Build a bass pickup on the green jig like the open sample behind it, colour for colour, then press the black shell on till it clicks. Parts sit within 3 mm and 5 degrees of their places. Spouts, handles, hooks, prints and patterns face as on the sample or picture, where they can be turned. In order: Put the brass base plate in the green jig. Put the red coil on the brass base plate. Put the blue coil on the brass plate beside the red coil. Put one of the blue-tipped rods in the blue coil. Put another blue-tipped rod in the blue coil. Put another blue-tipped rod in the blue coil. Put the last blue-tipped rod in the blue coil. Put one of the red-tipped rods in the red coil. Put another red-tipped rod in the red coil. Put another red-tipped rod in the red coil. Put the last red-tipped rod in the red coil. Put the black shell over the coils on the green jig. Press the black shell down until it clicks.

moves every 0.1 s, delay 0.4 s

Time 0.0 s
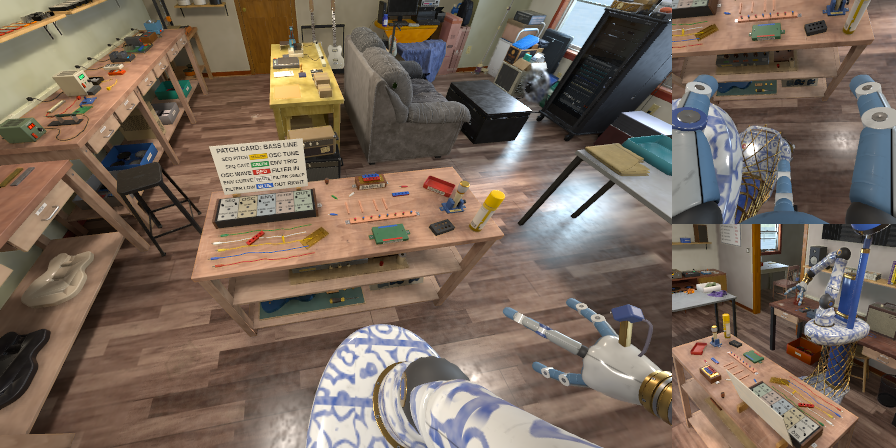C550 R598622287482568571587544480142t500418647i571541647m429541647e542534231

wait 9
R500499500
R500496500t500506500i495497500m505497500
R500493500t500512500i490494500m510494500
Rt500511500i490494500m510494500
Rt500509499i491495499m509495499
Rt500506500i491495500m509495500
Rt500505500i490495500m510495500
Rt500506500i490494500m510494500
R500499500t500507500i490494500m510494500
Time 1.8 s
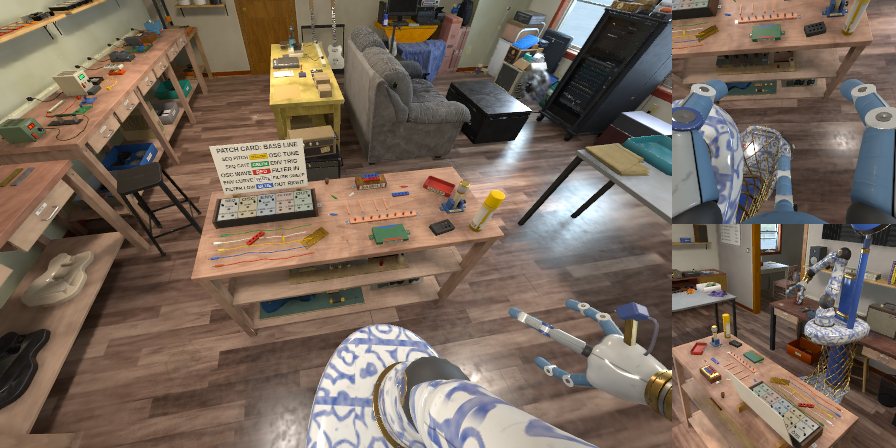C550 R598620286482568571587544480125t500429647i561535647m439535647e541534231

Rt500508500i490494500m510494500
Rt500508500i490494498m510494498
R501500501500499499500t500508500i490494494m510494494
R504497504498497497500t500508500i490494490m510494490
R509492510495492492500t500508500i489494488m511494488
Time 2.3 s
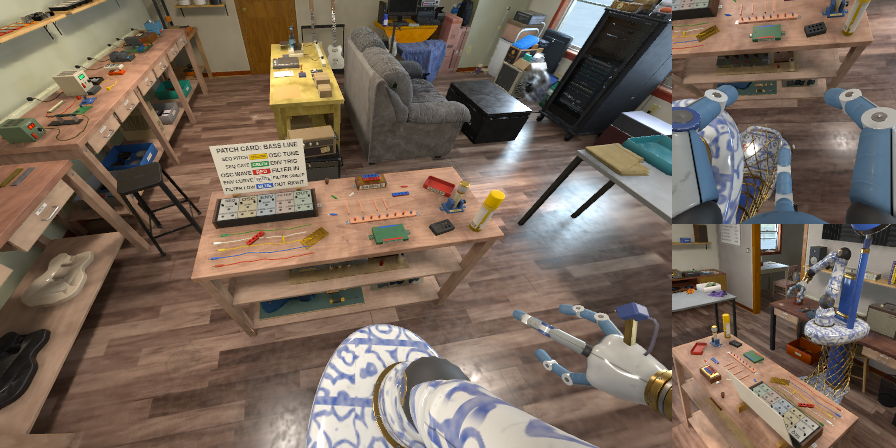C550 R598620286482568571587544480096t500439647i547527647m453527647e541534231

R515486518493485485500t500511495i490494492m510494492
R520479530491478479500t500512490i491495496m509495496e507494521
R521471544490473475500t500511488i492495499m508495499e507493529
R517464561490468471500t500512491i490494499m510494499e506494532
R507457578492463468500t500509496i495497500m505497500e504495533
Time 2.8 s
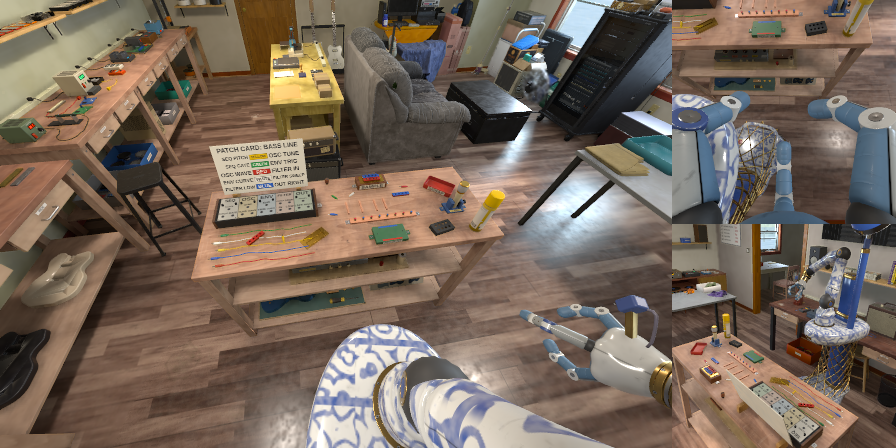C550 R600618288482571568591538484061t500452647i530517637m470517637e542533233

R491452594495458466500t500507498i495497500m505497500e502496535
R470448608498455466500t500505499i497498500m503498500e499497537
R447447614501454467500t500505500
R424449610505454470500t500507500
R406453599508455474500m501500500
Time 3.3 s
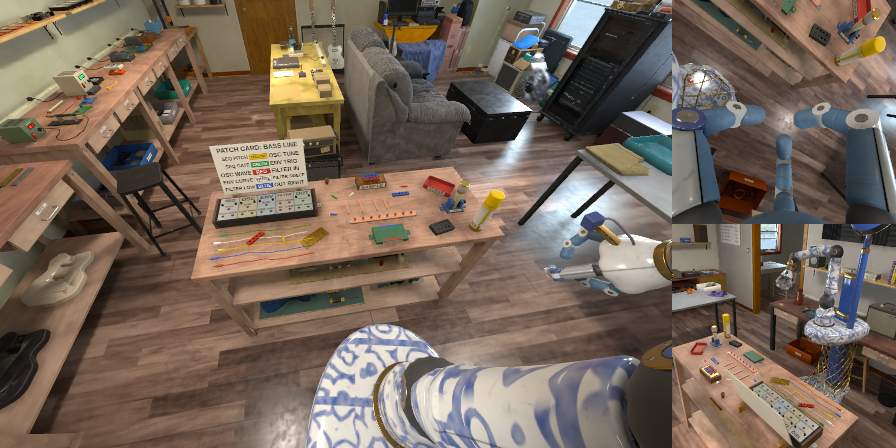C550 R609602315491589544593492535028t500472633i517509633m483509633e545530249

R393456585510457478500t500505500
R392461565511462483500t500501499i498499499m502499499e489504524
R397465547512467488500t500503498i494497497m505497497e491504519
R414472530511473492500t500501499i499500499m501499499e492504514
R432478518509479495500t500503499i497498498m503498498e493503510
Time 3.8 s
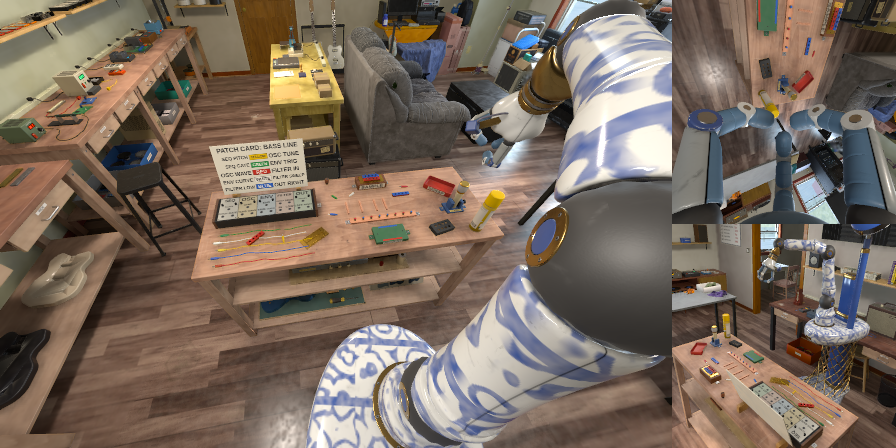C550 R578574374507588546516453587018t500481633i514508633m486508633e542530270

R454485509506486497500t500501502i503502502m497502502
R477492504503493499500
R493497501t500500501
R499499500501499501500
hold
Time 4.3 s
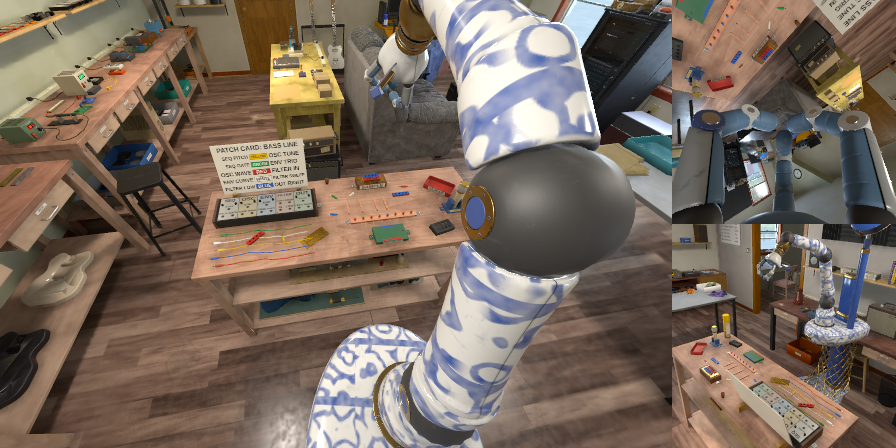C550 R527557398495578562458442570011t500484631i511506631m489506631e537532282

R501500500
R501501500
R501504500e501504500
R501509500e500510500
R500515500e500516501
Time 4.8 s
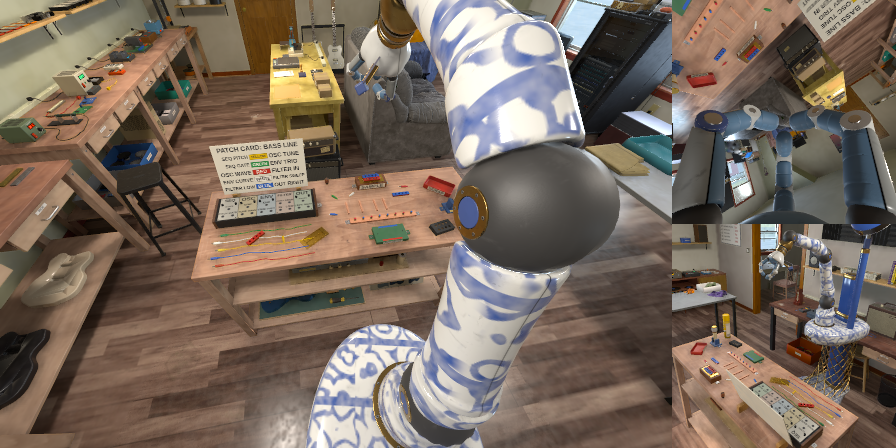C550 R520555399491577564453441565014t500485633i513508633m487508633e536532282

R499520500e500520500
R500524500e500521499
R500526500e500520498
R501524500e500520499
R501520500e500520500
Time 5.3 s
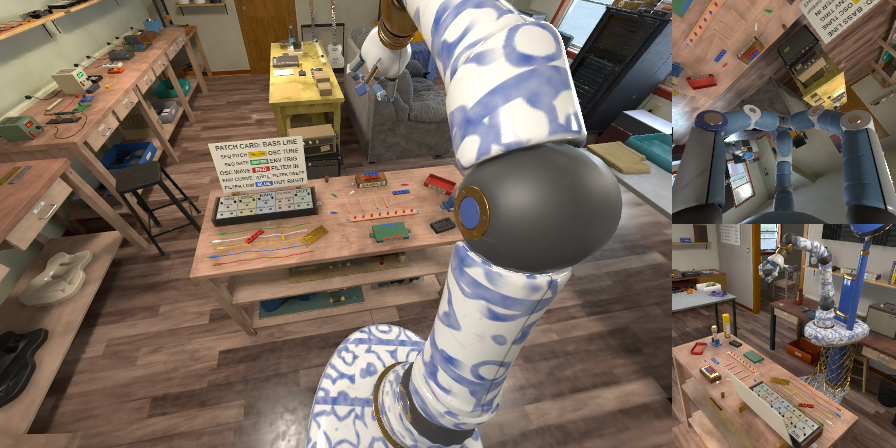C550 R521555399491577564453441565014t500485633i513508633m487508633e536532282

R500520500e500520500
R500518500e500520500
R500519500e500520500
R500519500e500520501
R500519500e500520500
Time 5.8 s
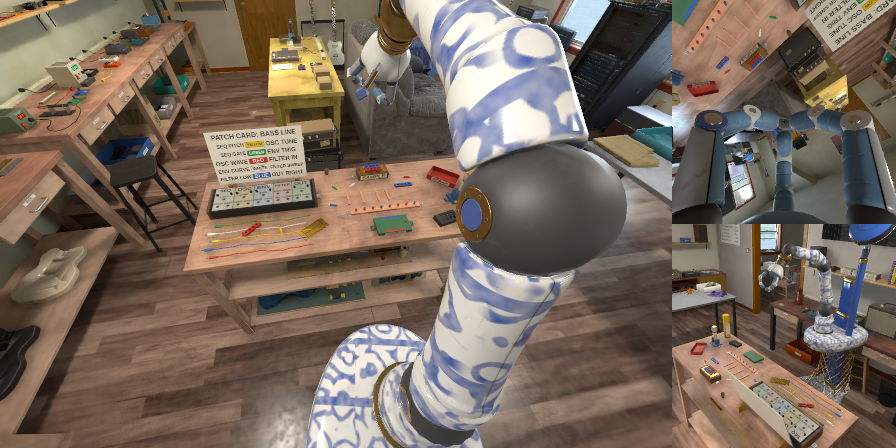C550 R521557399491577564453441565014t500485633i513508633m487508633e536533282

R500520500e500520500
R500520500e500520500
R500520500e500520500
R500518500e500520500
R500518499e500520500
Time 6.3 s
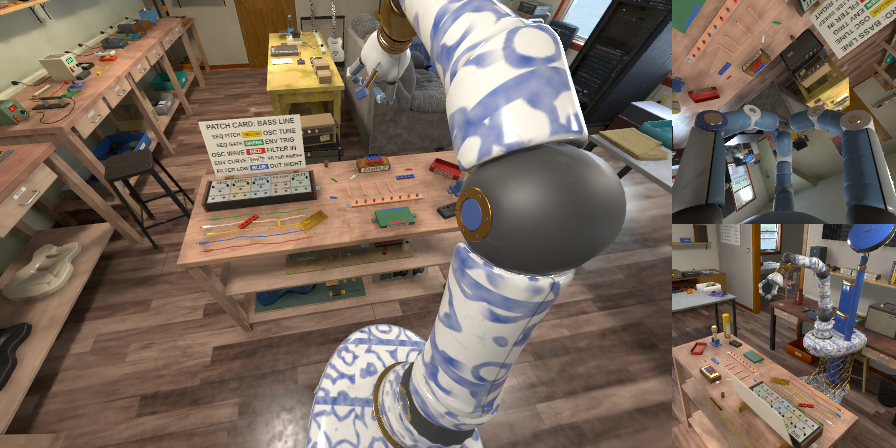C550 R521557399491577564453441565014t500485633i513508633m487508633e536532282

R500520499e500520500
R500521500e500521500
R500517500e500521502
R501513500e500520503
R501507500e500512502
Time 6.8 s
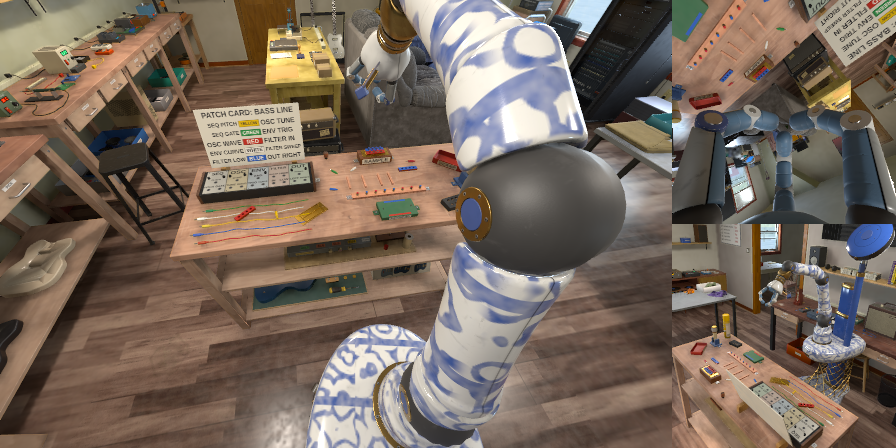C550 R521556399491576564453440565014t500485633i513508633m487508633e536533282

hold
hold
hold
hold
hold
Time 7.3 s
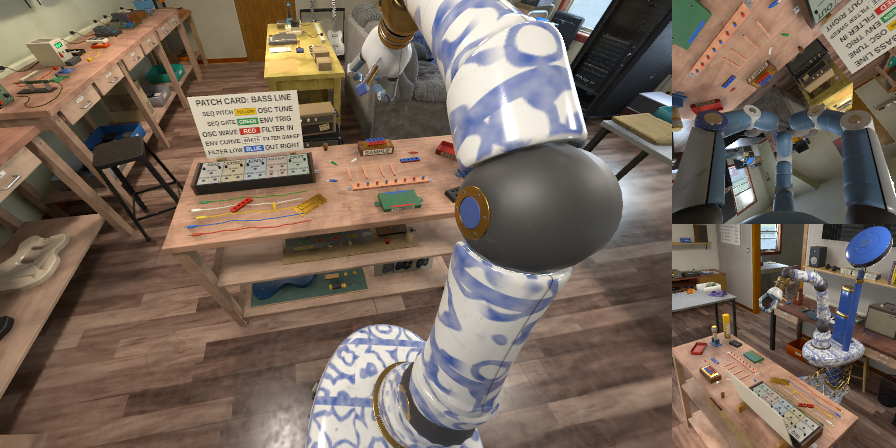C550 R521555399491577564453441565014t500485633i513508633m487508633e536532282

R495508500501500500500
R489518499503499501500
R483529498504498501500
R479537498505498501500
R475543498504497501500
R474545498502496501500
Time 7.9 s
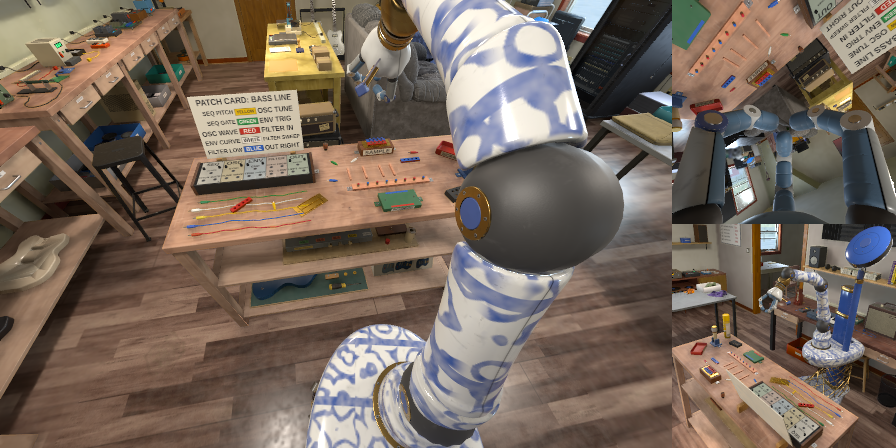C550 R520556399491576564453440565014t500485633i513508633m487508633e536532282

R474545498500496500500
R474545499499497499500
R474544499496497499500
R476541499492497498500
R477538499488497496500
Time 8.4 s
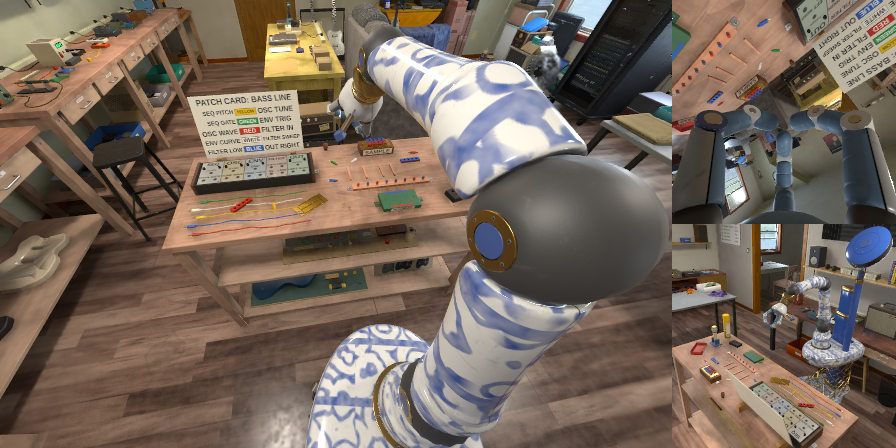C550 R510574398487571569451435558014t500485633i513508633m487508633e535531276

R479535500485497495500
R480532500483497495500
R481532501482497495500
R482532501483497495500
R482532500483498495500
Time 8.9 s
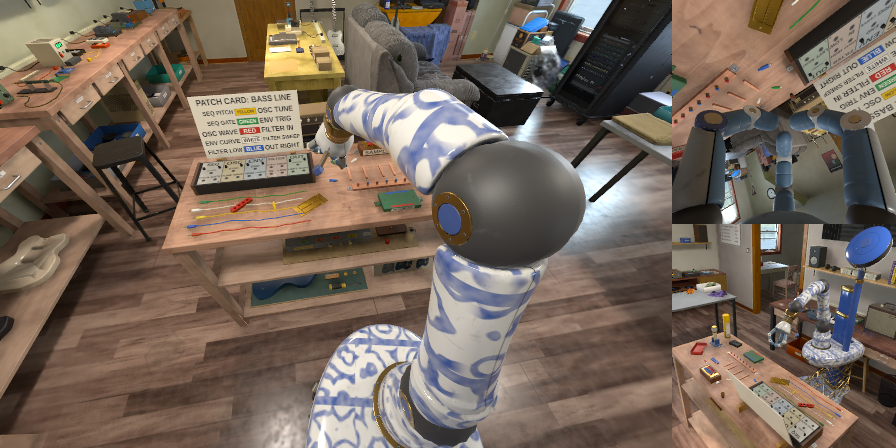C550 R494600397486579560445444561014t500485633i513508633m487508633e531534285

R482532500483498496500
R484532501483498496500
R488534501483498496500
R491534501485498496500
R495527501490499497500
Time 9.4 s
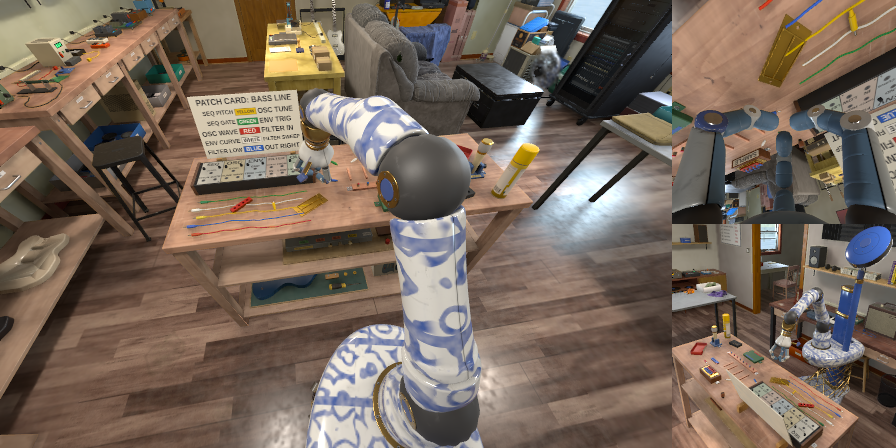C550 R484618396493595530437472573014t500485633i513508633m487508633e522544305

R498519501494499498500
R501509500
hold
R500499500
hold
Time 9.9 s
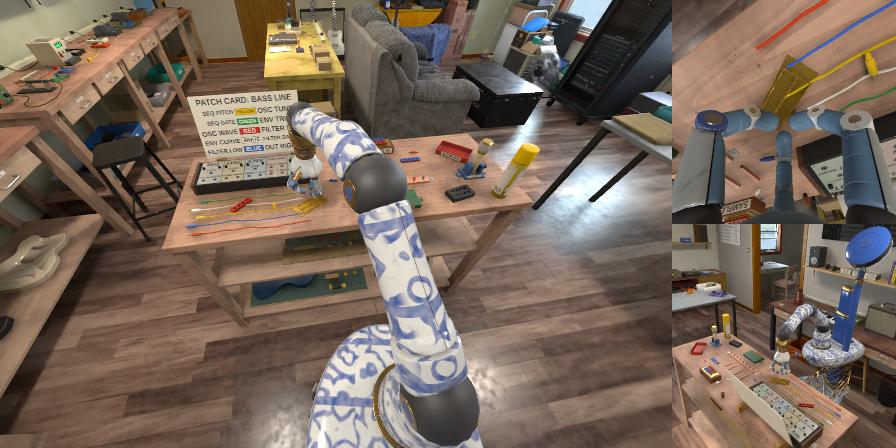C550 R478636396500600502434498575014t500485633i513508633m487508633e514563322

R500501501
R501510503
R502519505
R502524505500500501500
R502523504
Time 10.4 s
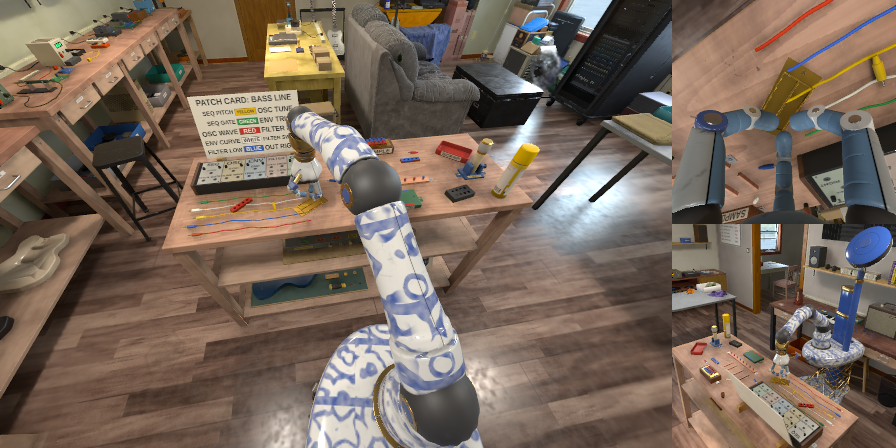C550 R478638396500600500433500574014t500485633i513508633m487508633e514565324

R501518502
R500512501
R500507499t500499501
R500506500t500498502
Rt500497503
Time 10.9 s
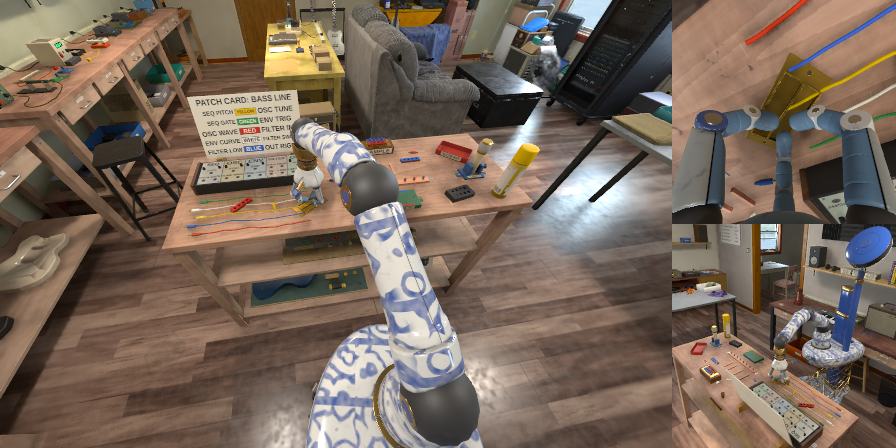C550 R479647398500600500433500574014t500485633i513508633m487508633e514569326

hold
Rt500500503i498498500m502499500
R499503500t500502502i496497500m504497500
R499501500t500502502
Rt500503502i496498500m504498500
R500501500t500498501i496498500m504498500
Ri498499500m504498500
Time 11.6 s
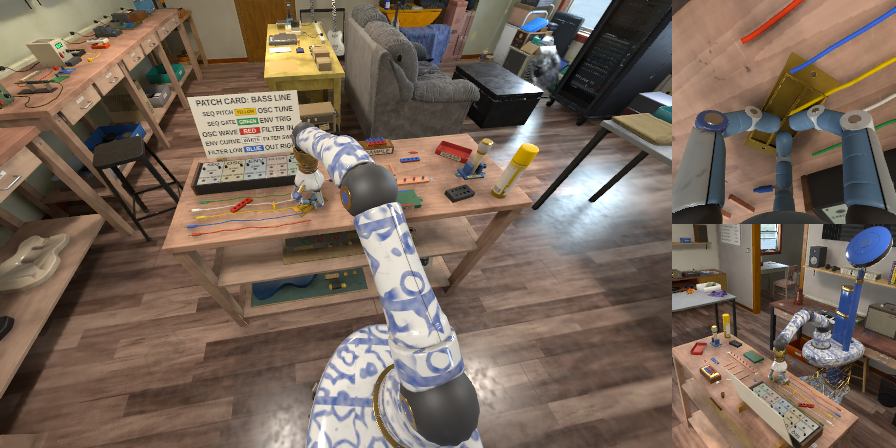C550 R479650398500600500433500574013t500487630i513508633m487508632e513570327

Ri501500500m504497500
Rt500501501i498499499m501499499
Rt500503499i495498496m503498496
R500500500
R500497500t500503499
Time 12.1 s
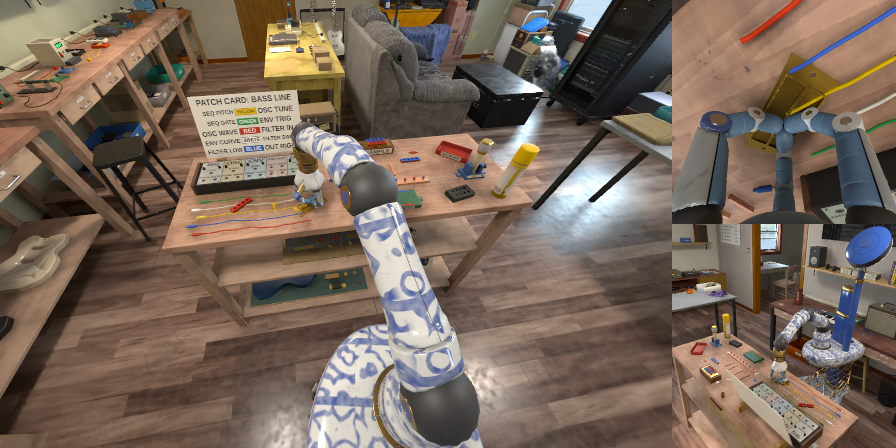C550 R479650398500600500433500574003t500489631i507504633m493504633e513569327

R500493500
R500489500
R500488500
R500488500
R500492500
hold
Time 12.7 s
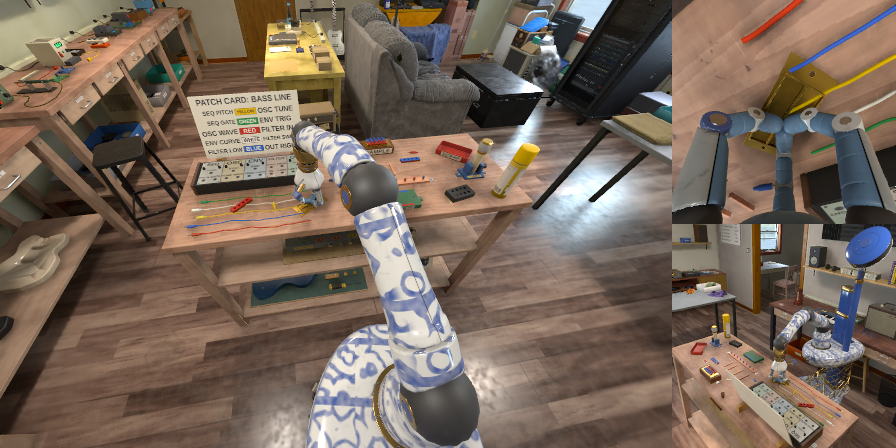C550 R479648398500600500433500574002t500489632i507504632m493504632e514569326

hold
hold
R501491500500501500500
R504482500500502500500
R512473500500504501500
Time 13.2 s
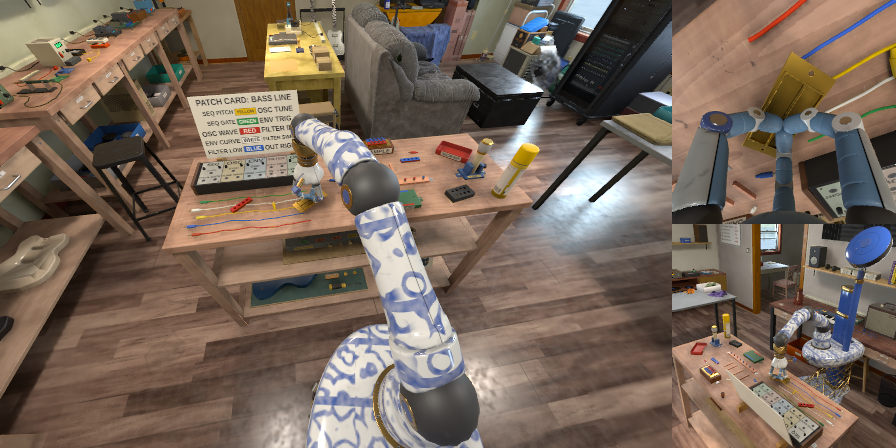C550 R479644398500600500433500574002t500489632i507504632m493504632e514568326

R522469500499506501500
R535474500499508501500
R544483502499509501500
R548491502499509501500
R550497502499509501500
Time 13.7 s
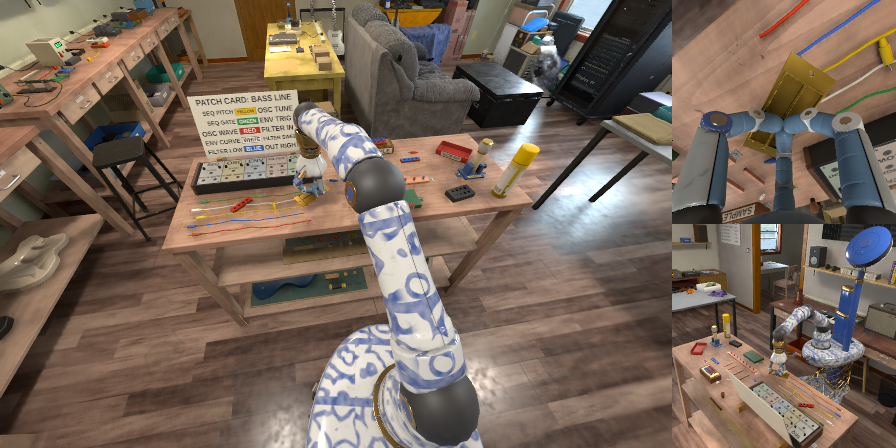C550 R482635398499600500437499577002t500489632i507504632m493504632e515566324

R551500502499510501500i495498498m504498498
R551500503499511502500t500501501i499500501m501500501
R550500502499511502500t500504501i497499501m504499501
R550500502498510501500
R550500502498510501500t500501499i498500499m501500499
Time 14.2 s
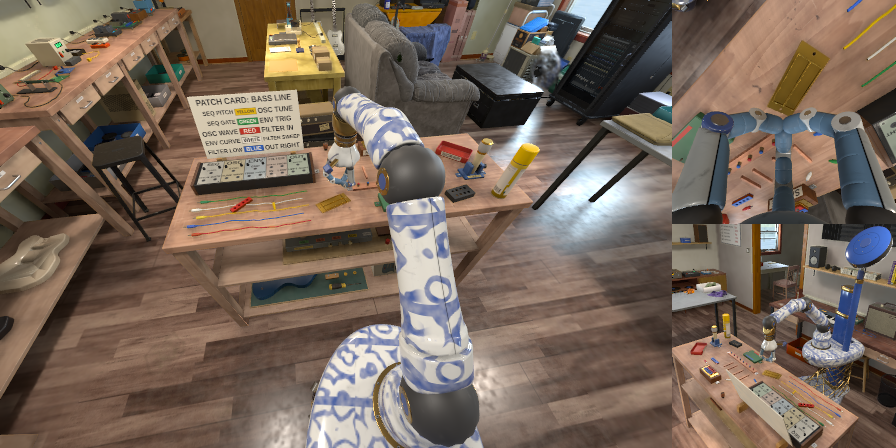C550 R507629399496600499451499587000t500491631i507503632m493503631e527558321

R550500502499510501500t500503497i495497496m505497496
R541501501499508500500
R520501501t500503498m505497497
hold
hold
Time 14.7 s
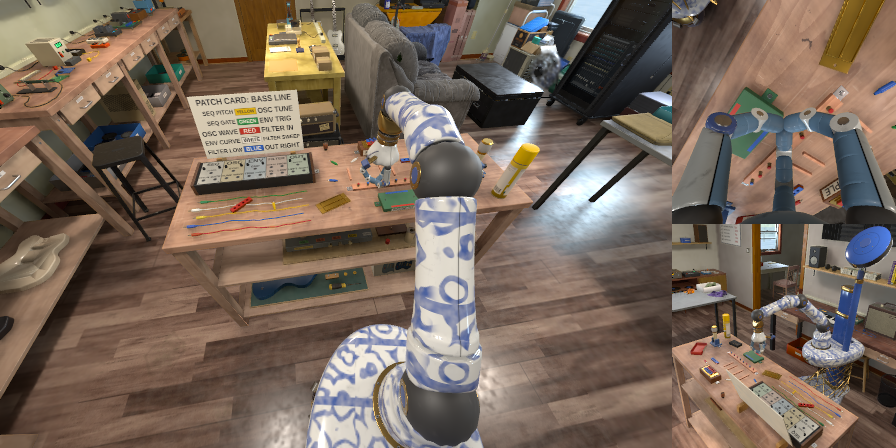C550 R535629400493600497470500595000t500492633i507504634m493504634e540556321

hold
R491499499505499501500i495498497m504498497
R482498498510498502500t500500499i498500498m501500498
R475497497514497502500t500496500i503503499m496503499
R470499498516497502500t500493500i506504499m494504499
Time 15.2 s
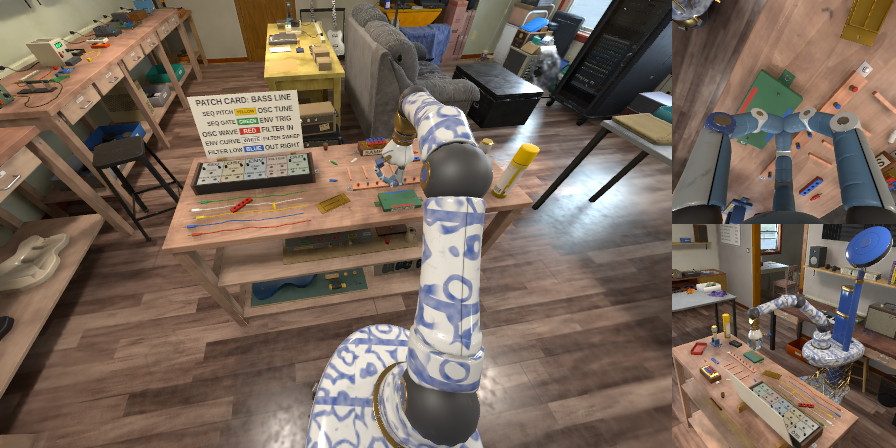C550 R543629401493600497474501597000t500492633i507503633m494503633e544557322

R467499497516496501500
R465499497516495500500
R461499497515494499500
R458500497511493498500
R456500497501493496500
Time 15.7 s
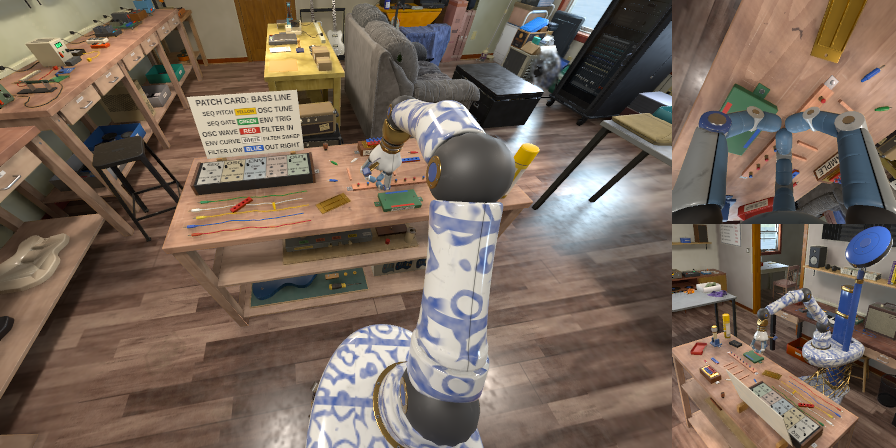C550 R530629400489598519470479593009t500487633i510506632m489506632e541547312

R458501499491493494500
R463508500487493494500
R469515500485494494500
R481523501485495494500
R492528502485496495500
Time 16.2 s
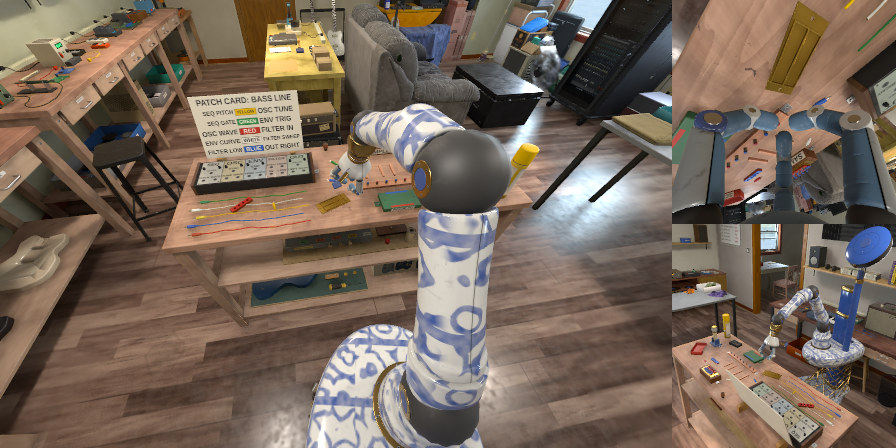C550 R508628399490594532458467584013t500485633i513507632m487507632e533542304

R499525501489497497500
R500518501493498499500
R500508500
hold
hold
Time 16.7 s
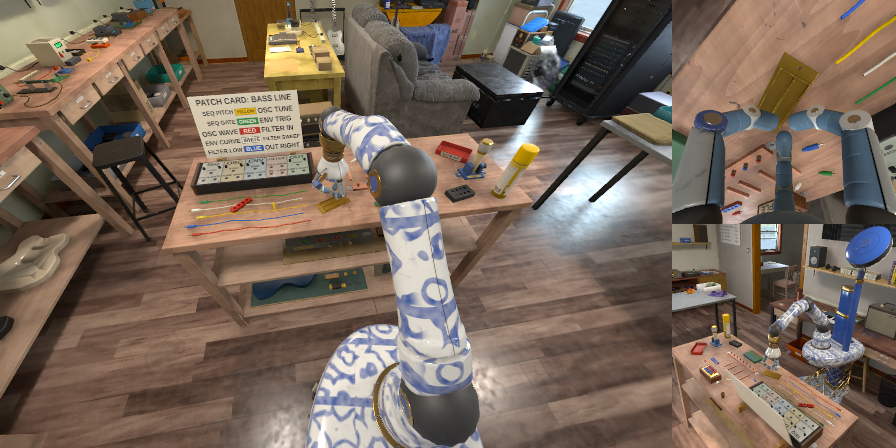C550 R497638399499600506448494585013t500485633i513507632m487507632e524557320

R501500500
hold
hold
R500506500500500499500
R500513500
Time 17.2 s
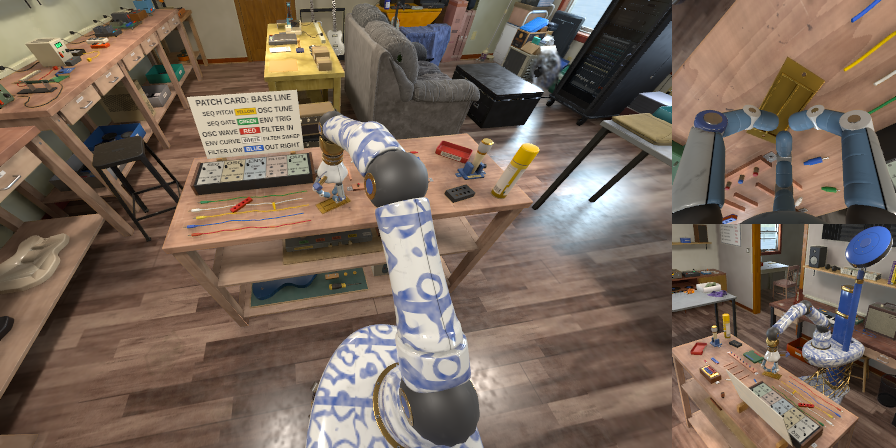C550 R497643399499600500446500584013t500485633i513507632m487507632e523561324

R500513500
R500510500
R500507499
R500505499
hold
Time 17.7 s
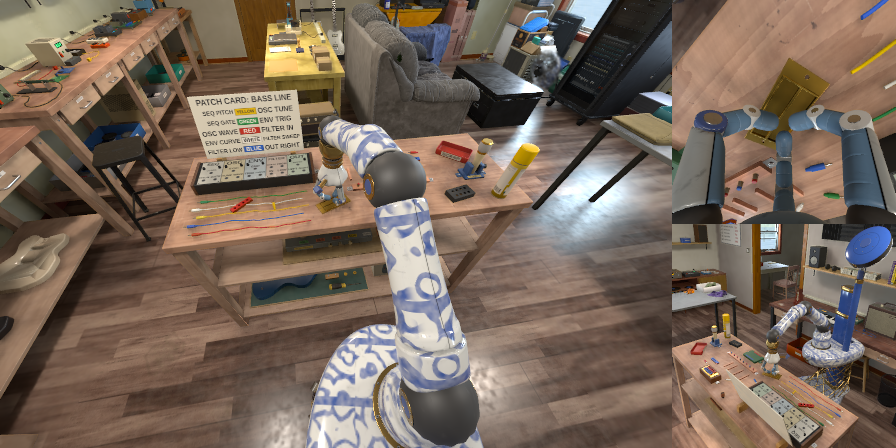C550 R497646399500600500446500584013t500485633i513507632m487507632e523562324

hold
Rt500505500i496498500m504498500
hold
Ri496498500m504498500
Rt500504500i496498500m504497500
Rt500504500i496497500m504497500
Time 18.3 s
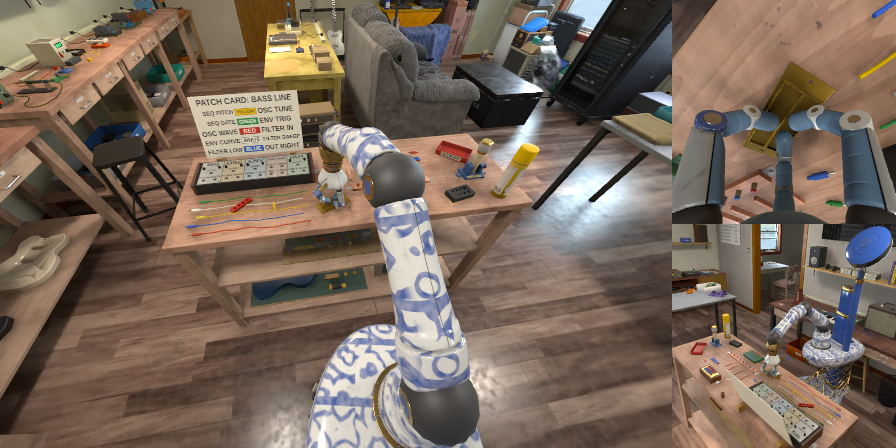C550 R497649399500600500446500584013t500485632i513507632m487507632e522563325

Rt500499500i496497500m500499500
Rt500501499i498498498m502498498
Rt500503498i496497496m504497496
Rt500504498i497497496m505497496
hold
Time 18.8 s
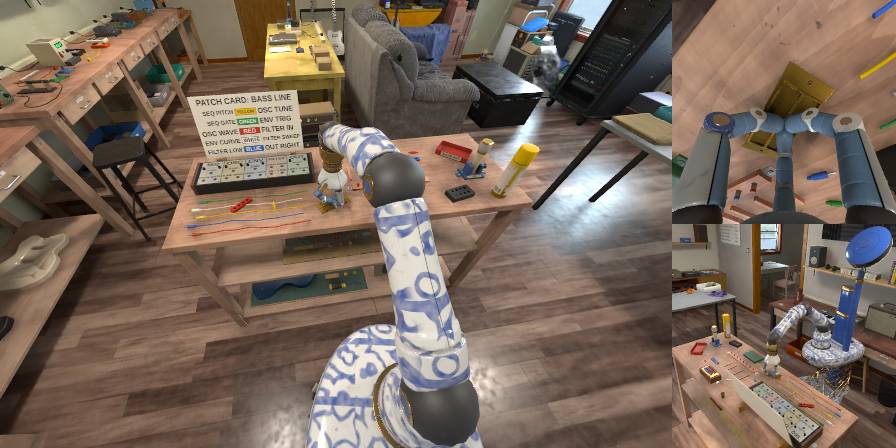C550 R497649399500600500446500584002t500491633i507505634m492505634e522563325

hold
Rm504496497
hold
R500501500
R500500500
R500498500
R500494500
R500490500
R500488500
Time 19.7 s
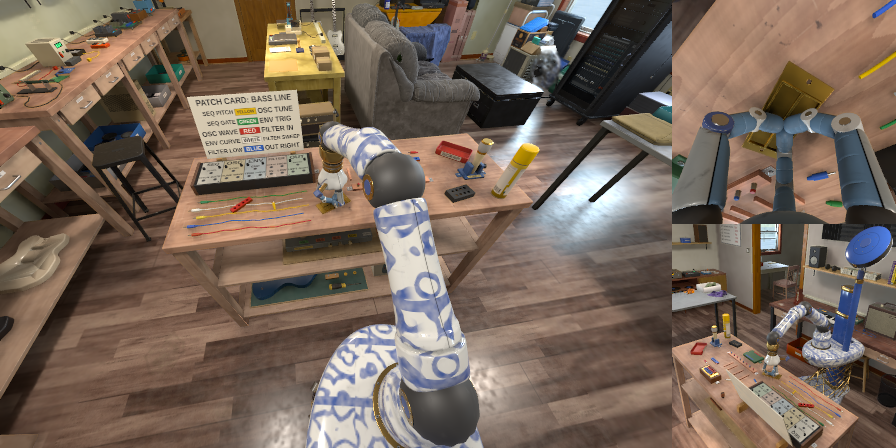C550 R497649399500600500446500584002t500490632i507505633m493505633e522563325

R500488500
R500490500
hold
hold
hold
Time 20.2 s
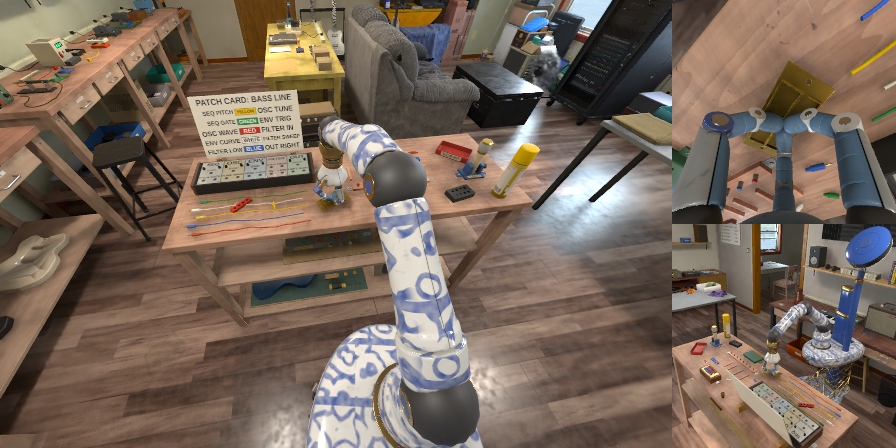C550 R497645399500600500446500584001t500490633i507504633m493504633e523562324

R504498500499501500500
R510497500
R517496501500502500500
R522494501500504499500
R529492501499506499500
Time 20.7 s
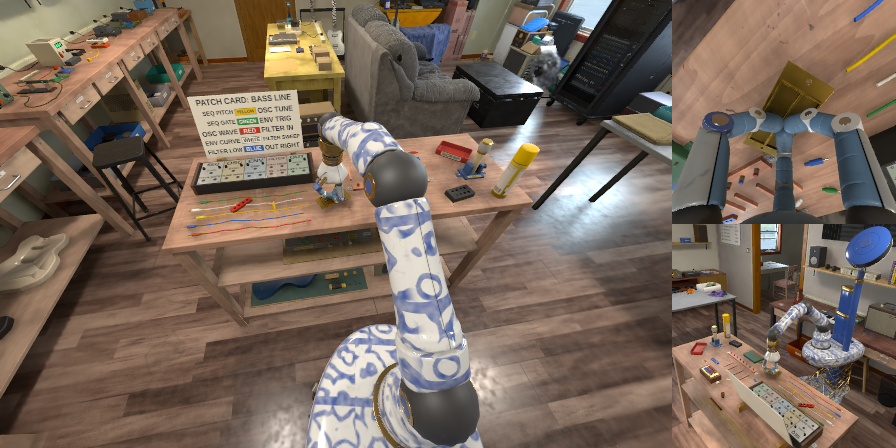C550 R497643399500600500446500584001t500490633i507504633m493504633e523562324

R534492501499507499500
R537494501499508499500
R538495501499508499500
R538496502499509499500
R537498502499509498500
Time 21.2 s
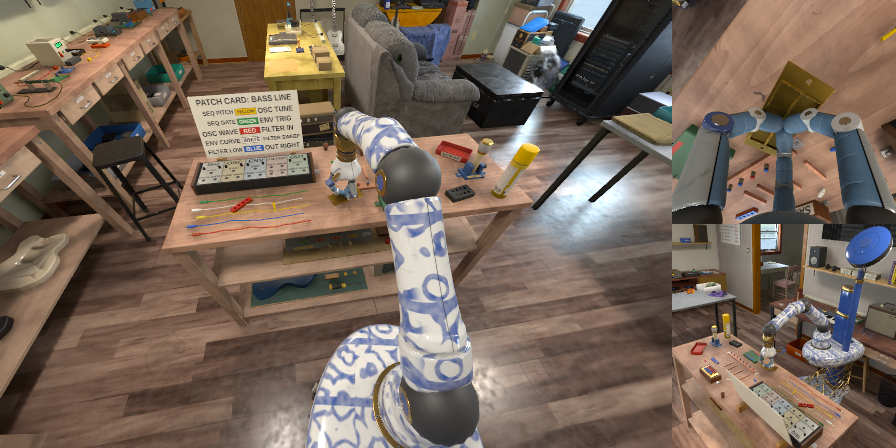C550 R508641399501600499452501588001t500490633i507504633m493504633e527560323

R538500502499509498500t500505497i498497498m503496497
R539501501499509499500
R537501501499508499500
R536501501499507498500
R532502501499506498500
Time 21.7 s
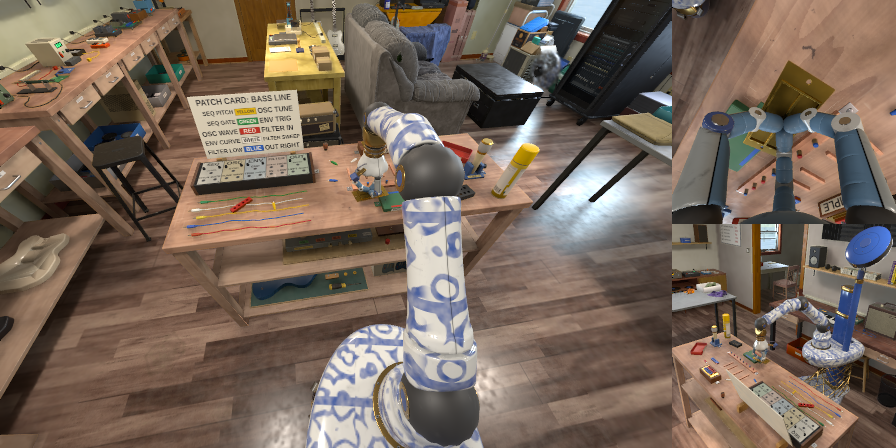C550 R530638400503600497468504595001t500490633i507504633m493504633e535558323

R526502501499504499500
R518501501500503500500
R512500500
R506500500
hold
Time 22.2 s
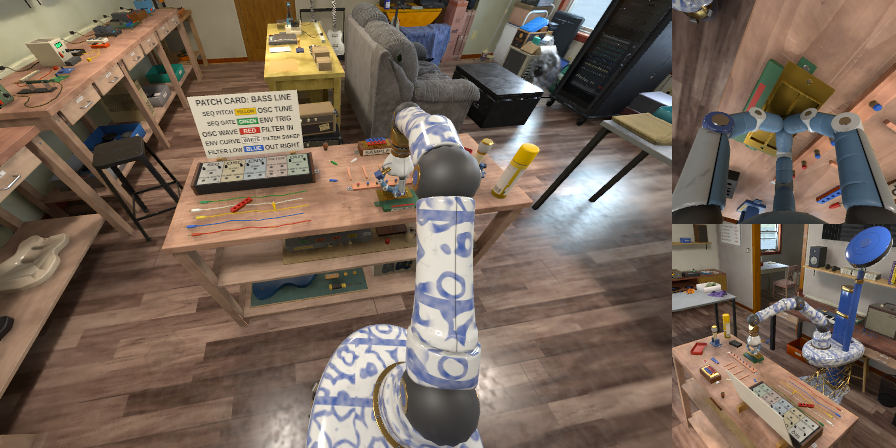C550 R548639401504600494481506598001t500490633i507504633m493504633e542560324

hold
hold
R500503499500501499500
R500507499500501498500
R500507500500500498500
R500506500
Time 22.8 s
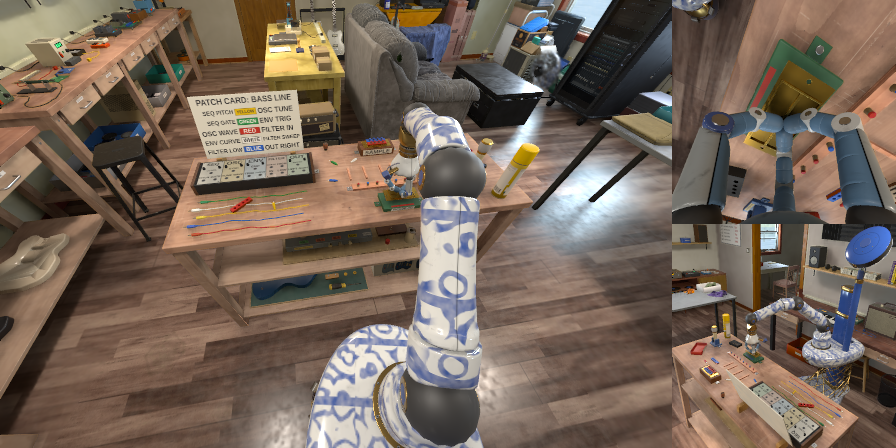C550 R554640401504600494483506598001t500490633i507504633m493504633e544561325

R500505499
R500505500t500505496i499498499
R500505500
R500505500t500504497i496497496m504497496
hold
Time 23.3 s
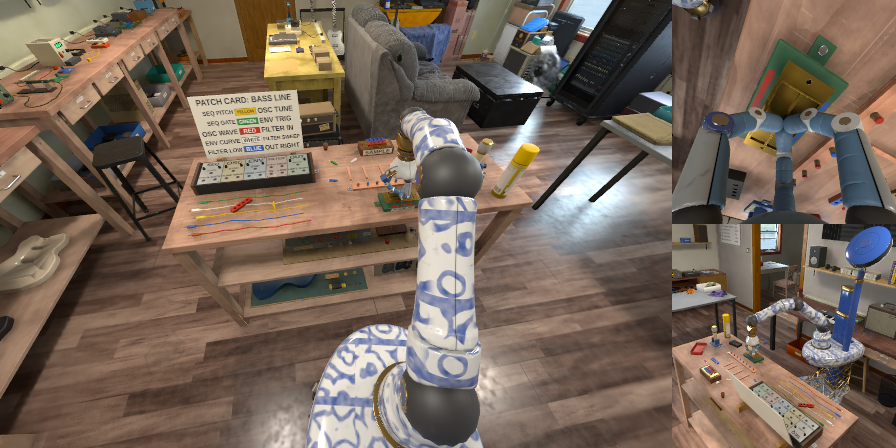C550 R554642401506600494484507599001t500490633i507504633m493504633e543561325

R500501500
hold
hold
Rt500502499i498498499m502498499
Rt500500501i499500500m501500500
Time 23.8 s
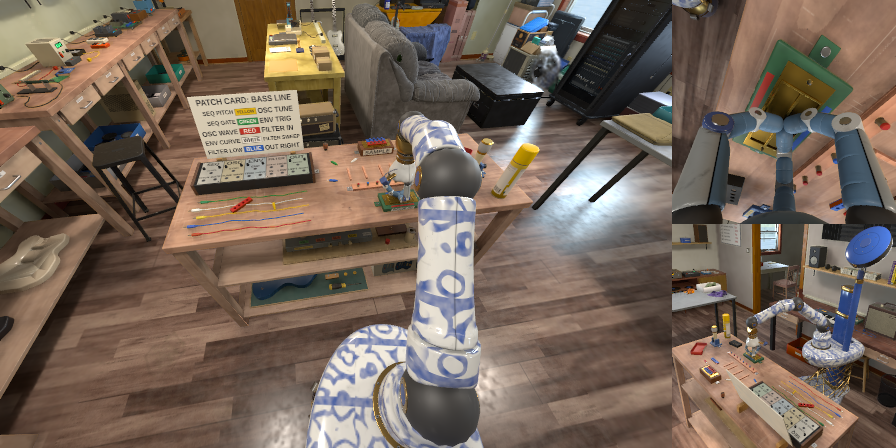C550 R554645401507600494484507599002t500490633i507505632m493505632e543562326

Rt500499500i501501500m499501500
Rt500498500i502501500m498501500
Rt500497500i503501500m497501500
Rt500496500i503502500m497502500
Rt500498500i504502500
Rt500499500
R500499500i503502501
hold
R500497500m499500500
R500493500i500499500
R500489500
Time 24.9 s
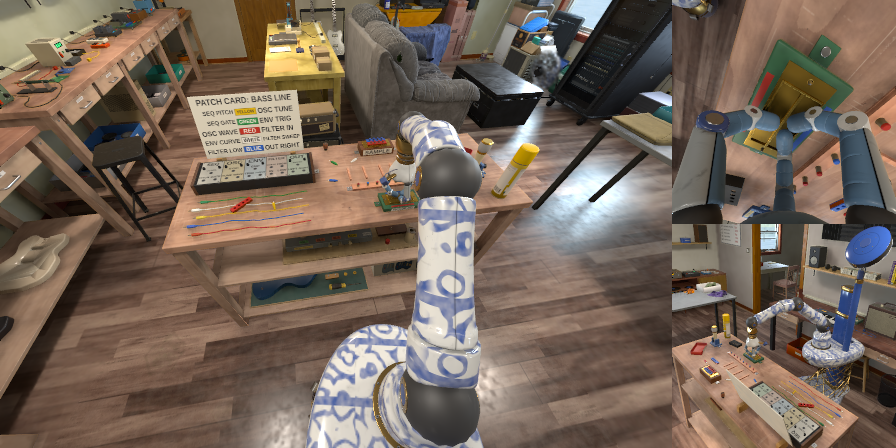C550 R554645401506600494484507598010t500486633i511507632m489507632e543562326

R500486500
R496481499502500502500t500494500i504503500m495503500
R489474499505501504500t500489500i509506500m490505500
R478472498508502506500t500485500i514508500m486508500
R463478498511502508500t500485503i516509505m484509505
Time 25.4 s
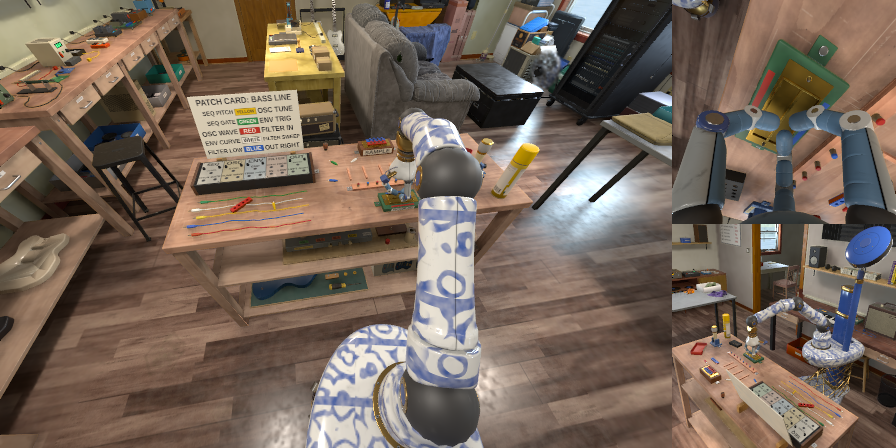C550 R554642401507600494484507599012t500486633i512507632m488507632e543561325

R454487497512502509500t500486509i515508511m485509511
R450494497512503510500t500482513i515509513m485509513
R448498497512503511500t500481510i516509509m484509509
R450499497512503511500t500484504i515509504m485509504
R449499498512503512500t500489501i511506501m489506501
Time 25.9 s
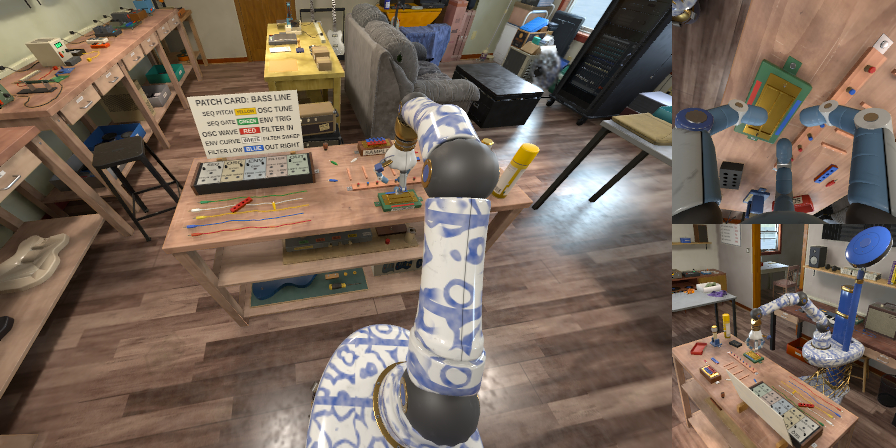C550 R546631401500600504486496599037t500473633i523513633m477513633e542552317

R449500498511502512500t500494499
R449500498511502512500t500496499
R449500497510503512500t500498500
R449500497509503511500
R450501498507502510500
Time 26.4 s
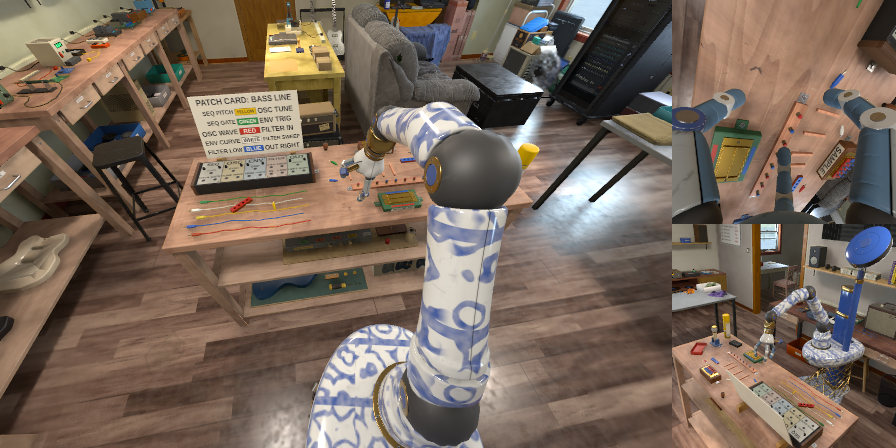C550 R515629400480593529496469595096t500445647i549528647m451528647e538543305

R449501498505502510500
R448500498502502509500
R448500499500502507500
R448500499499501507500
R449500498499501506500
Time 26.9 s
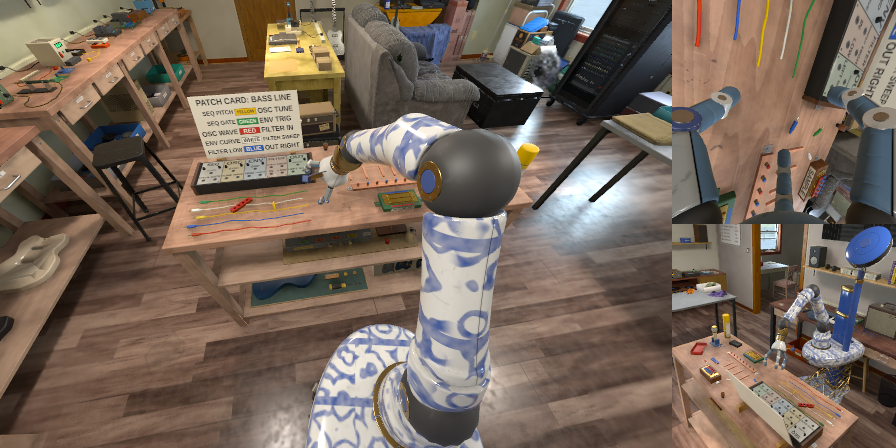C550 R487629399464581546508454588102t500441647i551529647m449530647e533541301

R448499498498501506500
R447499498497501505500
R449500499497501504500
R449500498497501504500
R449501498496501504500
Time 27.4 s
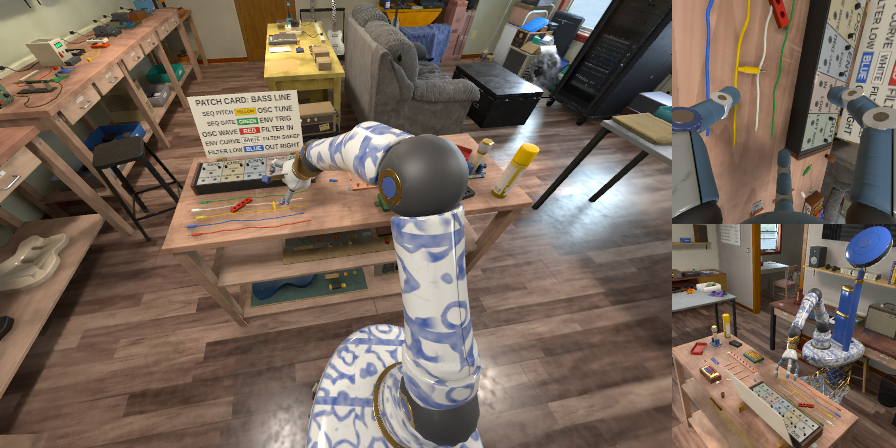C550 R461629398456576548517455588102t500441647i551529647m449530647e522545305

R453505499496500503500
R459510499496500501500
R474513499497500501500
R488513499498500501500
R498509500
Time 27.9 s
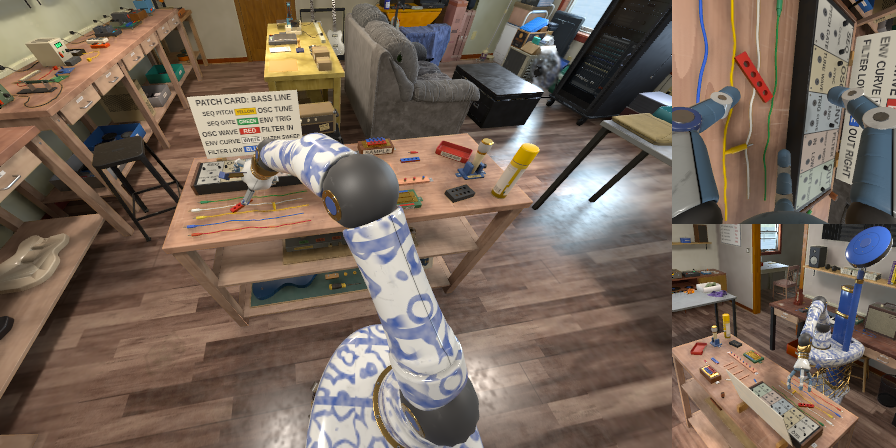C550 R429629397450575543523463590102t500441647i551529647m449530647e505553308

R501504500
hold
hold
hold
R498507501500501500500
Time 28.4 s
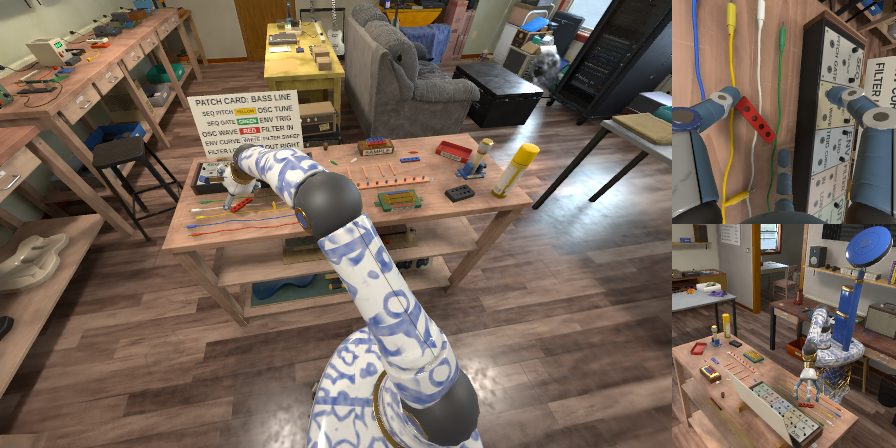C550 R417635397450577539523468592102t500441647i551529647m449530647e497562311

R497514502500502500500
R498514501
R500511500t500504500i498499500m501499500
R500507501t500506500i493496500m506496500
R500504500i492495500m509495500
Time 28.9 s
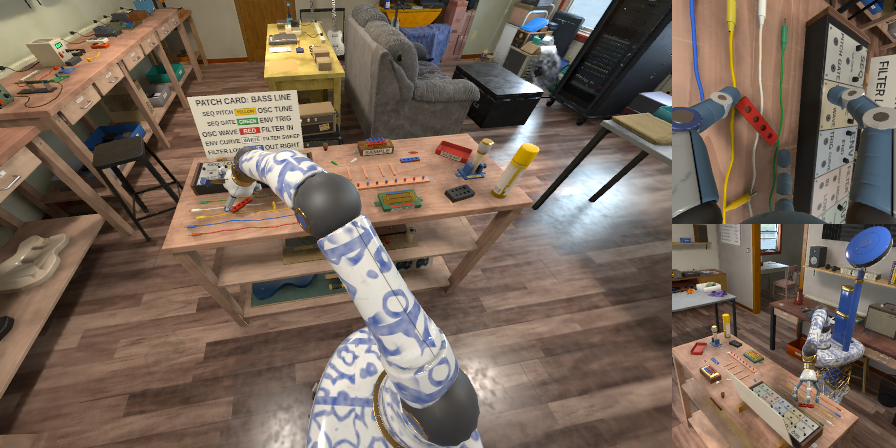C550 R417638397450577540524468592102t500441647i551529647m449530647e497563312

Ri496498500m504498500
R500500500t500497500i497498500m499500500
Rt500501500i497498500m503498500
Rt500503500i494497499m506496499
R500499500t500505500i494497499m508495499
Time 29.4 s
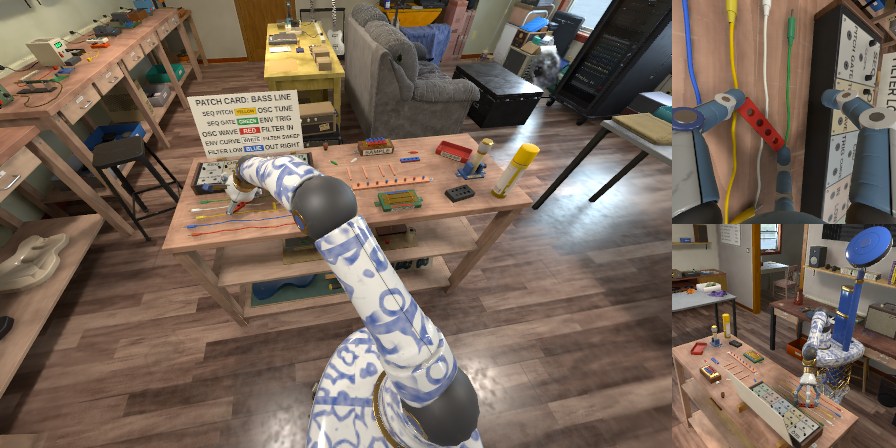C550 R416642397450577540525468591090t500446647i545526647m454527647e495565313

R500497500t500506499i494497499m508495499
R500493500t500508500i495497500m508495500
R500490500t500508500i495497500m506495500
R500488500t500505500i498499500m505495500
R500488500t500503499i501500500m503495499
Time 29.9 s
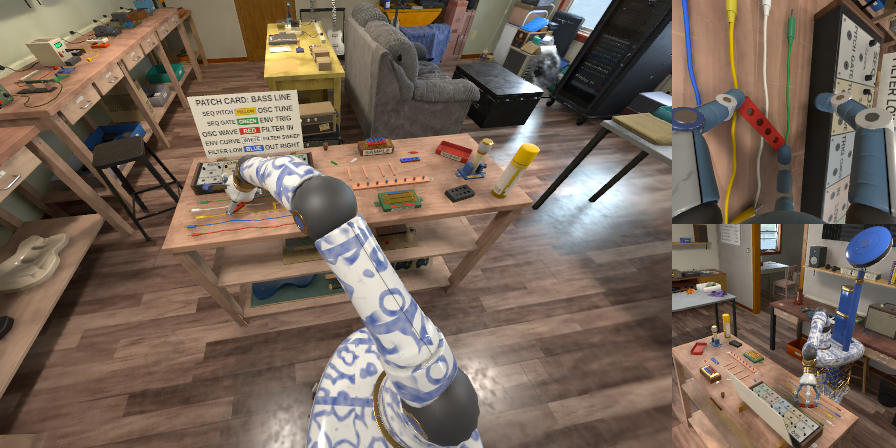C550 R416642397450577540525468591082t500446647i539522646m459525646e495565313

R501492499i502501500m502495499
Rt500502500i503502500m502496499
hold
Rt500501501m502497500
R500498501i502501500
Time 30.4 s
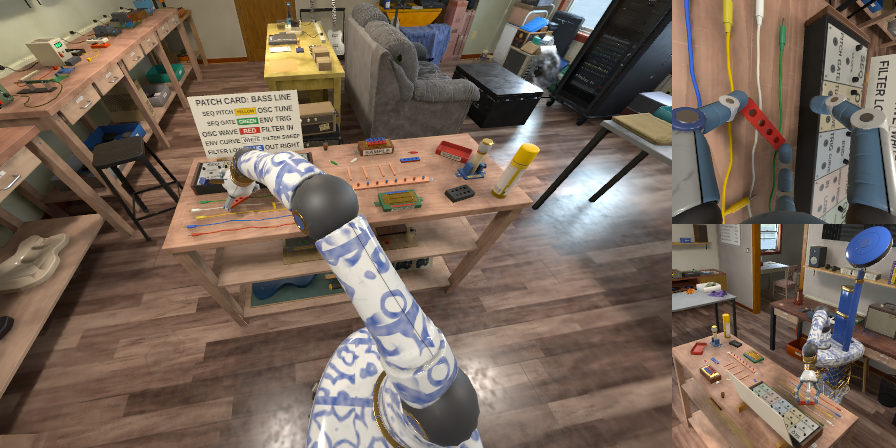C550 R416637397450577540525468591076t500449647i534520646m460526647e496563311

R503491501501501500500t500502500
R510484501501502500500i504502501m499500500
R524481502500504500500t500502500i505503501m497501500
R538481505500505499500t500501500
R547484506500506498500i502501500m498501500
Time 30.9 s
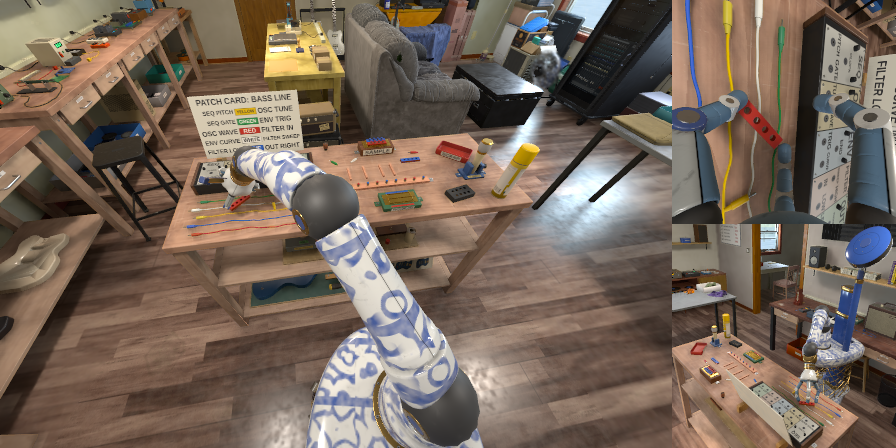C550 R416636397450577540525468591078t500448647i537522646m460524647e496563311

R551489507500507498500
R553491507501507499500
R553492506501508499500
R554493506501509498500
R552493507501509498500
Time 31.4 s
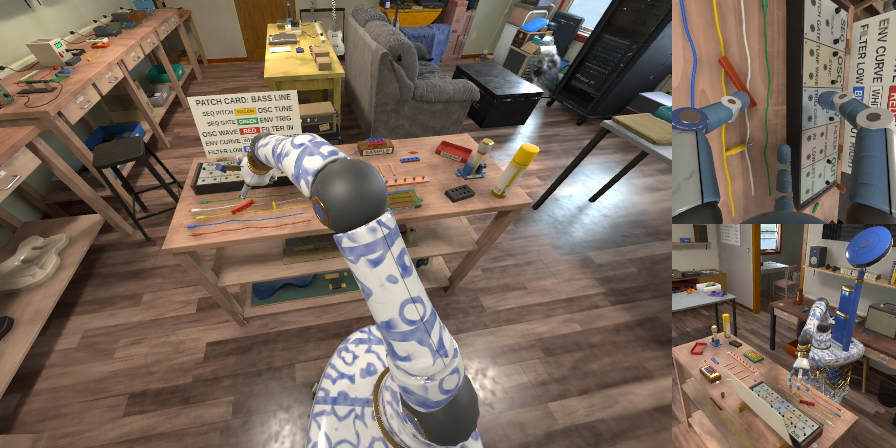C550 R435626400455577546533467588082t500451647i542525647m458524647e504553307

R552493507501509499500
R554493507502509499500
R554493507502510499500
R552493506502510499500
R553494506503509499500
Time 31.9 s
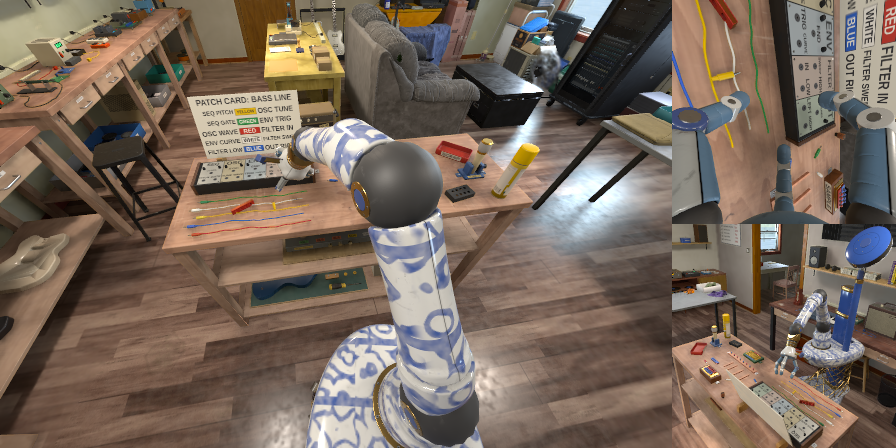C550 R464622404464576554546464581082t500451647i542525647m458524647e516544301

R554495506503509500500
R554496505503510500500
R553497503503509500500
R553498501503509500500
R555501500503509500500
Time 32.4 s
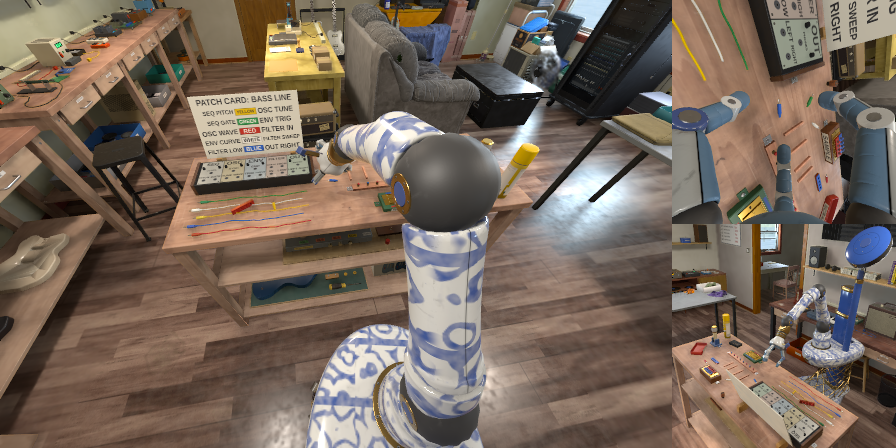C550 R491619407474574562558460571082t500451647i542525647m458524647e526539296

R553504498503508500500
R553508495503507501500
R546512491503506501500
R541516488503505500500
R537519487503505500500
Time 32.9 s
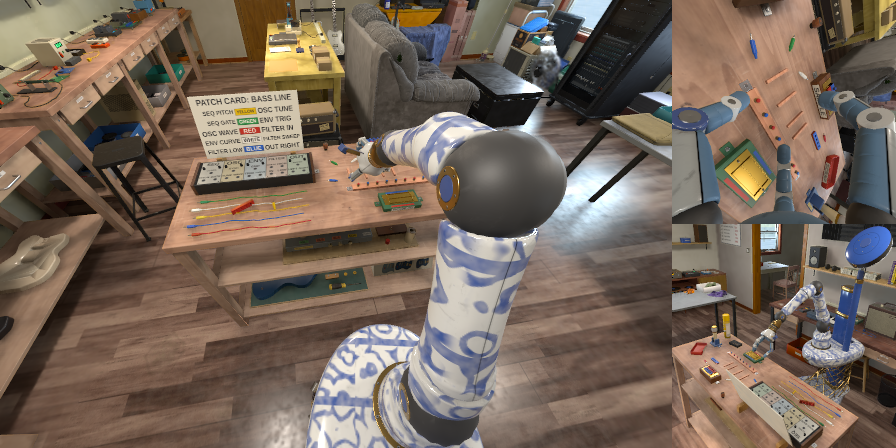C550 R521617409485570570569457558082t500451647i542525647m458524647e536536293

R537521485502505501500
R530518487502504501500e548512494
R516514493
R506510498
R501505500
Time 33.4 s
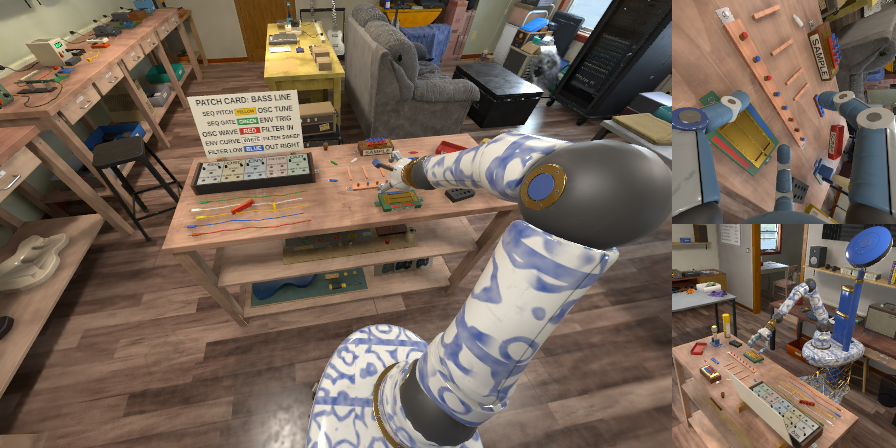C550 R548626403493565575576454546082t500451647i543525647m458524647e556537290

hold
hold
R499493500t500502500i498499500m502499500
R496485500t500508497i493496497m504498500
R489480501i495497499m504498500
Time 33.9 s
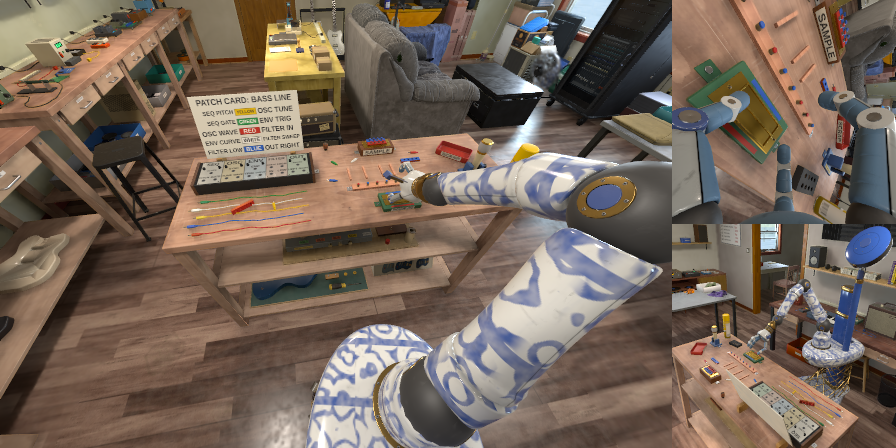C550 R554632400494564577577454544082t500451647i543525647m458524647e571541289

R484479502i496498497m504498498
R489486502t500504496i496498495m504498496
R496494501t500502498i498499498m504498497
R500499500t500505499i493496499m507496499
Rt500500499i499500499m502499498
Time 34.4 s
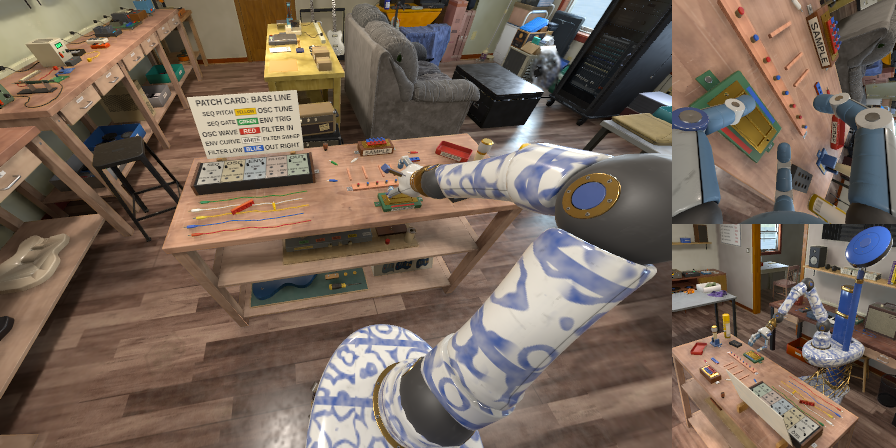C550 R551626400495564577577454544071t500458644i537522645m461523646e564538287

Rt500503499i496498498m504498499
Rt500506498i493496497m507496498
R497500502t500499500i502501500m498501499
R491499505500498502500t500496500m496502499
R482497509501496503500
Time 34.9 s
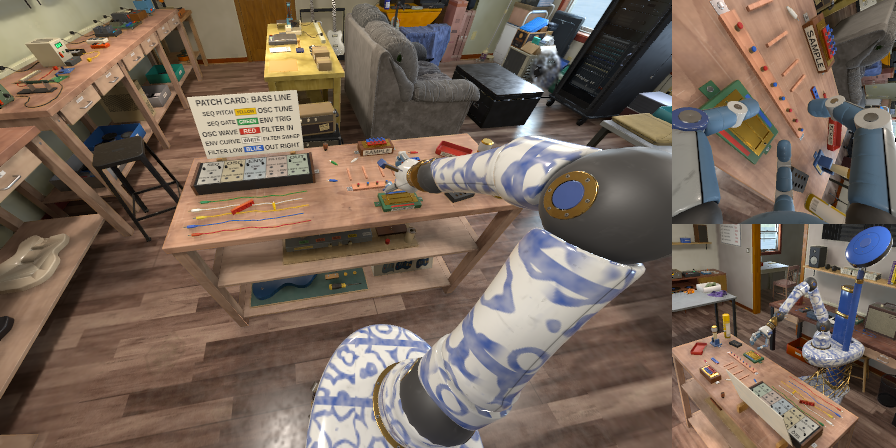C550 R549623401495564577577454544058t500462641i532519641m468519642e558536286

R473497512500495505500
R463497515499493506500
R454497517499491506500i501500500
R446498517498490507500e490508521
R438499516497489507500e486509523
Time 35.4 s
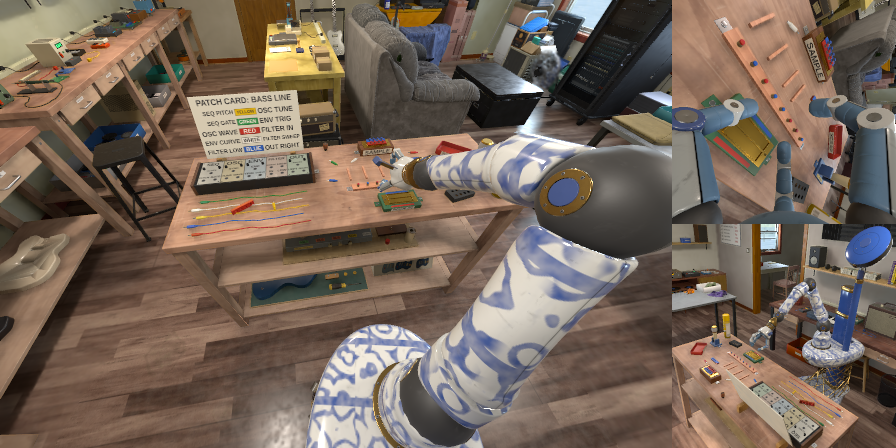C550 R543622404490564577577457546061t500461641i533519641m467519641e559537288

R432502513495488506500e480510525
R428504508494488504500e475511524
R423506503493488502500e470512523
R421508497493488501500
R423510491493489499500
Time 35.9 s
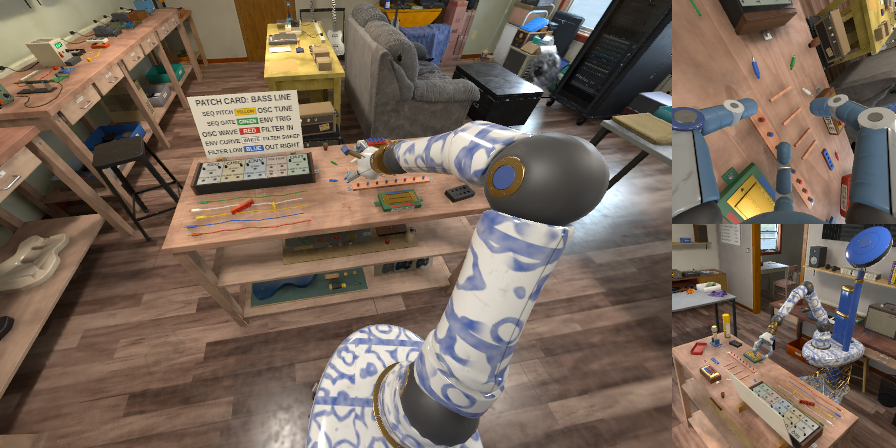C550 R514622412469565570572469562062t500461641i534519641m466520641e552540299

R425510486493490496500
R428510483494491494500
R433509479495492493500e458513504
R438508477497493493500
R444505476498494493500
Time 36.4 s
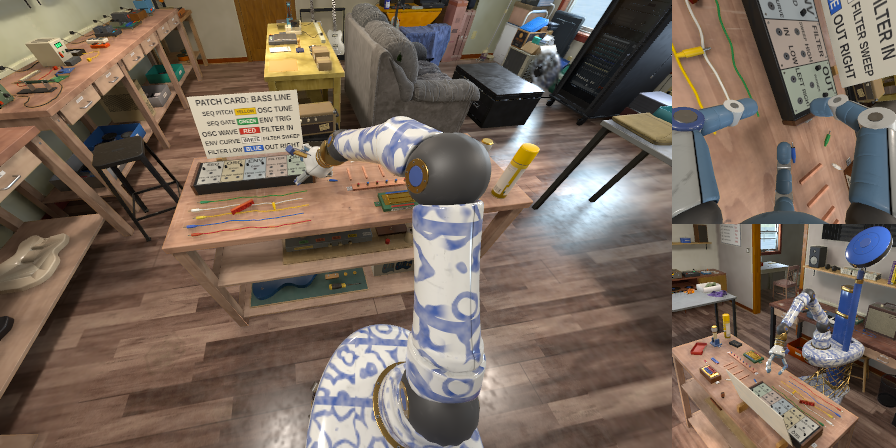C550 R471627410455573551557479580062t500461641i534519641m466520641e533547310

R451504476499496493500
R459502479500497494500
R467501482501497495500
R476500485502498496500
R484499490501499497500
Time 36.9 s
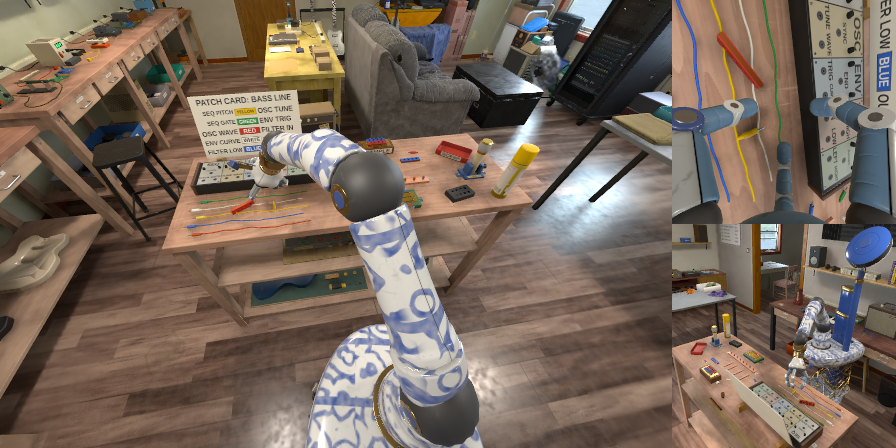C550 R438631398460582540542478588062t500461641i534519641m466520641e510554311

R493499495
R498500499
hold
hold
R500506500501500500500
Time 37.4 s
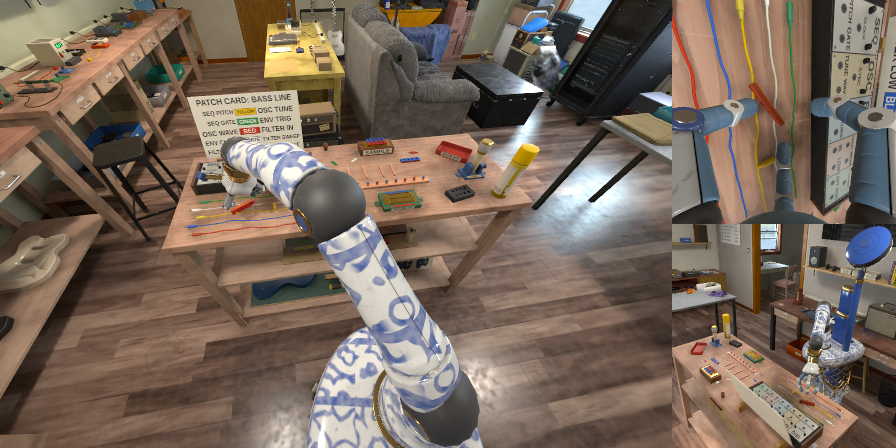C550 R424631391465585540537474589062t500461641i534519641m466520641e498557306

R500513499
R499518500
R498519502
R498517503
R498513503
R498507503
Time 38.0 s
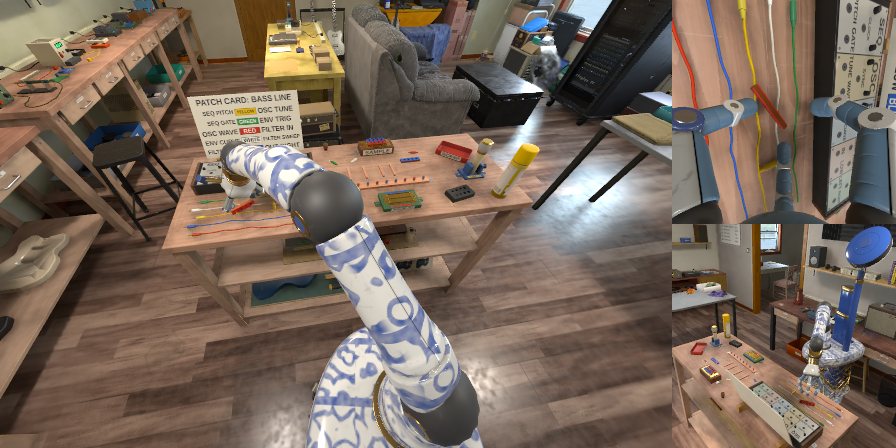C550 R423634390465585540537473589062t500461641i534519641m466520641e497558306

R497502503
R497499503
R497498503
R498497503
R497497504
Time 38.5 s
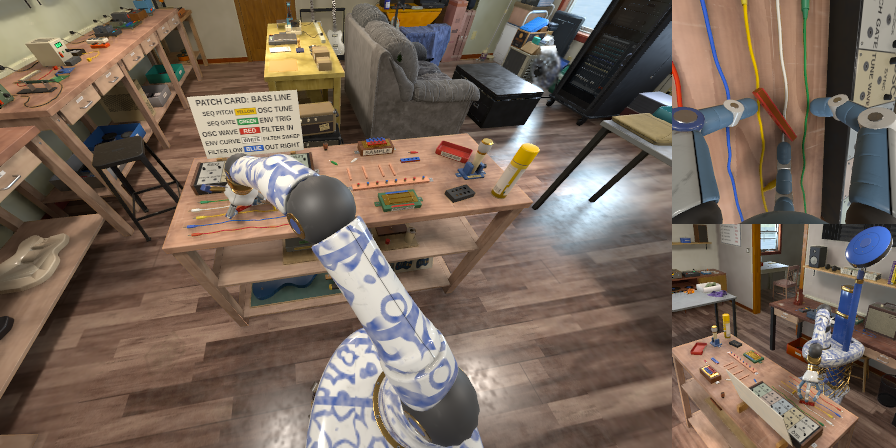C550 R422642392465585540537473589062t500461641i534519641m466520641e494562309

R497498504
R497498503
R498498503
R498497503t500497503i503502503m498501503
R498494503t500492506i507504506m493504506
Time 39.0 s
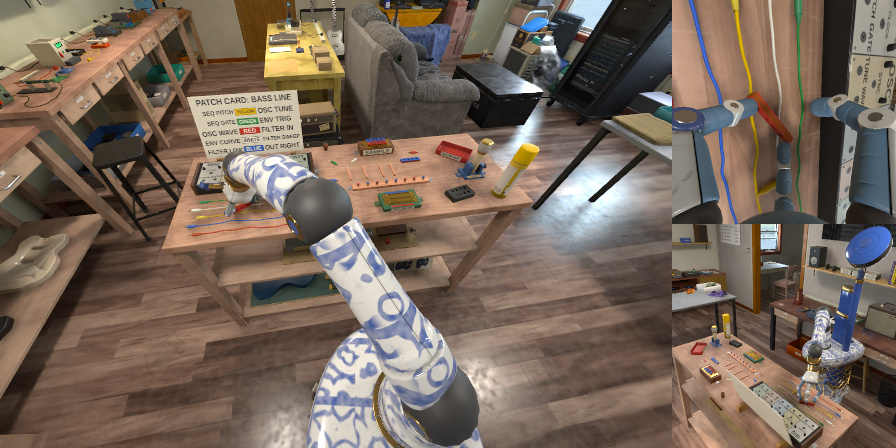C550 R421642394465585540537473589062t500461641i534519641m466520641e493564310

R497491503t500487505i511507505m489507505
R495491506t500484502i513508502m486508502
R494492508t500488500i511506500m489506500
R495495507t500493500i507504500
R497497504
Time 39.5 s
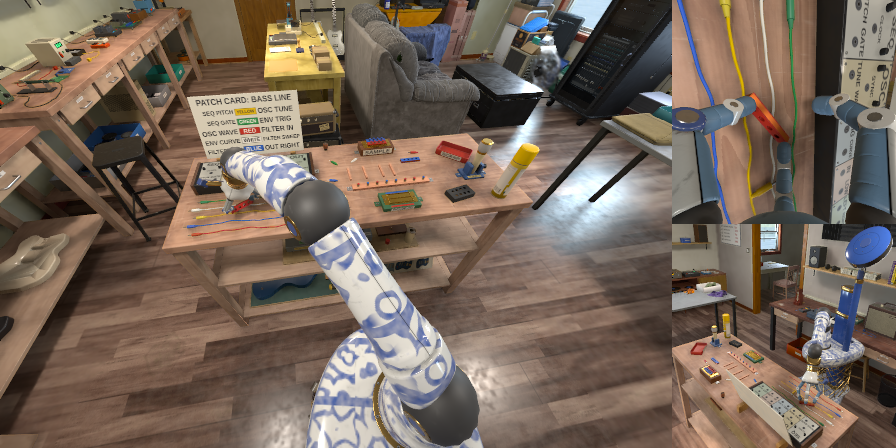C550 R419640395465585540537473589070t500457644i537521644m463521644e493565311

hold
hold
hold
R499499493
R498498486500499501500
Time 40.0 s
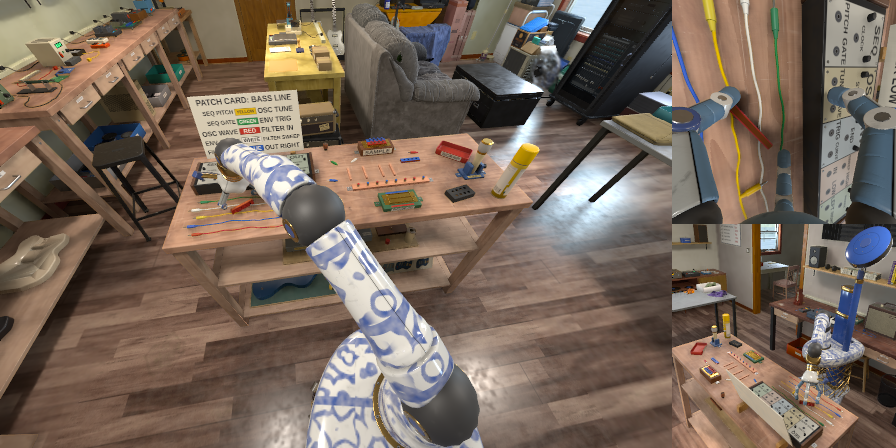C550 R417637398465585540537473589102t500440646i551530647m449529646e491569313

R496500478
R493503474
R492506476
R492509482
R493510490
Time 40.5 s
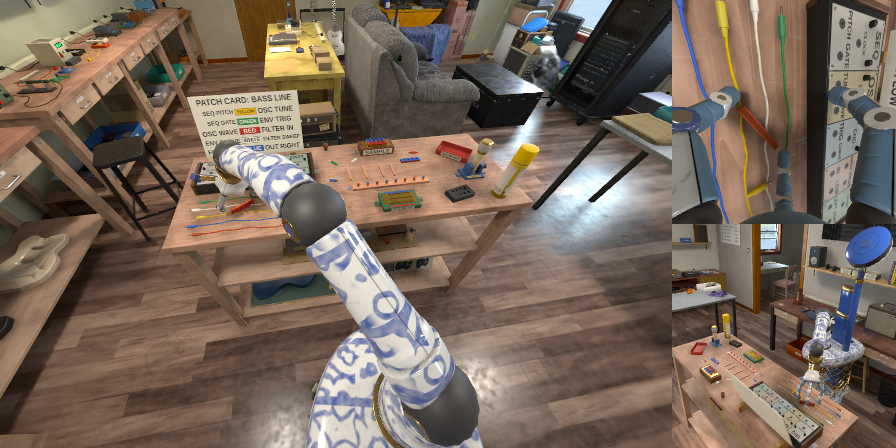C550 R416636396464584540537473589103t500440646i552530647m449530646e492567311

R494510496
R495507501
R495502504
R496498504
R497496503
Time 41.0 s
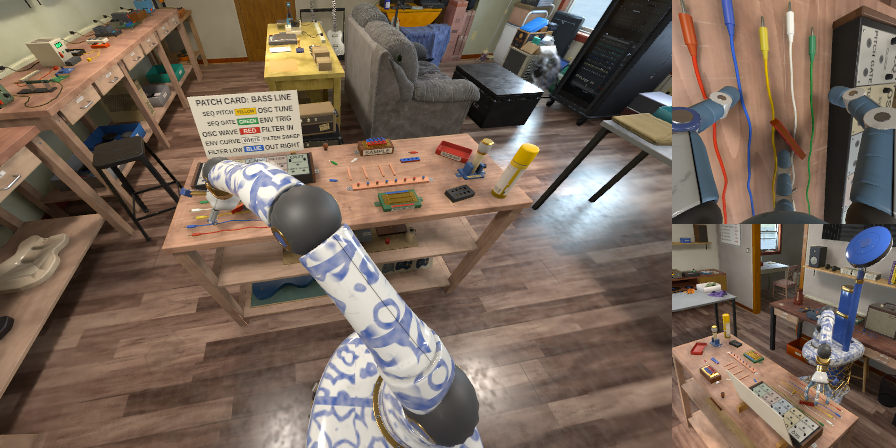C550 R412640385464584540537473589103t500440646i552530647m449530646e490562305

R497495504
R497496505
R496498505
R495499505
R495499505
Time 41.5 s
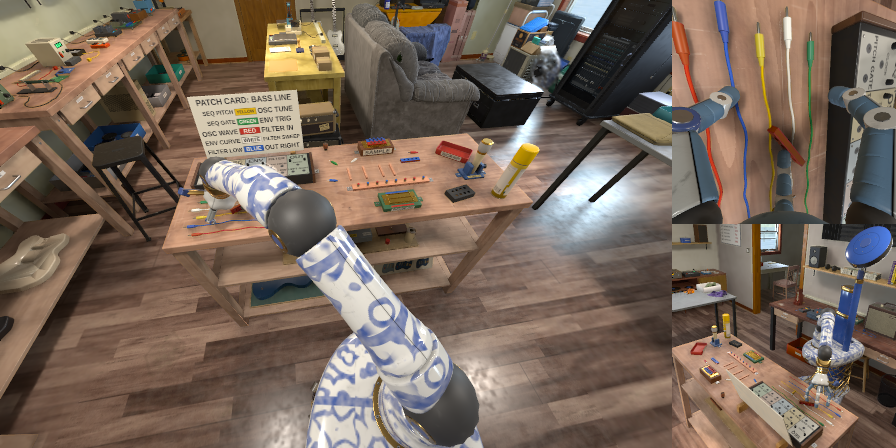C550 R410641386464584540537473589103t500440646i552530647m448530646e488565306

R496498506
R499495508500500500500
R504493510
R510492513
R515493516
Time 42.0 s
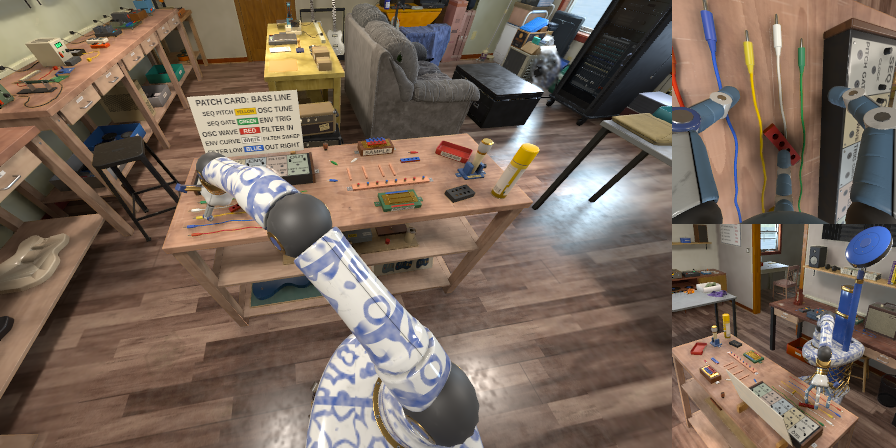C550 R407640389464584540537473589103t500440646i552530647m448530646e486569308

R518496516
R518500514
R512501509
hold
hold
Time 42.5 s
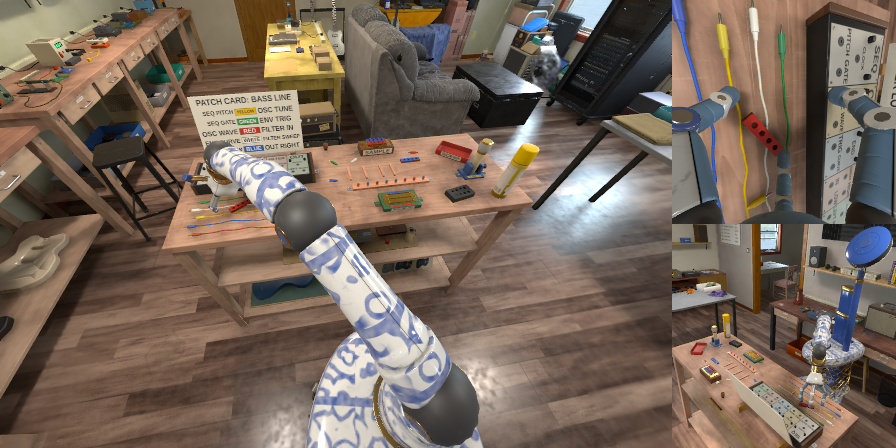C550 R412636396464585540537473589103t500440646i552530647m448530646e488571312

hold
R501506498500499499500
R501513497
R501514497
R501511499t500505500i498499500m503498500
R501507499t500507500i493496500m505497500
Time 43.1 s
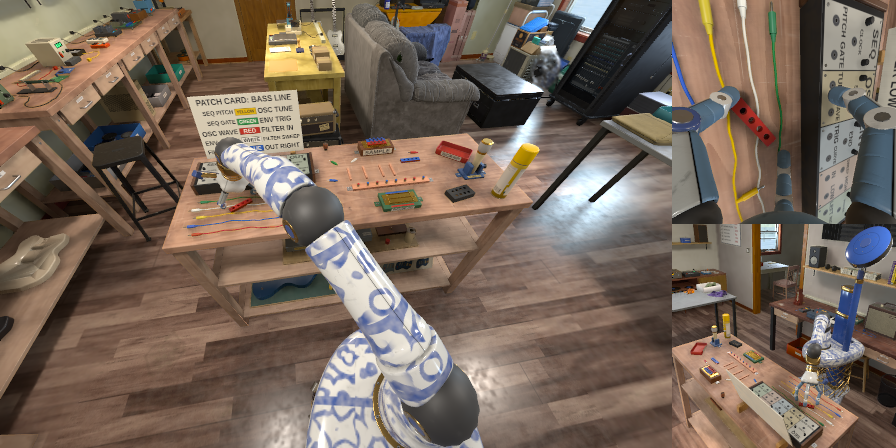C550 R415637399464585540537474589103t500440646i552530647m448530646e491571314

R500504500i496497500m505497500
Rt500502500i496497500m505497500
Ri496498500m505497500
R500501500t500498500m503497500
Rt500502500i494497500m506496500
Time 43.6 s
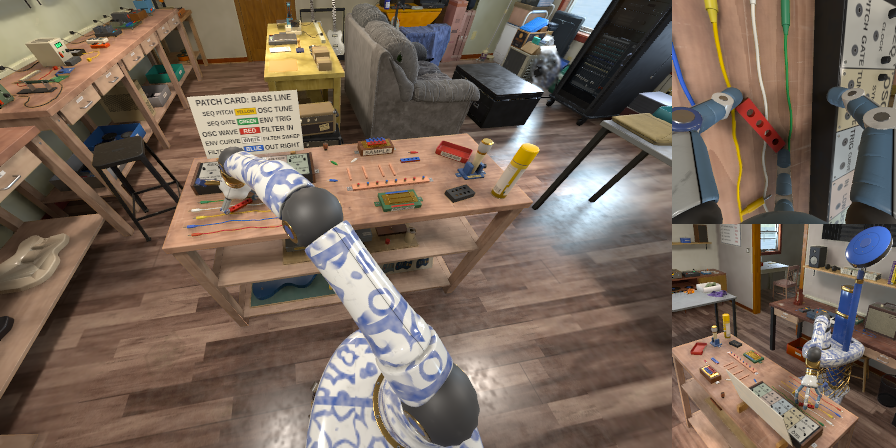C550 R416643398465585539536473590097t500444647i549528647m451529646e490571314

R500499500
R500497500t500506500i494496499m508494500
R500493500t500507500i495497499
R500489500t500508500i496498500m506493500
R500488499t500507500
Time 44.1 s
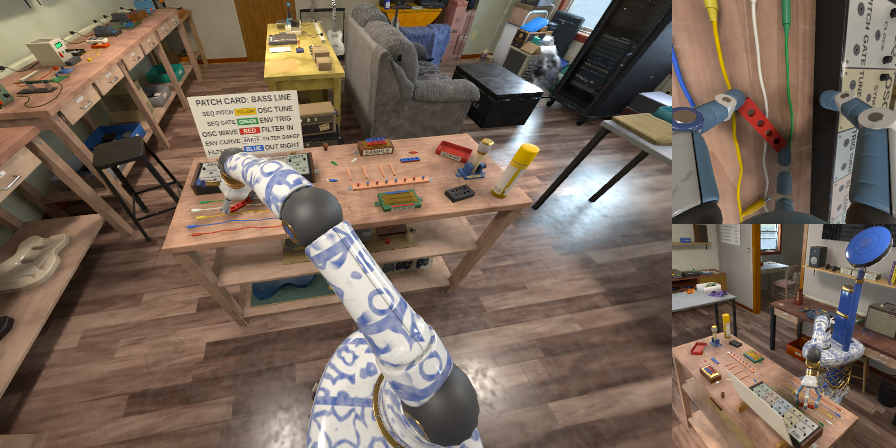C550 R416643398465585539536473590088t500446646i543525647m455527646e490571314

R501488499
R501492500t500505500m505492500
hold
Rm505491499
Rt500506500
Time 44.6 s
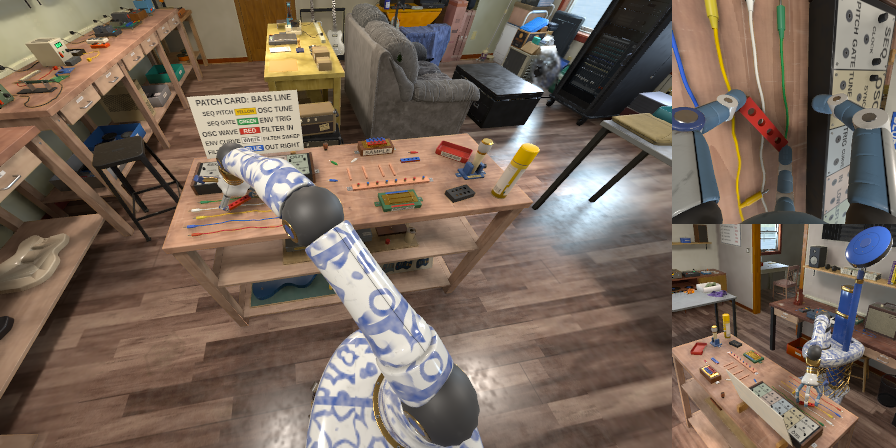C550 R416639398465585539536473590081t500447647i536521646m457527647e491570313

R501499500
R506498500m506492499
R513495500499501499500
R523492500498502499500
R532491500498503499500
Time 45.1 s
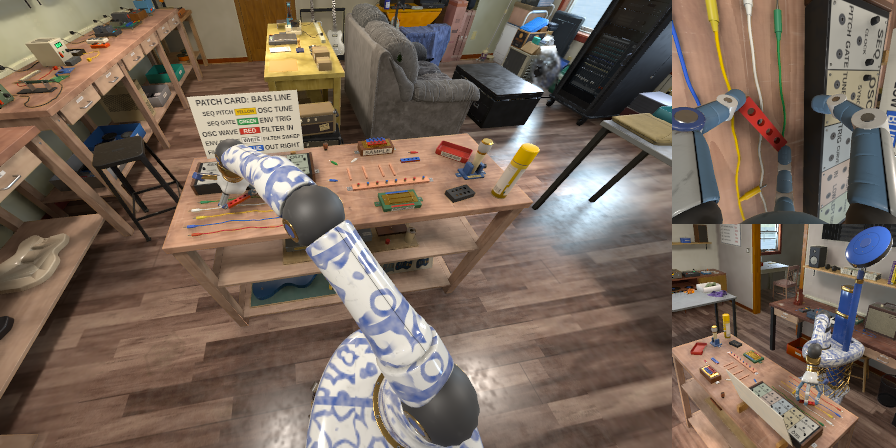C550 R416637398465585539536473590081t500446647i536521646m456526647e491570313

R542490501498504498500
R548491501498505498500
R552494501498506498500
R554495501498506497500
R553497501498507497500
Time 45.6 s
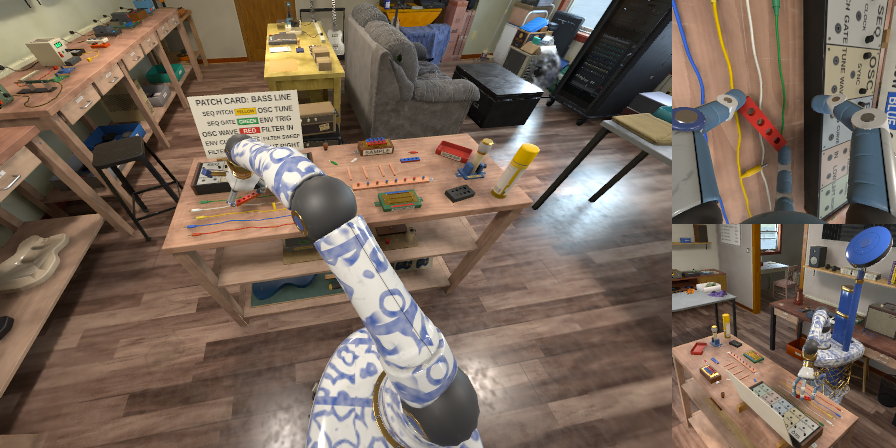C550 R426635398467586539538475589081t500446647i536521646m456526647e496563312

R553499501499508498500
R553499501499508498500
R554499501499508498500
R554500502500508498500
R553500501501508498500
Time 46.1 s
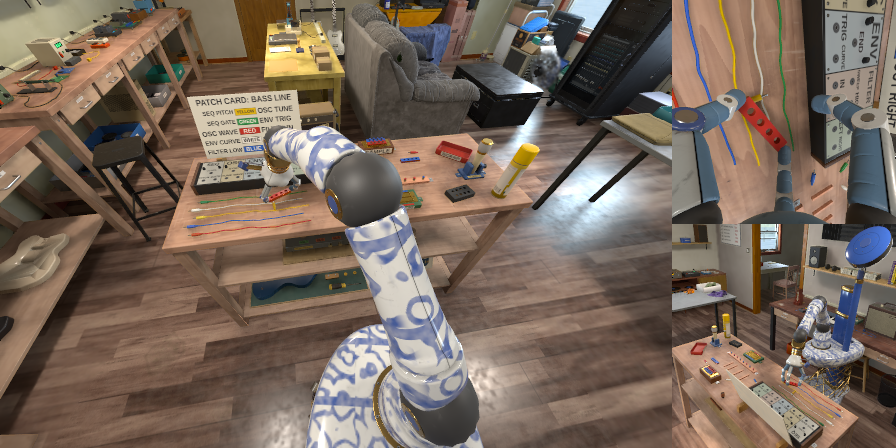C550 R451631399473588539546475586081t500446647i536521646m456526647e509551307

R553500501502508499500
R554499501504508500500
R554499501505508500500
R554499500506508500500
R554500500506508501500
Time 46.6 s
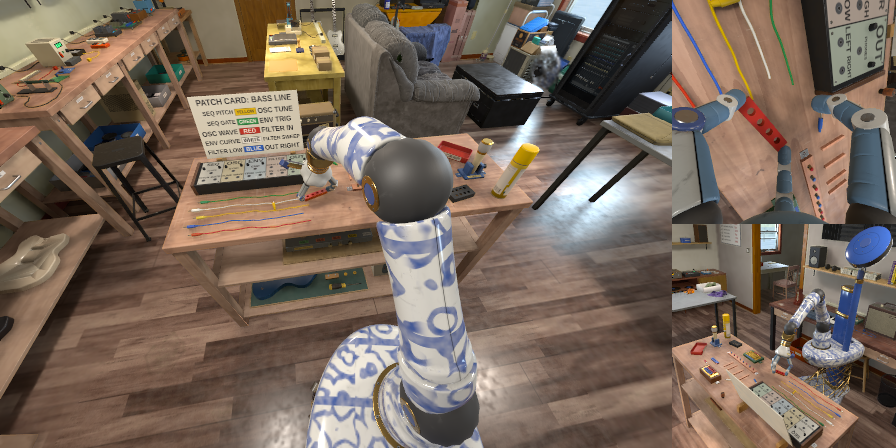C550 R481631400482589543557474578081t500446647i536521646m456526647e520543302

R554500501506507501500
R554500501506507501500
R554500500505507501500
R554502500505506501500
R551504501506505502500
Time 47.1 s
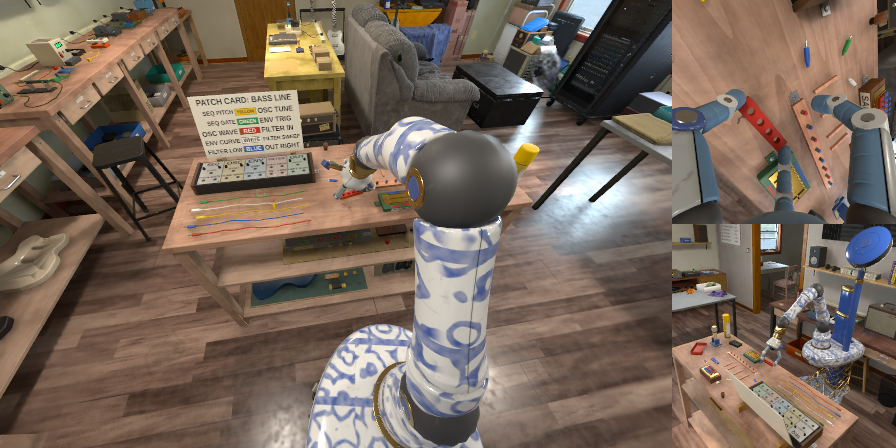C550 R511631400488584553569468566081t500446647i536521646m456526647e531538296

R544504501505504502500
R536504500504503501500
R524503500
R515502500502501501500
R506501500
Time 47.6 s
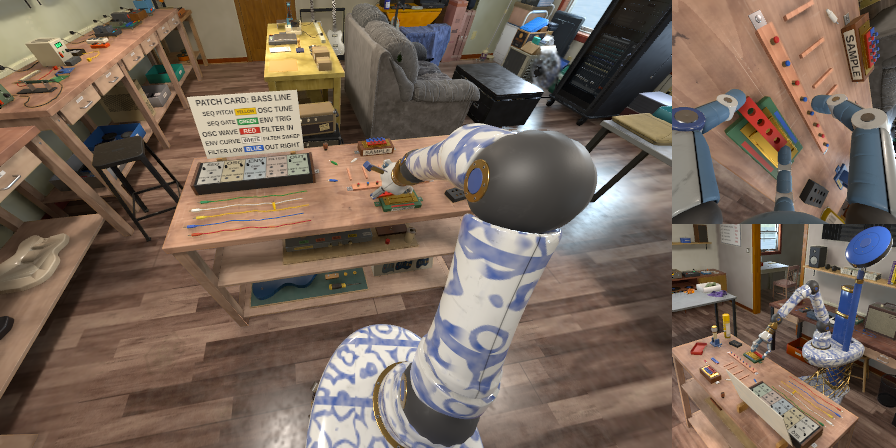C550 R543632401493577564577464552081t500446647i536521646m456526647e546537294

hold
hold
hold
R500503499499499500500
R500506498499498500500
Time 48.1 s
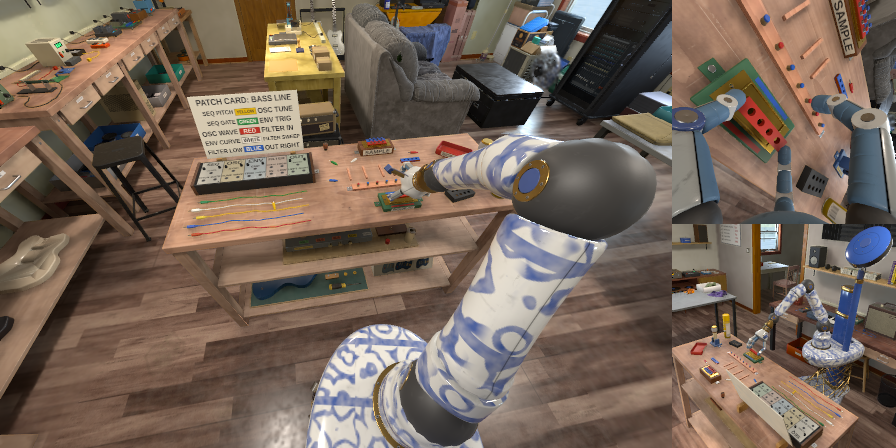C550 R555634401494573568580463548081t500446647i536521646m456526647e557539294

R500507499
R500506499
R497503499
R496500499
R498500500499500503500
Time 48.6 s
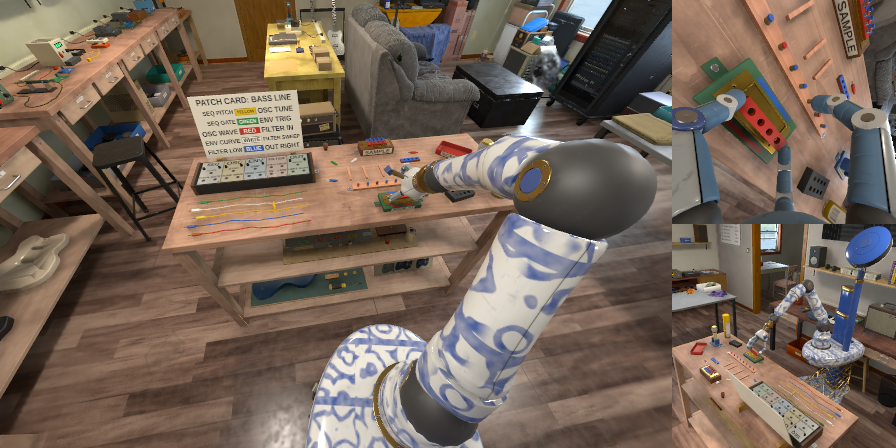C550 R555635401493574567579463549081t500446647i536521646m456526647e558539294

R501501500499500505500
R502501498
R501501497498499501500
R500503500492499500500
R499503503486500498500
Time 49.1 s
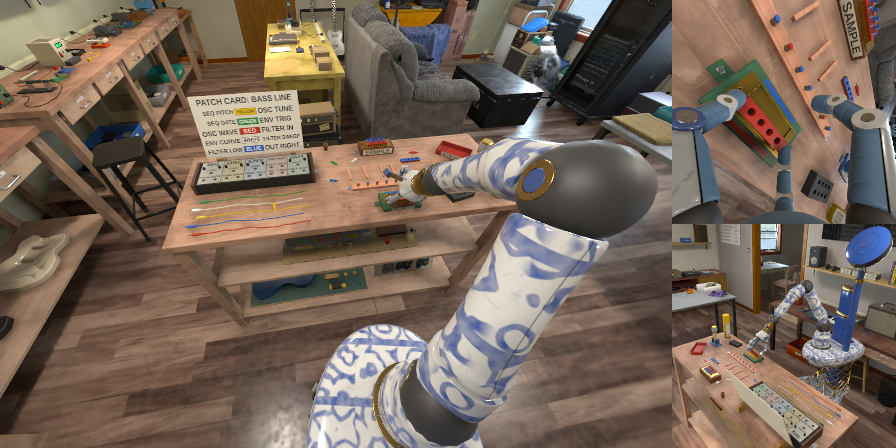C550 R554637400491574566579465550081t500447647i536521646m456526647e559540295

R499502504484500497500
R500503504486500497500
R500503503491500498500
R500502502496500499500
hold
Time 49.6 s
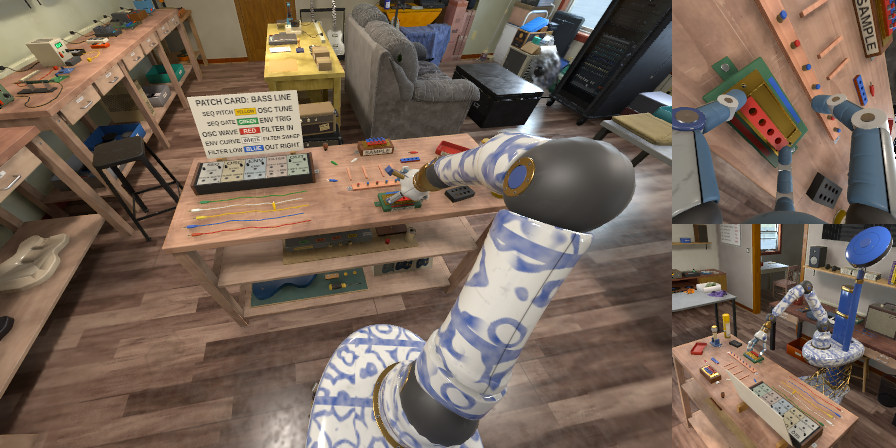C550 R554638400489581557580473554081t500447647i536521646m456527647e554540298

hold
R500501500500500500500t500504500m504494500
Rt500501500m501498500
R500500501t500499500m499500500
Rt500499500i501501500m499500500
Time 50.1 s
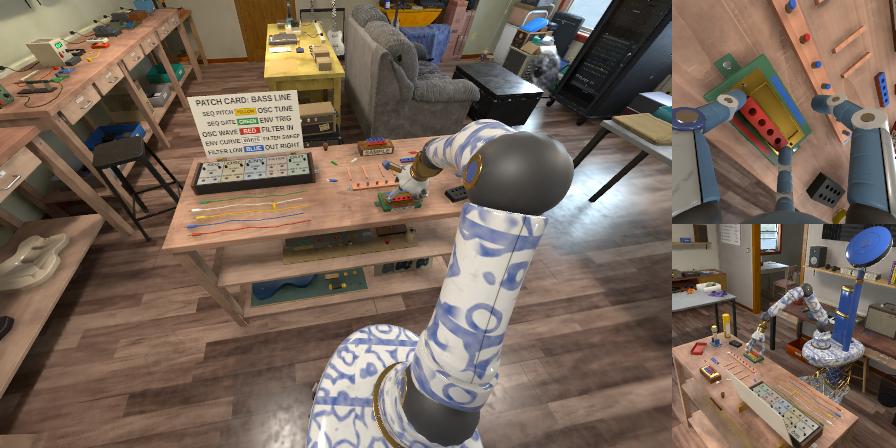C550 R554639402492589545579478557081t500447647i536521646m457527646e549542304

R500499501t500498500i502501500m498501500
R500497501t500498500i503502500m497501500
R500495501t500494500i507504500m495502500
R500492500t500494500i514508500m494502500
R500489500t500497500
R500488500t500501500
R500492500t500501500
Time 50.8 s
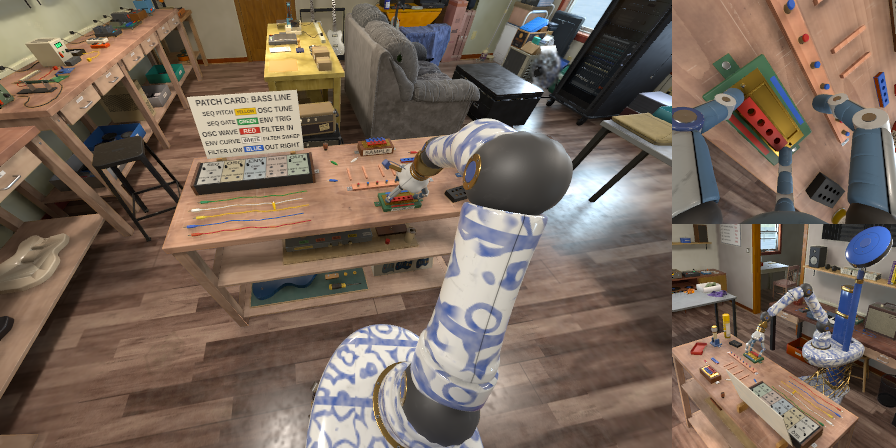C550 R554638402492589545579479557086t500444647i537522646m454528646e549542304

Ri502501500
hold
hold
R500495500
R500491500
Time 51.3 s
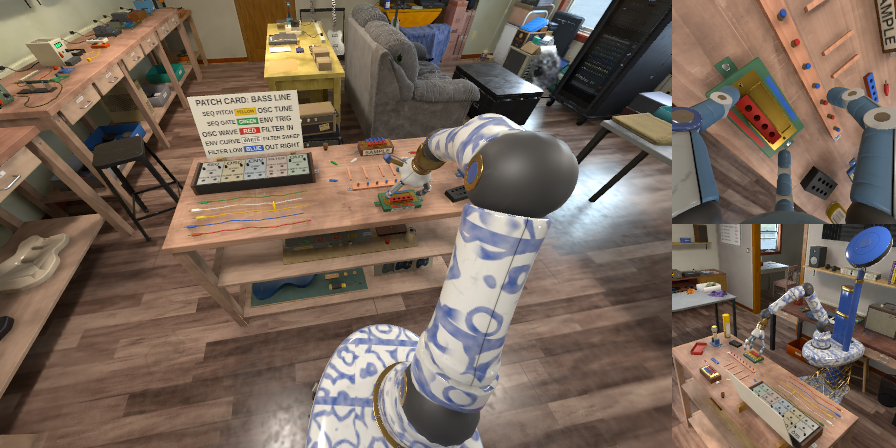C550 R554634402492589545579478557102t500440647i550529646m449530646e548541302

R500490499
R500492500501500500500
hold
hold
hold
R500499500 B502502500
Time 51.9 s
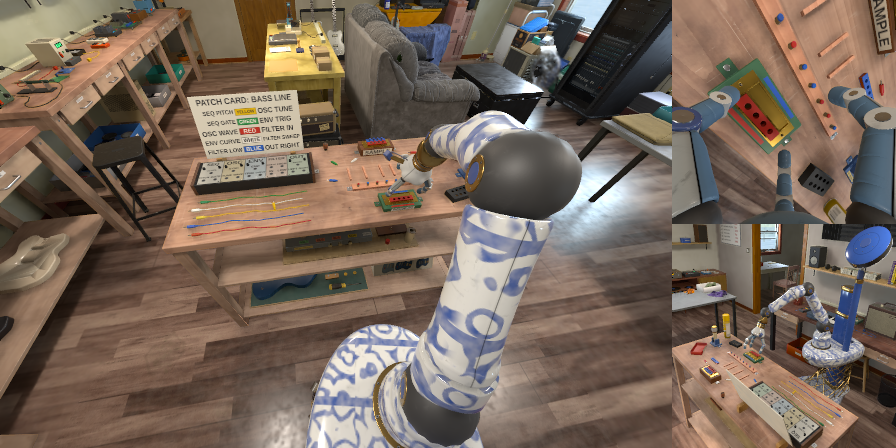C550 R554631402492589545579478557103t500440647i552530646m449530646e548540301

B508507500
B516515500
B525522500
B532528500
B536533500
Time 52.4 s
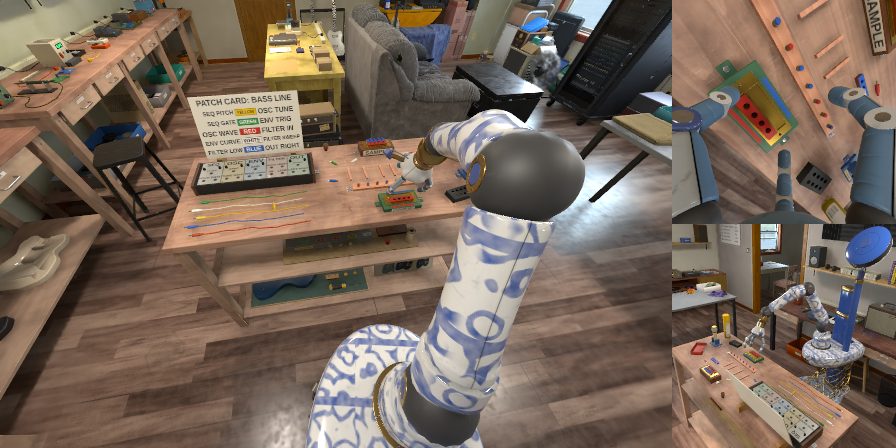C550 R554629402492589546579478557103t500440647i552530646m449530646e548540300

B540536500
B542537500
B541536500
B538534500
B534531500
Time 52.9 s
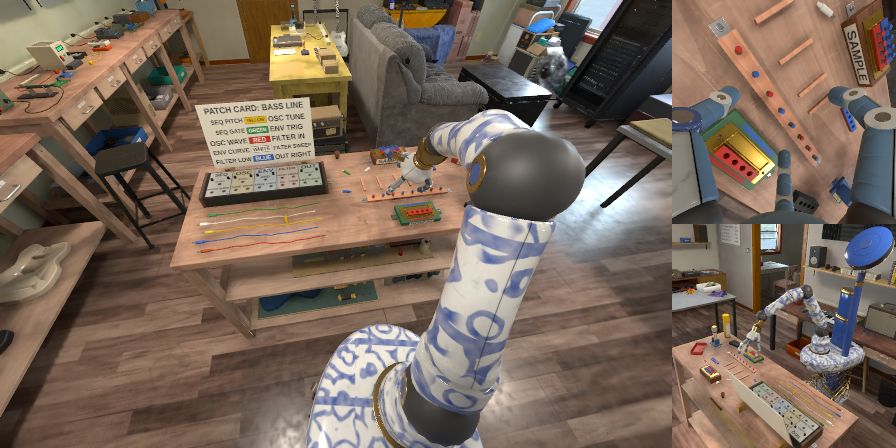C550 R554629402492589546579478557103t500440647i552530646m449530646e550540298

B527525500
B521519500
B512511500
hold
hold
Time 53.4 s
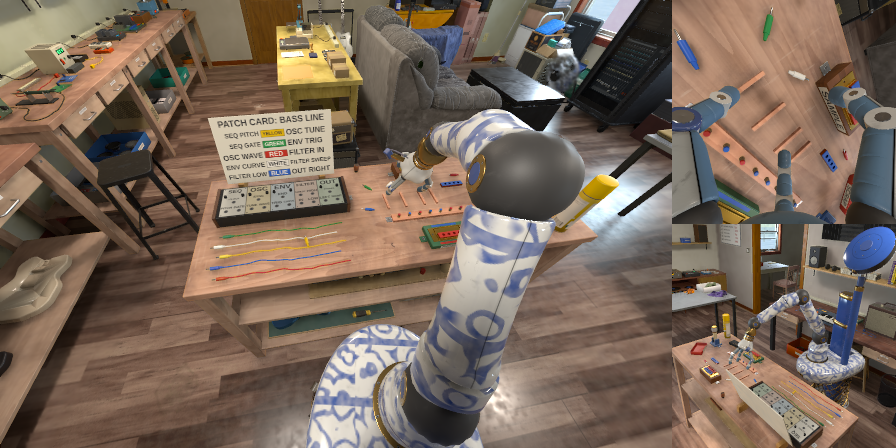C550 R554629402492589546579478557103t500440647i552530646m449530646e549540298

hold
hold
hold
R509500502503500499500
R519500505506500498500
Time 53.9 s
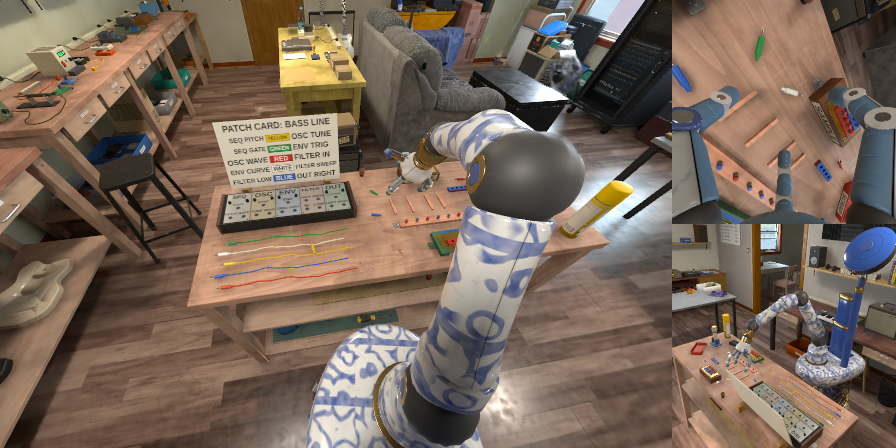C550 R554629402492589546579478557103t500440647i552530646m449530646e548540300

R531500509509501498500
R540500511512501498500
R546500512514500497500
R549500513514500497500
R551499514509500498500
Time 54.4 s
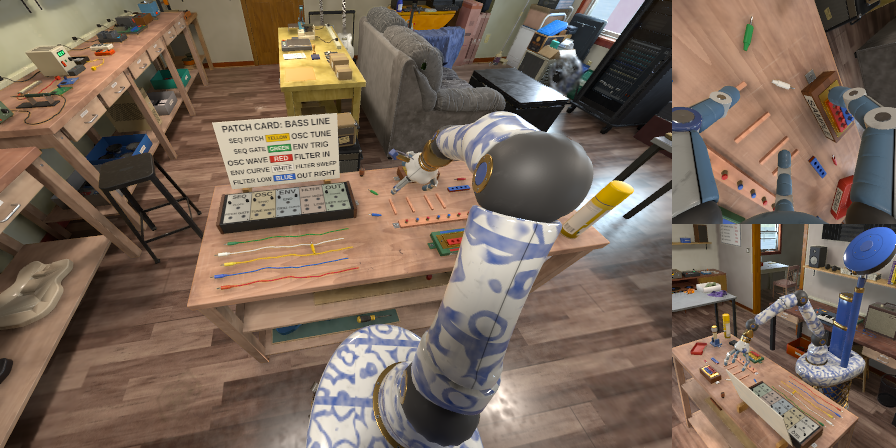C550 R558629403493587549579474556103t500440647i552530646m449530646e549540300

R551499515504499500500
R550500516499498502500
R548501515496498503500
R544506513494498503500
R536512511493498503500
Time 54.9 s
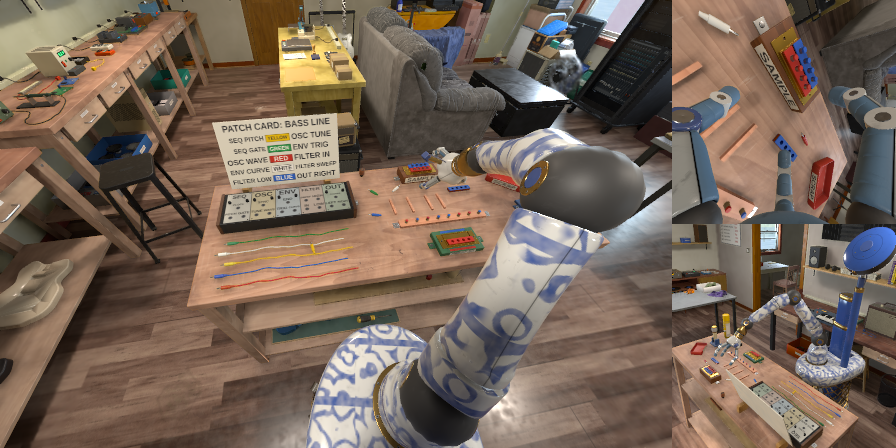C550 R583629411496575567577460549103t500440647i552530646m449530646e565544300

R521515507495499502500
R506514502498500501500
R500508500499500500500
hold
hold
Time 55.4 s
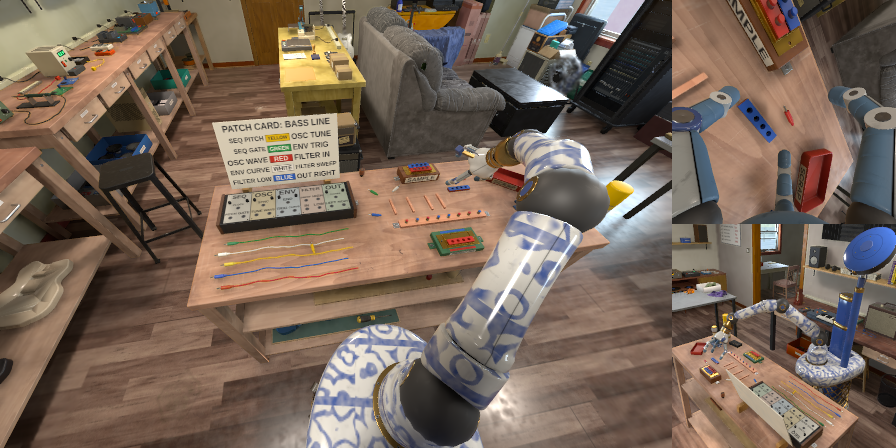C550 R608633419489580559577470556103t500440647i552530646m449530646e578560311

hold
R501507502500501500500
R501515504500502500500
R501516503
R501511501t500503500i497498500m503498500
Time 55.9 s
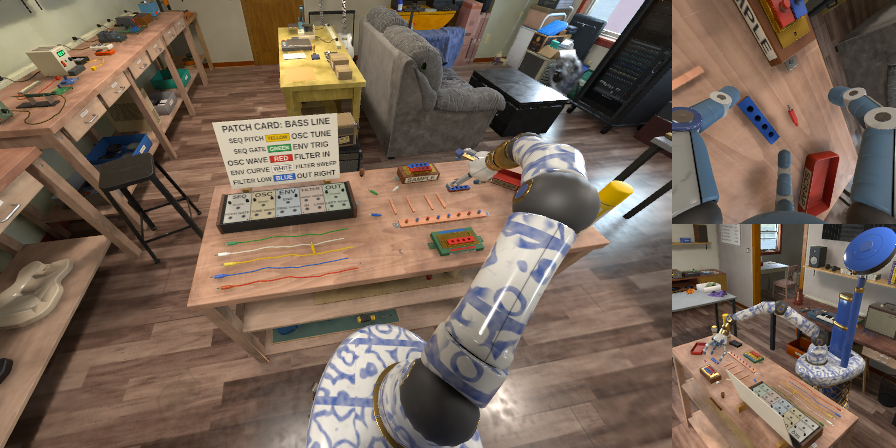C550 R609636419489581558577471556103t500440647i552530646m449530646e580563314

R501507500t500505500i495497500m505497500
R500504500m505497500
R500502500t500503500i495497500m505497500
Rt500503500i495497500m504497500
R501502501
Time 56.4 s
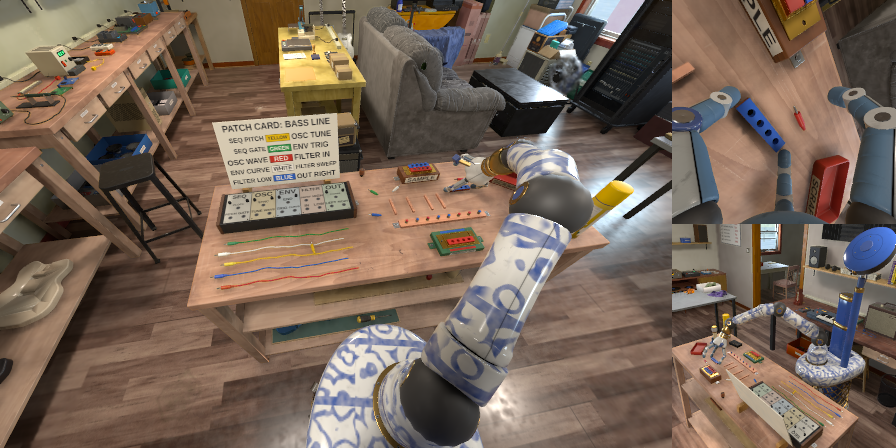C550 R610643420490581558578471555100t500442647i550529646m450529646e580566315

Rt500499500i499500500m501499500
R500501500t500503500i496498500m505497500
R500499500t500505500i494496500m507495500
R500494500t500506500i493496500m508495500
R500489500t500507500i495496500m507494500
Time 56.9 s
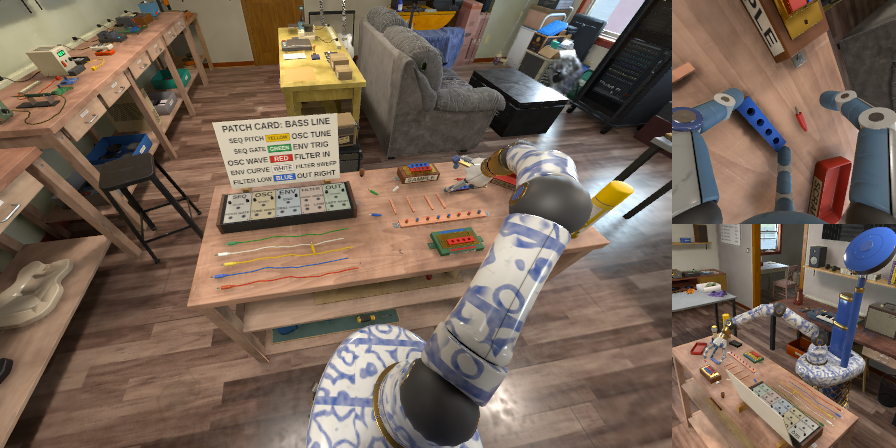C550 R610643420489581558578471555089t500444647i543525646m455526646e581566316

R500487500t500508499i496498499
R500488500m505493499
R500492500t500506500m506492499
Rt500505500i501500500m505492499
Rt500504500i503501500m504493499
Rt500504500m503494499
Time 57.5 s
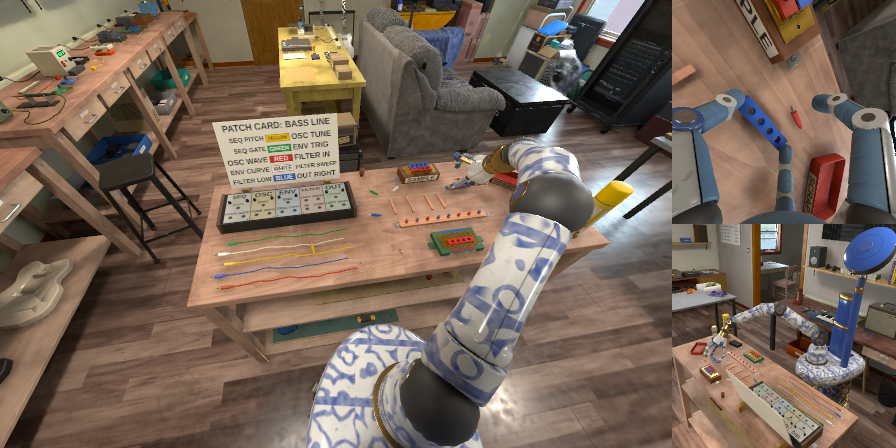C550 R609639420490581558578471555081t500446646i536521646m458527647e580565315

R500498499i502501501
R499491496m504493500
R497483491501500500500t500505500i499500500
R491481476503501500500t500506500i498499499m506492499
R486484461504501500500i497499499m507492499
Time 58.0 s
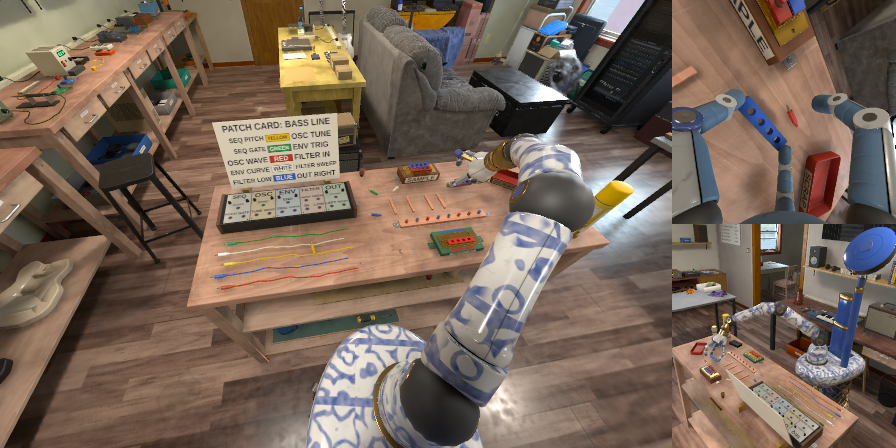C550 R609637420490581558578471555082t500446646i537521646m457526646e579564315

R484490451504501499500i498499500
R483497448504500500500
R482500447504500500500
R482501447504500500500
R482501446504500500500
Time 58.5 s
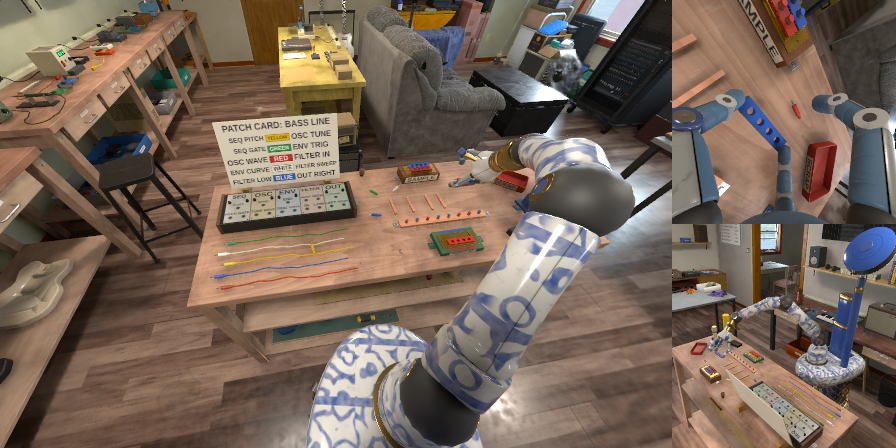C550 R607631413490579561579469553082t500446646i536521646m457526647e577553304

R483501447504500501500
R483503450503500501500
R485506456502500501500
R490509472502500501500e492496485
R496512487
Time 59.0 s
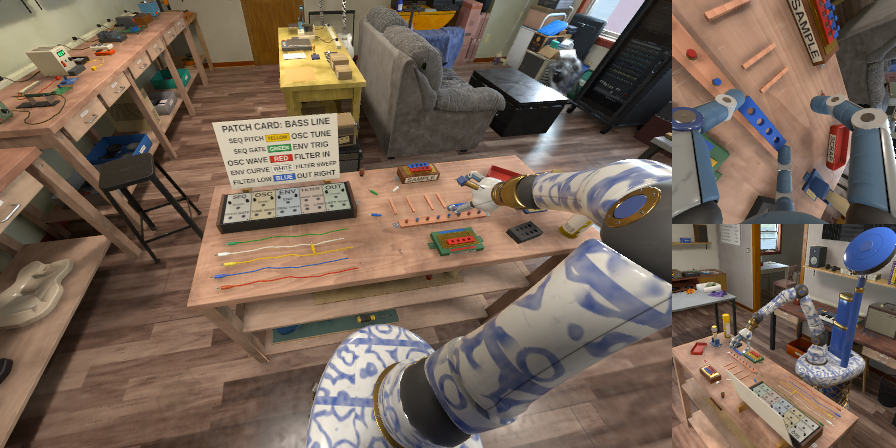C550 R596629381493572569579462548080t500446646i535520646m457526647e571538278

R500508496
hold
R499500500
hold
hold
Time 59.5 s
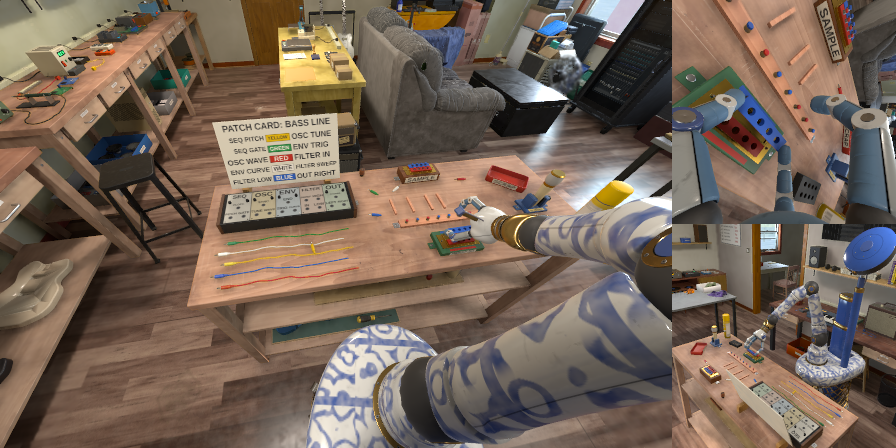C550 R590633362493569572580461545080t500446646i535520646m457526647e565533266

R498502500500499499500
R496504500
R497504500
R499504500
R498503500
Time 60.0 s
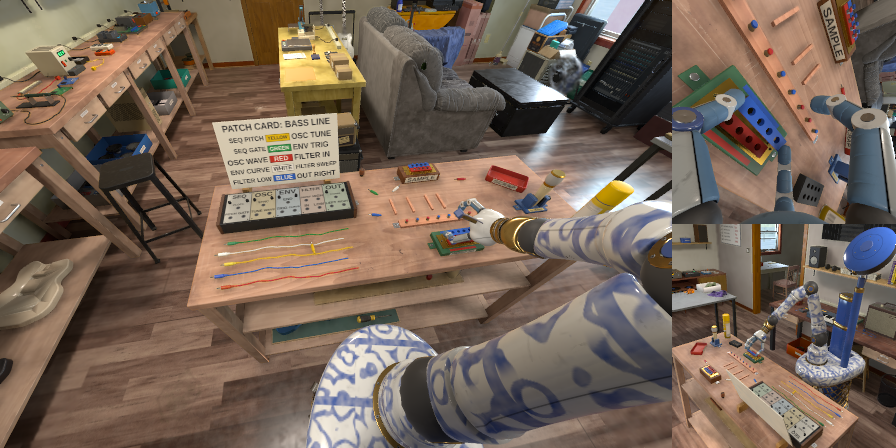C550 R590634362492569572580461546080t500446646i535520646m457526647e565534266

R496501500
R497500500500499502500
R500501499499499505500
R502501498
R501501497499500501500i501500500m505492499
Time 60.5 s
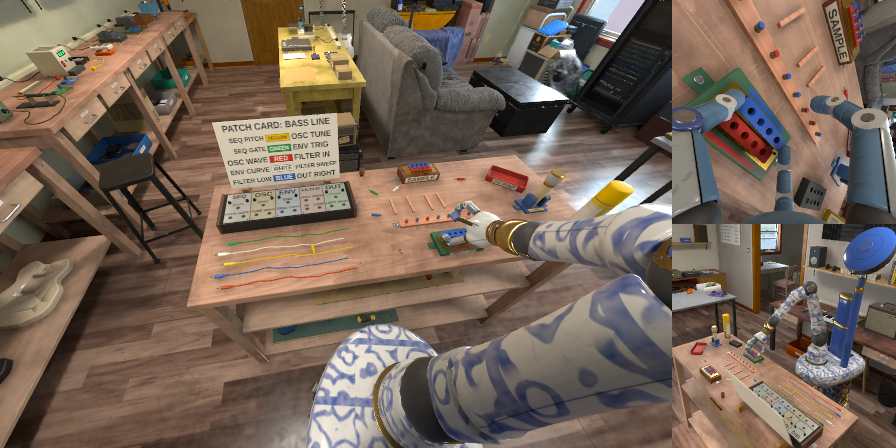C550 R588636362492569572579461547080t500446646i535520646m457526647e567534266

R499502499493500499500t500505500i502501500
R498502503486500498500
R499502505484500498500t500504500m505492499
R500503505486500498500t500503500m505493500
R500503504490500498500i502501501m504493500
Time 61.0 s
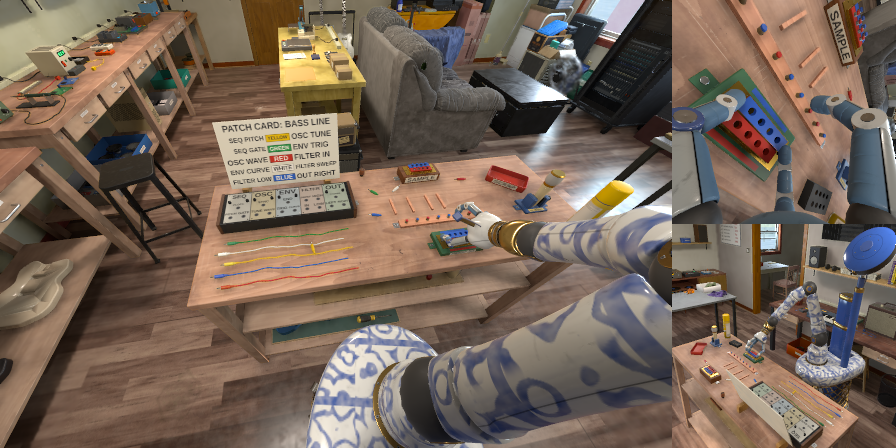C550 R588636361489571570580465548080t500446646i535520646m457527646e568535267

R500502502495501499500t500503500
R501501501t500504500i501500500m505493500
Rt500505500i498499499m507492499
Rt500506500i497498499m507491499
hold
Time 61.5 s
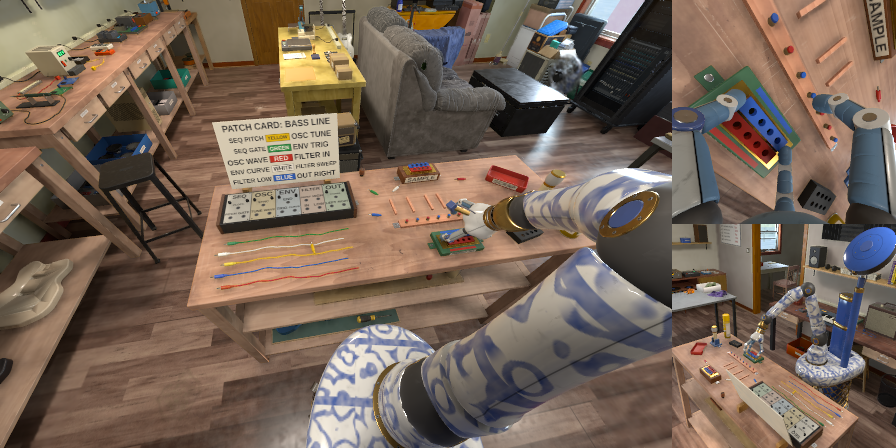C550 R588638363491585553579474556082t500447647i537521646m457527646e563534274

Rt500504500i499500500m505494500
R500500501t500501500i501500500m502498500
Rt500499500i502501501m499500500
R500499501t500499500i503501501m499500500
R500498501t500498500i503502501m498501500
R500498501t500497500i503502500m498501500
R500497500t500495500i507504500m495502500
R500495500t500494500i513508500m493503500
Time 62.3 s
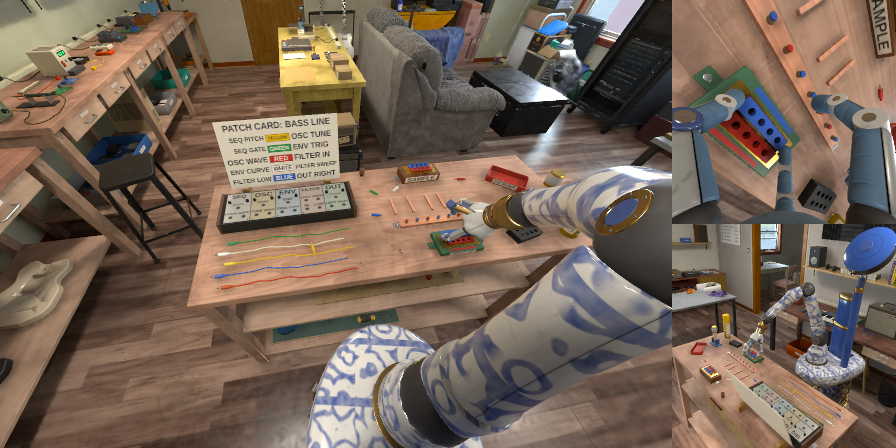C550 R588638363492585551579475555083t500445646i537521646m456527646e563534275

R499492500t500497500m494502500
R499489500t500501500
R500488500m499500500
R500493500t500501500
R500498500
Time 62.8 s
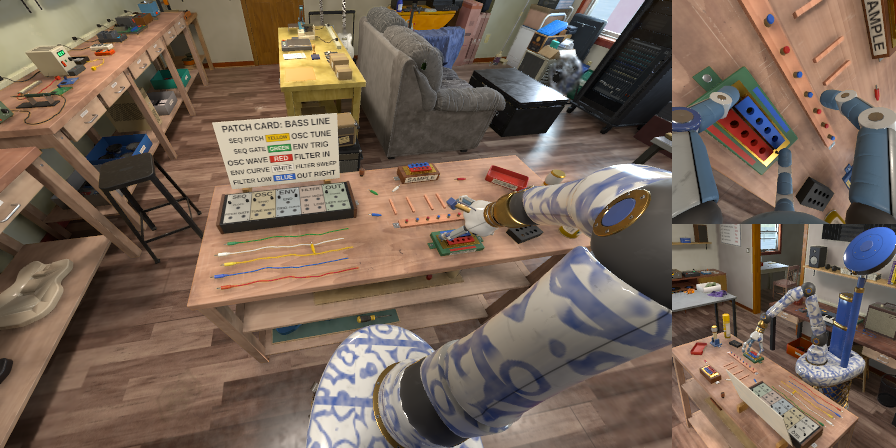C550 R588636363492585551579474555100t500439647i547527647m450530647e562534275

hold
hold
R503495503502496495500t500506500i495497500m505497500
R507490506503491489500t500512500i491495500m509494500
R510491507503489487500t500511500i490494500m510493500
R512495509503489487500t500507500i490494499m510494499
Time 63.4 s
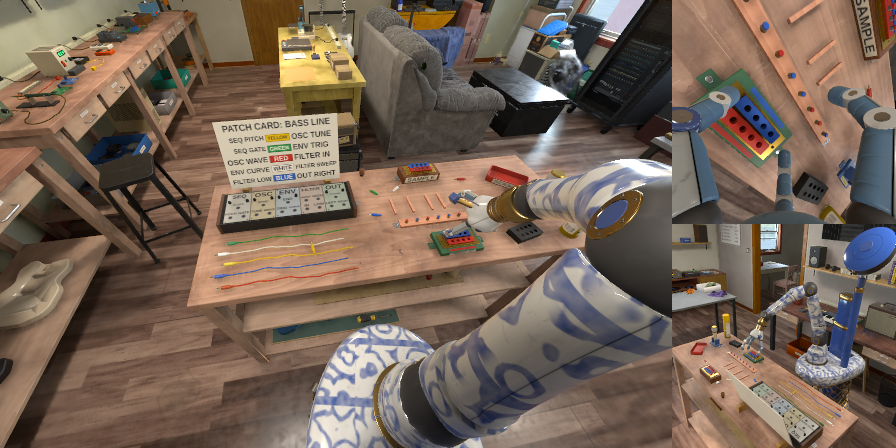C550 R588632363492585552579474555103t500440647i551530647m449530647e559533273

R513497510502489486500t500504500i490494494m510494494
R512499510501488486500t500505498i490494490m510494490
R511500509500488487500t500509493i489494488m511494488
R511499509500488487500t500511489i490494492m510494492
R511499508499487487500t500512489i490495496m510495496
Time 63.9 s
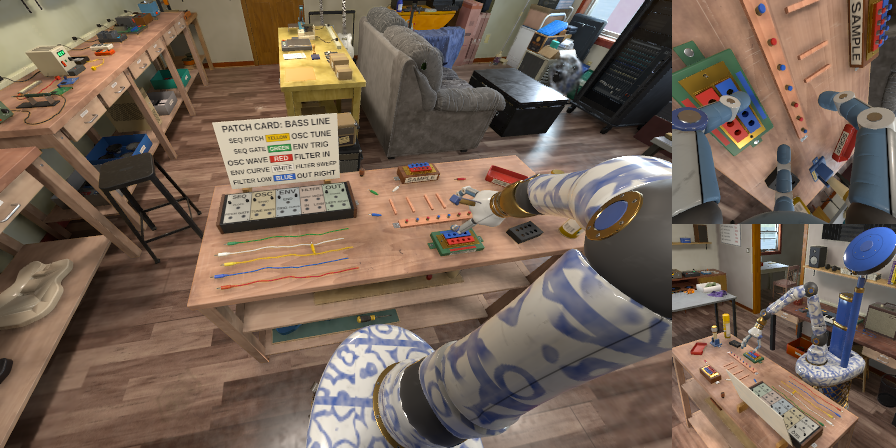C550 R592629366498584554567461564082t500451647i543525647m458524647e559533273

R511500508498487487500t500510493i492495499m508495499
R510500508497488487500t500507497i490494499m510494499
R510499509496488488500t500505499i495497499m505497499
R510500509495487489500t500504499i495497499m505497499
R510500508493487491500t500505500i496498500m504498500
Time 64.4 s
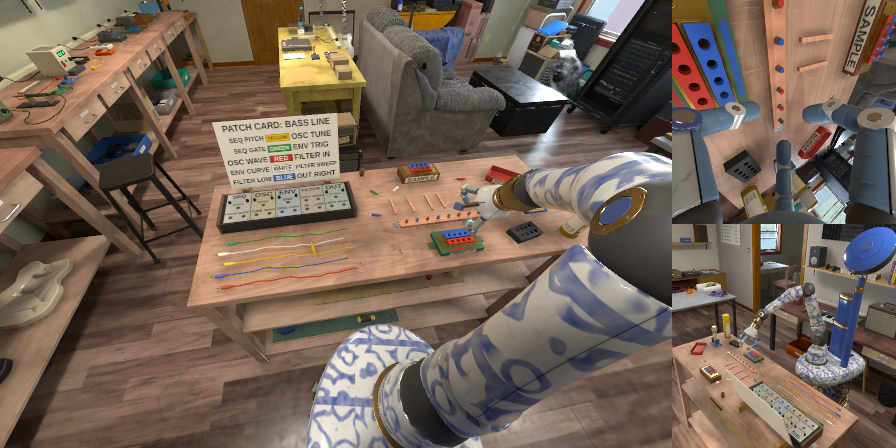C550 R599629372506583555534446577044t500466636i524514633m476514633e562534276

R510499508491487492500t500506500
R510499508490487493500t500505500
R510500508490487494500t500505500
R510500509490486495500t500505500
R510501509489486496500t500501499i498499499m502499499
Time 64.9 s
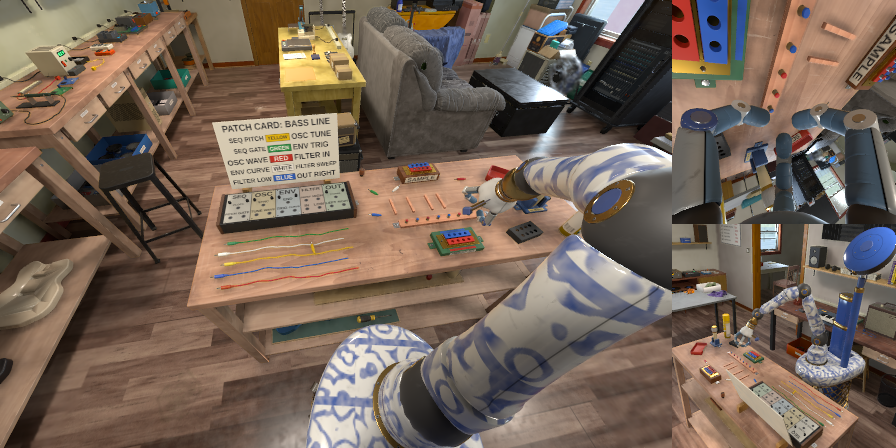C550 R605629376511586550502449586023t500476633i515508632m485508632e566537281

R510502508489487496500t500503498i495497497m505497497
R510503508489487497500t500502500i501500500m499500500
R510505508488486498500i502501501m498501501
R508509507488486499500t500500501
R505512506488486500500
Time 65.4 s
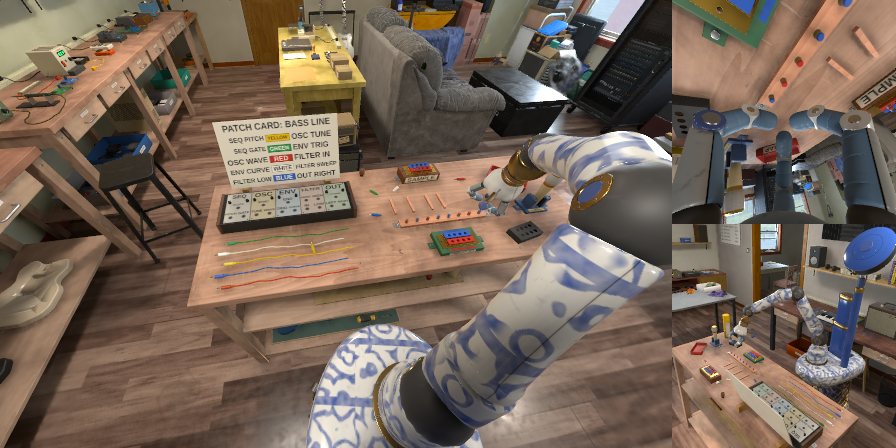C550 R610629380509593537476466591015t500483633i513508633m487507633e572542290

R504514504488487501500
R502515502489488502500
R500515501491490502500
R500514501493493502500
R500509500
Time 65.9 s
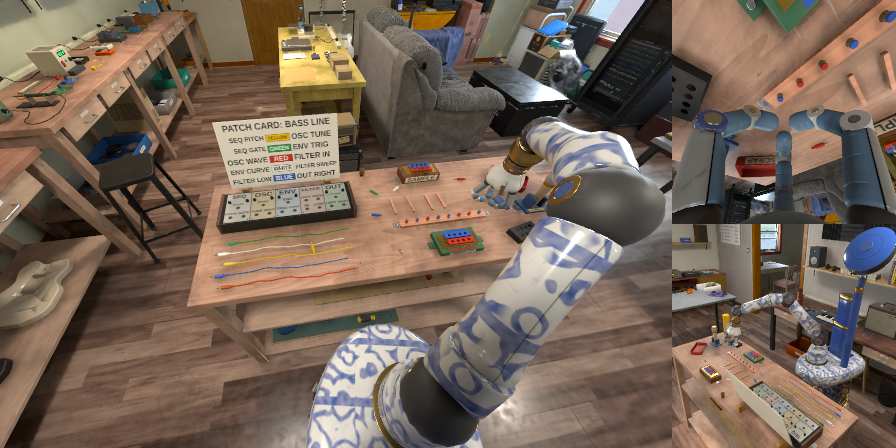C550 R615633384504599515449490585014t500485633i513507632m487507632e580553302

R500502500499499500500
hold
hold
R501506501
R502512501
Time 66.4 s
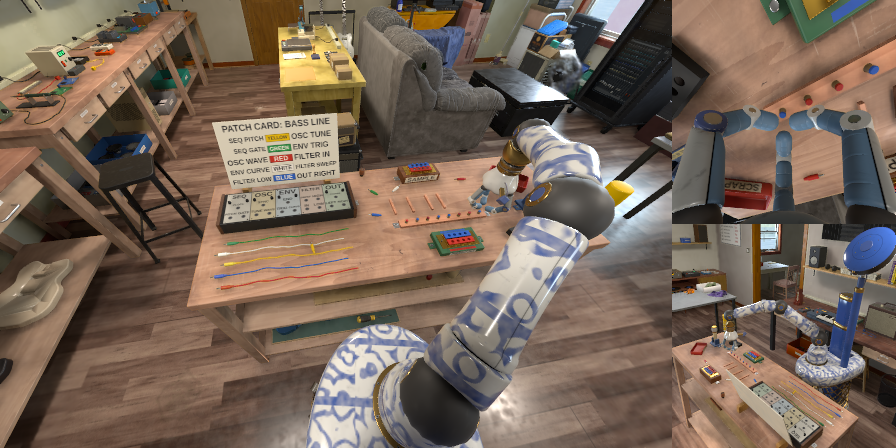C550 R616640384500600500436500577014t500485633i513507632m487507632e583564311

R501512501501501500500
R500509500
hold
hold
R500500500
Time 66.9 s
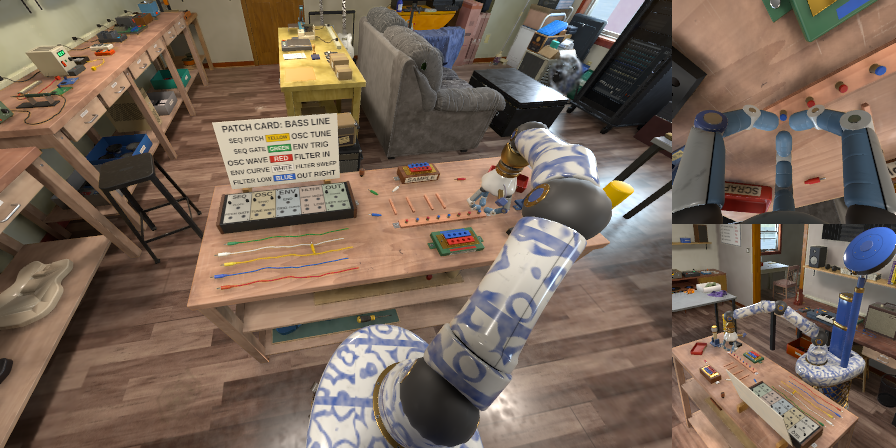C550 R616643385500600500436500577014t500485633i513507632m487507632e583565312

Rt500505500i496498500m504498500
hold
R500500500t500505500i496498500m504498500
Rt500505500i496497500m504498500
Rt500505500i496497500m504498500
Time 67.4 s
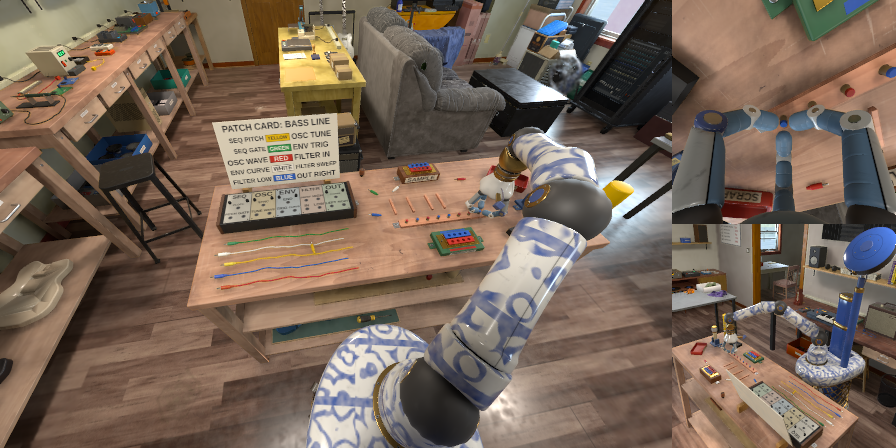C550 R616645385500600500437500577014t500485633i513507633m487507632e584565312

Rt500502500i498499500m502499500
Rt500506494i490495492m509494492
R500501500t500513488i482490482m517490482
Rt500518483i476487474m523486474
Rt500518484
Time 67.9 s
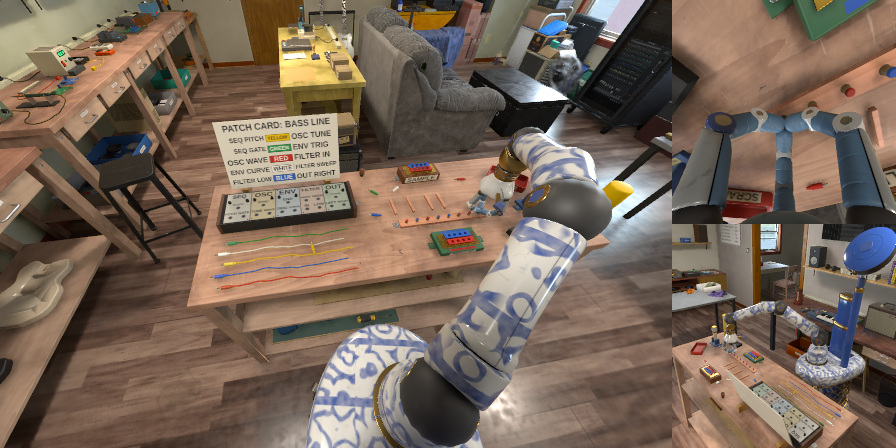C550 R616645385500600501437500577002t500492633i508505634m492505633e584565312

R500499500
R500497500
R500492500m524487475
R500487500
R496482496
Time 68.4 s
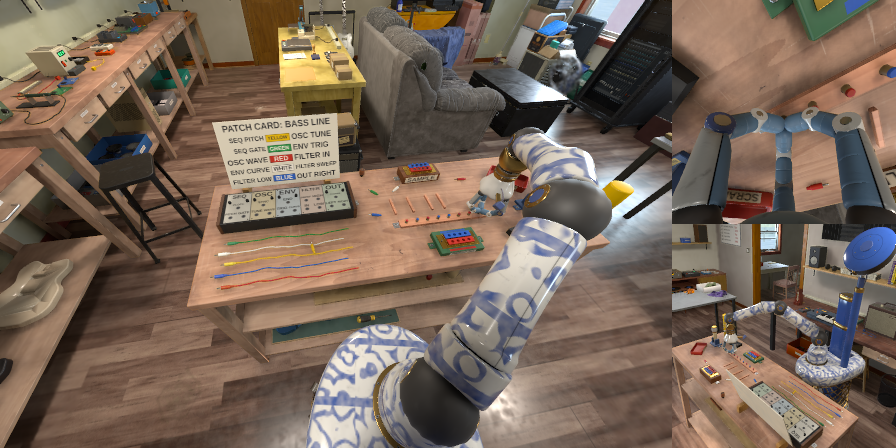C550 R616645385500600500437500577002t500492633i508505633m491505633e584565312

R491477489
R482480479
R473490468e486466469
R468497462499499500500e483466466
R467499462
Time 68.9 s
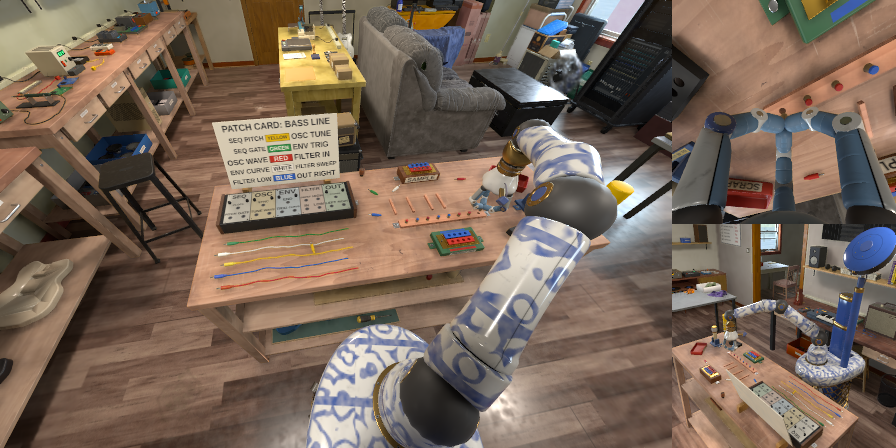C550 R615640384500600501437499577002t500492633i508505633m492505633e583563310

R471501468
R479502476
R488501486
R496500494
hold
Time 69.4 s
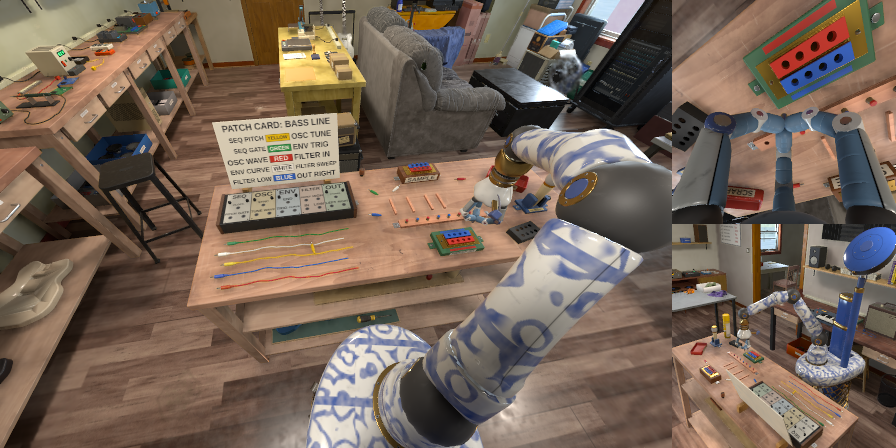C550 R600635365501600501436500577002t500492633i508505633m492505633e574545295

hold
hold
R499503500
R499506499
R500506499
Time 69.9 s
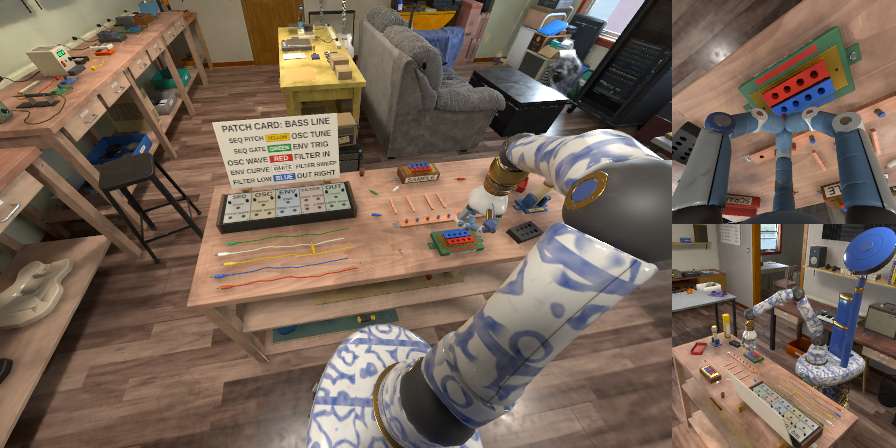C550 R595635360500600500436500577002t500492633i508505633m492505633e569541289

R500505499
R500506500
R500505500
R500503500
hold
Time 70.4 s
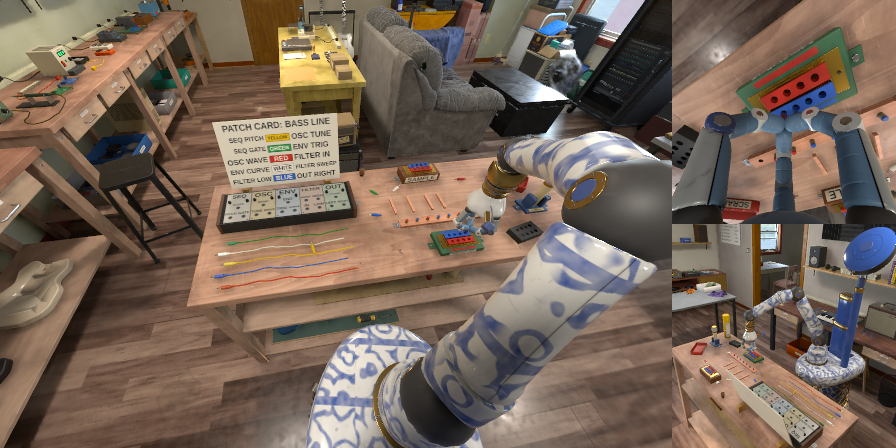C550 R595638360500600500436500577002t500492633i508505633m492505633e570541290

hold
R500504500
R500507500
R500509500
R500508500
R500506500
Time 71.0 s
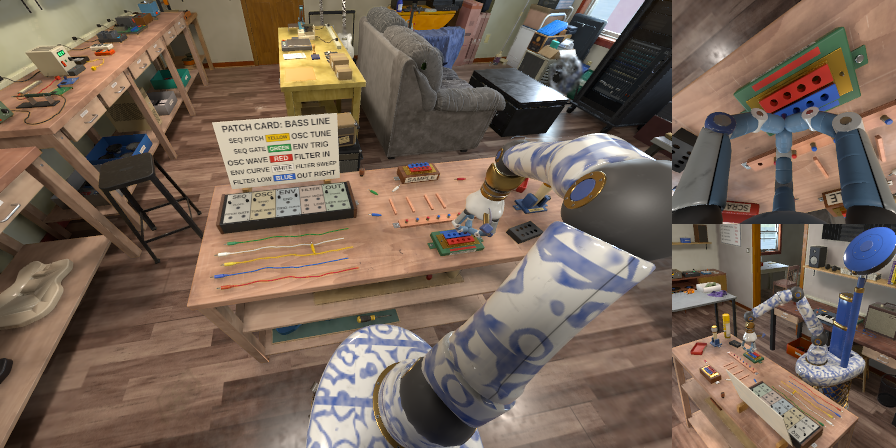C550 R595639360500600500436500577002t500492633i508505633m492505633e570542290

hold
hold
R500503500t500509494i486492489m514493489
R500501500t500500501i499500500m501500500
R500499500t500499500i501500500m499500500
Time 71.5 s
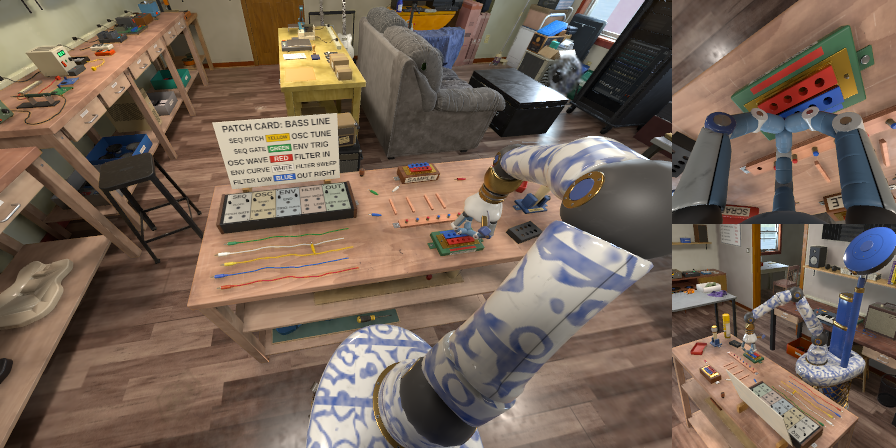C550 R595642360500600500436500577002t500492633i508505633m491505633e571542291

R500498500t500498500i502501500m498501500
R499493500t500497500
R499489502t500494500i505503500m496503500
R497488514i504502500
R493490528i502502499
R490495539
R489502543
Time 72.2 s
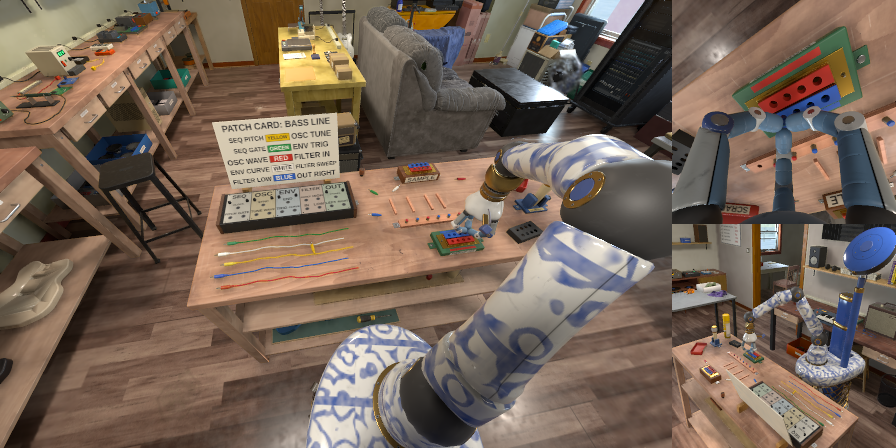C550 R595639360500600500436500577007t500489633i510506633m490506633e570542291

R492509532
R495513517
R498509507
hold
hold
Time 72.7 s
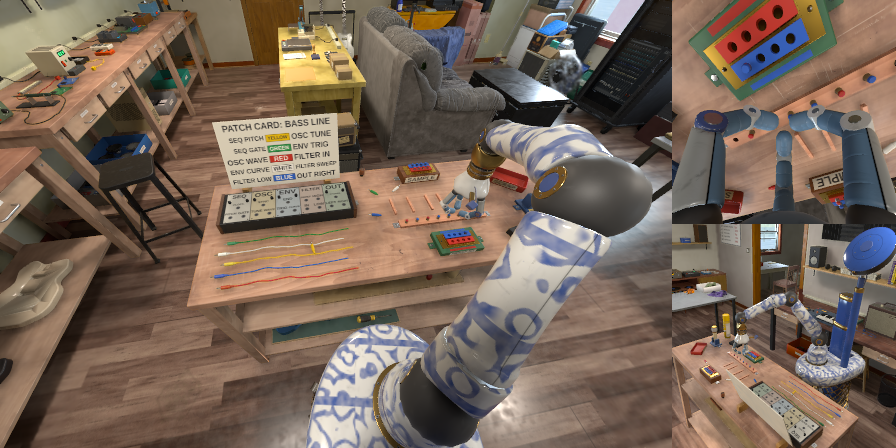C550 R591637377500600499436501577014t500485633i513508632m487508633e572548301

hold
R501506499
R501512499
R501512499
R500508500
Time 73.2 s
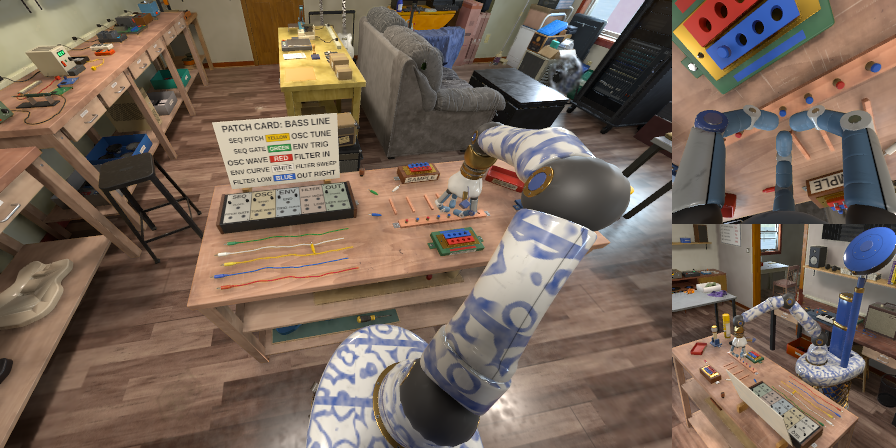C550 R590640380500600500436500577014t500485633i513508632m487508633e572551305

R500504500
hold
hold
Rt500506499i496497500m505497499
R500500500
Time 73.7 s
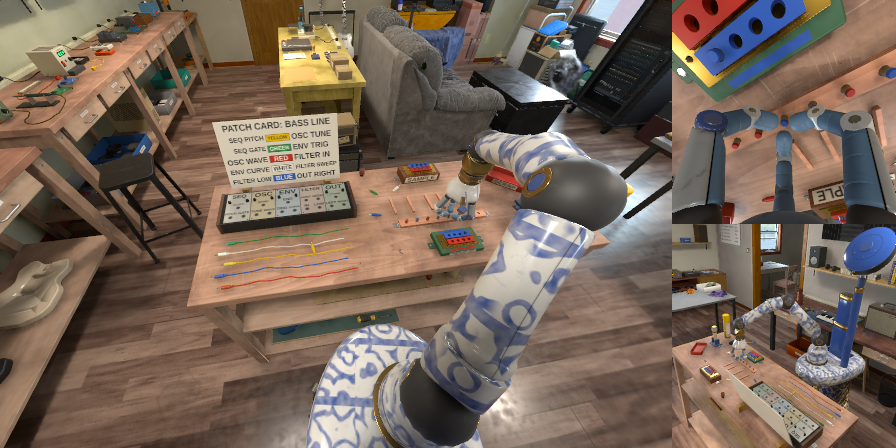C550 R590645380500600500436500577014t500485633i513508632m487508633e573552306

Rt500505500i496497500m505497500
Rt500504500i496497500m504497500
Rt500504500i496498500m504497500
Rt500503498i496498497m505497497
R500501500t500510492i487492487m514492487
Rt500516486i479488478m521488477
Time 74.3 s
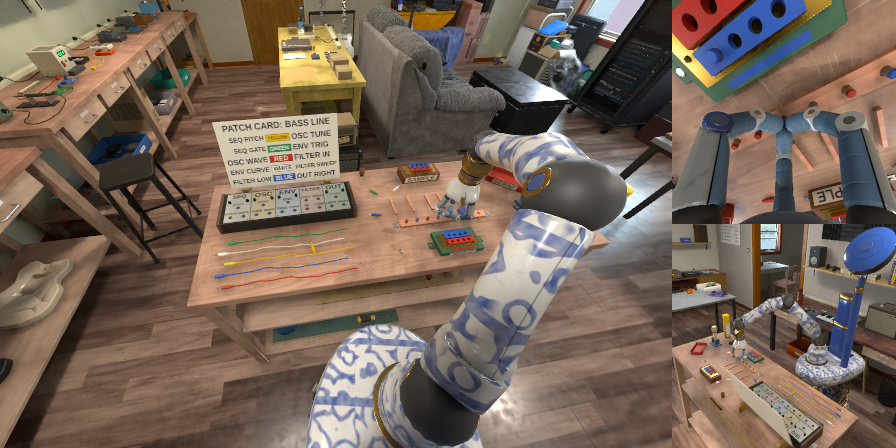C550 R590645380500600500436500577004t500491632i509505632m491505633e573552306

Rt500518484i477487475m523487474
hold
hold
hold
R499500500
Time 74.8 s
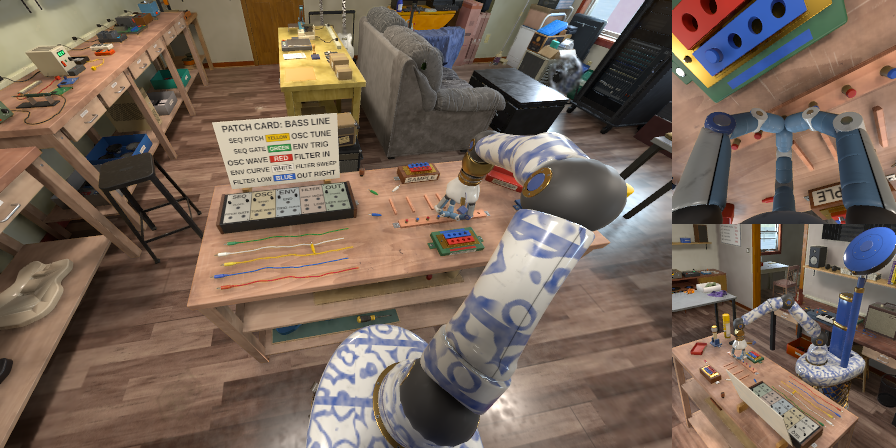C550 R590645380500600500436500577002t500491633i509505633m492505633e573552306

R499497500
R500492500
R500487500
R500481495
R500476486
R501480472
R502491459
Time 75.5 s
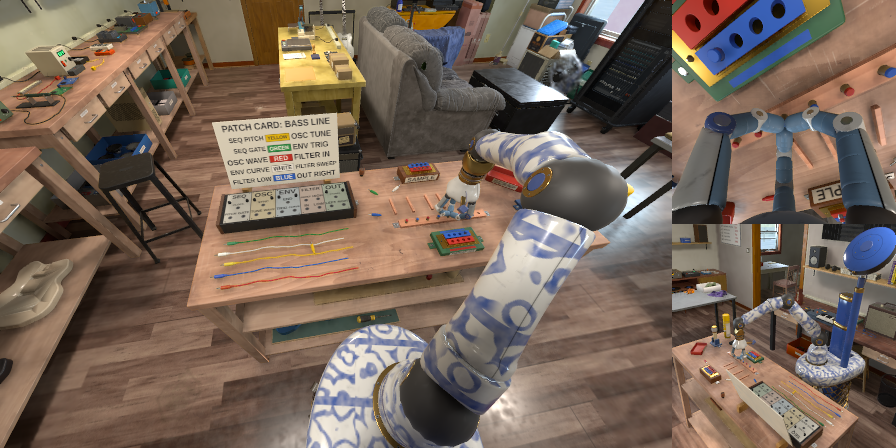C550 R590644380500600500436500577002t500492633i509505633m492505633e573552306

R502498458
R502501468
R501502481e499494487
R500501492
hold
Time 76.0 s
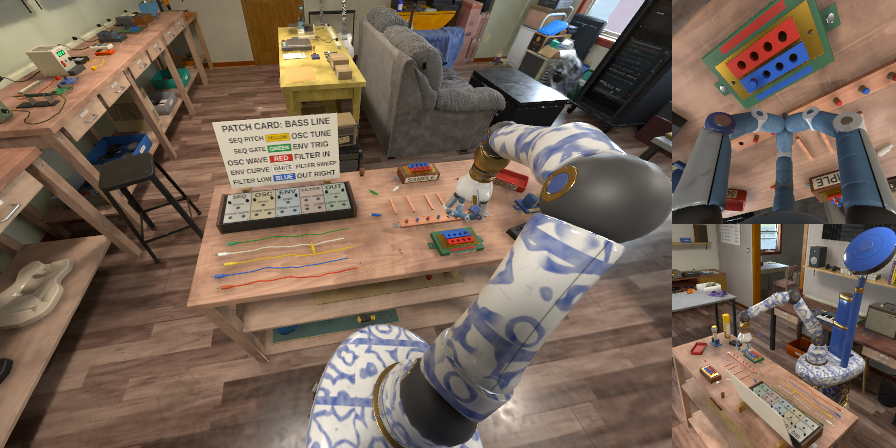C550 R591635369500600501436500577002t500492633i509505633m492505633e569543295

hold
hold
R501504500
R501507500
R500507500
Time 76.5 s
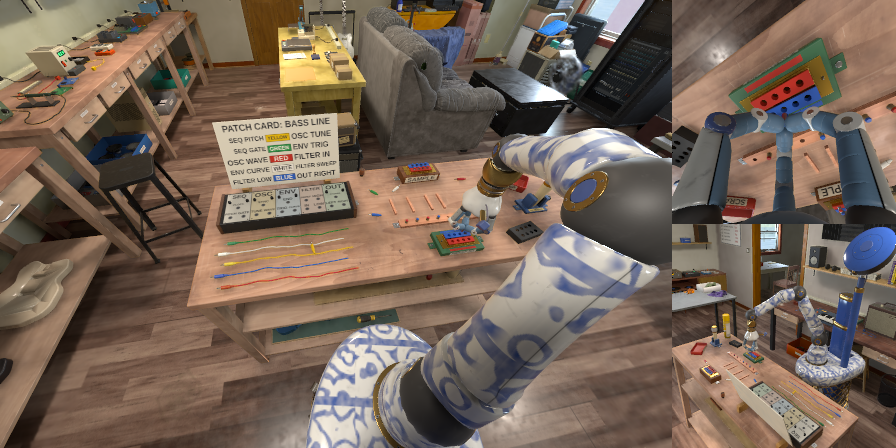C550 R591635359500600500436500577002t500492633i509505633m492505633e567539288

R500506500
R500505500
R500505500
R500503500
hold
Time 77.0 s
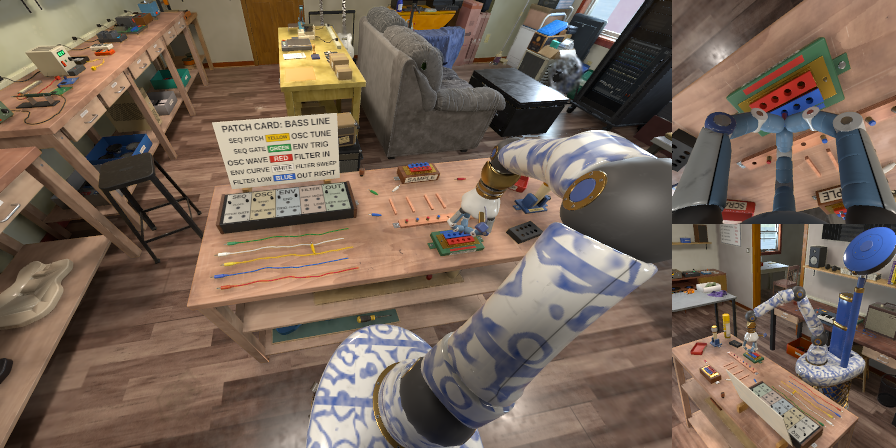C550 R591638359500600500436500577002t500492633i509505633m492505633e568540289

hold
R500504500
R500507500
R500508500
R500508500
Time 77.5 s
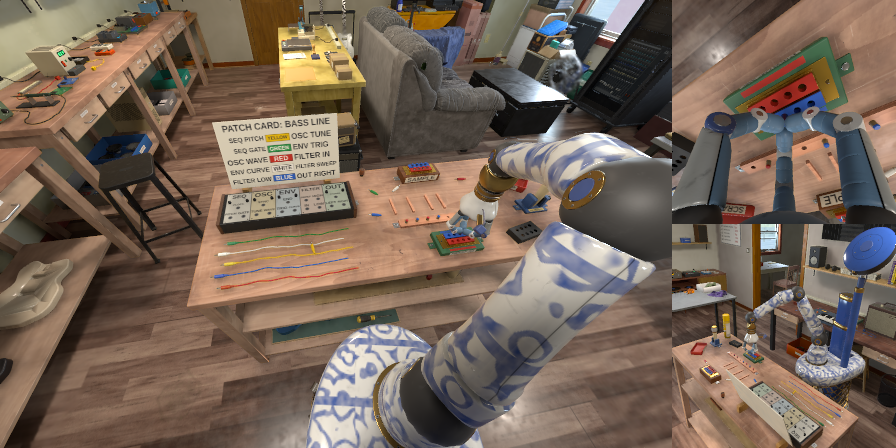C550 R591639359500600500436500577002t500492633i509505633m492505633e569541290

hold
hold
R500503500t500509493i487492489m513492489
R500501499t500501500i499500500m501500500
R500499499t500499500i501500500m499500500
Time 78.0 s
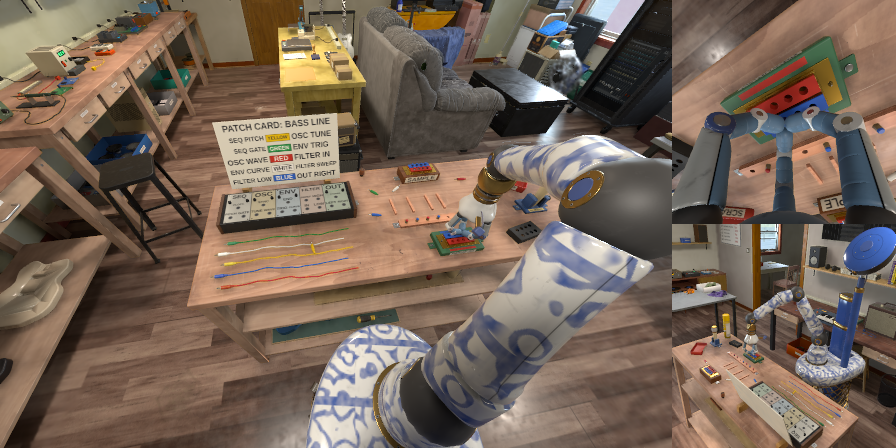C550 R591642359500600500436500577002t500492633i509505633m492505633e569541291

R500498500t500498500i502501500m498501500
R500494500t500497500m498501500
R498489502t500495500i504502500m496503500
R493488513t500495500m496502500
R487489527
R481495537
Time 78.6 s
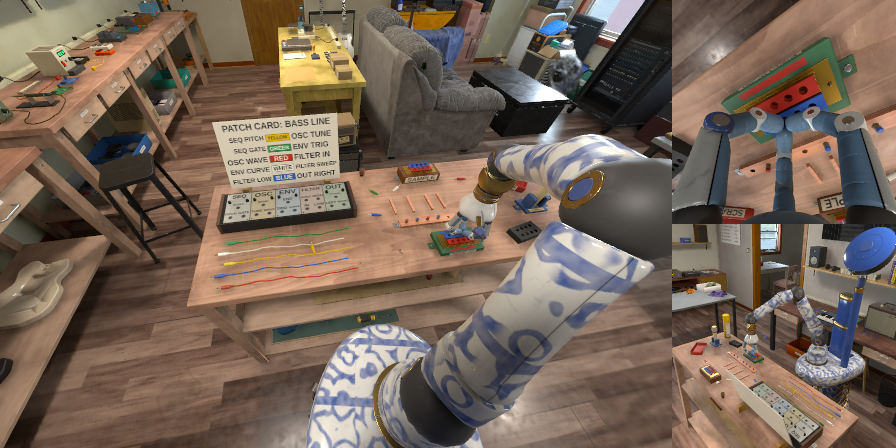C550 R591641359500600500436500577005t500490633i510506633m491505633e569541290

R479502541
R484510532m500500499
R491514518
R496509507
hold
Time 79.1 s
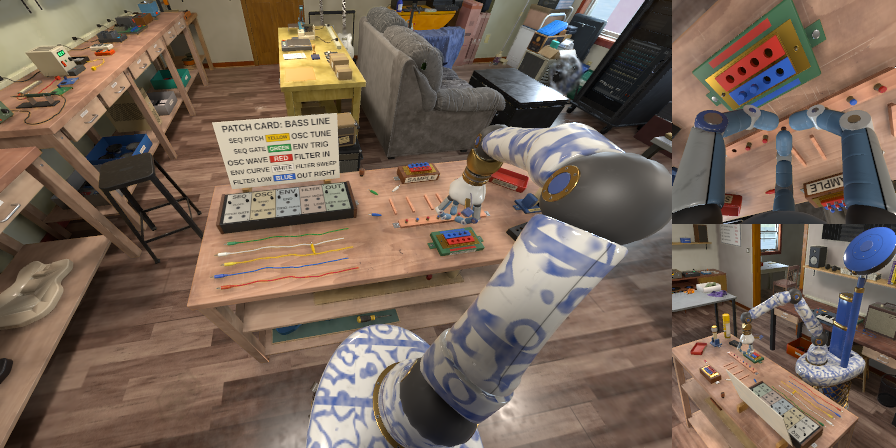C550 R585636372500600500436500577014t500485633i513507633m487508633e568543296

hold
hold
R501506499
R501511499500500501500
R501511500
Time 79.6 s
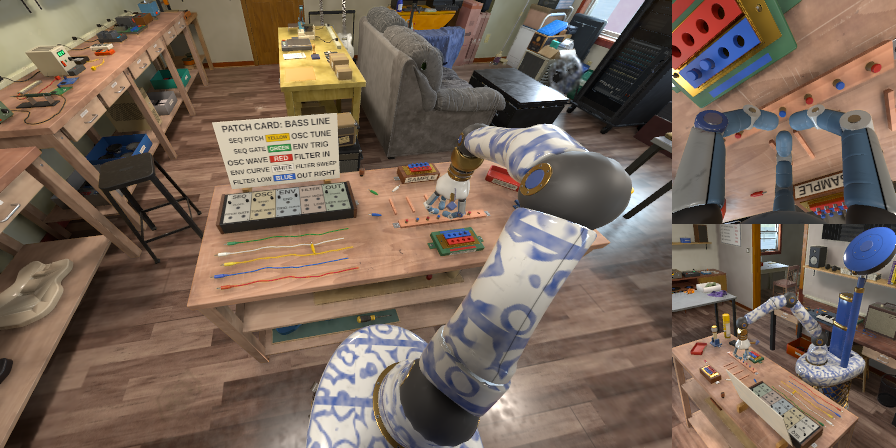C550 R581640379500600500436500577014t500485633i513507633m487507632e569549304

R500509500
hold
R500501500
hold
Rt500505499i495497499m504497500
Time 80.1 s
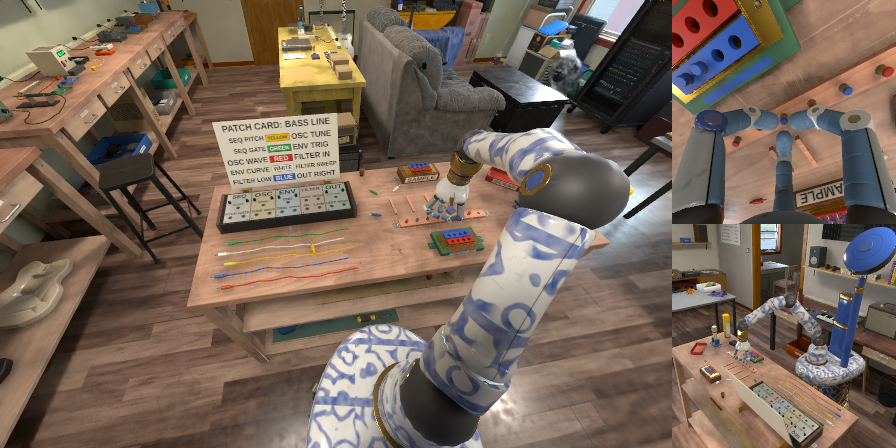C550 R581645379499600500436500577014t500485633i513507633m487507632e570549305

R500500500
Rt500505500i495497500m504497500
Rt500504500i496498500m504498500
Rt500504500i496498500m504498500
Rt500500499i499499499m501500499
R500501500t500507494i490494491m510494491
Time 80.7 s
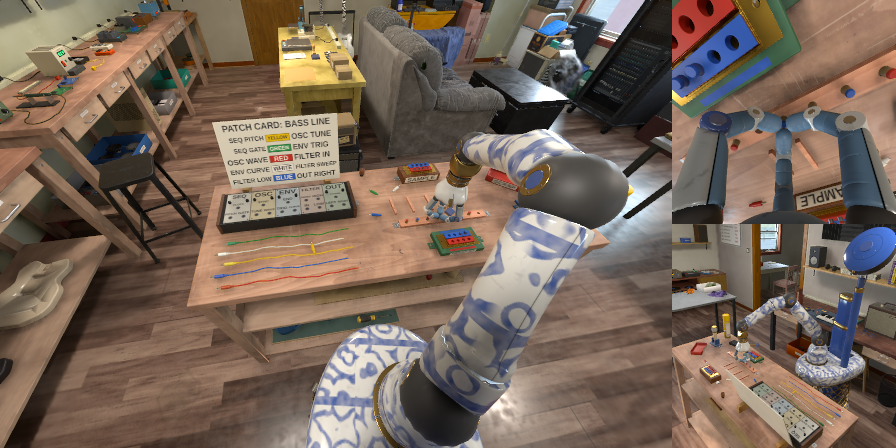C550 R581645379499600500436500577005t500489632i509505632m490505633e570550305

Rt500513489i482489482m518490482
Rt500518484i477487475m523487475
Rt500518485
hold
Rm522486476
hold
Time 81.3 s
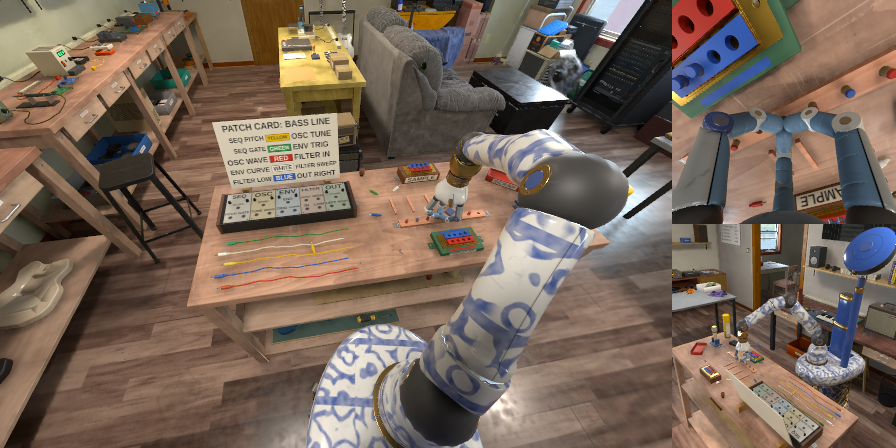C550 R581645379499600500436500577002t500490633i508504633m492505633e570550305

hold
R500499500
R500497500
R500492500
R500487500
R501482495
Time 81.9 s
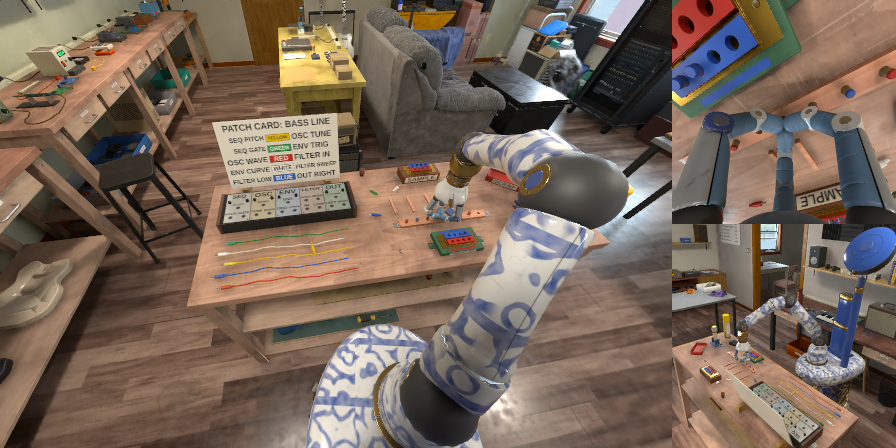C550 R581645379499600500436500577002t500491633i508504633m493505633e570550305

R504477486
R507479473i475489475m521485476
R511490461
R511498459
R508501468
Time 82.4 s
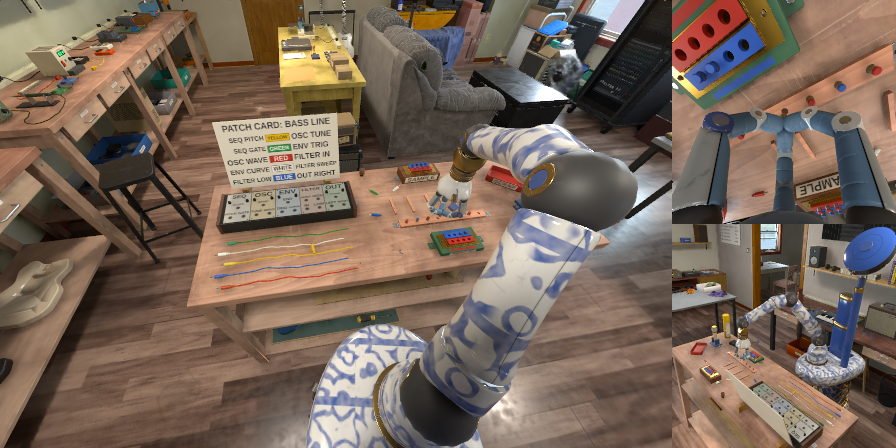C550 R582639377499600500436500577002t500491633i508504633m493505633e569548303

R505502482
R502501493
hold
hold
hold
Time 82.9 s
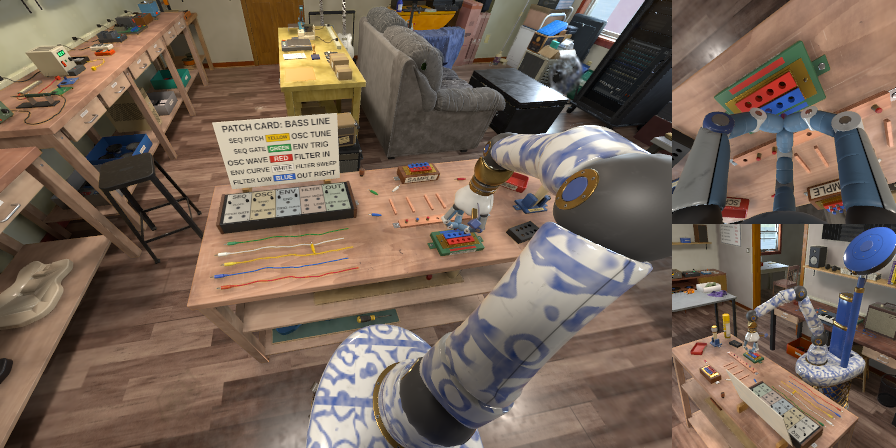C550 R587635359499600501436499577002t500491633i508504633m493505633e565539289

R500504500
R500507500
R500507500m521484476
R500506500
R501505500
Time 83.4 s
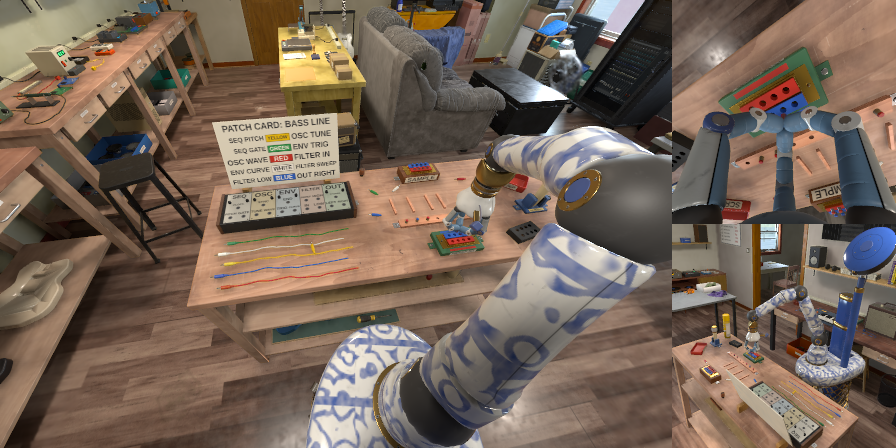C550 R587635358499600500436499577002t500491633i508504633m493505633e565538288

R501505500
R500503500
hold
hold
R500504500
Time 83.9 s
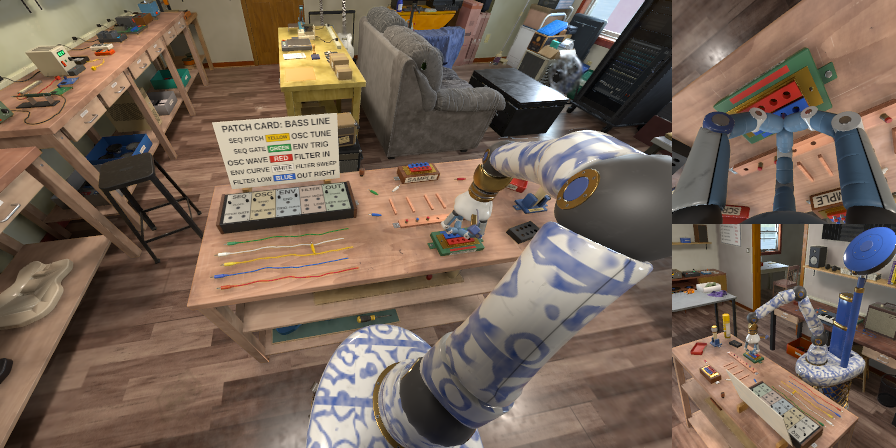C550 R587639358499600500436499577002t500491633i508504633m493505633e566539289

R500507500
R500507500
R500506500i475490475m520483476
hold
R500504500
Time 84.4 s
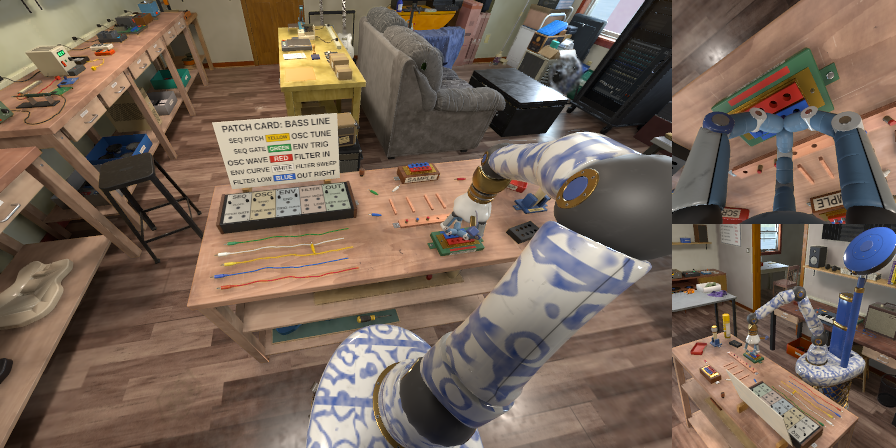C550 R587641358499600500436499577002t500491633i508504633m493505633e566540289

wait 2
R500503499t500510493i485494489m512490489
R500501499t500500501i499500500m501500500
R500499500t500499500i501500500m499500500
R500497500t500498500i502501500m498501500
R499493500t500497500
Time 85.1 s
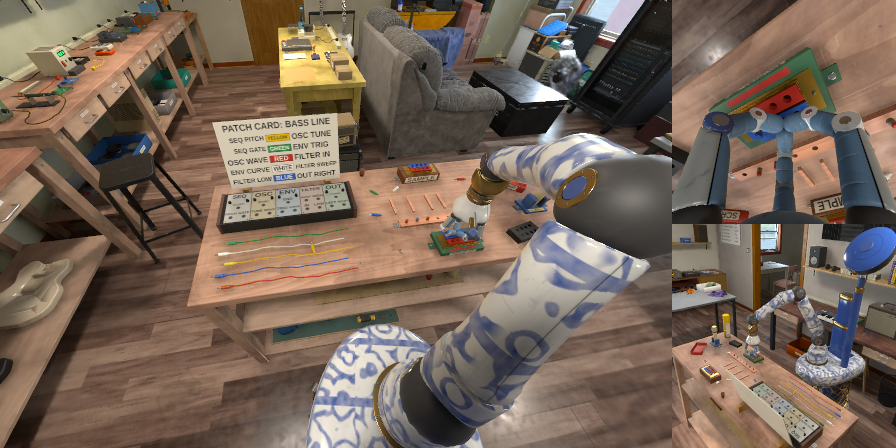C550 R587642359499600500436499577002t500491632i508504633m492505633e567540290

R498490501t500495500i505503500m495503500
R490489507i504503500m496502500
R480489515
R470493523e497503511
R464498527
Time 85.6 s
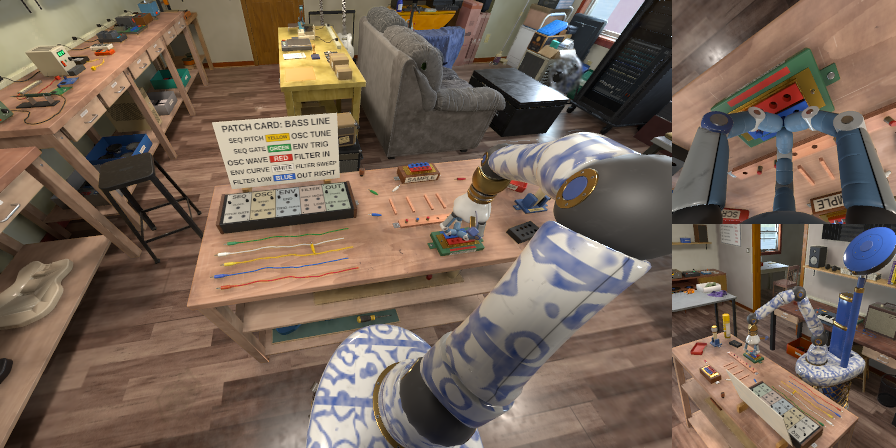C550 R587640358499600500436499577006t500489633i510504633m491506633e566540289

R463502528
R465505526
R477509518
R489512509
R496508503
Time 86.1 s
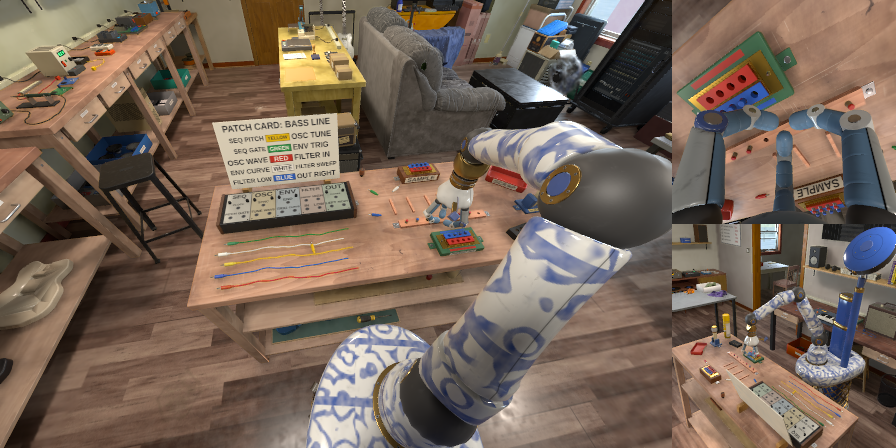C550 R575636367500600500436500577014t500485633i513507633m487508633e564541294

hold
R500500500
hold
R500501500
R501506500500500499500
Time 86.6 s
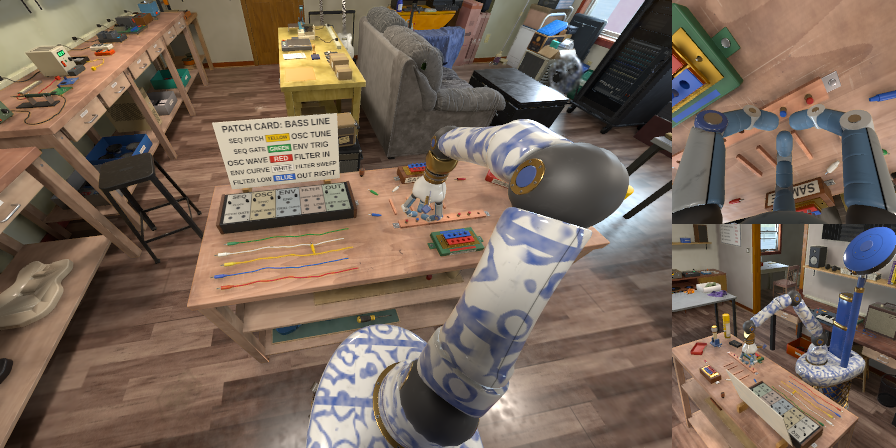C550 R564640376500600500436500577014t500485633i513507633m487508633e562544301

R502511499
R501511499
R501509500
hold
R500501500
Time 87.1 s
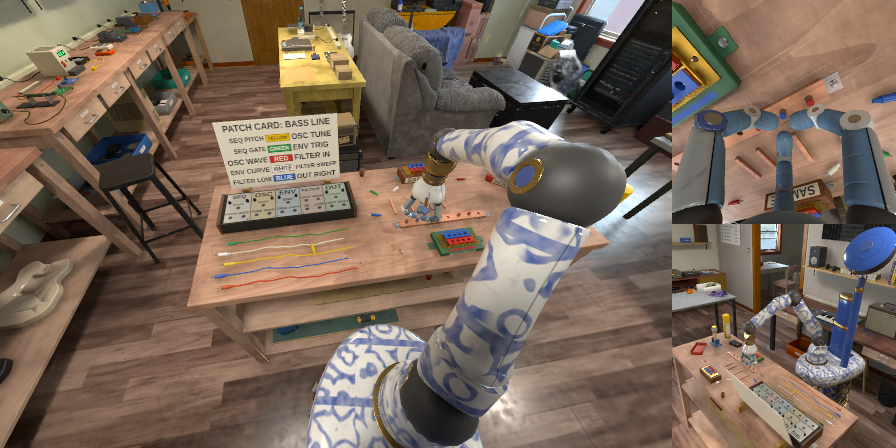C550 R564642376500600500436500577014t500485633i513507633m487508633e562545302

Rt500503500i497499500m502498500
Rt500506500i495498500m504497500
R500500500m504497500
Rt500505500i495497500m505497500
Rt500505500i495497500m505497500
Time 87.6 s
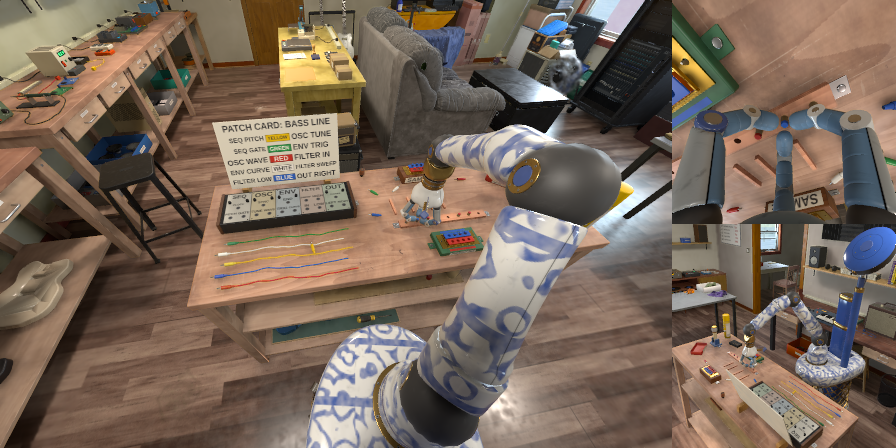C550 R564645376500600500436500577014t500485633i513507633m487508633e563546303

Rt500503500i497498500m503499500
Rt500504497i494496495m506497495
Rt500504495i493496493m507496493
Rt500505495
R500501500i492496493m508495493
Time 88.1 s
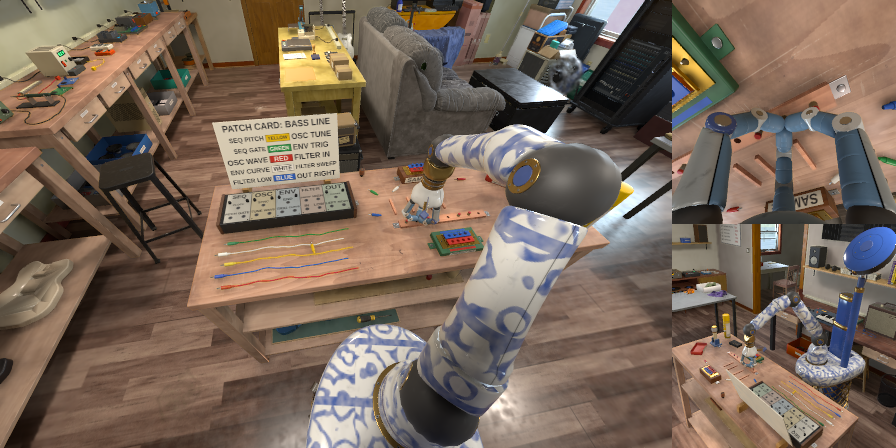C550 R564645376500600500436500577002t500492634i508505634m492505634e563546303

Rt500506495i491495493
R500498500t500507495m509494493
R500495500i490495492m509494492
R500489500t500508494i489494491m510494491
R500484499i488494491m511493491
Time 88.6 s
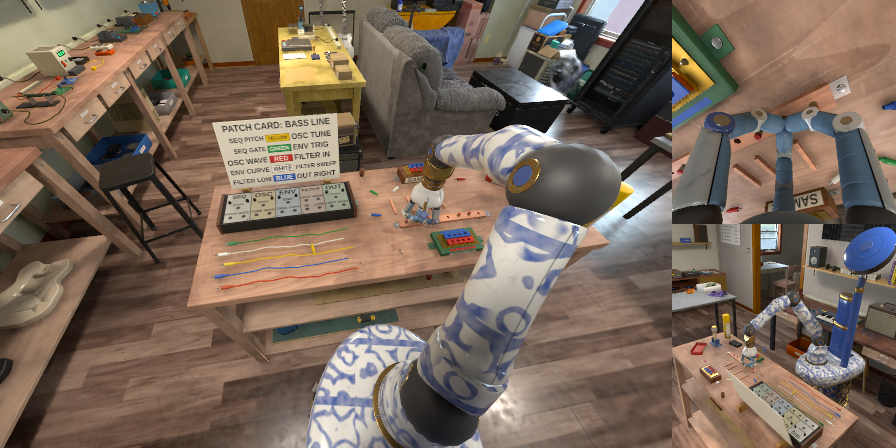C550 R564646376500600500436500577002t500491633i508505633m492505633e563546303

R504479495t500509493i488494490m511493490
R510478490i487493489m512492490
R520485481
R529494473t500510492i486493488m513491488
R531499470t500511492i485492488
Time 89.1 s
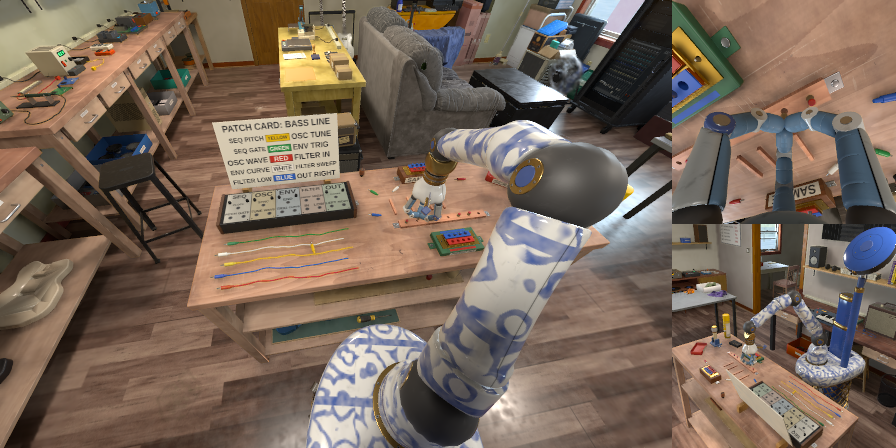C550 R564641376501600500436500577002t500491633i508504633m492505633e562544302

R529501472t500511491i485492486m514491487
R522501478t500512491i484492486m515490487
R514501486
R507501494t500513490i483491485m516489485
Ri482491483
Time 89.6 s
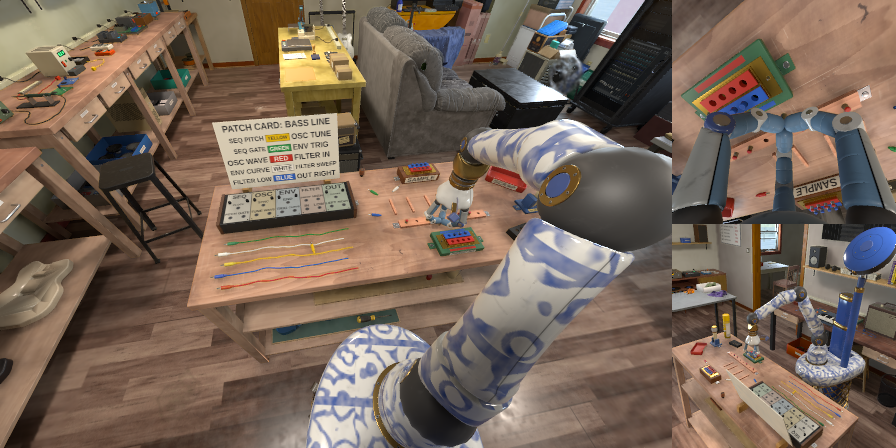C550 R576635364500600500436500577002t500491633i508504633m492505633e562539291

R500500500t500514489m517489484
Ri481490483m518488483
Rt500514488i480490482m518488482
R500504500t500515488i480489481
R500507500t500515487i479489480m519487481
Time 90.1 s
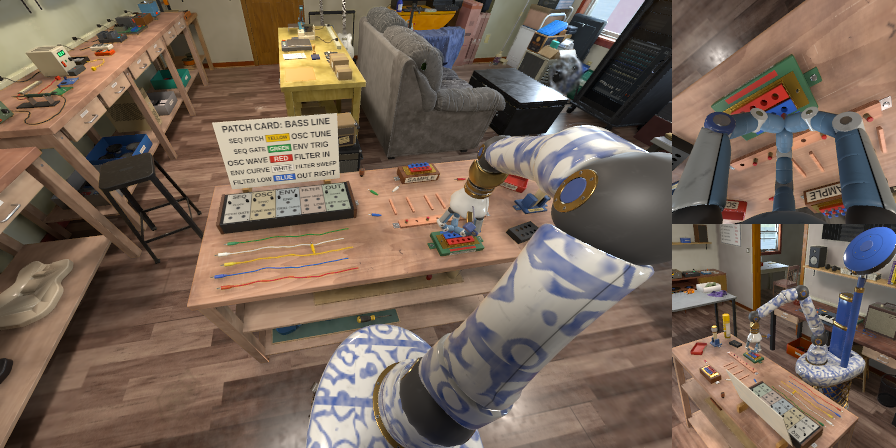C550 R583635358500600500436500577002t500492633i508504633m492505633e563537287

R500507500t500516487i479489479m520487480
R500506500
R500505500t500517485i478488477m521486478
R500505500
Ri477488476m522486477
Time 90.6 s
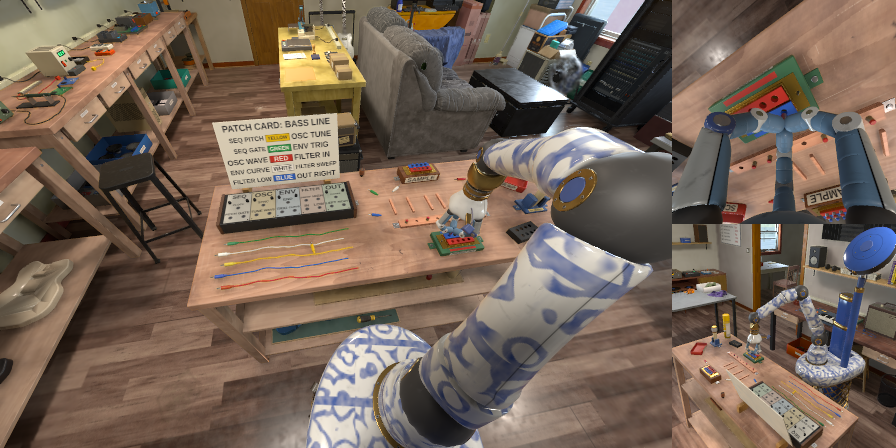C550 R583637358500600500436500577002t500492633i508505633m492505633e563538287

Rt500518484i476487475m522485476
hold
hold
R500504500
R500507500
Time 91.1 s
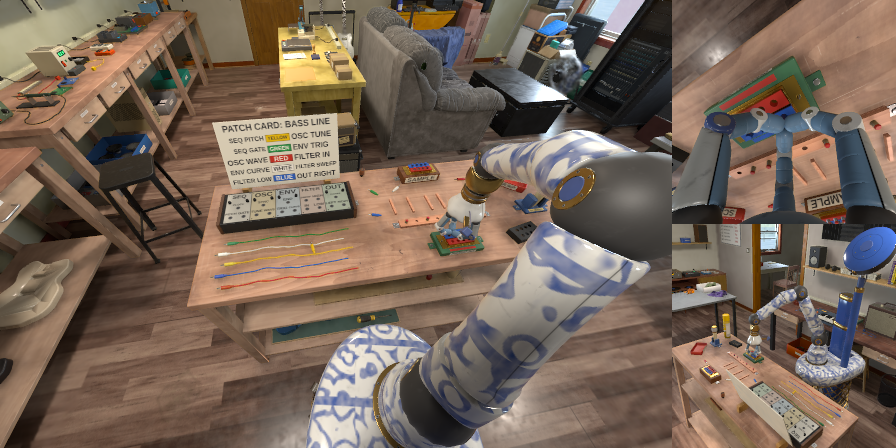C550 R583640358500600500436500577002t500492633i508505633m492505633e564538288

R500508500
R500507500
hold
R500505500
hold
hold
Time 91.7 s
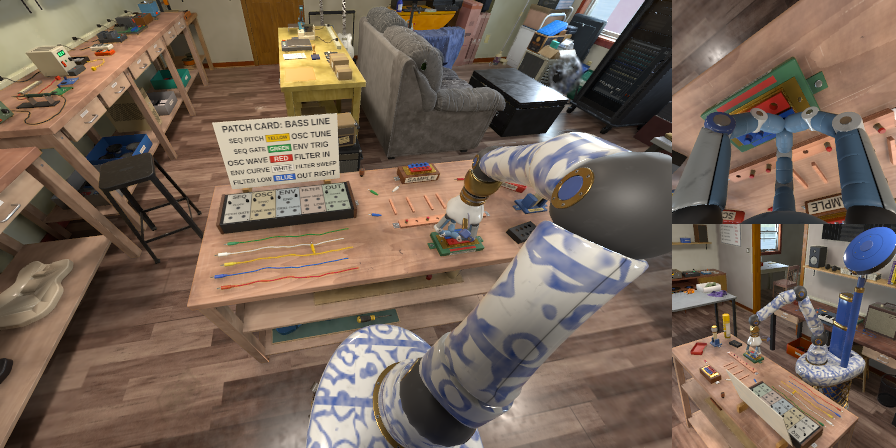C550 R583642358500600500436500577002t500492633i508505633m492505633e565539289

R500503500t500510492i486493489m513491489
R500501500t500500501i499500500m501500500
R500499500t500499500i501500500m499500500
R500498500t500498500i502501500m498501500
R500494500t500497500
R501489501t500494500i505503500m495503500
R508488507i504502500m496502500
R516489516
R523494525i501501500
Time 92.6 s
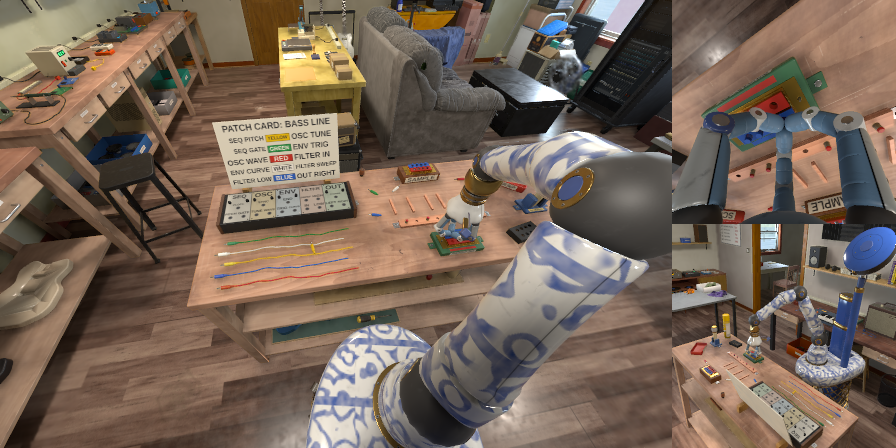C550 R583641358500600500436500577005t500490633i509505633m491505633e564539289

R528498530e523520522
R531500531e524524523
R532501531
R529503530
R526506528
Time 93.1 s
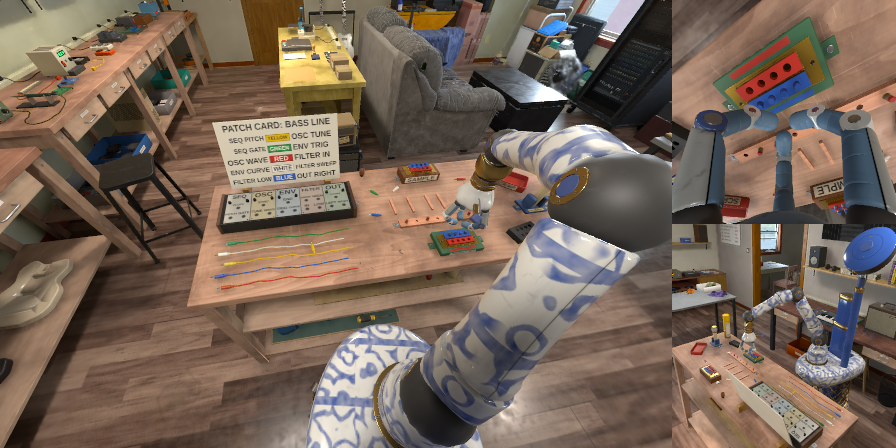C550 R591636366500600499436500577014t500485633i513507633m487508633e568542293

R518510518
R508512508
R502507503
hold
R500500500
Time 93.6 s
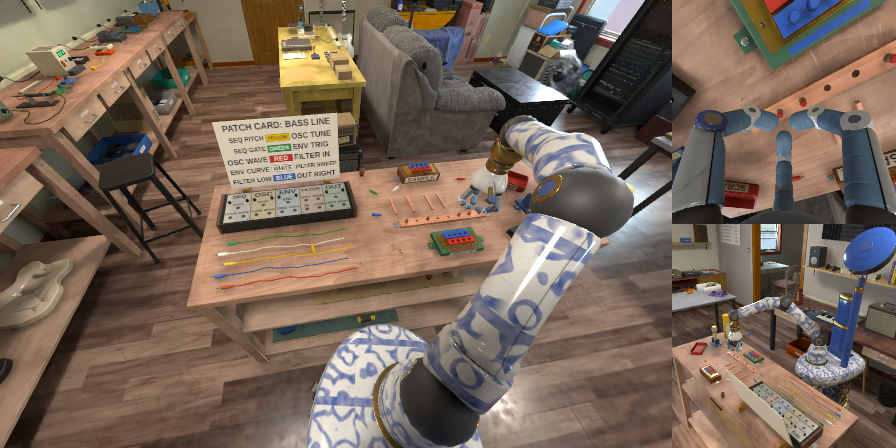C550 R605637381500600499436500577014t500485633i513508633m487508633e579556307

hold
R500501500
R500506499
R500511499
R500511499
R500509500
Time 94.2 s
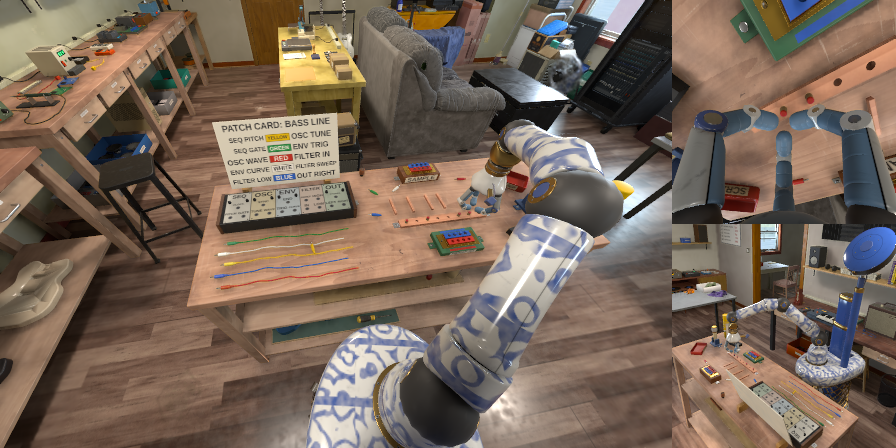C550 R607640383500600500436500577014t500485633i513508633m487508633e580559309

hold
R500501500
Rt500503500i497498500m503498500
R500500500t500505500i495497500m505497500
Rt500505500
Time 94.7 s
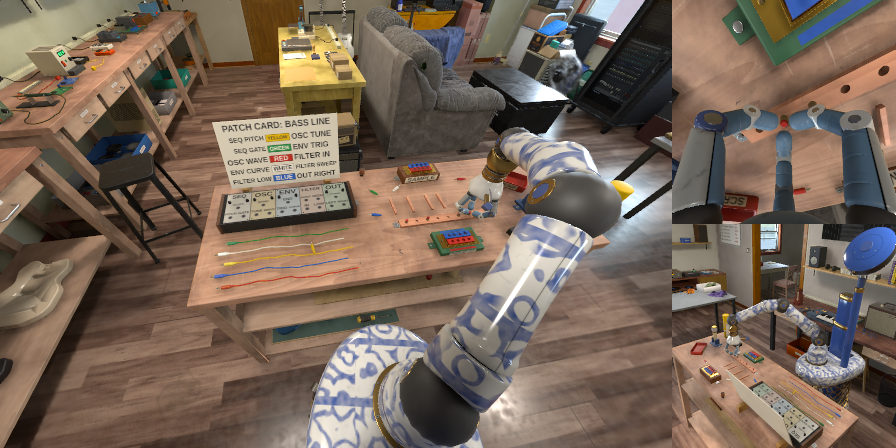C550 R607645383500600500436500577014t500485633i513508633m487508633e581560309

Rt500505499i495497499m505497499
Rt500505499i495497499m505497499
Rt500503500i497499500m502499500
Rt500507495i491495492m509495492
Rt500513488i482490482m518490482
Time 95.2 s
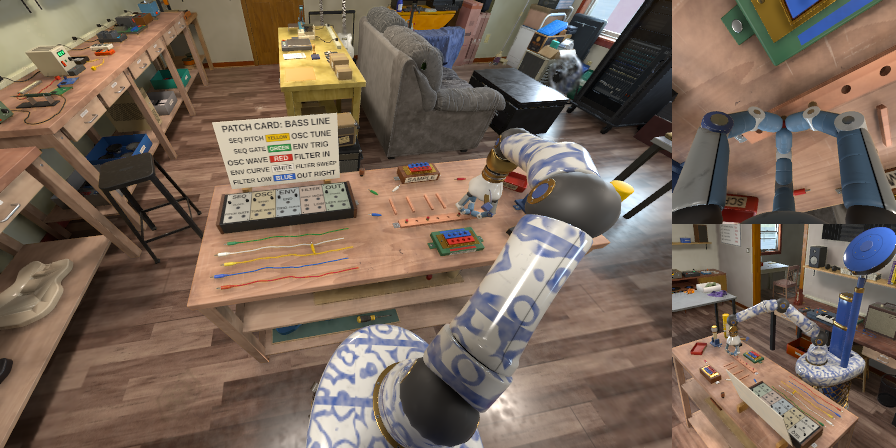C550 R607645383500600500436500577004t500490633i509505633m491505633e581560309

R500501500t500518483i476486473m524486473
Rt500518484m524486474
Ri476486474
R500501500
hold
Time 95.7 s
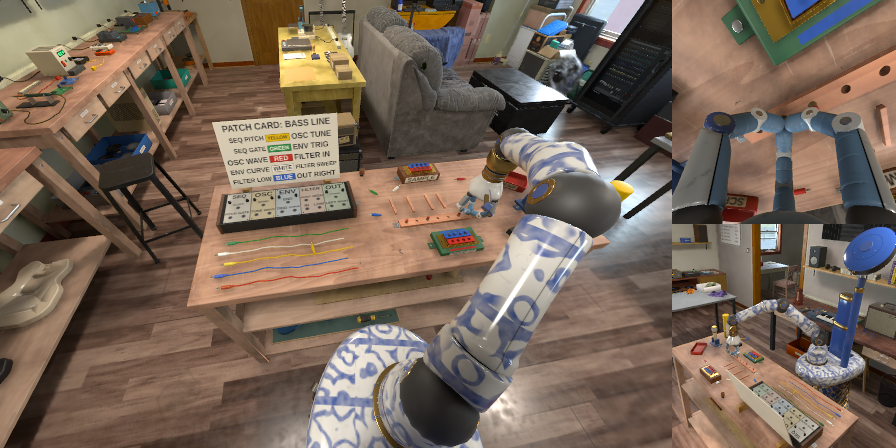C550 R607645383500600500436500577002t500491633i508505634m492505634e581560309

R500499500
R500495500
R500489500
R499484498
R497479492
R493477483
R488484470
R483494458
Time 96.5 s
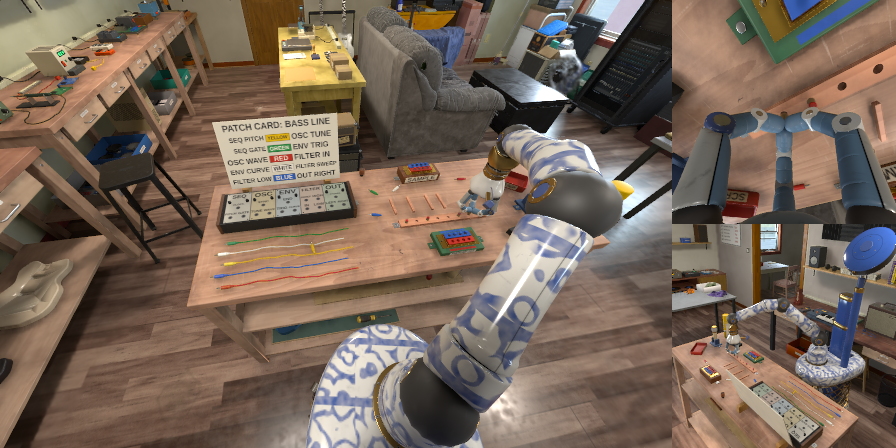C550 R607643383500600500436500577002t500491633i508505634m492505633e581560309

R482499454
R482500457
R486501466
R491502478
R496502489
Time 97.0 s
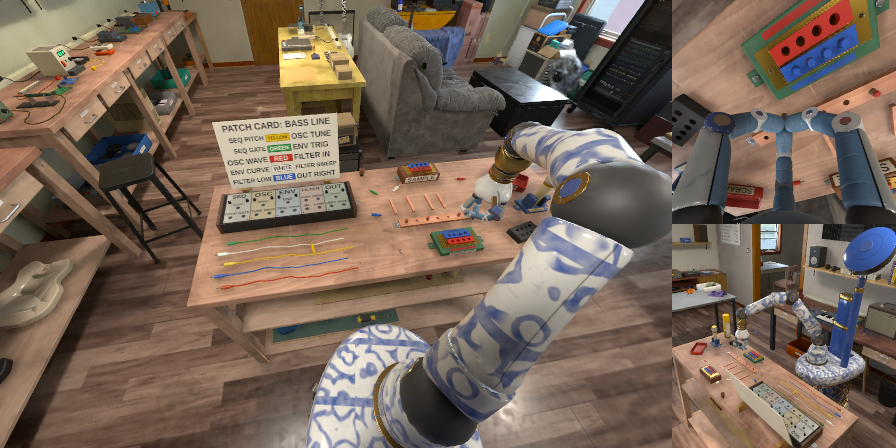C550 R601635368501600501436500577002t500491633i508505634m492505633e575547297

hold
hold
hold
R500504500
R500507500
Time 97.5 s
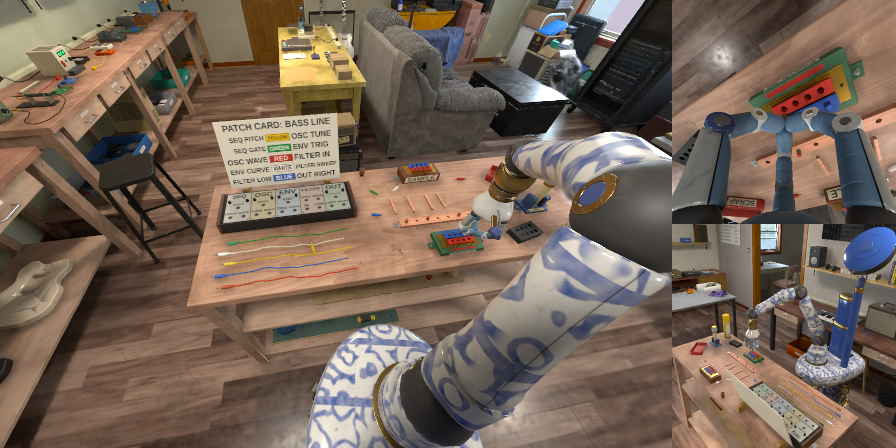C550 R596635354500600500436500577002t500491633i508505634m492505633e568539286

R500507500
R500506500
R500505501
R500505501
hold
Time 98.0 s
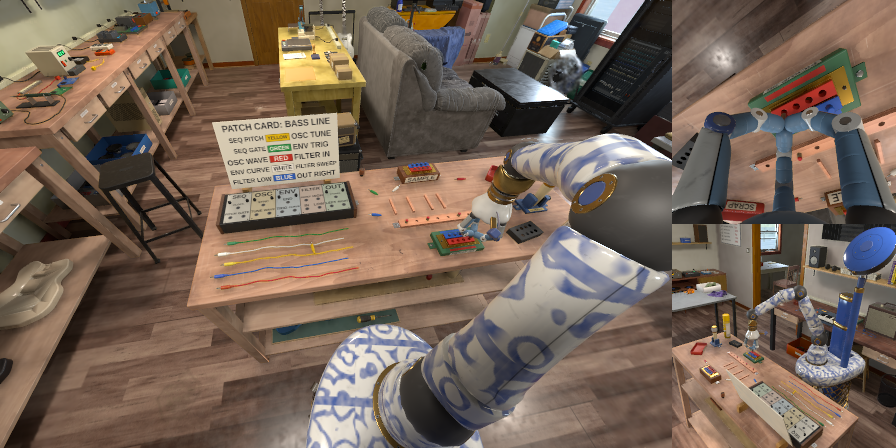C550 R596637354500600500436500577002t500491633i508505634m492505633e568539286

hold
hold
R500504500
R500507500
R500507500
R500507500
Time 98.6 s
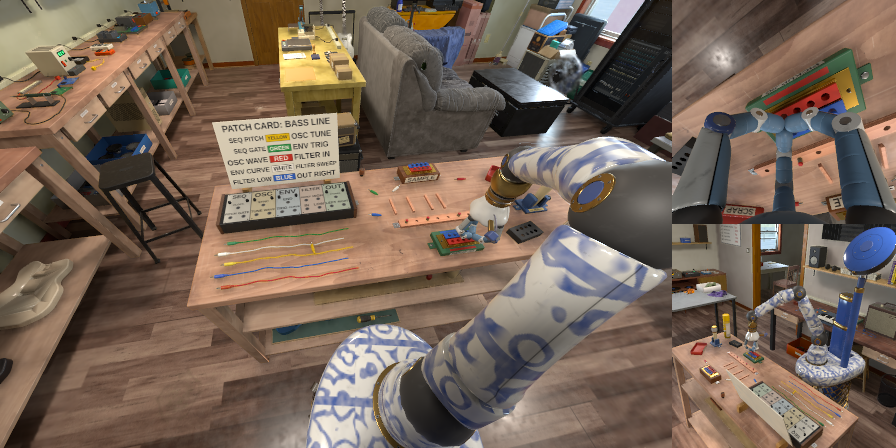C550 R596640355500600500436500577002t500491633i508505634m492505633e569540287

hold
hold
R500503500t500509493i486492489m514492489
R500501500t500501500i499500500m501500500
R500500499t500499500i501500500m499500500
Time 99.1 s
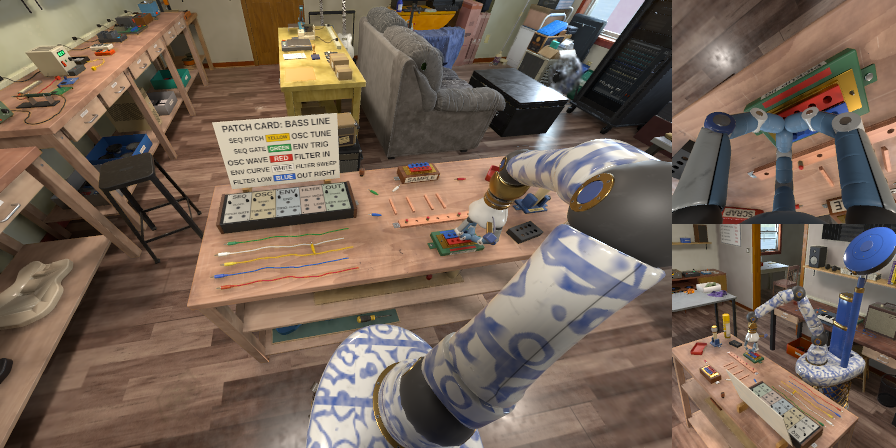C550 R596641355500600500436500577002t500491633i508505633m492505633e570540288

R500498499t500498500i502501500m498501500
R500494500t500497500
R500490502t500495500i504502500m496503500
R501488512i504502499m496502499
R502489524
R503493536
R504498542e516521528
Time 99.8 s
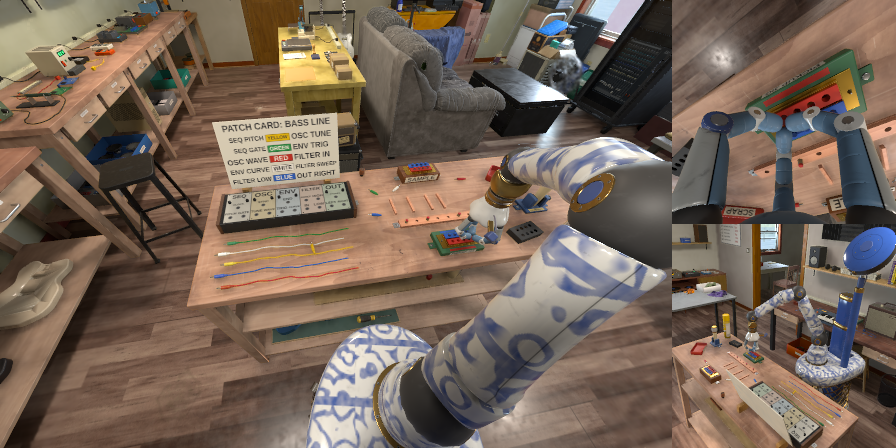C550 R596639355500600500436500577006t500489633i510506634m490506634e569540287

R504503543
R503506540
R502510527
R502512513
R501508504
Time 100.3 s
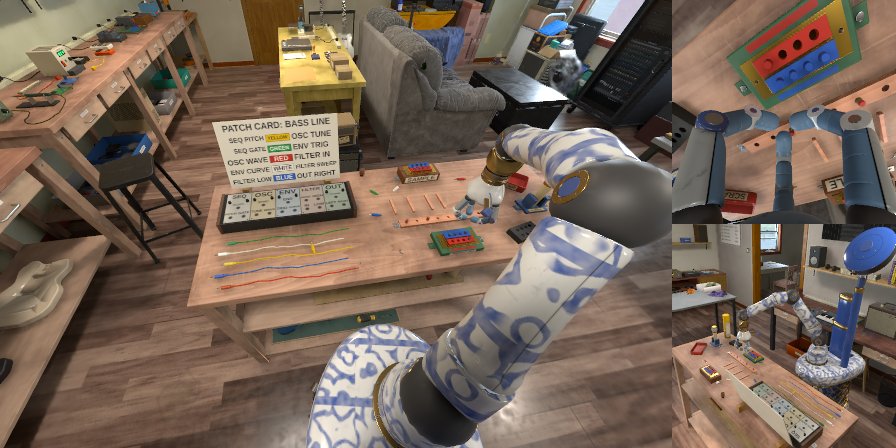C550 R598636369500600499436500577014t500486633i513507633m487507633e574546296

hold
hold
R500499500
R500501500
R500506500
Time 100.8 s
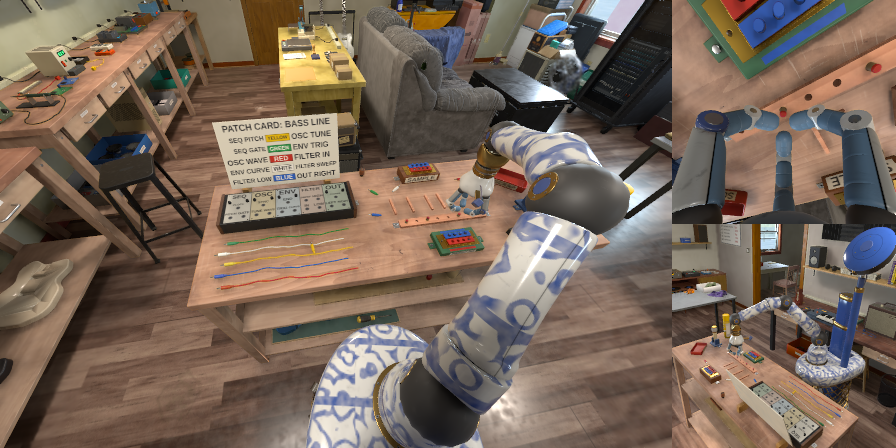C550 R599641382500600500436500577014t500486633i513508633m487507633e577555307

R501510499
R501511499
R500509499
R500505500
hold
hold
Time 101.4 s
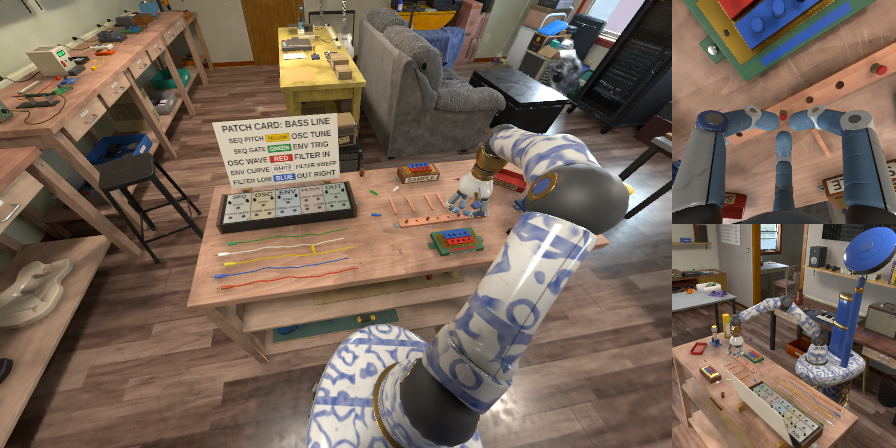C550 R599643382500600500436500577014t500486633i513508633m487507633e577555307

Rt500506500i496498500m504498500
R500500500
Rt500506499i496498500m504498500
Rt500505500i496497500m505497500
Rt500505500i496497500
Rt500501499i499499499m501499499
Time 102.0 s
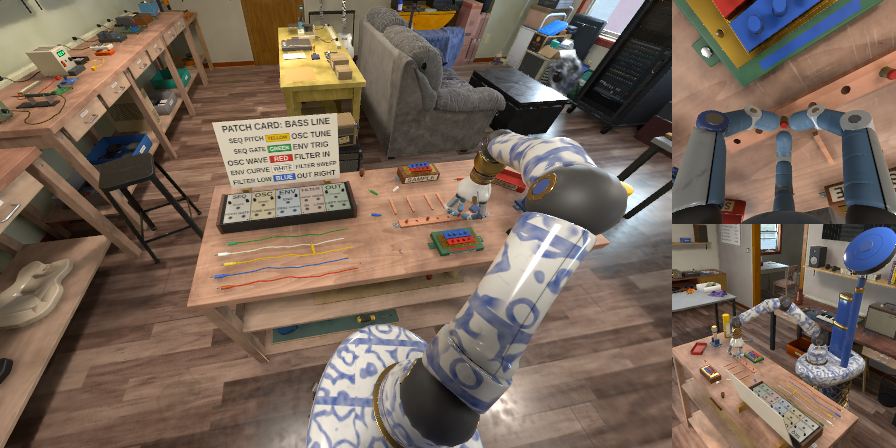C550 R599645381500600500436500577012t500487633i513507633m487507633e577556308

Rt500507493i490494491m510494491
Rt500514488i482490482m518489482
Rt500518484i477487475m524486475
hold
hold
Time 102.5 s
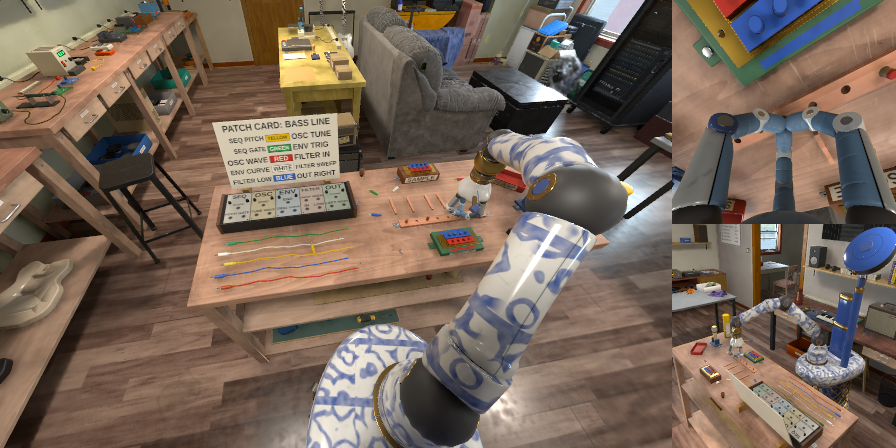C550 R599645382500600500436500577002t500493634i509505634m491505634e577556308

hold
hold
hold
hold
R500497500
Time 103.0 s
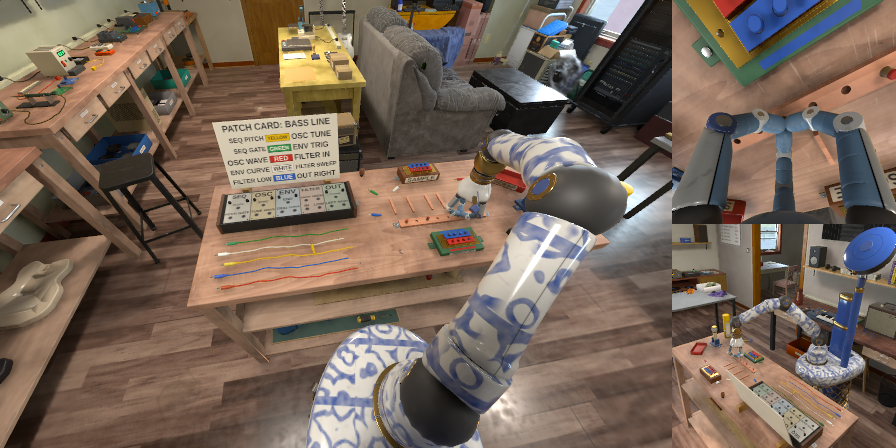C550 R599646381500600500436500577002t500493633i509505633m491505633e577556308

R500492500
R500486500
R499481496t500515487i479490480m519488480
R497477489t500513489i481491483m517489484
R494480477
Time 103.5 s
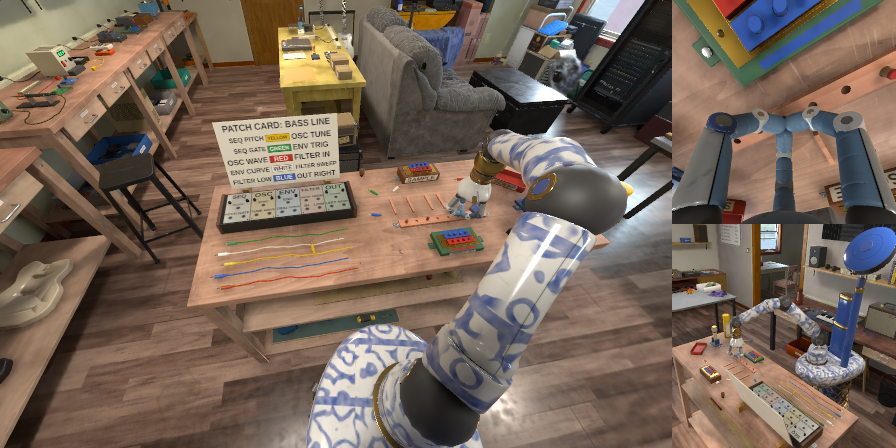C550 R599645381500600500436500577002t500493633i509505633m491505633e577556307

R491490464
R489498457t500514488i480491482m518488482
R489500455t500516486i478490479m520487479
R490501461t500517485i476489477m521486477
R493501473t500518484i476488475m522486475
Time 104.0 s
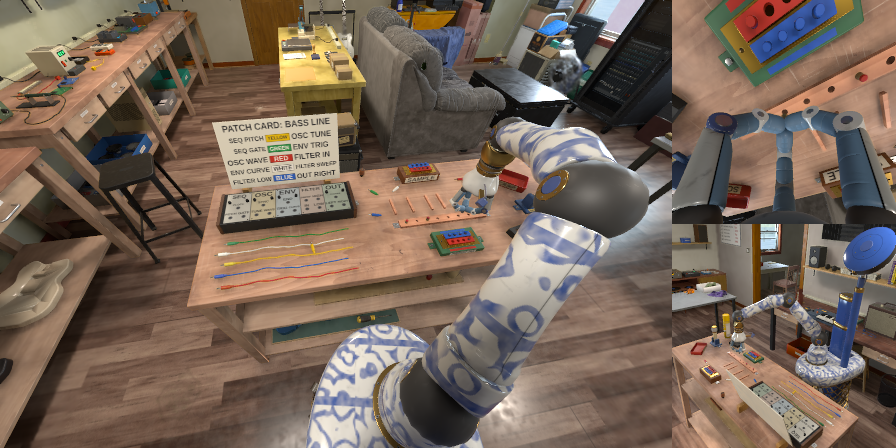C550 R597635376500600500436500577002t500493633i509504633m492505633e574550301

R496501485
R499501494
hold
hold
hold
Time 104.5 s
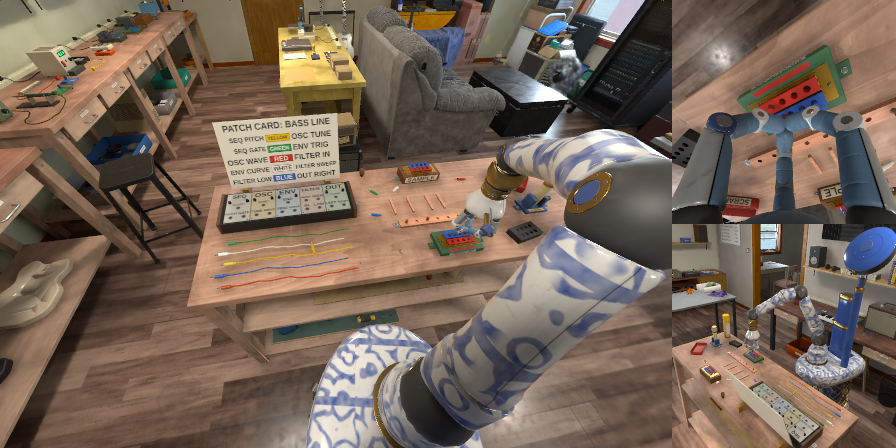C550 R592635355500600501436500577002t500493633i509504633m492505633e566538286

R501503500
R501507499
R500507499
R500506500
R500505500
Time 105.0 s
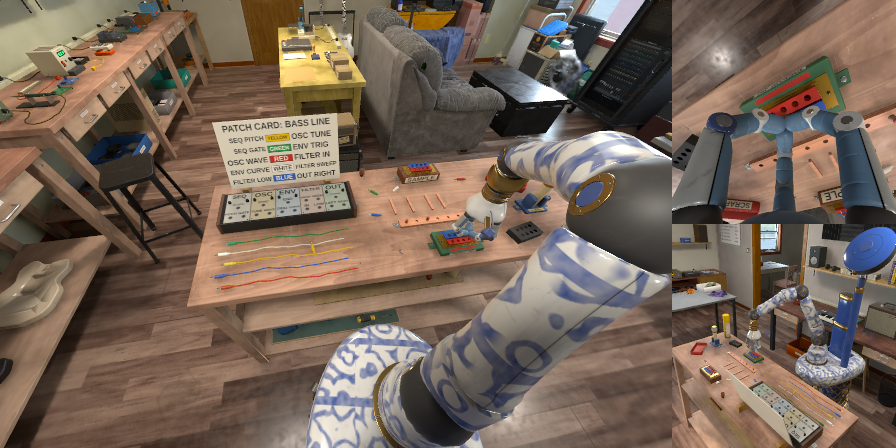C550 R592635354500600500436500577002t500493633i509504633m492505633e566538285

R500505500
hold
hold
hold
R500504500
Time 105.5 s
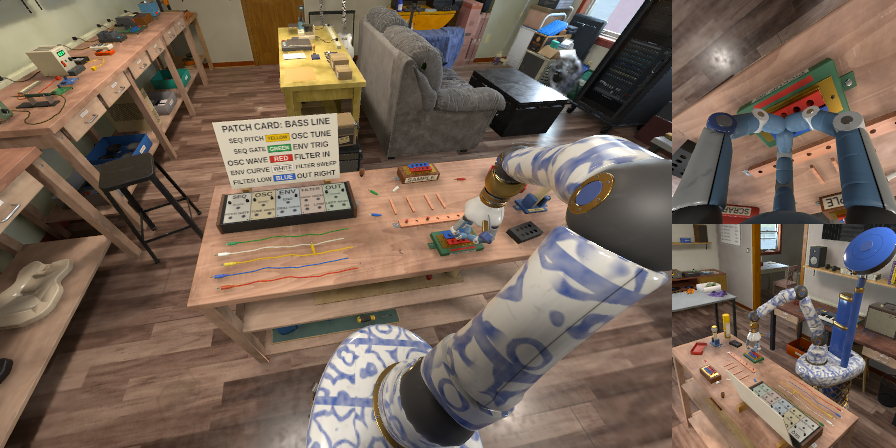C550 R592639353500600500436500577002t500493633i509504633m492505633e567538286

R500507500i475489475m522485476
R500508500
R500507500
R500505500
hold
hold
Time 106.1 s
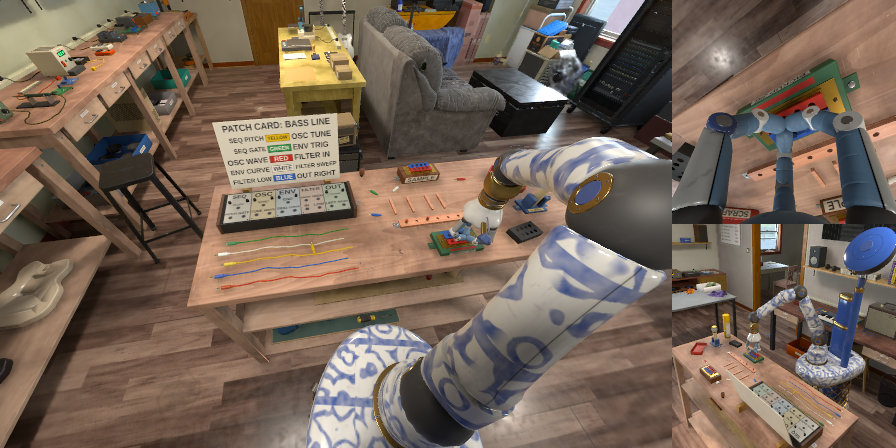C550 R592641354500600500436500577002t500493633i509505633m492506633e567539287

R500503500t500510493i485494489m512491489
R500501500t500499500i499500500m501500500
R500499500i501500500m499500500
R500498500t500498500i502501500m498501500
R500494500t500497500
R498490502t500493500i505503500m495503500
R491488510i503502500m496502500
R483489520
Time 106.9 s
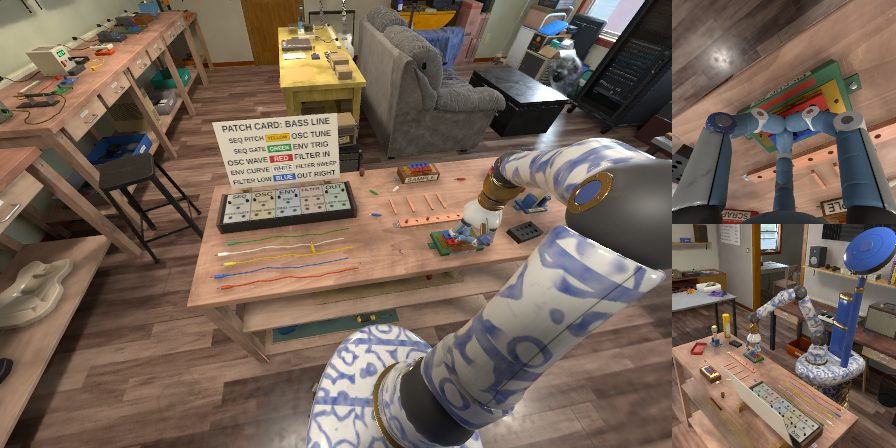C550 R592641353500600500436500577003t500492633i509505633m491505633e567539287

R475493531
R470498537
R468502538
R471504534e502514524
R480509524e503512519
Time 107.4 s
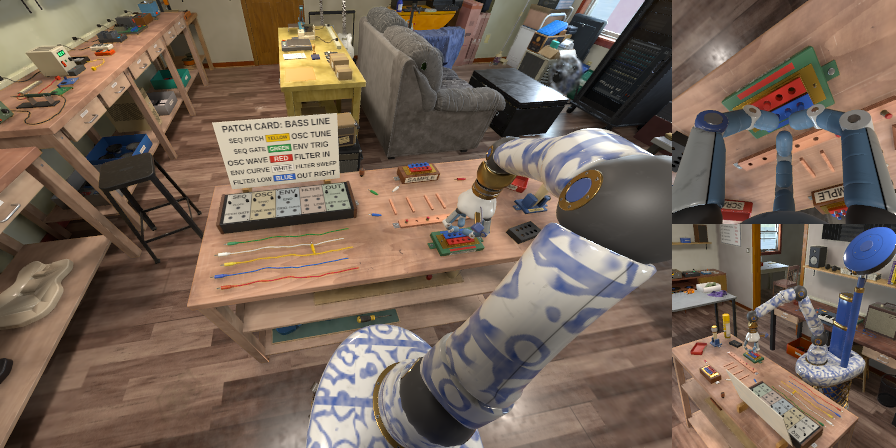C550 R587636360500600500436500577014t500485633i513507633m487508633e566539288

R490513512
R496508504
R499503501
hold
hold
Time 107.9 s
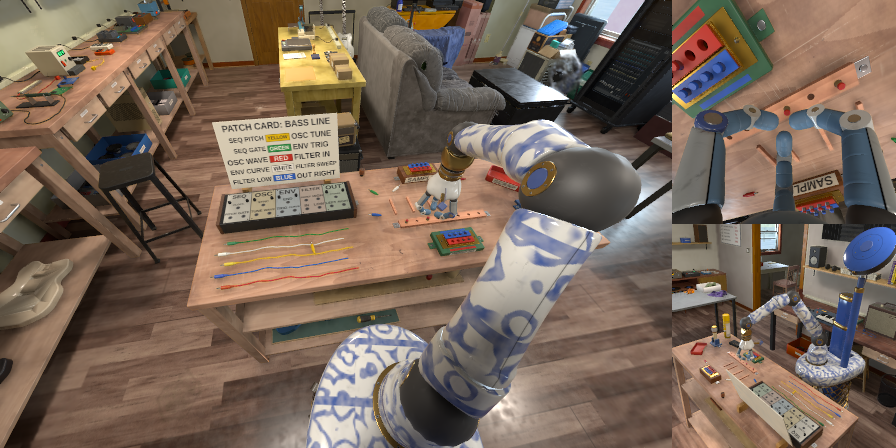C550 R573639377500600499436501577015t500485633i513507633m487508633e566545301

R501505499500500501500
R502511499
R502511500
R501509500
hold
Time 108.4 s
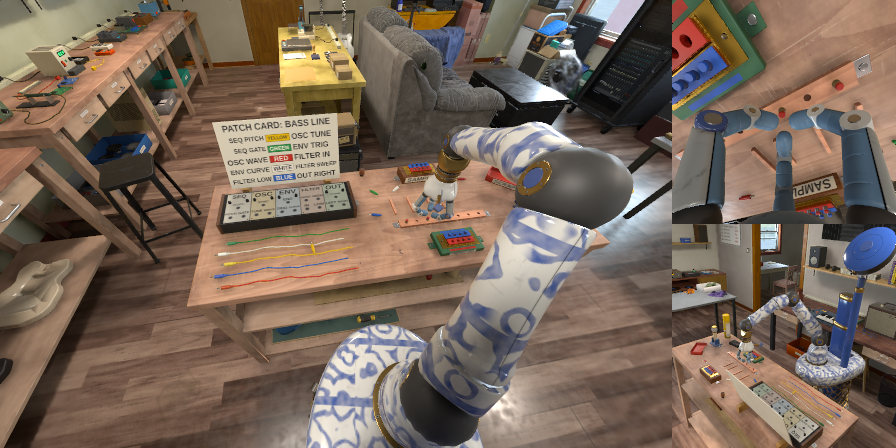C550 R572641377500600500436500577015t500485633i513507633m487508633e566546303

hold
hold
R500500500t500506499i495498499m505497499
hold
R500501500t500505500i495498500m505497500
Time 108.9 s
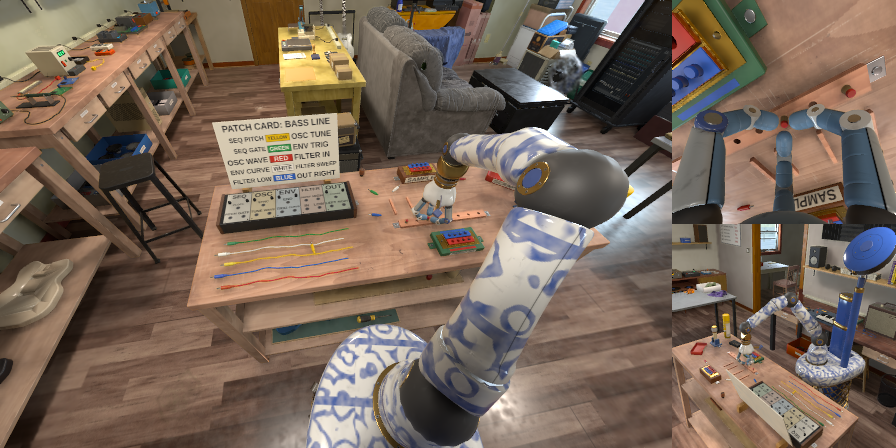C550 R573645377500600500436500577015t500485633i513507633m487508633e567548304

Rt500504500i496498500m504497500
Rt500504500i496497500m504497500
Rt500503498i495497496m505497496
Rt500503497
Rt500504496i494496494m506496494
hold
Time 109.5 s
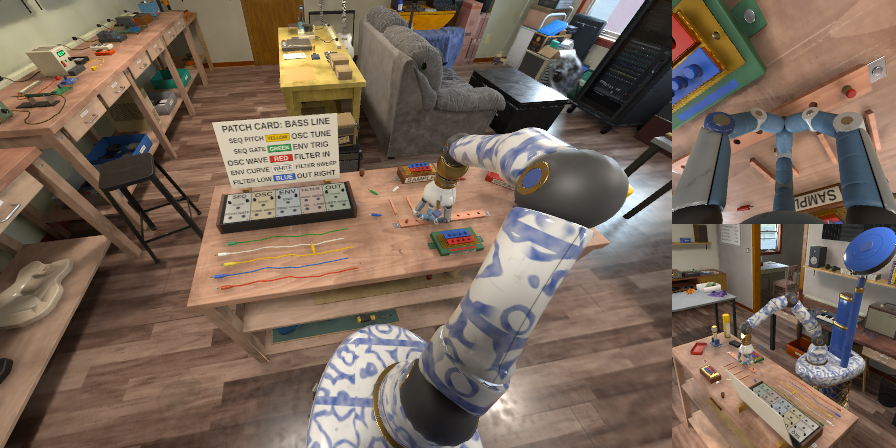C550 R573646377500600500436500577003t500491633i508505633m492505633e567548304

Rt500505496i493496494m507496494
R500499500
R500496500t500506496i491495493m509495493
R500492500
R500487500t500507495i490494492m510494492
R502481496
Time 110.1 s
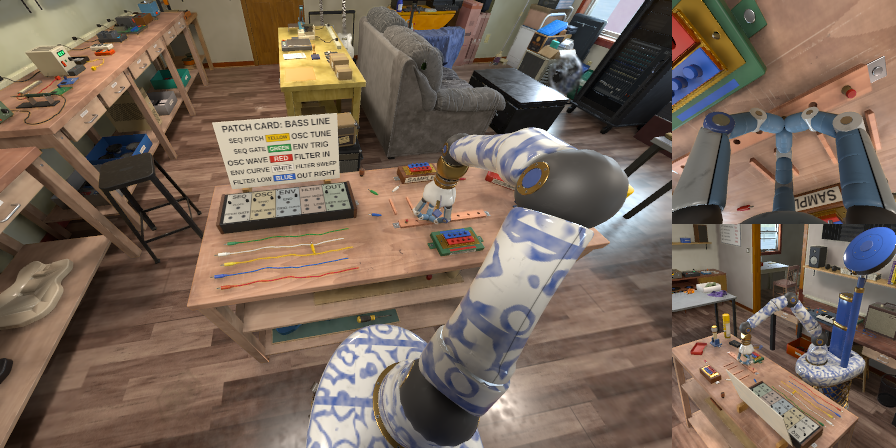C550 R573646377500600500436500577003t500491632i508505633m492505633e567548304

R506476490t500508494i489494491m511493491
R512480480t500509494i488493490m512493490
R519491469
R524498462500500500500t500510493i487492489m513492489
R525500461t500510492i486492488m514492488
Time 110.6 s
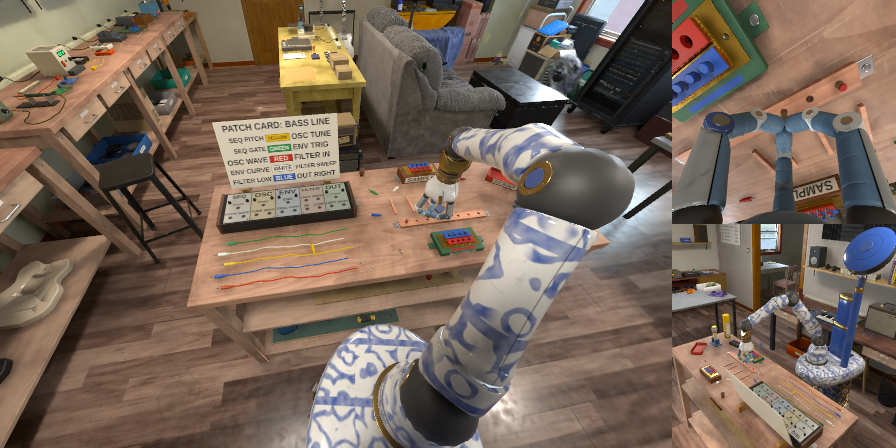C550 R573641377499600500436500577003t500491632i508505633m492505633e566546302

R522500466
R515501475t500511491i485491486m515491486
R508502487
R504501495t500512490i484490485m516490485
R501500499
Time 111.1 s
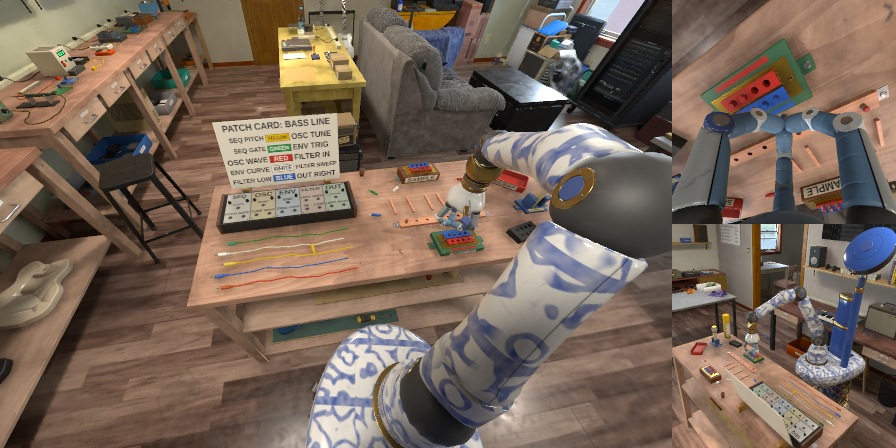C550 R584635360499600501436499577002t500491632i508505633m492505633e565538288

Rt500513490i482490484m518490484
hold
R500502500t500514489i481489482m519489482
R500505500
R500507499t500515488i480488481m520488481
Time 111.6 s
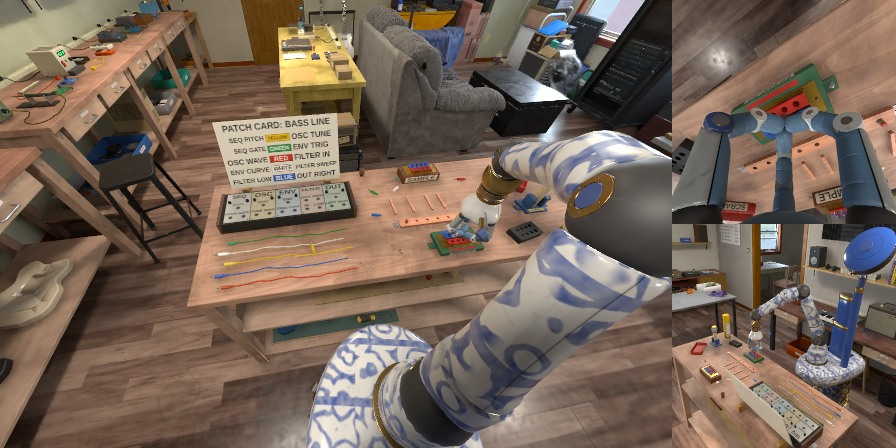C550 R588635353499600500436499577002t500491632i508505633m492505633e564537284

R500506499
R500505500t500516487i479488479m521488479
R500505501
R500504500t500517485i478487477m522487477
hold
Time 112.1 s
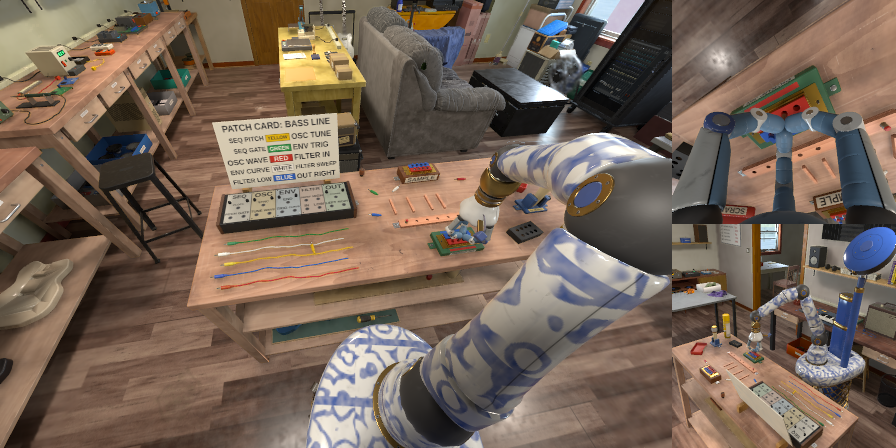C550 R588637353499600500436499577002t500491632i508505633m492505633e564537284

Ri477487476m523487476
R500501500
hold
R500502500
R500504499
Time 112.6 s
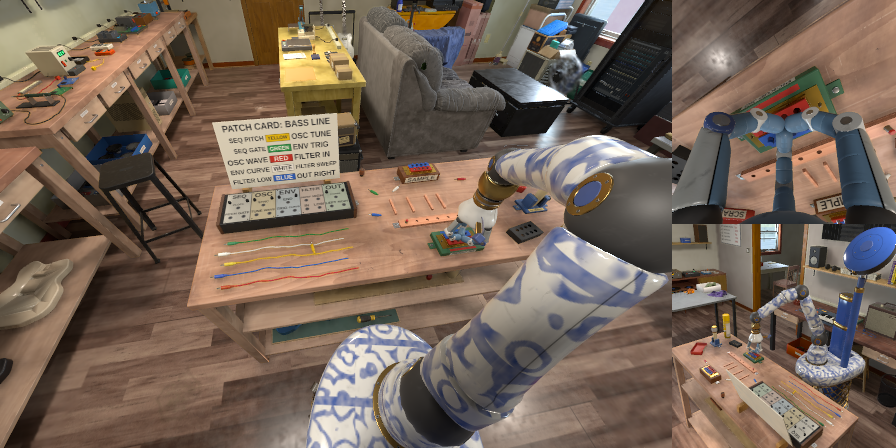C550 R588639353499600500436499577002t500491633i508505633m492505633e565538285

R500504499
hold
R500502500
hold
hold
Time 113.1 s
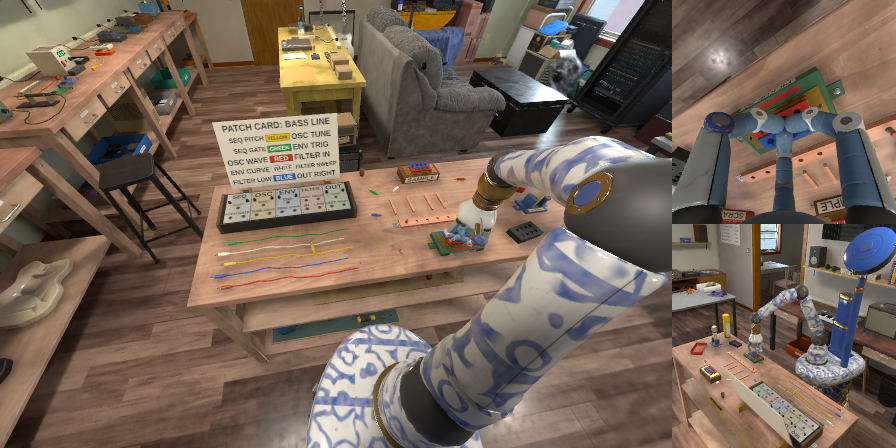C550 R588640353499600500436499577002t500492632i508505633m492505633e565538285

R500502499
R500503499
R500505499
R500506499
R500505499
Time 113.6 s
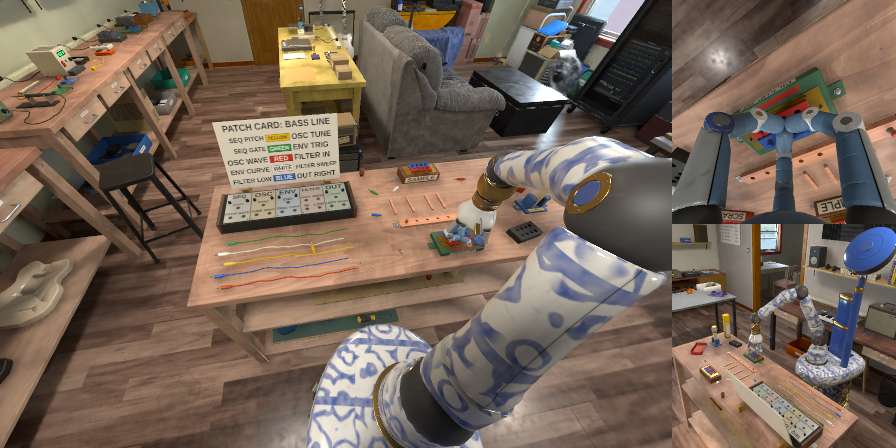C550 R588641353499600500436499577002t500491632i508505633m492505633e566538286

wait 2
R500502499t500509493i487492489m513492489
R500501499t500501500i499500500m501500500
R500500499t500499500i501500500m499500500
R500498499t500498500i502501500m499501500
R500494500t500497500m498501500
R498489501t500496500i503502500m497501500
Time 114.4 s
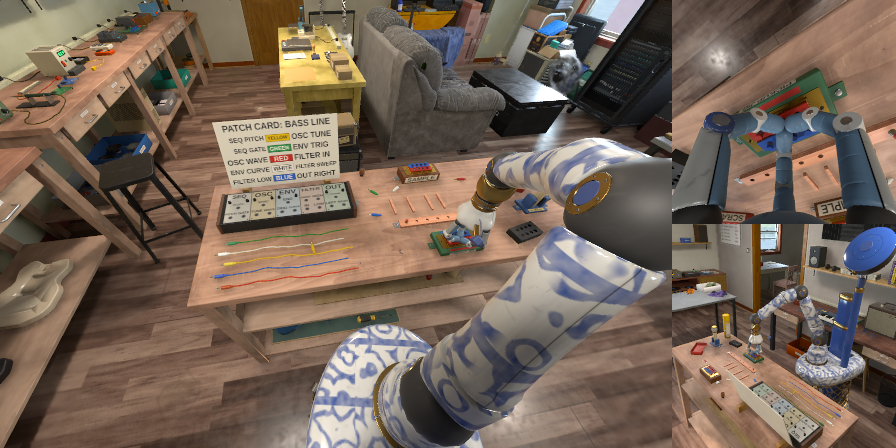C550 R588642353499600500436499577002t500491632i508505633m492505633e566538286

R490488507t500496500i504502500m496502500
R479488514t500497500
R469493521t500498500
R463498525
R459500526
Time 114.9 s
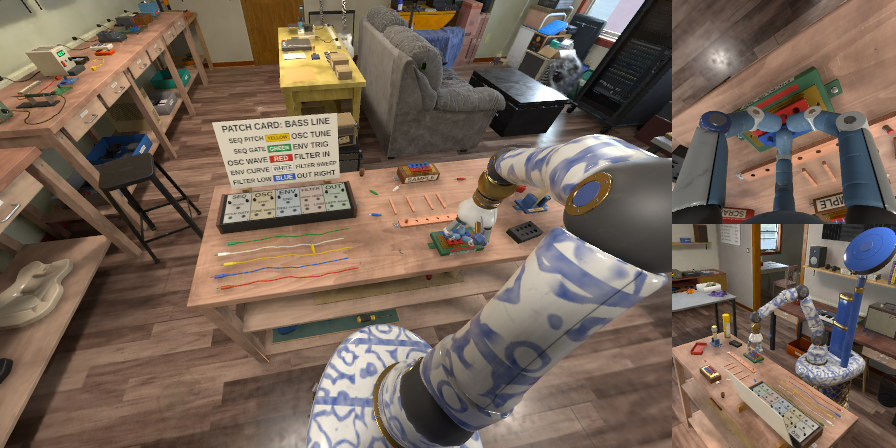C550 R588639353499600500436499577008t500488633i510506633m490506633e565537285

R459500527
R461502526
R464505523e498509520
R476509515
R489512508
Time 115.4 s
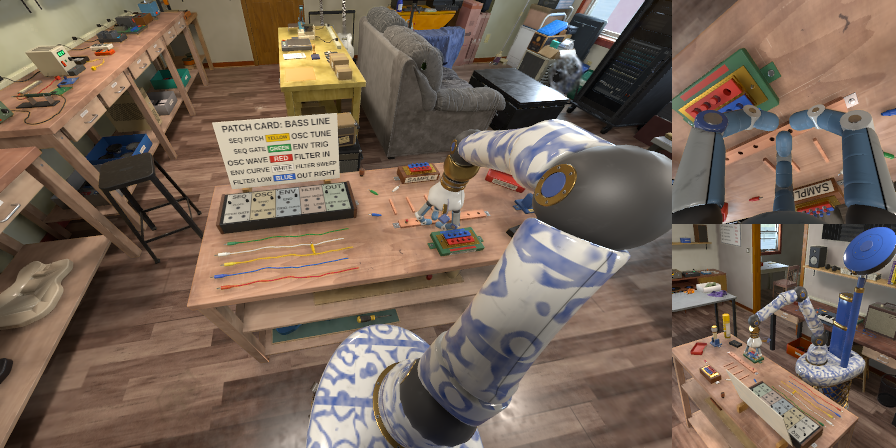C550 R568636365500600500436500577014t500485633i513508633m487508633e561539291

R496508503
R499503500
hold
R500500500
R500501500
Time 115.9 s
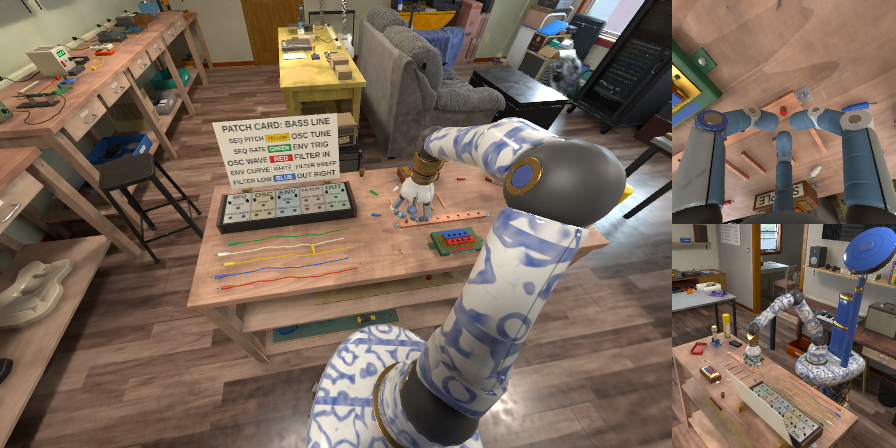C550 R555640374500600500436500577014t500485633i513508633m487508633e560543301

R501505500
R502510499
R502511499
R501509500
R500505500
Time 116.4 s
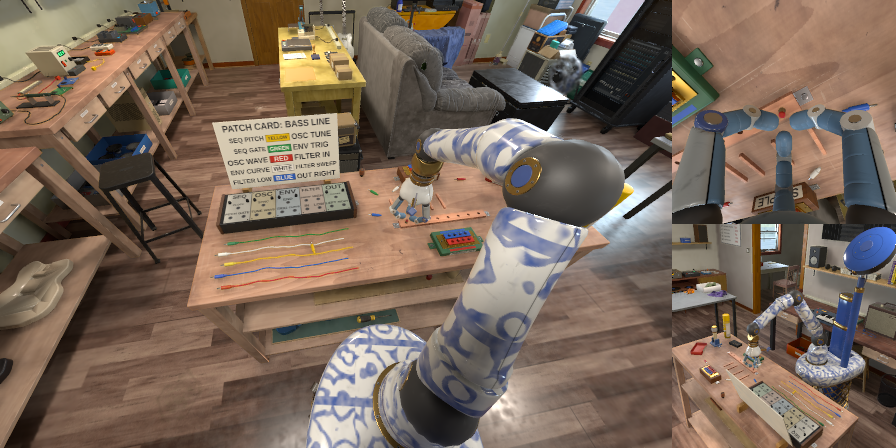C550 R555641374500600500436500577014t500485633i513508633m487508633e560543301

hold
hold
R500500500t500503500i497498499m503498499
Rt500505500i495497499m505497499
Rt500505500i495497500
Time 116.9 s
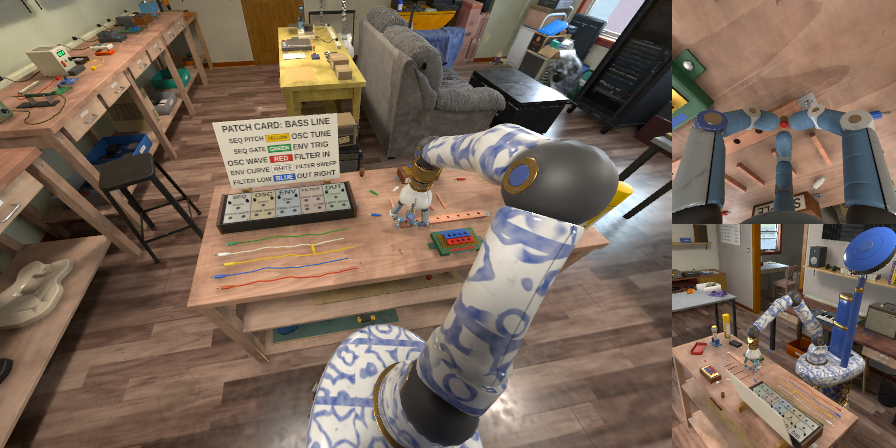C550 R556646374500600500436500577014t500485633i513508633m487508633e561544302

R500500500t500505500i496498500m504498500
Rt500505500i496498500m504498500
Rt500505500i496498500m504498500
Rt500506495i491495492m509495492
Rt500512488i482490482m517489482
Rt500517483i476486473m523486473
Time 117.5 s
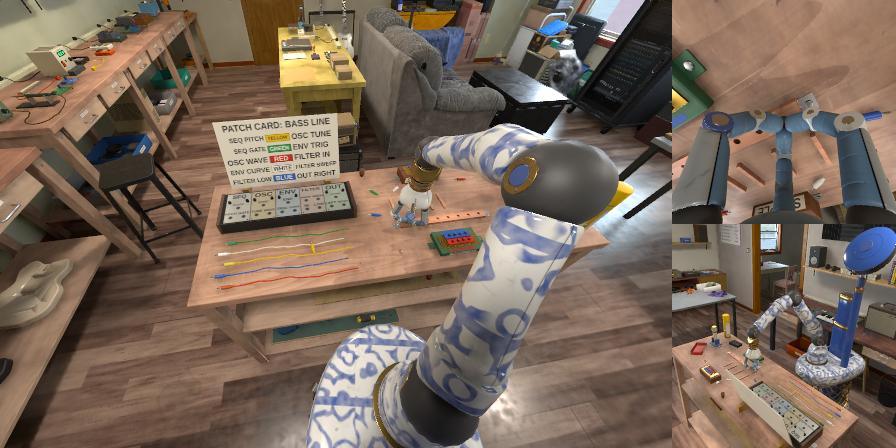C550 R556646374500600500436500577003t500491633i508505633m491505632e561544302

Ri476486474m523487474
Rm524488475
R500501500t500517485
hold
R500498500
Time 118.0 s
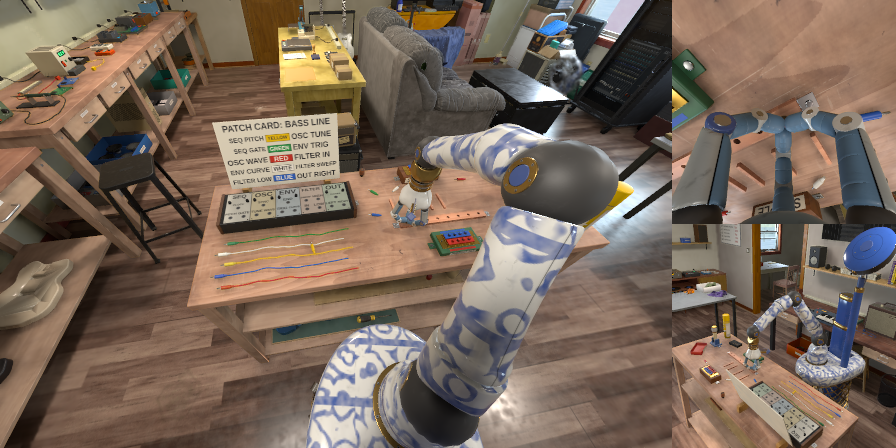C550 R556646374500600500436500577002t500492633i509505633m491504633e561544302

R500495500
R500490500
R501484499
R505479496
R511477492
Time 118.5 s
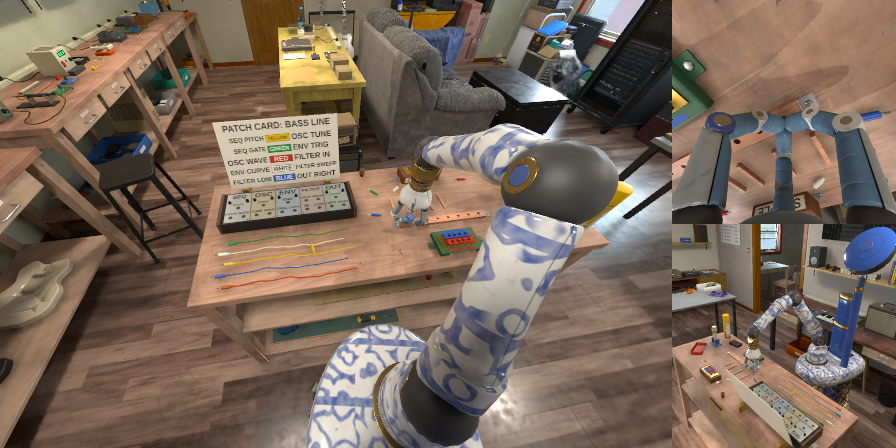C550 R556645374500600500436500577002t500492633i509504633m492505633e561544302

R521485483
R531495476
R535499473
R536500472i475488474
R534500473499500499500
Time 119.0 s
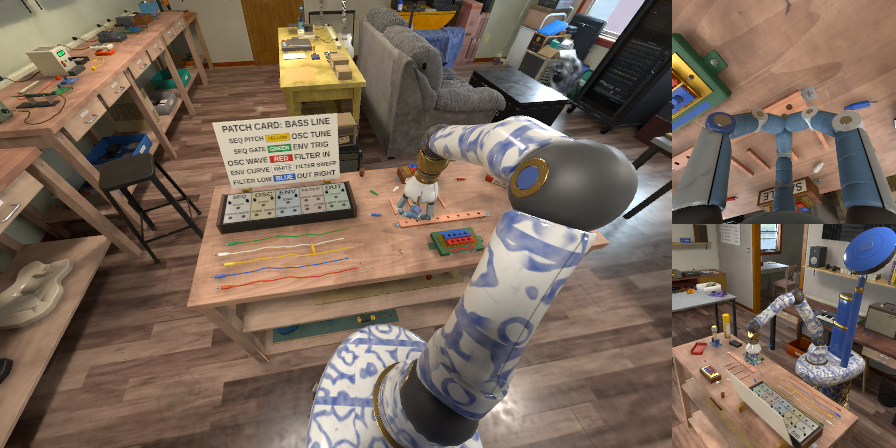C550 R558636372500600500436500577002t500492633i509504633m492505633e560541297

R532500476
R524500482
R515501488
R507501494
hold
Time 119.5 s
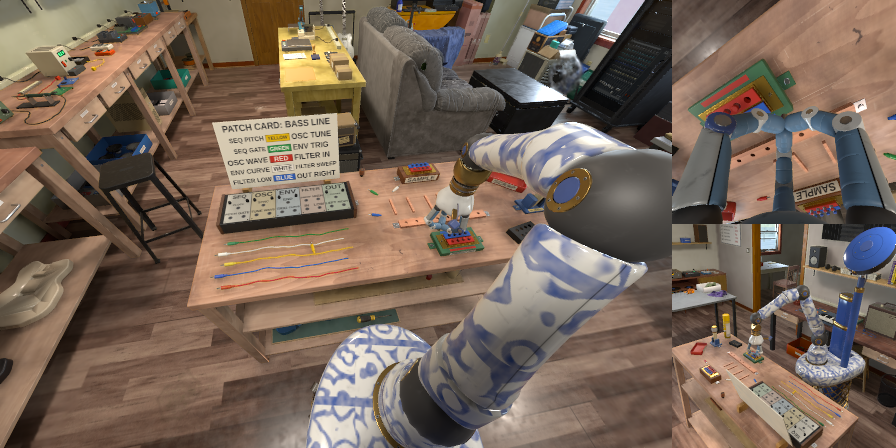C550 R576635358500600500436500577002t500492633i509504633m492505633e561537286

hold
hold
R500504500
R500507500
R500507500
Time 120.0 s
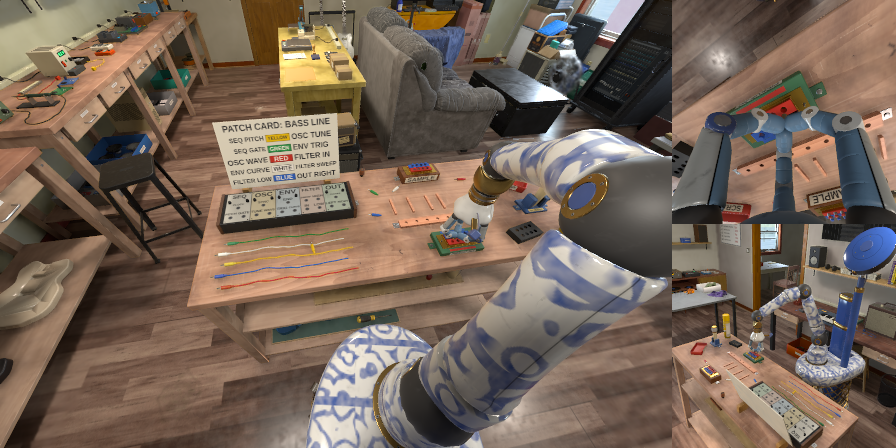C550 R584635352500600500436500577002t500492633i509504633m492505633e561536283

R500506499
R500505499
R500505500
hold
hold
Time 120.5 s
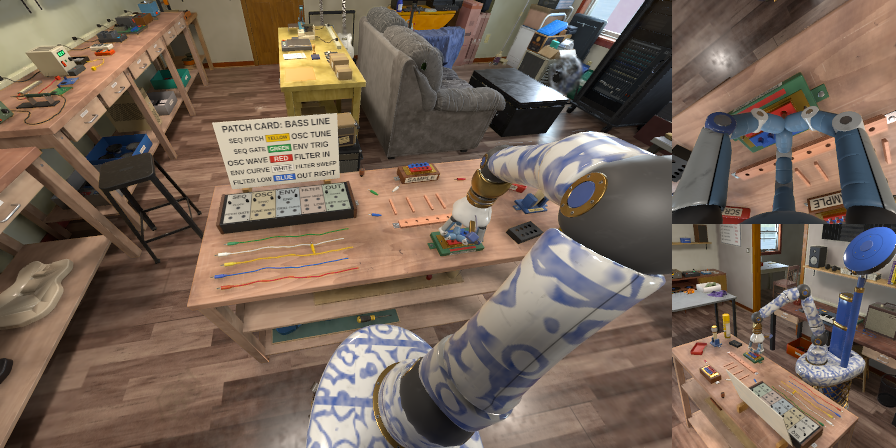C550 R584638352500600500436500577002t500492633i509504633m492505633e562536284

hold
R500504500
R500507500
R500508500t500516486i475489474m524488474
R500507500
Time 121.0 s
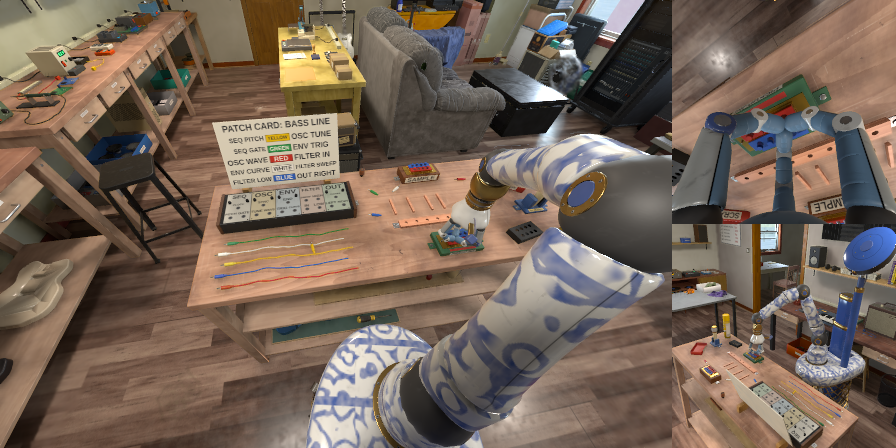C550 R584640352500600500436500577002t500492633i509504633m492505633e563537285

hold
hold
R500503500t500509494i485494489m514493489
R500501500t500501500i499500500m501500500
R500500500t500499500i501500500m499500500
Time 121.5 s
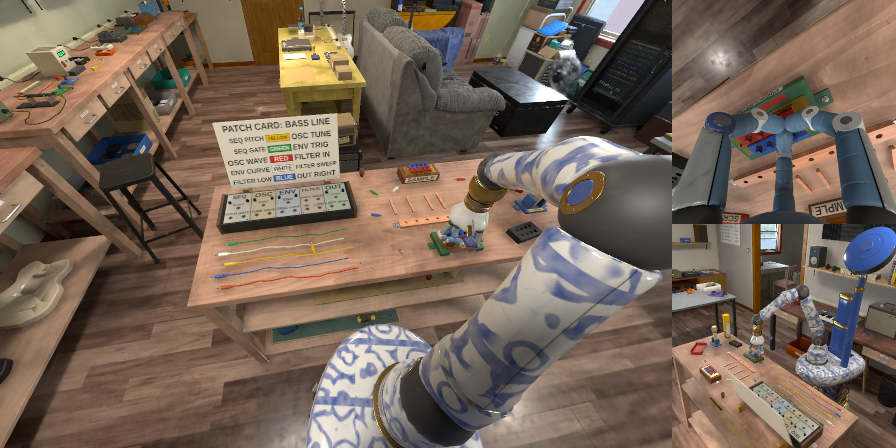C550 R584642352500600500436500577002t500492632i509504633m492505633e564537286

R500498500t500498500i502501500m498501500
R500493500t500497500
R500488500501501500500t500497500i502501500m498501500
R503482500506505499500t500493500i506504500m494503500
R508477501511510497500t500488500i510506499m490506499
R514479502512512498500t500484500i513508500m486508500
R519485504513512499500t500484502i515509503m485509503
R522490505513513500500t500486506i516510509m484509509
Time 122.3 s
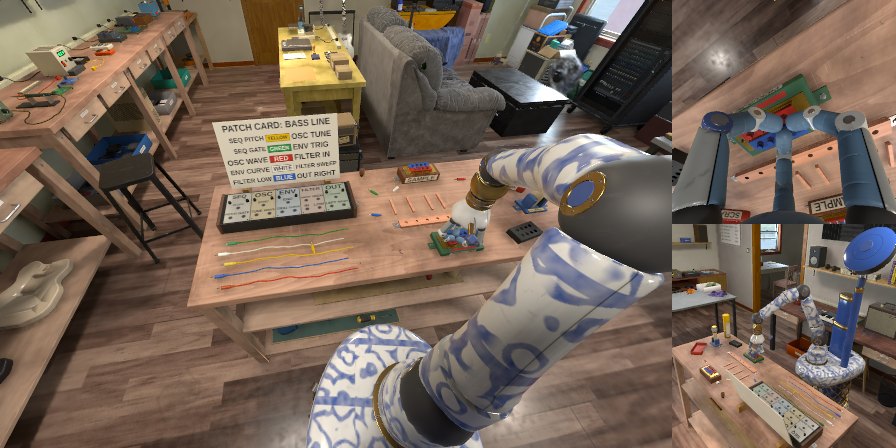C550 R584639352500600500437500577007t500489633i511505633m490506633e562536284

R522494505512514501500t500483513i513508511m487507511
R523497506512513503500t500482511i515509510m485509510
R522499505512513504500t500481506i515509505m484509505
R521500505512513504500t500482501i516509502m484510502
R520500505512513504500t500486500i513508501m487508501
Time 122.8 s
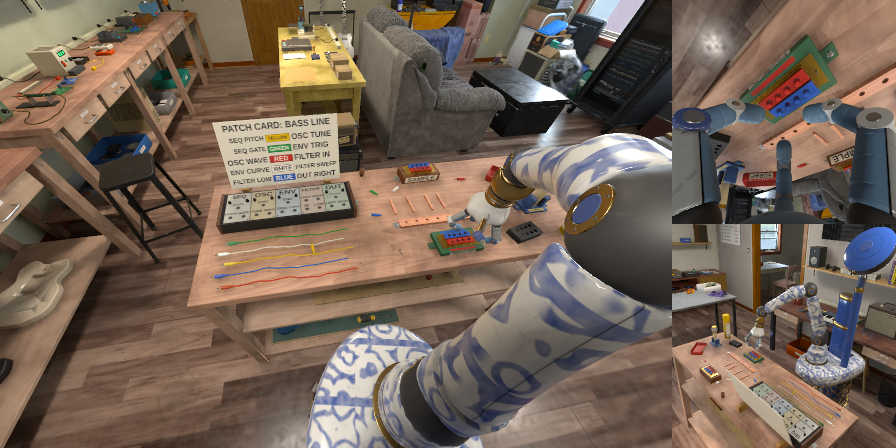C550 R591630354505598520452485586044t500470634i526515635m474515635e556532275

R521500505512513506500t500491499m492505500
R521500505511513507500t500496500i504502500
R521500505510512508500
R521500505508511510500e522507497
R522500506506511512500
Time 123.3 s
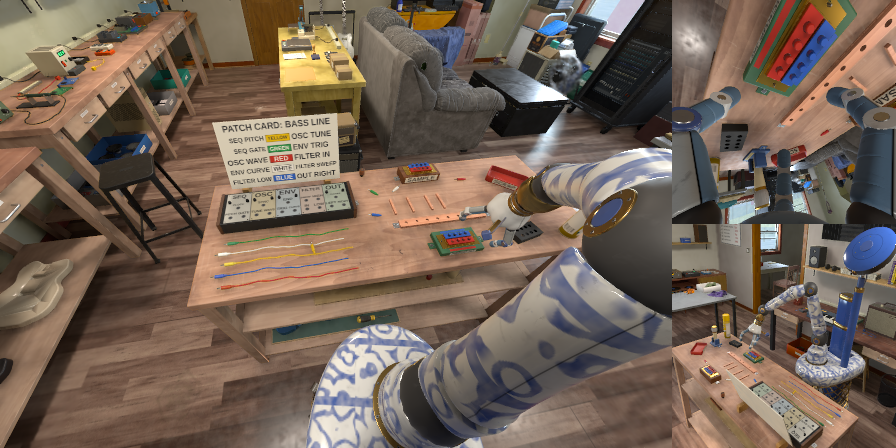C550 R603629358506591540477462590101t500441647i550529647m450529647e559533273

R523500506504512514500
R522500506503511514500
R523500506503510514500
R524500507502511515500
R524500507501511515500
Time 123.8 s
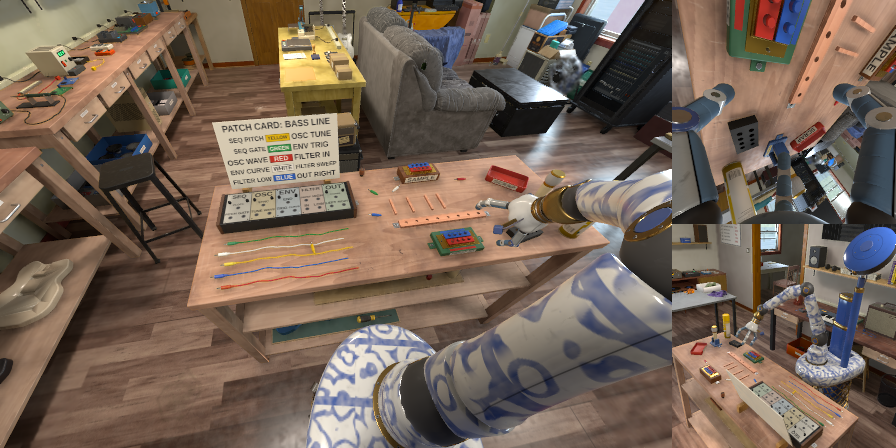C550 R614629361503584554506446584114t500435647i556532647m444533646e569536273

R524500507501510515500
R526501507500509515500
R527502508498508515500
R527503508497508515500
R520506506498506511500
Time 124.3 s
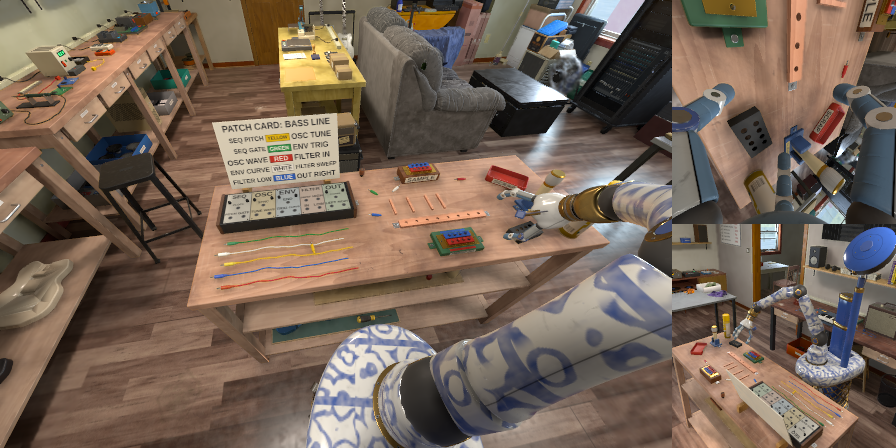C550 R627629365492581558539449577114t500435647i556532647m444533646e582543276

R512509503499503506500
R505506501499502503500
hold
hold
R499507500
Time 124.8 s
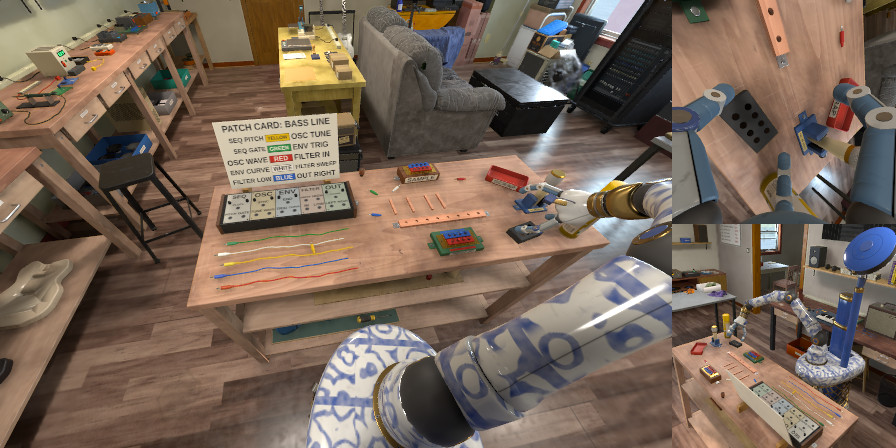C550 R640630369479579557563466570114t500435647i556532647m444533646e595556284

R499514499
R499515499501499499500
R500514499
R500513500
R500510500t500504500i498499500m503498500
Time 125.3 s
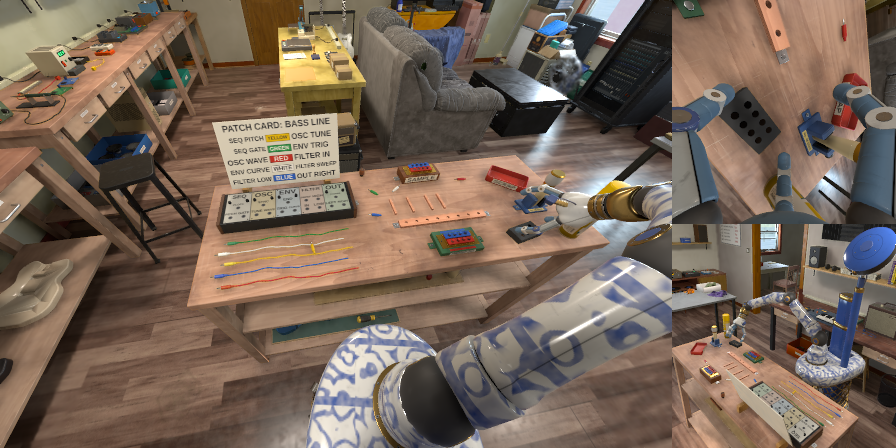C550 R642633370477579557566470569114t500435647i556532647m444533646e597558285

R499505500t500506500i493496500m505497500
R500502500i492495500
R500501500i496498500m505497500
R500501500i497498500m505497500
Rt500497500i499500500m501499500
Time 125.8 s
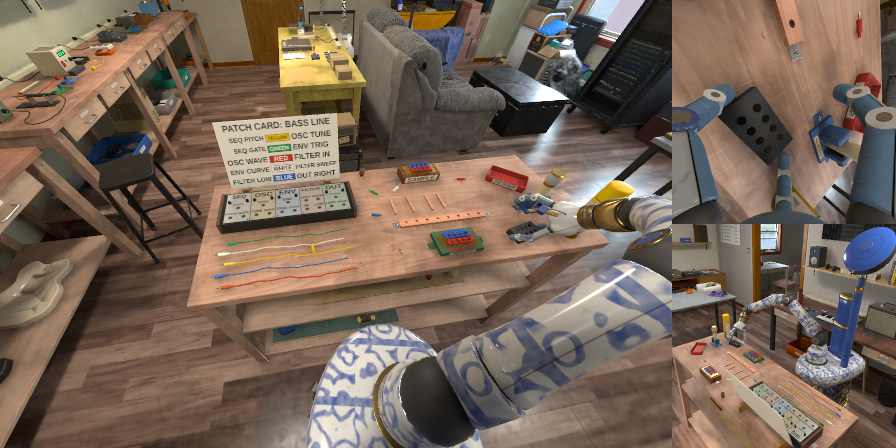C550 R642641370477579557565469569112t500436647i556532647m445532646e599560285

Rt500502501i495497500m504497501
R500499500t500507501i490495500m509494501
R500497500i490494499m510494500
R500493500t500510499i490494499m512491499
R500490500t500511499i493496499m511490499
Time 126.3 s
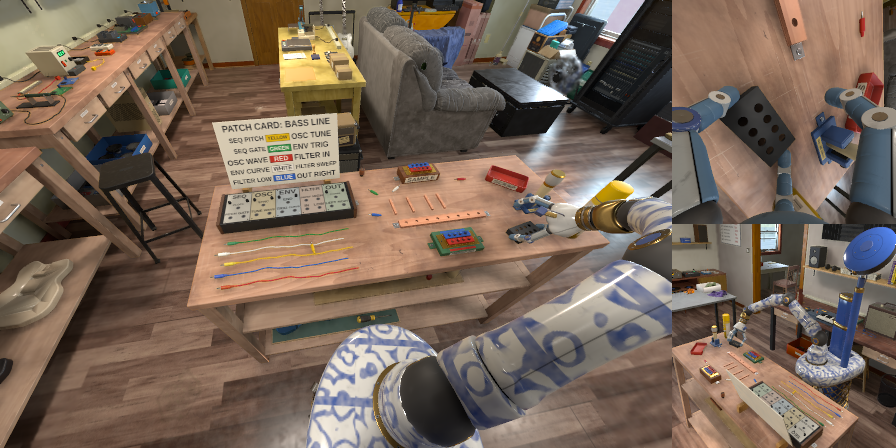C550 R642641370477579557565469569101t500439647i549528647m450529646e599560285

R499488500t500509499i498499500m507490499
R499488500t500506500i503501501m504490500
R500493500t500505500i505503501m503491500
Rt500504500i505503500m502492500
R500499500t500504500m503494500
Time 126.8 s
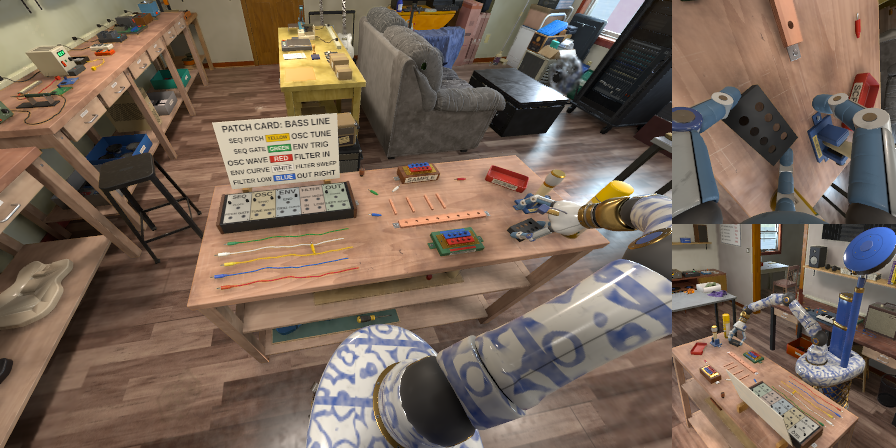C550 R642639370477579557565468569088t500441647i537521646m455530647e598559285

Rt500504500i503502500m503495500
Rt500503500
Ri502501500m503496500
R499496499500501500500
R496489499
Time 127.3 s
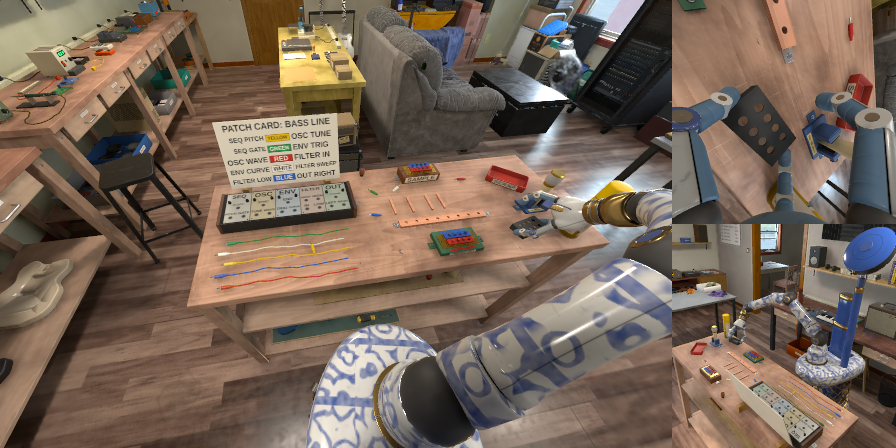C550 R642636370477579557565469569092t500441646i540523646m452529647e598558284

R486485498500502500500
R472485496499503500500
R461489494499504500500
R455495493500505501500i501501500m502496500
R452498492500506501500
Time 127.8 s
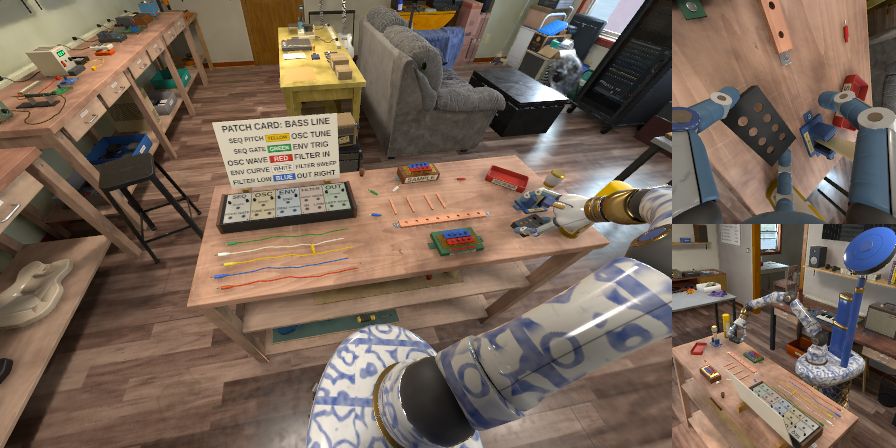C550 R641633369478579558566468568094t500440646i543525646m452529647e596557284

R453499492499506500500
R452500493499506500500
R452500493500506501500
R454500493500505501500m503496500
R459500493500504501500
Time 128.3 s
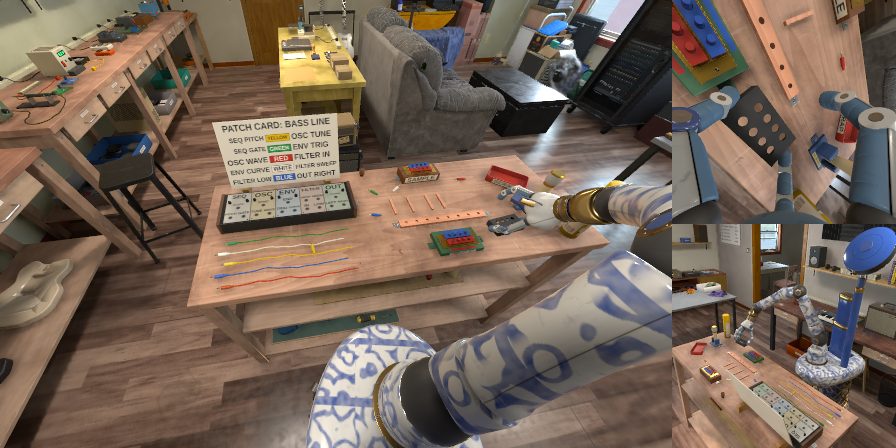C550 R618628366484579560573469561095t500440646i543525646m452529647e580542277

R467501494
R478501497499501501500i499499500m504496500
R488501499
R495500499
hold
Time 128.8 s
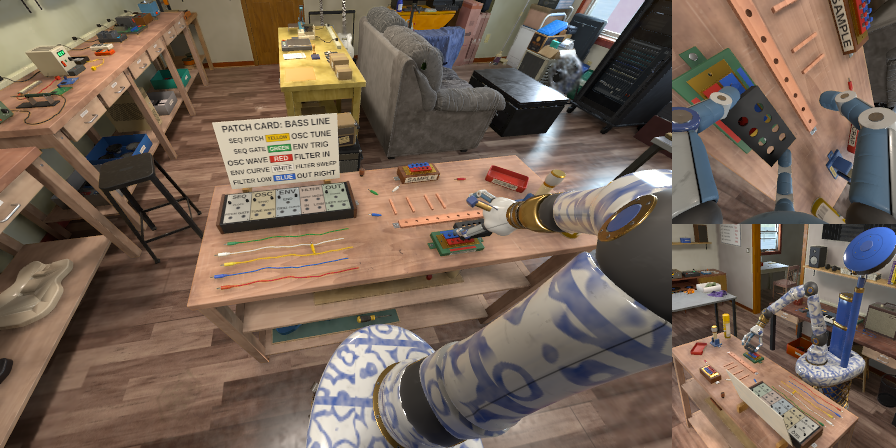C550 R594629361490579561579469553095t500440646i544525646m452529647e560533271

hold
Rm503496500
Ri501500500
R500503500501500499500
R499509500
R499511500
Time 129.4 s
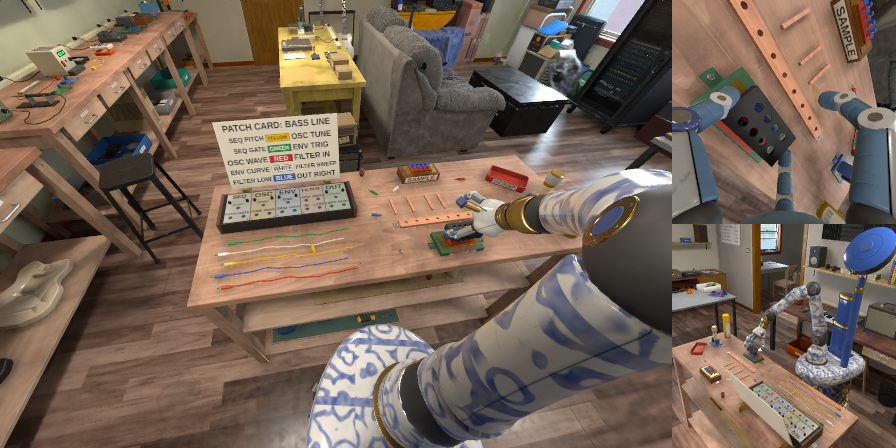C550 R589629361490579560580470553094t500440646i543525646m452529647e555531270

R500511500
R499509499502499499500i500501500
R498506497505499498500
R500503497505500498500
R502501500
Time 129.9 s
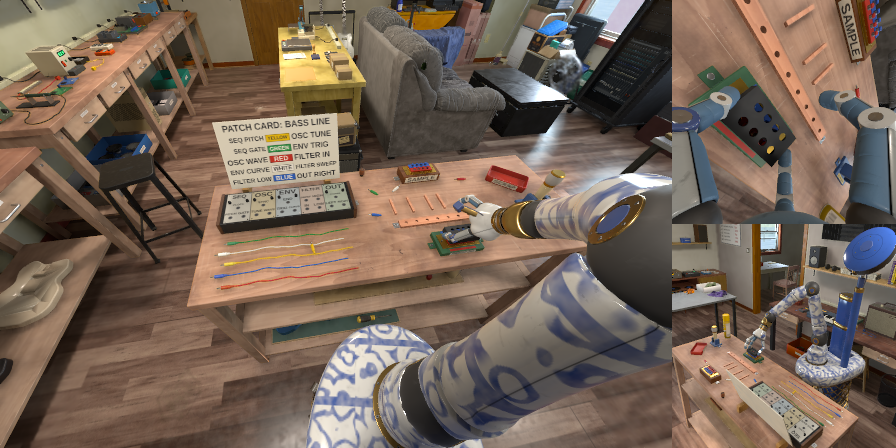C550 R589633361491579561579469552095t500440646i543525646m452529647e557532271

R502501503499500501500
R501502503496500502500
R500502502495500501500
R500501501
R500501499
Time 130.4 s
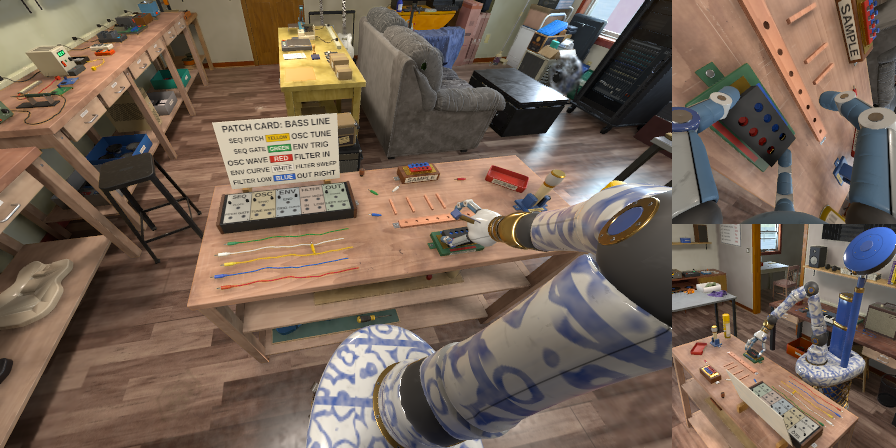C550 R589635360492575565578464551095t500440646i543525646m452529647e559532271

hold
hold
Rt500502500m502497500
R500499500t500501500m501499500
R500498500t500499500m499500500
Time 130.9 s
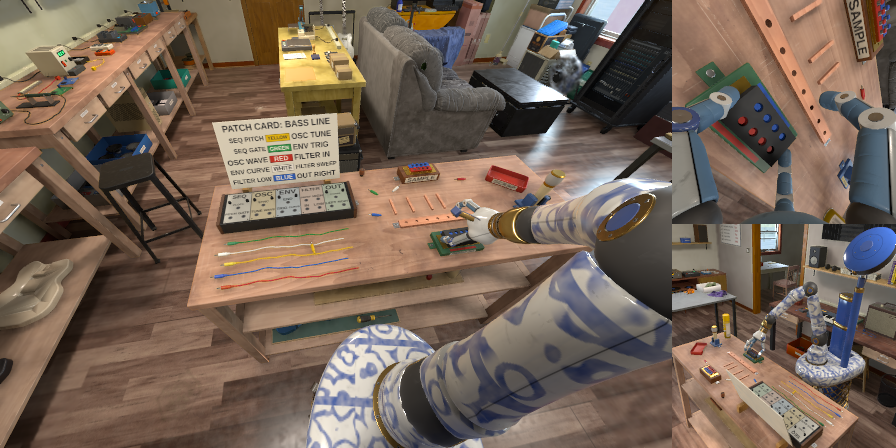C550 R589636361491578561579468553095t500440646i543525646m452529646e560533272

R500498500t500499500i501501500m499501500
R500497500t500498500i502501500m498501500
R499494500t500497500i503502500m498501500
R498491501499500501500t500495500i507504500m495502500
R498490502499499501500t500508500i497498500m502497500
R498492501t500515500i496497500m508494500
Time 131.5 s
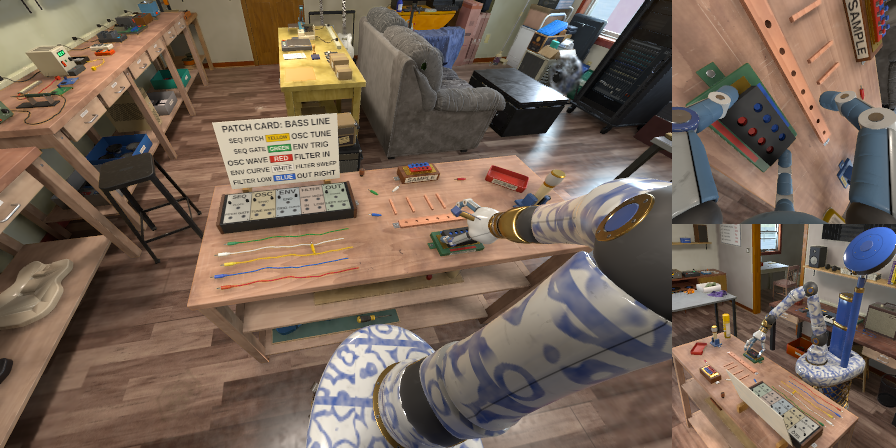C550 R589636361491578561579468553097t500439646i544526646m451530646e560533272

R499496498t500516500i496497500m510493500
R500500497i496497500m504497500
R501503497t500503500i489494499m508495500
Ri498499500m502499500
Rt500505500i494497500m507496500
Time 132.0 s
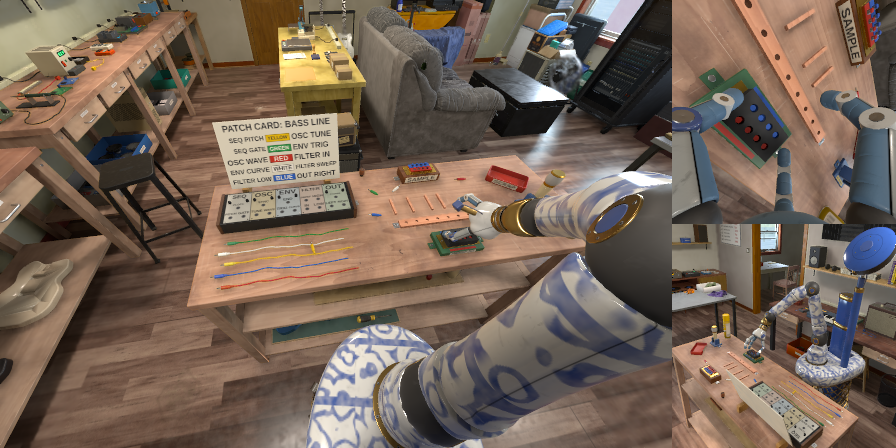C550 R588631361490579561578469554089t500447646i544525647m453527647e557532271

Rt500501500i503502500m501500500
hold
R500501500
R500503500m499501500
R500505500
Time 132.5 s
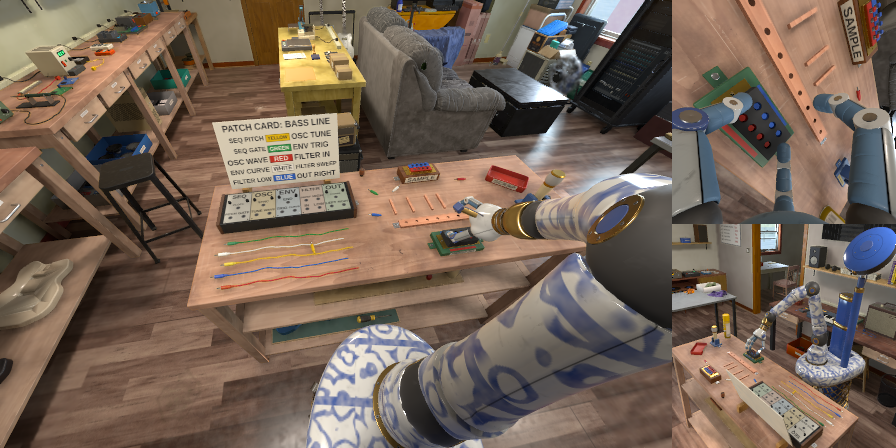C550 R588632360490579561578469554072t500455646i537521646m461522647e557532271

R500508501
R500510503
R500513505t500499501m499499500
R500516507e516505504
R501516507t500497502m497497501
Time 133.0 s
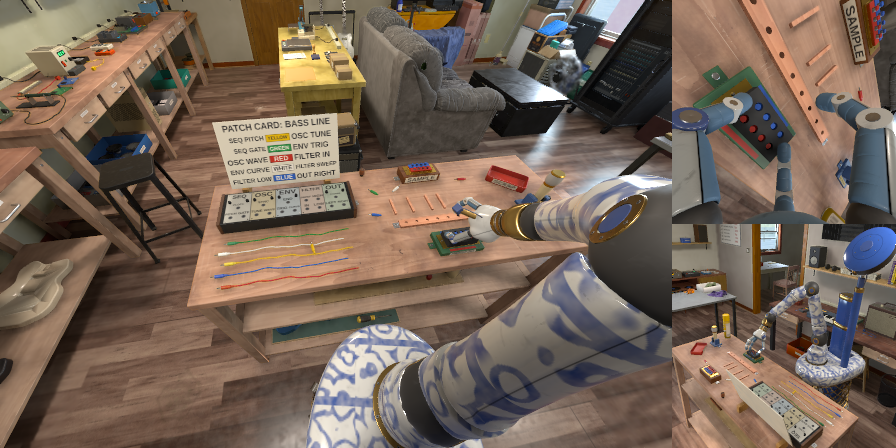C550 R588634360489579561578469554076t500454646i540523646m461524646e558532271

Rt500495503
Rt500494504m495496502
Rt500493504m494496502
R502514508t500491504
R503509506t500490504m492493502
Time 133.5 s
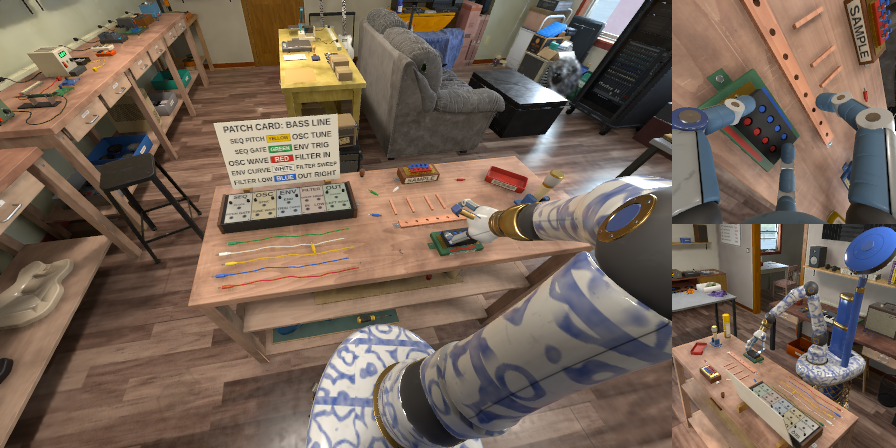C550 R588635361488580559579472554073t500458644i540523646m464527645e561533273

R503504504t500489504m492495502
R502499503t500482502i505503500m485498501
R501497502t500476500i510506501m478502500
R499497502t500469497i514508500m472508498
R500497502t500488498i512507500m471510497
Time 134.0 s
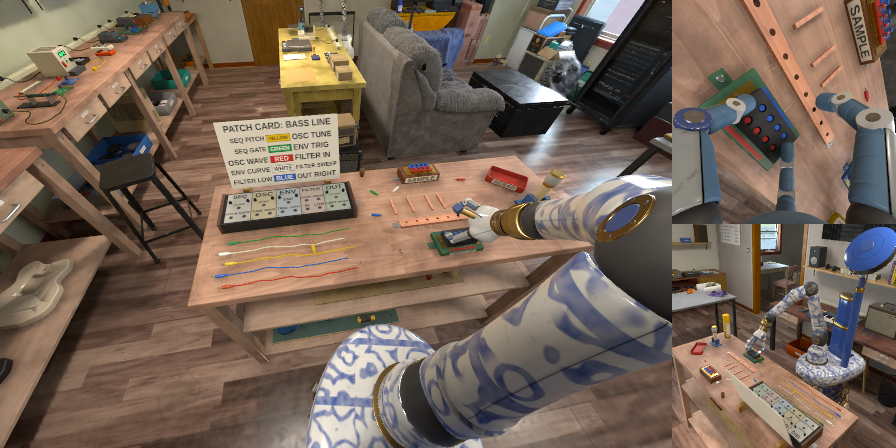C550 R588634360487580559579473554073t500457646i540523646m464527646e560533273

Rt500501499m475510496
Rt500507500m497505499
R500501501t500505500m510501501
R500503502m512499502
R500506501m508498501
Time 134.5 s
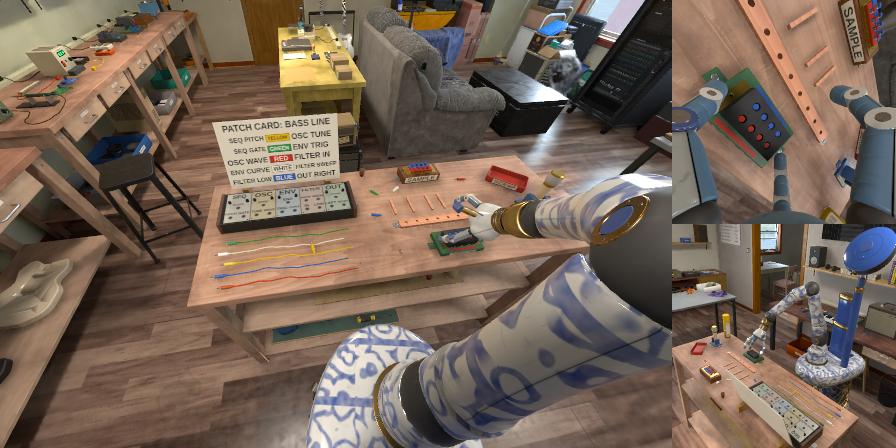C550 R588632361489579560578469554121t500429646i554532647m435531646e558532271

R500508500i498499500m503499500
R500507500t500506500i493496500m506497500
R500504500t500510500i491495500m510495500
Rt500509500i496497500m505498500
Rt500501500m501499500
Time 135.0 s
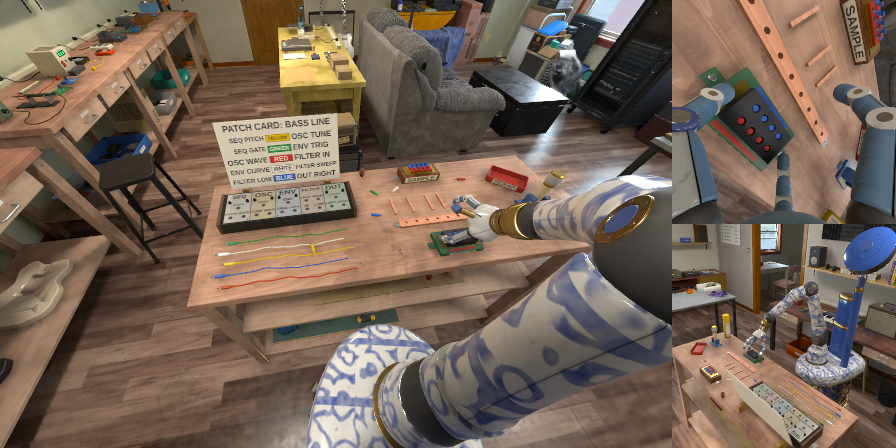C550 R588634361490579561578469554115t500435646i556533647m442533647e559532271

R500500501t500497500i496498500m505497500
Rt500501501i491495500m510493501
R500501500t500505501i489494500m513492501
hold
R499499500t500511499i491495499m515490499
Rm514490499
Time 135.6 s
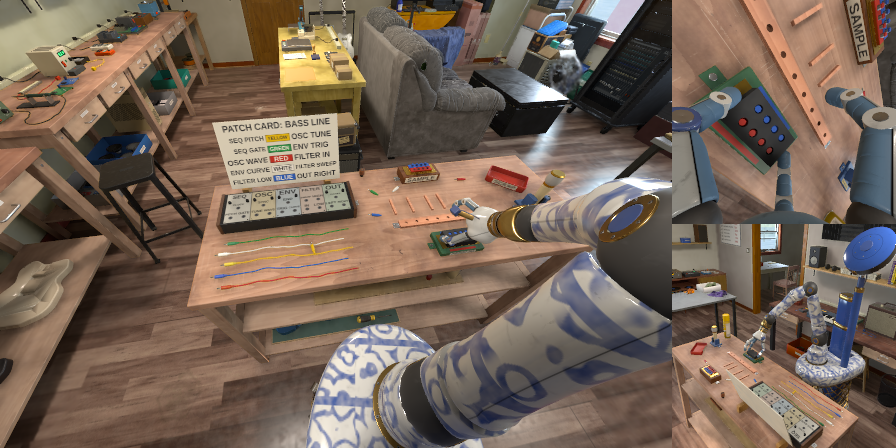C550 R588636361490579561578469554101t500441647i549528647m448530646e560533272

R499498501t500508499i498499499m511491499
R499497500t500505500i504502500m508492499
Rt500503500i506503501m506492500
Rt500502500i506503501m506493500
R500499500i504503500m505494500
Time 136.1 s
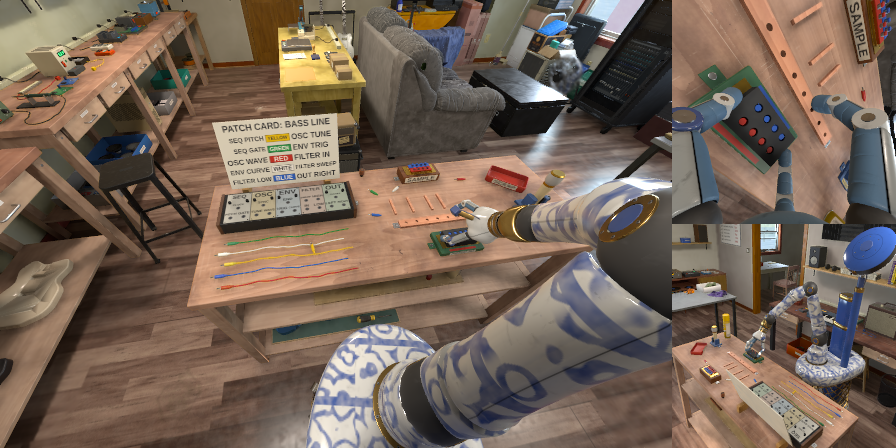C550 R588636361490579561579469554087t500443647i535520646m451530647e560533272

Rt500502500i503502500m504494500
Rt500502500i503502500m504495500
R499501500t500501500
R499502500m504496500
R500503500
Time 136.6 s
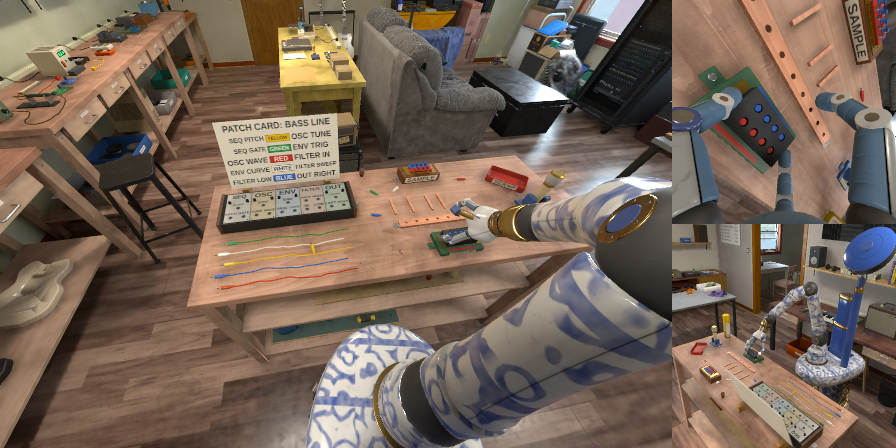C550 R588635361490579561578469554092t500442646i541523647m451530646e560533272

Rm504497500
Rt500501500m501499500
R499500500t500499500m499500500
Rt500498500i501501500m499500500
R500499500t500497500i502501500m499501500
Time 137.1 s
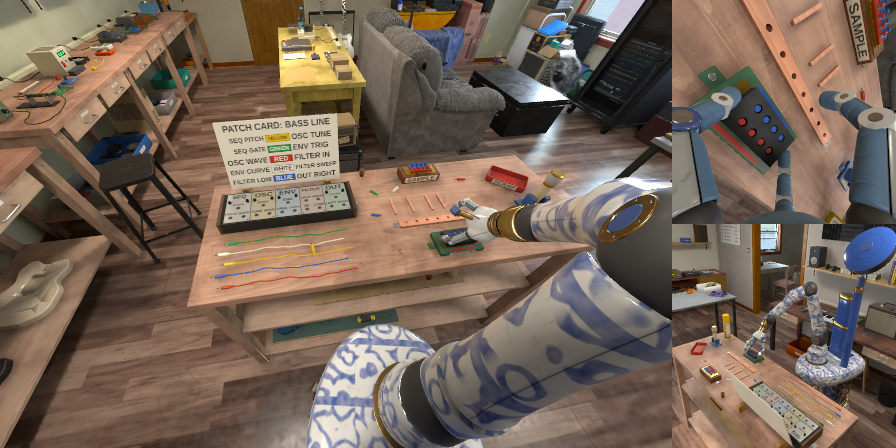C550 R588636361490579561578469554095t500442646i543525647m450530646e561533272

Rt500497500i503502500m498501500
Rt500495500i507504500m495502500
Rt500491500i514508500m491504500
Rt500491500i515508500m490505500
Rm495503500
Rt500498500m499500500
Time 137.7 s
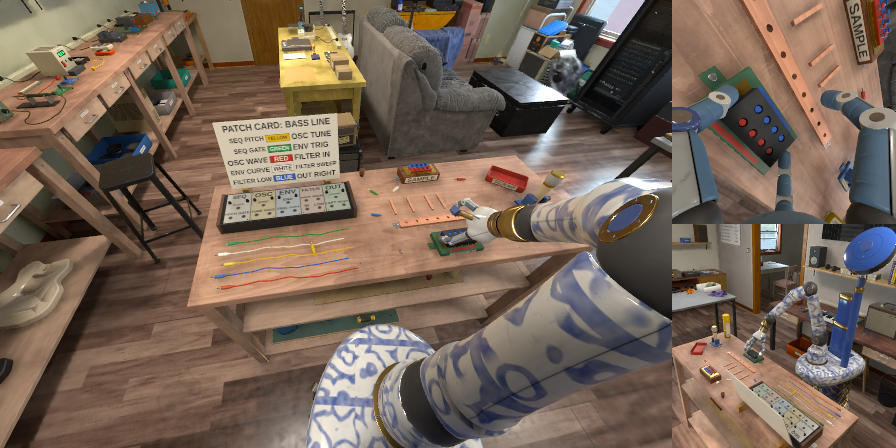C550 R588636361490579561578469554100t500439646i545526647m448532646e560533272

hold
hold
R500492499
R500483498
R500473494
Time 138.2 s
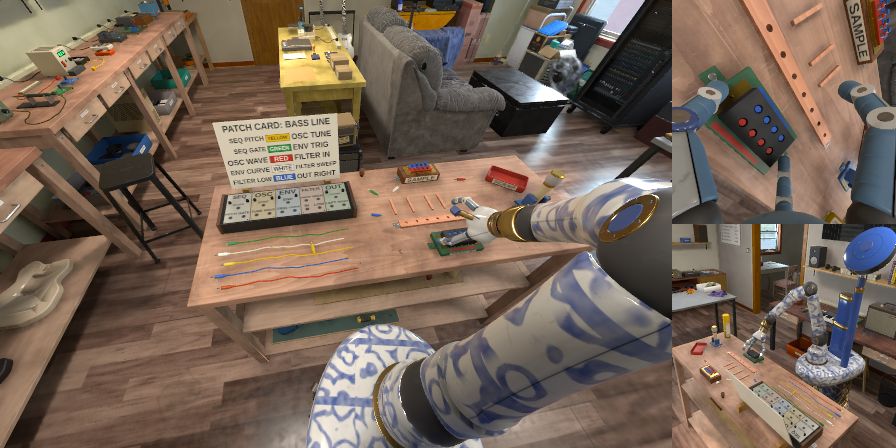C550 R588636361490579561578469554126t500429647i561535647m438536646e560533272

R501466489
R503461483
R504461480
R504466478
R503472479
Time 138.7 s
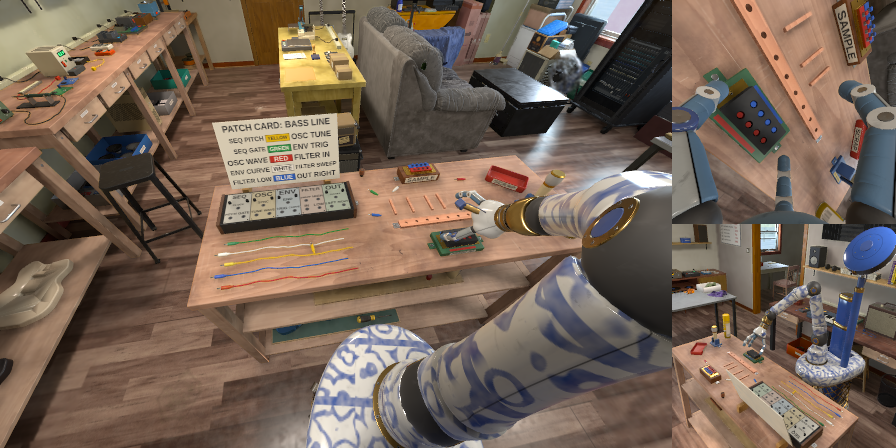C550 R588627359490579561578469554126t500429647i561535647m439535646e555531270

R503479484
R502487489
R501495495
hold
hold
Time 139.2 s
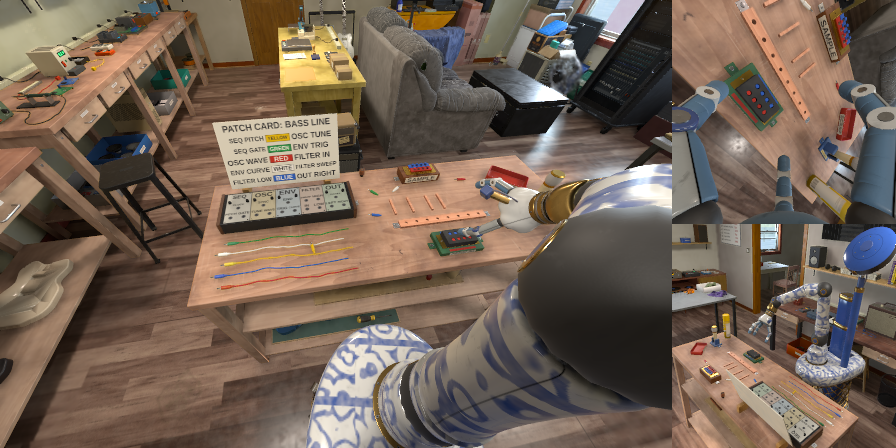C550 R590608348490579561579469553126t500429647i561535647m439535646e538529263

hold
R500499500
hold
hold
hold
hold
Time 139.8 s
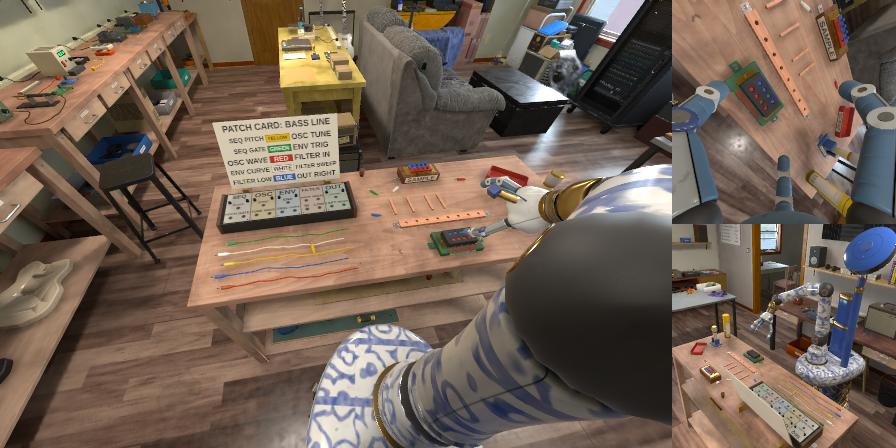C550 R591606346490579561579469553126t500429647i561535647m439535646e536529262

hold
hold
hold
hold
hold
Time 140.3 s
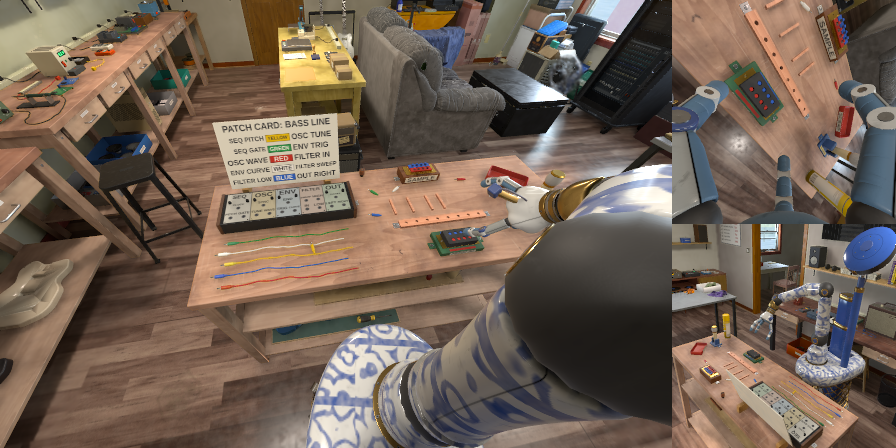C550 R591606346490579561579469553126t500429647i561535647m439535646e536529262

hold
hold
hold
hold
hold
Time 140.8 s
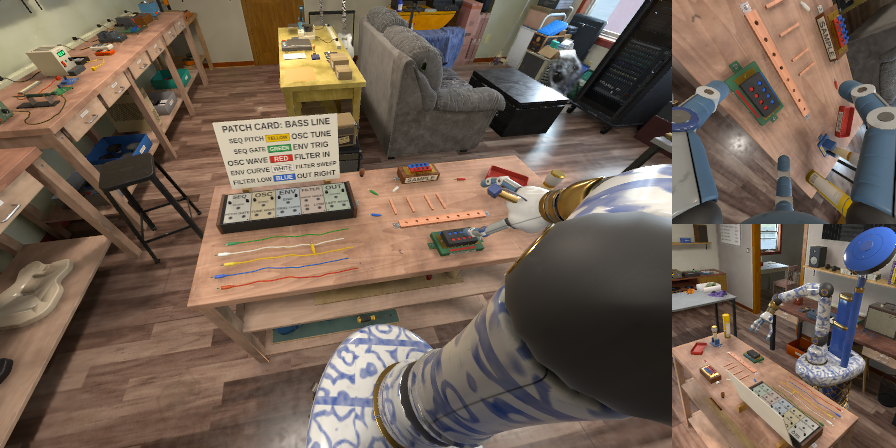C550 R591606346490579561579469553126t500429647i561535647m439535646e536529262

done
